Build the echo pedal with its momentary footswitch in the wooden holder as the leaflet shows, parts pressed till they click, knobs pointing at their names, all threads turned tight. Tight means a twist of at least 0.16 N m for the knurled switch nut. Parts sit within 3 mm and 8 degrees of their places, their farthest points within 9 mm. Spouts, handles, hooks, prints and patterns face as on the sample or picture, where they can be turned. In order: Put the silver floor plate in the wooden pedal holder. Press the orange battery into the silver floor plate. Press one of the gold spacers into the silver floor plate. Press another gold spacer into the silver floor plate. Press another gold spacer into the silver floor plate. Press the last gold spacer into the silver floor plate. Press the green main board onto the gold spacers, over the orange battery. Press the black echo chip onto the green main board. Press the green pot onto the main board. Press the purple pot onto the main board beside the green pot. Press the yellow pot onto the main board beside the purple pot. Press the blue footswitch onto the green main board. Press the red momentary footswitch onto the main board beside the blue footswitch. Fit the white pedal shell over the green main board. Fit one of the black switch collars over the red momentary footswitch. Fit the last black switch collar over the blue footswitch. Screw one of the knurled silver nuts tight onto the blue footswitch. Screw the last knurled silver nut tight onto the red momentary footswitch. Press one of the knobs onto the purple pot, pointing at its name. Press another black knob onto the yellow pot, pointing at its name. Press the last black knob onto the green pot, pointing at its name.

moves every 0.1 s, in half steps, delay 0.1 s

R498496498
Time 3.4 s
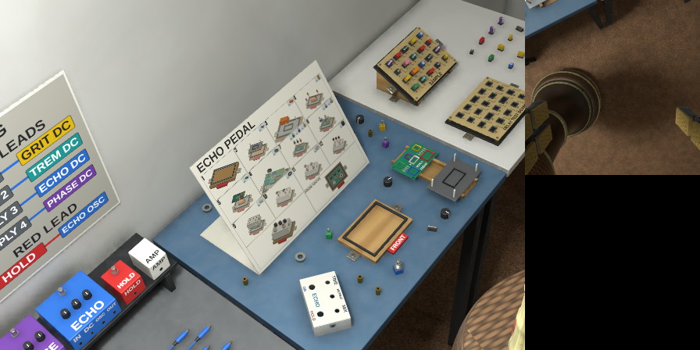C546 R636746496500600500590500544132e608603427

B500499503
B501496510
B503492520
R500498498 B504488530
B505484539
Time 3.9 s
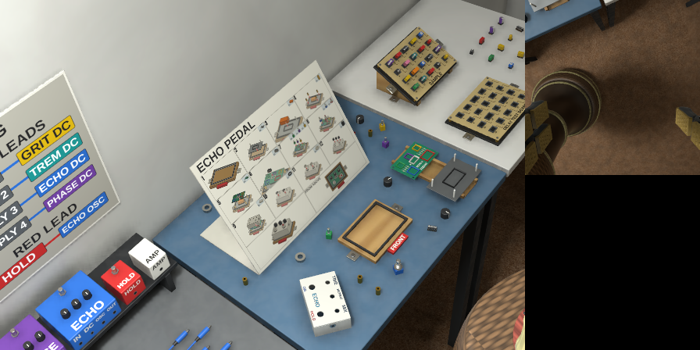C546 R632746499500600500588500547132e607603429

B506480549
B508477557
B509474564
B510471570
B511469576
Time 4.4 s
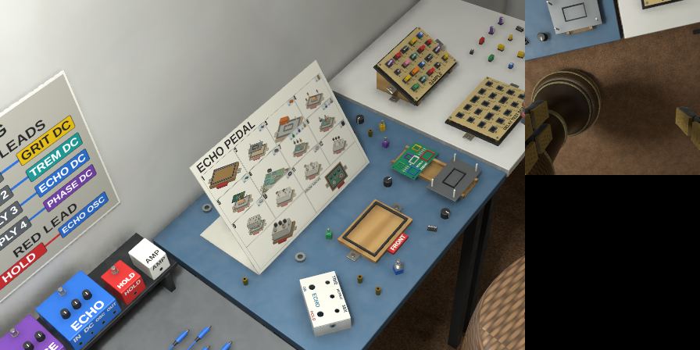C546 R615746514500600500577500564132e604603440

B512468580
B512468582
B512467583
B513467583
B513467582
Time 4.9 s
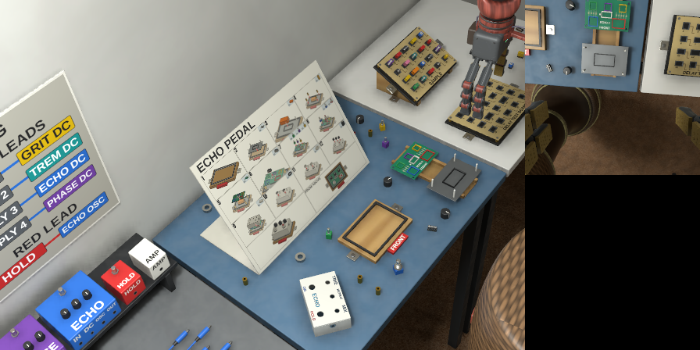C546 R583746529500600500555500584132e595603455

B512468580
B511469576
B510471571
B509474565
B508477558
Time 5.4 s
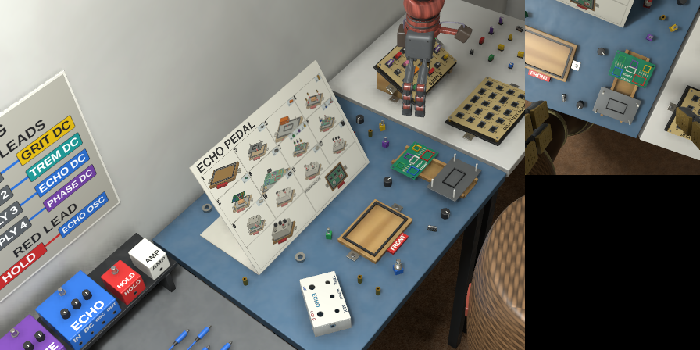C546 R550747535500600500530500596132e582603466

B507480550
B505484541
B504488531
B503491521
B501495511
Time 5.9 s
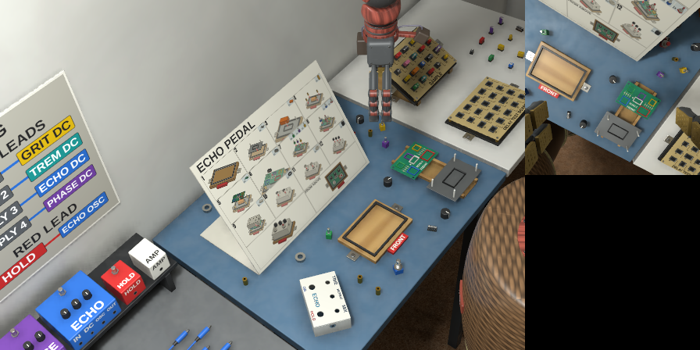C546 R532746533500600500514500599132e573603471

hold
hold
hold
hold
hold
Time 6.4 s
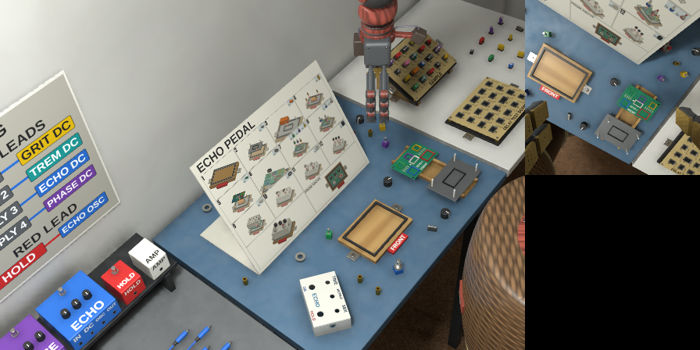C546 R531746533500600500513500599132e572603471

R523494497500508500500
R548494495500518500460
R579516494500528500460
R600544492500536500460
R610566492500542500500
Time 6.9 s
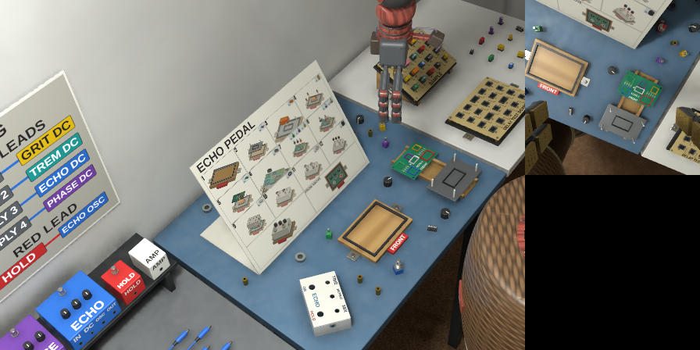C546 R545751532499600499532501595132e578603472

R610570494500542498500
R604576495500540498460
R596582493502536498460
R580598492502530498460
R561608493500522498463
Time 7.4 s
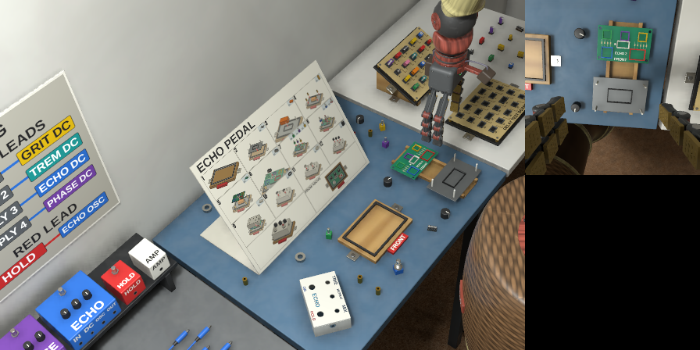C546 R569770532499600500560501580099e585609481

R536608496500512498500
R517598498502506498500
R505574497
R501550496
R500522498
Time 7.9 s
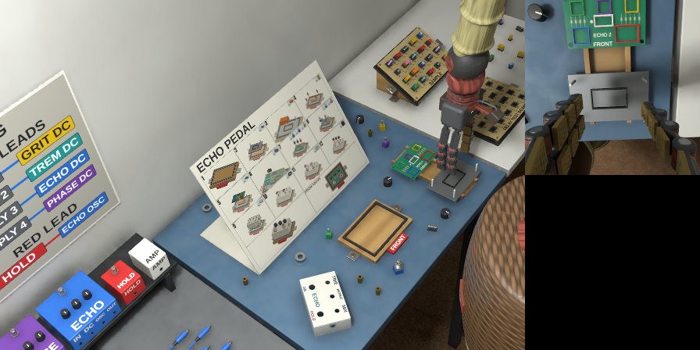C546 R576795532500600500567500574067e585626498

R501506496
hold
hold
hold
hold
R502496498
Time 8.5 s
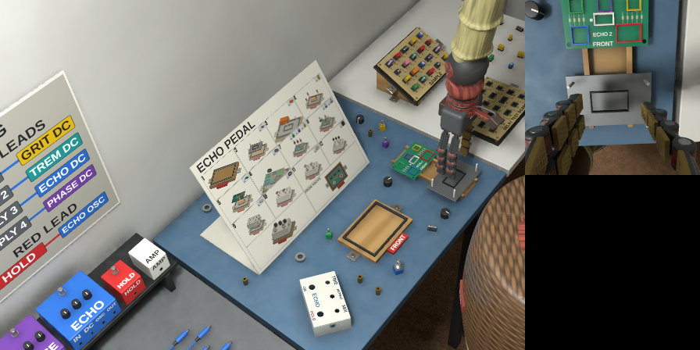C546 R576797531500600500567500574067e584629500

R502494498
hold
hold
hold
R502518492
R501538488
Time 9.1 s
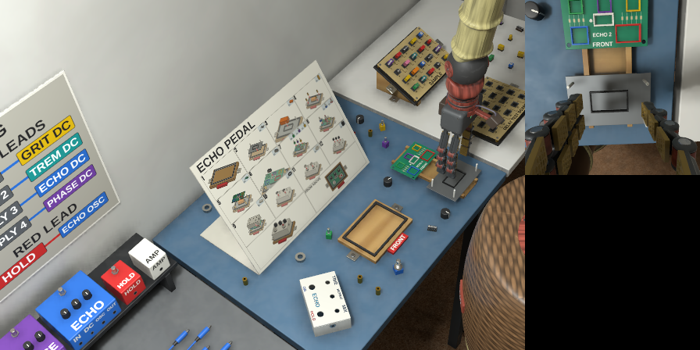C546 R576797531500600500567500574067e584628499

R501546488
R499538494500500500477
R501524496
R503508497
R502498498
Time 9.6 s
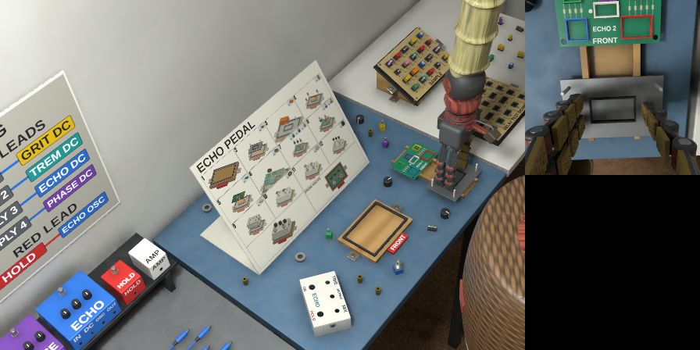C546 R576807530500600500567500574067e582637504

hold
hold
hold
hold
hold
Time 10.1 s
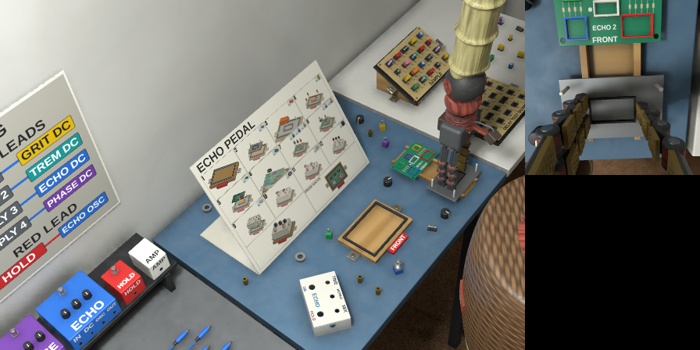C546 R576807530500600500567500574054e582637504

R495478493
R485460486
R456456469
R428468449
R408482436
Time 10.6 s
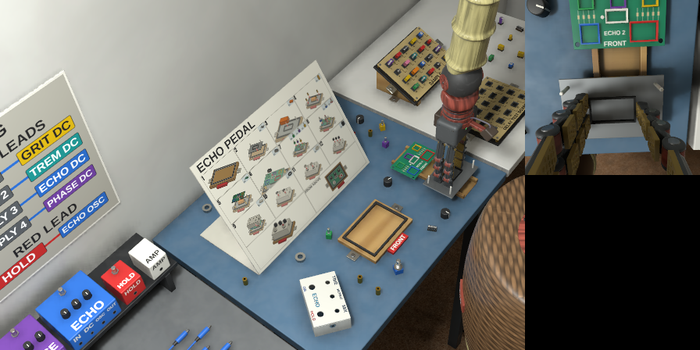C546 R571801527500600500567500574054e580631500

R402490436
R402494436498500502500
R404494437
R404496435
R406498435
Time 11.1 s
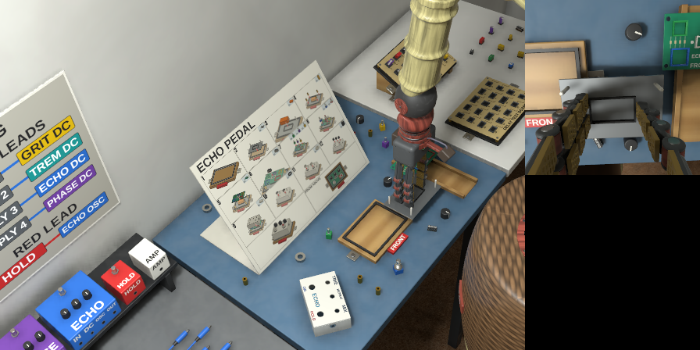C546 R546799511501600500567499574054e561629488

R416506444
R431512453
R454520469
R475522482
R492514492
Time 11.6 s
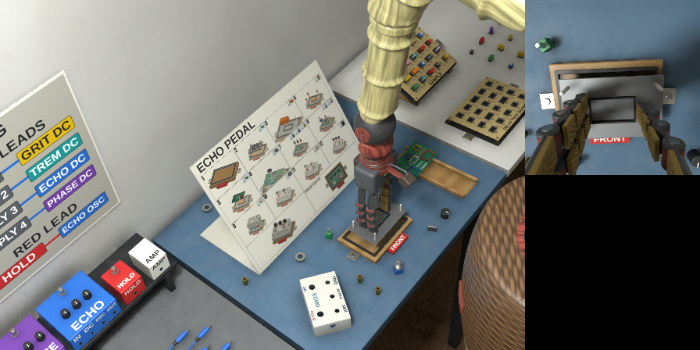C546 R526802498501600500567500574054e546632479

R501504496
hold
hold
R503500497
R503506495
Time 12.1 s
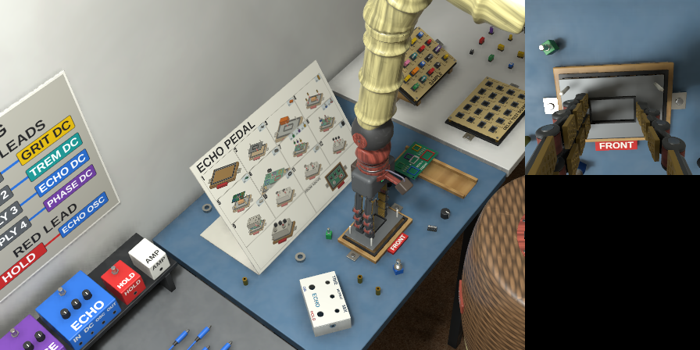C546 R524804497500600499567501574054e545634480

R503508495
R503506497
R502506498500500500500
R502506498
hold
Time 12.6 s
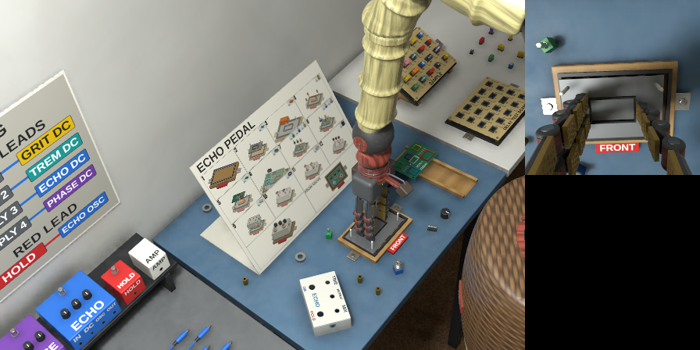C546 R525806497500600499567501574054e544636480

hold
R502504498
hold
R502504498503500497510
R502500498503500497507
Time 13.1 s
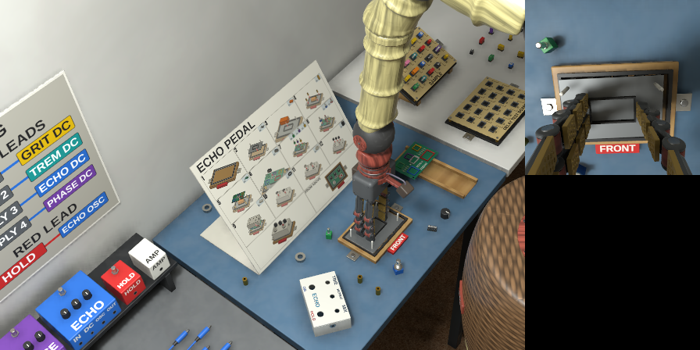C546 R525807497499600498567502574054e544636481

R502498498
R502496498
hold
hold
hold
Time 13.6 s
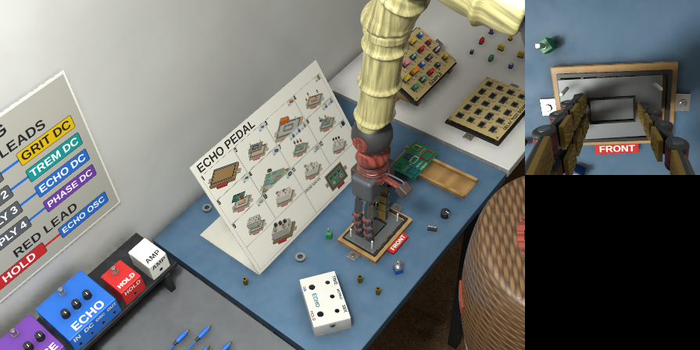C546 R525807497501600499567500574061e543636480

hold
hold
hold
R502472498
R502442498
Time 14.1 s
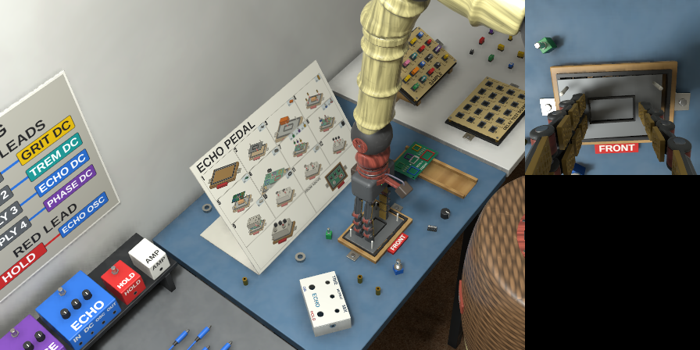C546 R525806497501600499567500574061e543636480

R502408500
R502386498
R500372500
R500370498
R500370500
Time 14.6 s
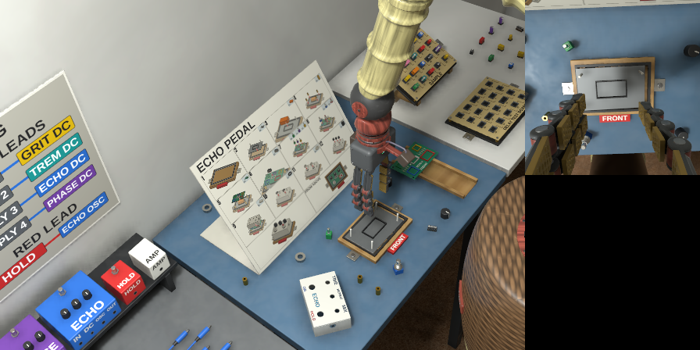C546 R525776497500600500567500574061e558612467

R500370500
R502370500
R500376508498500500477
R494408546498488500500
R488444588498476498500
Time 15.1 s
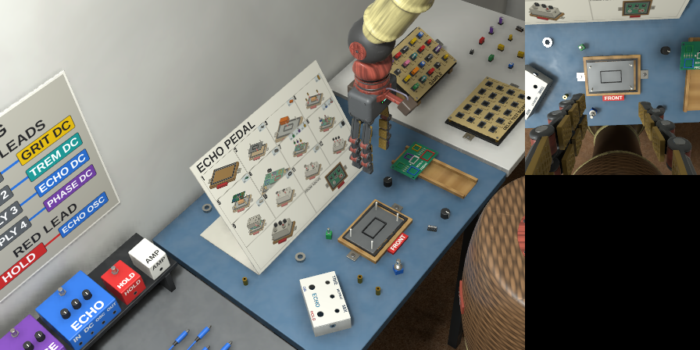C546 R524747498500600500566501575061e572598454

R483480617498468498500
R481498629500466500500
R483502627502466500500
R486496624502466500500
R486492622504466501500
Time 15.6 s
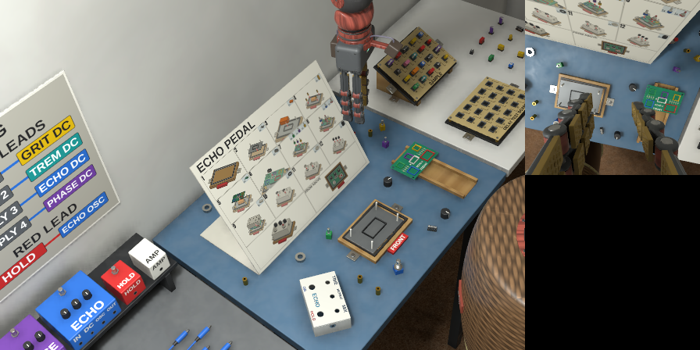C546 R520744530501600498542502591040e568603468

R484490622504466501500
R482490623502468500500
R480492625502468500500
R480494625502468502500
R480494625503470503500
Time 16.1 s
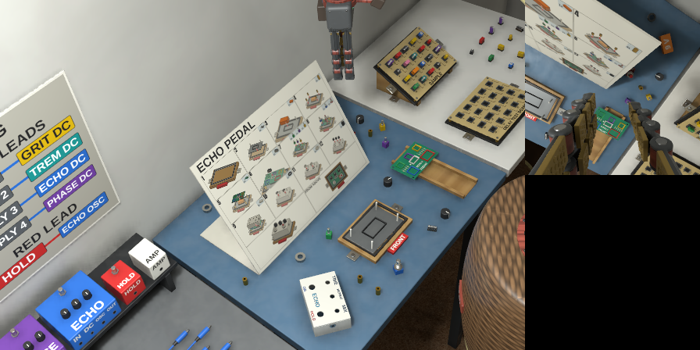C546 R515742563501600498513502599038e563614488

R474490621504474501500
R465488615504478501500
R456500603504482501500
R456526584504488501500
R472568549504494501500
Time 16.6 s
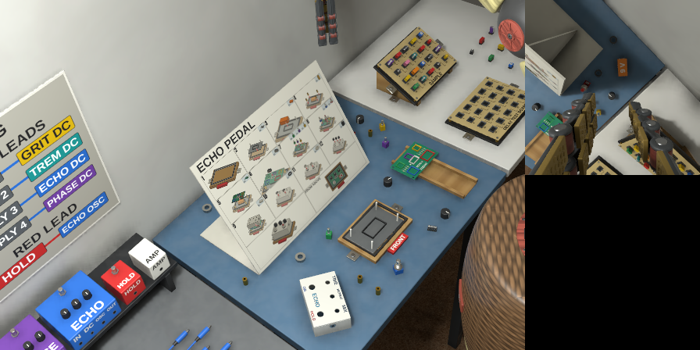C546 R506742593501600499492501600038e556634507

R491604514
R501624496
R504624493502500502500
R503626495
R503626495
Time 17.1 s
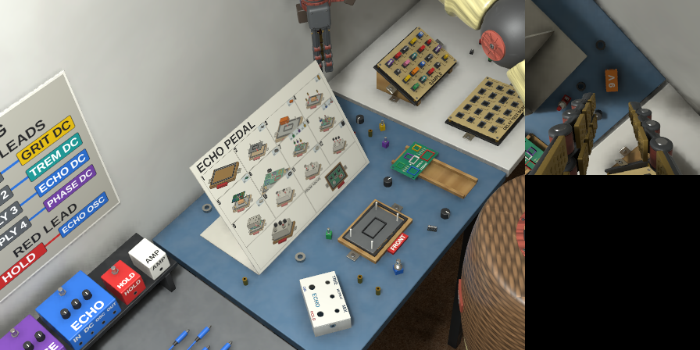C546 R503771598501600499490501599038e551653515

R501616496
R501598496
R501570494
R501546494
R501520496
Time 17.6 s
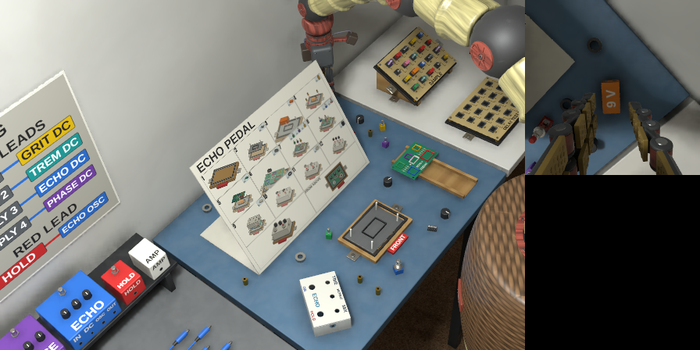C546 R503797598501600499490501600038e549671520

hold
R503496497
hold
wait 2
R503496495
hold
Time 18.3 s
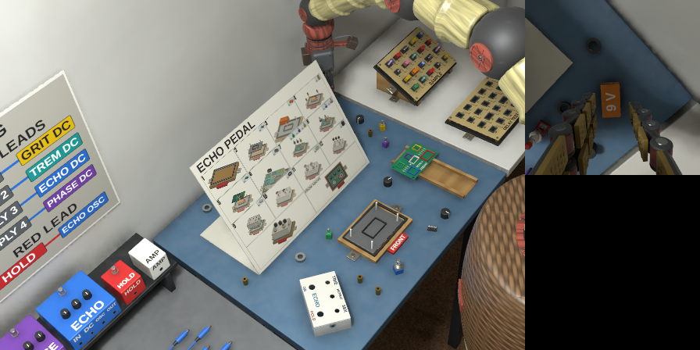C546 R503799598500600500490500600038e548673520

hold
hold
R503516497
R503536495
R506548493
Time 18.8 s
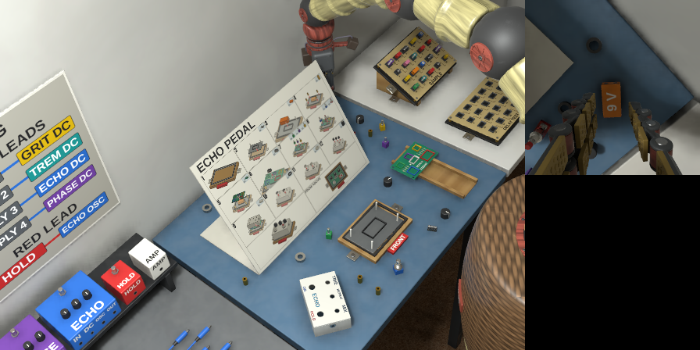C546 R503800597500600500490500600038e548674520

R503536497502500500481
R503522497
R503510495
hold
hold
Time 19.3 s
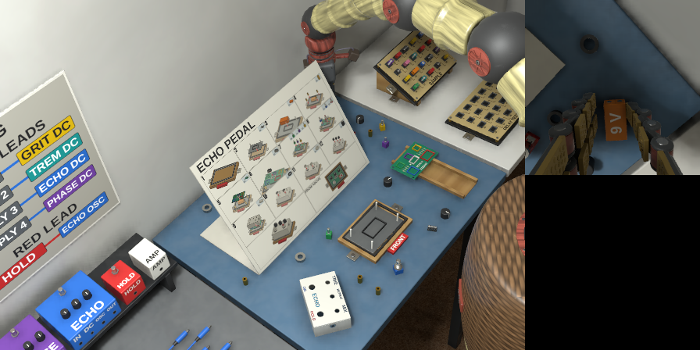C546 R504808598500600501490499600036e548680521

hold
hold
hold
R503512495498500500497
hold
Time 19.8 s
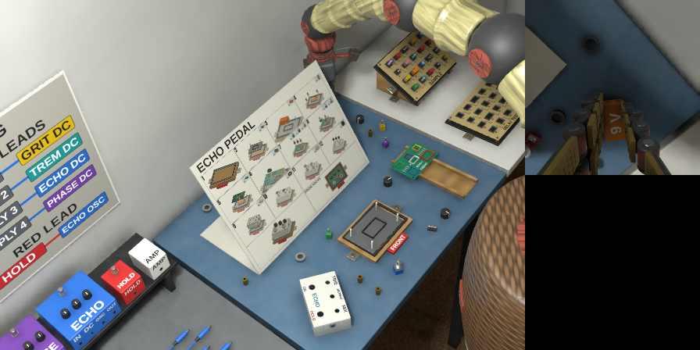C546 R504807597500600501490499600020e548680521

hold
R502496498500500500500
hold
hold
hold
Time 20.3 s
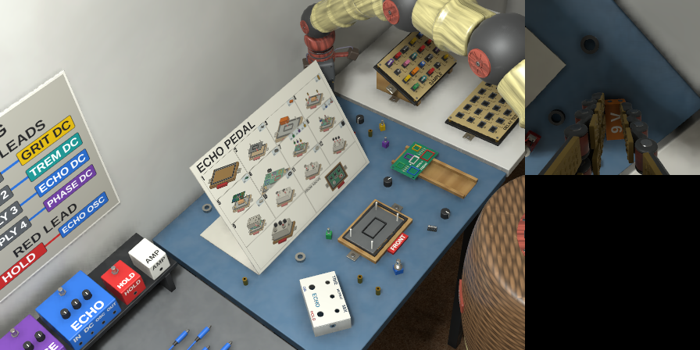C546 R504807598500600501490499600017e548680521

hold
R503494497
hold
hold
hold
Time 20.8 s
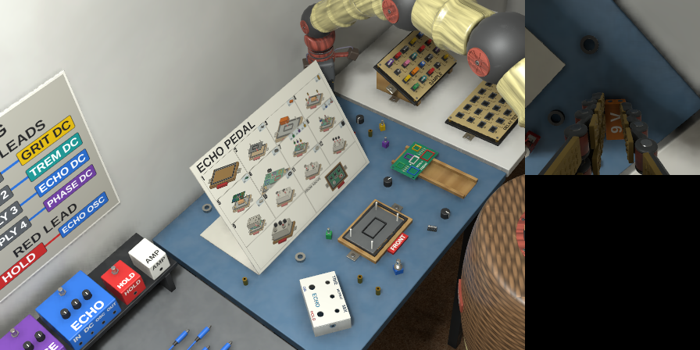C546 R504807598500600500490500600017e548680521

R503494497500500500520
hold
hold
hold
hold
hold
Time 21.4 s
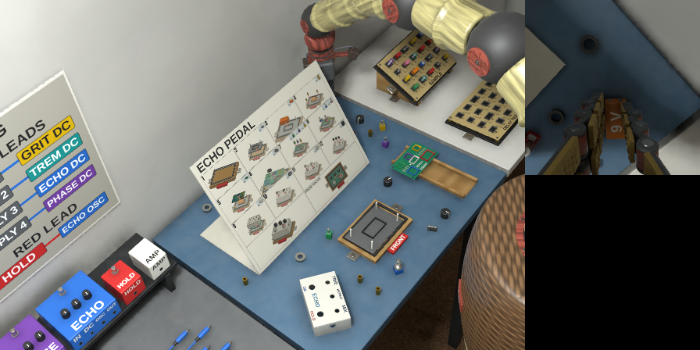C546 R504807598500600500490500600022e548679521

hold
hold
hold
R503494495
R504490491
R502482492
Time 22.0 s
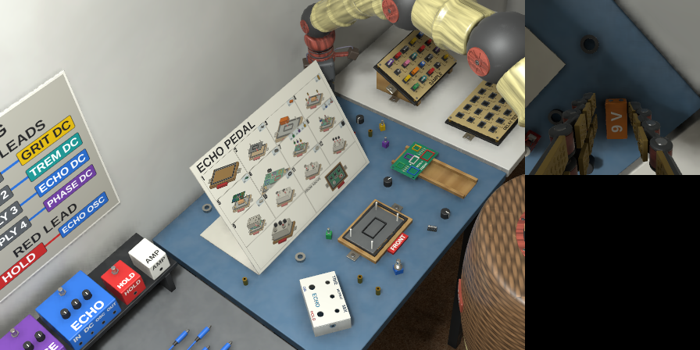C546 R504807598500600500490500600037e548679521

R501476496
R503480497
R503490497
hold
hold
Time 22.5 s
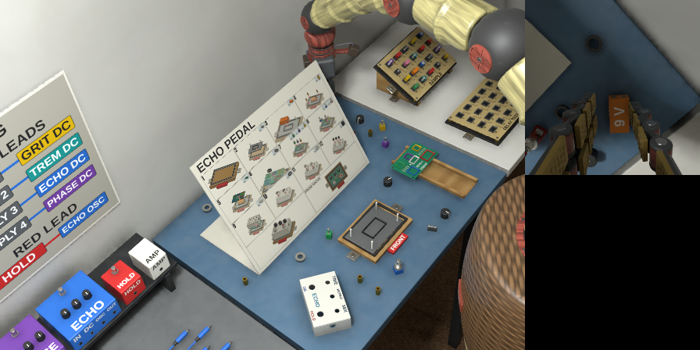C546 R504804597500600500490500600037e548676520

R511506505
R520514511500502500500
R521522509
R513520505500502502481
R506512499
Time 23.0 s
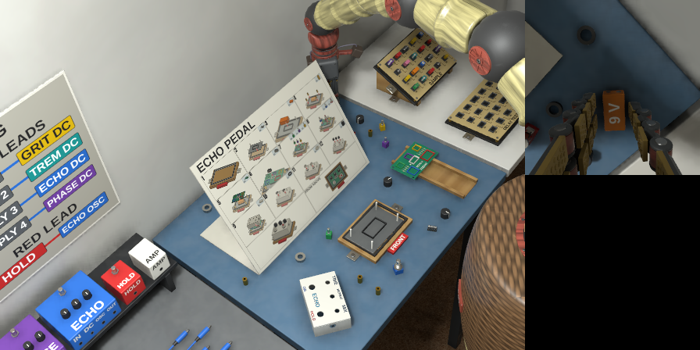C546 R507807599500600500491500600037e550679522

R503504497
hold
hold
hold
hold
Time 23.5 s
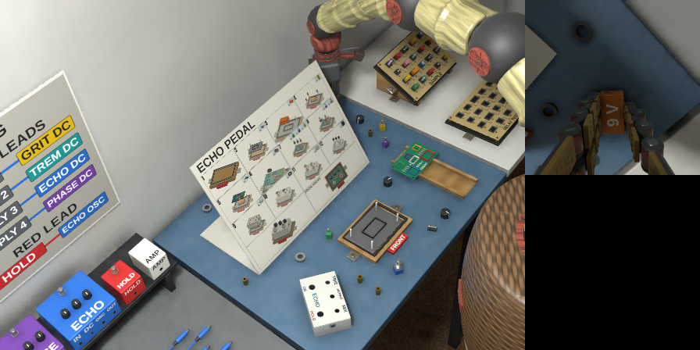C546 R507810599500600500492500600025e550681522

hold
hold
R500470498500500500490
R500438498
R500400498
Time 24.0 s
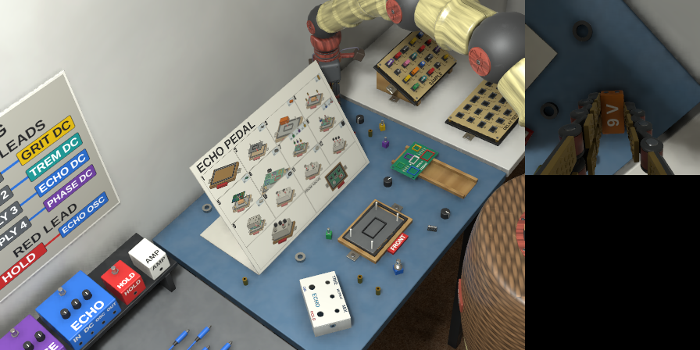C546 R507808599500600500492500600025e550680522

R503378497
R502364498
R502362498
R500364498
R503368495500502498500
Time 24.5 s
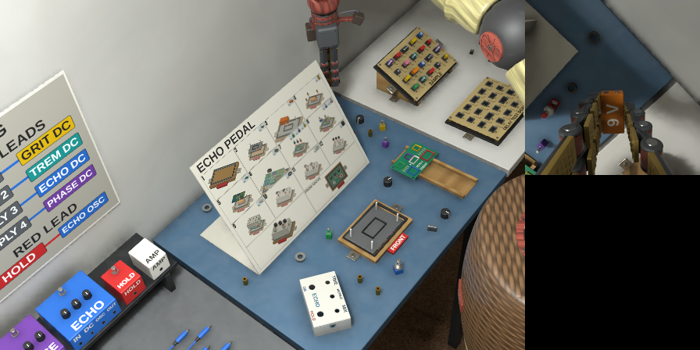C546 R507778599499600500491500600025e552658518

R520392474500520500500
R539420445498540500500
R553462414498562500500
R556492392498576500500
R549512376498584500500
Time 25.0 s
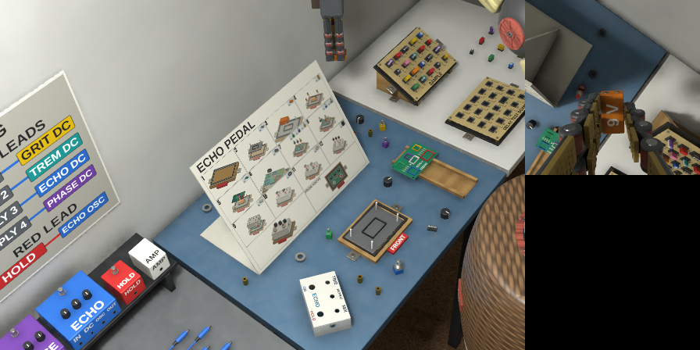C546 R513755589500600501518499598025e559635507

R535510373498586500500
R524508370498586500500
R520506369498584500500
R518504369498584500500
R516504368498584500500
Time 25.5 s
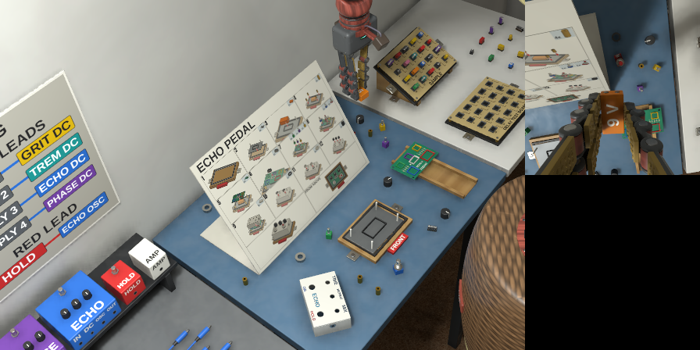C546 R522759556499600501582500558025e563618490

R512502367498586500500
R510500369498586500500
R508496368498586502500
R508496368498586502500
R507500370498586500500
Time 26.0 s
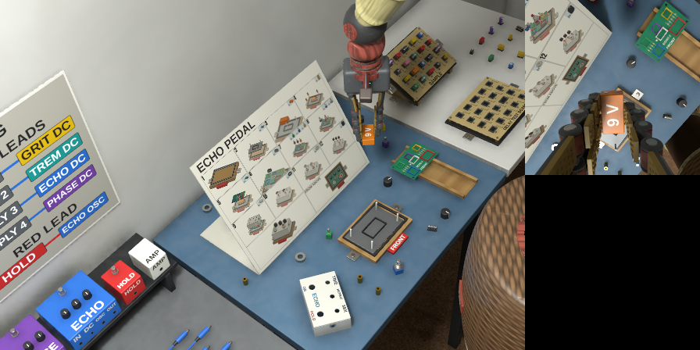C546 R525760522500600501599500484025e566608471

R505514380498582500500
R502554418498556502500
R501596461498526502500
R500624490
R500628502
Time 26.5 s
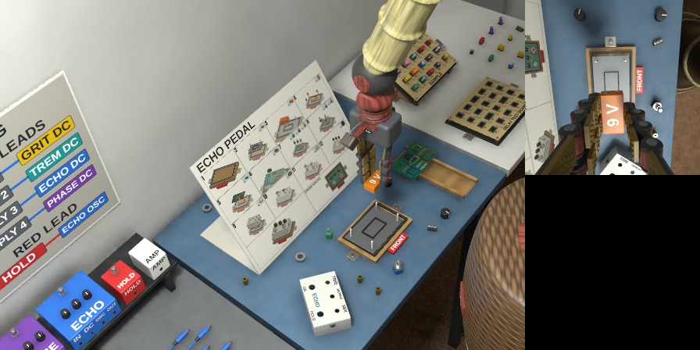C546 R526771497500600500574500433025e561609465

R502616502
R502600498502500502500
R503574497
R503550497
R500522500
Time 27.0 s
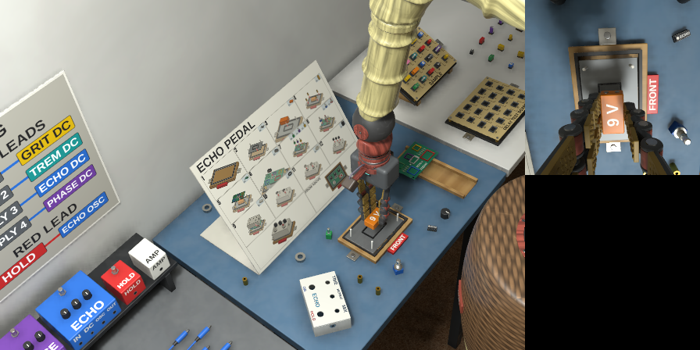C546 R526800497500600499574499432025e547630478

R502506500
hold
hold
hold
hold
hold
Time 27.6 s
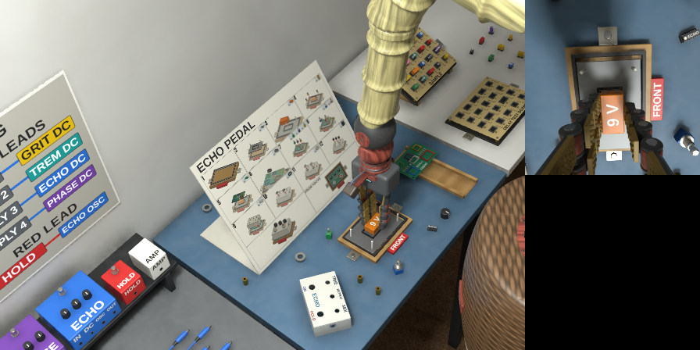C546 R525803497500600500574500433025e546633479

R500496500
hold
hold
hold
R502502498
R504508501
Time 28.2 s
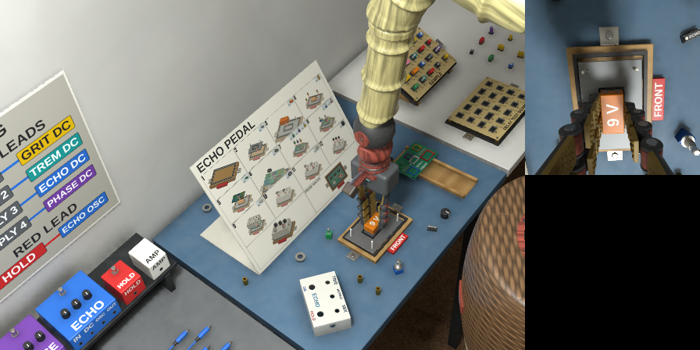C546 R525803497500600500574500433025e546633479

R504510501
R502506500
R502508498
R502512498
hold
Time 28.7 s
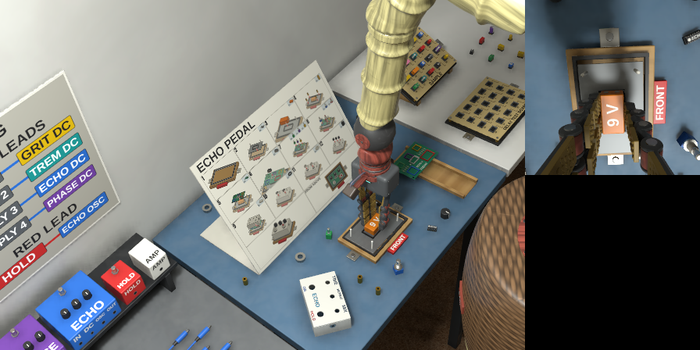C546 R525805498500600500574500433025e545634480

hold
R502502498
R502492498
R502490498
hold
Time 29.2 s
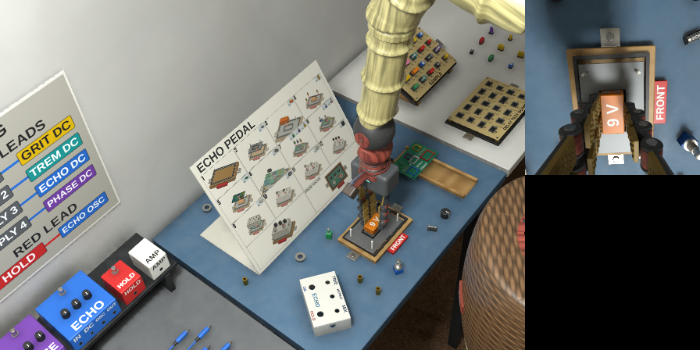C546 R525804498500600500574500433025e546634480

hold
hold
hold
hold
R500498498
R501502496
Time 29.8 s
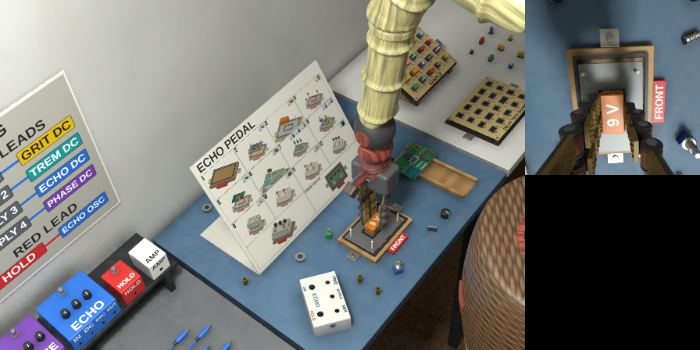C546 R525804498500600500574500433025e546634480

R503504497
R502506498
R502506498
R502508498
hold
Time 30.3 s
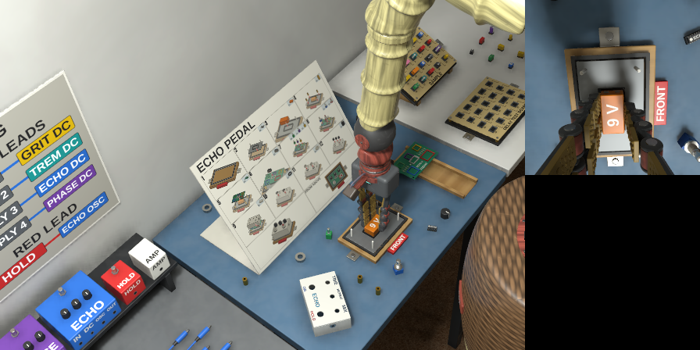C546 R526806498500600500574500433025e545635480

hold
R500498498502500500510
R500498498502500500508
hold
R502498498
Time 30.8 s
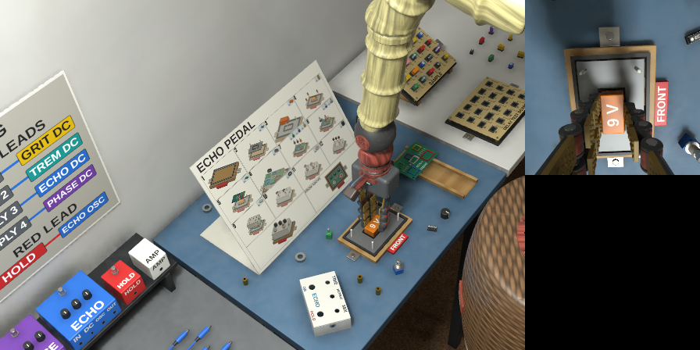C546 R525806498500600500574500433025e545636480

hold
R502496498500500500500
hold
hold
hold
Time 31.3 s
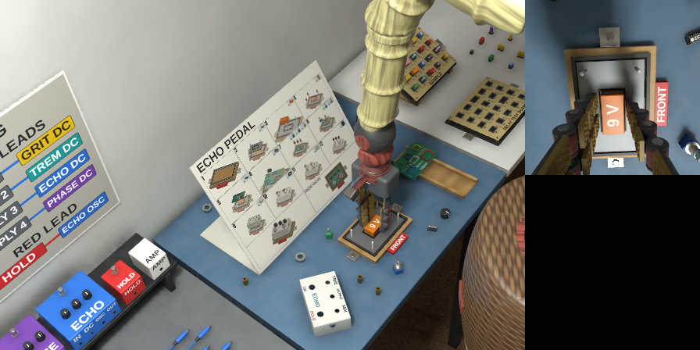C546 R526806498500600500574500433033e545636480

hold
R498476489500490500500
R493454476500476500490
R480454446500448500500
R470472415500418500500
R464488399500400500500
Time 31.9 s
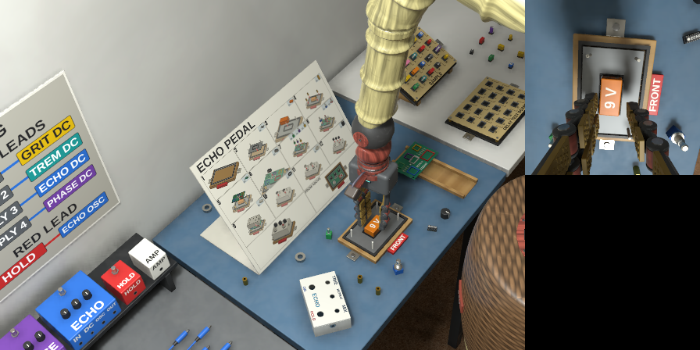C546 R523800493500600500585500448033e546630474

R462498399500398500500
R465508410498406500500
R473516422498418500500
R482524445498442502500
R491528467498466502500
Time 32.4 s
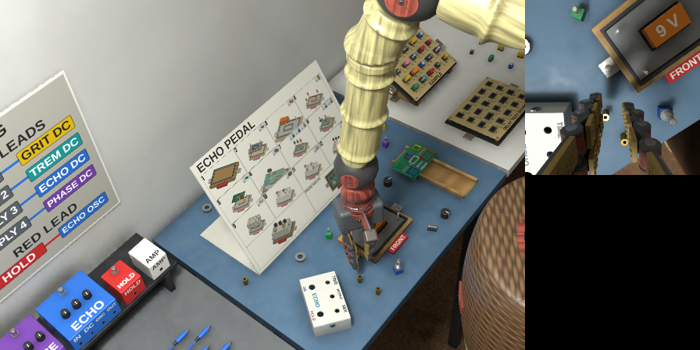C546 R514800469501600501595499530023e536629458

R497520487498484500500
hold
R502498500500500502500
hold
hold
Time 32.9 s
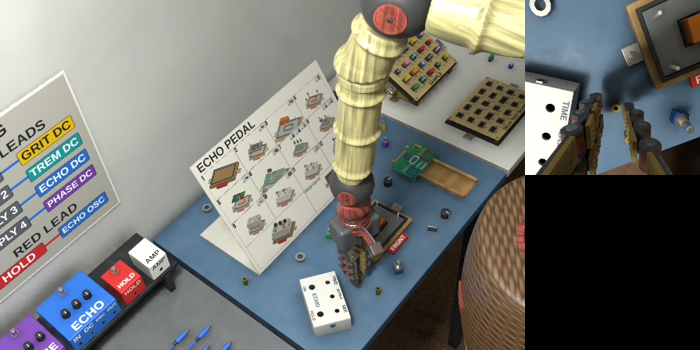C546 R512804464500600500589500545023e532633456

R506508499
R510520500
R511524498
R504520499500500500477
R502512500
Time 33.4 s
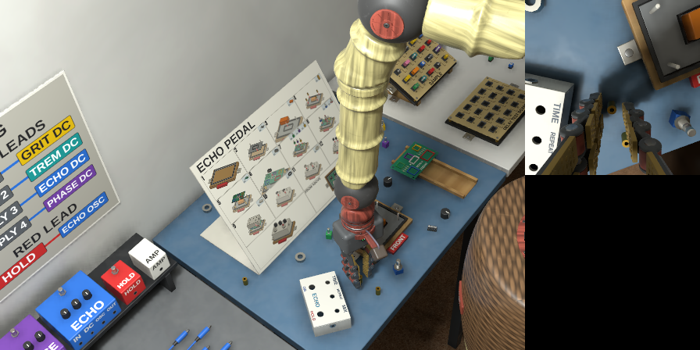C546 R514808464500600500589500545023e531636457

R502504500
R504500499
hold
hold
hold
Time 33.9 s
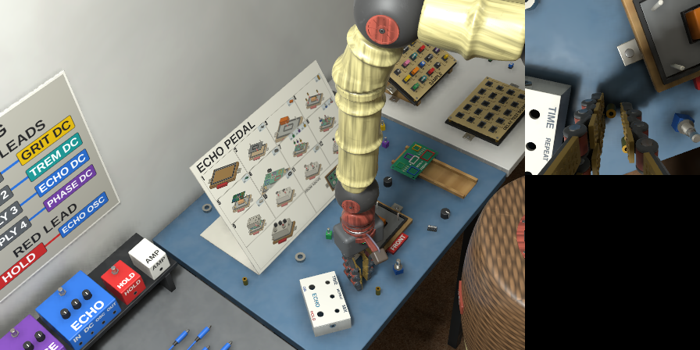C546 R514810464500600500589500545015e530638457

hold
hold
hold
hold
hold
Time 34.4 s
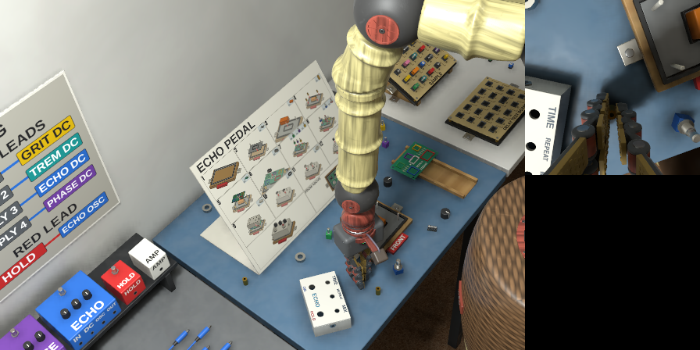C546 R514810464500600500589500545007e530638457

hold
R505476505
R509454514
R520440539
R530440564500498500500
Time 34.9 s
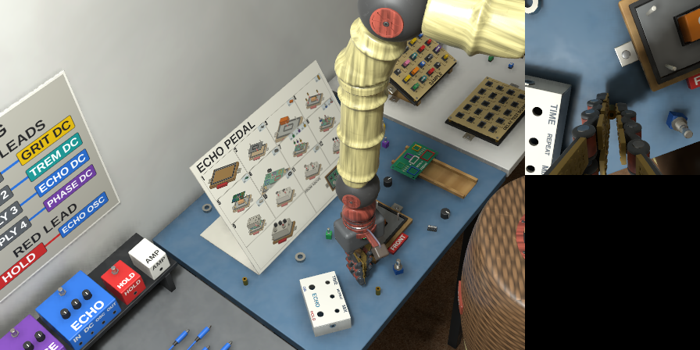C546 R514806465500600500589500545007e533634458

R534452575
R533472573500498498500
R525496551500498498500
R514512530
R506512510
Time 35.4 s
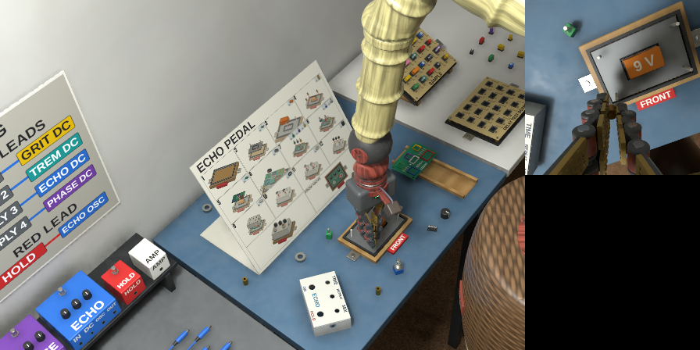C546 R522797482500600499589500546007e544627467

R502504500
hold
hold
hold
R500502498
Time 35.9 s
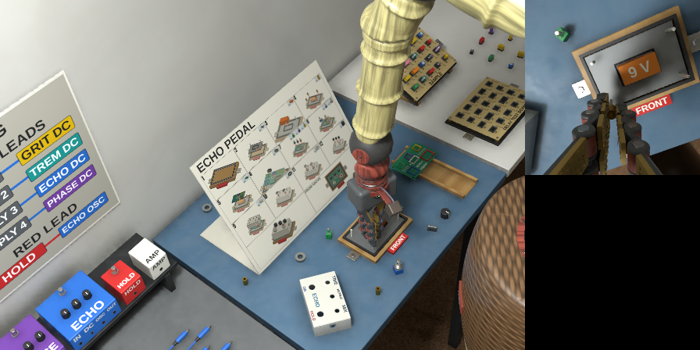C546 R523799483500600500589500546007e543628469

R500506498
R500508498
R500506498
R503506497
R503508497
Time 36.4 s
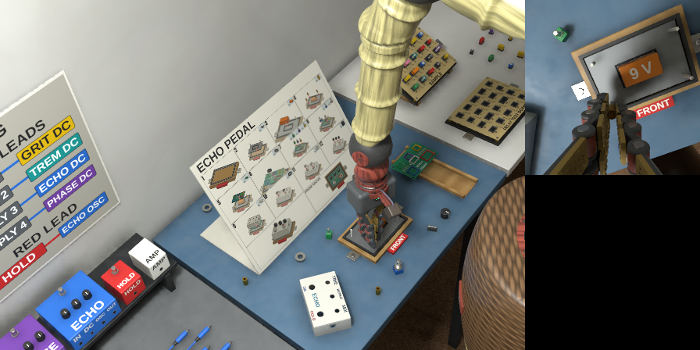C546 R522801483500600500589500546007e542630470

R502508498
R502508500
R502508500
R502508498
R500506498
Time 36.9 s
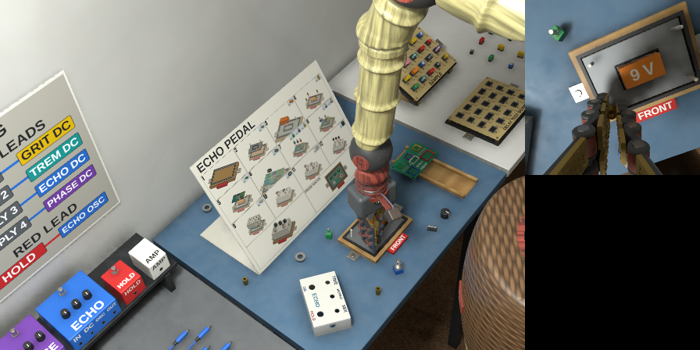C546 R522804483500600500589500546007e541633471

R503506497
R503508497
R502508498500500500511
hold
R502498498
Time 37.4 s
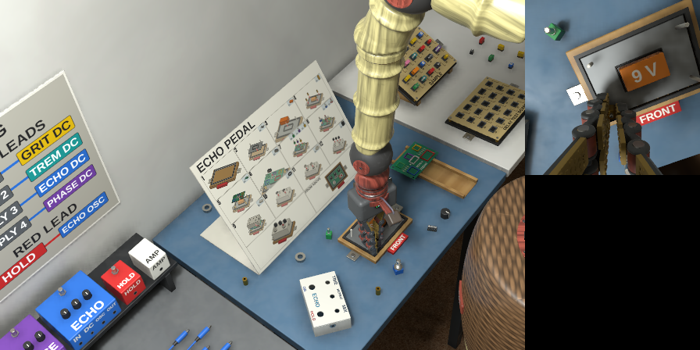C546 R522807483500600500589500546007e539635471

hold
R502498498
hold
hold
hold
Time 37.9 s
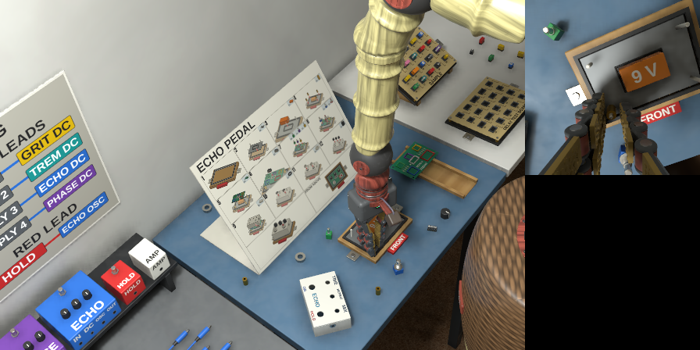C546 R522807483500600500589500546018e539635472

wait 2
R502472492500498500500
R501450480500496500505
R500452438500490500500
R503472398500484500500
R502496385500482500500
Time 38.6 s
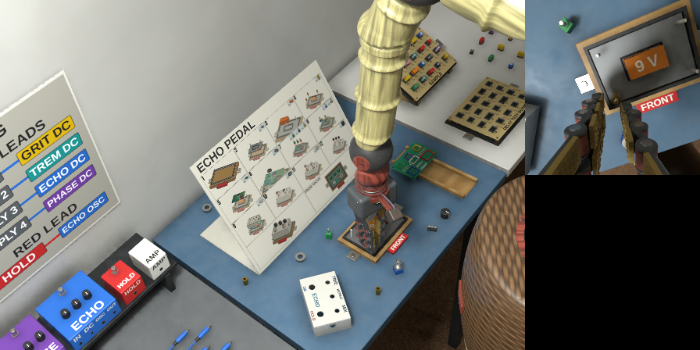C546 R522800478500600500587500550018e541629466

R501512398500484500500
R502526431498490500500
R503528462498494502500
R506520485
hold
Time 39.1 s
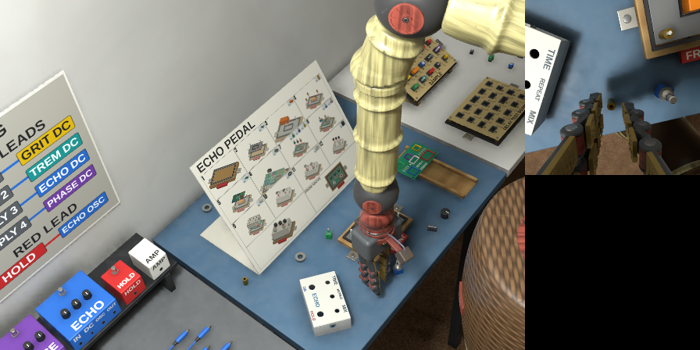C546 R522803456500600500581500559023e535631452

hold
hold
R502510500500500500500
R502522502
R502526502
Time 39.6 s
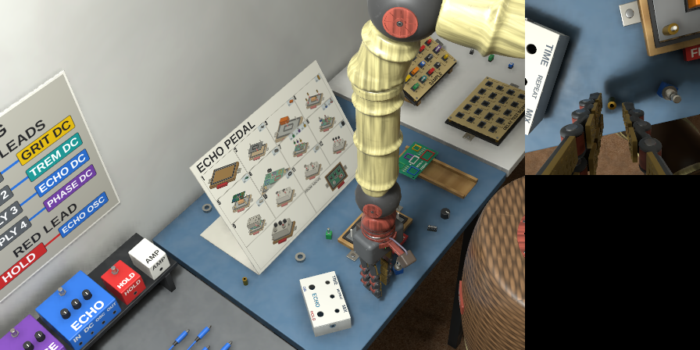C546 R522805456500600500580500559023e534632452

R502520502500500500477
R502510500
R502504498
hold
R502498500
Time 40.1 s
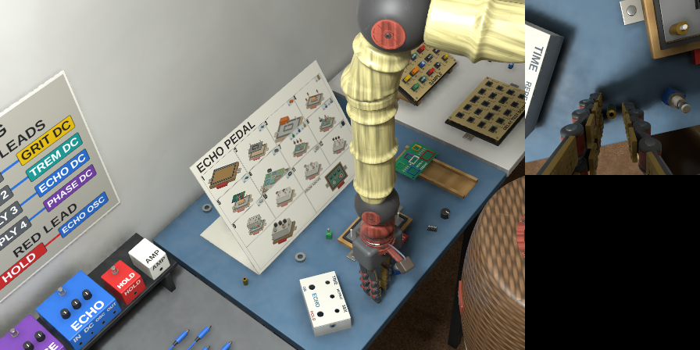C546 R522810456501600500580500559021e531637453

hold
hold
hold
hold
R503474503
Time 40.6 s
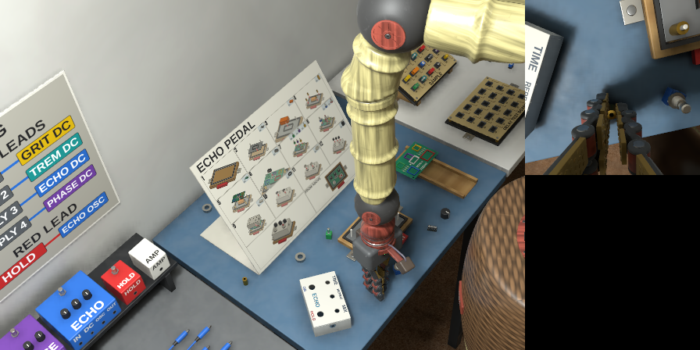C546 R522810456500600500580500559007e531637453

R508450512
R517438543
R532442575500498500500
R536456601
R542472610
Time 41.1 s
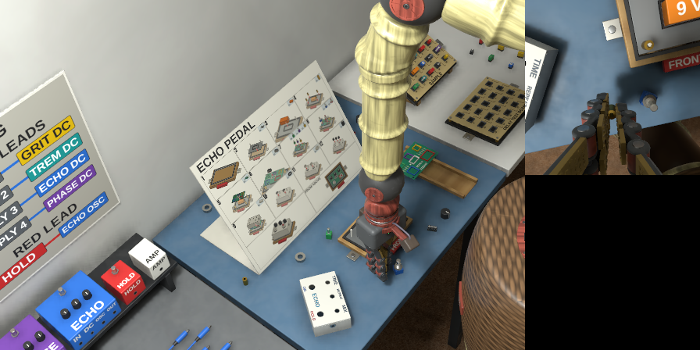C546 R525799464500600500580500560007e540627458

R541482616498500498500
R542486614500498498500
R540494602
R536504584
R524514557500500498500
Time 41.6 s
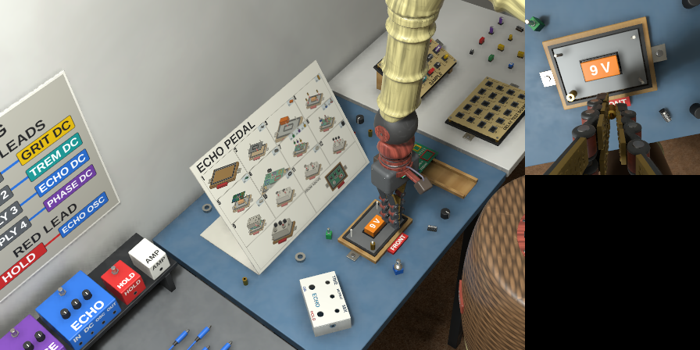C546 R536795493500600499579501561007e553624477

R513520532
R506516512
hold
hold
hold
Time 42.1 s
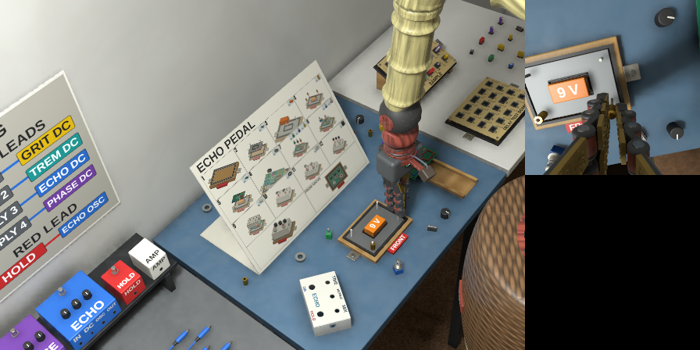C546 R539799502501600499579500561007e555628484

hold
hold
R502498500
R502502500
R502506500
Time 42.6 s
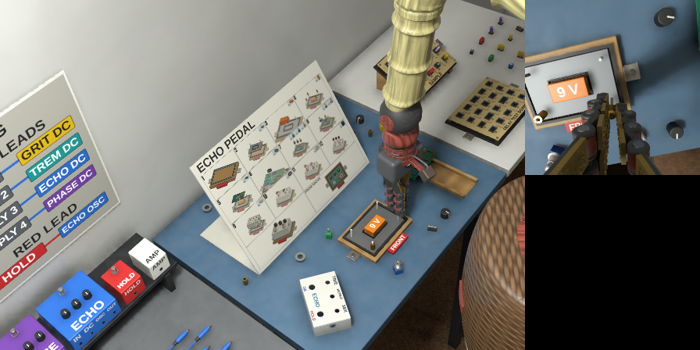C546 R539799502501600499579500561007e555628484

R500508498
R500508498
R502508498
R502508498
R503506497
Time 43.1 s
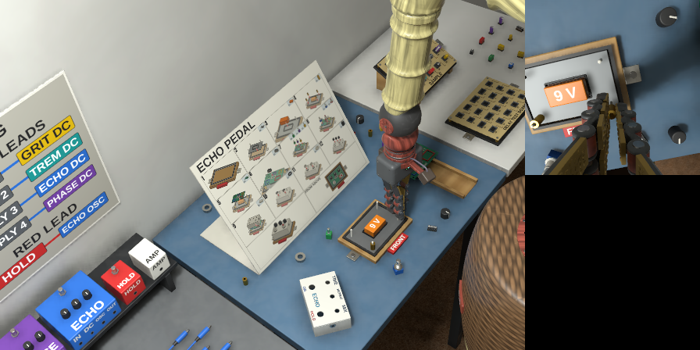C546 R539802502501600499579500561007e554631485

R503506497
R500506498
R500508498
R500508498
R502508498
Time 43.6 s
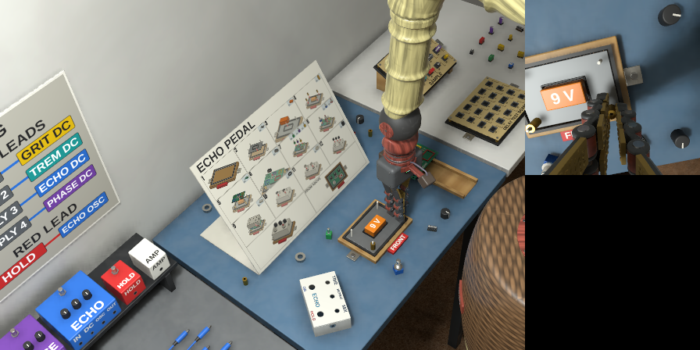C546 R539804502501600499579500561007e553633486

R502506498
R502504498502500500511
hold
R500498498
hold
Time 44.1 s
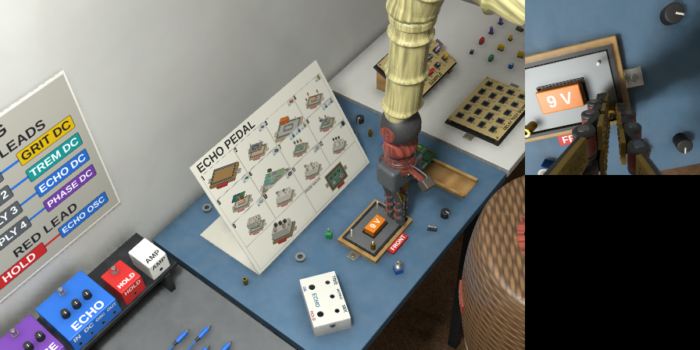C546 R539807502501600500579499561007e552635487

hold
hold
hold
hold
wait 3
R502472500
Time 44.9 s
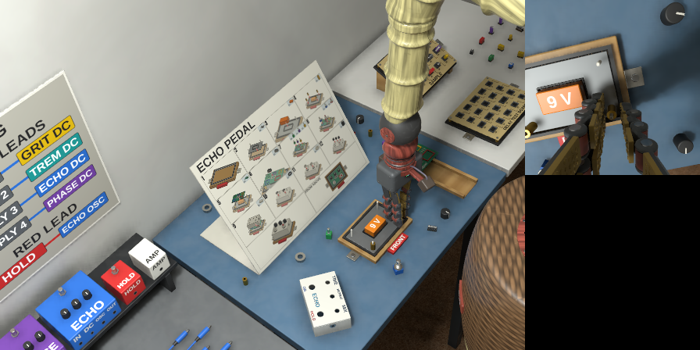C546 R539807502501600500579499561018e552635487

R500446508500502500505
R496432544500512500500
R492440580500522500500
R489460612500530500500
R486484624500534500500
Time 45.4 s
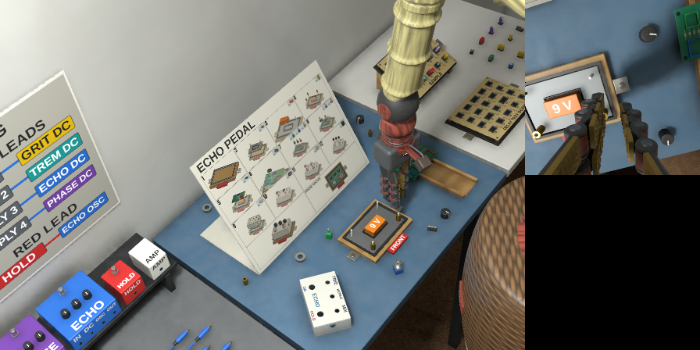C546 R538795511500600500584500554018e558627486

R486496626500536500500
R486496626502536500500
R488494624502536500500
R490496623502536498500
R488500622502536498500
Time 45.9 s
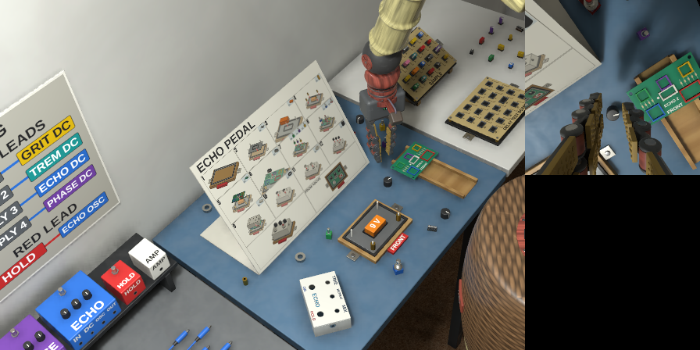C546 R534793548500600499598500522023e561636502

R487506620504534501500
R490524605504530501500
R492540580504524501500
R496546544502514500500
R498538516
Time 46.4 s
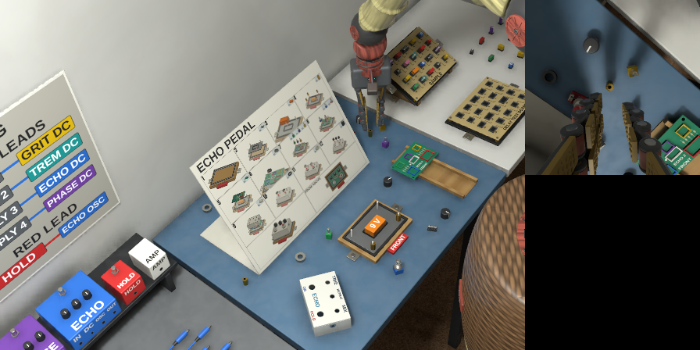C546 R531799574500600499600500496023e561649513

R500520500
R501504496504500501500
R503496497
hold
R502498498
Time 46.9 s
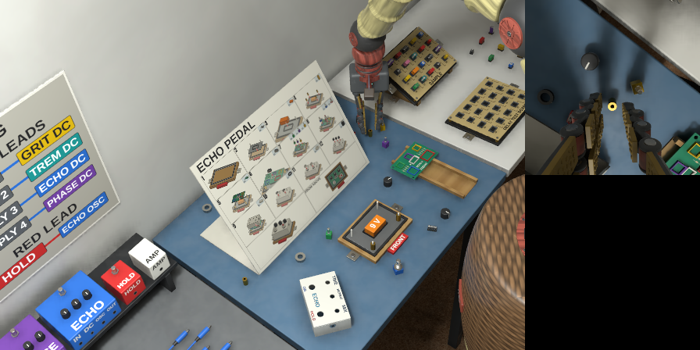C546 R531804576500600500600500494023e560654515

R502510498
R503520497
R503522497
R500516498500500500477
R500510498
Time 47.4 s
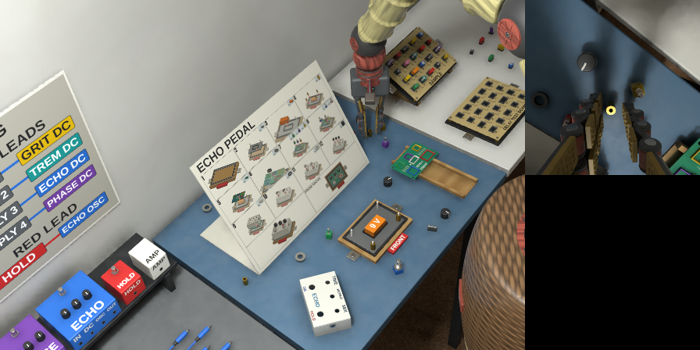C546 R531808576500600500600500494023e560657516

R503504497
hold
R502496498
hold
hold
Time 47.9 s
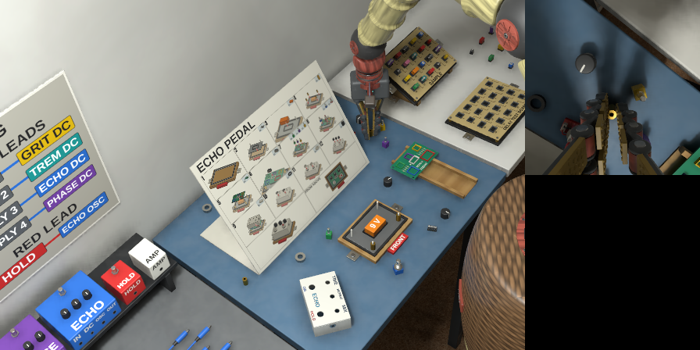C546 R531810576500600500600500494008e560659517

hold
hold
hold
R501496496
hold
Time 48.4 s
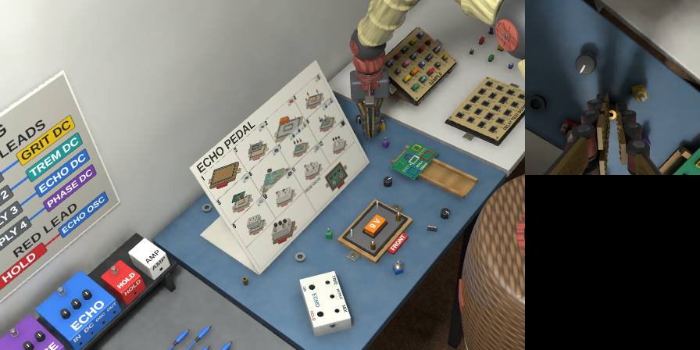C546 R531810576500600500600500494006e560659517

hold
R503496497
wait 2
R501468494
R501440488
R499418459
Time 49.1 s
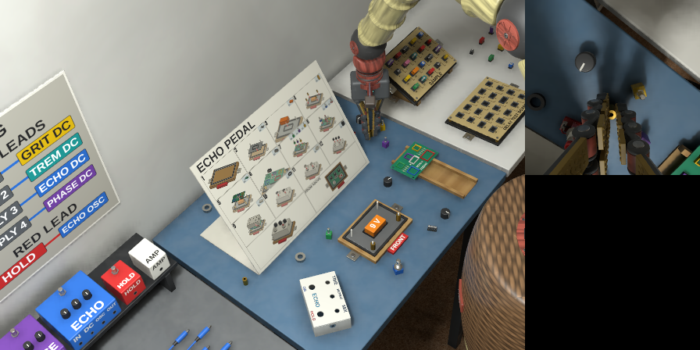C546 R531809575500600500600500494006e560657516

R499422422
R497444395500498500500
R497472378
R497492370
R495496370
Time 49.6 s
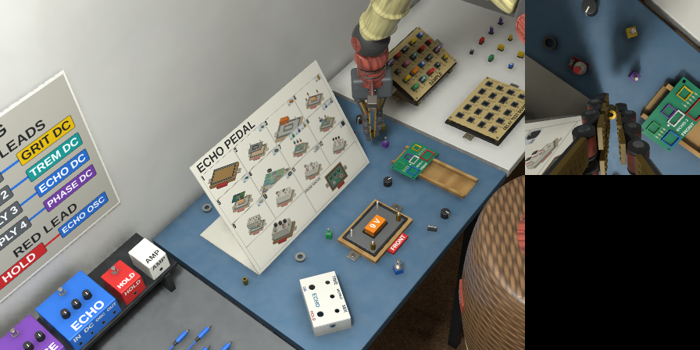C546 R530793555500600501600500495006e560637503

R497498368498498502500
R499498369
R499504379
R497512395
R498522428
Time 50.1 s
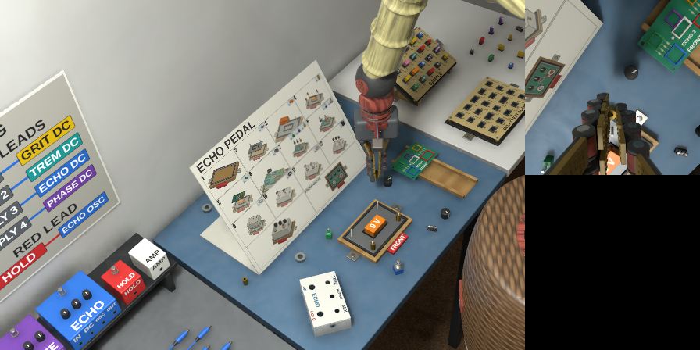C546 R529794522500600501600500496006e555629488

R501524461
R502516484
hold
hold
hold
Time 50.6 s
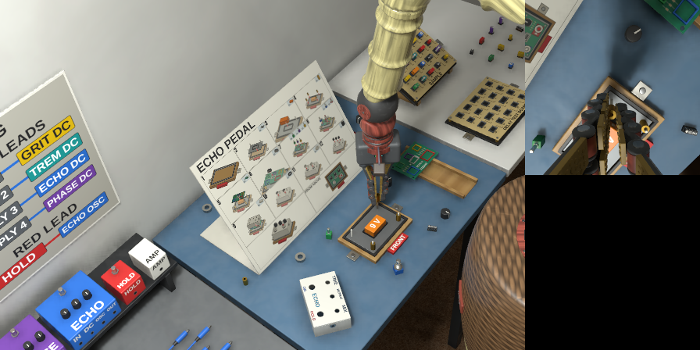C546 R528799512500600500600500496006e552631485

hold
R500502498
R502506498498500500500
R502508498
R502508500
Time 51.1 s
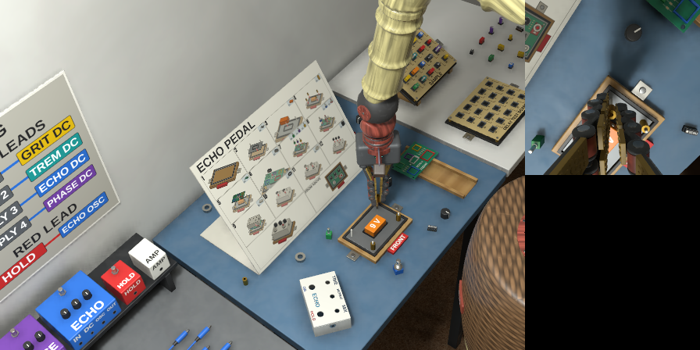C546 R529800511500600499600500496006e551632486

R500508498
R501506496
R503506497
R502508498
R502508498
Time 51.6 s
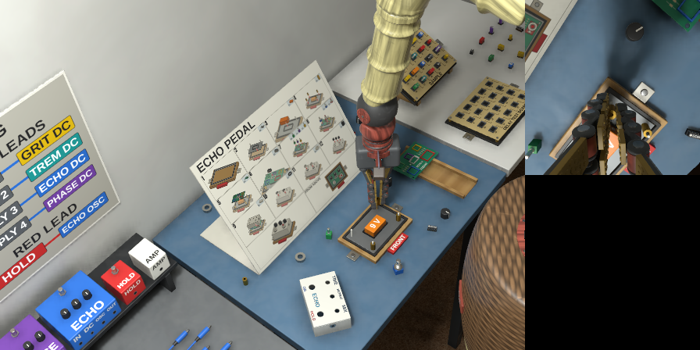C546 R529802511500600499600500496006e550634487

R500506498
R500506498
R502508498
R502508498
R502506498500500500511
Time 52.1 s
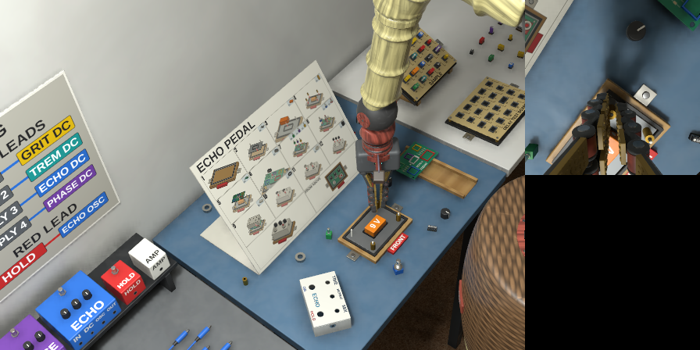C546 R529805511500600499600500496006e549636488

R500502498
hold
hold
hold
hold
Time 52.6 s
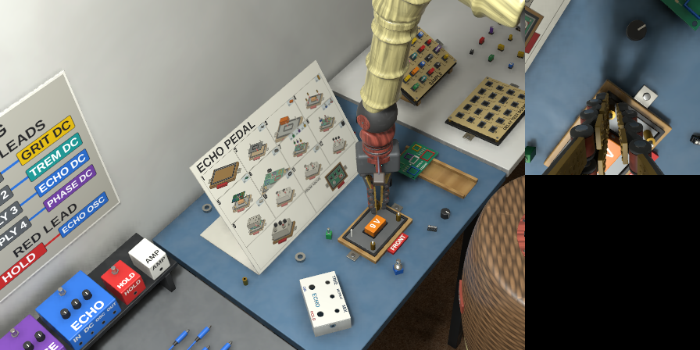C546 R529807511500600499600500496012e549637489

hold
hold
hold
R502472498
R498444498
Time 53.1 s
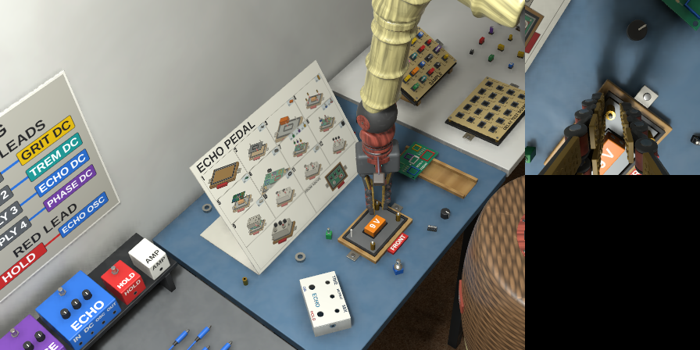C546 R529807511500600499600500496017e549638489

R482420490502502500500
R463416473500504500505
R429436459500508500500
R403468447500512500500
R391490438500514500500
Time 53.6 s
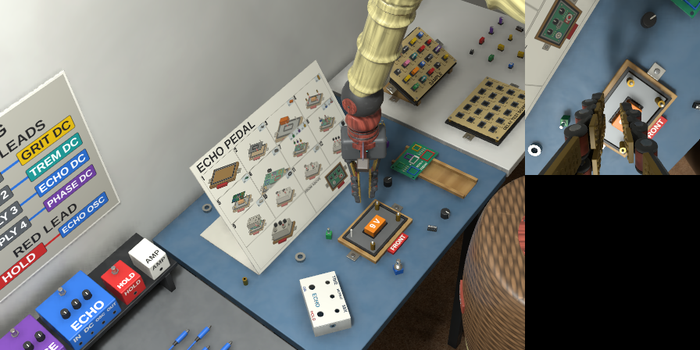C546 R518789505500600500600500491018e550625478

R387496439500514500500
R389498438500514500500
R392498436500514502500
R392496434500514502500
R390498436498514502500
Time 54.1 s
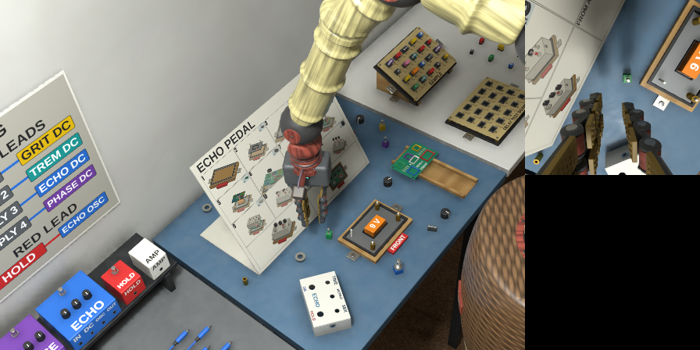C546 R488789490501600501598499479022e535628466

R387498437500514502500
R389500438500514502500
R393500439500514502500
R400506442500514502500
R420522453500510502500
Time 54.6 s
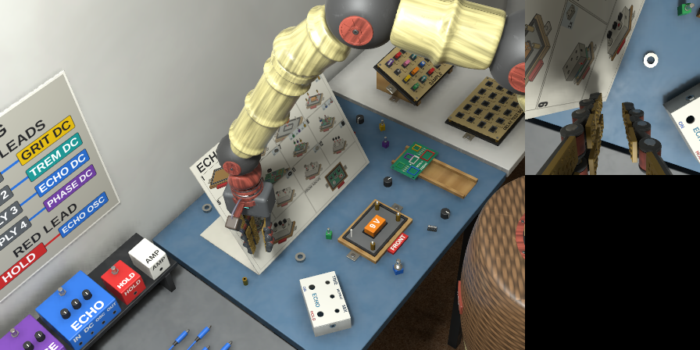C546 R459789474501600501594499466022e521635455

R446536467500506502500
R473542484499504504500
R493536496
R504520501
R506506501
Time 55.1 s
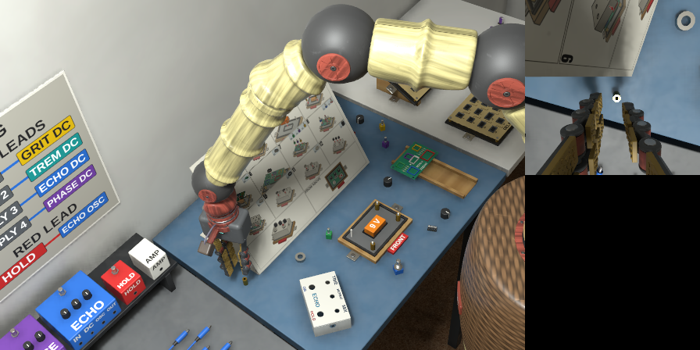C546 R449799468500600501593500462022e512646451

hold
hold
hold
hold
R502496502
hold
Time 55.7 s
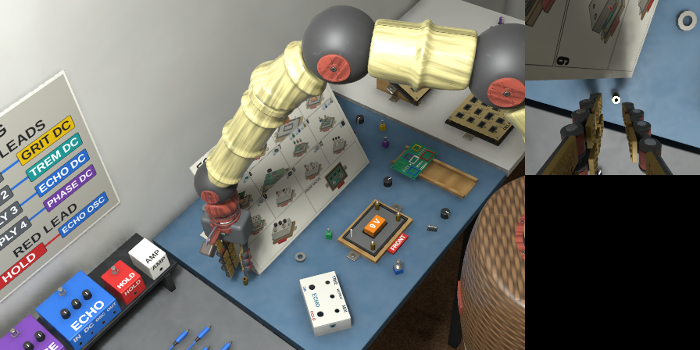C546 R449799468500600500593500462022e512646451

R502498502
hold
hold
hold
R509518498
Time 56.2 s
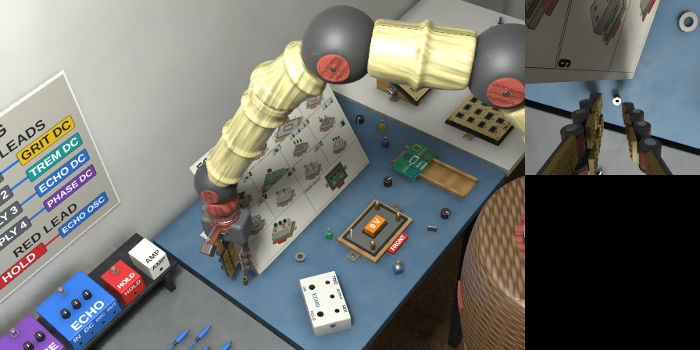C546 R449799468500600500593500462022e512647451

R513540497
R513550497
R504542499500500500477
R502526498
R504510499
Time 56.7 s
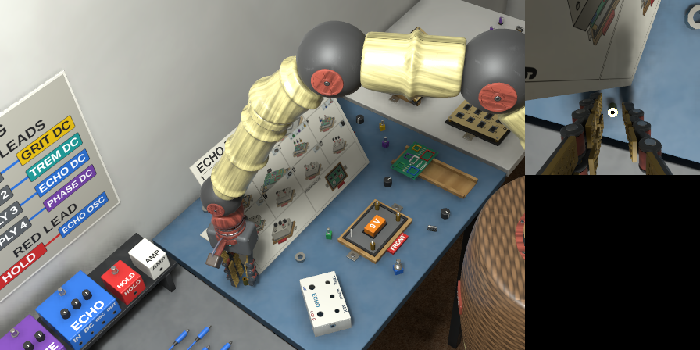C546 R450810468501600500593500462022e509654452

hold
hold
hold
hold
hold
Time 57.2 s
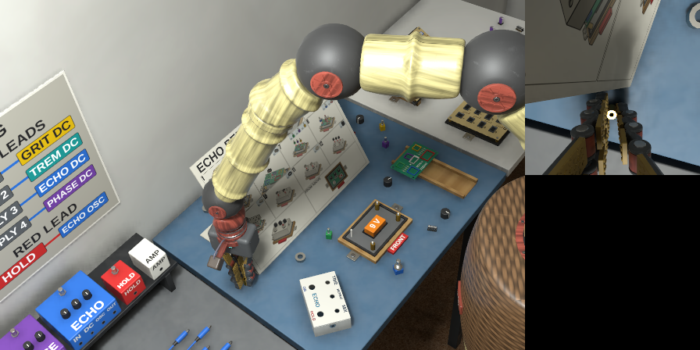C546 R450810468500600500593500462008e509654452

hold
R502472500
R504446501
R511428505
R531430509
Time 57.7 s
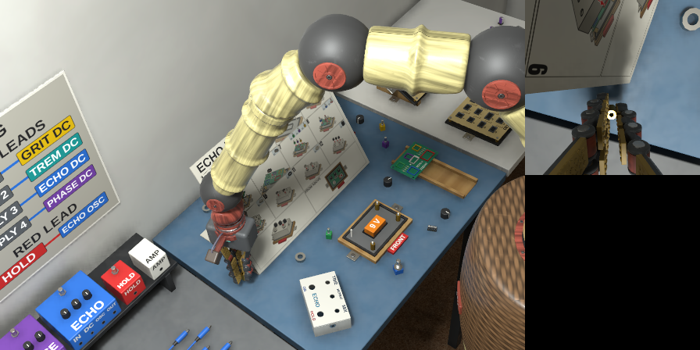C546 R451804468500600501593500462007e511650452

R560446524
R590464537
R611484546
R616490549
R618498548
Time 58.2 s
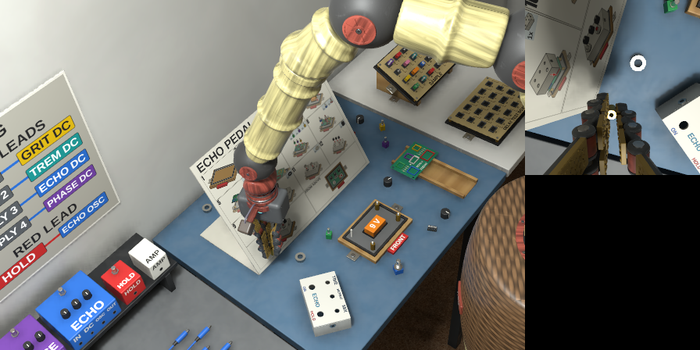C546 R471794476499600500593501462007e522636456

R618498548
R618498548
R616498547
R608502541
R589508535
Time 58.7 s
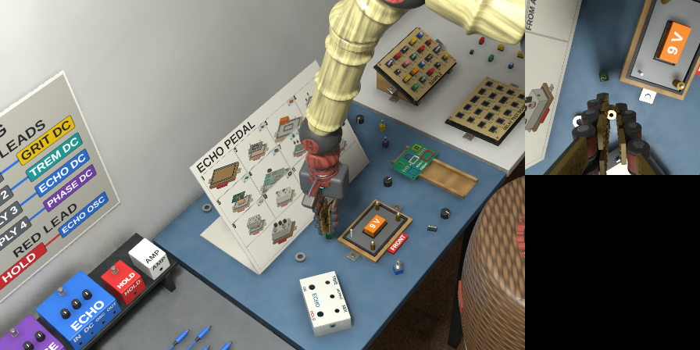C546 R502794489499600500593501462007e536629466

R557520521
R524528510
R506520499
hold
hold
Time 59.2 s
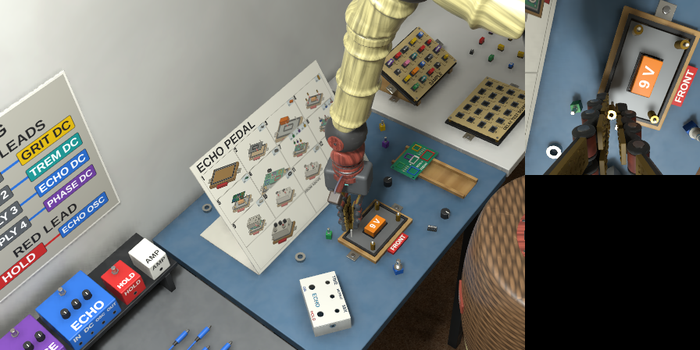C546 R511799493500600501593500462007e540631473

hold
hold
hold
R500498498
hold
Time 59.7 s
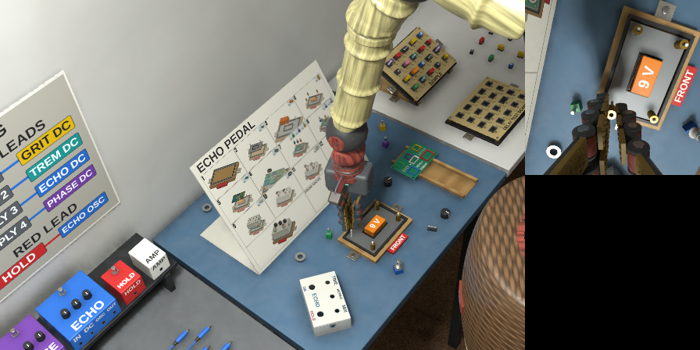C546 R512799493500600501593500462007e540631472

hold
R501496496
hold
hold
R503500497
R503504497
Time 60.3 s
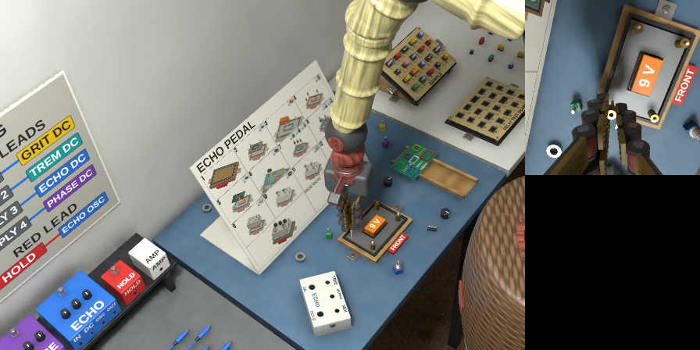C546 R511799493500600501593500462007e540631472

R501506494
R501506496
R500508498
R502508498
R502506498
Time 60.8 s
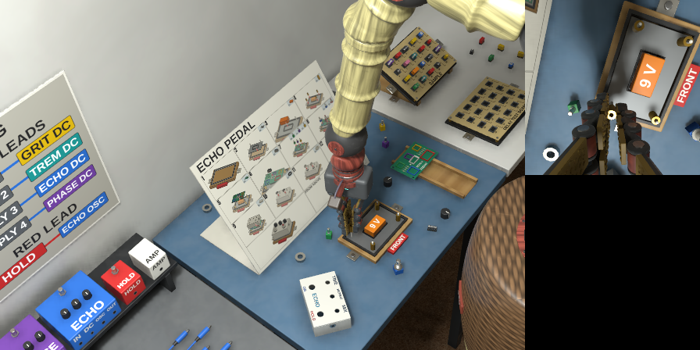C546 R511802493500600501593500462007e539633473

R502506498
R500506498
R501508496
R500508498
R502508498
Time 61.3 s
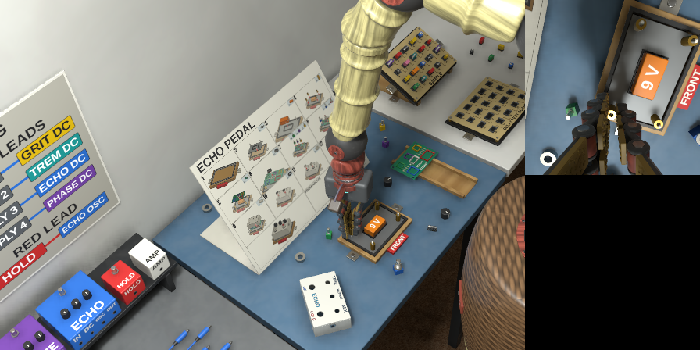C546 R511804492500600501593500462007e537635474

R502506498
R502506498
R502504498500502500511
R503502497
hold
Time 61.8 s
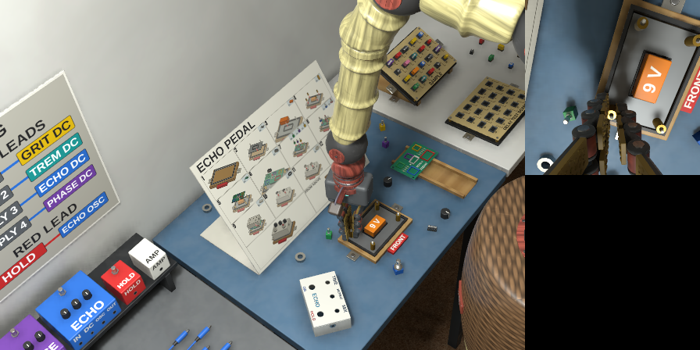C546 R511807493500600501592500461007e536637475

hold
hold
hold
R500498498
hold
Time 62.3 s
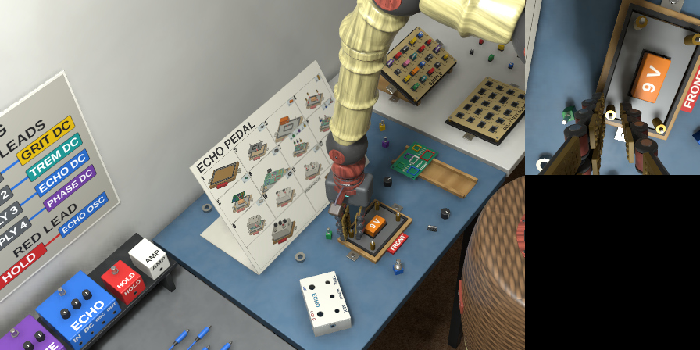C546 R512807492500600500592500461018e536638475

hold
hold
R507472504
R515450516500502502540
R538450550500508502540
R568468581500514500540
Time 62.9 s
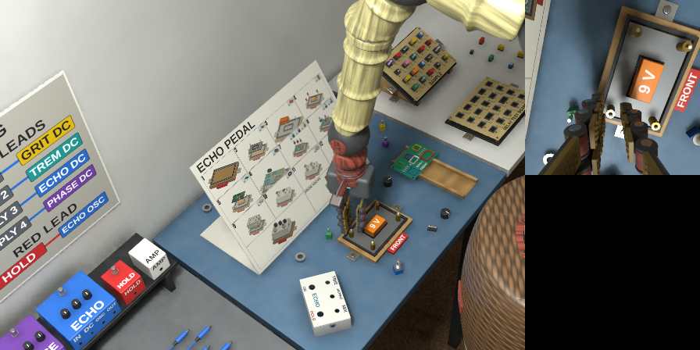C546 R513801495500600500592501460018e539633474

R580484600500518500540
R583494603500518498540
R585500604500518498540
R583500603500520498540
R583498603500520498534
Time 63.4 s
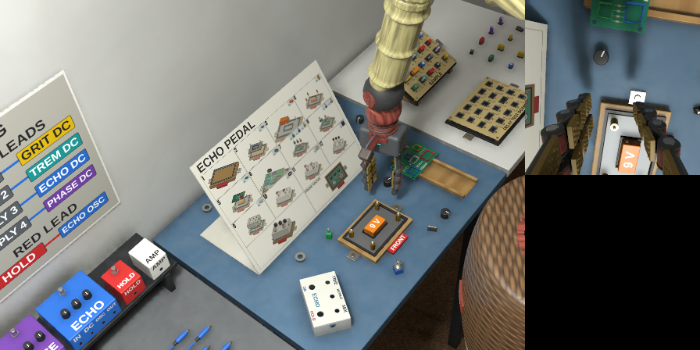C546 R534799521499600499584500446052e555631489

R583500603502518498500
R579508594502516498500
R568514581502514498500
R545522555502510498500
R526526531502506498500
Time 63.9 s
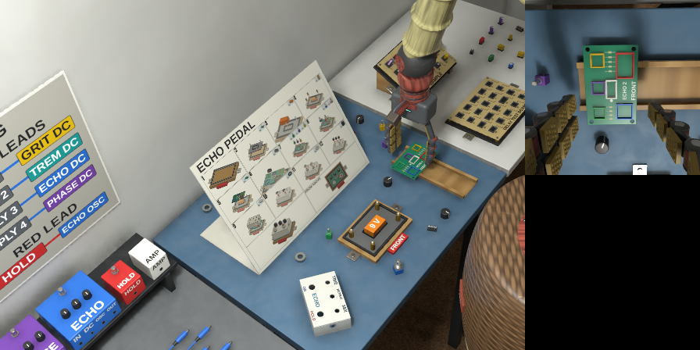C546 R553801546499600499575500434082e570636503

R510518509
R504504501
hold
hold
R500508498
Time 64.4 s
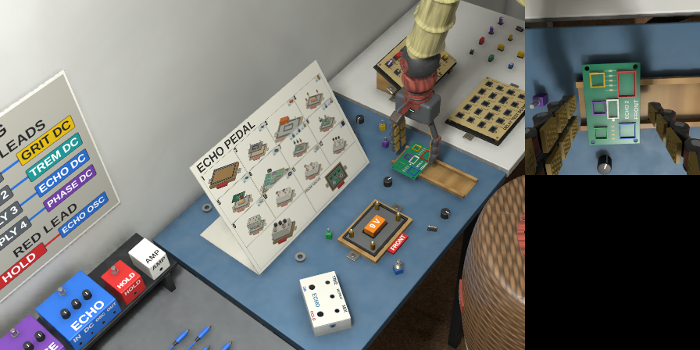C546 R555804548500600500574500433082e572640507

R501520496
R501524496
R500518498500500500477
R501510496
R501504496
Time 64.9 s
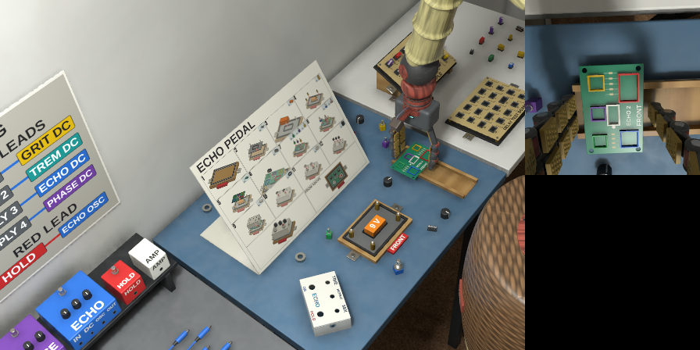C546 R555810548500600500574500433082e571644509

hold
hold
hold
hold
hold
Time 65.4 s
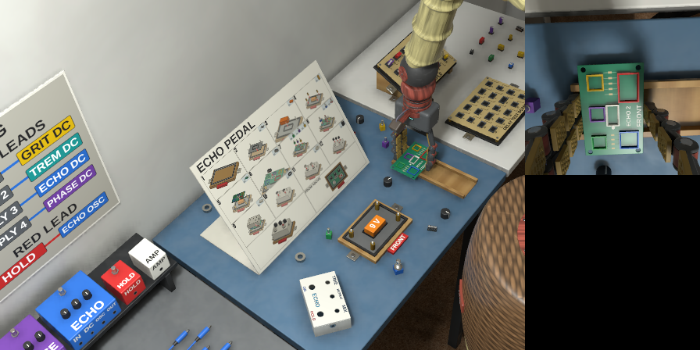C546 R555810548500600500574500433069e571645509

hold
R496474489
R486452472
R465448437
R449460402
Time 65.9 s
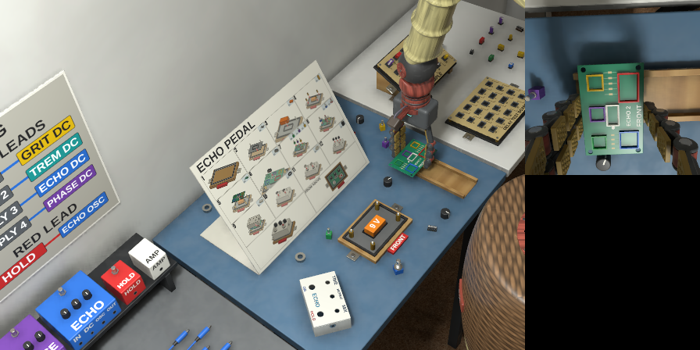C546 R553804545500600500574500433068e570640506

R436472385
R435480382
R434484384
R436486385
R441492392
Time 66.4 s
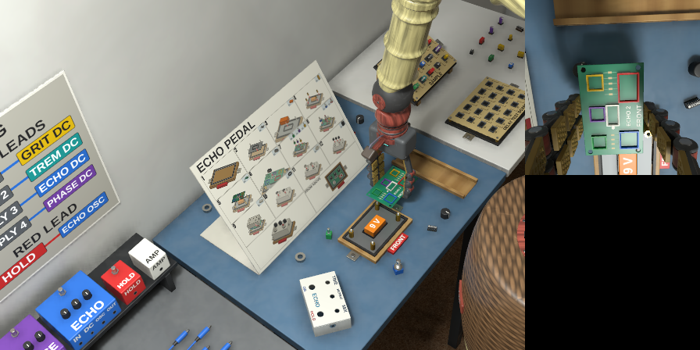C546 R535798515501600501574500433068e558631489

R448500404
R464514432
R480522461
R493516484
R499504496
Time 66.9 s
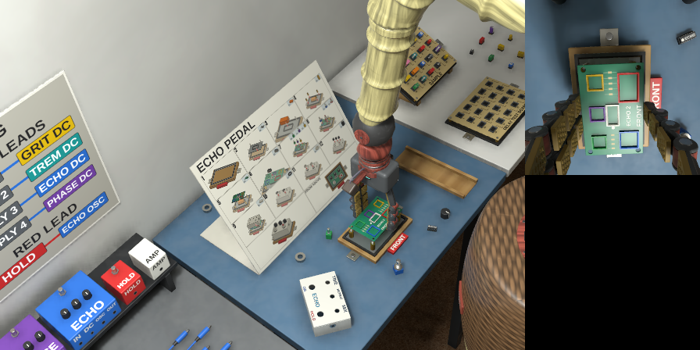C546 R525801497500600500574500433068e547631478

hold
hold
hold
hold
R500502500
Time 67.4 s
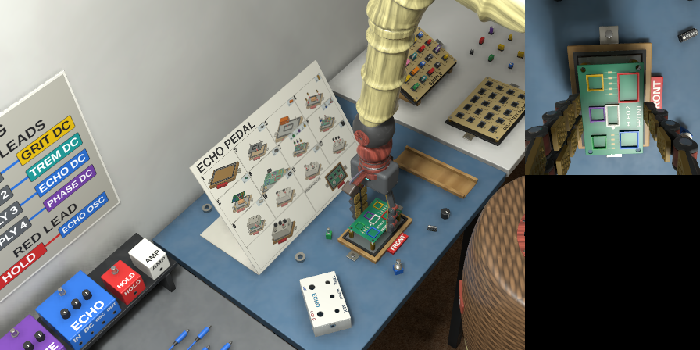C546 R525802497500600500574500433068e546632478

R500506500
R502510500
R502510498
R502510498
R502510498
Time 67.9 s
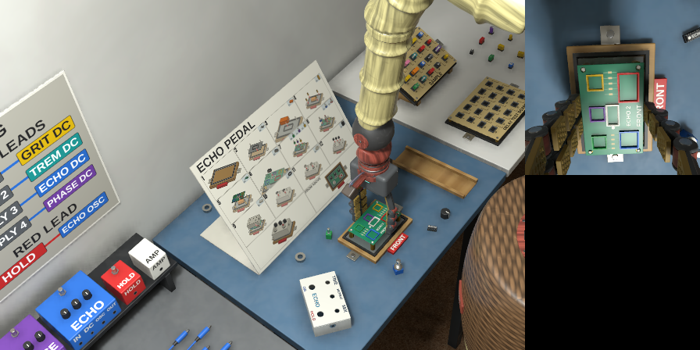C546 R525805497500600500574500433068e545634480

Re484510509
hold
hold
R503514497
R503520497
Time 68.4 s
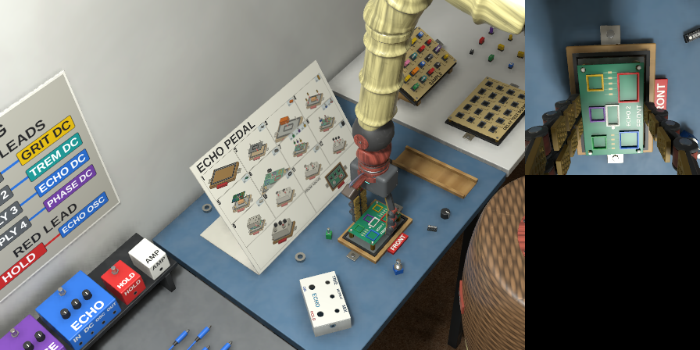C546 R525805497500600500574500433068e544634480

R503526497
R503530497
hold
R502526498
R503514497
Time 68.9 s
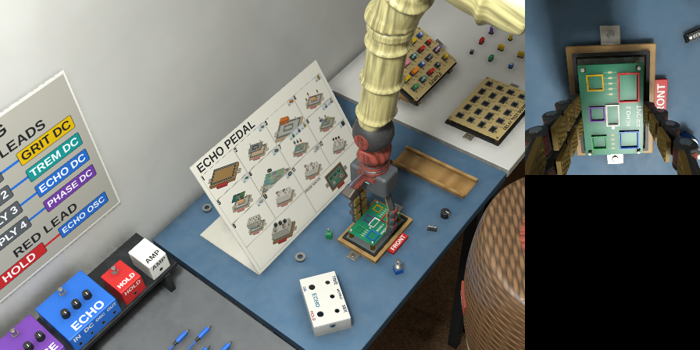C546 R525805497500600500574500433068e544635481

R503500497500500500510
R503498497500500500508
hold
R503496497
hold
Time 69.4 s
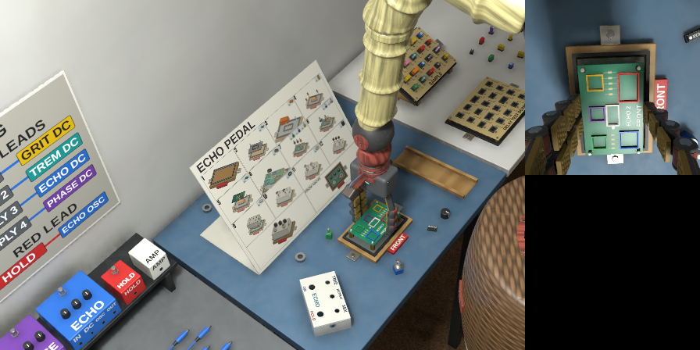C546 R525805497500600500574500433069e544634480

R500496498
hold
hold
hold
R511474498500510500500
R523454497500522500460
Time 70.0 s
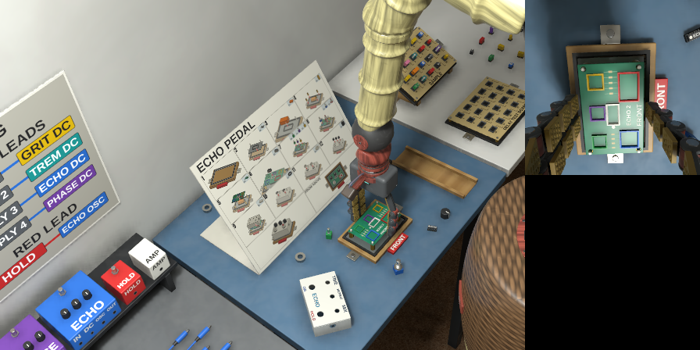C546 R525805497500600500574500433076e544634480

R554454498500552500460
R583472494500582500460
R599488496500600500500
R599500496500602498460
R589514496500594498460
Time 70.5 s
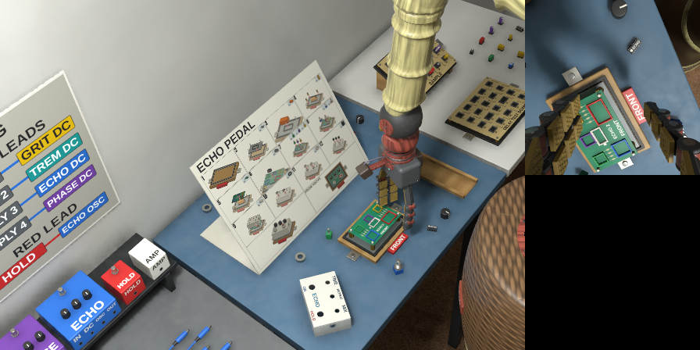C546 R540797497499600500529500404069e556626480

R577524495500580498460
R552532496500554500466
R528534496500530500500
R511522496502512500500
hold
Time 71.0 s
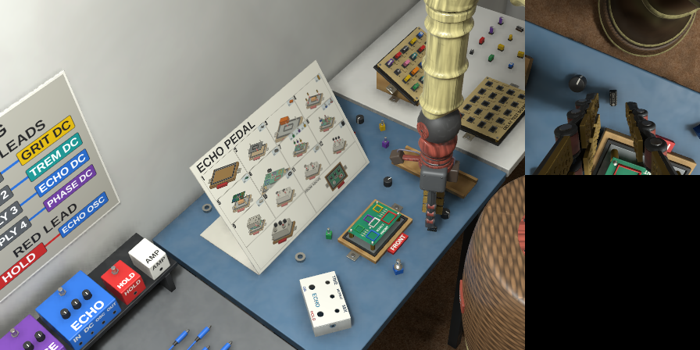C546 R557803497500600500468500405026e564631486

Re464500559
hold
R502500498
R503510497
R503520495
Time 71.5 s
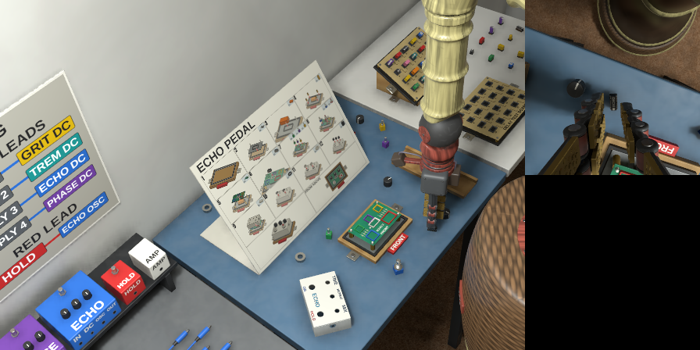C546 R557805497500600500467500406019e563632487

R503522495
R503518495500500500481
R503510497
R500504498
Re513506478
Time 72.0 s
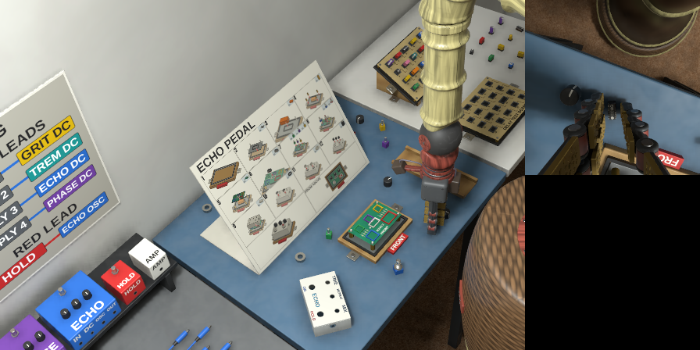C546 R558810496500600500467500406019e562637490

Re513504478
Re510502484
Re506504491
R502498498
Re506502491
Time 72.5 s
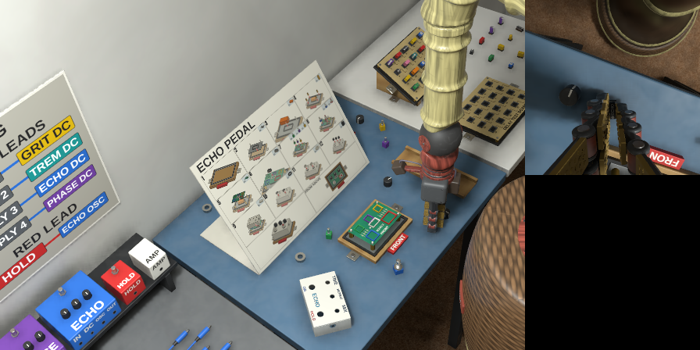C546 R557810496500600500467500406006e563637488

hold
hold
hold
R492474498500492500500
R478452499500478500500
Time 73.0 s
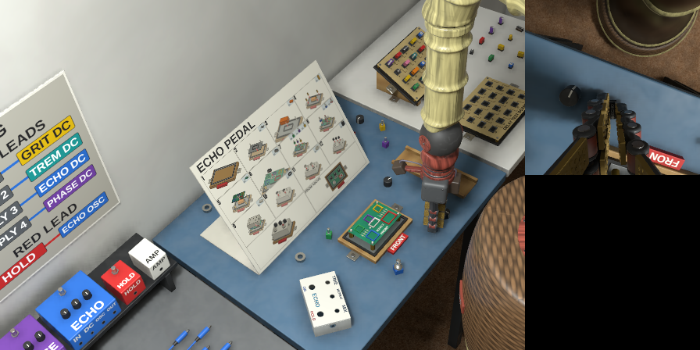C546 R558810496500600500468500405006e563636487

R449444501500448500500
R424450499500420498500
R405458501500404498500
R403468500500402500500
R412482500498408500500
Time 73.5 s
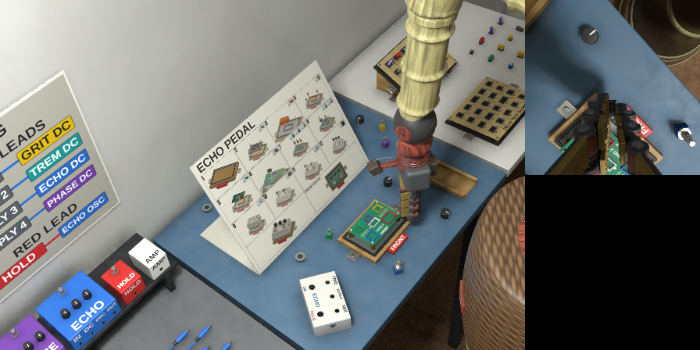C546 R543799496501600501519501402006e557628478

R426492501498420500500
R449506499498444500500
R469514499500466502500
R488512497500484502500
hold
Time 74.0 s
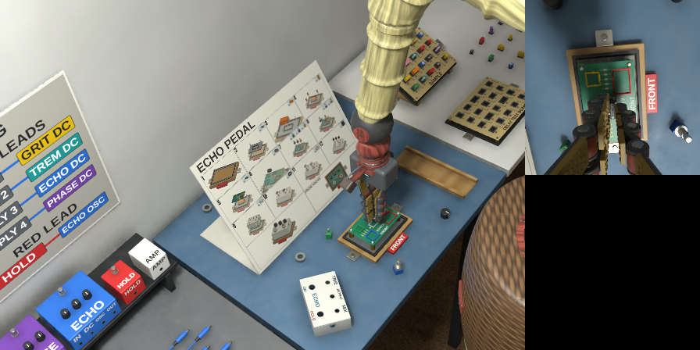C546 R525798497502600501572499431006e547629476

hold
hold
hold
R500500498
R500504498500500502500
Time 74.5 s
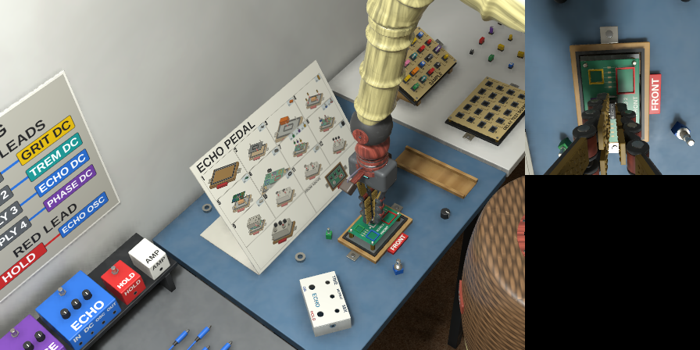C546 R525799497501600501574500433006e546630477

R502508498
R502508498
R502508498
R502506498
R502506498
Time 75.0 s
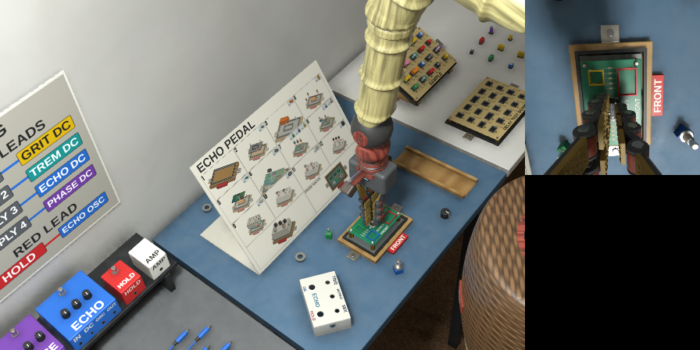C546 R524801497500600500574500433006e546631478

hold
hold
R503514497
R503520497
R502524498
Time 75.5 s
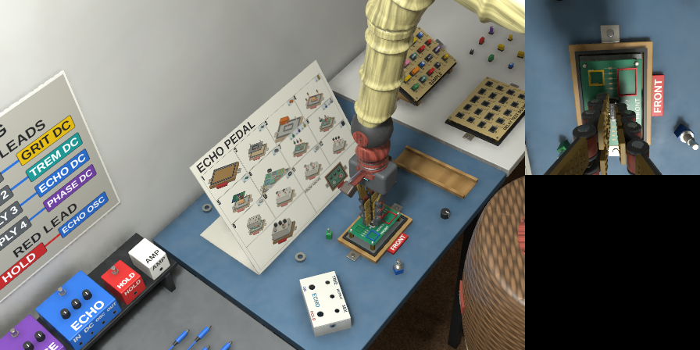C546 R524801497500600500574500433006e545632478

R502528498
Re499532496
R502526498
R502512498
R502500498500500500510
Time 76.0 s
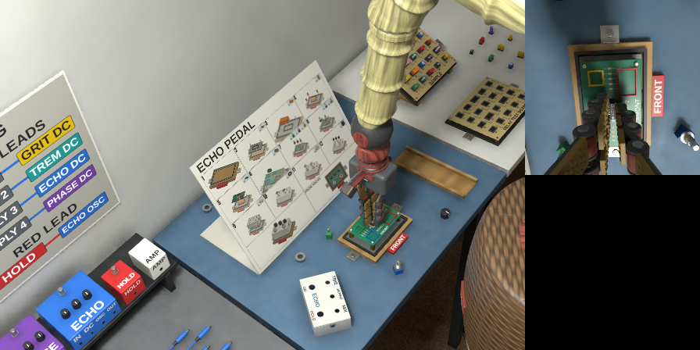C546 R524802497501600501574500432006e546633477

R502496498500500500508
hold
hold
hold
hold
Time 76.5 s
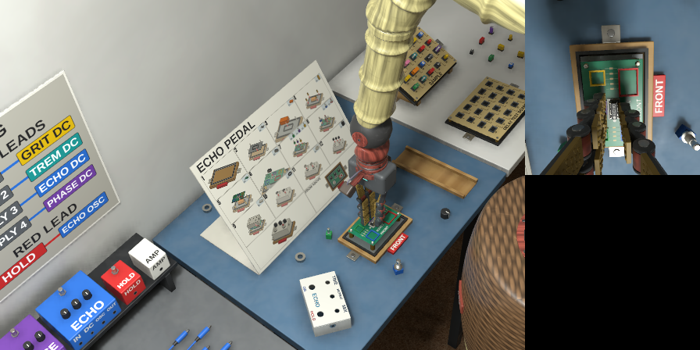C546 R524802497501600500574500432016e546632477

hold
hold
R493478496500508500500
R480462497500522500511
R455462498502548500500
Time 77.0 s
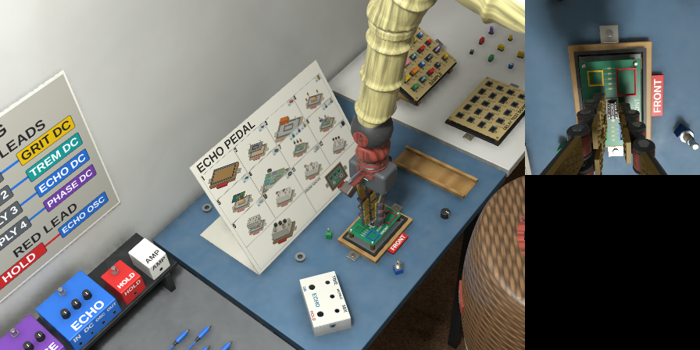C546 R524800497501600500572500431014e547631476

R435476495500572500500
R423488497500586502500
R420500498500588502500
R431508498500580502500
R443514497500568502500
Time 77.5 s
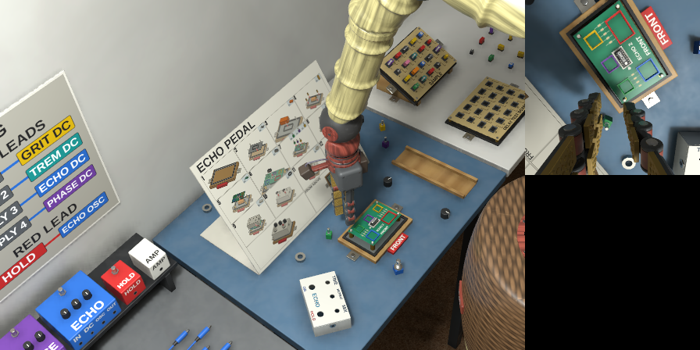C546 R507795496500600500518500402025e541630472

R464520496500546502500
R480522497500526502500
R493514496502512500500
hold
hold
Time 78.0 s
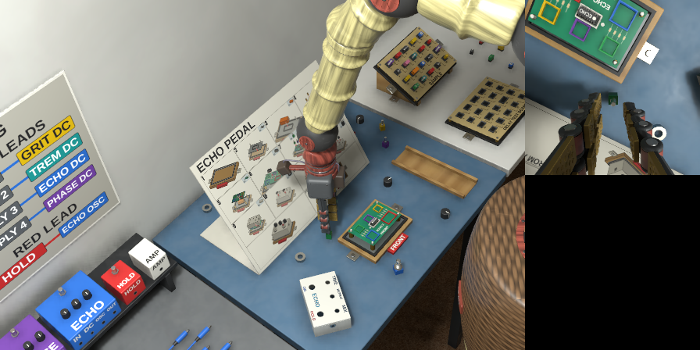C546 R498801496500600500481500402025e535636472

R502496498
R502500498
R504516499500504502500
R509532496500508502500
R509538496500506500500
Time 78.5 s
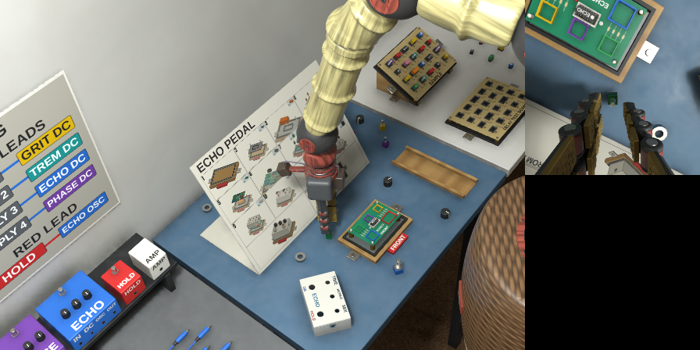C546 R498802496500600500480500402025e534638472

R503534497500502500475
R501522496
hold
R502498498
hold
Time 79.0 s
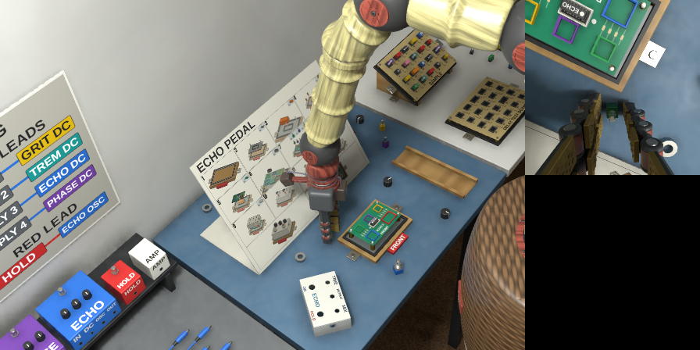C546 R498810496500600500477500403025e532644474

R502498498
hold
hold
hold
R505474497500496500500
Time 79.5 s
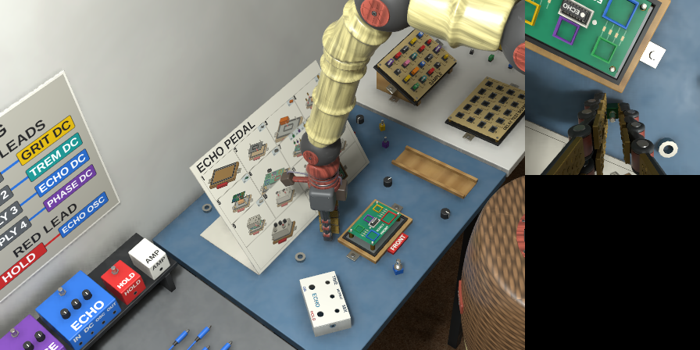C546 R499810496500600500477500403012e532644474

R509450496500488500500
R526434496500460500500
R545438492500428500500
R553454492500410500500
R553474492498406498500
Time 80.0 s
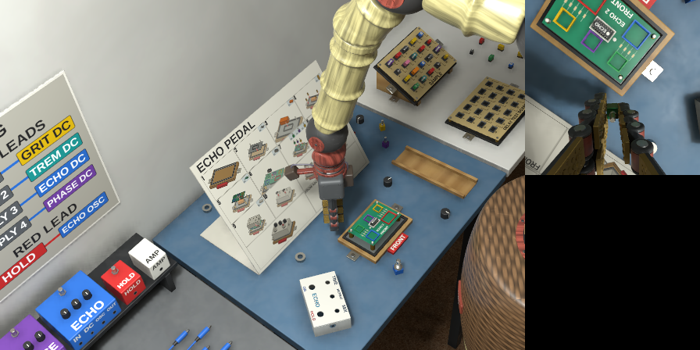C546 R503799495499600500506500400012e538633471

R549490493498414498500
R541500493500426500500
R530510495500446500500
R522516495500466498500
R511510496500484498500
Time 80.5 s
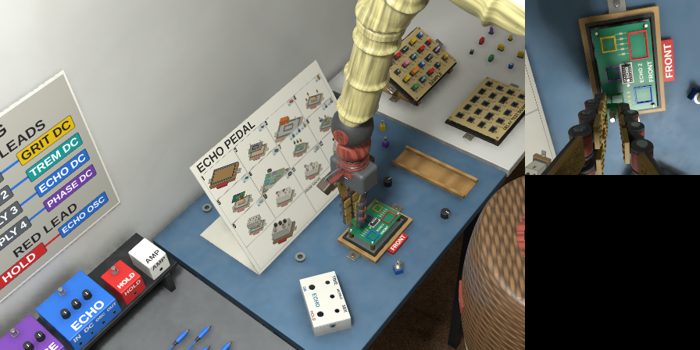C546 R515797494499600500569500427012e544630472

hold
hold
hold
hold
R500502498
R500506498
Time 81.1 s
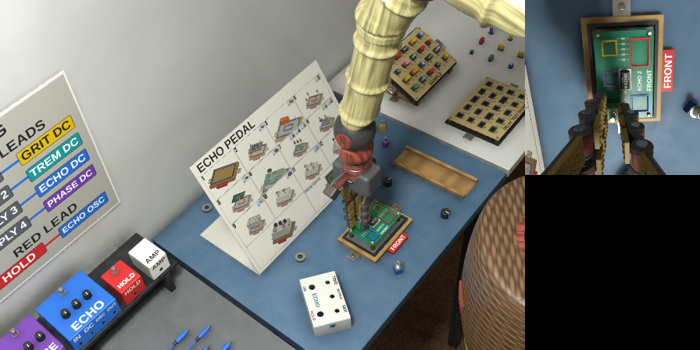C546 R516799493500600500574500433012e543631473

R501508496
R501508496
R503508497
R502506498500500502500
hold
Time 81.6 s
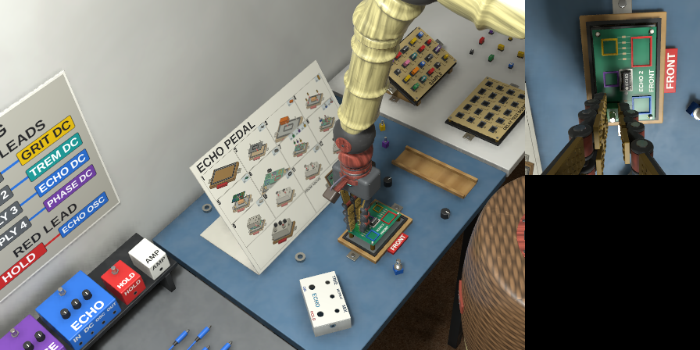C546 R516801493500600500574500432012e542633473

R502506498
hold
hold
R502514498
R502520498
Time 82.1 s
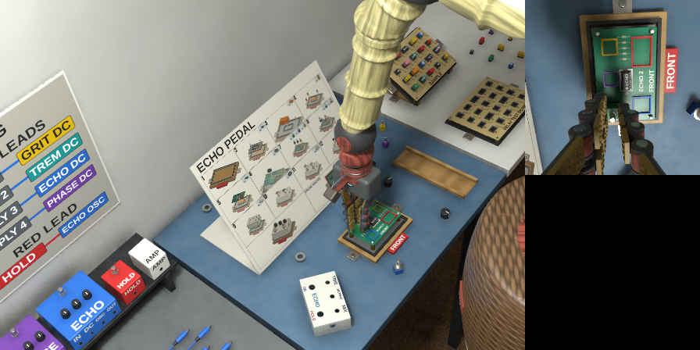C546 R516801493500600500574500432012e542633473

R502524498
R502526498
R502528498
R502526498
R502512498
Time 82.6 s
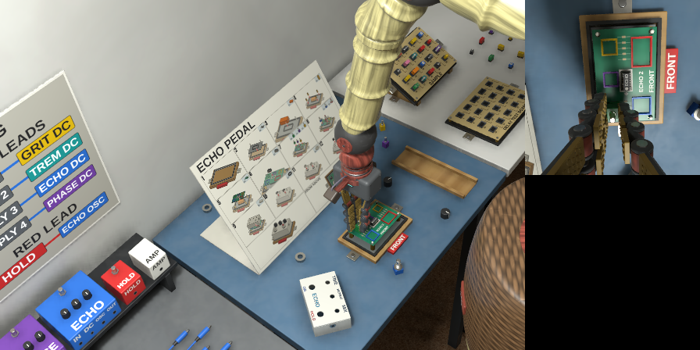C546 R516801493500600500574500433012e542634474

R502500498500500500510
R502496498500500500508
hold
hold
hold
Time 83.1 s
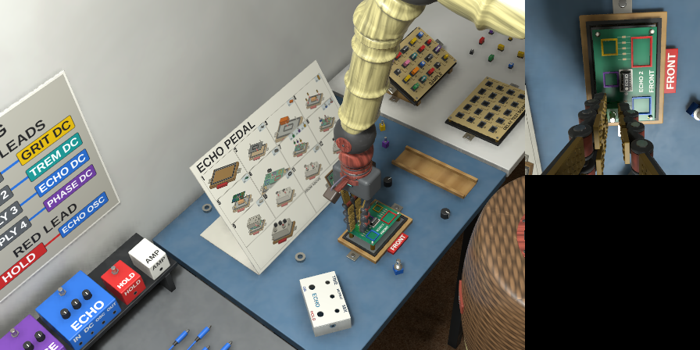C546 R516801493500600500574500433012e542633473

hold
hold
hold
hold
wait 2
R500472498e511486488
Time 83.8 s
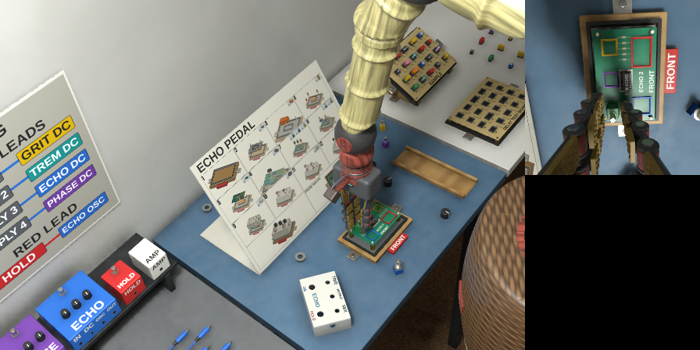C546 R516801493500600500574500433020e542633473

R503448505e524468483
R514440536e537464500
R529452572500502500505
R534476602
R537496617500502500500
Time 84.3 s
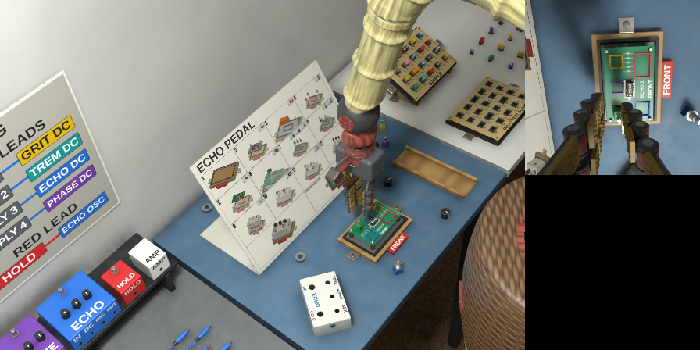C546 R519791501499600500574500432020e550626474

R540508620500504498500
R540508620
R541508616502502498500
R541508616502502498500
R541508618502504498500
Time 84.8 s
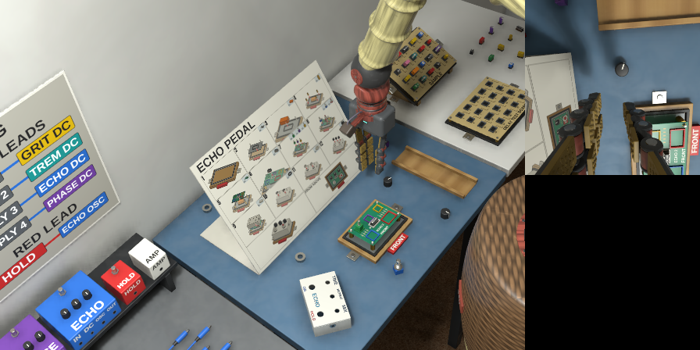C546 R528792532500600499572500430025e558632491

R539510616
R536516605502502500500
R529522587502502500500
R520528556
R510526529
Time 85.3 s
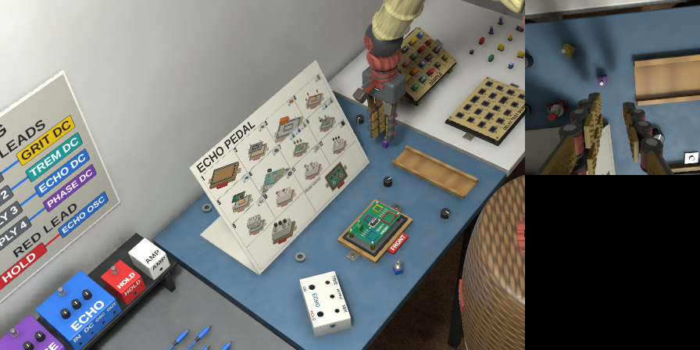C546 R538797561500600498570499429025e565642506

R504516509
hold
hold
hold
R504514499
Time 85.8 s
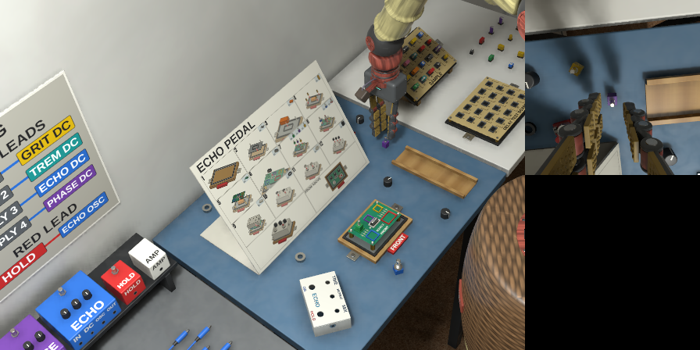C546 R539801565500600499570500429025e565646509

R504528501
R502534498
R500526500502502500475
R503516497
R503504497
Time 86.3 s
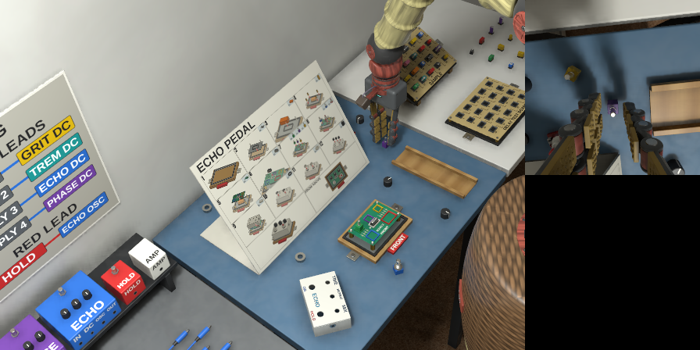C546 R539807565500600499570500428025e564652511

hold
hold
hold
hold
hold
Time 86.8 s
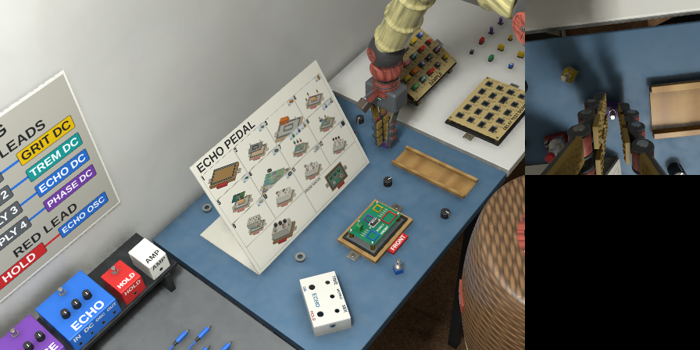C546 R540808565500600500569500428013e564652511

hold
R498476489
R494454474500498500500
R485446439
R478456401500496500500
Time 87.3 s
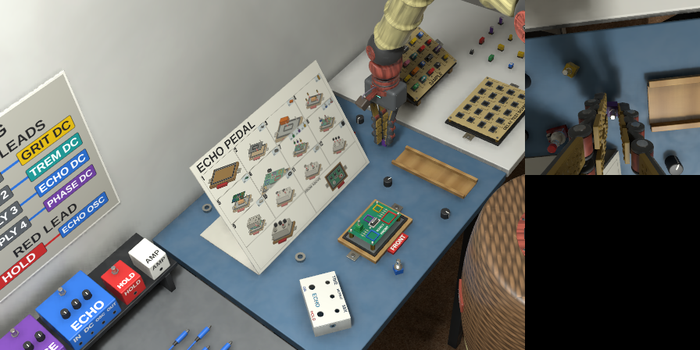C546 R539804563500600500570500428012e564648509

R470468380
R469476376498496500500
R469482376496496499500
R468482378
R470480378498496502500
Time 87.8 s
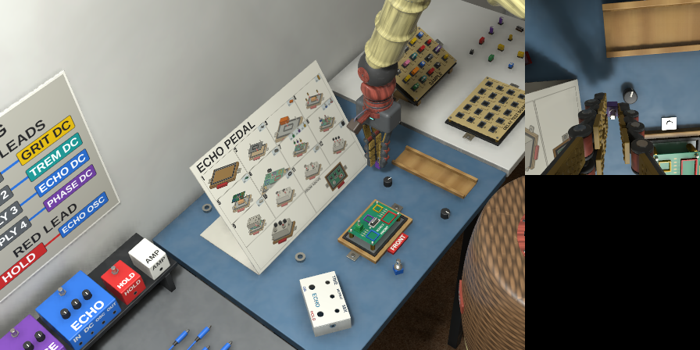C546 R531797534500600501572500430012e558635493

R470482378498496502500
R473490387
R477500402496498499500
R484514435
R492520463
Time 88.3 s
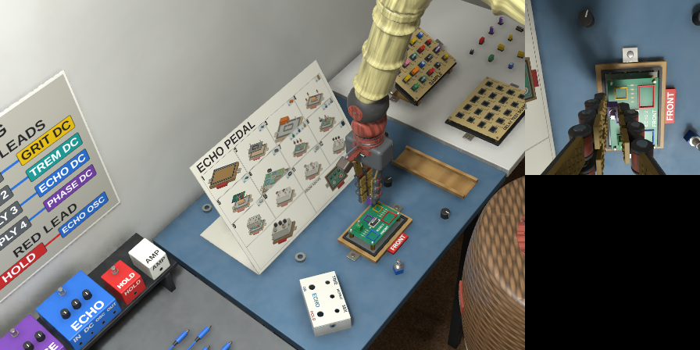C546 R523794503501600500574499433012e550628476

R497516485
hold
hold
R503496497
hold
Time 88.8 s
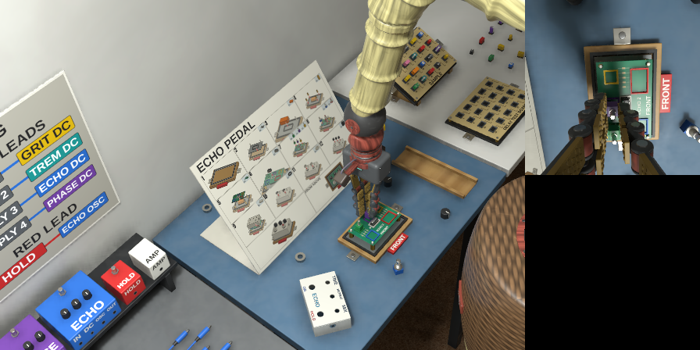C546 R522797500501600499574499433012e549630476

hold
hold
hold
hold
R502500498
R502504498502498500500
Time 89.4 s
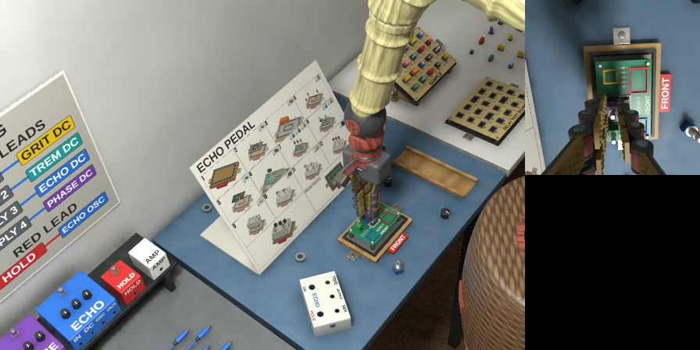C546 R522797500501600499574499433012e548630476

R500508498
R500508498
R500508498
R502506498
R502506498
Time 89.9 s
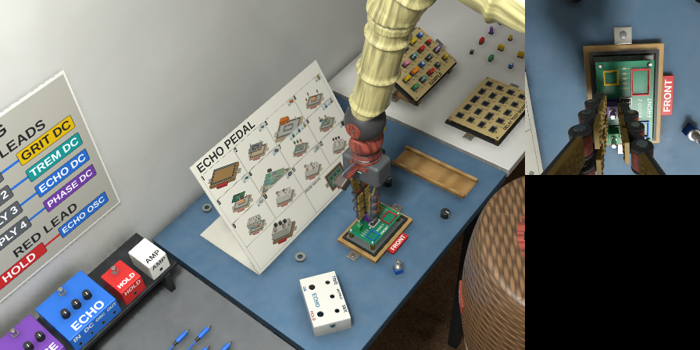C546 R522799500501600500574499433012e547632477

hold
hold
R503514497
R503520497
R503524497
R503528497
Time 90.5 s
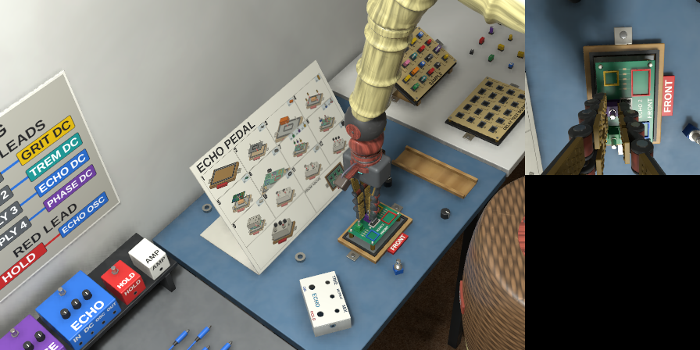C546 R522800500501600500574499433012e547632477

hold
R503526497
R503512497
R503500497498500500510
R503496497498500500508
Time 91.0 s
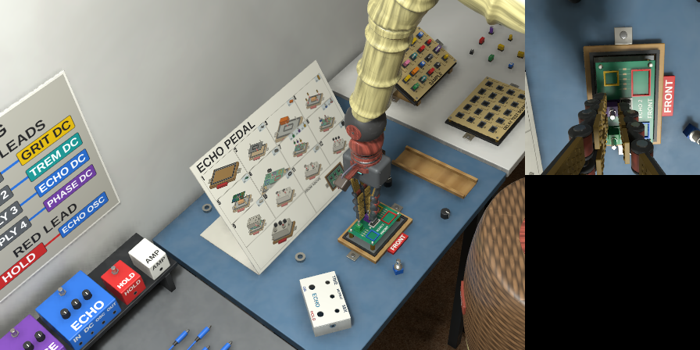C546 R522800500501600500574500433012e547633477

hold
R503496497
hold
hold
hold
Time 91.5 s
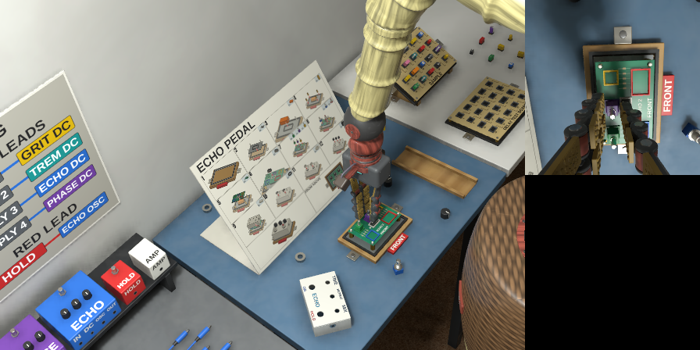C546 R522800500501600499574499433020e547632477

hold
hold
R502470500
R504446509500496500505
R511444550500484502500
R524466592500470500500
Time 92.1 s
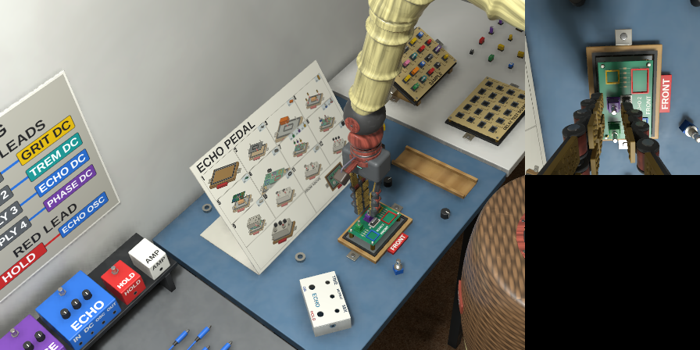C546 R522794501501600499575499434020e550628475

R527486625500460500500
R528502629500458500500
R528508629500458500500
R530506628502456500500
R531506626504456501500
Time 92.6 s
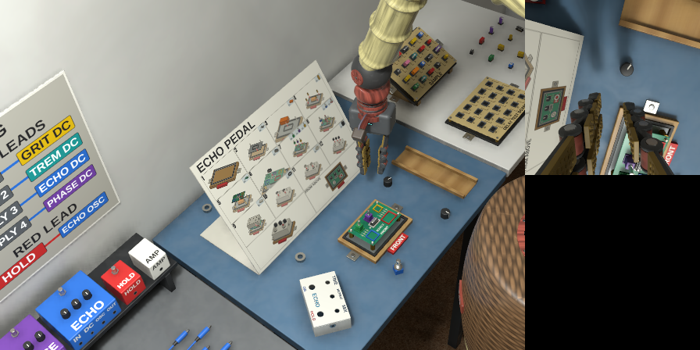C546 R529792534500600498594500466025e559633493

R531506626504458499500
R531508626502458498500
R528508628502458500500
R525514616502462500500
R523520598502468500500
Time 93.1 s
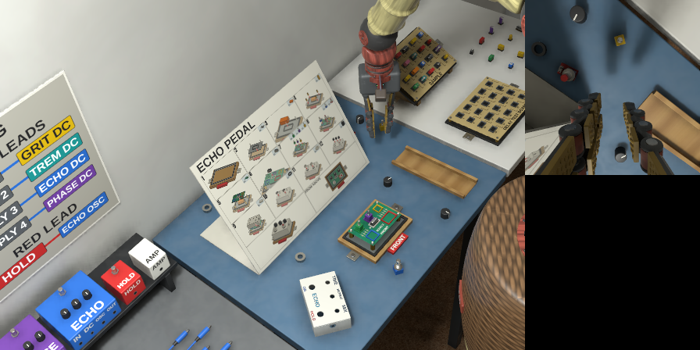C546 R536794565500600499600500500025e564642507

R516526563504478499500
R509528533504488499500
R504516511
R502504500502498500500
hold
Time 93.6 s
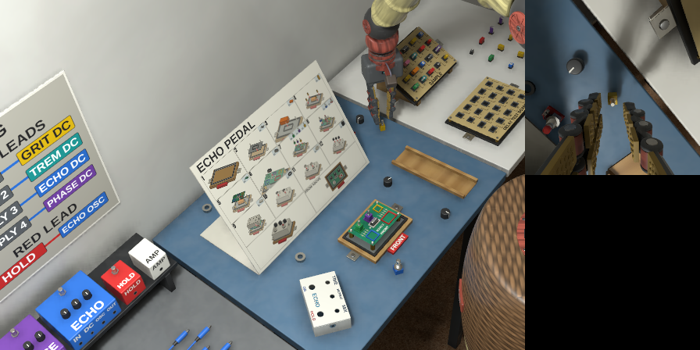C546 R539801581500600500598500518025e566653515

hold
R502516498
R502534500
R502542498
R500532500502498500475
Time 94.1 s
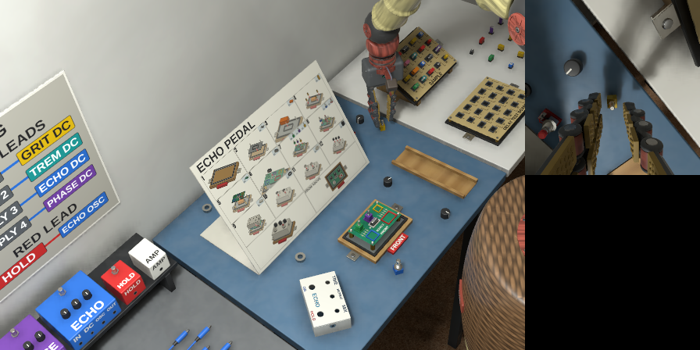C546 R539805581500600500598500518025e566656517

R501518496
R501506496
hold
hold
hold
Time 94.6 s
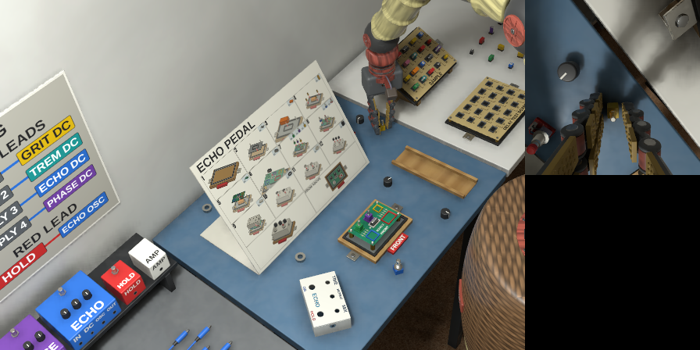C546 R539810581500600500598500519019e565660518

hold
hold
hold
R500476490
R500456475500496500500
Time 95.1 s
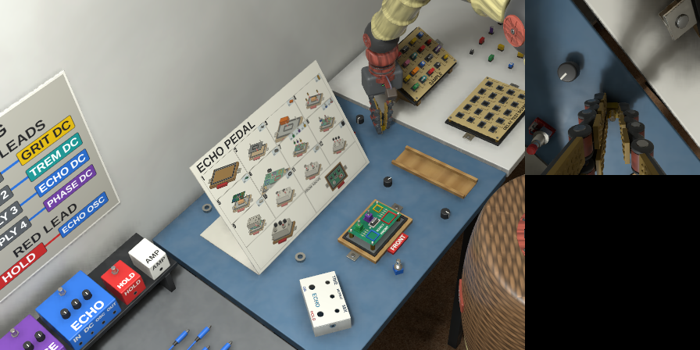C546 R539810581500600500598500519012e565660518

R495448443500486500500
R488458407498476500500
R485470386498472500500
R484478381500472500500
R484482381498470500500
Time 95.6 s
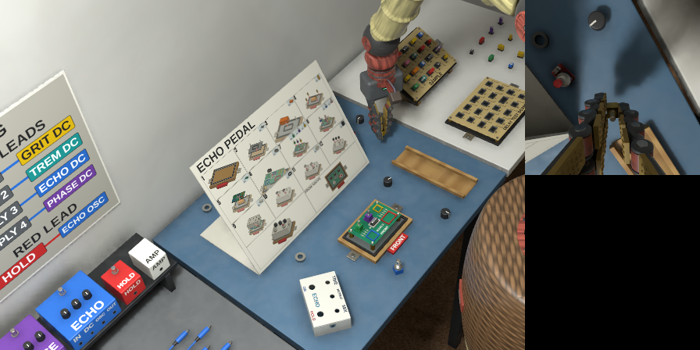C546 R537800564500600501594500533012e563646508

R484484381498470500500
R484482381498470500500
R484482380498470500500
R484482381498472502500
R486486382498472502500
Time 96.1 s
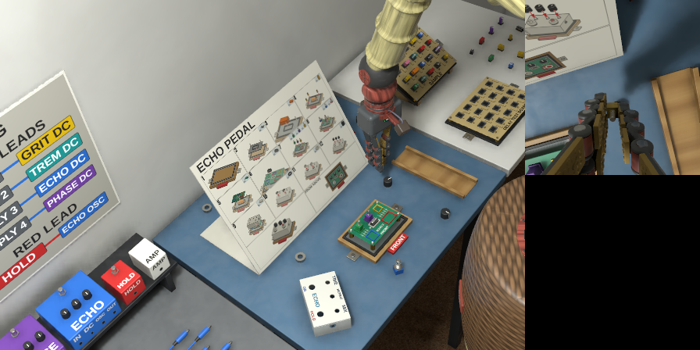C546 R532797533501600501582499557012e558634492

R487494394498474500500
R489504411498478500500
R493514439498484500500
R495520466
R499514485
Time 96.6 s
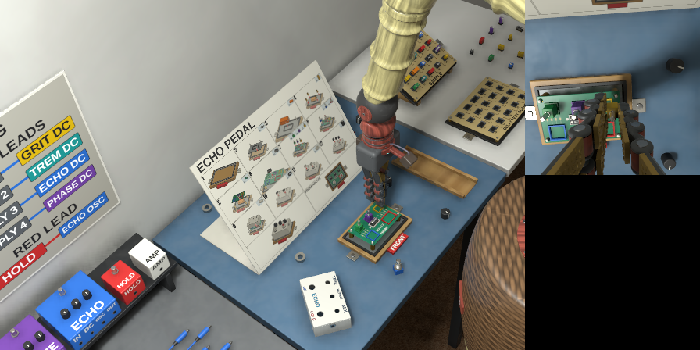C546 R528797508501600501568499573012e553630481

R501504496500498502500
hold
R503496497500500500500
R503496497
hold
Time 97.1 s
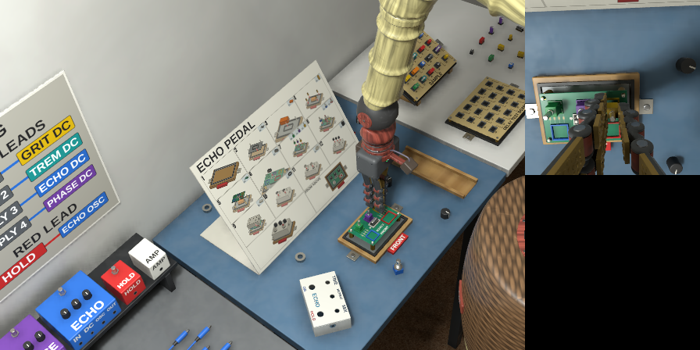C546 R528799506500600501567499574012e552631481

hold
hold
R500500498
R500506500
R500508500
R502508498
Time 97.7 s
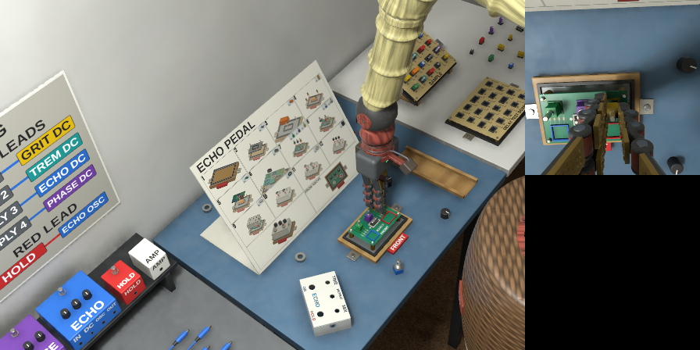C546 R528800507501600500567499574012e551632481

R502506498
R502506498
hold
hold
R502514498
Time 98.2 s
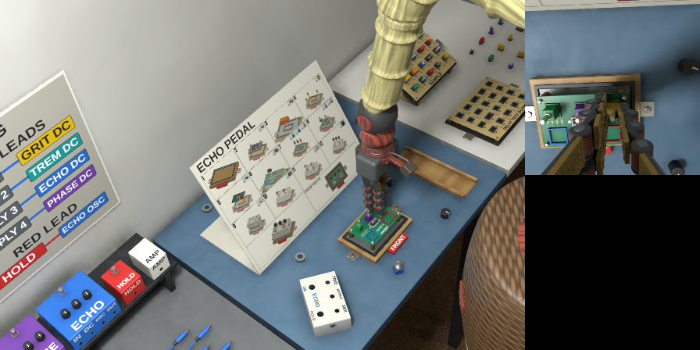C546 R528801507500600501567499574012e551633482

R502520498
R502526498
R502528498
hold
R502526498
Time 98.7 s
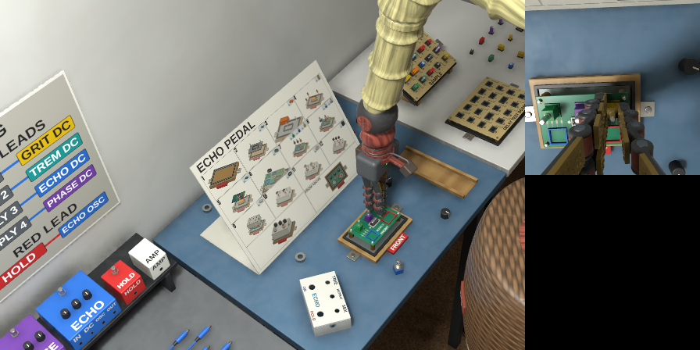C546 R528801507500600501567499574012e550634482

R502514498
R502500498500500500510
R502498498500500500508
hold
R502496498
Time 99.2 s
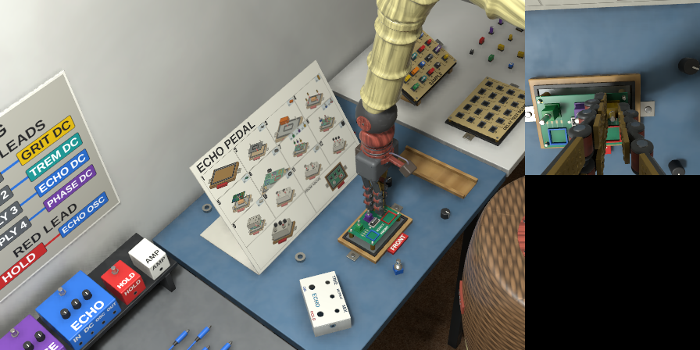C546 R528801507501600500567499574012e551633482

hold
hold
hold
hold
R500472498
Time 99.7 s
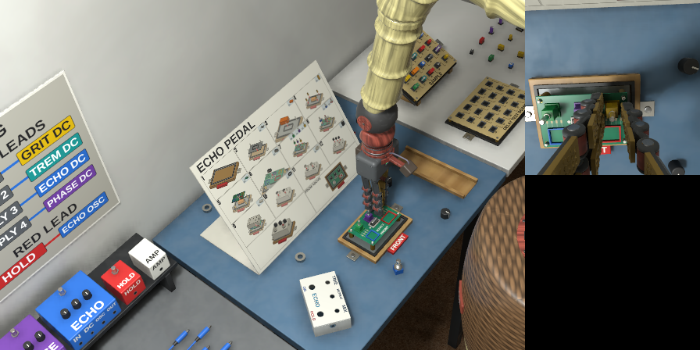C546 R528801507500600501567499574020e551633482

R502446490500502500504
R508440455500508502500
R518458412500516500500
R521482382500520500500
R521502373500522500500
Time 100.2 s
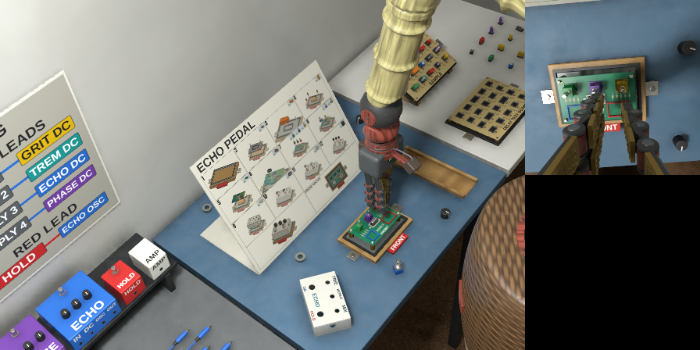C546 R529791498500600501571500570020e555624473

R520518384498522500500
R518526402498520502500
R515532434498514502500
R510530463
R503518486498502500500
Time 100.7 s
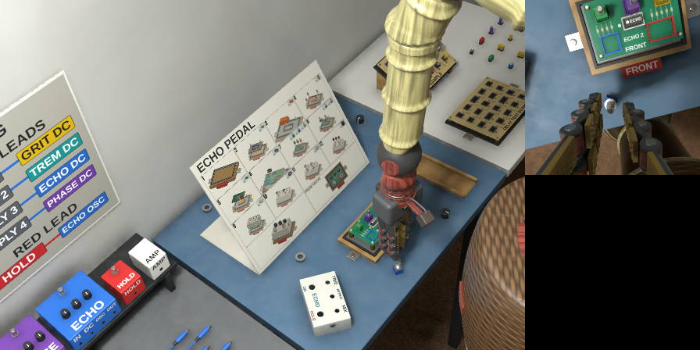C546 R534796471500600501582500557024e550624461

R501506496
hold
hold
hold
hold
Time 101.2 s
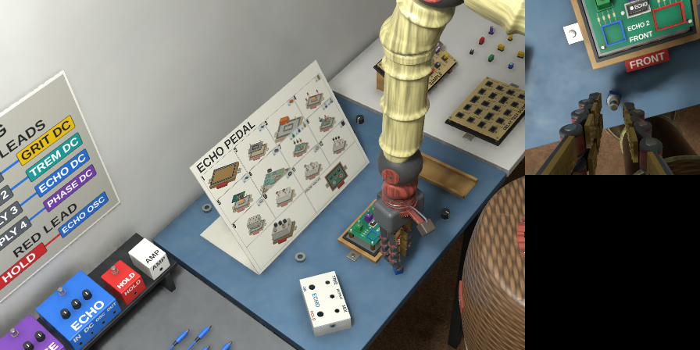C546 R534799469500600500583500556024e548627461

hold
R502498500
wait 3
R504514499
R506530499
R506536499500502500500
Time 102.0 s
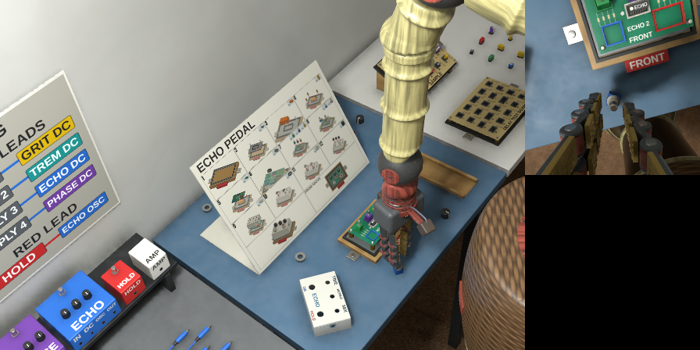C546 R534801469500600500583500556024e546630463

R502530500500502500476
R504518499
R502506498
R502500498
hold
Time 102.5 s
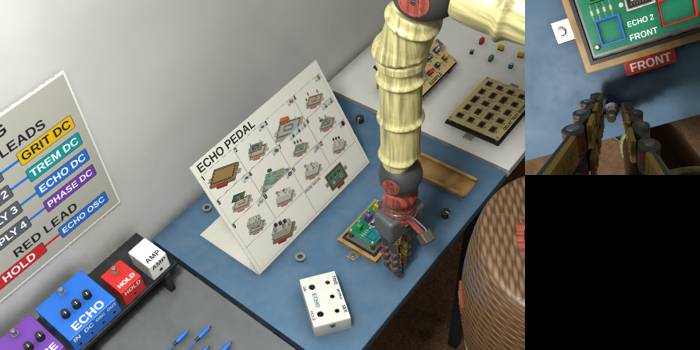C546 R535807470501600500583500555018e543634464

hold
hold
hold
hold
R500476502500504502500e514484491
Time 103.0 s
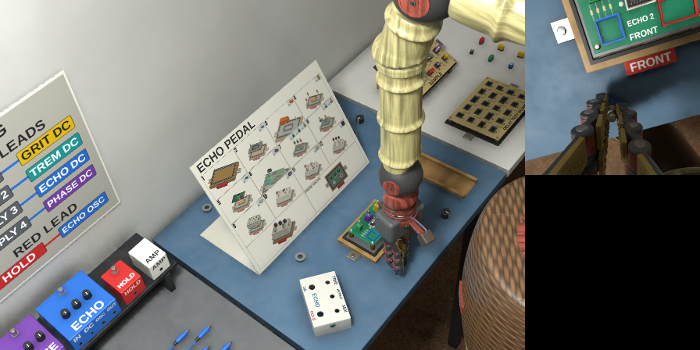C546 R535807470500600500583500555008e543634465

R496456509502514502500
R486446527500540500500
R473448545498568500500
R464458557498582498500
R462468559500586500500
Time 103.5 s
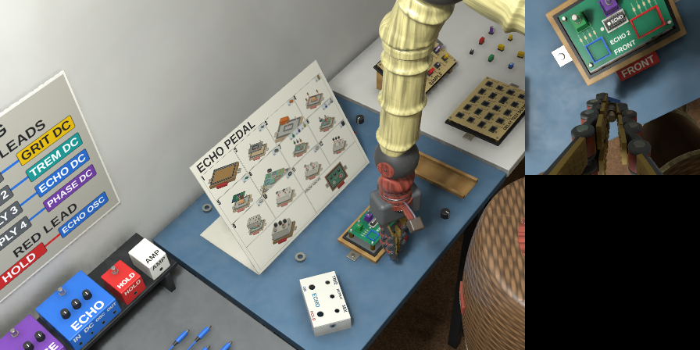C546 R532798475500600500595500530008e548626464

R468482552500578500500
R474490541500564500500
R486504527502544500500
R493514515502526500500
R497512503502512500500
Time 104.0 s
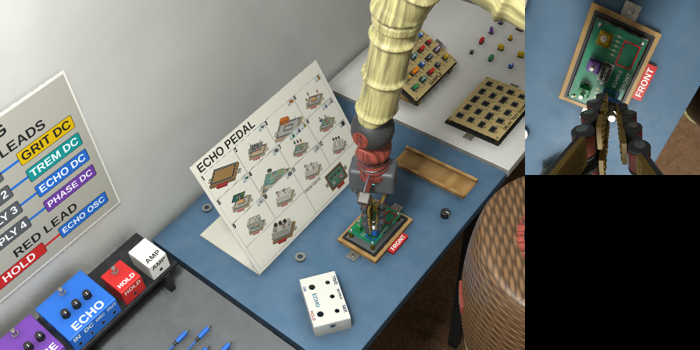C546 R523794487500600499595500468008e548625470

hold
hold
hold
R502498498
hold
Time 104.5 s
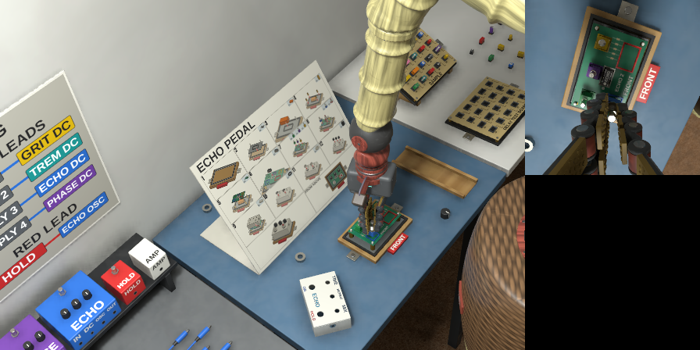C546 R523796488500600500593500463008e546627470

R502502498500498500500
R503504497
R503506497500498500500
R503506497
R502508498
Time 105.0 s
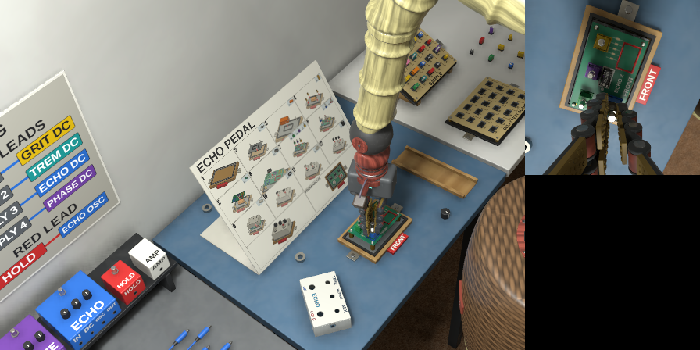C546 R523797488500600500593500464008e546628471

R500508498
hold
hold
R500514498
R502522498
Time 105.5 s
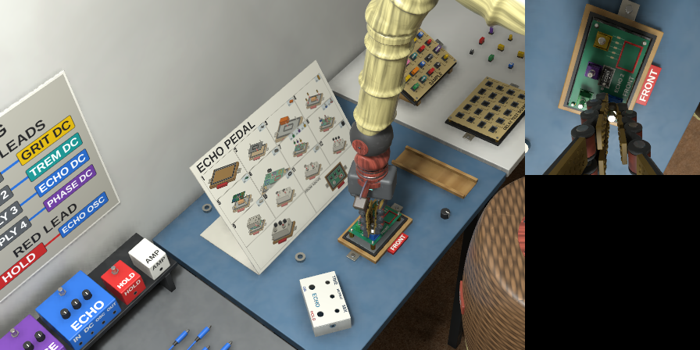C546 R523798488500600500594500465008e545628471

R502526498
R500528498
R500530498
R500526498
R500514498
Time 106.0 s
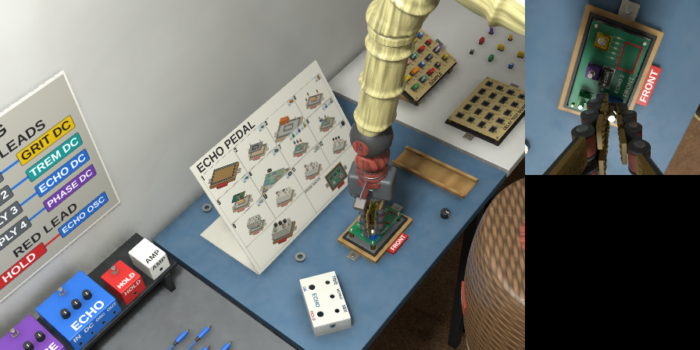C546 R523799488500600500594500465008e544629472

R502500498498500500512
R502498498
hold
hold
R500496498
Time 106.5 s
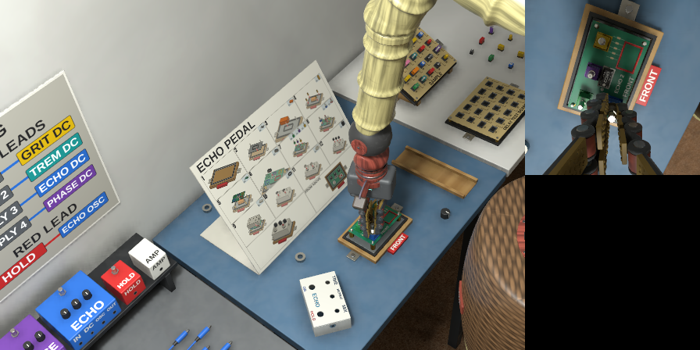C546 R523799488501600499594499465008e545629471

hold
hold
hold
hold
hold
R502470498
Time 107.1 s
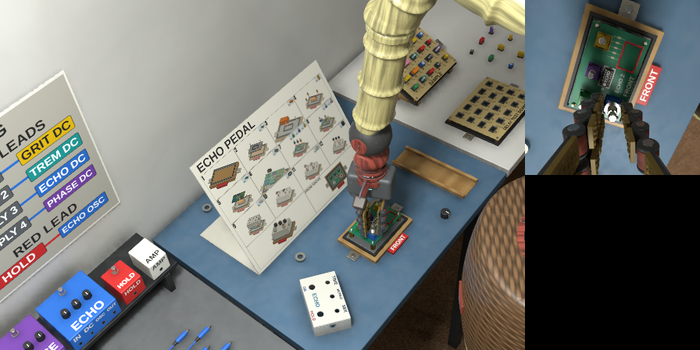C546 R523798488500600499594499465020e545629471

R502438498
R502402498
R503386503500502500504
R503400540500508502500
R504434579499516504500
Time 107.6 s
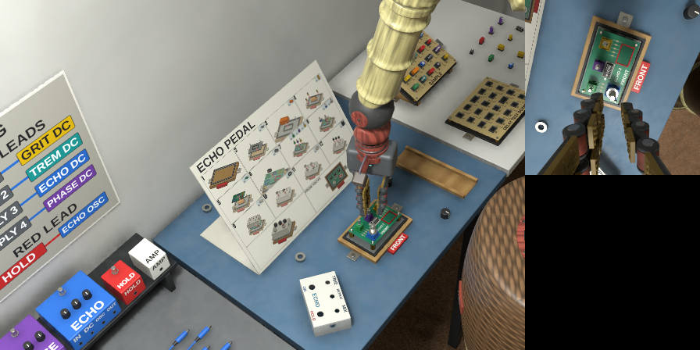C546 R523778489499600500593500464020e555615464

R505472612497522505500
R505496630496524507500
R508504637497524505500
R510500636497524505500
R509496631499524506500
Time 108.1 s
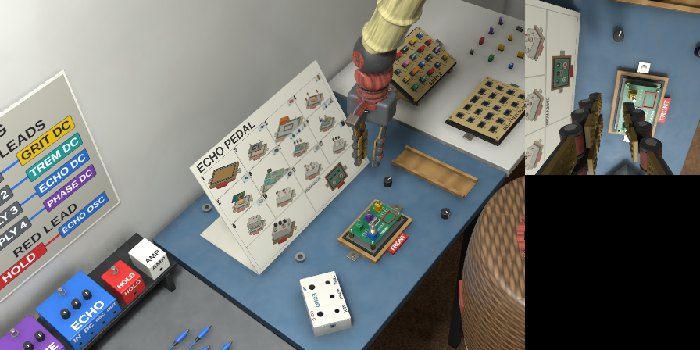C546 R524773520494600497584504446024e563615476

R509496629499524506500
R507496629499524506500
R507496633499524506500
R505494630499524506500
R503500620497524505500
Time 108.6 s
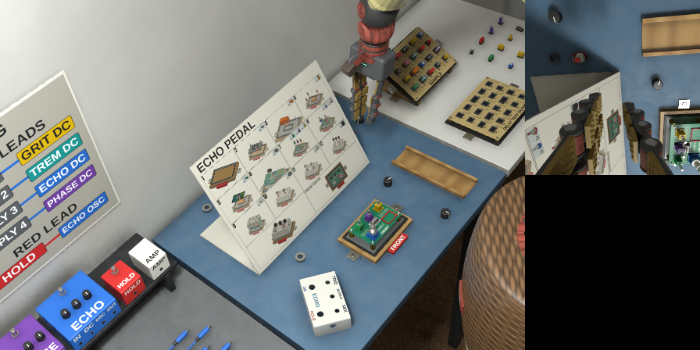C546 R526773556487599495570505429024e566625495

R497534584497518505500
R490574545499510504500
R483600511
R482598496504502501500
R486578489
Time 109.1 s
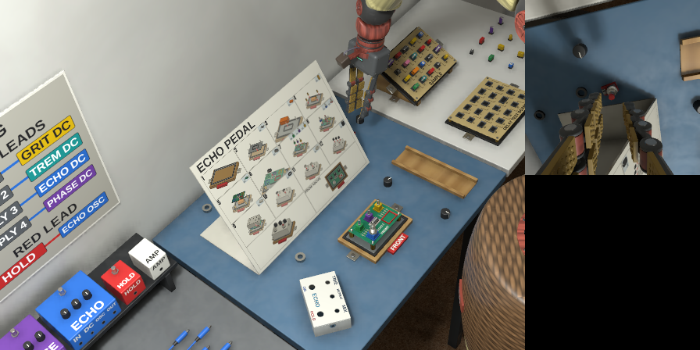C546 R524789572484598493562505421024e565642510

R492550492
R497522493
R501506494
hold
hold
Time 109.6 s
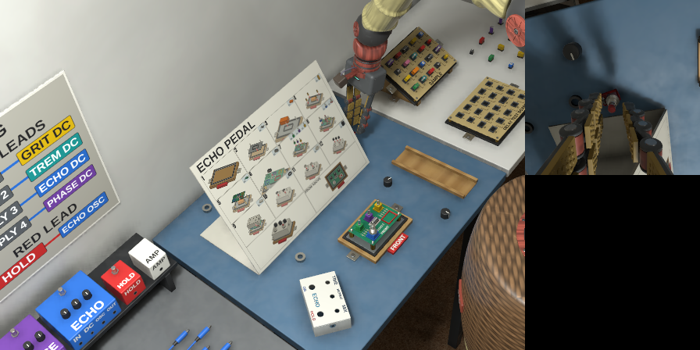C546 R522799571484598495561506421024e562650513

hold
hold
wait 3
R499512496
R497526495
R497534495
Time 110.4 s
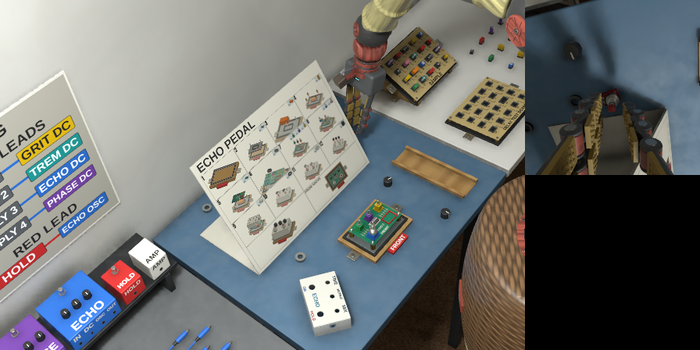C546 R522800571483598495561506421024e562651513

R497528497500500500476
R499516496
R499504496
R500498498
hold
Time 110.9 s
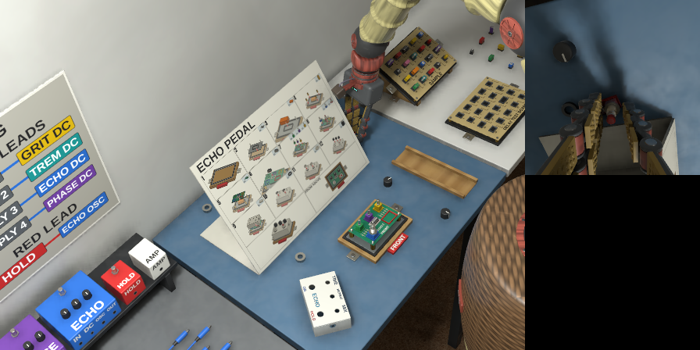C546 R520807570484599495561506421023e560656515

hold
hold
hold
hold
R507470497
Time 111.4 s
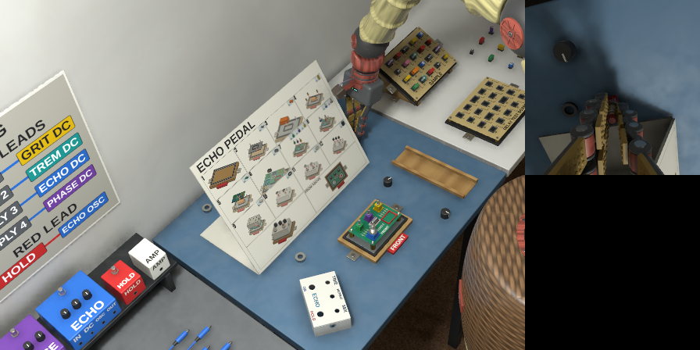C546 R520807570484599495561506421009e560656515

R511442498
R516408502502498500500
R521394497500496500500
R520402484500488498500
R519426463501476496500
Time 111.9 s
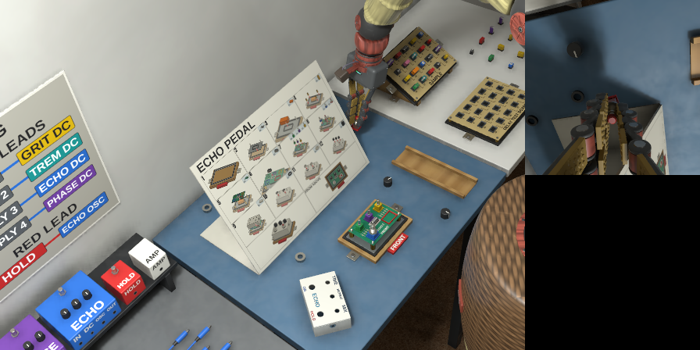C546 R523791571483598496562507422008e564644510

R516452440501464496500
R514466421501454494500
R515480399501440494500
R517488383501430494500
R517494373501426494500
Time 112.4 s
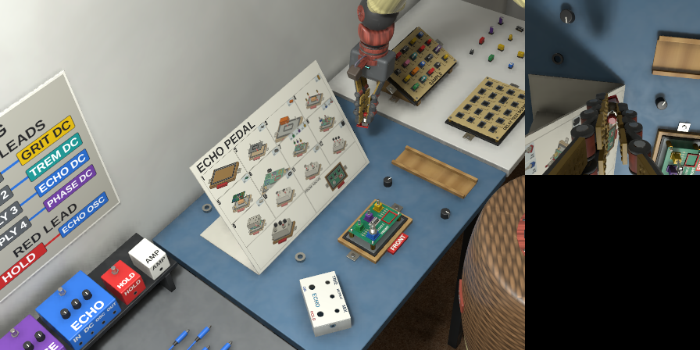C546 R527779554489599493586506449008e565629499

R518496369499424494500
R518498369497422493500
R517500373495424495500
R516510374493426496500
R517526383493432496500
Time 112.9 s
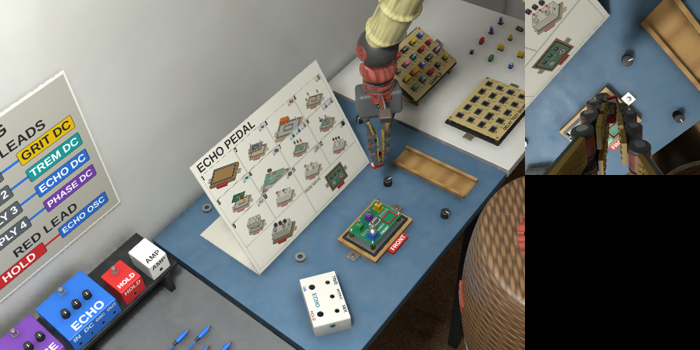C546 R531779521501600490599501516008e562620483

R514552413494454499500
R512572447496476499500
R507566477
R504546491
R503520495
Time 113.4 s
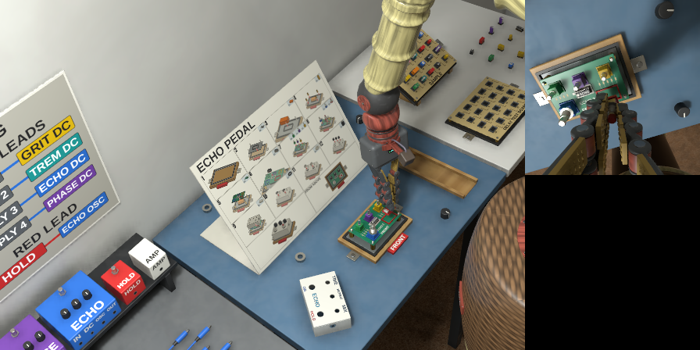C546 R534793501507599487587500550008e554627481

R505504495
hold
hold
R502502500500498500500
R502506500
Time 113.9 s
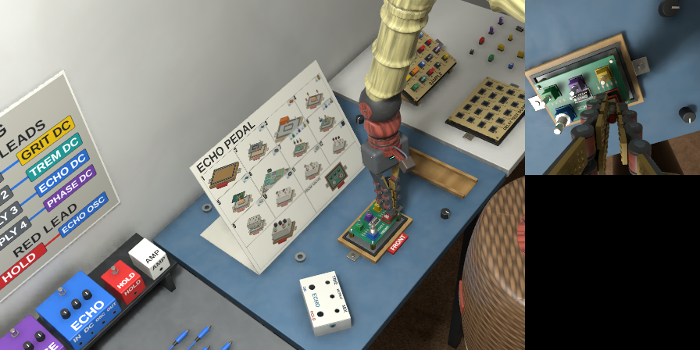C546 R534796501507599488587500550008e554629482

R502508500
R500506500
R500506498
R503506497
hold
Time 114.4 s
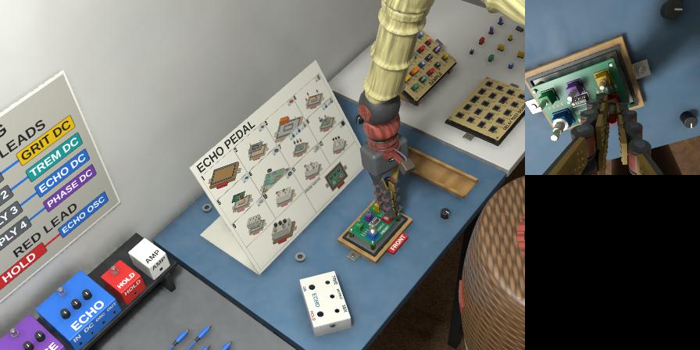C546 R534798501507599488586500551008e553631484

hold
R503514497
R503520497
R503524497
R503526497
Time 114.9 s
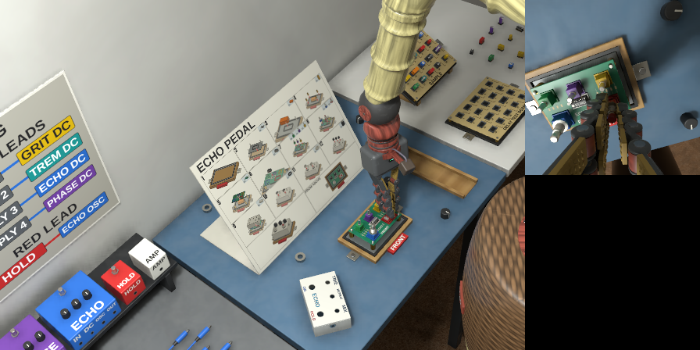C546 R534799502507599488586500550008e552632484

R503528497
R503526497
R503512497
R503500497500500502511
R503496497
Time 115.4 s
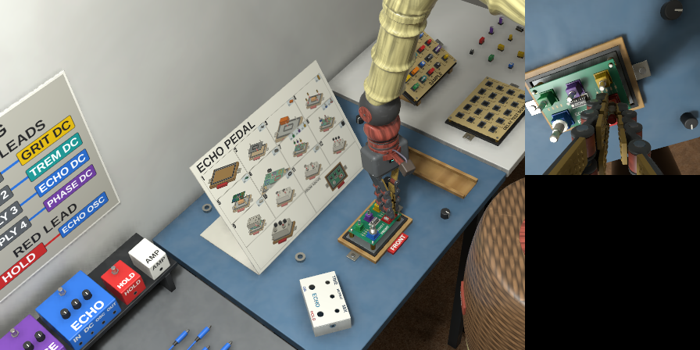C546 R534799501507599489586500551008e552632484

hold
hold
hold
R503496497
hold
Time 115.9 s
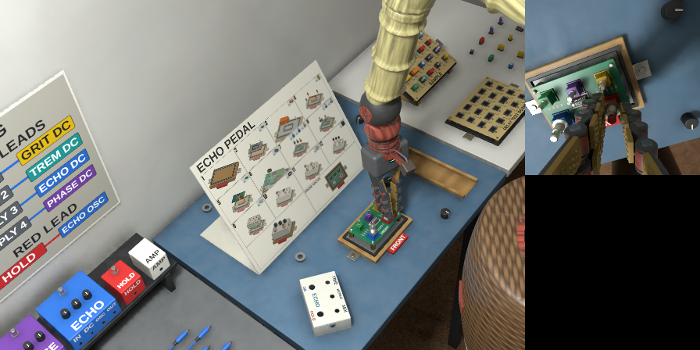C546 R534799501506599488586501551019e553631484

hold
R500470500
R493446496500500500540
R467444466502506500540
R441462425506514499540
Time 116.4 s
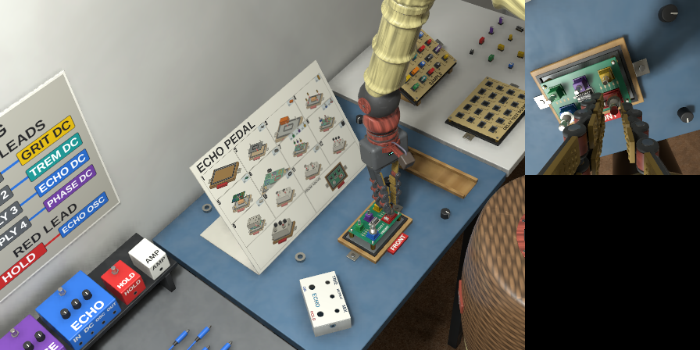C546 R533792501506599488587501550019e555627481

R424482403508518500540
R419498395508518502540
R424506394505518503540
R426506395505518505540
R424506394505518505540
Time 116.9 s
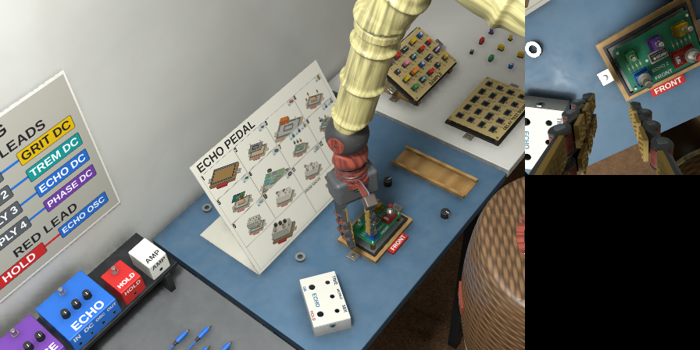C546 R512790475504600495593498536043e544623463

R424508394505518505540
R430514404505518505534
R441520419503516505500
R459528446501510504500
R478528470
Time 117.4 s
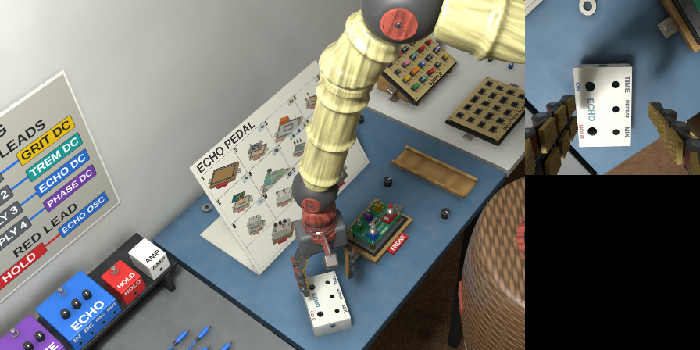C546 R494794451501600500598499521088e532626444

R494518488500502502500
hold
hold
hold
hold
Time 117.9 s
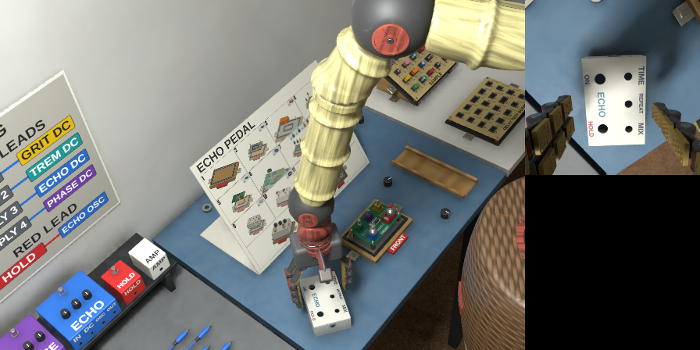C546 R492797448500600500598500520090e528630441

R500498502
R499498504
R501500506
hold
hold
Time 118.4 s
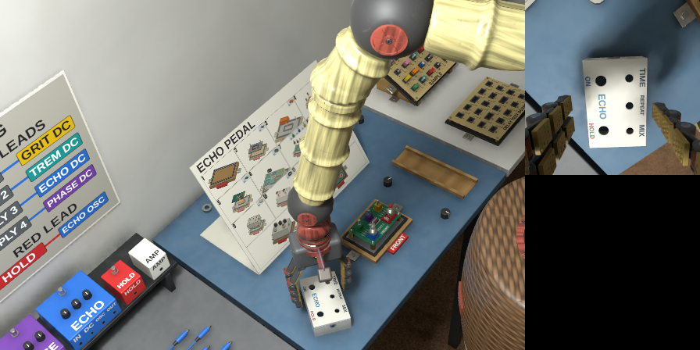C546 R492798449500600500598500520090e528630442

R502496500
hold
R504504501
R508522500
R511536498
R506540499
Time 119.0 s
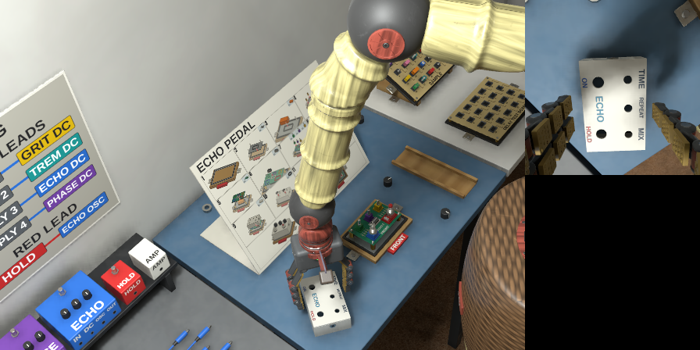C546 R493801449500600500598500520090e527632442

R504532499500502500477
R502516500
R502504500
hold
hold
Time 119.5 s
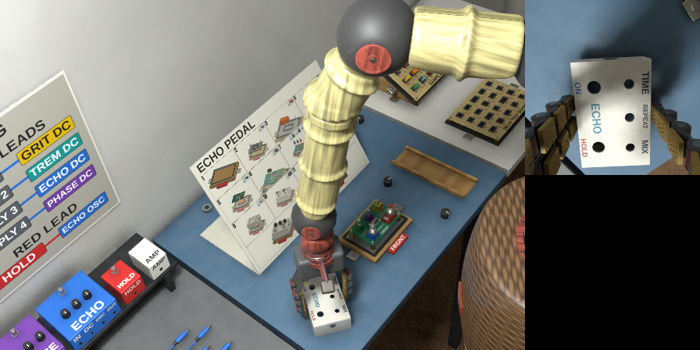C546 R493807449500600500598500519080e523638443

hold
hold
hold
hold
hold
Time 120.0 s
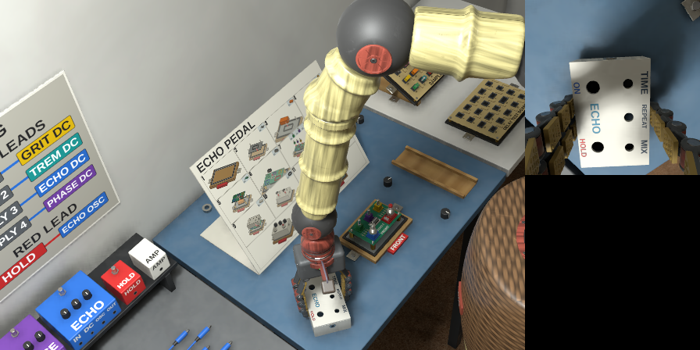C546 R493807449500600500598500519077e523638443

R504496501
hold
hold
hold
R502470500
R503440503500496500500
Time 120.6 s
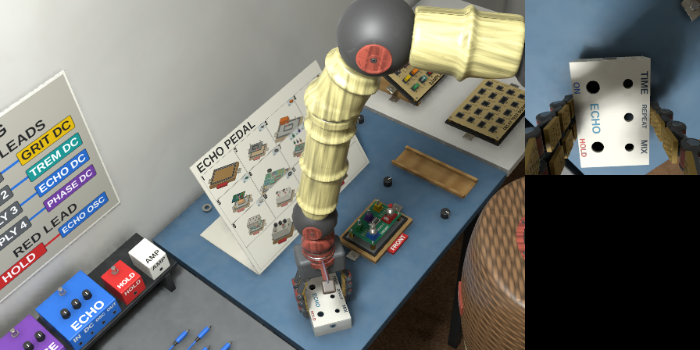C546 R493807449500600500598500519077e523638443

R509406514500482500500
R522394528500464500500
R535408551500436500500
R547440570500412498500
R553470582500400498500
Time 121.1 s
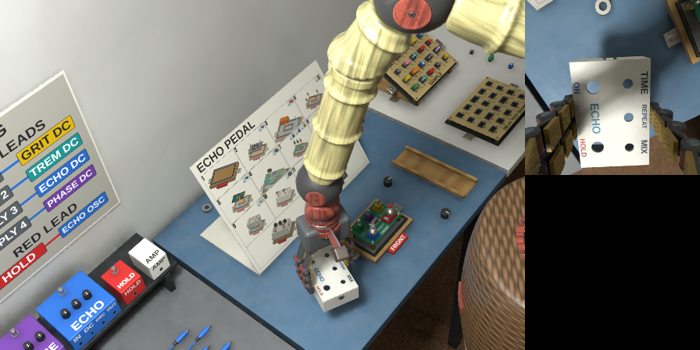C546 R497786454499600501589501545077e537620444

R551488581500398498500
R552496580500398498500
R552498578502400498500
R552496576502402498500
R553496574502402498500
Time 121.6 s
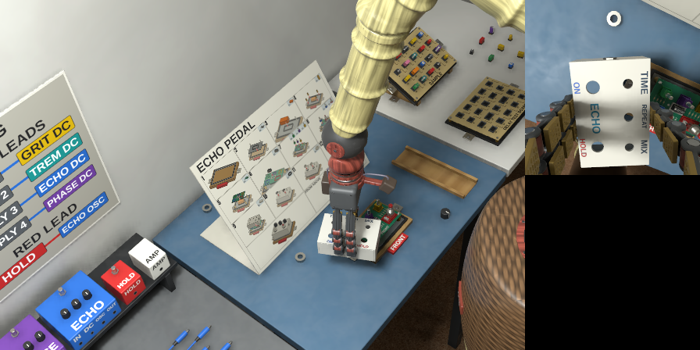C546 R510783475499600499519501598077e546617457

R551500575502402500500
R549506575502402500500
R543524563502416498500
R532548546504438499500
R518556527504464501500
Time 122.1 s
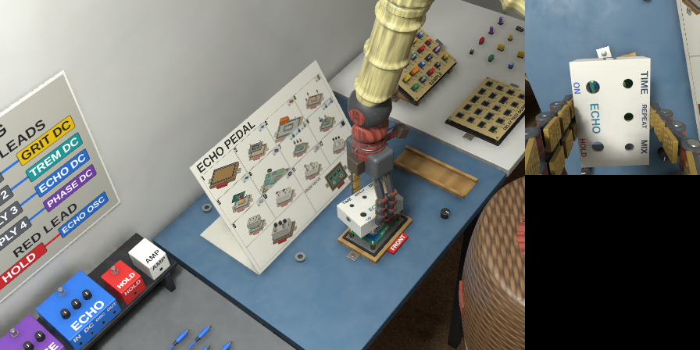C546 R523785494499600499438500579077e553618470

R508548508502484500500
R504528499
R503510497
hold
hold
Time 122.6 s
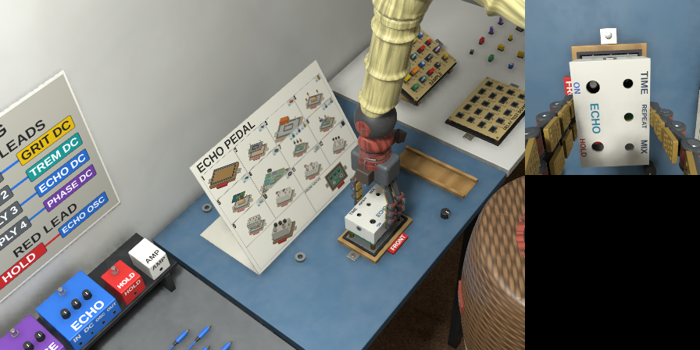C546 R525796498499600501426499567077e549627476

hold
hold
R500496498
R501496496
R501496496
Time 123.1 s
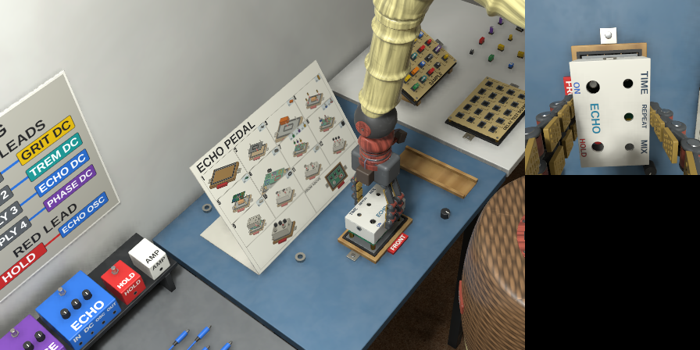C546 R525796498499600501426499567077e549627476

hold
hold
hold
R500500498
R501506496
R501508496
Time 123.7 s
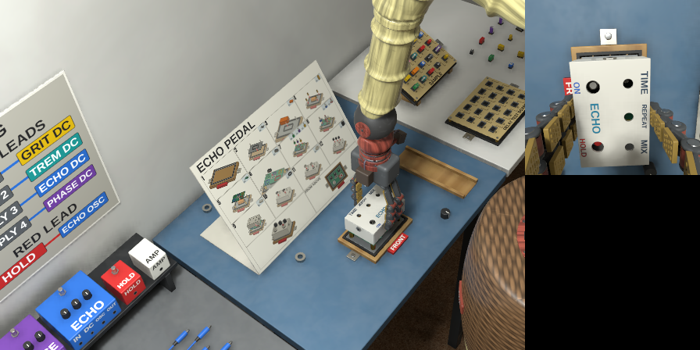C546 R525796498499600501426499567077e549627476

R502508498500500500500
R502506498
R503508497
R501506496
R502506498
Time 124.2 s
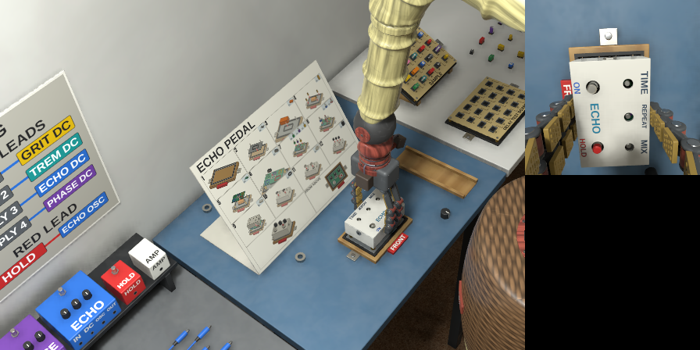C546 R525800497499600501426499567077e547630477

R502506498
R502508498
R500508498
R500508498500500500510
R500502498500500500508
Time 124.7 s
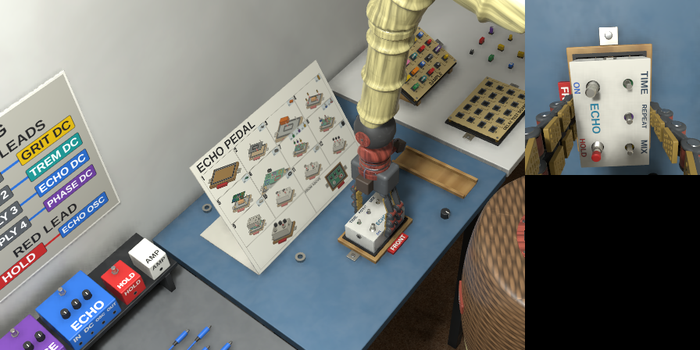C546 R525803497499600501426499567077e546632479

hold
R502498498
hold
hold
hold
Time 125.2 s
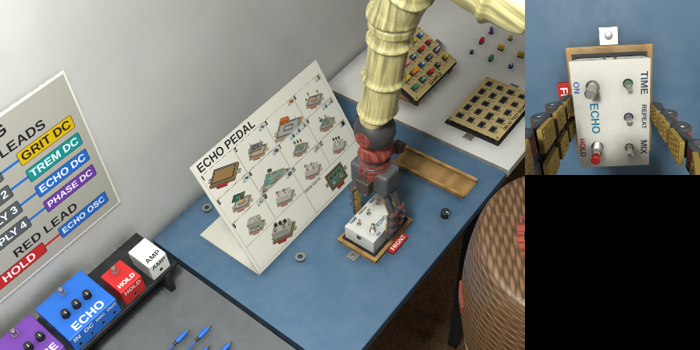C546 R525803497499600500426499567085e546633479

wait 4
R503496497
hold
hold
hold
R502470498
R502440498
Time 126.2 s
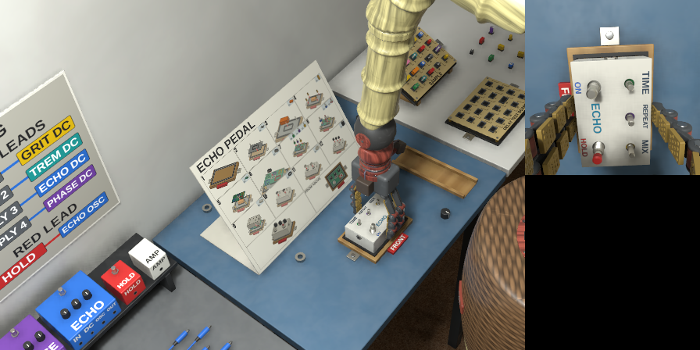C546 R525803497499600501426499567085e546633479

R500404500
R503382497
R502368498
R504370501
R503378515
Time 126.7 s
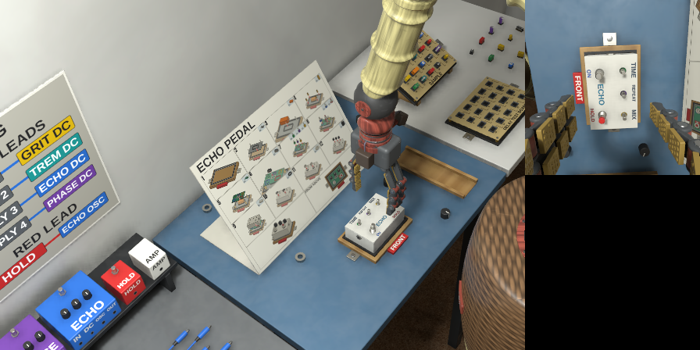C546 R525779497499600501426498567085e558614468

R502396537497500497460
R501436576494500499460
R501478611494498499460
R503502632494498499500
R504504636496498501500
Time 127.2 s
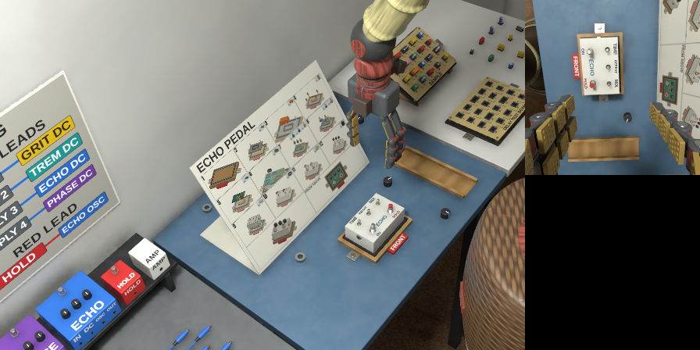C546 R526758515499600497425502566085e567607471

R505500632498498502460
R504496626500500502460
R500494625500500502463
R496496626498498500500
R489500629498494502500
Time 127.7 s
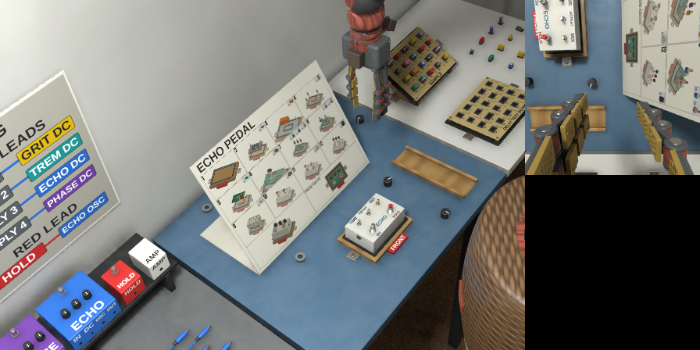C546 R526759546498600493425503566052e566616487

R477502628497490503500
R460500620495480505500
R446504609493468505500
R442528583494464507500
R447560553496468507500
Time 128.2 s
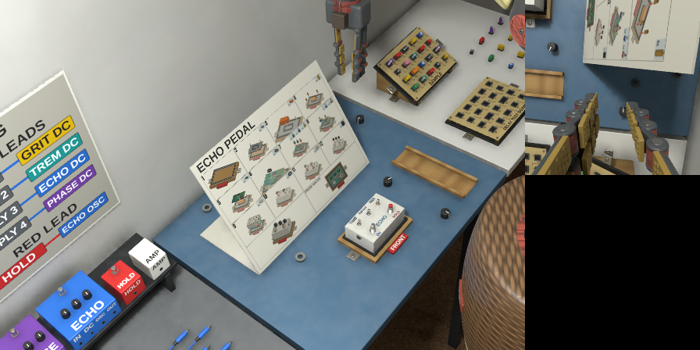C546 R518759579498599486416506553032e561636508

R468592515499480506500
R487612487
R498612475
R500600475
R499592479502500502500
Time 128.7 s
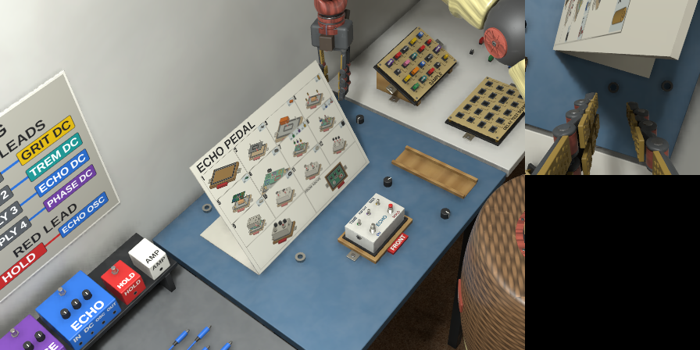C546 R510783584497598482408504539032e554658518

R498584483
R499568485
R501546488
R500520492
hold
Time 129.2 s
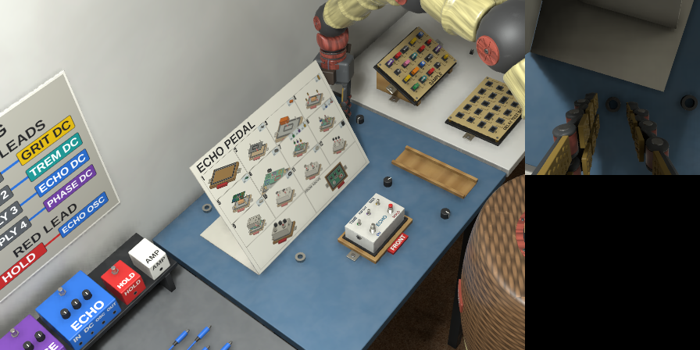C546 R509804581496598483408504539032e552670520

hold
hold
R501508494
R500520492
R500524492
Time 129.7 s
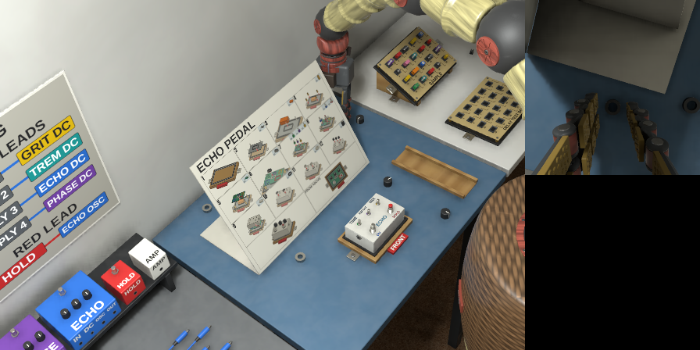C546 R509805580496598483408503539032e551671520

R501518494500500500481
R501508494
R501502496
hold
R503498497
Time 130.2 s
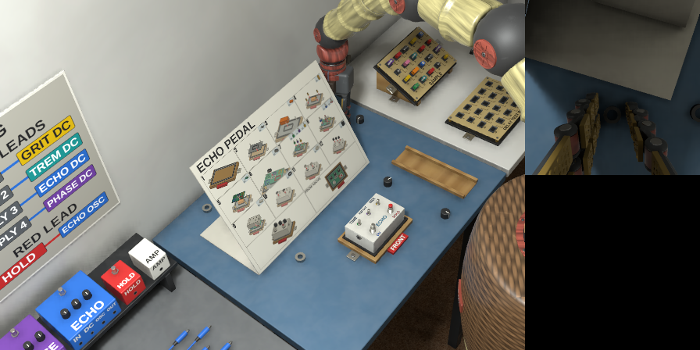C546 R508810579496598483408503539028e551675520

hold
hold
hold
R503496497500500500493
R503496497500500500504
hold
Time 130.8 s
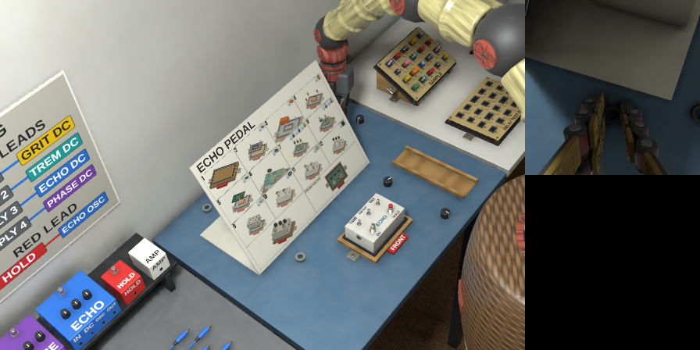C546 R509811579496598483408504539018e551675520

hold
R502470502
R505442507
R505416513
R506410512
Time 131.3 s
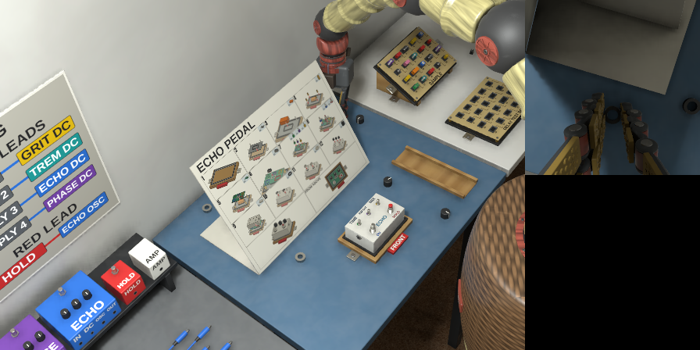C546 R509803581496598483408503539018e551671520

R505406513
R505406515
R505396515
R507386516
R507374516
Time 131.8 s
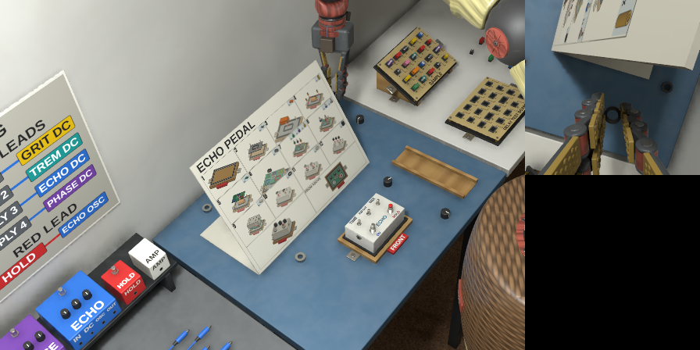C546 R510778585496598483408503539018e554656517

R513376505500502500500
R527410461500510500500
R544450416500516500500
R549476384500516498500
R545480375500514498500
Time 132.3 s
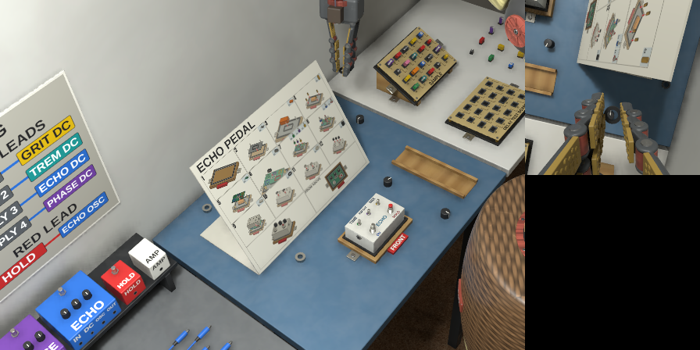C546 R516757576494599484412502547018e561635508

R540486370498512500500
R538486371498512500500
R537484373498512500500
R538482371496510499500
R538480371496510499500
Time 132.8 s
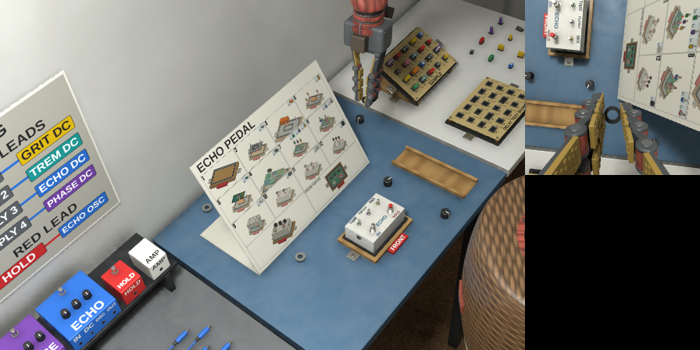C546 R526753543493599486418502557018e569614487

R540478372498512500500
R540480372498514500500
R539488376498514500500
R524530403498510500500
R508580436
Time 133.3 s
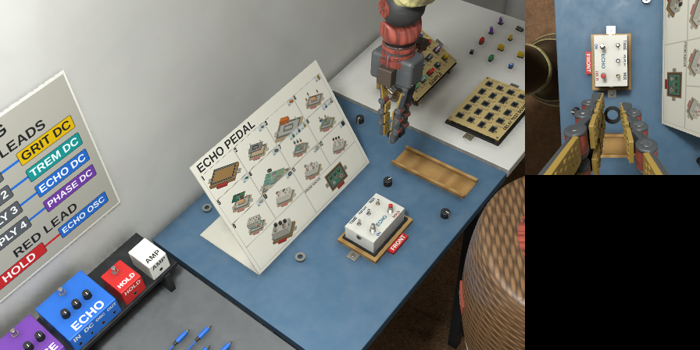C546 R536750510491599487425502566018e578601465

R494618464498502502500
R488626479
R491616484
R496602483
R497576485
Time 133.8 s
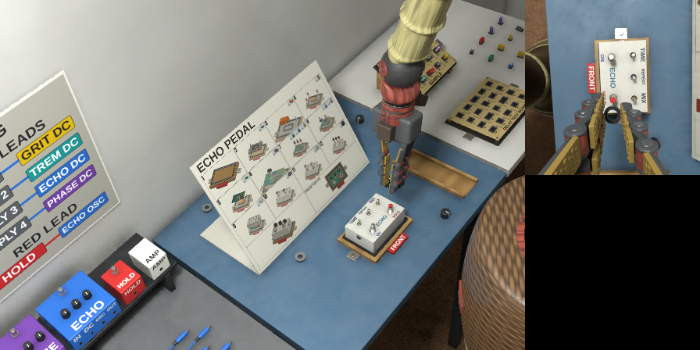C546 R534780502491598485426504567018e567615476

R498550489502500500500
R497524495
hold
hold
R502496498
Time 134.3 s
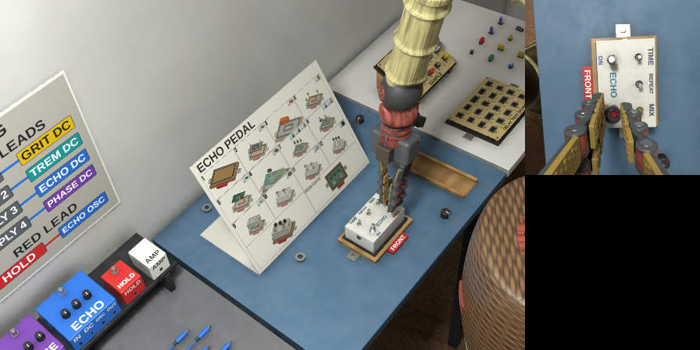C546 R533790500491599486426503567018e562624481

hold
R502500500
R502506502
R502508500
R502508498
R503508497
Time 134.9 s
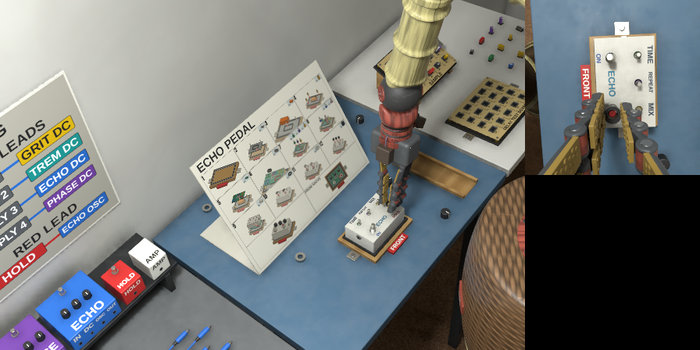C546 R533792501491599486426503567018e562625482

R503508497
R500508498
R500508498
R500508498
R502506498
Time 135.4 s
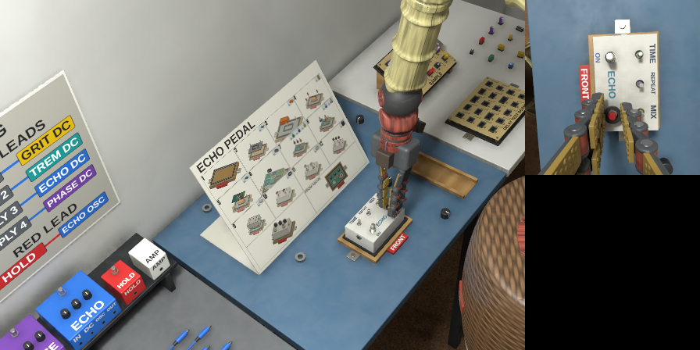C546 R533795501491599486426503567018e561628483

R502506498
R503508497500500500511
R503506497
hold
hold
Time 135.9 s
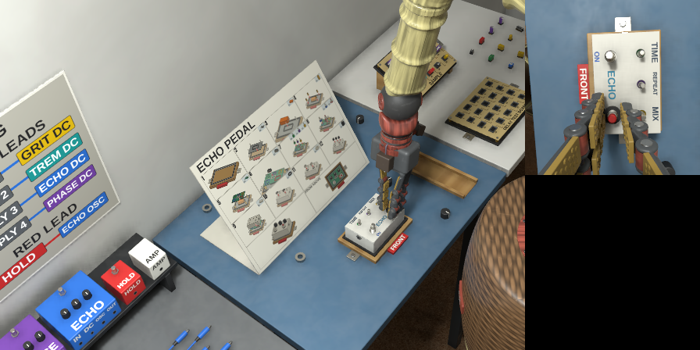C546 R534797501491599485426503567018e560630484

hold
hold
hold
hold
R504472501
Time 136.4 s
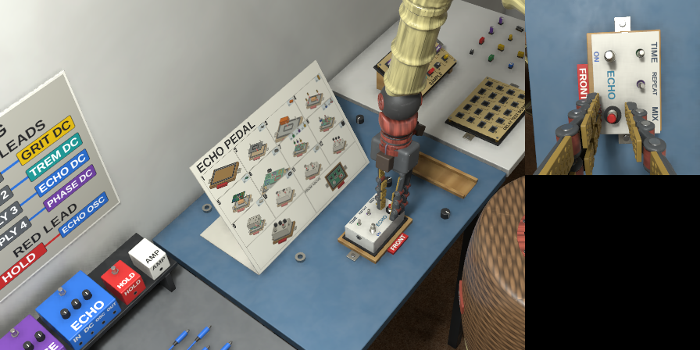C546 R534797501491599485426503567029e560630484

R507444506
R509408512
R511386513
R512374517
R512372517
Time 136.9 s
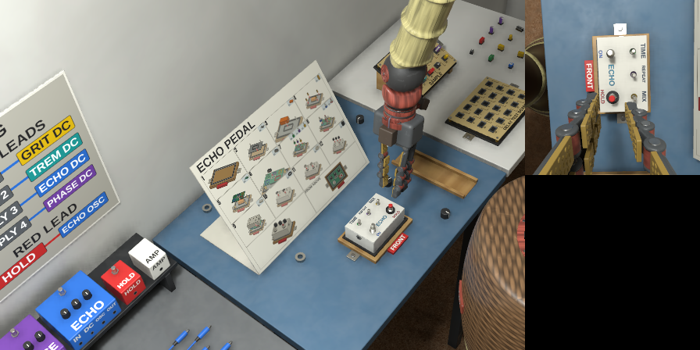C546 R535777503491599486426503567029e567617477

R512370517
R512370517
R512370517
R512370519
R512370517
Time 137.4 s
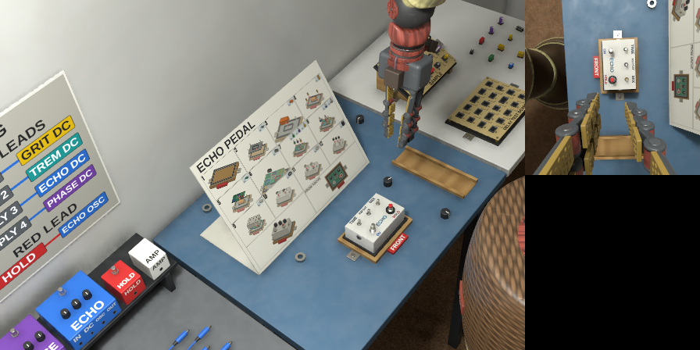C546 R538744508491599486426502567029e581599460

R507378524500500498504
R482414551502502498500
R453456581505502497500
R434494600507500497500
R426508608507500497500
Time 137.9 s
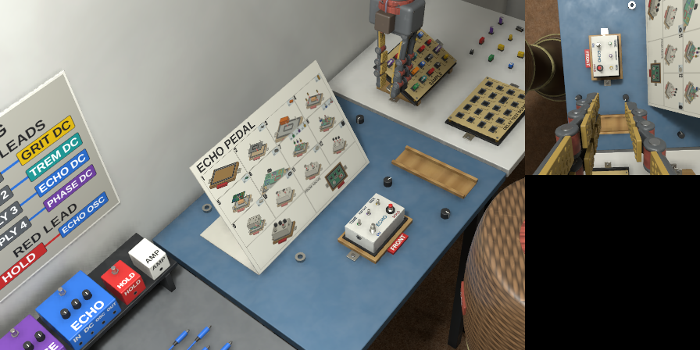C546 R533722521492599489426502567030e585593455

R428510607507502497500
R431504603508502500500
R432502599510500500500
R432502601508500500500
R429502605508502500500
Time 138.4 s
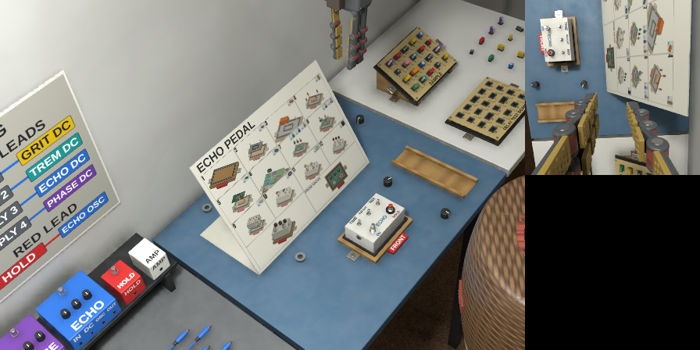C546 R514725550495600494426500568033e571604475

R428504607508502500500
R428500607510500500500
R429500603510500500500
R433508595510502500500
R442530583510502500500
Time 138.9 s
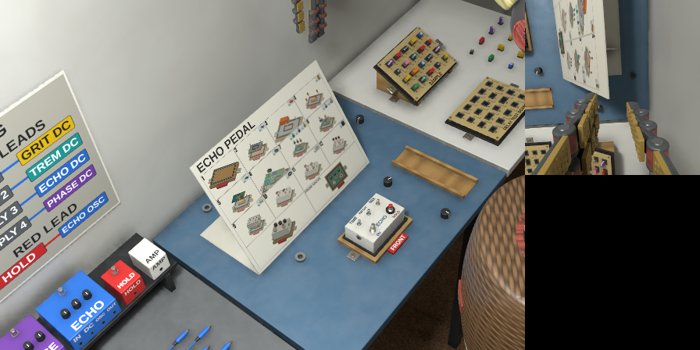C546 R495726578496600500427498568033e556621494

R463570553
R485606521
R497624503
R498622500
R498624500
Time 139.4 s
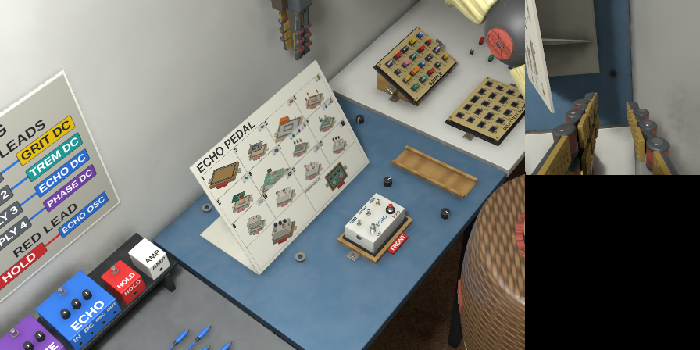C546 R488750588497600503428496569033e548640505

R498622502
R498616502
R498608502
R500602500
R500596500
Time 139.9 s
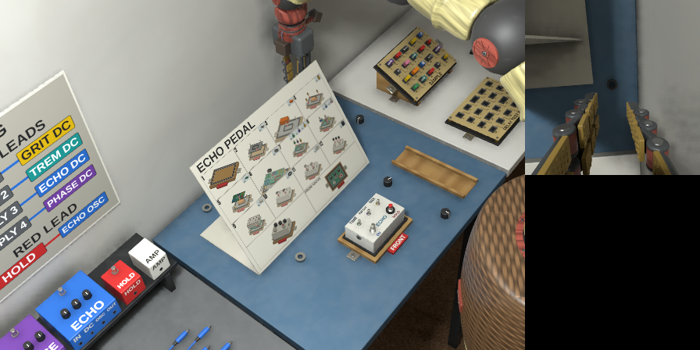C546 R486781589497600503428496569033e543658511

R500590500
R500584500
R500566500
R500544498
R500518498
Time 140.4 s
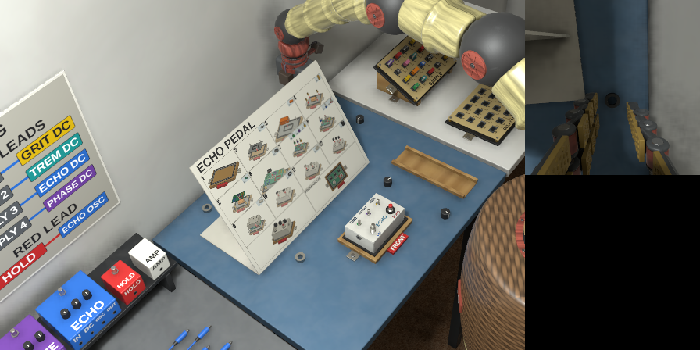C546 R486803590497600503428495569033e540676515

hold
hold
hold
R502508498
R502520498
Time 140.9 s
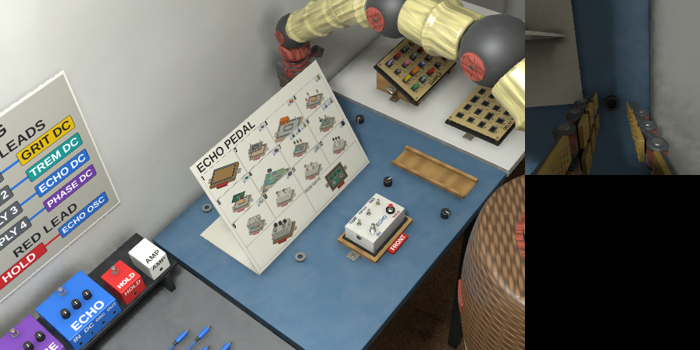C546 R486805590496600504428495569033e540678515

R502524498
R502516498500500500480
R502508498
R503504497
hold
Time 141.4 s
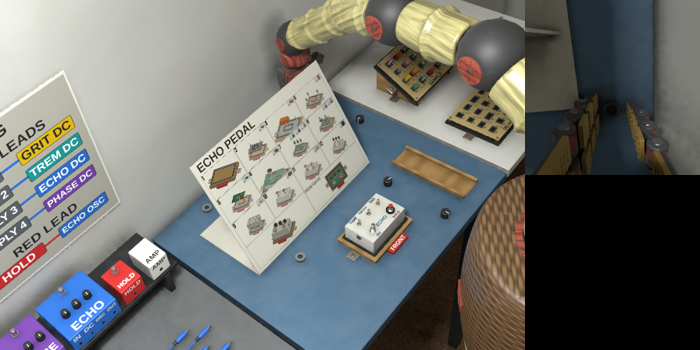C546 R486811590496600503428495569033e540683516

hold
hold
hold
hold
hold
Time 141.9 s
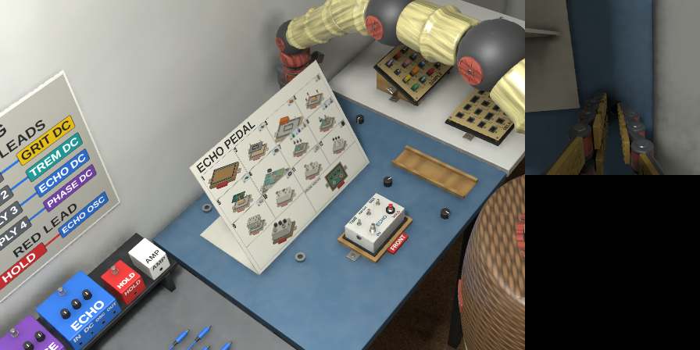C546 R486811590496600503428495569013e540683516

R503496497
R503496497
hold
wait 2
R503486497500500500520
R503478497
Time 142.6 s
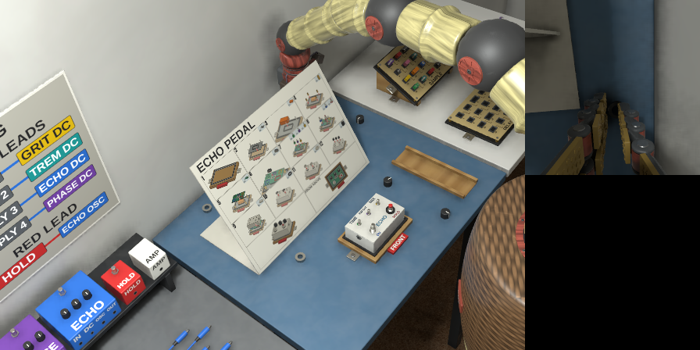C546 R486811590496600503428495569013e540683516

hold
R503490497
hold
hold
R503496497
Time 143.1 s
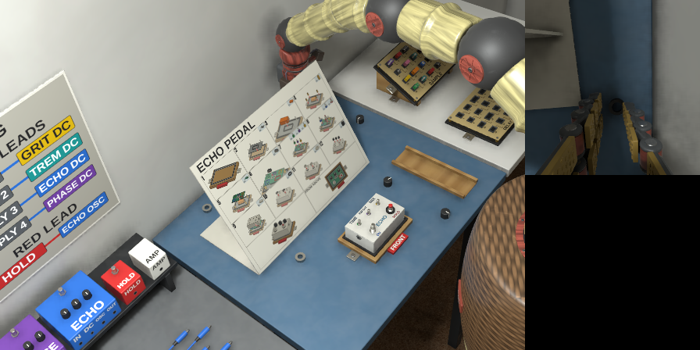C546 R486808590496600503428495569028e540681515

hold
hold
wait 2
R500500500
R498506502498500498500
R498510502
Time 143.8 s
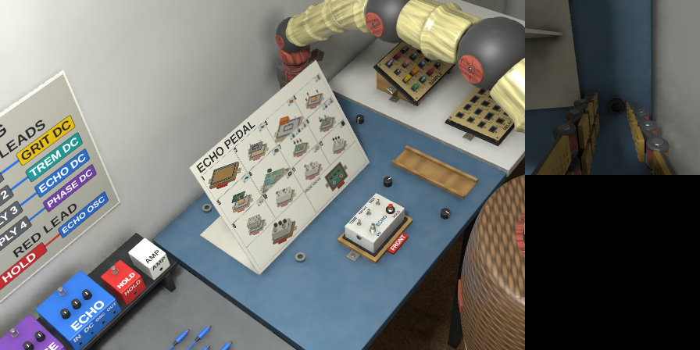C546 R486808590496600503428495569033e540682516

R498510500
R500504498
R503502497
hold
hold
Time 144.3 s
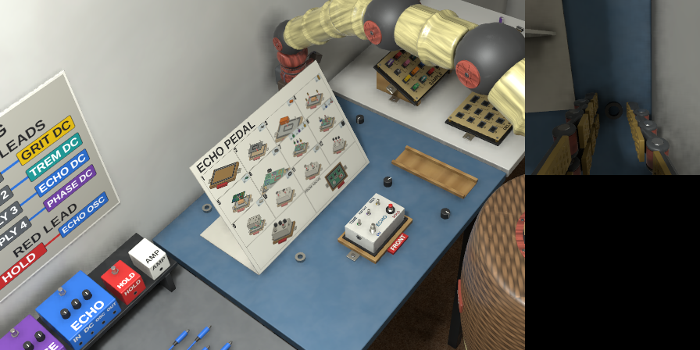C546 R485811591498600502428497569033e539686516

R503500497500500500480
hold
hold
hold
hold
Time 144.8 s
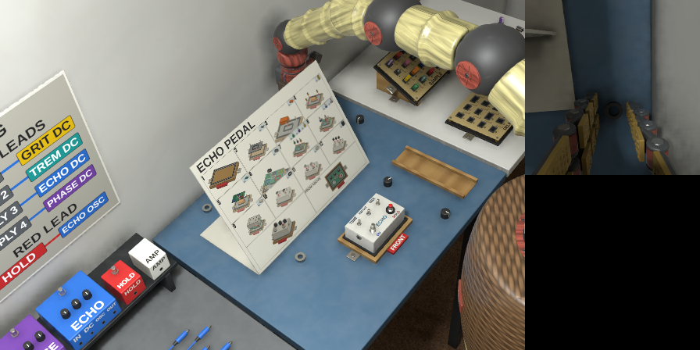C546 R485811591498600502428497569033e539686516

hold
hold
hold
hold
R503498497502500500492
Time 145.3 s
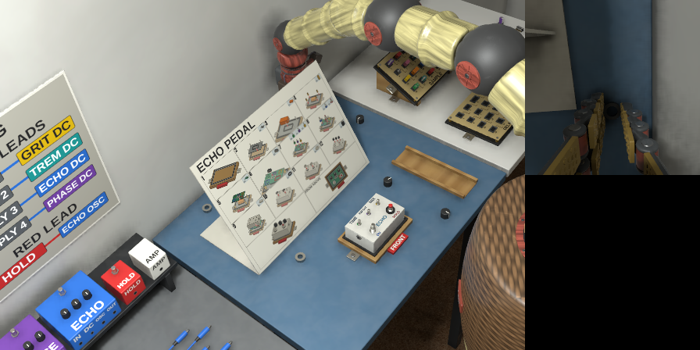C546 R485811591498600502427497569018e539686516

hold
R503498497500500500500
hold
hold
hold
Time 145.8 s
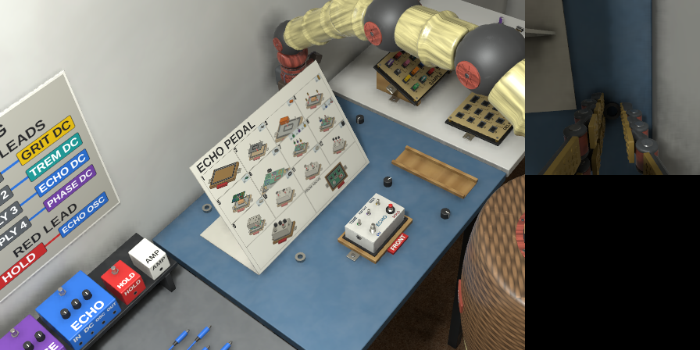C546 R485811591498600502427497569018e539686516

hold
R503478497
R503458497
R502440498
R506440493
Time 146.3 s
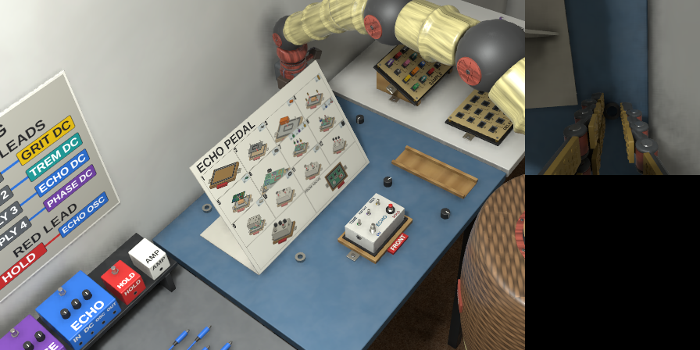C546 R485805591498600502427497569018e539680515

R505436495
R503436497
R502434498
R503434497
R503430497
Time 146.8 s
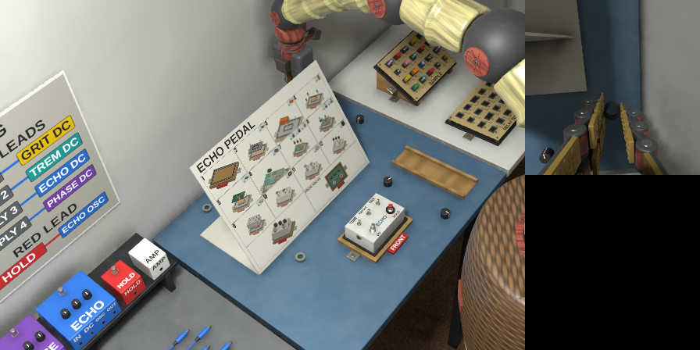C546 R485791590498600502427497569018e541670514

R503430495
R503426495
R505424495
R505422497
R505420497
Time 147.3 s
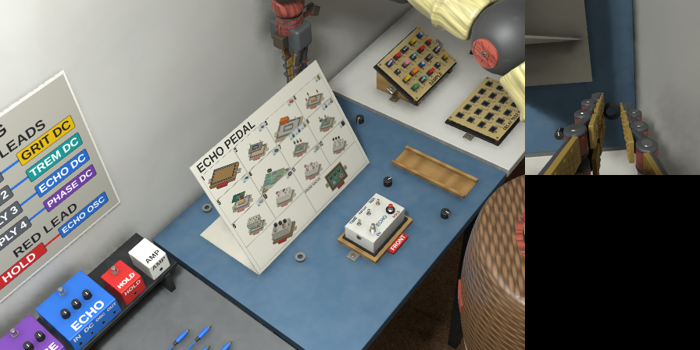C546 R486771590497600502427496569018e543655510

R503418495
R503416495
R503414495
R505412495
R505416495
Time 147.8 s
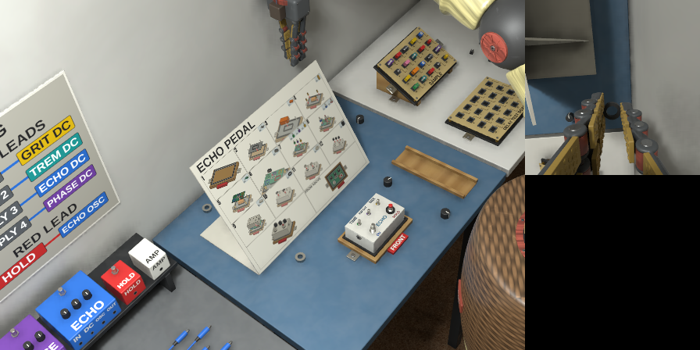C546 R486752589497600502427497569018e545646507

R506426491
R513448472500502500500
R520466449500506500500
R529486416500510500500
R537496392498510500500
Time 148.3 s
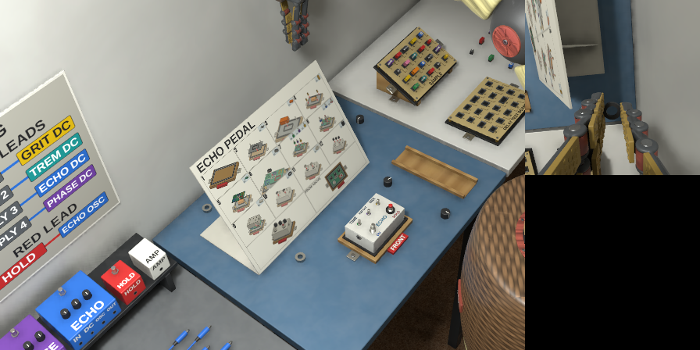C546 R489738582497600503429496571018e549633501

R544506379498512498500
R547504377498512498500
R547504377498512500500
R544502379498510500500
R546502379496510499500
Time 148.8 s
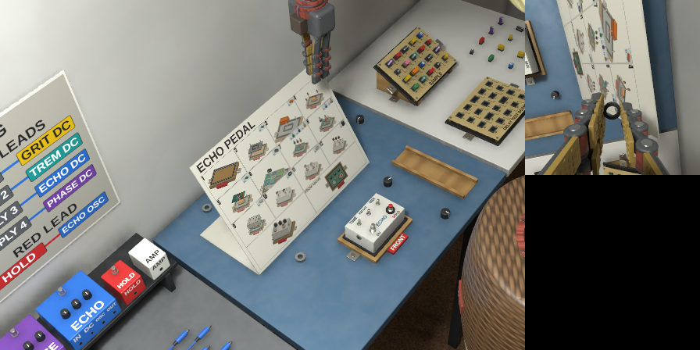C546 R500740551498600503438496578018e557614482

R547500377497510497500
R545500377498508498500
R545498377498506500500
R545498375498508500500
R545496377498510500500
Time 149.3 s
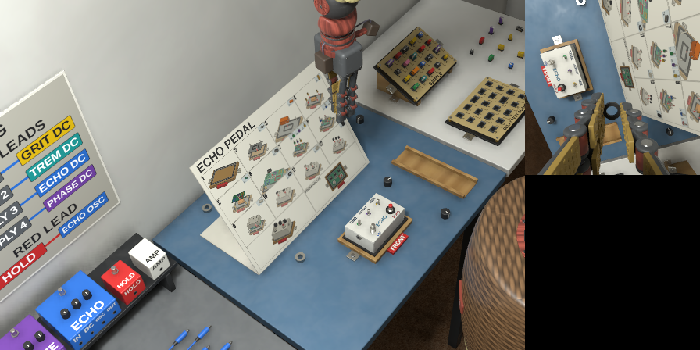C546 R512741519498600503444497583018e567602463

R544494379498510498500
R543498383497512497500
R537528402496512499500
R526564430498508500500
R512598464498504500500
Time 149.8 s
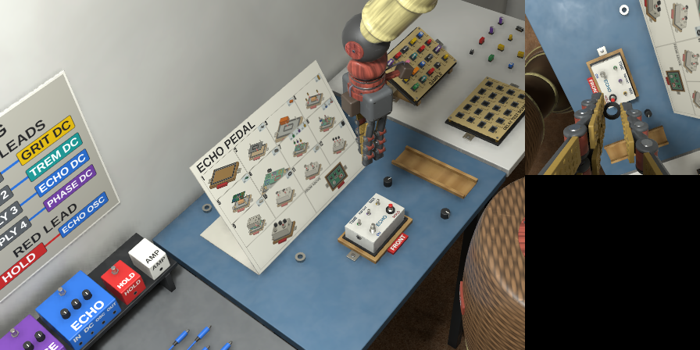C546 R522745490500600503452497588018e577596447

R502616492
R501626504
R503624505
R504612501
R504594501
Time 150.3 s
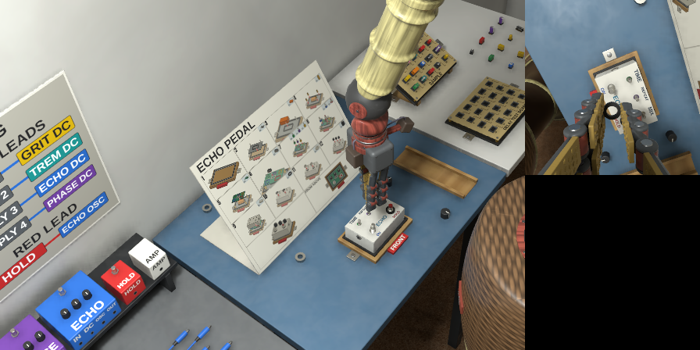C546 R523776488501600502453499588018e559610459

R502570500
R502546500
R500522500
R500504500
hold
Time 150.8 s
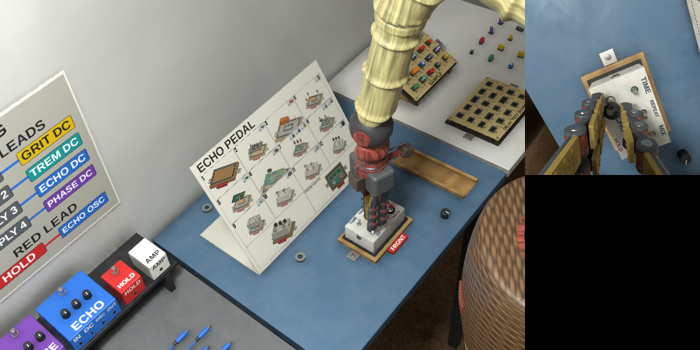C546 R523791488500600502453498588018e550623467

hold
R502500498
R501504496
R501506496
R501508496
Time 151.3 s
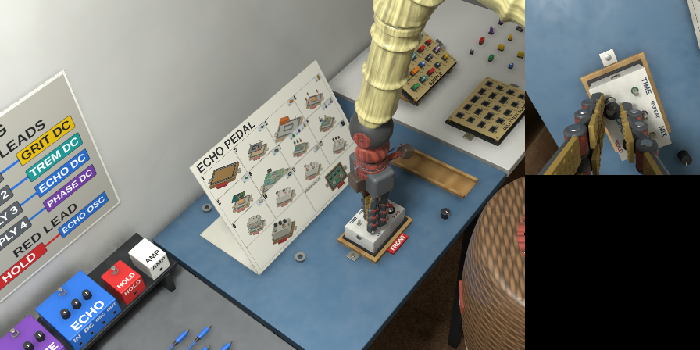C546 R523792488500600502453498588018e549623467

R502508498
R502508498
R502506498
R502506498
R502508498
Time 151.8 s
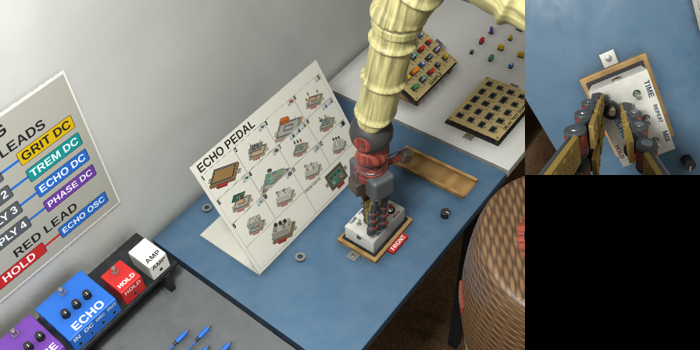C546 R523794488500600502453498588018e548625468

R502508498
R500508498
R500506498
R502506498500500500511
hold
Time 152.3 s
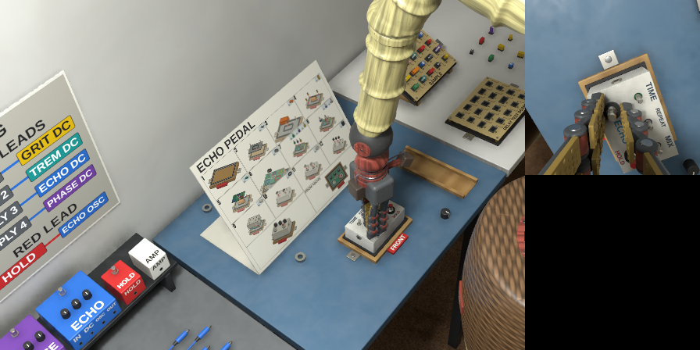C546 R523797488500600502453498588018e547628469

hold
hold
hold
hold
hold
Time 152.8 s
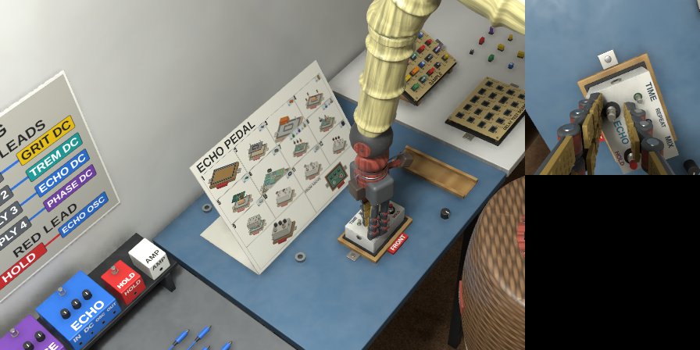C546 R523798488500600502453498588029e546628469

hold
hold
hold
R497474495500494500500
R485452494500482498507
R446448494500452500500
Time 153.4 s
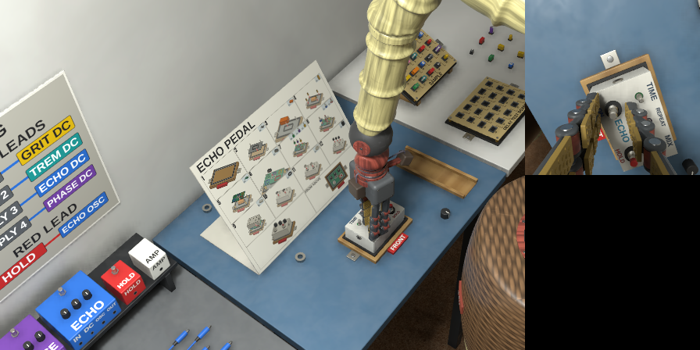C546 R522795488500600502451498587029e547627469

R414466489498420498500
R392484486498400498500
R388496487498396500500
R392508486496396499500
R398520487496400501500
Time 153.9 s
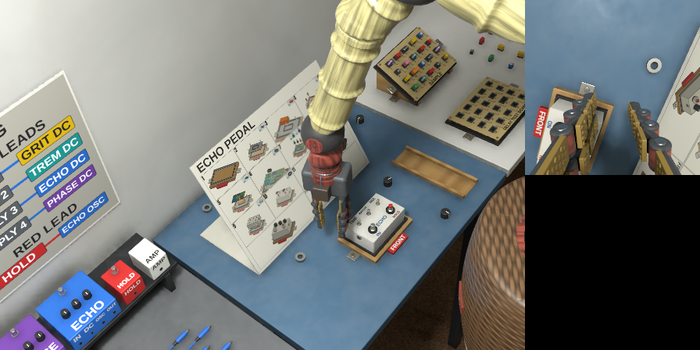C546 R498789485501600501404500527036e539625463

R419546488498418502500
R443566491499442504500
R470564495499468504500
R490546500500488502500
R502522500500498502500
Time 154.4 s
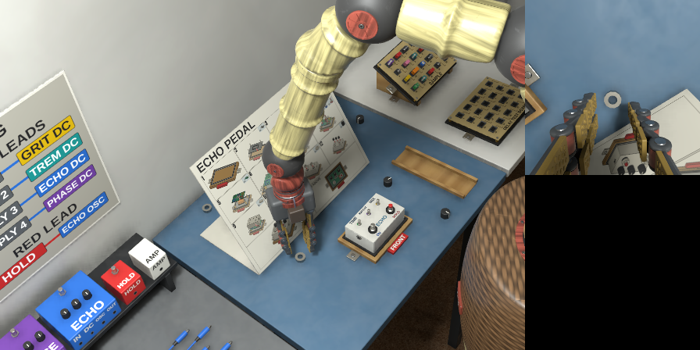C546 R481803483501600500404501472036e525639463

R504506499
hold
hold
R501510496
R501520494
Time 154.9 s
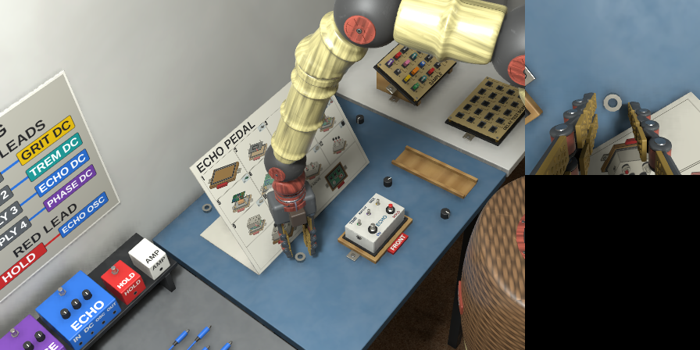C546 R481805483500600500404500472036e524642464

R503524495
R503518497502500500476
R503510497
R502502498
hold
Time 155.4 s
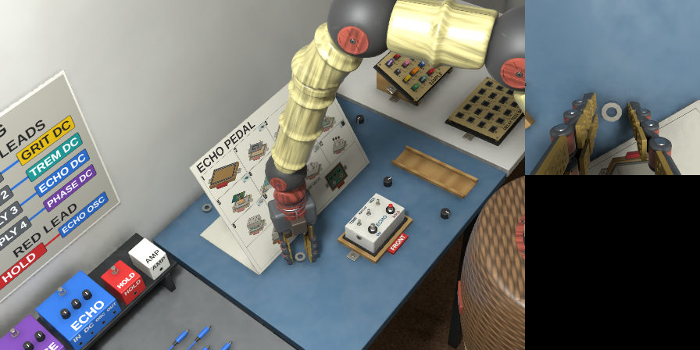C546 R481811482500600501404500472036e521646464

R502498500
hold
hold
hold
hold
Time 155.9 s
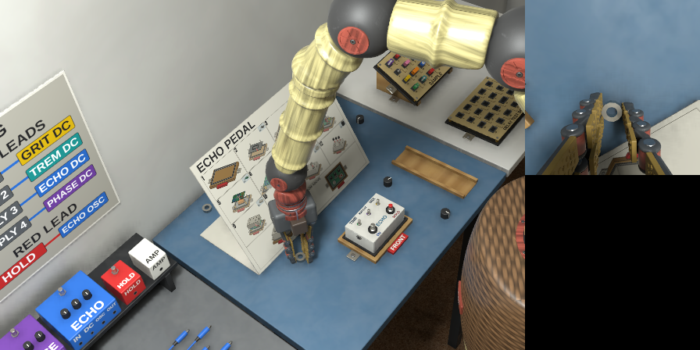C546 R481811482500600501404500472021e521646464

R512472501500498500500
R526446502500496500500
R562428506500492502500
R598428510500488500500
R618434515500484500500
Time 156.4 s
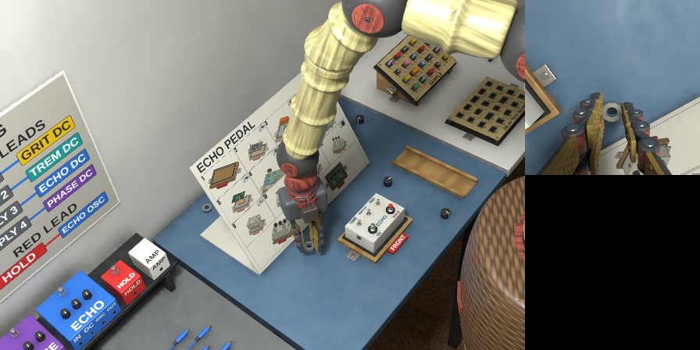C546 R490800483499600501405499468021e527637463

R622442516498484498500
R616454514499484496500
R602466513501486496500
R574490509500490498500
R546508504500494498500
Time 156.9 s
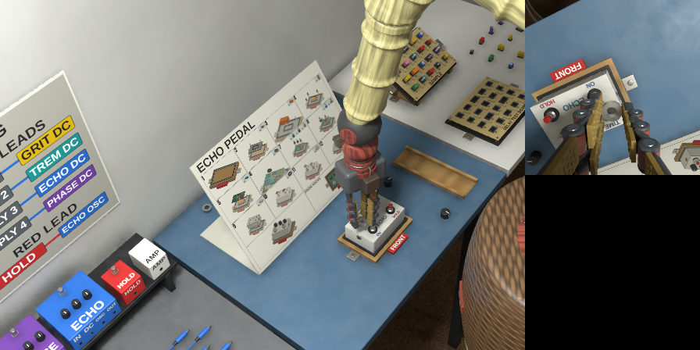C546 R519788487499600501411499455021e547621466

R522512501
hold
hold
R503496497
hold
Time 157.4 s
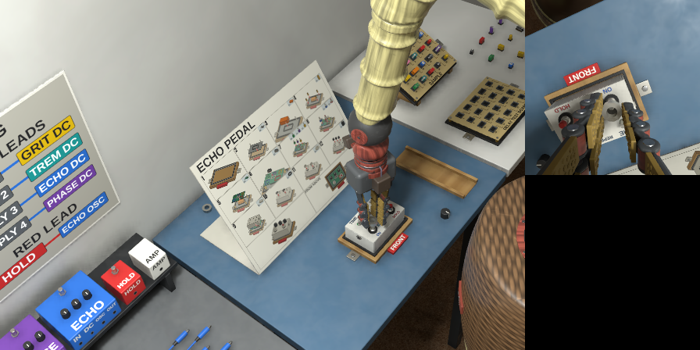C546 R522790488500600501411500454021e549622468

hold
R502500498
R502504498
R503506497
R503508497
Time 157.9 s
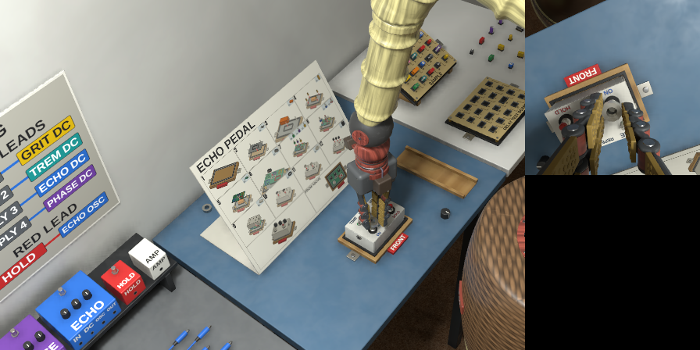C546 R523791488500600501411500454021e549622468

R502508498
R502508498
R502508498
R502508498
R500506498
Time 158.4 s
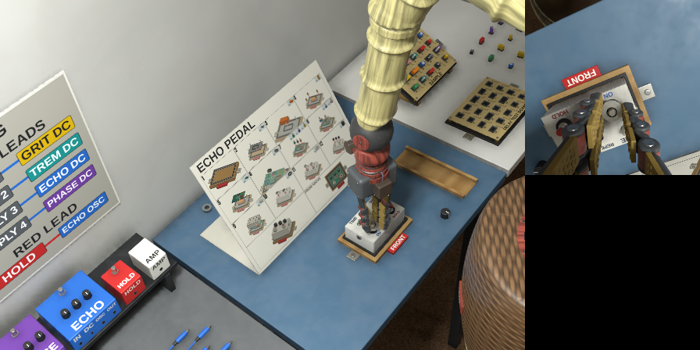C546 R523794488500600501411500454021e547625469

hold
hold
R500500498500548502500
R500500498500596502500
R500500498500618500500
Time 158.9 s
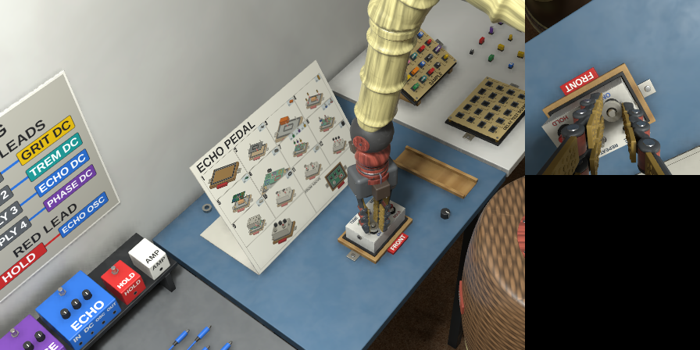C546 R523795488500600501403500475021e547625470

R500500498500618500500
R502500498502620502500
R503500497502620502500
R503500497500620502500
R503500497500620502500
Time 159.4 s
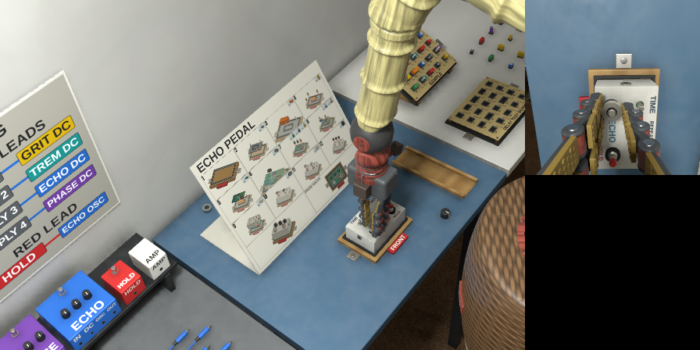C546 R523795488500600501431499572021e547626469

R503500497500622502500
R503500497500620500500
R501500496500620500500
R501500496500620502500
R503500497502620502500
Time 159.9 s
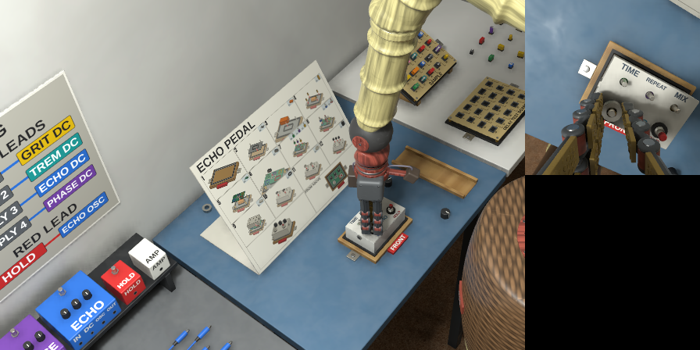C546 R523795488500600501532499595021e547626469

R503500497502620502500
R501500496500622500500
R501500496500622502500
R501500496500620502500
R501500496500620502500
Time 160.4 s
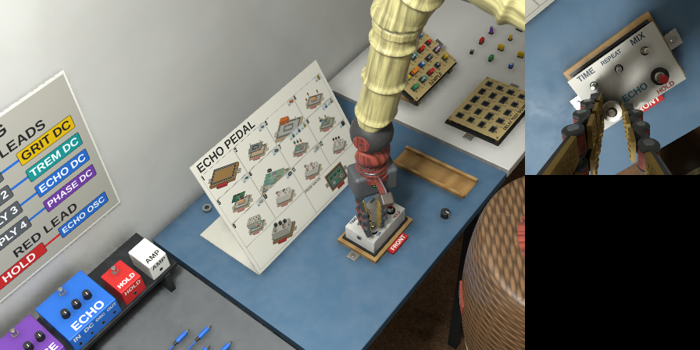C546 R523795488500600501599500516021e548626468

R500500498500620502500
R500500498502620502500
R500500498502620502500
R500500498502620502500
R500500498500620502500
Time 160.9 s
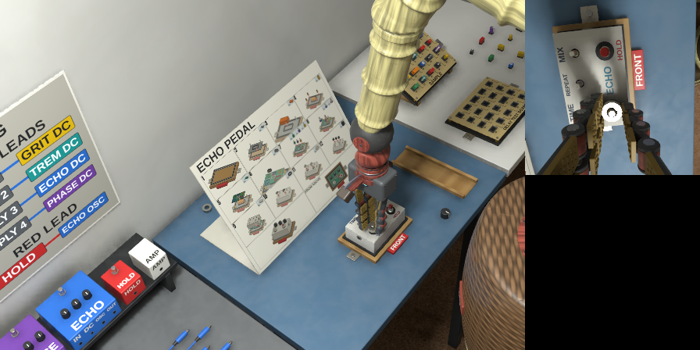C546 R523795488500600501561501421021e548626468

R500500498502622502500
R500500500502622502500
R500500500502612500510
R502500500502572500507
R502500500502530500500
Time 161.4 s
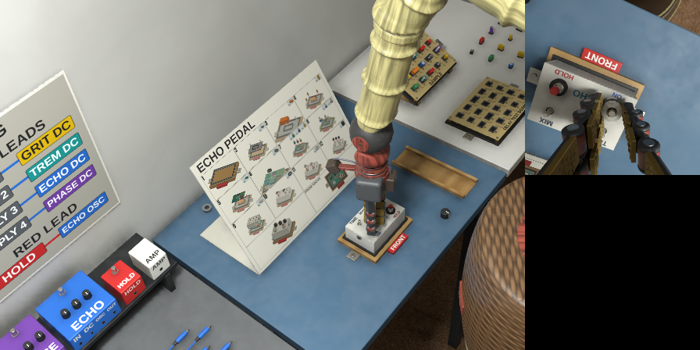C546 R523795487500600500464500407021e549627468

hold
hold
hold
hold
hold
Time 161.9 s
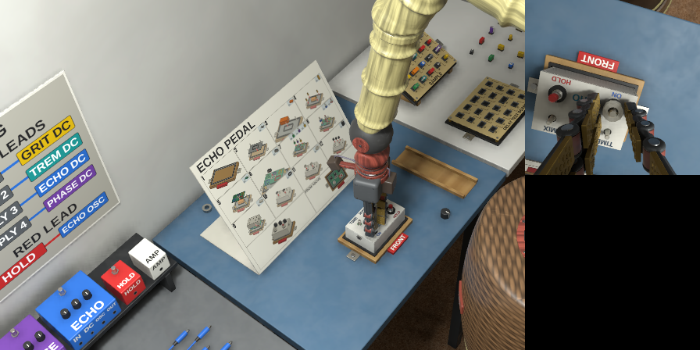C546 R523796488500600501458501409028e549627468

hold
hold
R500490498500452500500
R500486498500404500500
R502488498500382500500
R503494497500380500500e498502500
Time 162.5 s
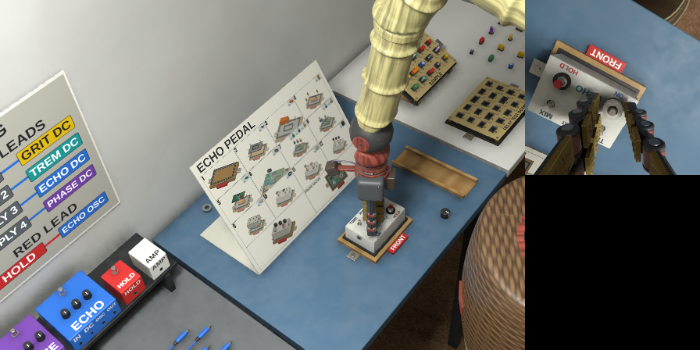C546 R523794488500600501491501400028e549626467

R502496498498380500500
R502496498500380498500
R502496498500380498500
R502498498500380500500
R500498498500380500500
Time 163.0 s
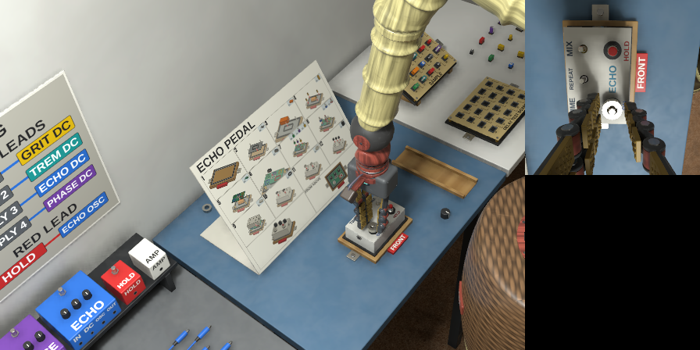C546 R523794488500600501584501446028e549625467

R500498498500380500500
R502496498500380498500
R502496498500380498500
R502496498500380500500
R502498498500380500500
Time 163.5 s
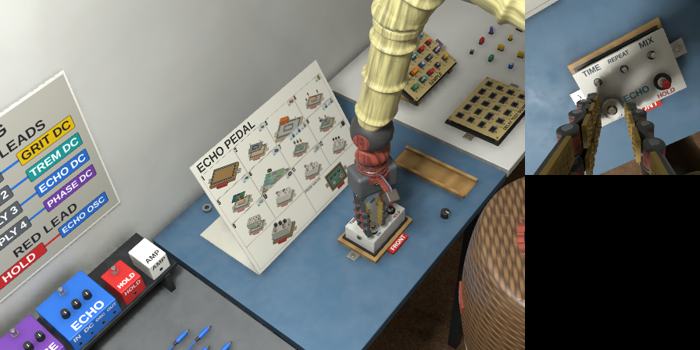C546 R523794488500600501587500549028e548625468

R502498498500380498500
R500496498500380498500
R500496498500380500500
R502498498500380500500
R502498498500380500500
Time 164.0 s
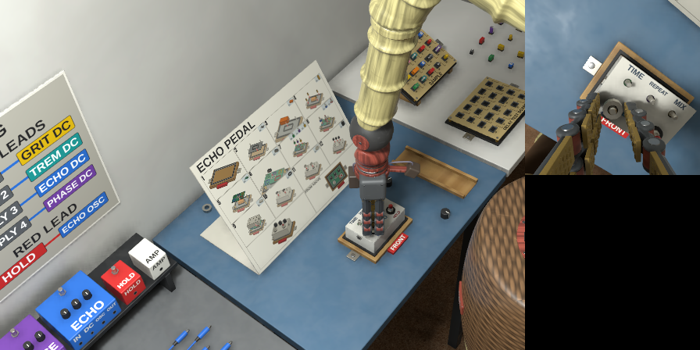C546 R523794488500600501496499600028e548625469

R502498498500380500500
R502500498500380498500
R502502498500380498487
R500504498500380500500
R500504498500388500500
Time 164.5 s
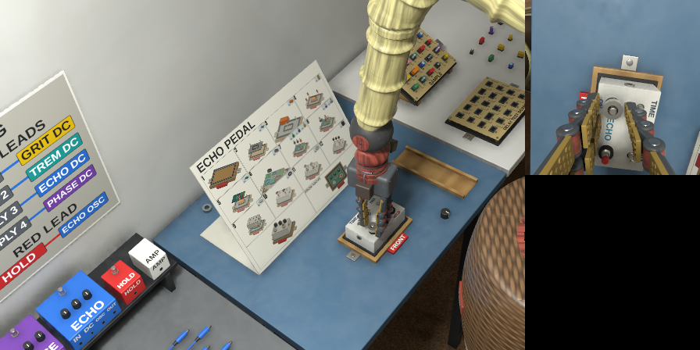C546 R523795488500600501406500533028e546625470

R502500498500428500500
hold
hold
hold
hold
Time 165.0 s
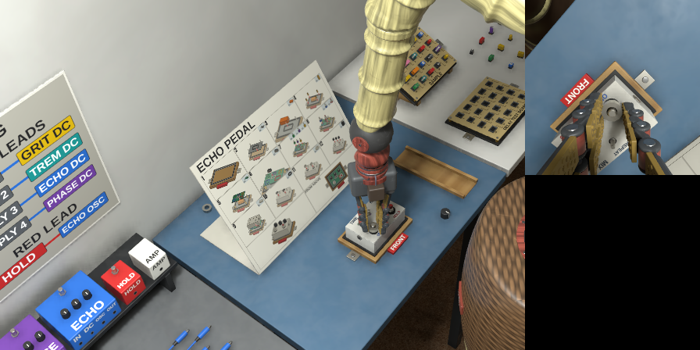C546 R523795488500600501400500491021e546626470

R503496497500500500492
hold
hold
R503496497500548500500
R502496498500596502500
R503496497500618502500
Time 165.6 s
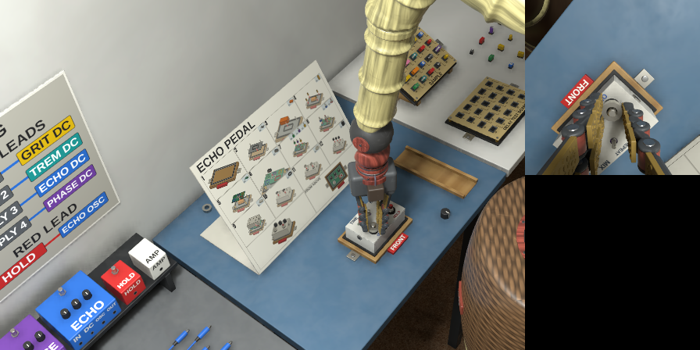C546 R523795488500600501400500503021e546626470

R501496496500620500500
R500496498500620500500
R500496498500620500500
R502496498502620502500
R500496498502620502500
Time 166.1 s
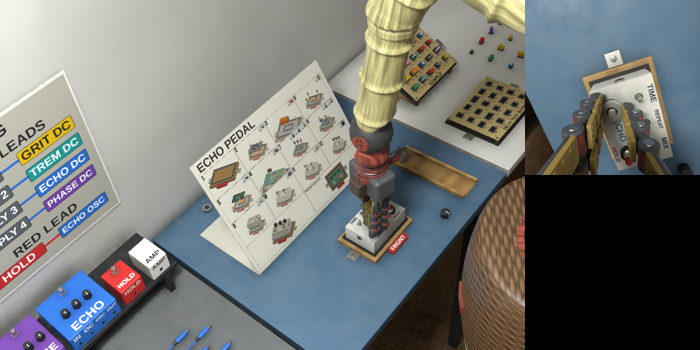C546 R523795488500600500456500590021e546626470

R500496498502620502500
R500496498502620500500
R500496498502620500500
R500496498502620502500
R500498498502620502500
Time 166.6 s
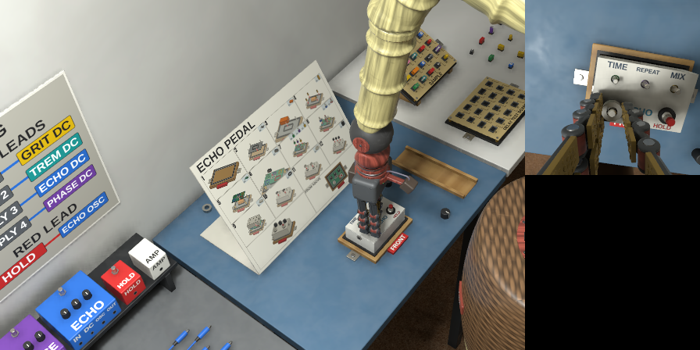C546 R523796488500600501559499581021e547626469

R500498498500620502500
R500496498500620500500
R500496500500620500500
R500498498502620502500
R502498498502620502500
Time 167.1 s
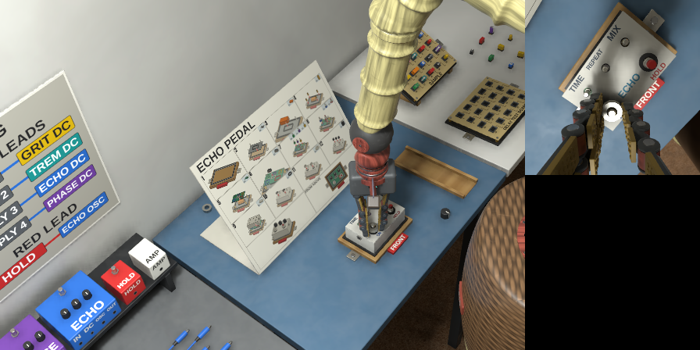C546 R523796488500600500599500485021e547626469

R502496498500620500500
R502496498500620500500
R502498498502620500500
R502498498502620502500
R502498498500620502500
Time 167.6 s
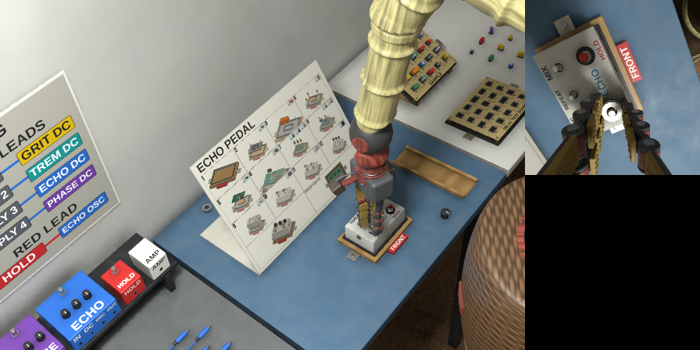C546 R523796488500600501522501402021e548627468

R502498498500612500510
R502498498502572500507
R503496497502530500500
hold
hold
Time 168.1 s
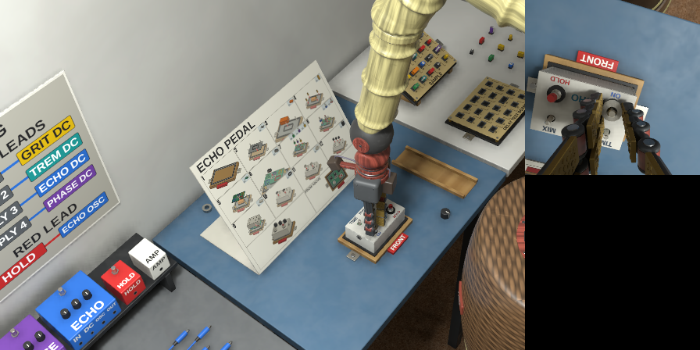C546 R523796488500600501458501409021e549627468

Re505508497
hold
hold
R502498498
hold
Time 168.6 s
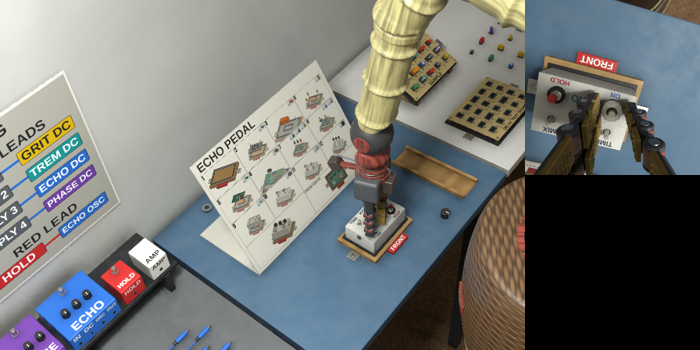C546 R523796488500600501458501409028e549627467

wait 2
R502492498500452500500
R502486498500404500500
R502488498500382500500
R502494498500380498500
R500496498500378498500
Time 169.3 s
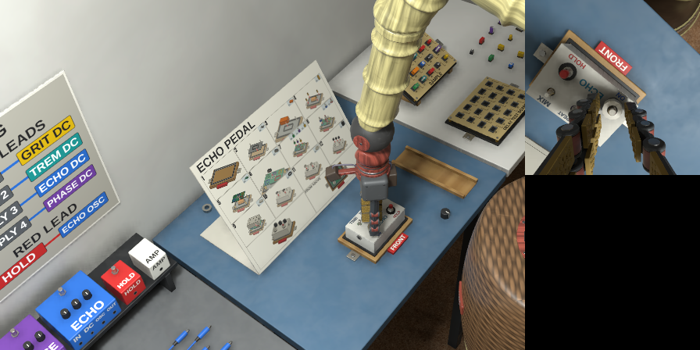C546 R523794488499600501511501401028e550626467

R500496498500380500500
R502498498500380500500
R502498498500380498500
R502496498500380498500
R502496498498380500500
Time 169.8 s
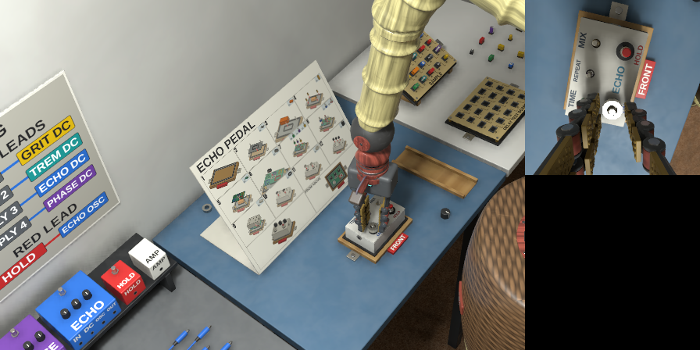C546 R523794488500600501594501465028e549625468

R502496498498380500500
R502498498500380498500
R500498498500380500500
R500498498500380500500
R502496498500380500500
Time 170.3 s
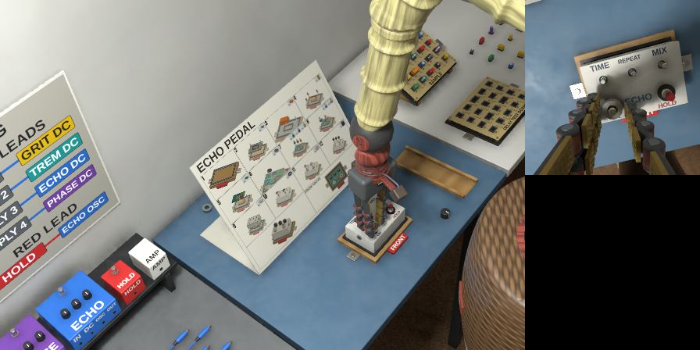C546 R523794488500600500567500574028e548625469

R502496498500380500500
R502496498500380500500
R502498498500380500500
R502498498502380500500
R500498498502380500500
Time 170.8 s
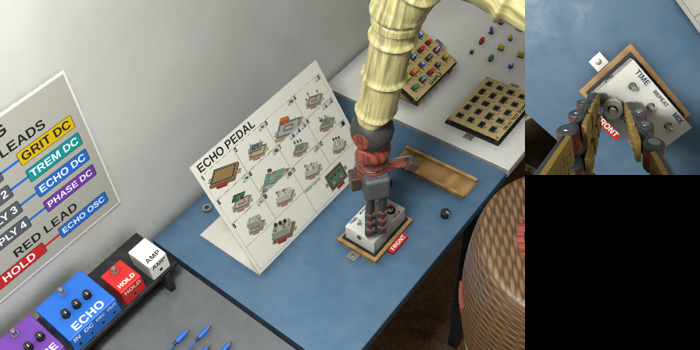C546 R523794488500600500475500597028e547625469

R500498498500380498500
R502502498500380498487
R502504498500380500500
R503504497500388500500
R502500498500428500500
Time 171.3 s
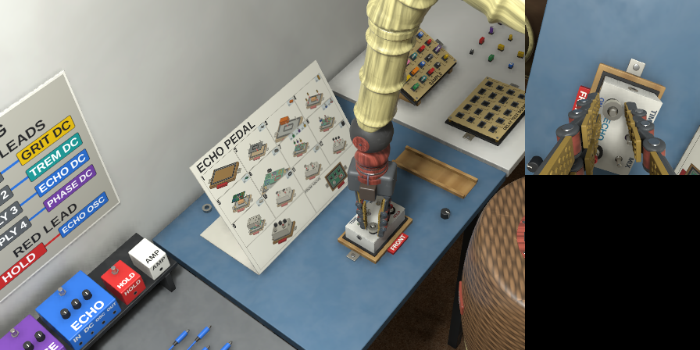C546 R523795488500600501403500523028e546626470

hold
hold
hold
hold
R502498498500500500492
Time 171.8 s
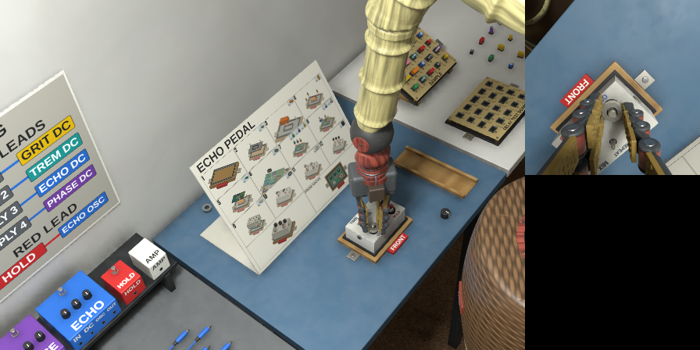C546 R523796488500600501400500491021e546626470

hold
hold
R502498498500548500500
R502498498500596500500
R502498498502618500500
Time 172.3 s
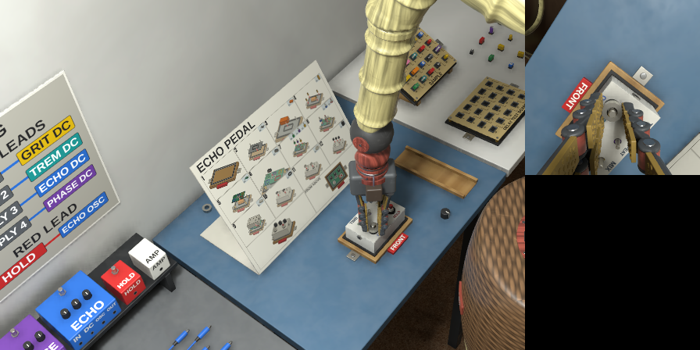C546 R523796488500600500401500514021e546626470

R502498498502620500500
R502498498500622502500
R502498498500620502500
R501498496500620502500
R501498496502620500500
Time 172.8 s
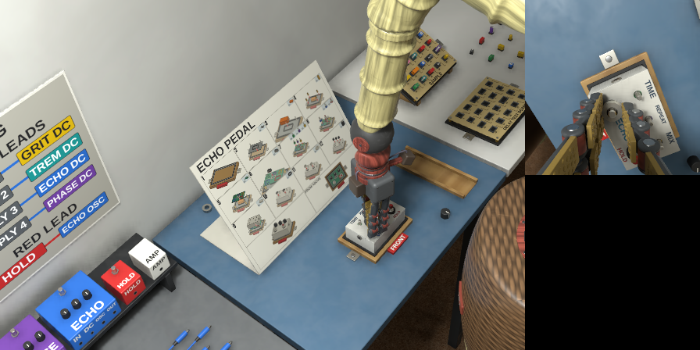C546 R523796488500600500466499594021e547626470

R500498498500620500500
R502498498500620502500
R502498498502620502500
R502498498502620500500
R500498498500620500500
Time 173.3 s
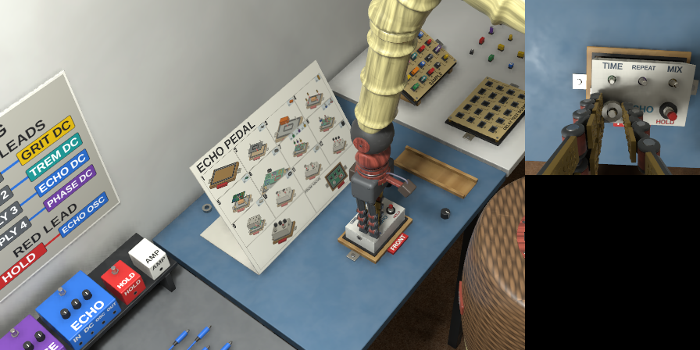C546 R523796488500600501568500573021e547626469

R500498498500622502500
R500498498502622502500
R500498498502620502500
R500498498500620502500
R500498498500620502500
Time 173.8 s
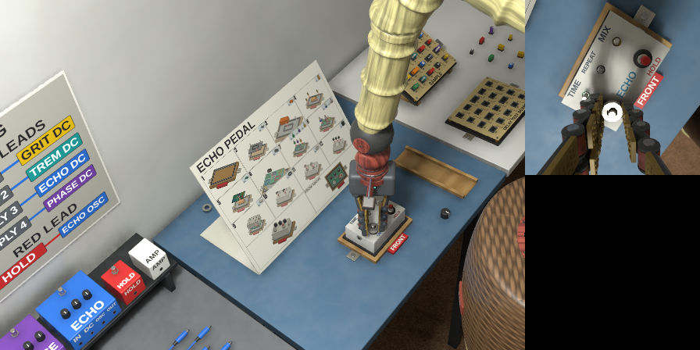C546 R523796488500600501596500473021e547627469

R500498498502620500500
R500498498502620500500
R500498498502620502500
R502498500502620502500
R502498500502620502500
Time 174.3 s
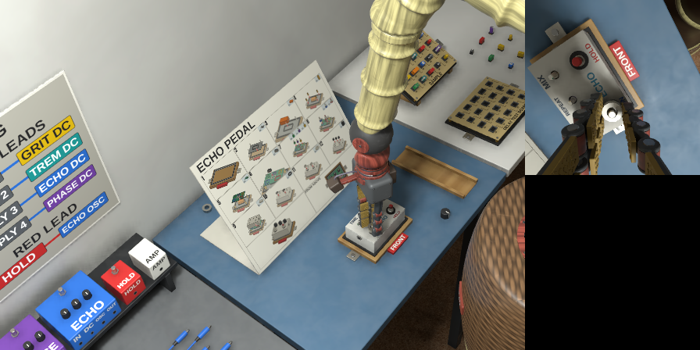C546 R523796488500600500521500402021e548627468

R502498500502614502510
R500498498502574500507
R502498498502530500500
hold
R502496498
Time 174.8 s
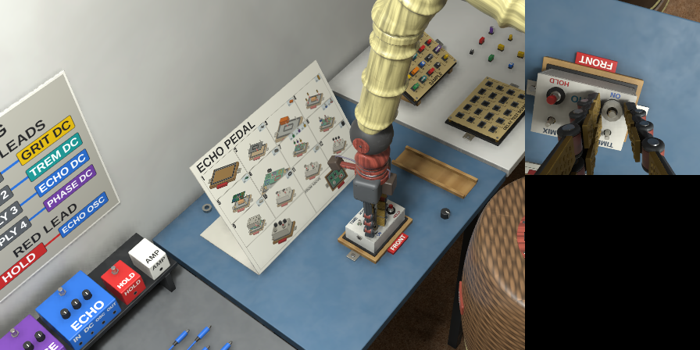C546 R523796488500600501456501410029e549627468

hold
hold
hold
hold
R502492498500452500500
R502488498500402500500
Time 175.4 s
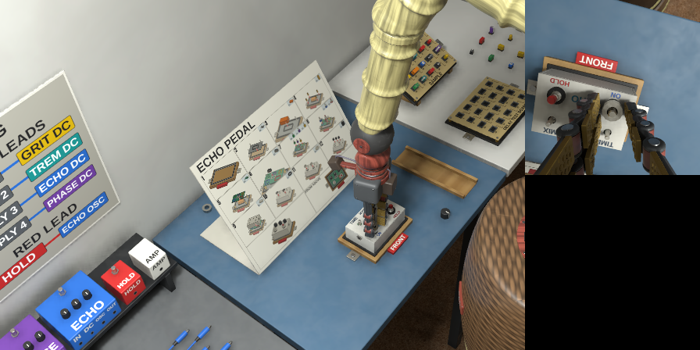C546 R523796488500600501459501409028e549627468

R502488498500382498500
R502494498500380498500
R500496498500380498500
R500498498498380500500
R502496498498380500500
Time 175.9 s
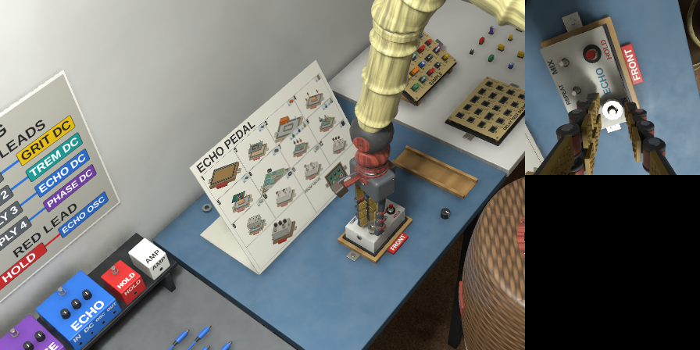C546 R523794488500600501560501420028e549626468

R502496498500380500500
R502496498500380500500
R502498498500380498500
R502498498500380498500
R503498497500380500500
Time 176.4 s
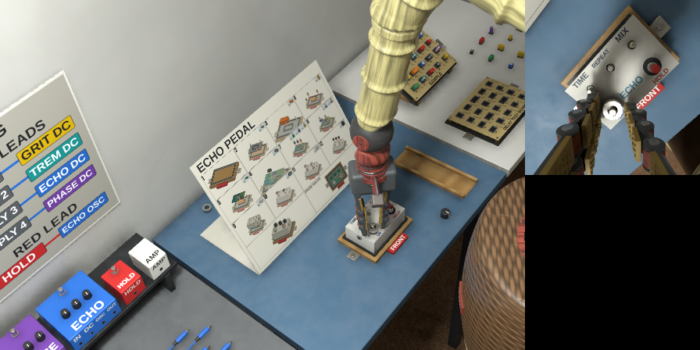C546 R523794488500600501599500517028e548625469

R502496498500380500500
R502496498500380500500
R500496500500380500500
R500498498500380500500
R500498498500380498500
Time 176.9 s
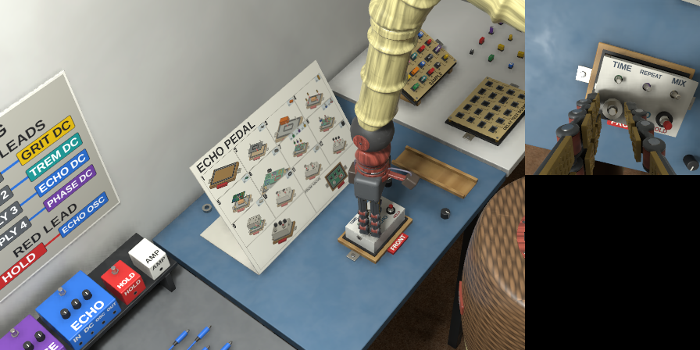C546 R523794488500600501531500595028e547625469

R502498498500380498500
R502496498500380500500
R502496498500380500500
R502500498500380500500
R500502498500380500487
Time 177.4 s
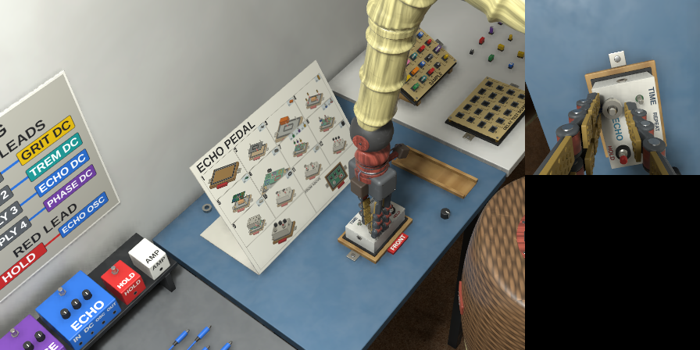C546 R523795488500600501430500571028e546625470

R500504498500380500500
R500504498500388500500
R503502497500428500500
hold
hold
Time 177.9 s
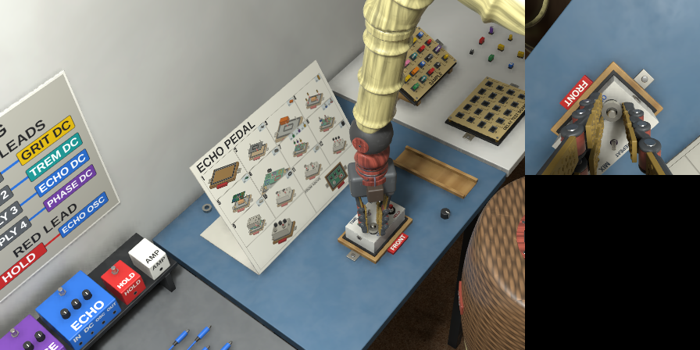C546 R523796488500600500400500493022e545626471

hold
hold
R502496498500500500490
hold
hold
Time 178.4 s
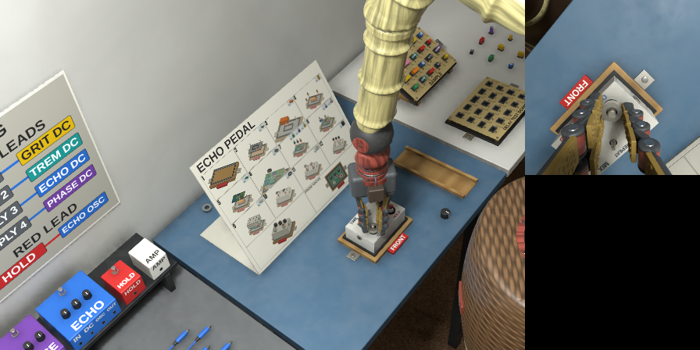C546 R523796488500600500400500493021e545626471

R502496498502548500500
R502496498502596500500
R502496498500618500500
R502496498500620502500
R503496497500620502500
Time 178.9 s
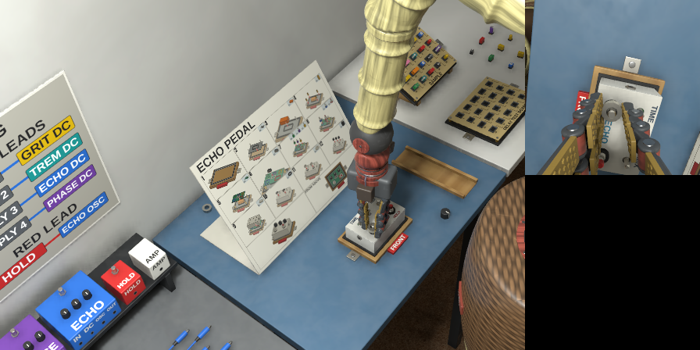C546 R523796488500600501417500555021e545626471

R503496497500620500500
R500496498500620500500
R501496496500620502500
R501496496502620502500
R500496498502620502500
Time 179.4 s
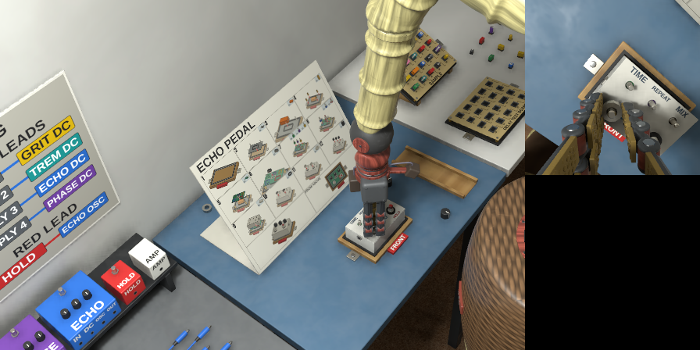C546 R523796488500600500511500599021e546626470

R500496498500620502500
R500496498500620502500
R500496498502620500500
R500496498502620500500
R500496498502620502500
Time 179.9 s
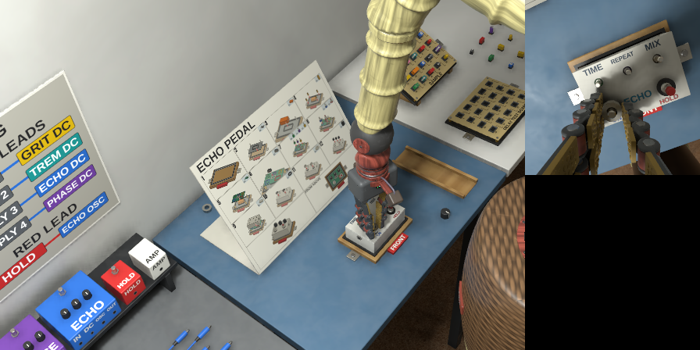C546 R523796488500600501593500537021e546627470

R500496498500620502500
R500496500500620502500
R500496500502620500500
R500496498502620500500
R502496498502620502500
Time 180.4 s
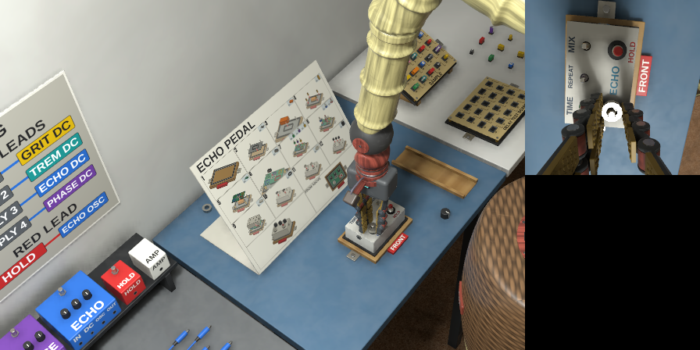C546 R523796488500600501576500434021e547627469

R502496498502620502500
R502496498500620500500
R502496498500620500500
R502496498502612500510
R502496498502572500507
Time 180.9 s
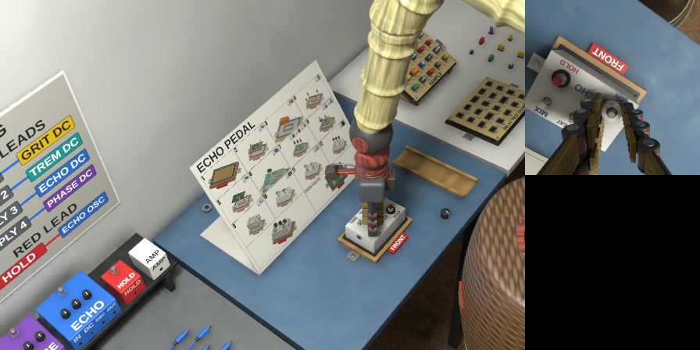C546 R523796488500600500468500405021e548627469

R502496498502530500500
hold
hold
hold
hold
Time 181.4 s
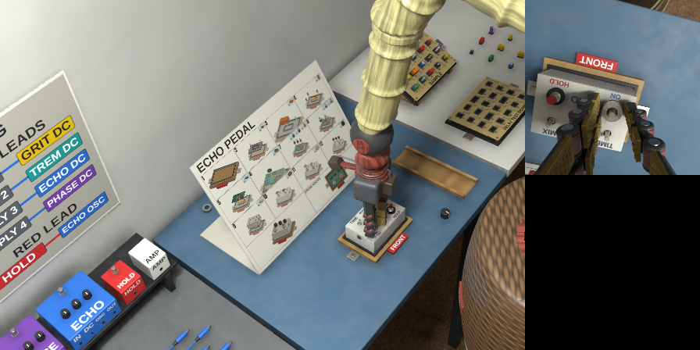C546 R523796488500600501456501410028e548627468

hold
R502492498500452500500
R502486498500402500500
R502488498500380500500
R503494497500380500500
R501498496500380498500
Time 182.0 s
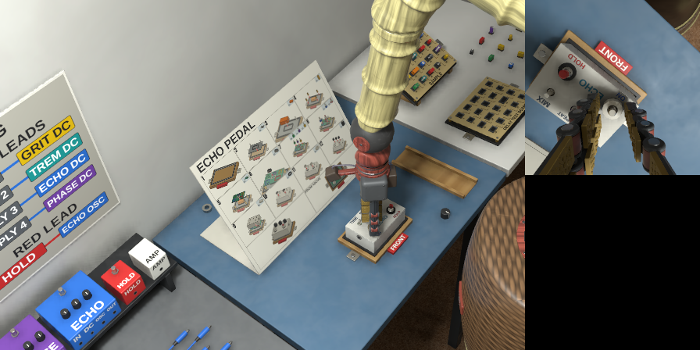C546 R523795488500600501510501401028e549626468

R500498498500380498500
R502496498498380498500
R502496498498382500500
R502498498500380500500
R502498498500380500500
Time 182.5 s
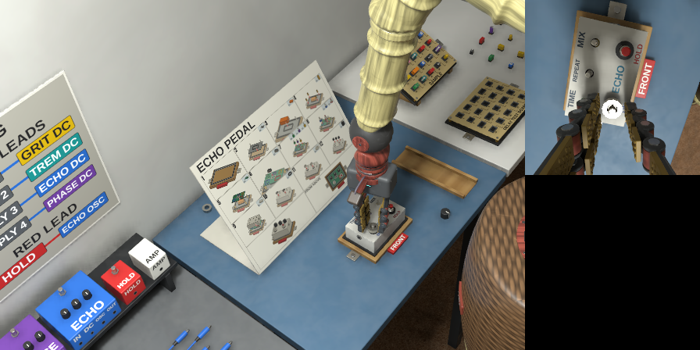C546 R523795488500600500593500463028e547626469

R502496498500380500500
R500496498500380500500
R502498498500380498500
R502498498500380498500
R502496498500380500500
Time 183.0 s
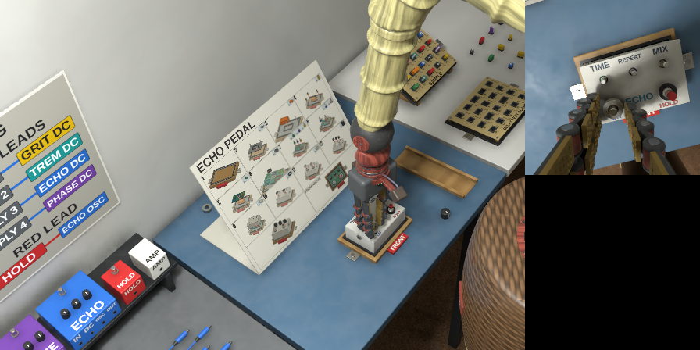C546 R523795488500600501576500565028e547625469

R500496498500380500500
R502496498500380500500
R502498498500380500500
R502498498500380500500
R500498498500380500500
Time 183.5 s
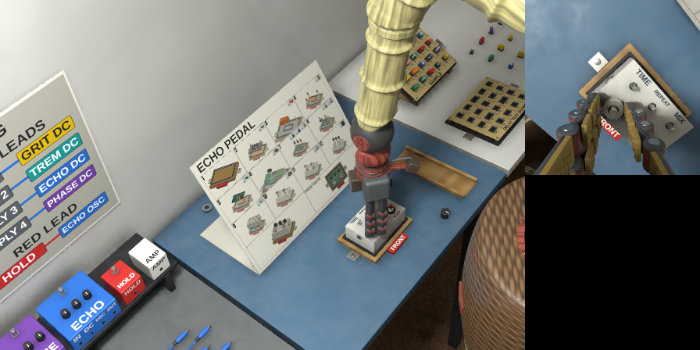C546 R523795488500600500477499597028e546625470

R500500498500380500500
R502502498500380498483
R502504498502380498500
R500502498500388500500
R503500497500428500500
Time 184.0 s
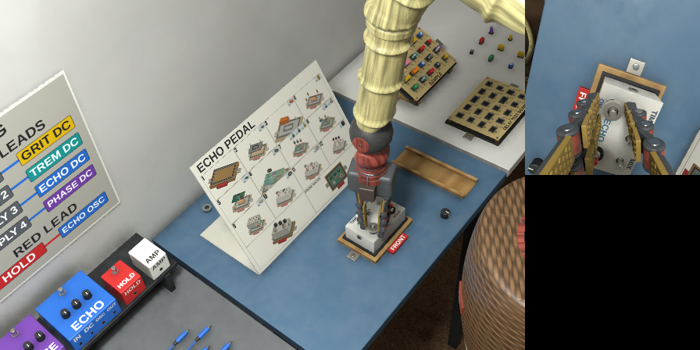C546 R523796488500600501403500525028e545626471

R502498498
hold
hold
R502498498500500500500
hold
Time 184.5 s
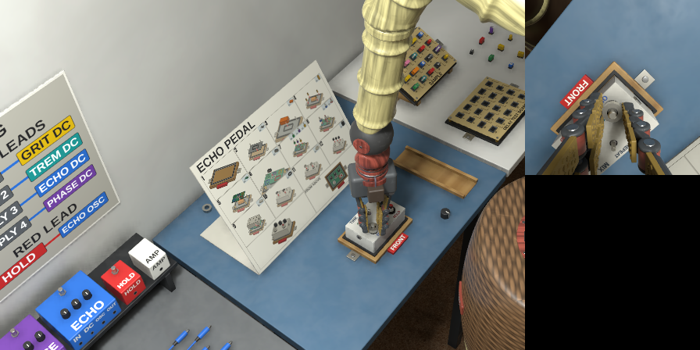C546 R523796488500600501400500493021e544626471

hold
R502498498500546500500
R502498498500592502500
R502498498500612502500
R502498498500612500500
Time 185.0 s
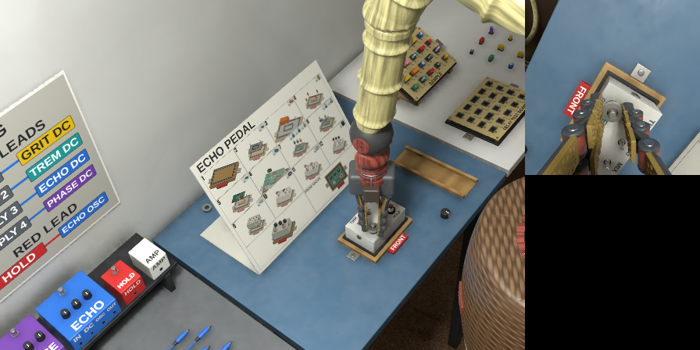C546 R523796488500600501403500525021e545626471

R502498498500612500500
R502498498502612502500
R503498497502614502500
R503498497500614502500
R502498498500612500500
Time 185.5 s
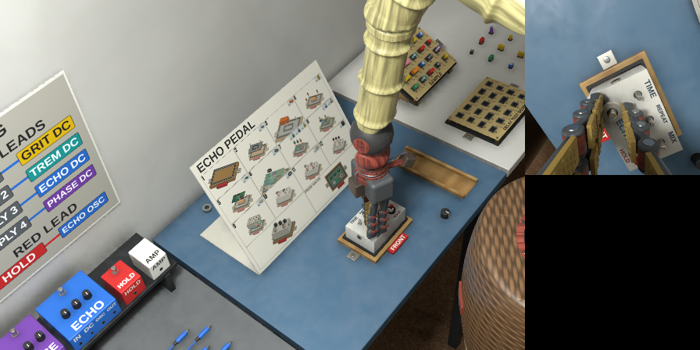C546 R523796488500600501471499596021e545626471

R502498498500612500500
R503498497502614500500
R503498497502614502500
R503498497502612502500
R502498498500612500500
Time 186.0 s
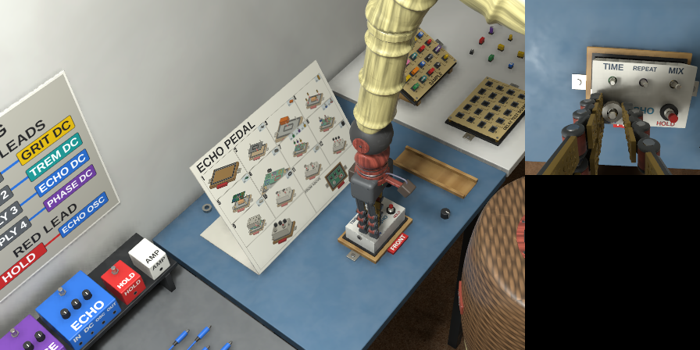C546 R523796488500600501567500574021e546626470

R500498498500612500500
R501496496500612500500
R501496496502612500500
R501496496502614500500
R501496496502614502500
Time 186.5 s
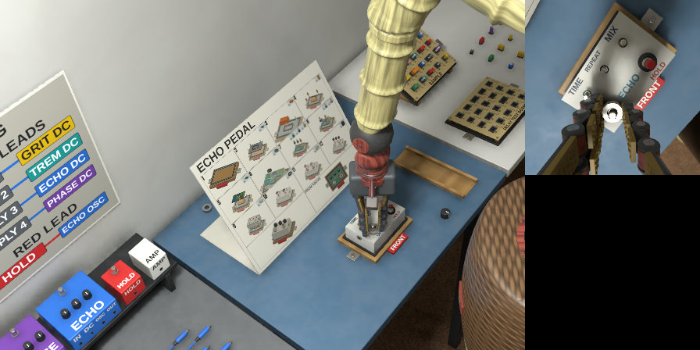C546 R523796488500600501598500482021e547627469

R500496498500606502500
R500496498500566502500
R500496498500526500500
hold
hold
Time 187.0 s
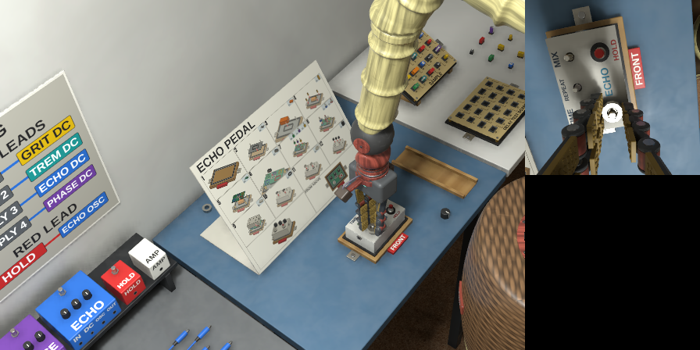C546 R523796488500600501563500422021e547627469

R500496498500500502510
R500496498500500502506
hold
hold
hold
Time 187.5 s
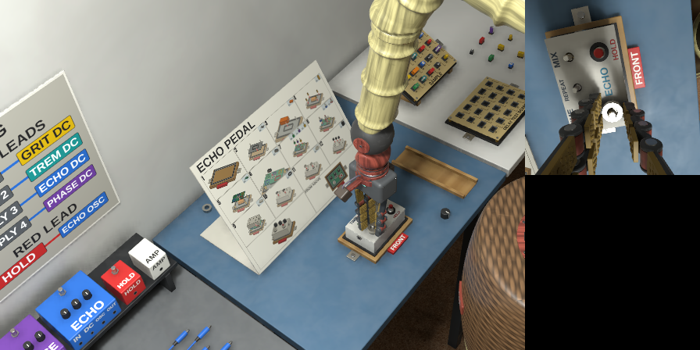C546 R523796488500600500562501422027e548627469

hold
hold
hold
R500474498
R500444498
R500410498
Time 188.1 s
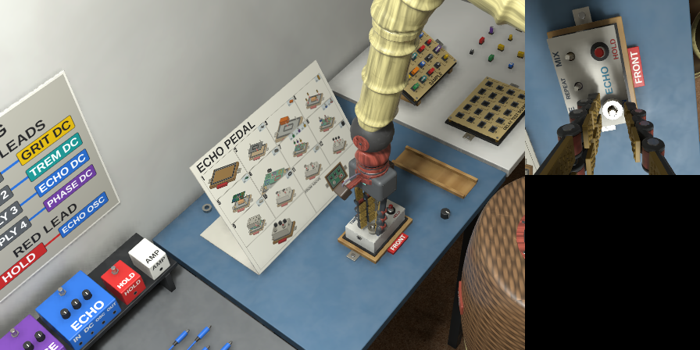C546 R523793488499600501562501422027e548626468

R499390496500502498500
R481382496500504498500
R460386495500506498509
R429406496500510500500
R405428495498514500500
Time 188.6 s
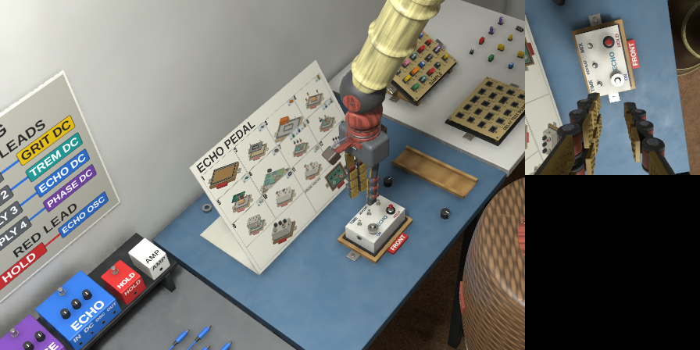C546 R517765487499600502560502420027e561608456

R386454495498516500500
R380474495498516500500
R379486493500516500500
R379488493500518502500
R381490493500518502500
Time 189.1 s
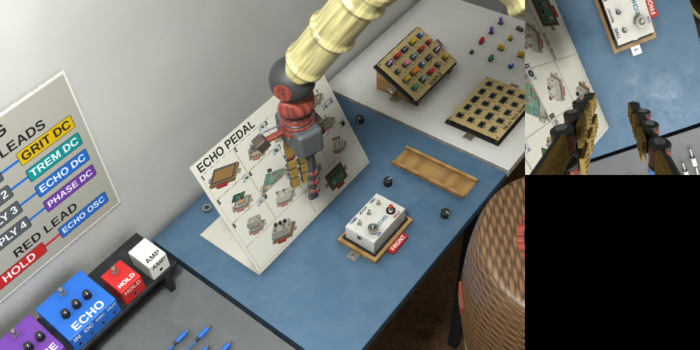C546 R486757485501600501548500412036e551609453

R381490493500518502500
R379490493500518502500
R377490492500518502500
R379490493502516502500
R379492493501516504500
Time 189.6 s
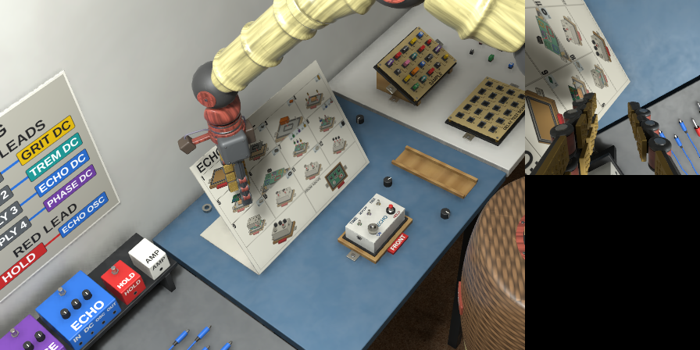C546 R453755484501600500532500405036e533620454

R381492493501518504500
R382492494500518502500
R395500494500516502500
R411510496500512502500
R441518497501508504500
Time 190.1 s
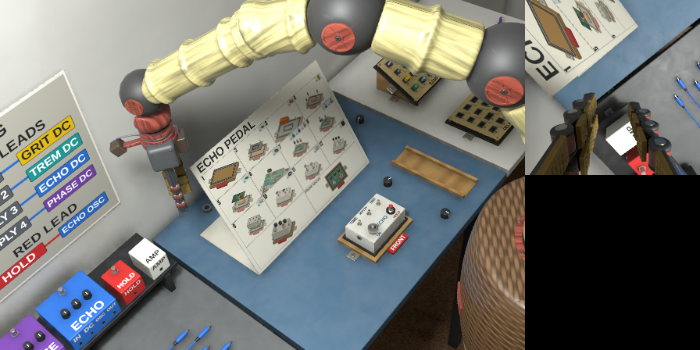C546 R423755482501600500518500402036e515637454

R469520499501506504500
R492512498
hold
hold
hold
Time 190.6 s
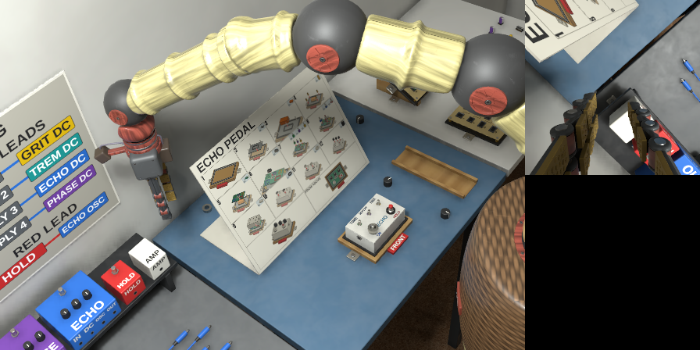C546 R416758482500600500515500401036e509645454

hold
hold
R502498500
hold
R504496501
hold
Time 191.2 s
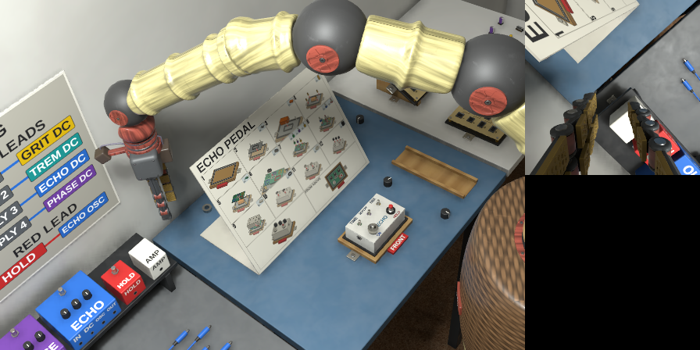C546 R416759482500600500515500401036e509645455

hold
hold
R500512508501480496500
R497530520504456491500
R495554532507430487500
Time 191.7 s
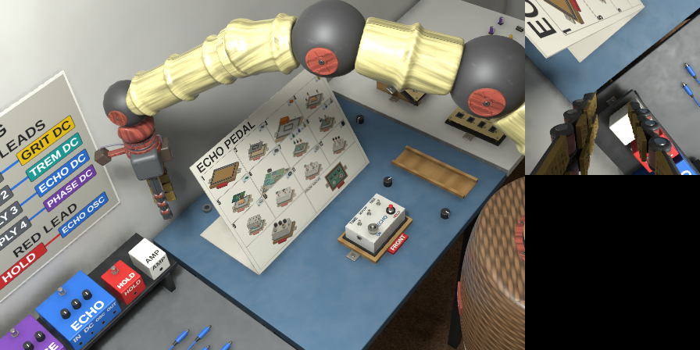C546 R416760483502600501524500403036e508646455

R493570541507412485500
R493584550506402485500
R492592554505400487500
R496598561506404493500
R503600566505414497500
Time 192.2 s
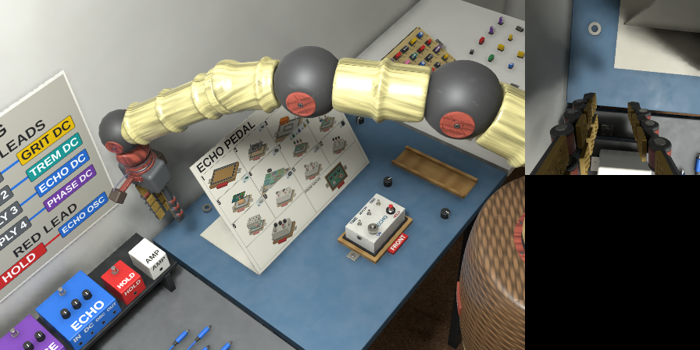C546 R413782495510599511587497452036e500668459

R521588577505438497500
R537574582505460497500
R548552585504478501500
R552536576502490502500
R544516557499496504500
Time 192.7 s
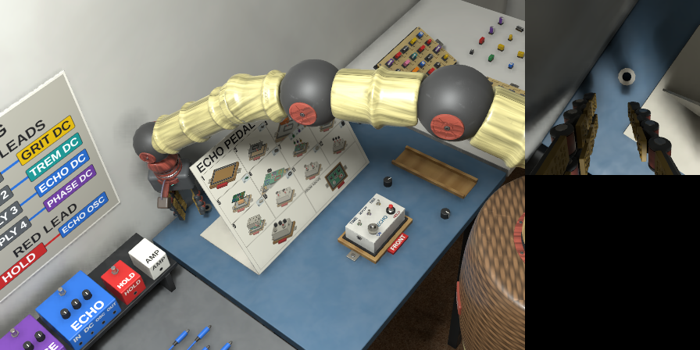C546 R420803516506598517600495492036e501682468

R532506538499498504500
R516500518
hold
hold
hold
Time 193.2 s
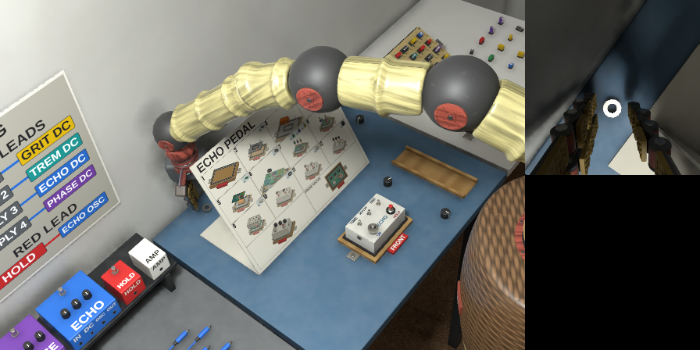C546 R425805524504599517600497494036e504680474

hold
hold
R505494497
hold
R503494497
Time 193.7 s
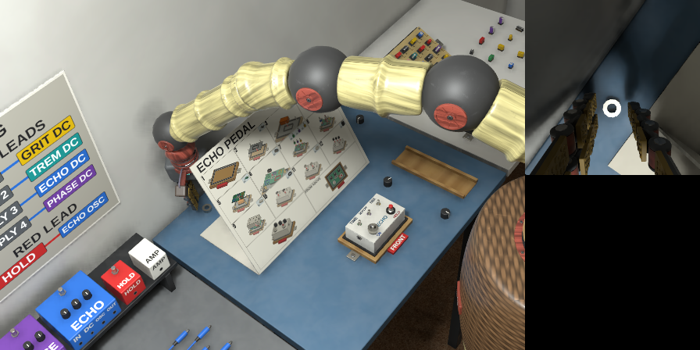C546 R425805524504598517600497493036e504680474

R503494497
hold
hold
R504508501
R503518503
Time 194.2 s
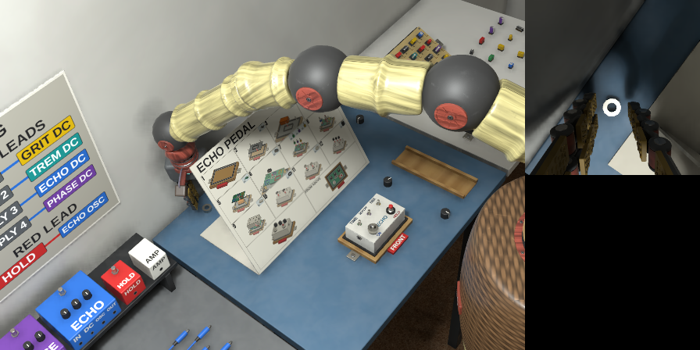C546 R425805524504598517600497494036e504680473

R503522503
R500514502500500500477
R502508500
R502502498
R504500499
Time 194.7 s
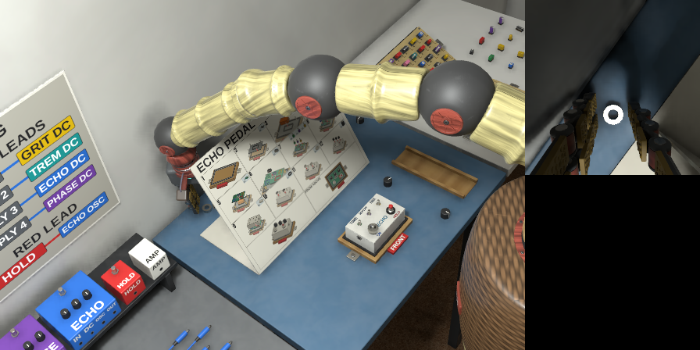C546 R425810525504599517600497494035e504685474

hold
hold
hold
hold
hold
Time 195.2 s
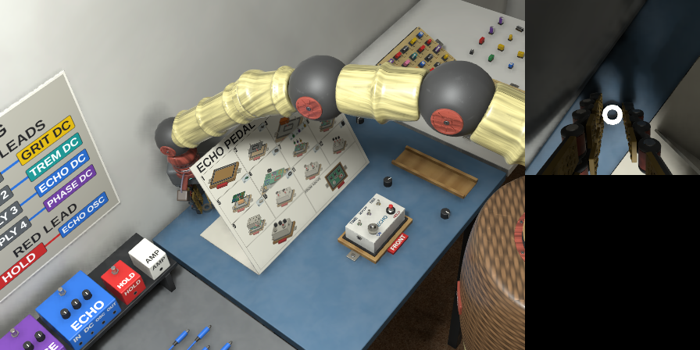C546 R425810525504599517600497494022e504685474

hold
R503496497
hold
hold
R502478492
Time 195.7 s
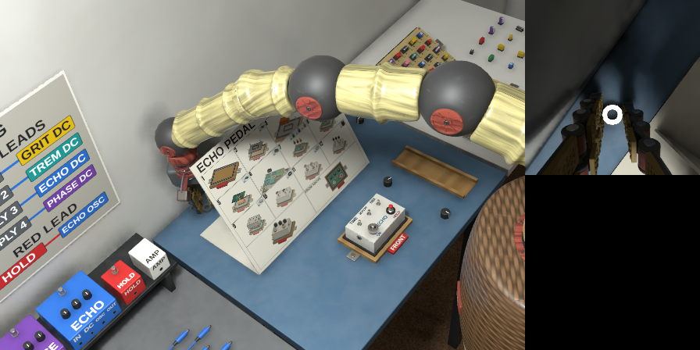C546 R425810525504599517600497493021e504685474

R500460490
R493456486504498501500
R486468478504496499500
R475476466507490497500
R464472453508484494500
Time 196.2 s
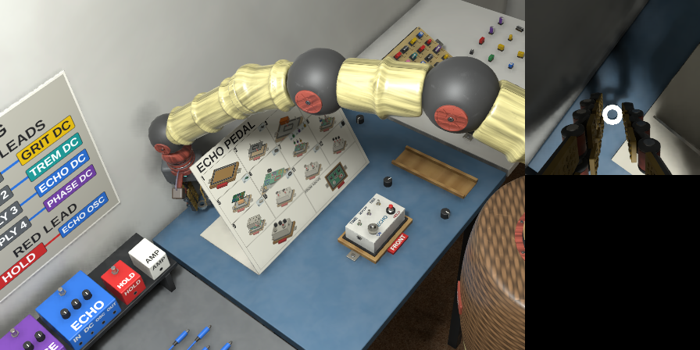C546 R423803521504598519600497496021e503680472

R461456436505474489500
R466436425497464485500
R480414417488454481500
R497402415481446477500
R520404412474432480500
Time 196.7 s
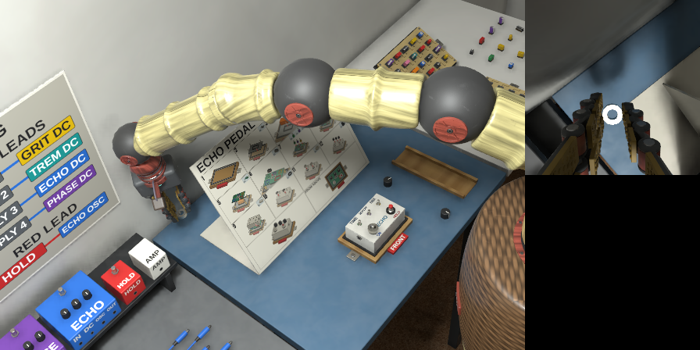C546 R414789503510598519595485527021e499676462

R539416408469420483500
R560444415471416491500
R572468426474418498500
R588490436477416503500
R604500448480410508500
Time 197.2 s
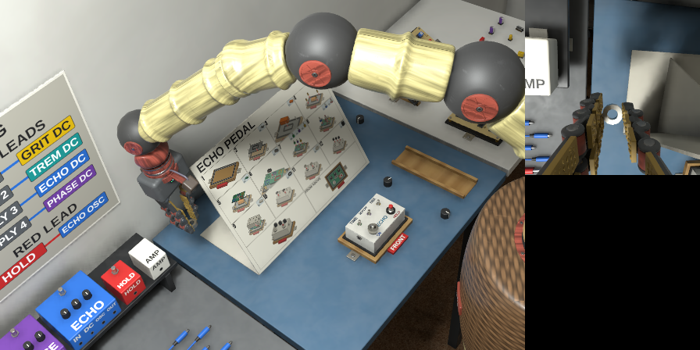C546 R427774482509599505551491585021e506651455

R619508464481406510500
R629512484485408513500
R632514508487416513500
R632518524489426512500
R629518536493434511500
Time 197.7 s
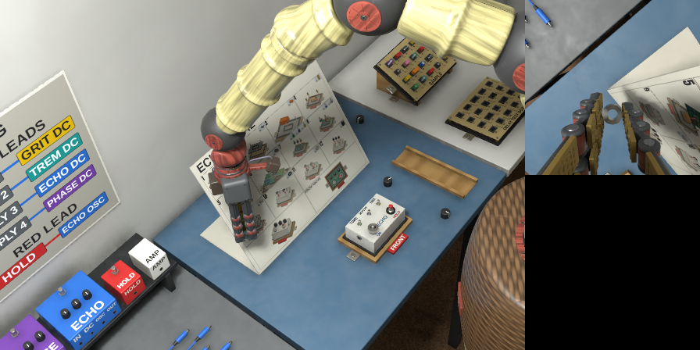C546 R458777477497600495474505596021e524630455

R626516539496440509500
R626512539498448508500
R626510539498456508500
R627510537499464506500
R627508537501470506500
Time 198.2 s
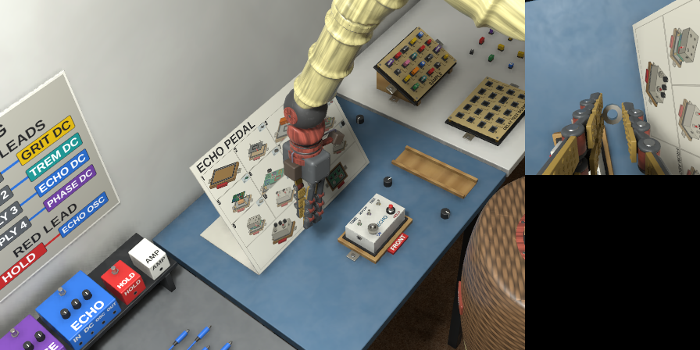C546 R491781488492599489433503574021e541623465

R627506535501474504500
R627506535501478504500
R622510532502480502500
R610516529502482502500
R587520522502486500500
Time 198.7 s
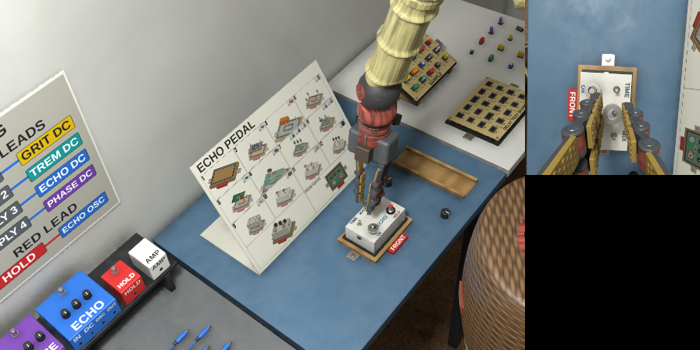C546 R524785497489598487419498558021e559621473

R557524513500490500500
R530522505
hold
R502500498
hold
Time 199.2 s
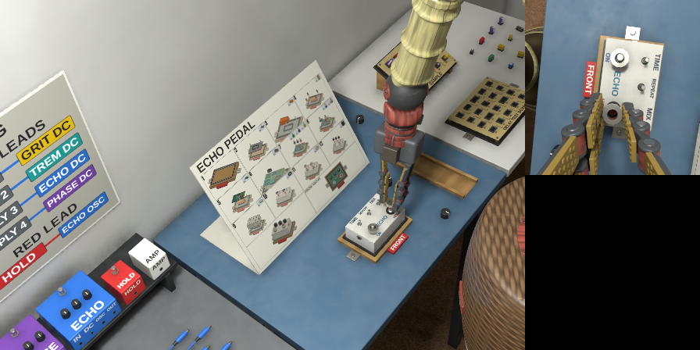C546 R534790500489598486416498554021e565625478

hold
R502498498
R500504498
R498508498
R498508498
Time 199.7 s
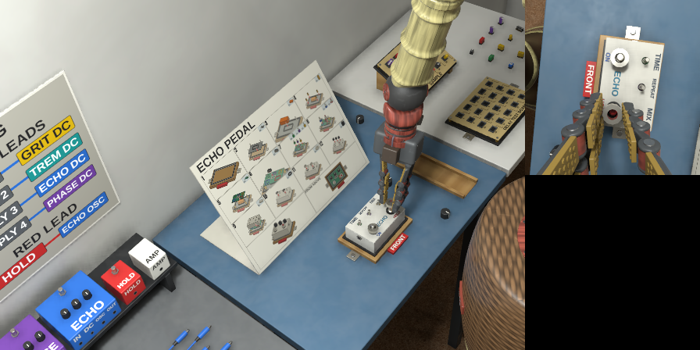C546 R534791500489598486416498554021e565625478

R500506498
R502508498
R502508498
R502508498
R502506498502500500500
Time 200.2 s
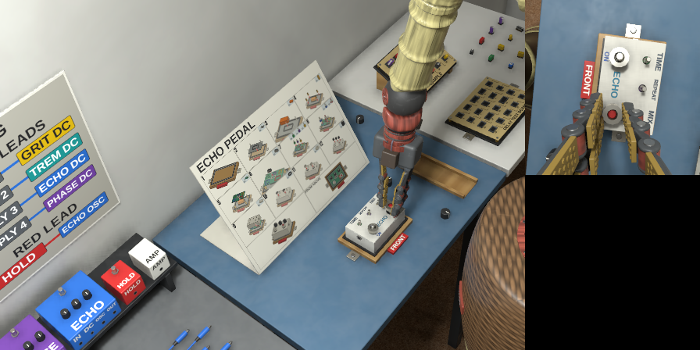C546 R534793500489598486416498554021e564628479

hold
R500500498
hold
hold
R500500498500534500500
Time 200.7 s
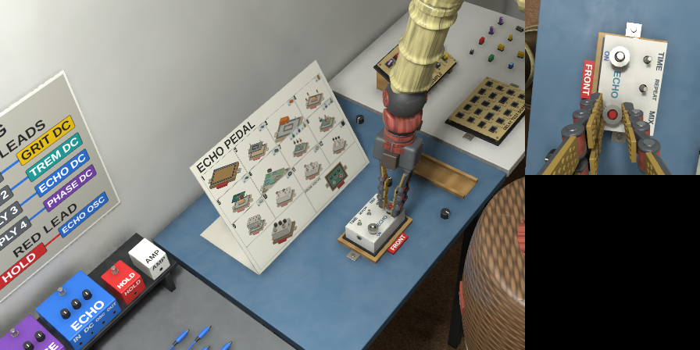C546 R534794500489598487416498554021e564628480

R500500498500570500500
R500500498502586500500
R500500498500586500500
R500500498500586500500
R500500498500588500500
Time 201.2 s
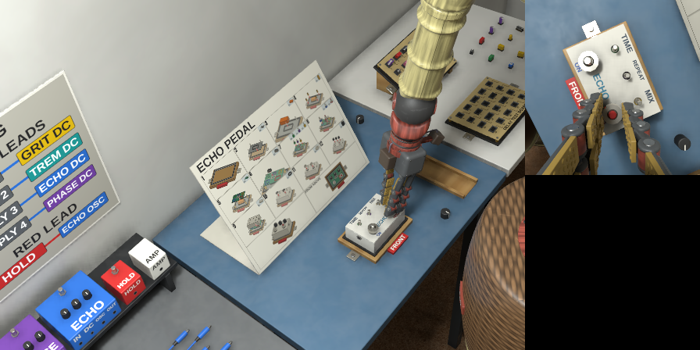C546 R534794500483598496463498593021e566627477

R500500498500588500500
R500500500500586500500
R500500500500586500500
R500500500500582502510
R500500498500554502507
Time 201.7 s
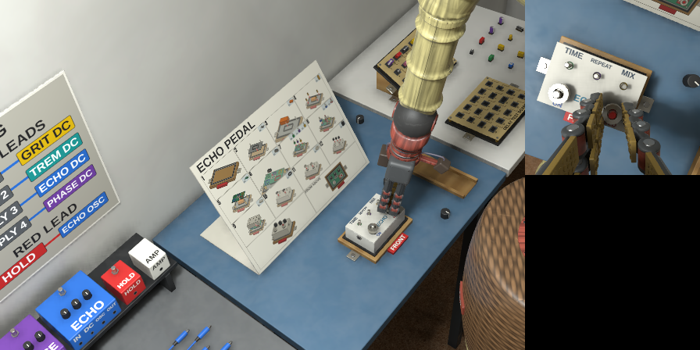C546 R534794501485599509539497592021e564626472

R500500498
hold
hold
R502498498500500500500
hold
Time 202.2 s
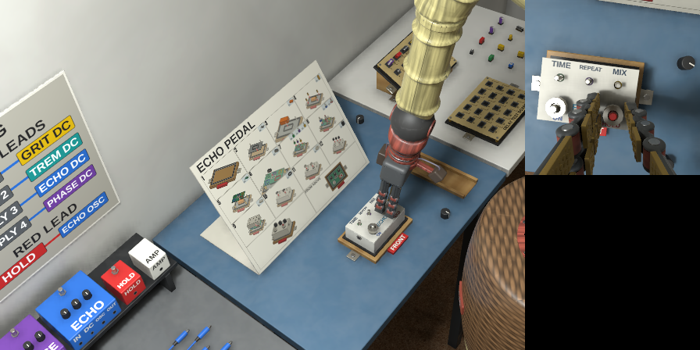C546 R534795501487598511554498584028e563627471

hold
hold
R502490498504452493500
R502486498507404485500
R500490498506384483500
R500496498506382483500
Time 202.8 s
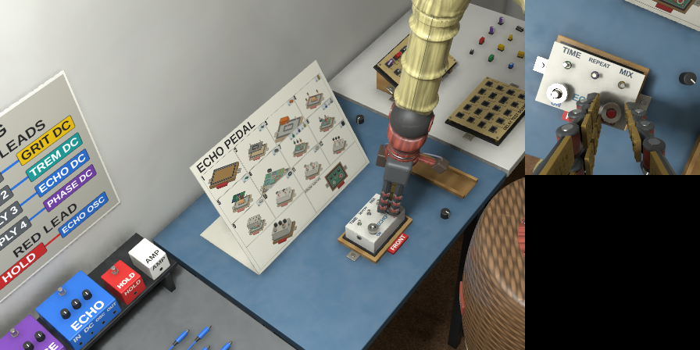C546 R534793501488599510523493597028e561624474

R502498498504382484500
R503498497503384486500
R503500495500394490500
R503500495500402492500
R505500497500410492500
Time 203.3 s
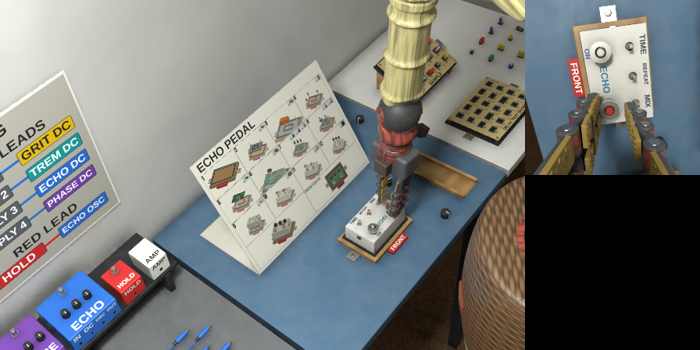C546 R534793501495600504426494567028e552622483

R502500498499418494500
R502502498497424495500
R502504498497418495487
R503504497498402498500
R503502497500406500500
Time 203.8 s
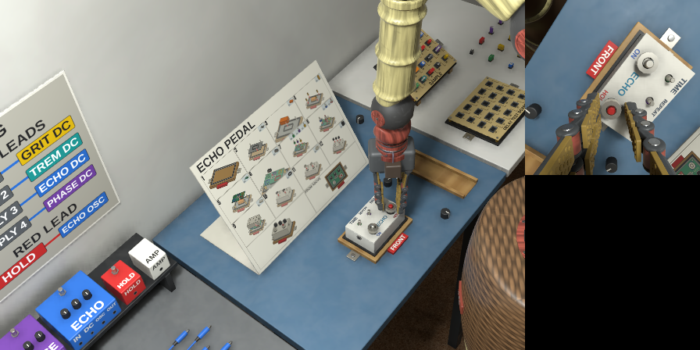C546 R534794501500600500400500496028e548623486

R502500498502444500500
Re476498523
Re476498525
Re478498524
Re478496524
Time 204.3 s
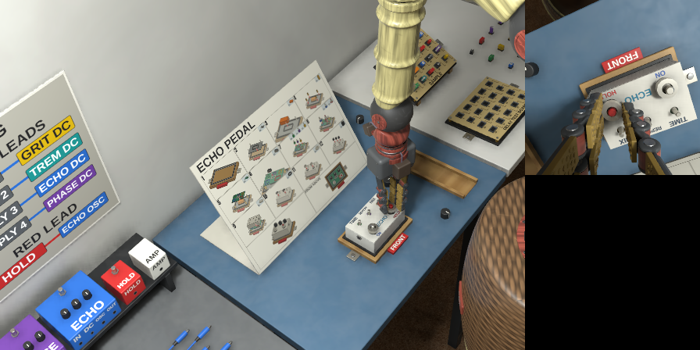C546 R534795501500600501411500454021e548623486

R500498498500500500492
Re478496524
Re478496524
Re478496524
hold
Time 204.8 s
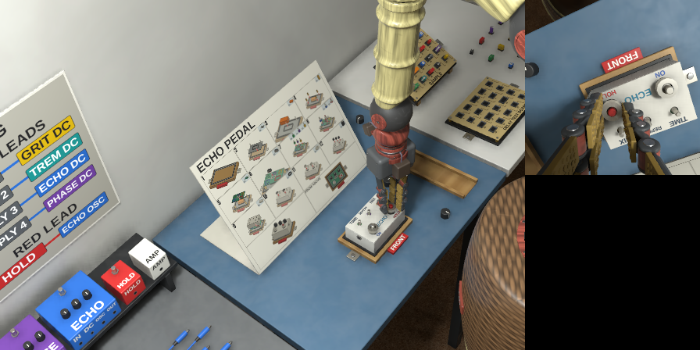C546 R534795501500600500411501454021e547623486

hold
R500498498500550502500
R500498498500598502500
R500498498500620500500
R500498498500622500500
R500498498500622500500
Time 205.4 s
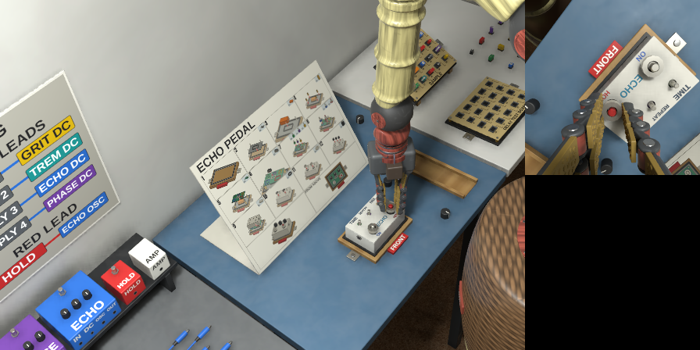C546 R534795501500600500400500508021e547623487

R500498498500622500500
R500498498502622500500
R501498496502622500500
R500498498500622500500
R500498498500622500500
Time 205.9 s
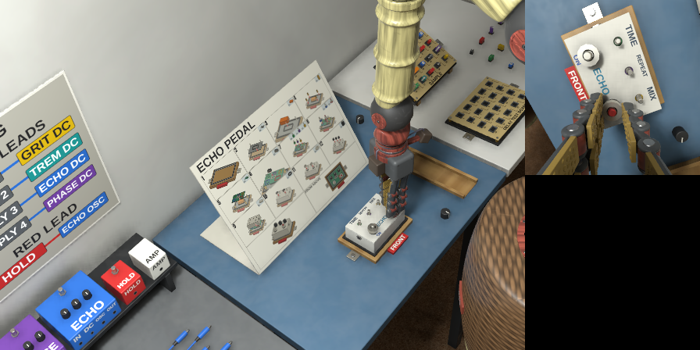C546 R534795501500600500462500593021e547623487

R500498498502622500500
R501498496502622500500
R500498498500622500500
R498498498500622500500
R498498498500622500500
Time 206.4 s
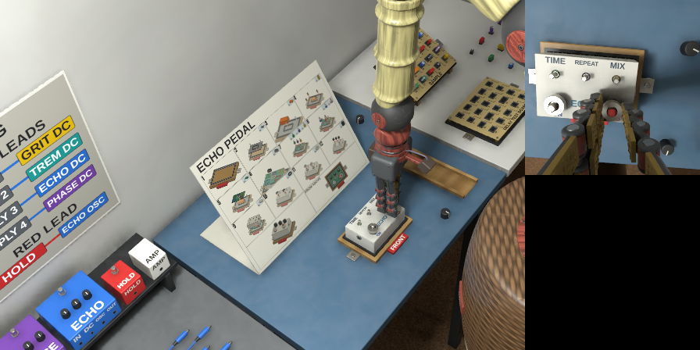C546 R534795501500600500566500575021e546623488

R498498498500622500500
R500498498500622500500
R500498498500622500500
R498498498500622498500
R500498498500622498500
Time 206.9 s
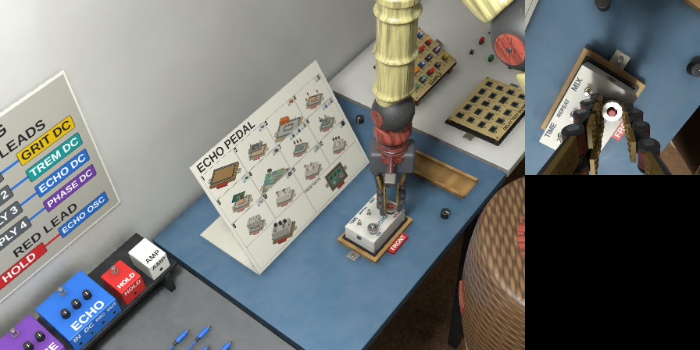C546 R534795500499600500597501475021e545623490

R500498498500622498500
R500498498500622500500
R500498498500622500500e500504500
R500498498500622500500
R500498498500630500500e500504498
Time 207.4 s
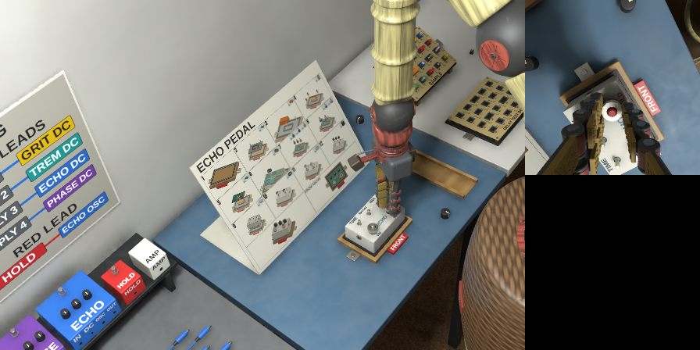C546 R534795500499600500524500403021e544623491

R500498498498620500510
R500498498498584500507
R500498498500538498500e515508479
Re516508477
R502496498
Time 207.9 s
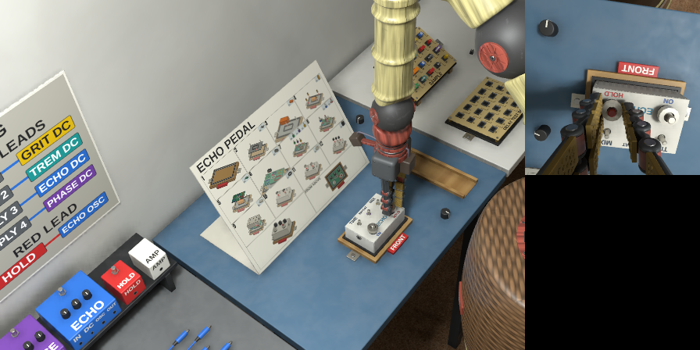C546 R534796501499600500446500416024e544623491

Re516506477
Re515508479
Re515508479
Re513508478
Re513508478
Re513508478
Re513508478
Re513508478
Re513508478
R503500495e513510478
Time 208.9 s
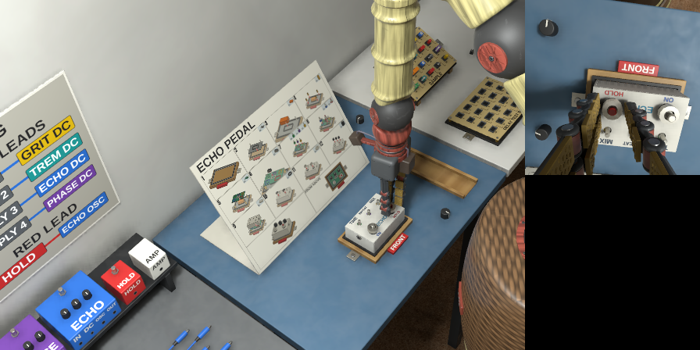C546 R534795501499600500446500416028e544622491

Re509510486
Re510510482
Re509510486
Re506510493
Re506508491
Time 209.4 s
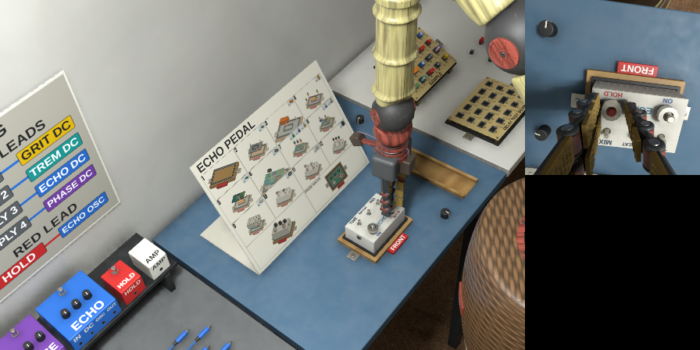C546 R534795500499600500446500416028e545623490

R503498497500500500500
hold
R503496495500494502500
R505496495502482502500
R505494495502474502500
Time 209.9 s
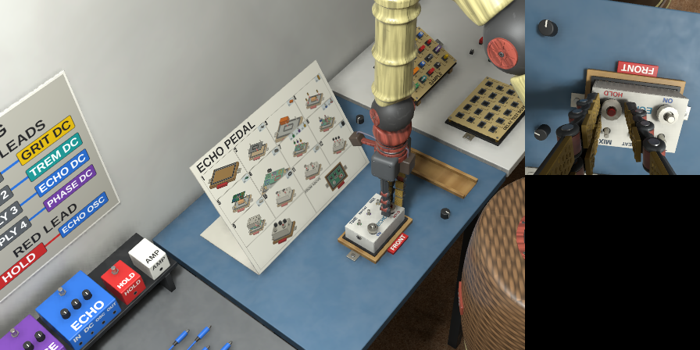C546 R534795500499600500447500415028e545622490

R505494495500472502500
R503494497500470502500
R503496497500470500500
R503496497502470500500
R500496498502472500500
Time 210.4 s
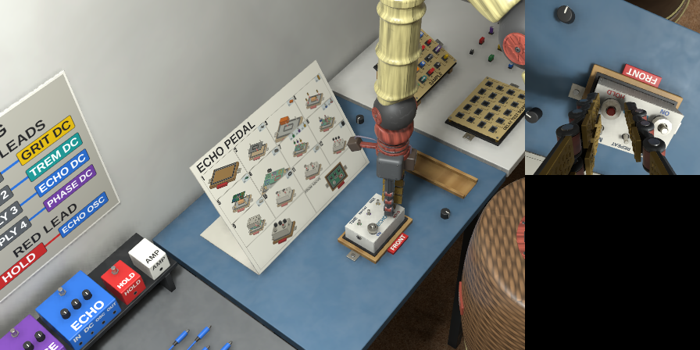C546 R534794500498600500471500404028e547622488

R503496497500452500500
R503496497500418500500
R505496497502392500500
R502496498502384500500
R503498497502384500500
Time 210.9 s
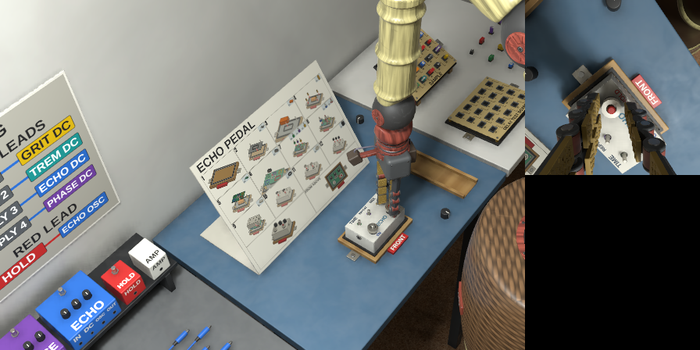C546 R534794500499600501529501404028e547622487

R500498498502384500500
R502498498500382500500
R502496500500382500500
R502496498500382502500
R503498497502382502500
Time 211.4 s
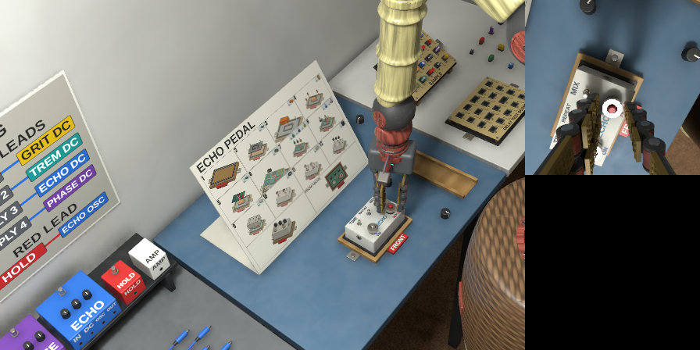C546 R534794500499600501598501480028e548622486

R503498497502380500500
R503496497502380500500
R500496498502382500500
R502498498502382500500
R502498498502382498500
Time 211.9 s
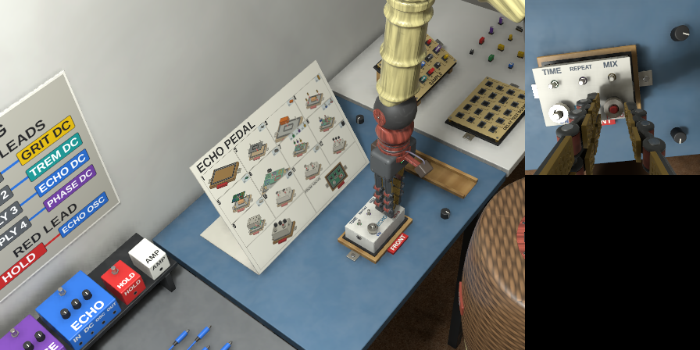C546 R534794500498600500565501576028e551623483

R502496498502382498500
R500498498502382500500
R503502497502382500500
R502504498502382500487
R502504498502382500500
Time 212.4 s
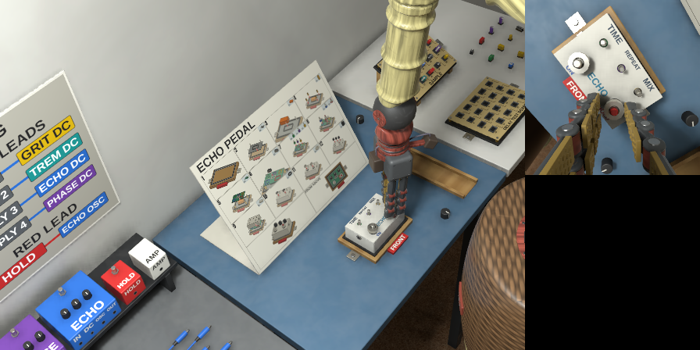C546 R534794500498600500464499593028e553624481

R503502497502408500500
R500498498502454500500
hold
hold
hold
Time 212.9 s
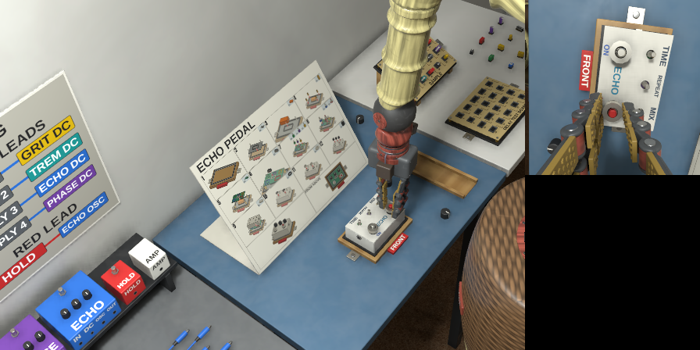C546 R534795500498600500416498554022e553625481

hold
R503498497500548502490
R503498497498598502500
R501498496498620502500
R501498496498622500500
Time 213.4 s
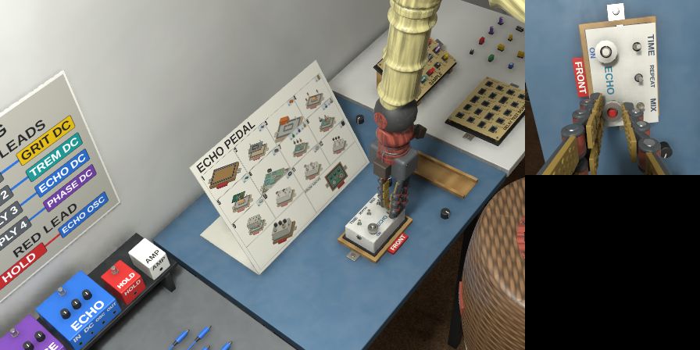C546 R534795500498600501439498579021e553625481

R501498496496622499500
R501498496496622501500
R501498496498622502500
R501498496496620501500
R501498496496620501500
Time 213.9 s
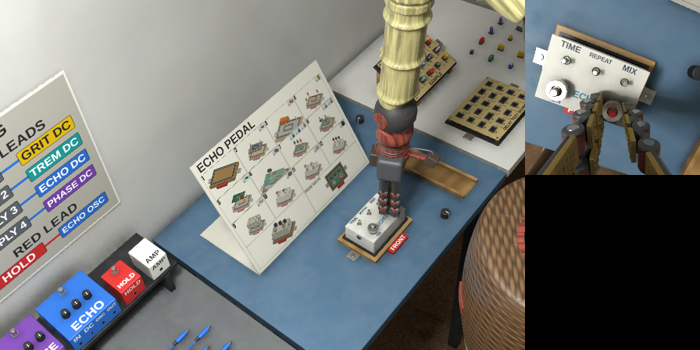C546 R534795500498600502543500590021e550624484

R501498496496622501500
R501498496496622501500
R501496496496622501500
R501496496496622501500
R501496496496622501500
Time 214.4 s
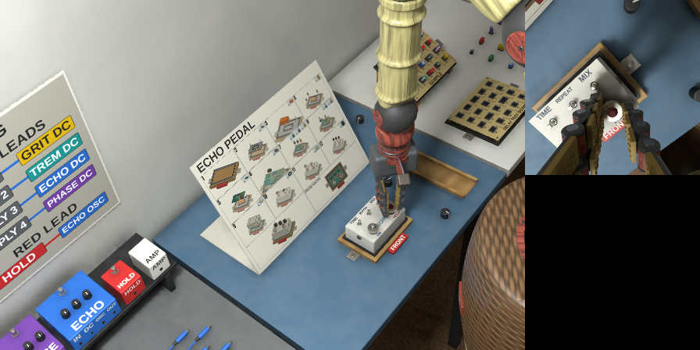C546 R534796500498600501600502503021e547623488

R501496496496622501500
R501496496498622502500e498502502
R501496496498622502500
R501496496498626502500
R501496496498624502500
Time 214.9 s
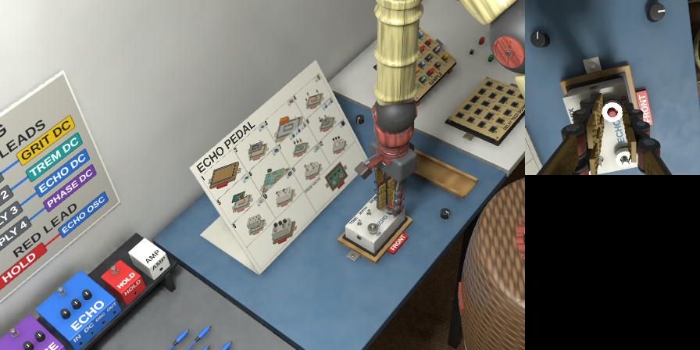C546 R534796500498600501549502413021e546623489

R501498496498622502500
R501498496498622502500
R501496496498614502510
R501496494498574502507
hold
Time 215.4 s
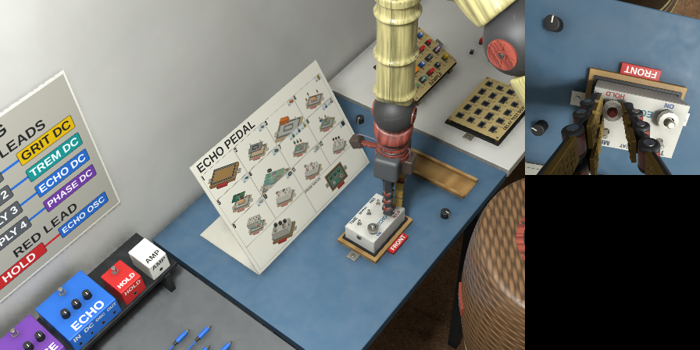C546 R534796501499600501445500417021e545623490

R503498495500504502500
hold
hold
hold
hold
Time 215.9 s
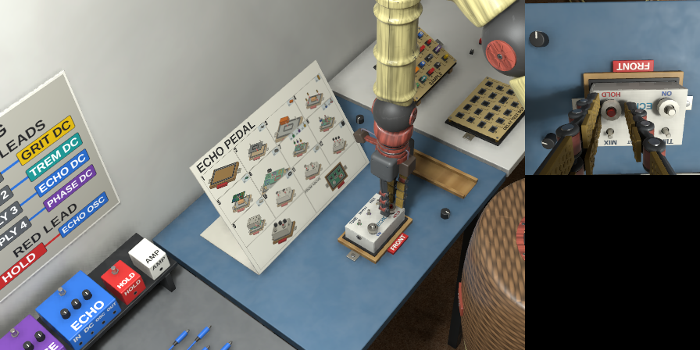C546 R534795500498600501435499424028e545623490

hold
R503494497502454500500
R503488497502406500500
R503490497502384500500
R505496495502382500500
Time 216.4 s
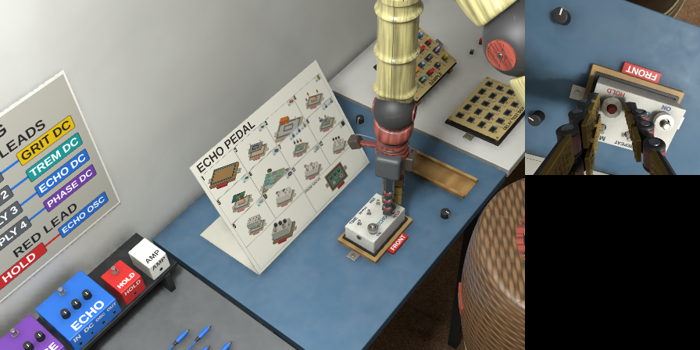C546 R534794500498600501472500404028e546622489

R503500495502382498500
R503500497502384500500
R503500495502384500500
R505498497502384500500
R505498495502384500500
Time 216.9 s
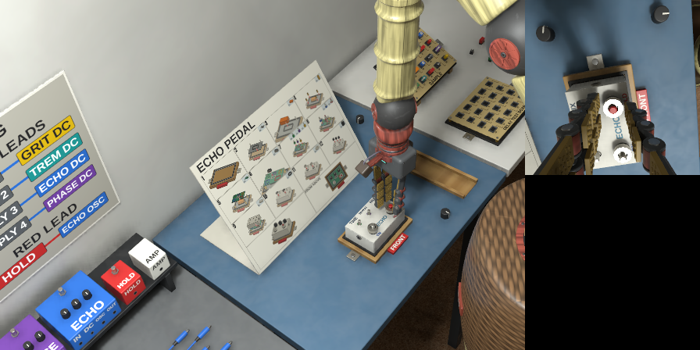C546 R534794500498600500572502430028e546621489

R503500495502384500500
R503500497502382500500
R503498497502382500500
R503498497502384500500
R503498497502384500500
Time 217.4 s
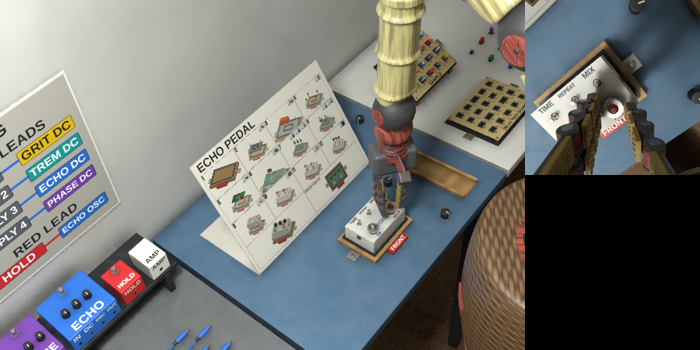C546 R534794500499600501595501530028e547622487

R502498498502384500500
R502498498500384500500
R502496498500384502500
R502498498500382502500
R502500498502382502500
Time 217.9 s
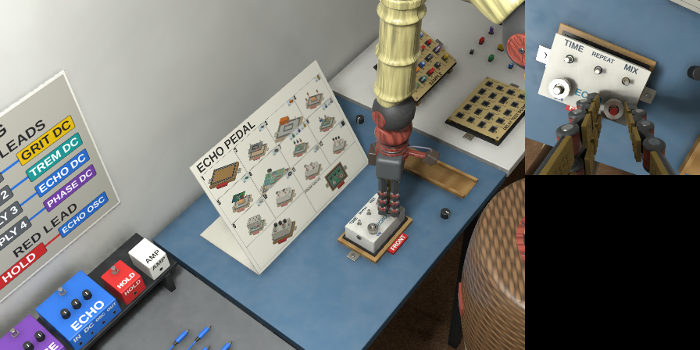C546 R534794500499600500521500598028e548622487

R503502497502382500487
R503504497502382500500
R501504496502390500500
R502502498502430500500
hold
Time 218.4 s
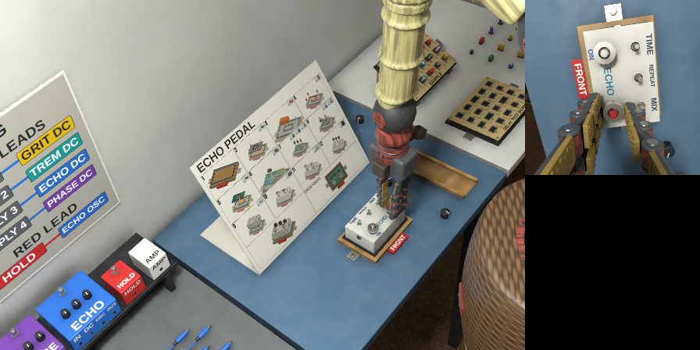C546 R534796500498600500428498569023e550624485

R502498498500496500500
hold
hold
R503498497500500500490
hold
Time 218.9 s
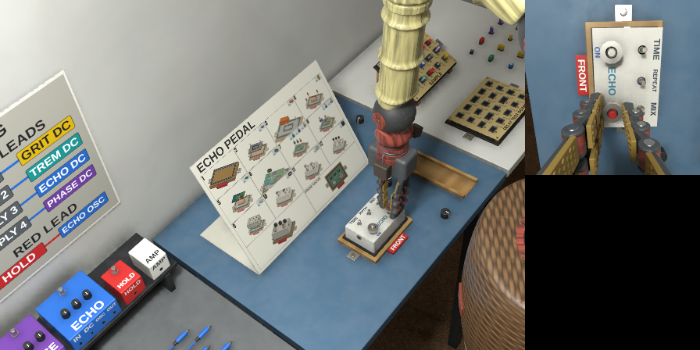C546 R534796500498600501424498566021e550624485

Re527510473
hold
R503498497500508500500
R502498498500548502500
R502498498498592502500
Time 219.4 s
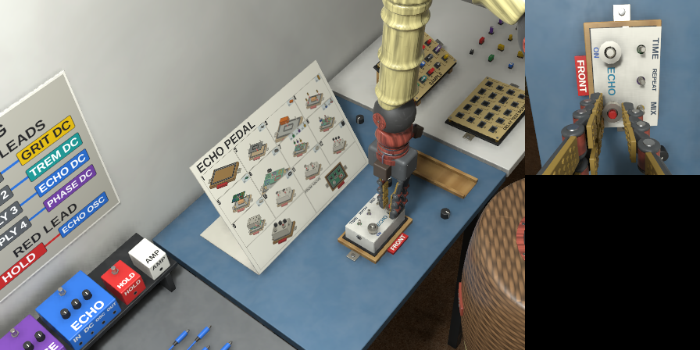C546 R534796500498600501428498570021e550624485

R503498497498614502500
R503498497498618500500
R503498497496618499500
R503498497496618501500
R503498495496618501500
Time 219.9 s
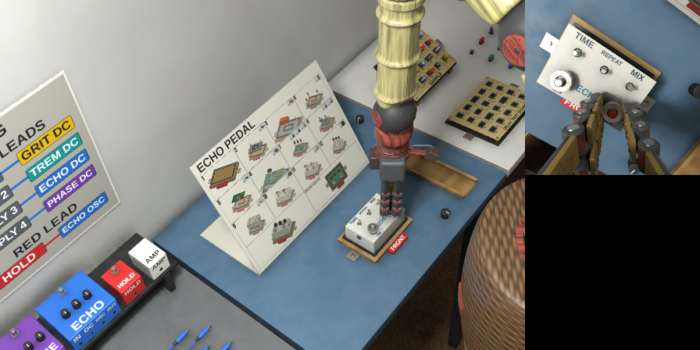C546 R534796501498600501523499597021e547623488

R503498495496618501500
R503498495496620501500
R503498495496620501500
R501498494496618501500
R501498494496618501500
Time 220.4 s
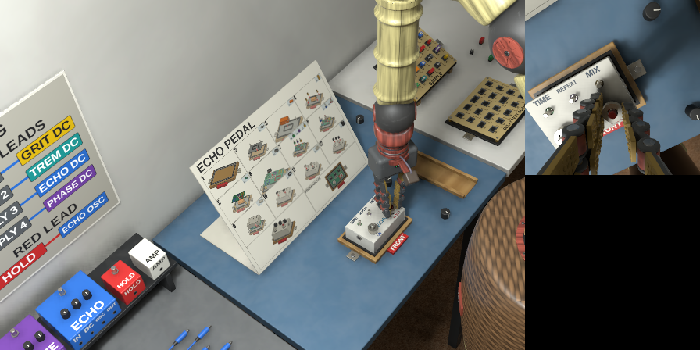C546 R534796501499600501597501526021e545623489

R501498494497618503500
R499498494497618503500
R499498494497618503500
R499498494498620502500
R499498494498620502500
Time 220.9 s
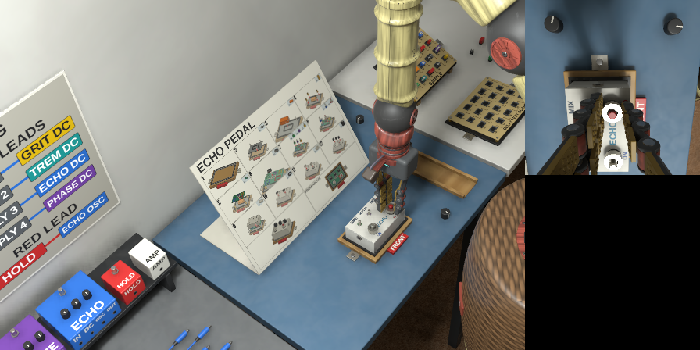C546 R535796501499600501568502427021e545623490

R499498494497618503500
R499498496497618503500
R499498496497618503500
R499498496498618502500
R499498496498612502510
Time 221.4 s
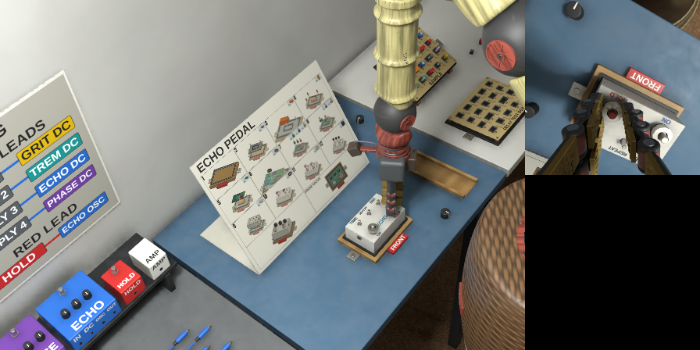C546 R535796500499600501468500405021e545623490

R499498496500572502507
R499498496500528502500
hold
R503498497500500502500
hold
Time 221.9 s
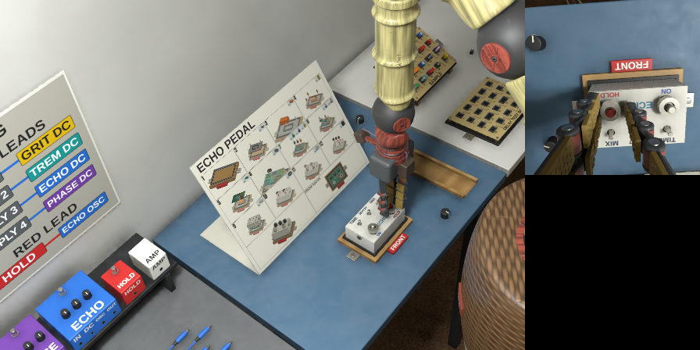C546 R534796500498600501431499428028e544623490

hold
hold
hold
R503492497502454500500
R503488497502410500500
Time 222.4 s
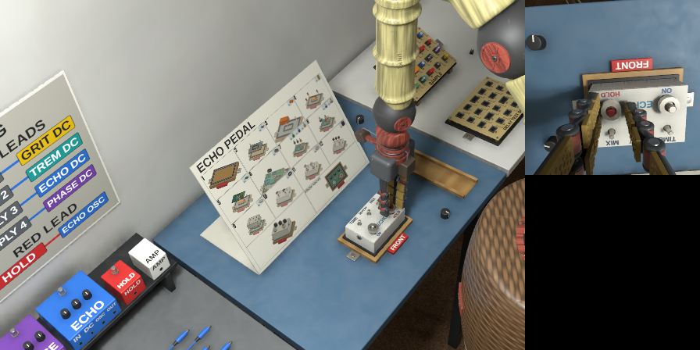C546 R534796500498600501433499426028e545623490

R503490495502390498500
R503498495502388498500
R503500497502388498500
R503500497502390498500
R503498497502390498500
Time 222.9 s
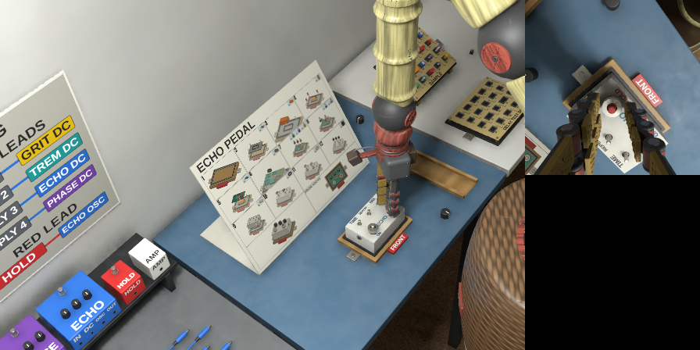C546 R534794500498600501527502404028e545621489

R503498497502388500500
R505500495500388500500
R505500495502390498500
R505500495502390498500
R503500497502390498500
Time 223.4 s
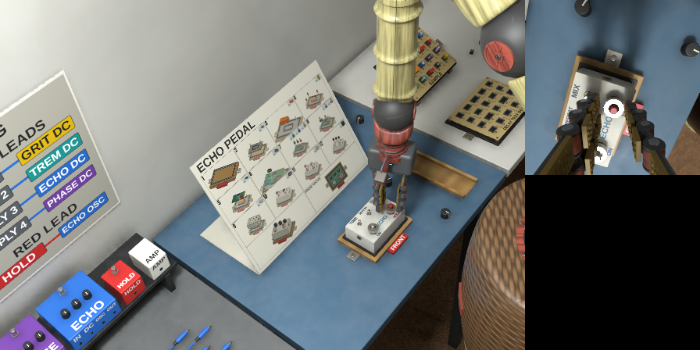C546 R534794500498600501598502483028e545621489

R503500495502390498500
R503500495502390500500
R505502495502390500500
R505504497502390500487
R505506497502390500500
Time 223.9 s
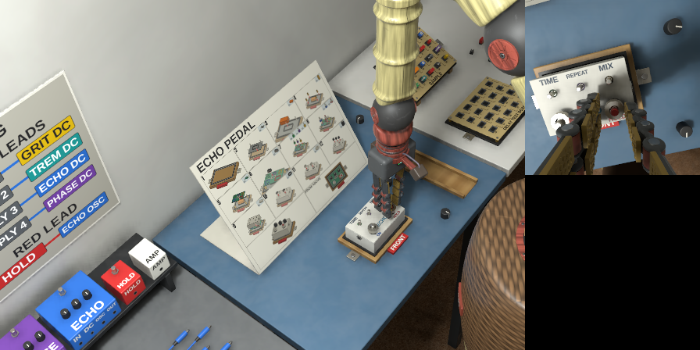C546 R534794500498600501574500567028e545622489

R503506497502396500500
R503504495500434500500
hold
hold
hold
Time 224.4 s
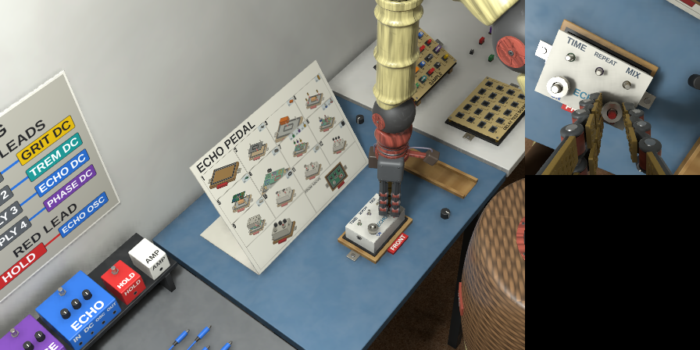C546 R534796501499600501523499597022e546623489

hold
hold
R503498495498546502490
R501498494498592502500
R501498494498612502500
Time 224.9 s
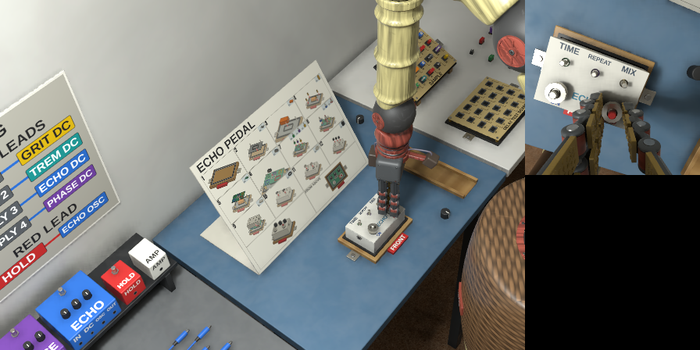C546 R534796501498600502542499591021e546623489

R501498494496614501500
R501498494495616503500
R499498494495616503500
R499498494495616503500
R499498494495616503500
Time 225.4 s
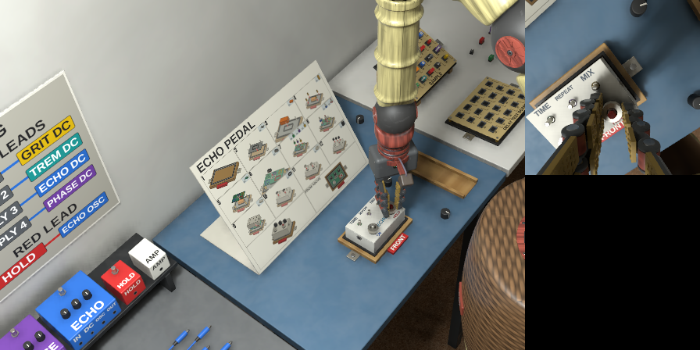C546 R535796501499600502599501512021e545623489

R497498493497616503500
R497498493497616503500
R497498493497616503500
R497498495497616503500
R497498495497614503500
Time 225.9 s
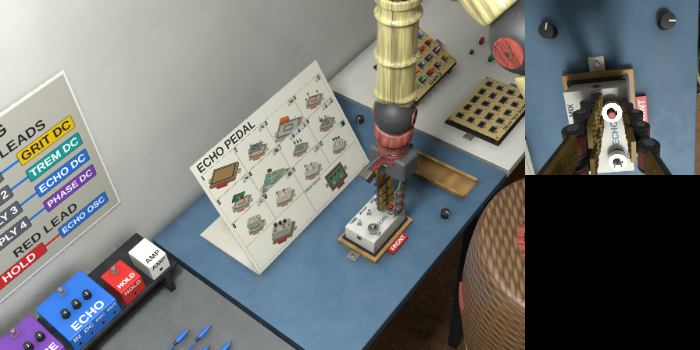C546 R535796500499600502562502422021e545623489

R497498495497614503500
R497498495497616503500
R497498495497616503500
R499498496499616504500
R498498498499608504510
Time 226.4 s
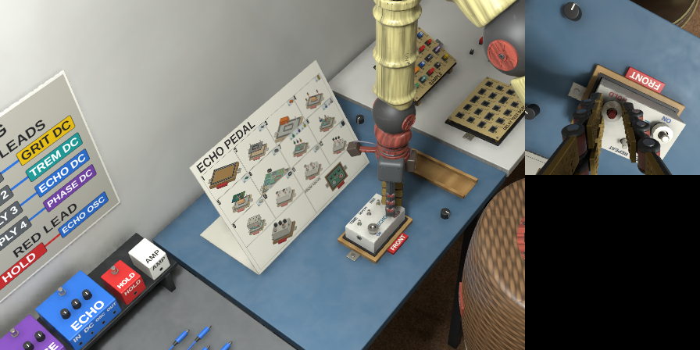C546 R534796500499600501466501406021e544623490

R499498496499572504507
hold
R501498496500508502500
hold
hold
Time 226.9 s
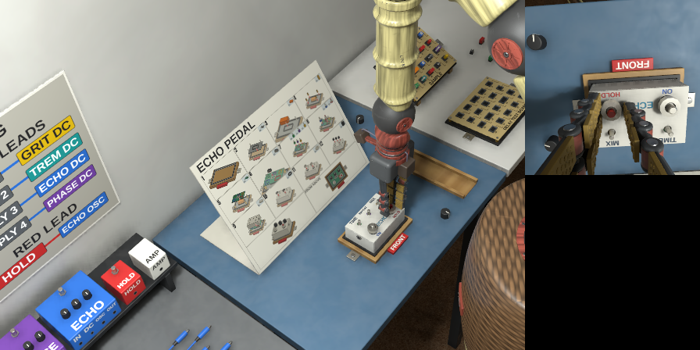C546 R534796500499600502431500428028e545623489

R503498497
hold
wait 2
R503492497500458500500
R503488497502414500500
R503492497502394498500
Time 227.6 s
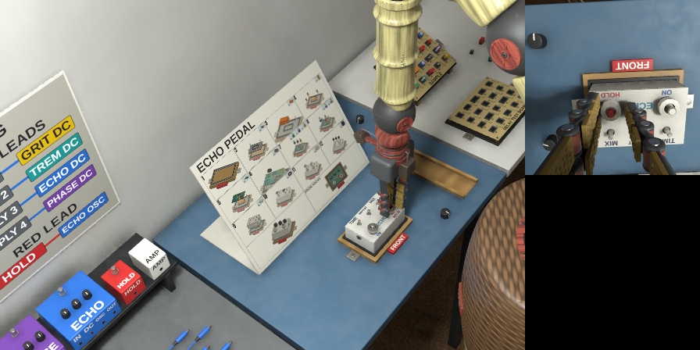C546 R534795500498600501439500421028e545623489

R503496497502392498500
R505498495502392498500
R505500497500394500500
R503500497500394500500
R505500495502394498500
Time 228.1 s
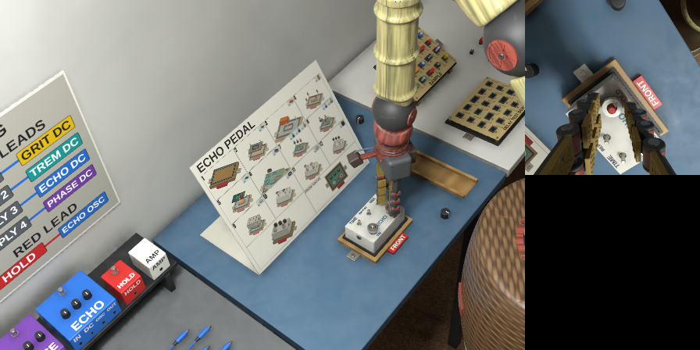C546 R534794500498600501532502405028e545622489

R503498497502394498500
R503498497502394498500
R503500495502394498500
R503500497502392498500
R503502497502392500500
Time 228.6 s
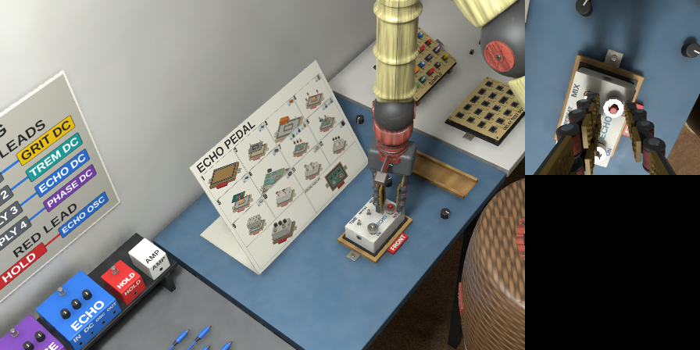C546 R534794500498600501596502473028e545622489

R505506497502394500487
R505508495502394500500
R503506495502402500500
R503502495500438500500
R503500497500476500500
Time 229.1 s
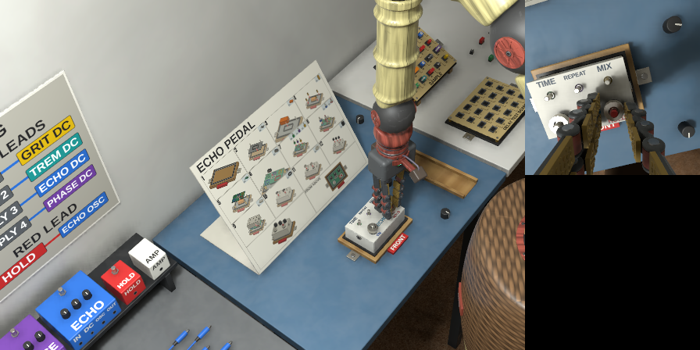C546 R534796500498600502573500569025e545623489

hold
hold
hold
R499498496500502502490
hold
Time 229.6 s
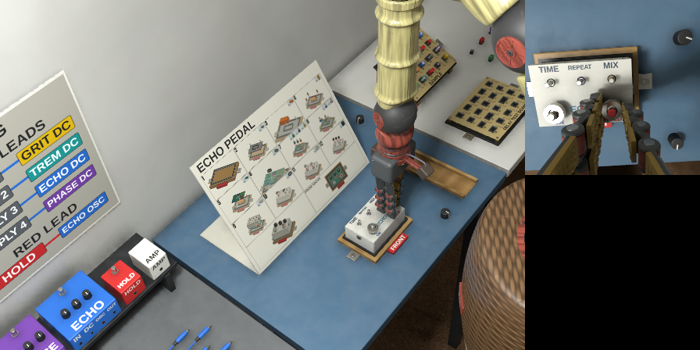C546 R535796500498600502569500572021e545623489

hold
hold
R499498496498548502500
R499498496496594501500
R499498496496614501500
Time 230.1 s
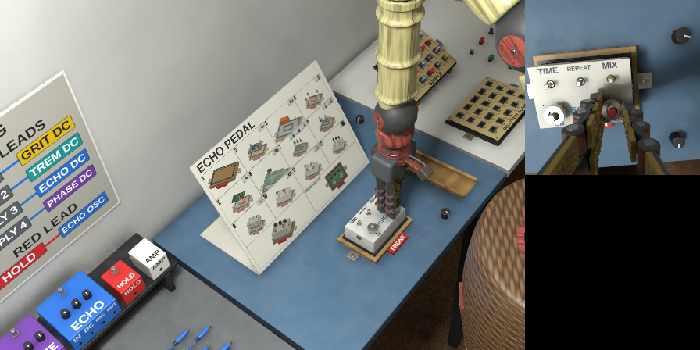C546 R535796500498600502577500564021e546623488

R499498496495616503500
R499498496497618503500
R499498496497618503500
R498498498497616503500
R498498498497616503500
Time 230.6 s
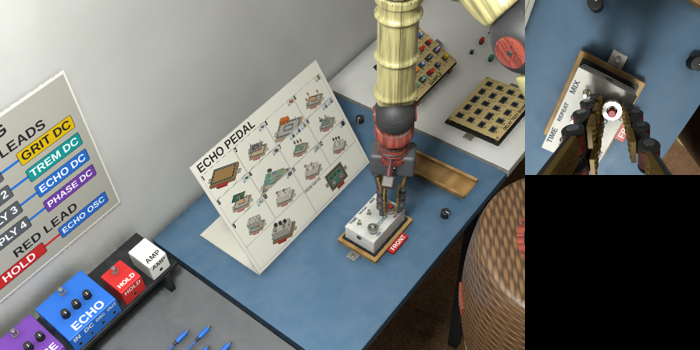C546 R534796500499600502595502468021e545623489

R498498498497618503500
R501498496498618502500
R501498496498616502500
R501498496500616502500
R501498496500616502500
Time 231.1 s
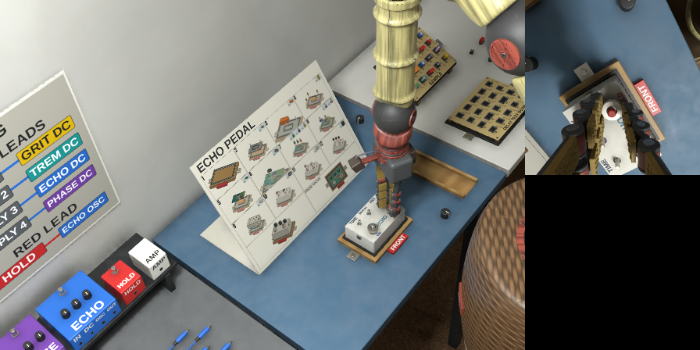C546 R534796500499600501522501402021e545623490

R503498497499616504500
R503498495497616503500
R503498495498610502510
R501500494498570502507
R501500494500528502500
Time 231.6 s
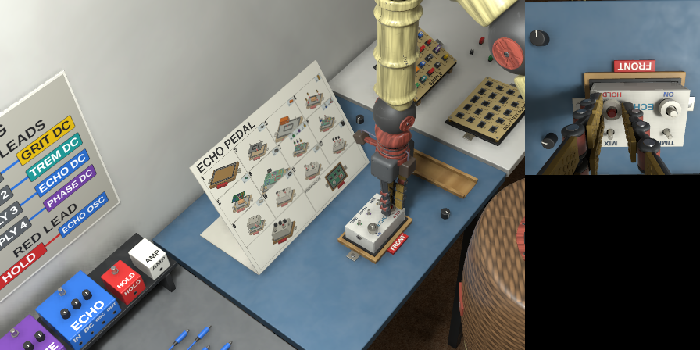C546 R534796500499600501428500430021e545623489

R503498495500506502500
R503498495
hold
hold
hold
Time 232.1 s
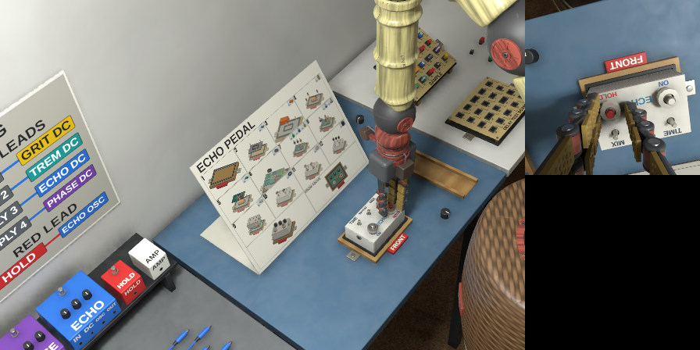C546 R534796500498600501420499440028e545623490

hold
R503492497502456500500
R503488497502414498500
R503490497502394498500
R503498497500392498500
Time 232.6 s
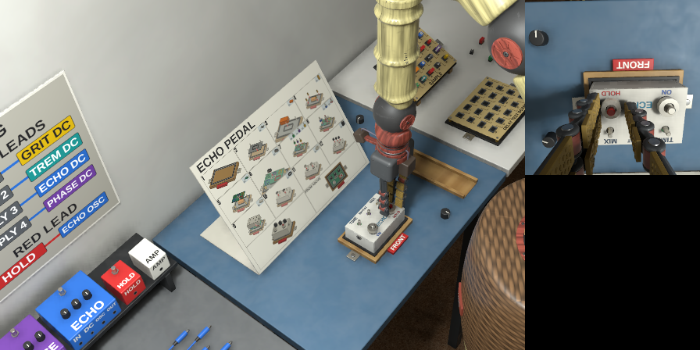C546 R534795500498600502442500419028e545622489

R503500497500392498500
R505500495502394498500
R503498497502394500500
R503498495502394500500
R505498497502394500500
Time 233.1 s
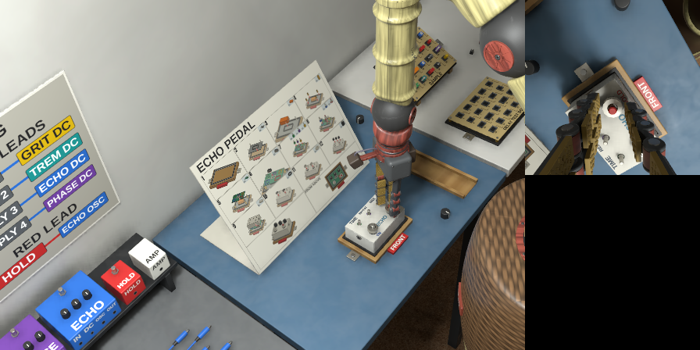C546 R534795500498600501536502407028e545622489

R505500495502394498500
R503500497502394498500
R503502495502394498500
R503502497502394500500
R503504497502394500483
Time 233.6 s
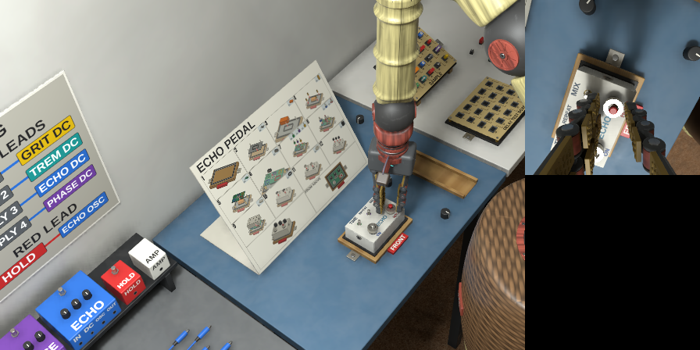C546 R534795500498600501597502477028e545622489

R505506495500392498500
R503506495502400498500
R503504495500438500500
R502500498500476500500
hold
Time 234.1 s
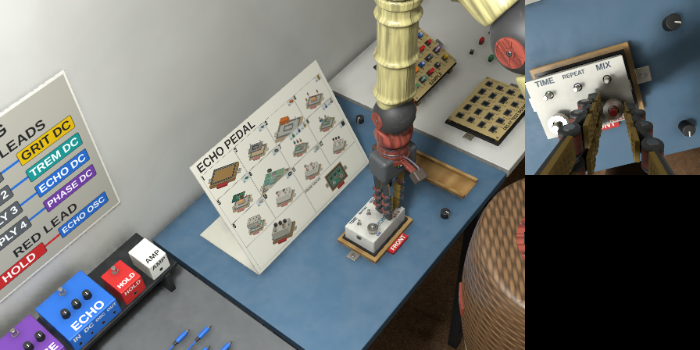C546 R534796500499600501581500559024e545623489

hold
hold
hold
R498498498500546502500
R498498498500590502500
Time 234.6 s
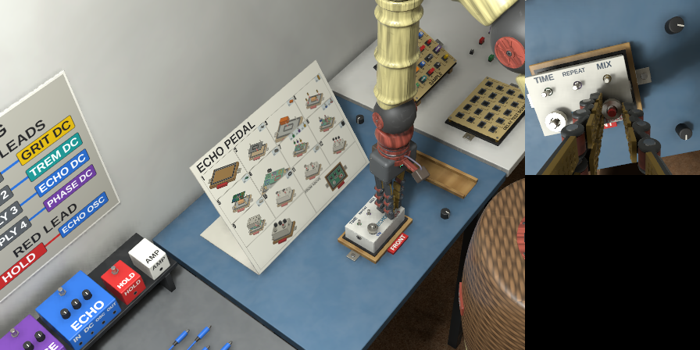C546 R535796500499600501579500561021e545623489

R499498496498608502500
R498498498497610503500
R498498498497610503500
R498498498497610503500
R498498498497610503500
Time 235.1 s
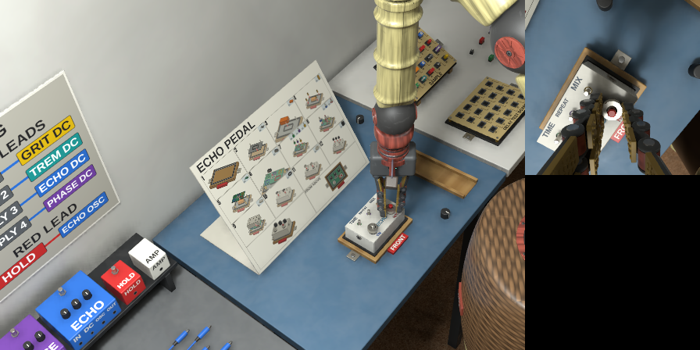C546 R534796500499600502598502478021e545624489

R500498498498604502500
R500498498500568502500
hold
hold
R501498496500506502500
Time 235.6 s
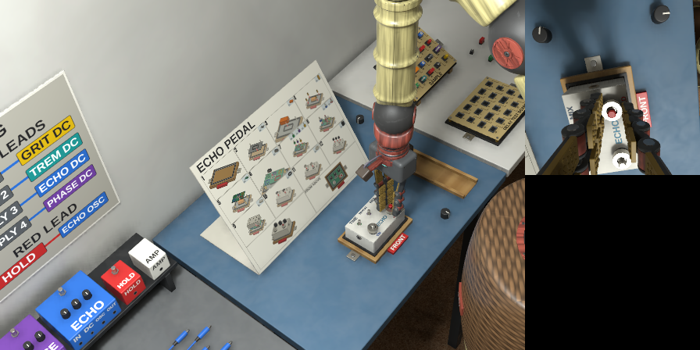C546 R534796500499600501563502422021e545623489

hold
hold
R499498496500520500500
R499498496500534502500
R498498498500530502500
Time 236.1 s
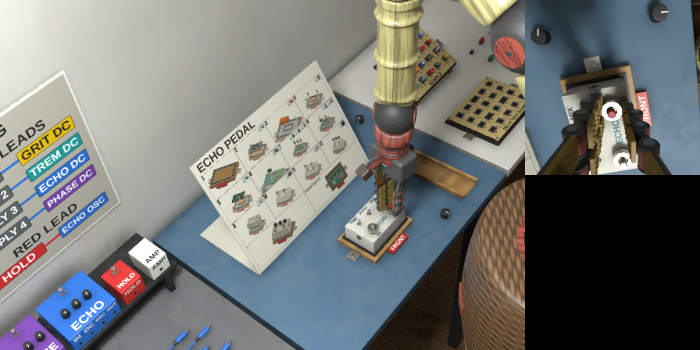C546 R534796500499600501559502419021e545623489

hold
hold
R503498497500500500500
hold
hold
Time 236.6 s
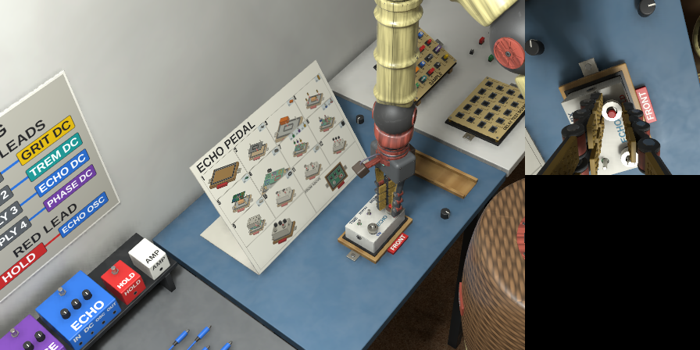C546 R534796500499600501550502414021e545624489

hold
R503498497500502500510
R503498497500502500506
R501498496500504502500
hold
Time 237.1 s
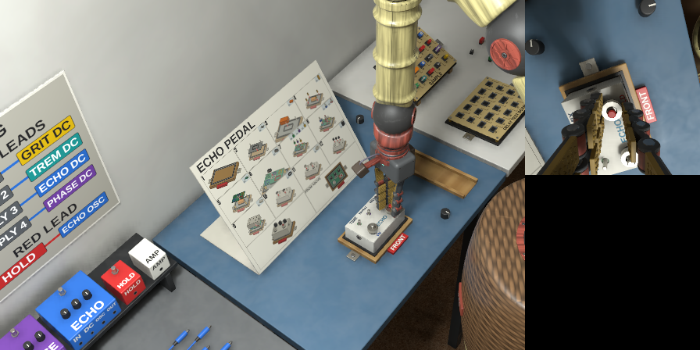C546 R534796500499600501550502414021e545623490

hold
hold
R503498497
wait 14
Re496504501
Re496504501
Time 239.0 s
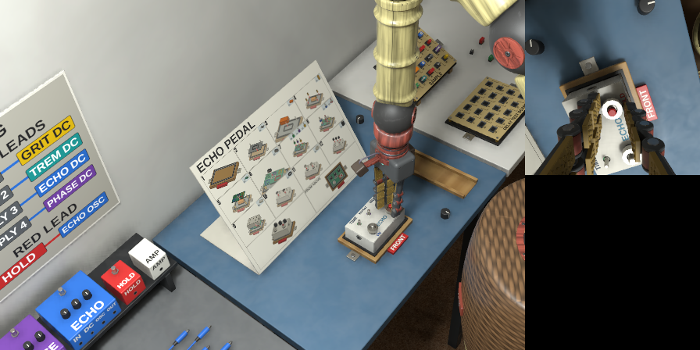C546 R534796500498600501549502413027e545623489

Re496504501
Re507508487
Re512508482
Re518510475
Re526512467
Re534514459
R503500497e496504501
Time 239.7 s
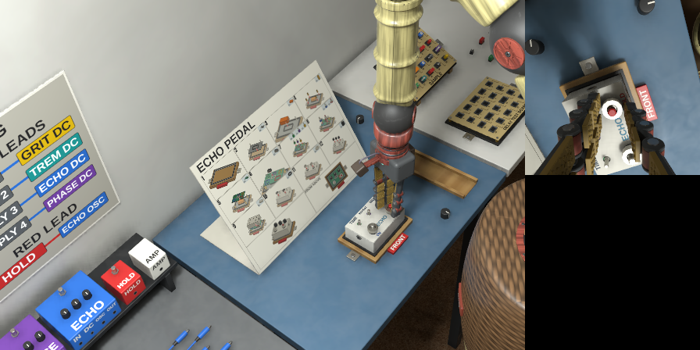C546 R534796500498600501549502413027e545623489

Re498504500
R507494497500504500500e500498500
R515474497500512500500e513482495
R533462501500526500506
R569470505500558500500
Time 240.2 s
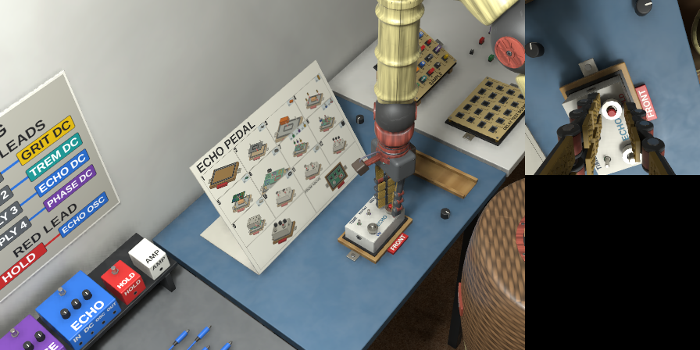C546 R535794500498600501546502411027e547622489

R597492508498586500500
R610514511496598499500
R606528510498596498500
R588546508498580498500
R565556505500560498500
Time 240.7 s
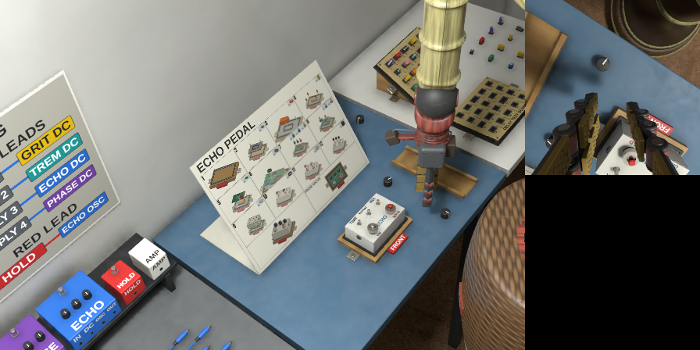C546 R557793504498600500477500403033e565621492

R539552501500536498500
R517538496500516498500
R505520497e496522501
Re494508499
hold
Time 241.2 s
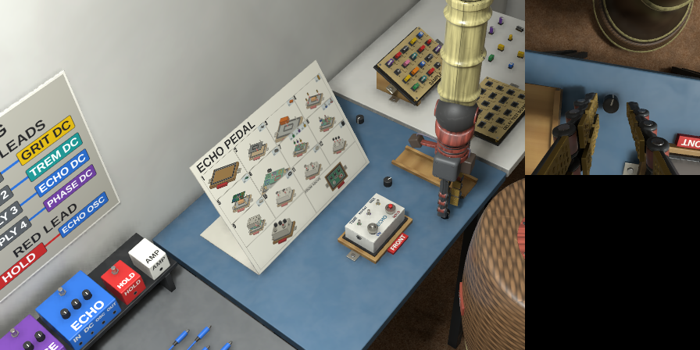C546 R566805505499600499449499414033e572632494

hold
hold
R504510499500498500500
R504520499
R503522497
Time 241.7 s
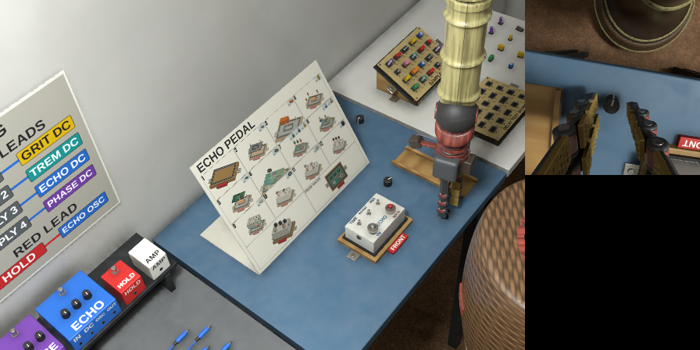C546 R566806505500600500450500413033e572633494

R502518498502498500477
R502512498
R502504498500500500500
R500498498
hold
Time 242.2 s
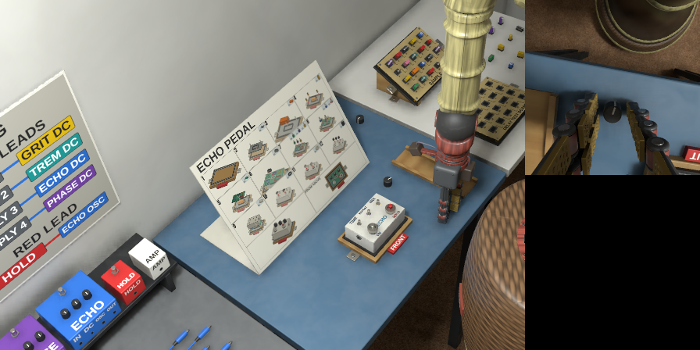C546 R567810505500600500451500413033e572638494

hold
hold
hold
hold
hold
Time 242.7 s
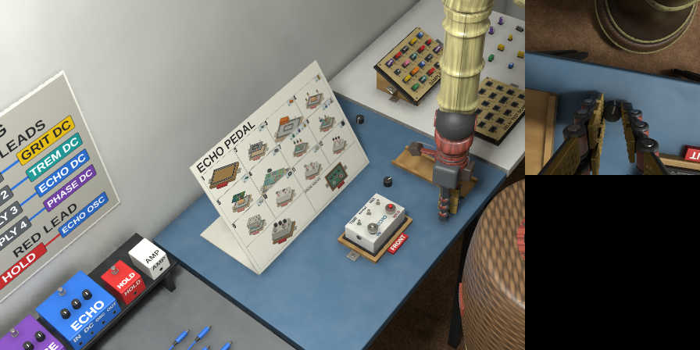C546 R566810505500600500451500413019e572638495

hold
hold
hold
hold
R500472498502498500500
R496446499502490500500
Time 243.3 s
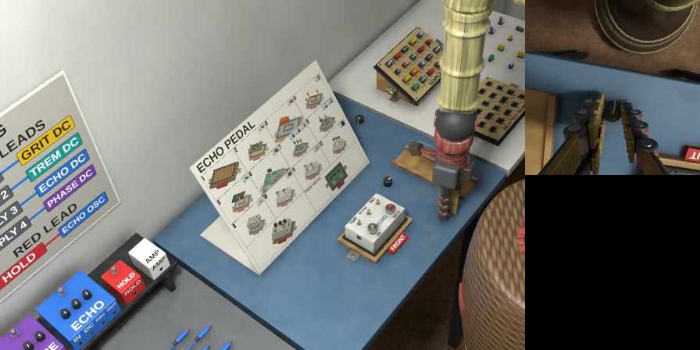C546 R566810505500600500451500413018e572638495

R484430498500466500500
R473428494498440500500
R463438493498420500500
R457454492500408500500
R455470490500400500500
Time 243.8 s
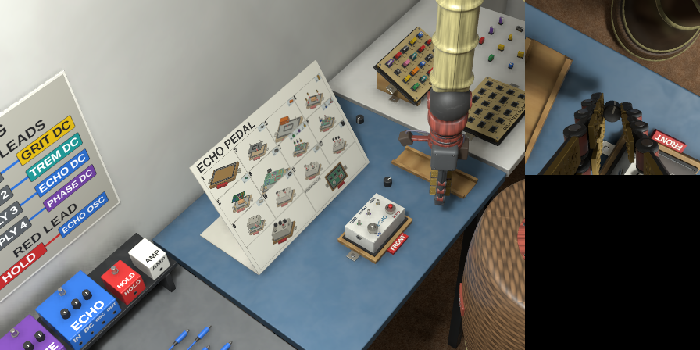C546 R561795505500600501487501401018e567622494

R455478492500398500500
R455484492498400500500
R454488494498402500500
R456490494500400500500
R454488496502400500500
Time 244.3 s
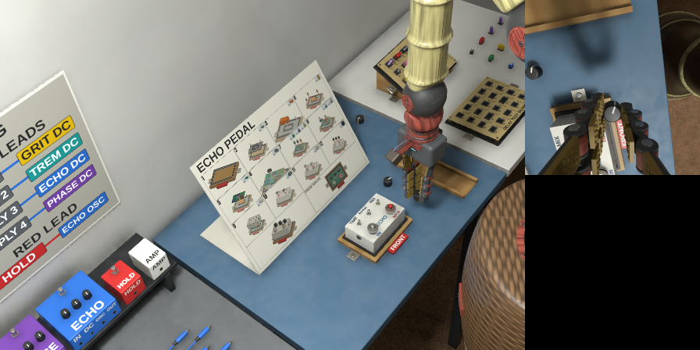C546 R549790503500600500570500429018e557617491

R454490494502402500500
R455492492500402500500
R457494492498402500500
R454492494500400502500
R454494494500400502500
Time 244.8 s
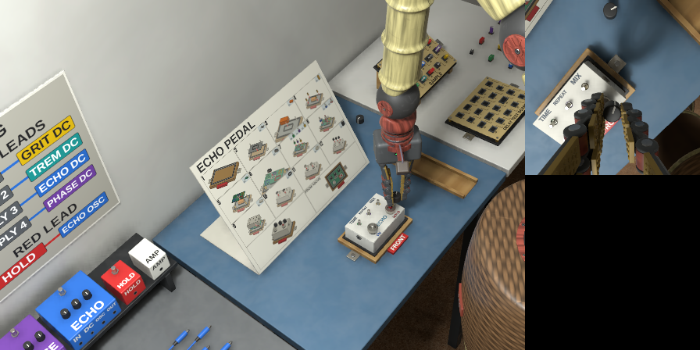C546 R536788502500600500599499512018e550617486

R455498492500402500500
R459502493500408500500
R464506494500418500500
R473512494500438502500
R482516496500458502500
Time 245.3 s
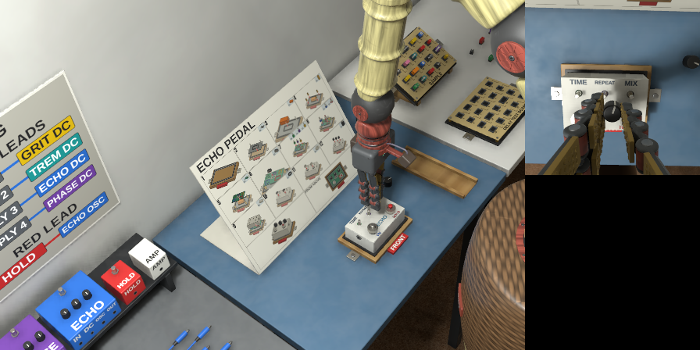C546 R524789501500600500557499582018e544619482

R493512496502478502500
R498504498502492500500
hold
hold
hold
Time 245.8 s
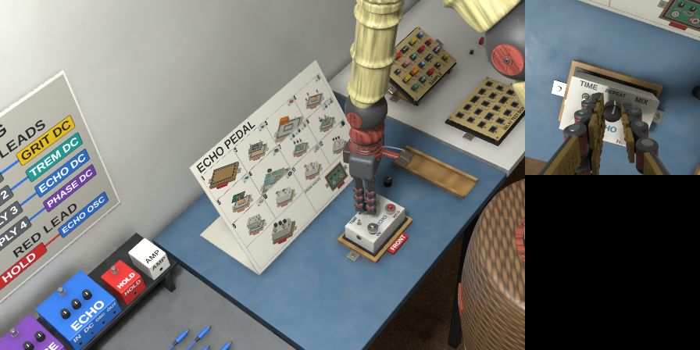C546 R522792500500600501539499592018e541621483

R502500498
R505504497
R505508497
R503508497
R500506498
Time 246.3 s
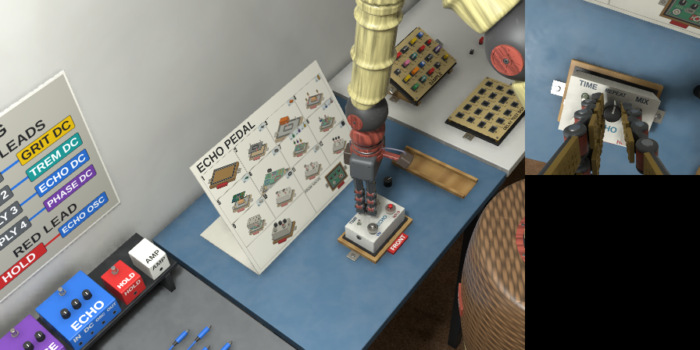C546 R522793500500600501539499592018e541622483

R500506498
R502506498
R502506498
R502506498
R502506498
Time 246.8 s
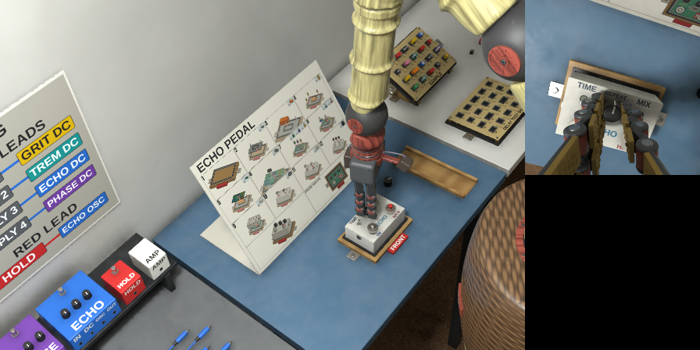C546 R522796500500600501539499592018e539624484

R502508498
hold
R500498498
hold
R502498498
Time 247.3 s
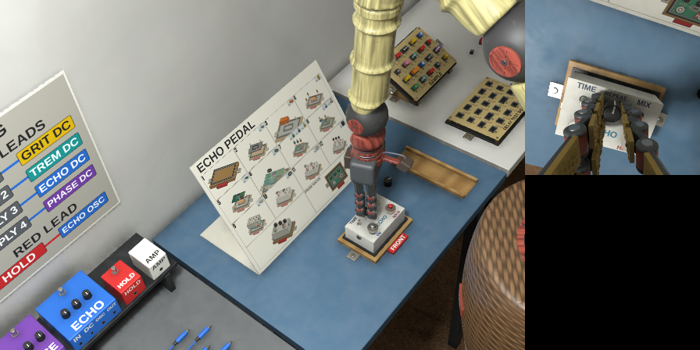C546 R522796500500600501539499592018e539625485

hold
R502498498
hold
R502502498e487506511
R502512498
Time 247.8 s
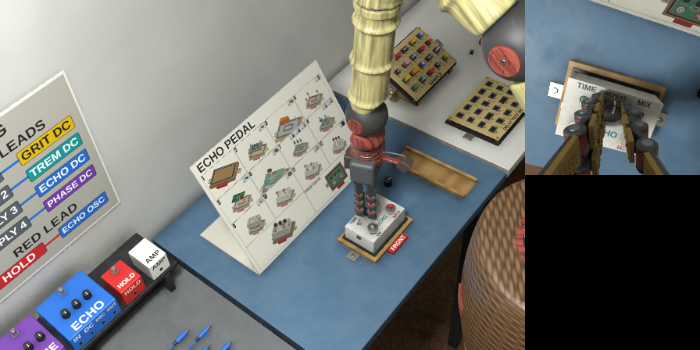C546 R522796500500600501539499592018e539625485

R502520498
R503524497
R502526498
R502526498
R502518498
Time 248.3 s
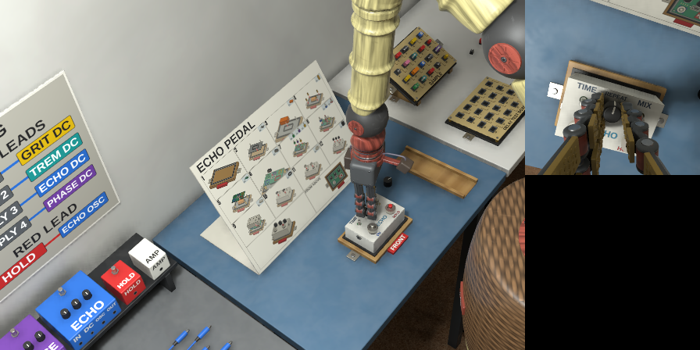C546 R522797500500600501539499592019e537625486

R502502498
R502492498500498502511
R502490498
hold
hold
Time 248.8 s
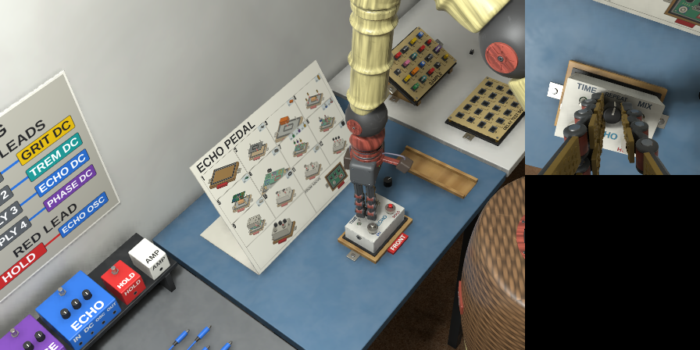C546 R522797500500600500539500592018e538625486

hold
hold
hold
hold
R502472498
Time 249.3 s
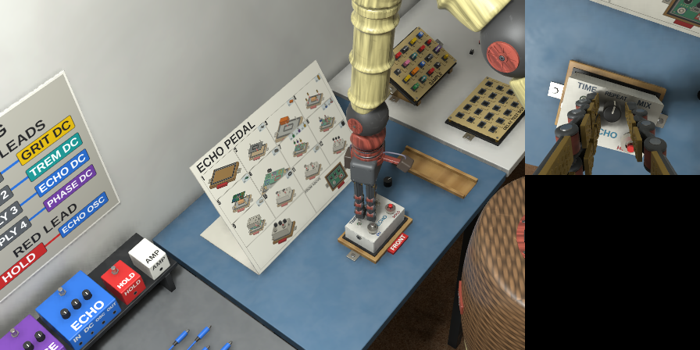C546 R522796500499600501539500592030e538624486

R503442503500502500500
R503414521500510500500
R506406545500518500503
R504424581500530500500
R506454610498540500500
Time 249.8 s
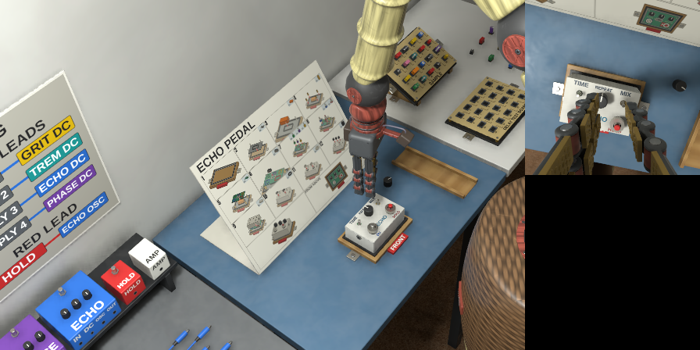C546 R523779507499600501547500588030e548613481

R506482625498546498500
R505494628500546498500
R506496627502546498500
R507496623502546500500
R507496621502546500500
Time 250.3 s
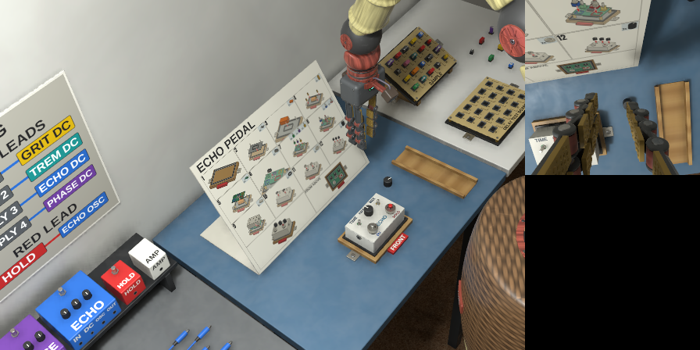C546 R524775540500600499578500562033e556616492

R507496621502546500500
R508496617502544498500
R507500612502542498500
R505510612502542500500
R506528610502540500500
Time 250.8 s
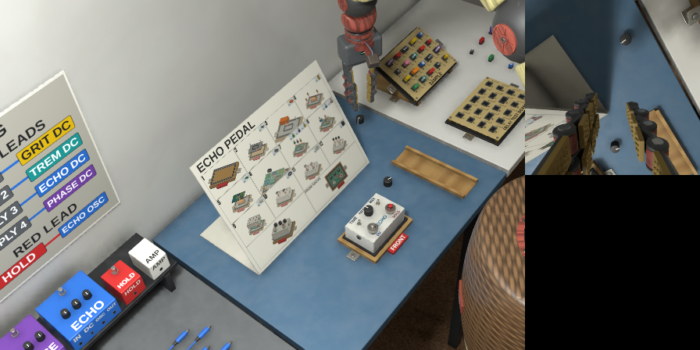C546 R525776571500600499596500527033e559628507

R505560594502534500500
R505588569502526500500
R502600535504514501500
R501592513504506501500
R501570496
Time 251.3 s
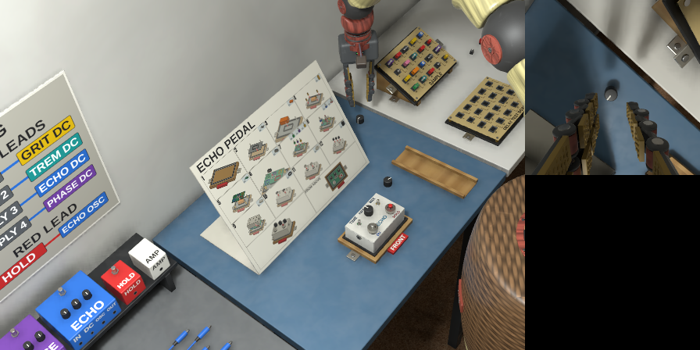C546 R526795591500600499600500503033e559651521

R501546494
R501522496
hold
hold
hold
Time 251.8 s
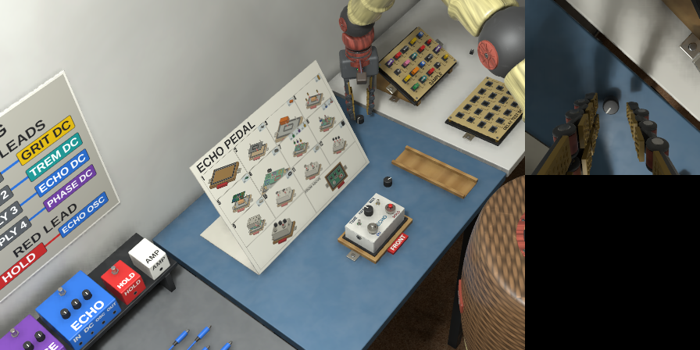C546 R526804591500600500600500503033e558660524

hold
R501496496
hold
hold
R501496496
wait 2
R501506496500498500500
R501518496500496500500
R501522496
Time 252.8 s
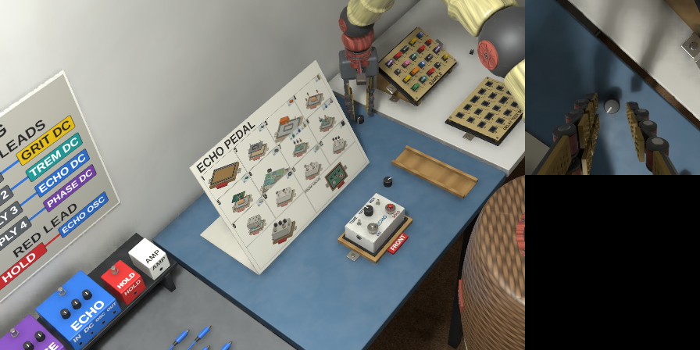C546 R526805590500600500600500503033e557660524

R500518498502498500477
R500508498
R503502497
R502498498
hold
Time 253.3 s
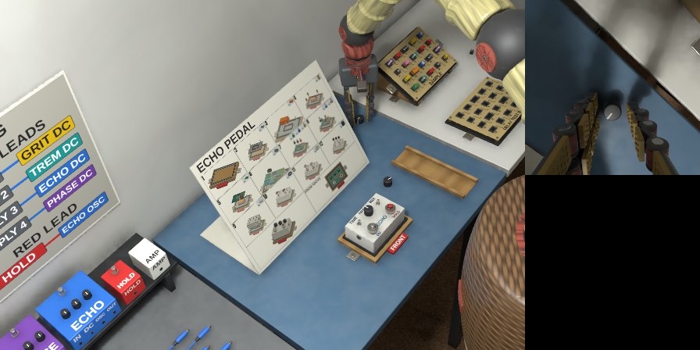C546 R526810590500600500600500505033e557663525

hold
hold
hold
hold
R500470498
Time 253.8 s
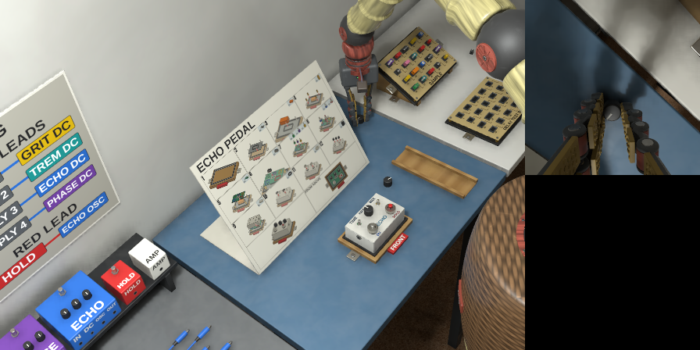C546 R526810590500600500600500505019e557664525

R501442496
R501408494500502500500
R504392481498510500500
R502392453498526500500
R504412421498542500500
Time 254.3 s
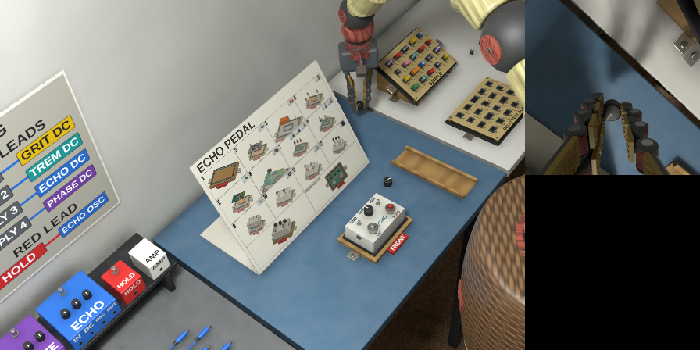C546 R526794589499600501600501502018e558650520

R504446394498556500500
R504472382498564500500
R505492380498566500500
R506496384498566500500
R507498381498568500500
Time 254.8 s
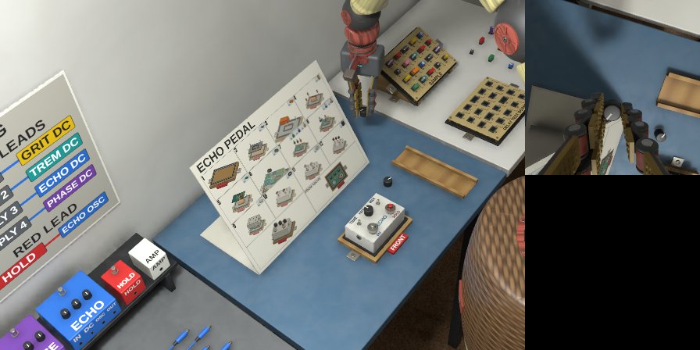C546 R526782563500600501589501454018e558629506

R506496376498570500500
R505496372498570500500
R505496372498570500500
R506500374498570500500
R507506379498568502500
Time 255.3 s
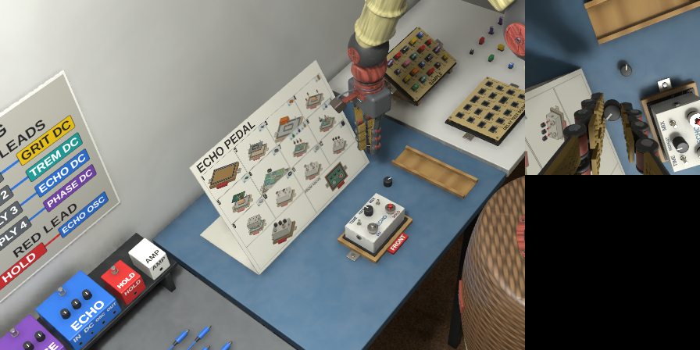C546 R527782531500600500545500411018e555619493

R506522395500560502500
R504536419500548500500
R503542451498528500500
R501536478498512502500
R502520492
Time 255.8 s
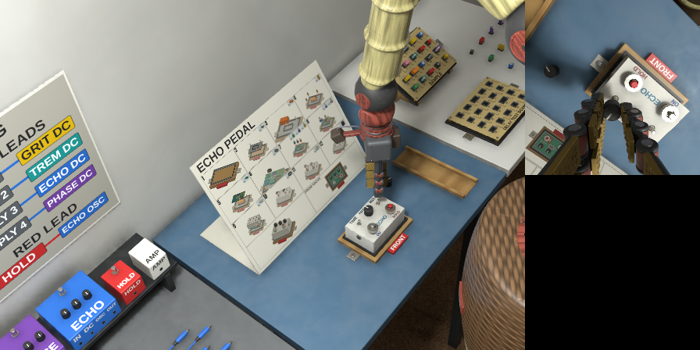C546 R528789507500600500499500400018e548619486

hold
hold
hold
hold
R500502500
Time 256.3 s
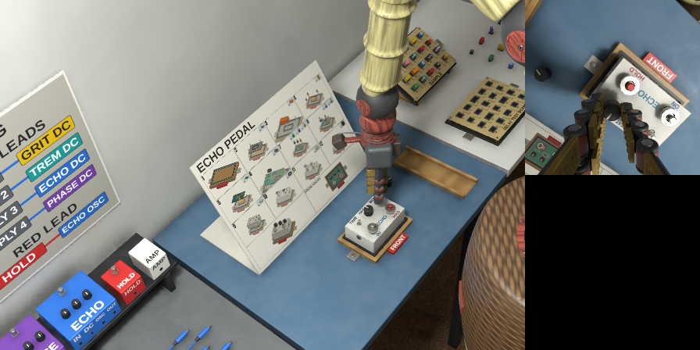C546 R528792506500600500498500400018e547622487

R502506500
R502506498
R503506497
R503506497
R503508497
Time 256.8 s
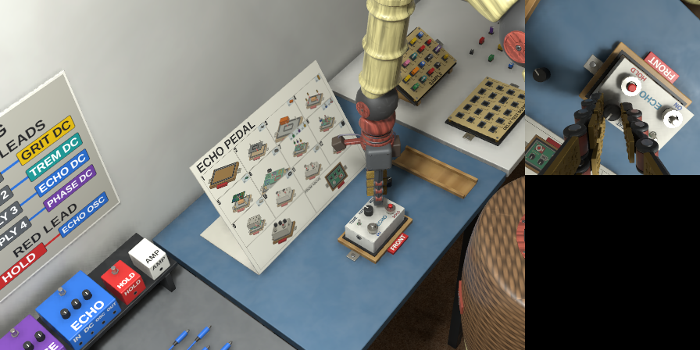C546 R528794507500600500498500400018e546623488

R502508498
R500506498
R500506498
R502506498
R503506497
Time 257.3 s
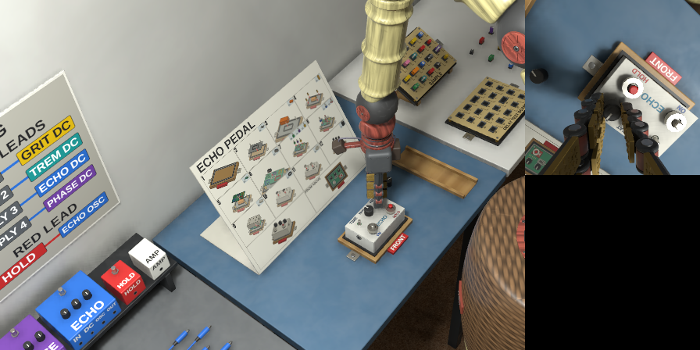C546 R528796507500600499498499400018e545625489

hold
hold
R503514497
R503520497
R501524496
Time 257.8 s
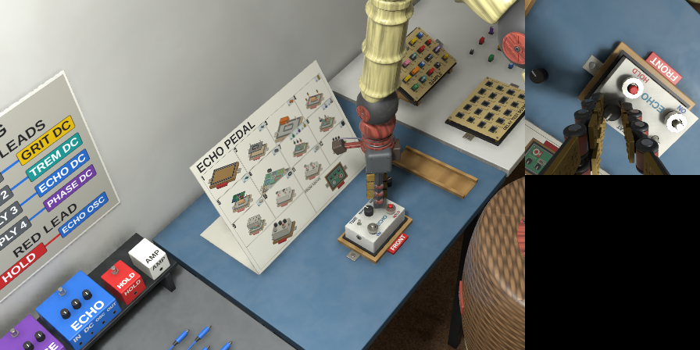C546 R528796507500600500498500400018e545625489

R501528496
hold
R501524496
R503510497
R503496497500500500511
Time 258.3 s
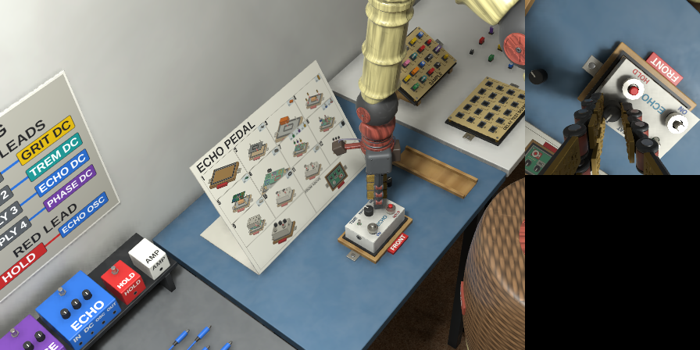C546 R528797507500600500498500400018e544626490

R503494497
R503492497
R503492497
hold
hold
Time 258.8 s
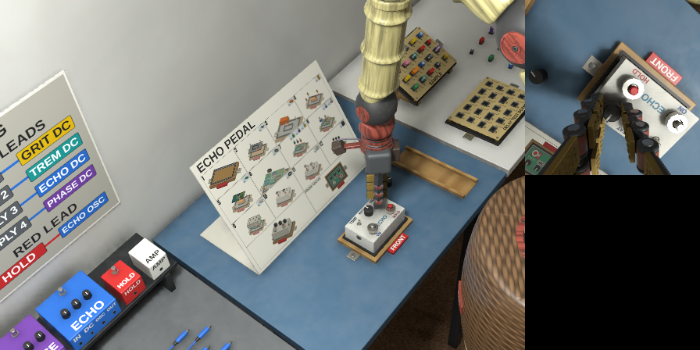C546 R528796507500600500498500400021e545625489

hold
hold
hold
hold
hold
R502476500
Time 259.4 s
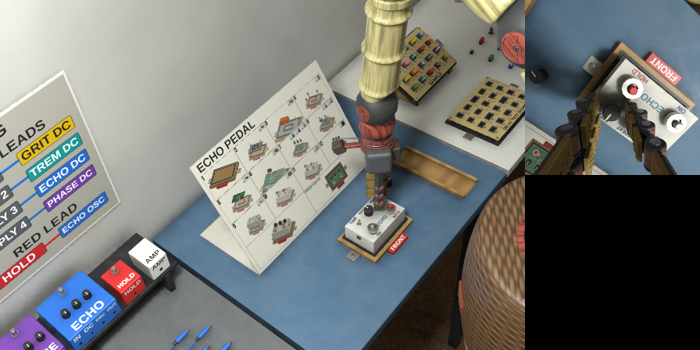C546 R528796507500600499498499400030e545625489

R506458510500502500503
R516462545502510500500
R530482577500518500500
R533508598500524500500
R532530595500522500500
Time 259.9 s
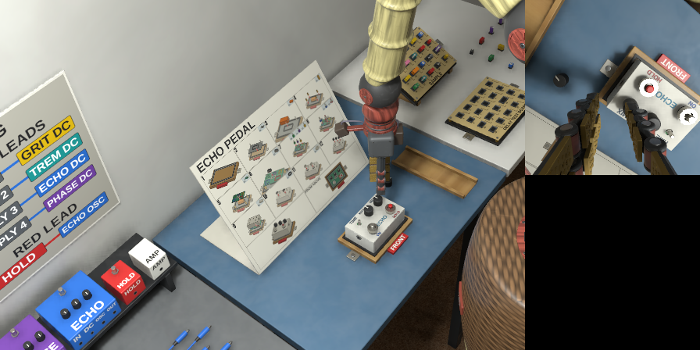C546 R531790515500600500491500400030e551621491

R525550571500516498500
R514556546502512498500
R508550518
R505536503
R502518498
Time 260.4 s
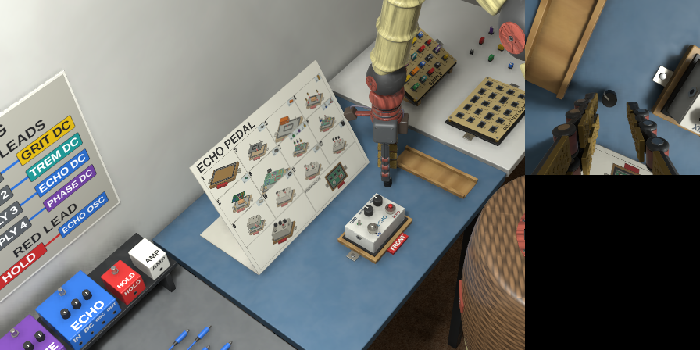C546 R536802533500600499477499403033e554633504

hold
hold
hold
R504508499500502500500
R506520499500504500500
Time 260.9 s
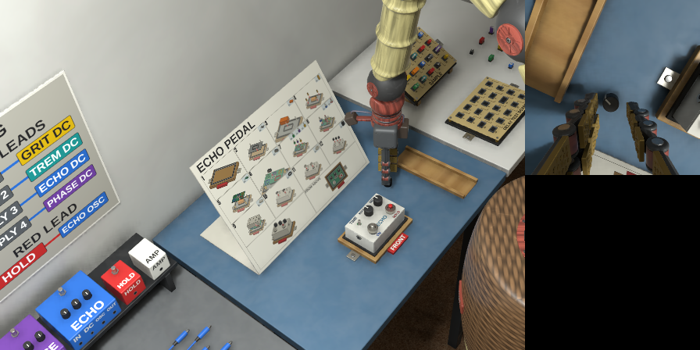C546 R536805533500600500477500403033e553636505

R506524499
R502518500502502502477
R500510498
R503506497500500500500
hold
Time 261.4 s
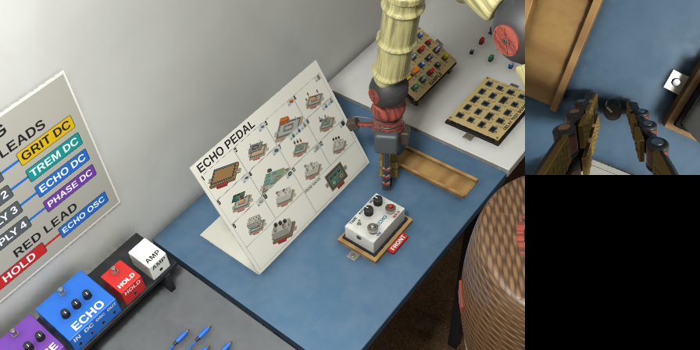C546 R537810533500600500475500403033e553640508

hold
hold
hold
hold
hold
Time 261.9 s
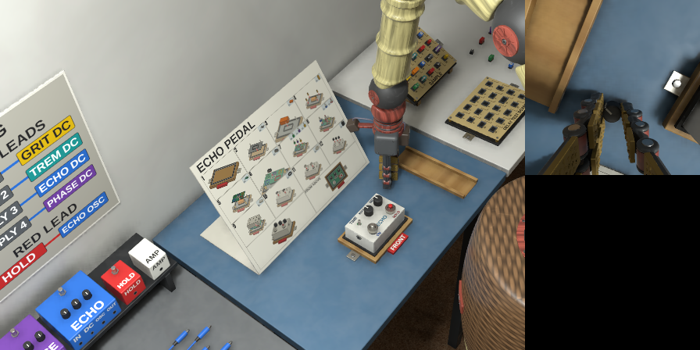C546 R537811533500600500476500403019e553641508

R500472498
R501444496500498500500
R495412487500484500500
R490400471500464500500
R478412452500436500500
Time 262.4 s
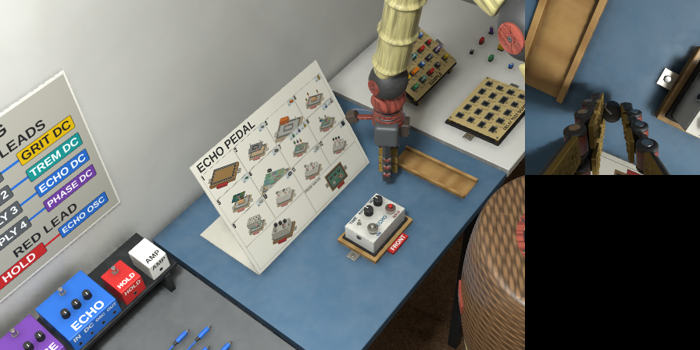C546 R536801532500600500480500402018e555632503

R470438434500414500500
R465468428498404498500
R465486428498400498500
R465494428498400500500
R465496428498402502500
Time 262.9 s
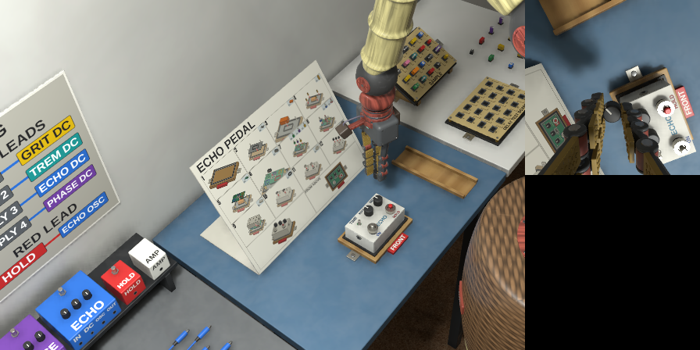C546 R528787517501600501551501414018e551619488

R465498428500402502500
R469502427500402500500
R470506434500412500500
R474512445498424500500
R482520461498446500500
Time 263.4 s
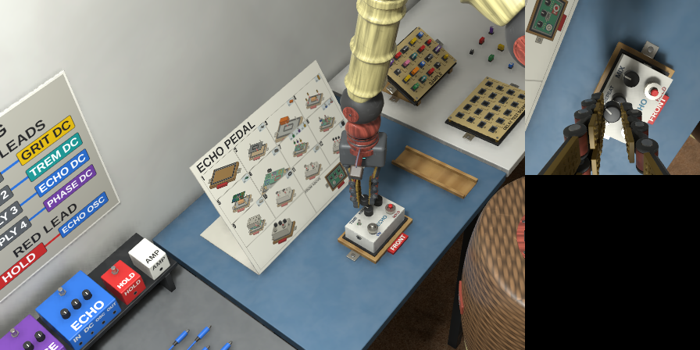C546 R519787499500600502599500484018e543618478

R491522475500468500500
R496514489500486502500
hold
R502496498
R503496497500500500500
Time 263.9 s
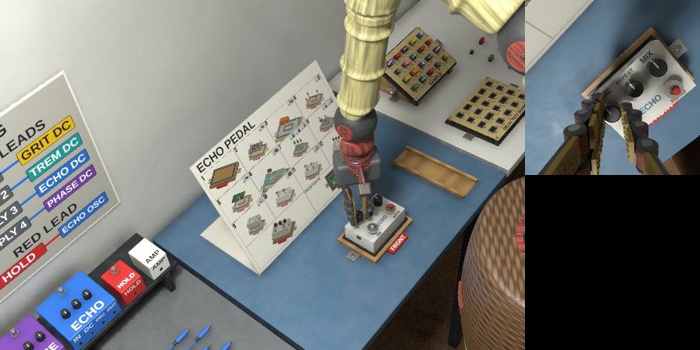C546 R516792493500600501599500512018e538622476

hold
R500502498
R500506498
R502506498
R502506498
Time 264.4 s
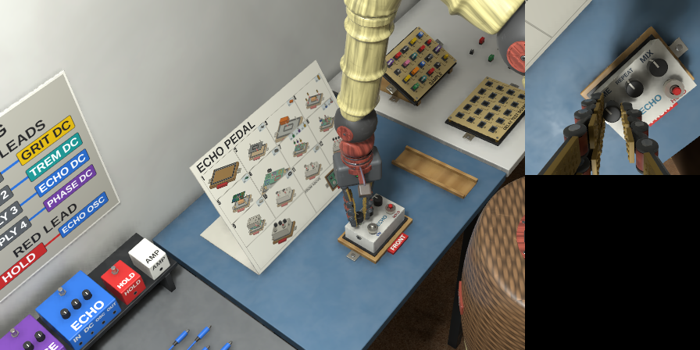C546 R516793493500600501599500512018e538623477

R502506498
R503508497
R503506497
R503506497
R500506498
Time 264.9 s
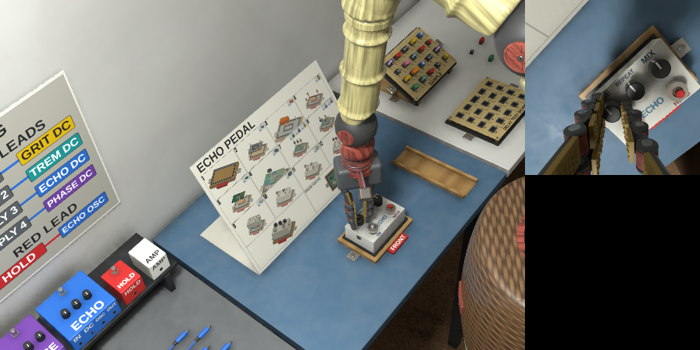C546 R516796493500600501599500512018e536625478

R500506498
hold
R502506498
R500498498
hold
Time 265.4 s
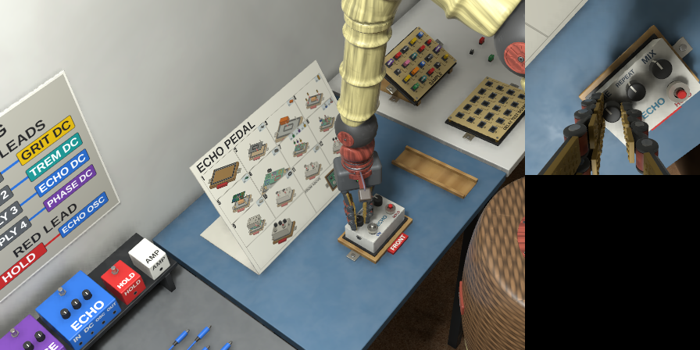C546 R516796493500600501599500512018e536625478

hold
R502498498
hold
hold
R502508498
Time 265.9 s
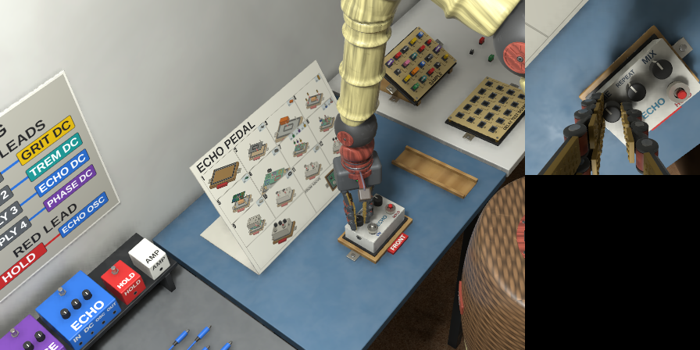C546 R516796493500600501599500512018e536625478

R503516497
R503522497
R503528497
hold
hold
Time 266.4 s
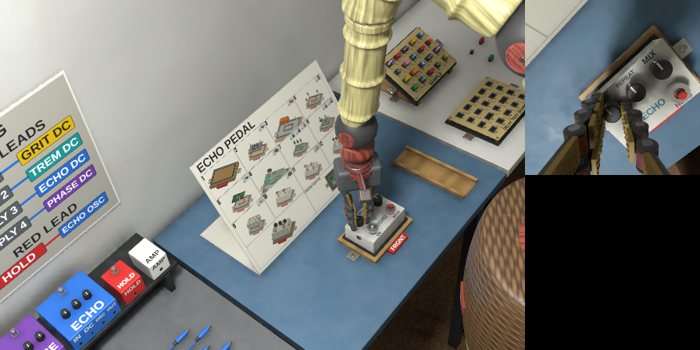C546 R516797493500600501599500512019e535626478

R502510498
R502496498500500500511
R502492498
hold
hold
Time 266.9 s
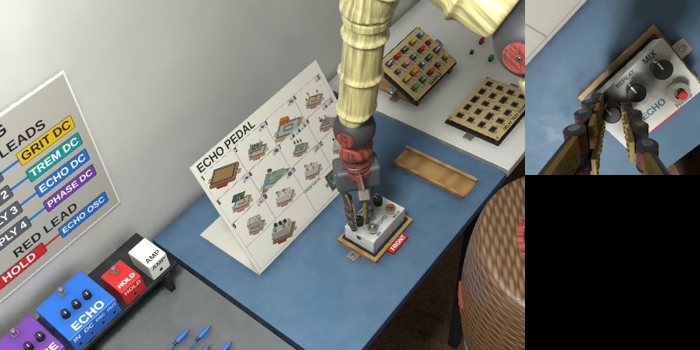C546 R516797493501600501599499512021e536626478

hold
hold
hold
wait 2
R501468496
R503440497500500500535
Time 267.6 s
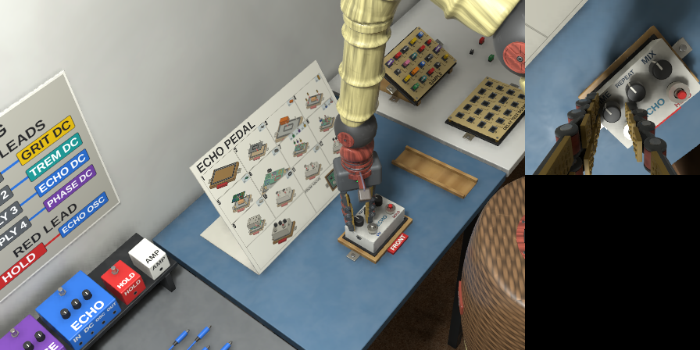C546 R516796493500600501599500512029e536625478

R502414498
R502406498498502500500
R500418498
R500444498
R500472498
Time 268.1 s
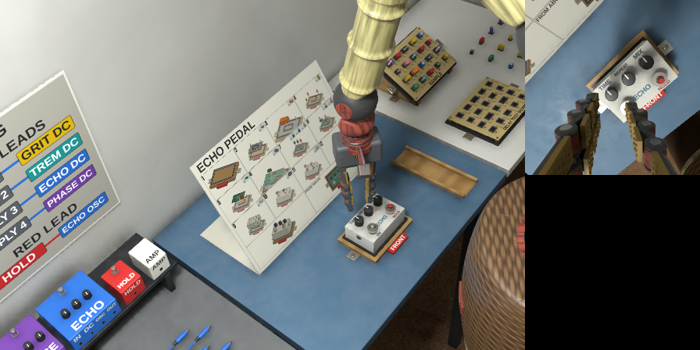C546 R516777493500600501599500511032e547610469

hold
hold
hold
hold
hold
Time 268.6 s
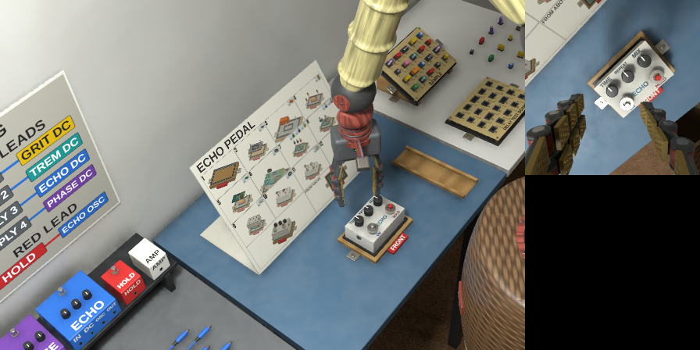C546 R516774493500600500599500511065e549608468

R502496498
hold
R502496500
hold
hold
hold
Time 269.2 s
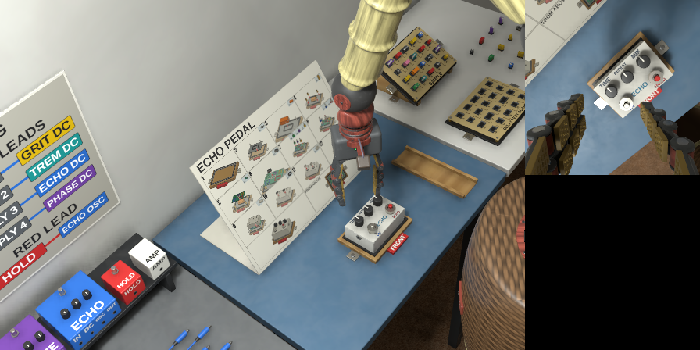C546 R516774493500600500599500511064e549608468

hold
hold
hold
hold
hold
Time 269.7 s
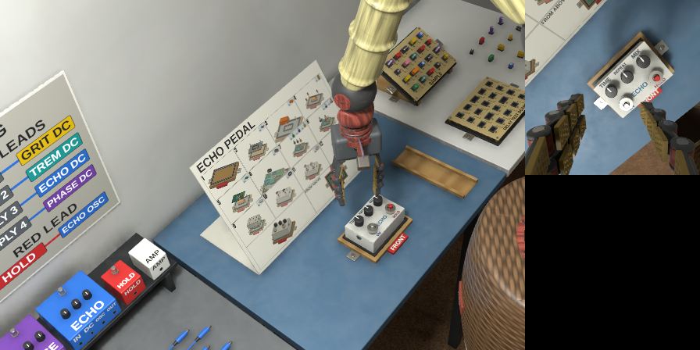C546 R516774493500600500599500511064e549608468

hold
hold
hold
hold
hold
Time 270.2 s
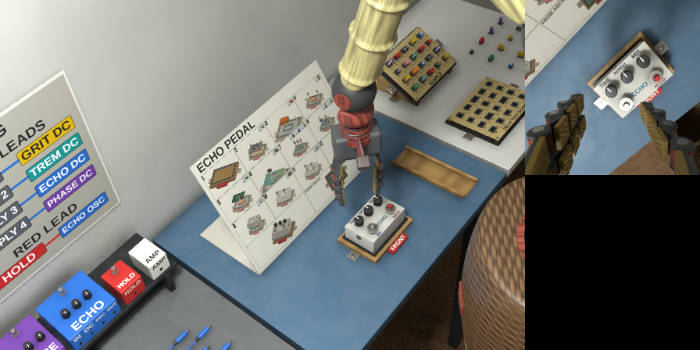C546 R516774493500600500599500511064e549608468

done
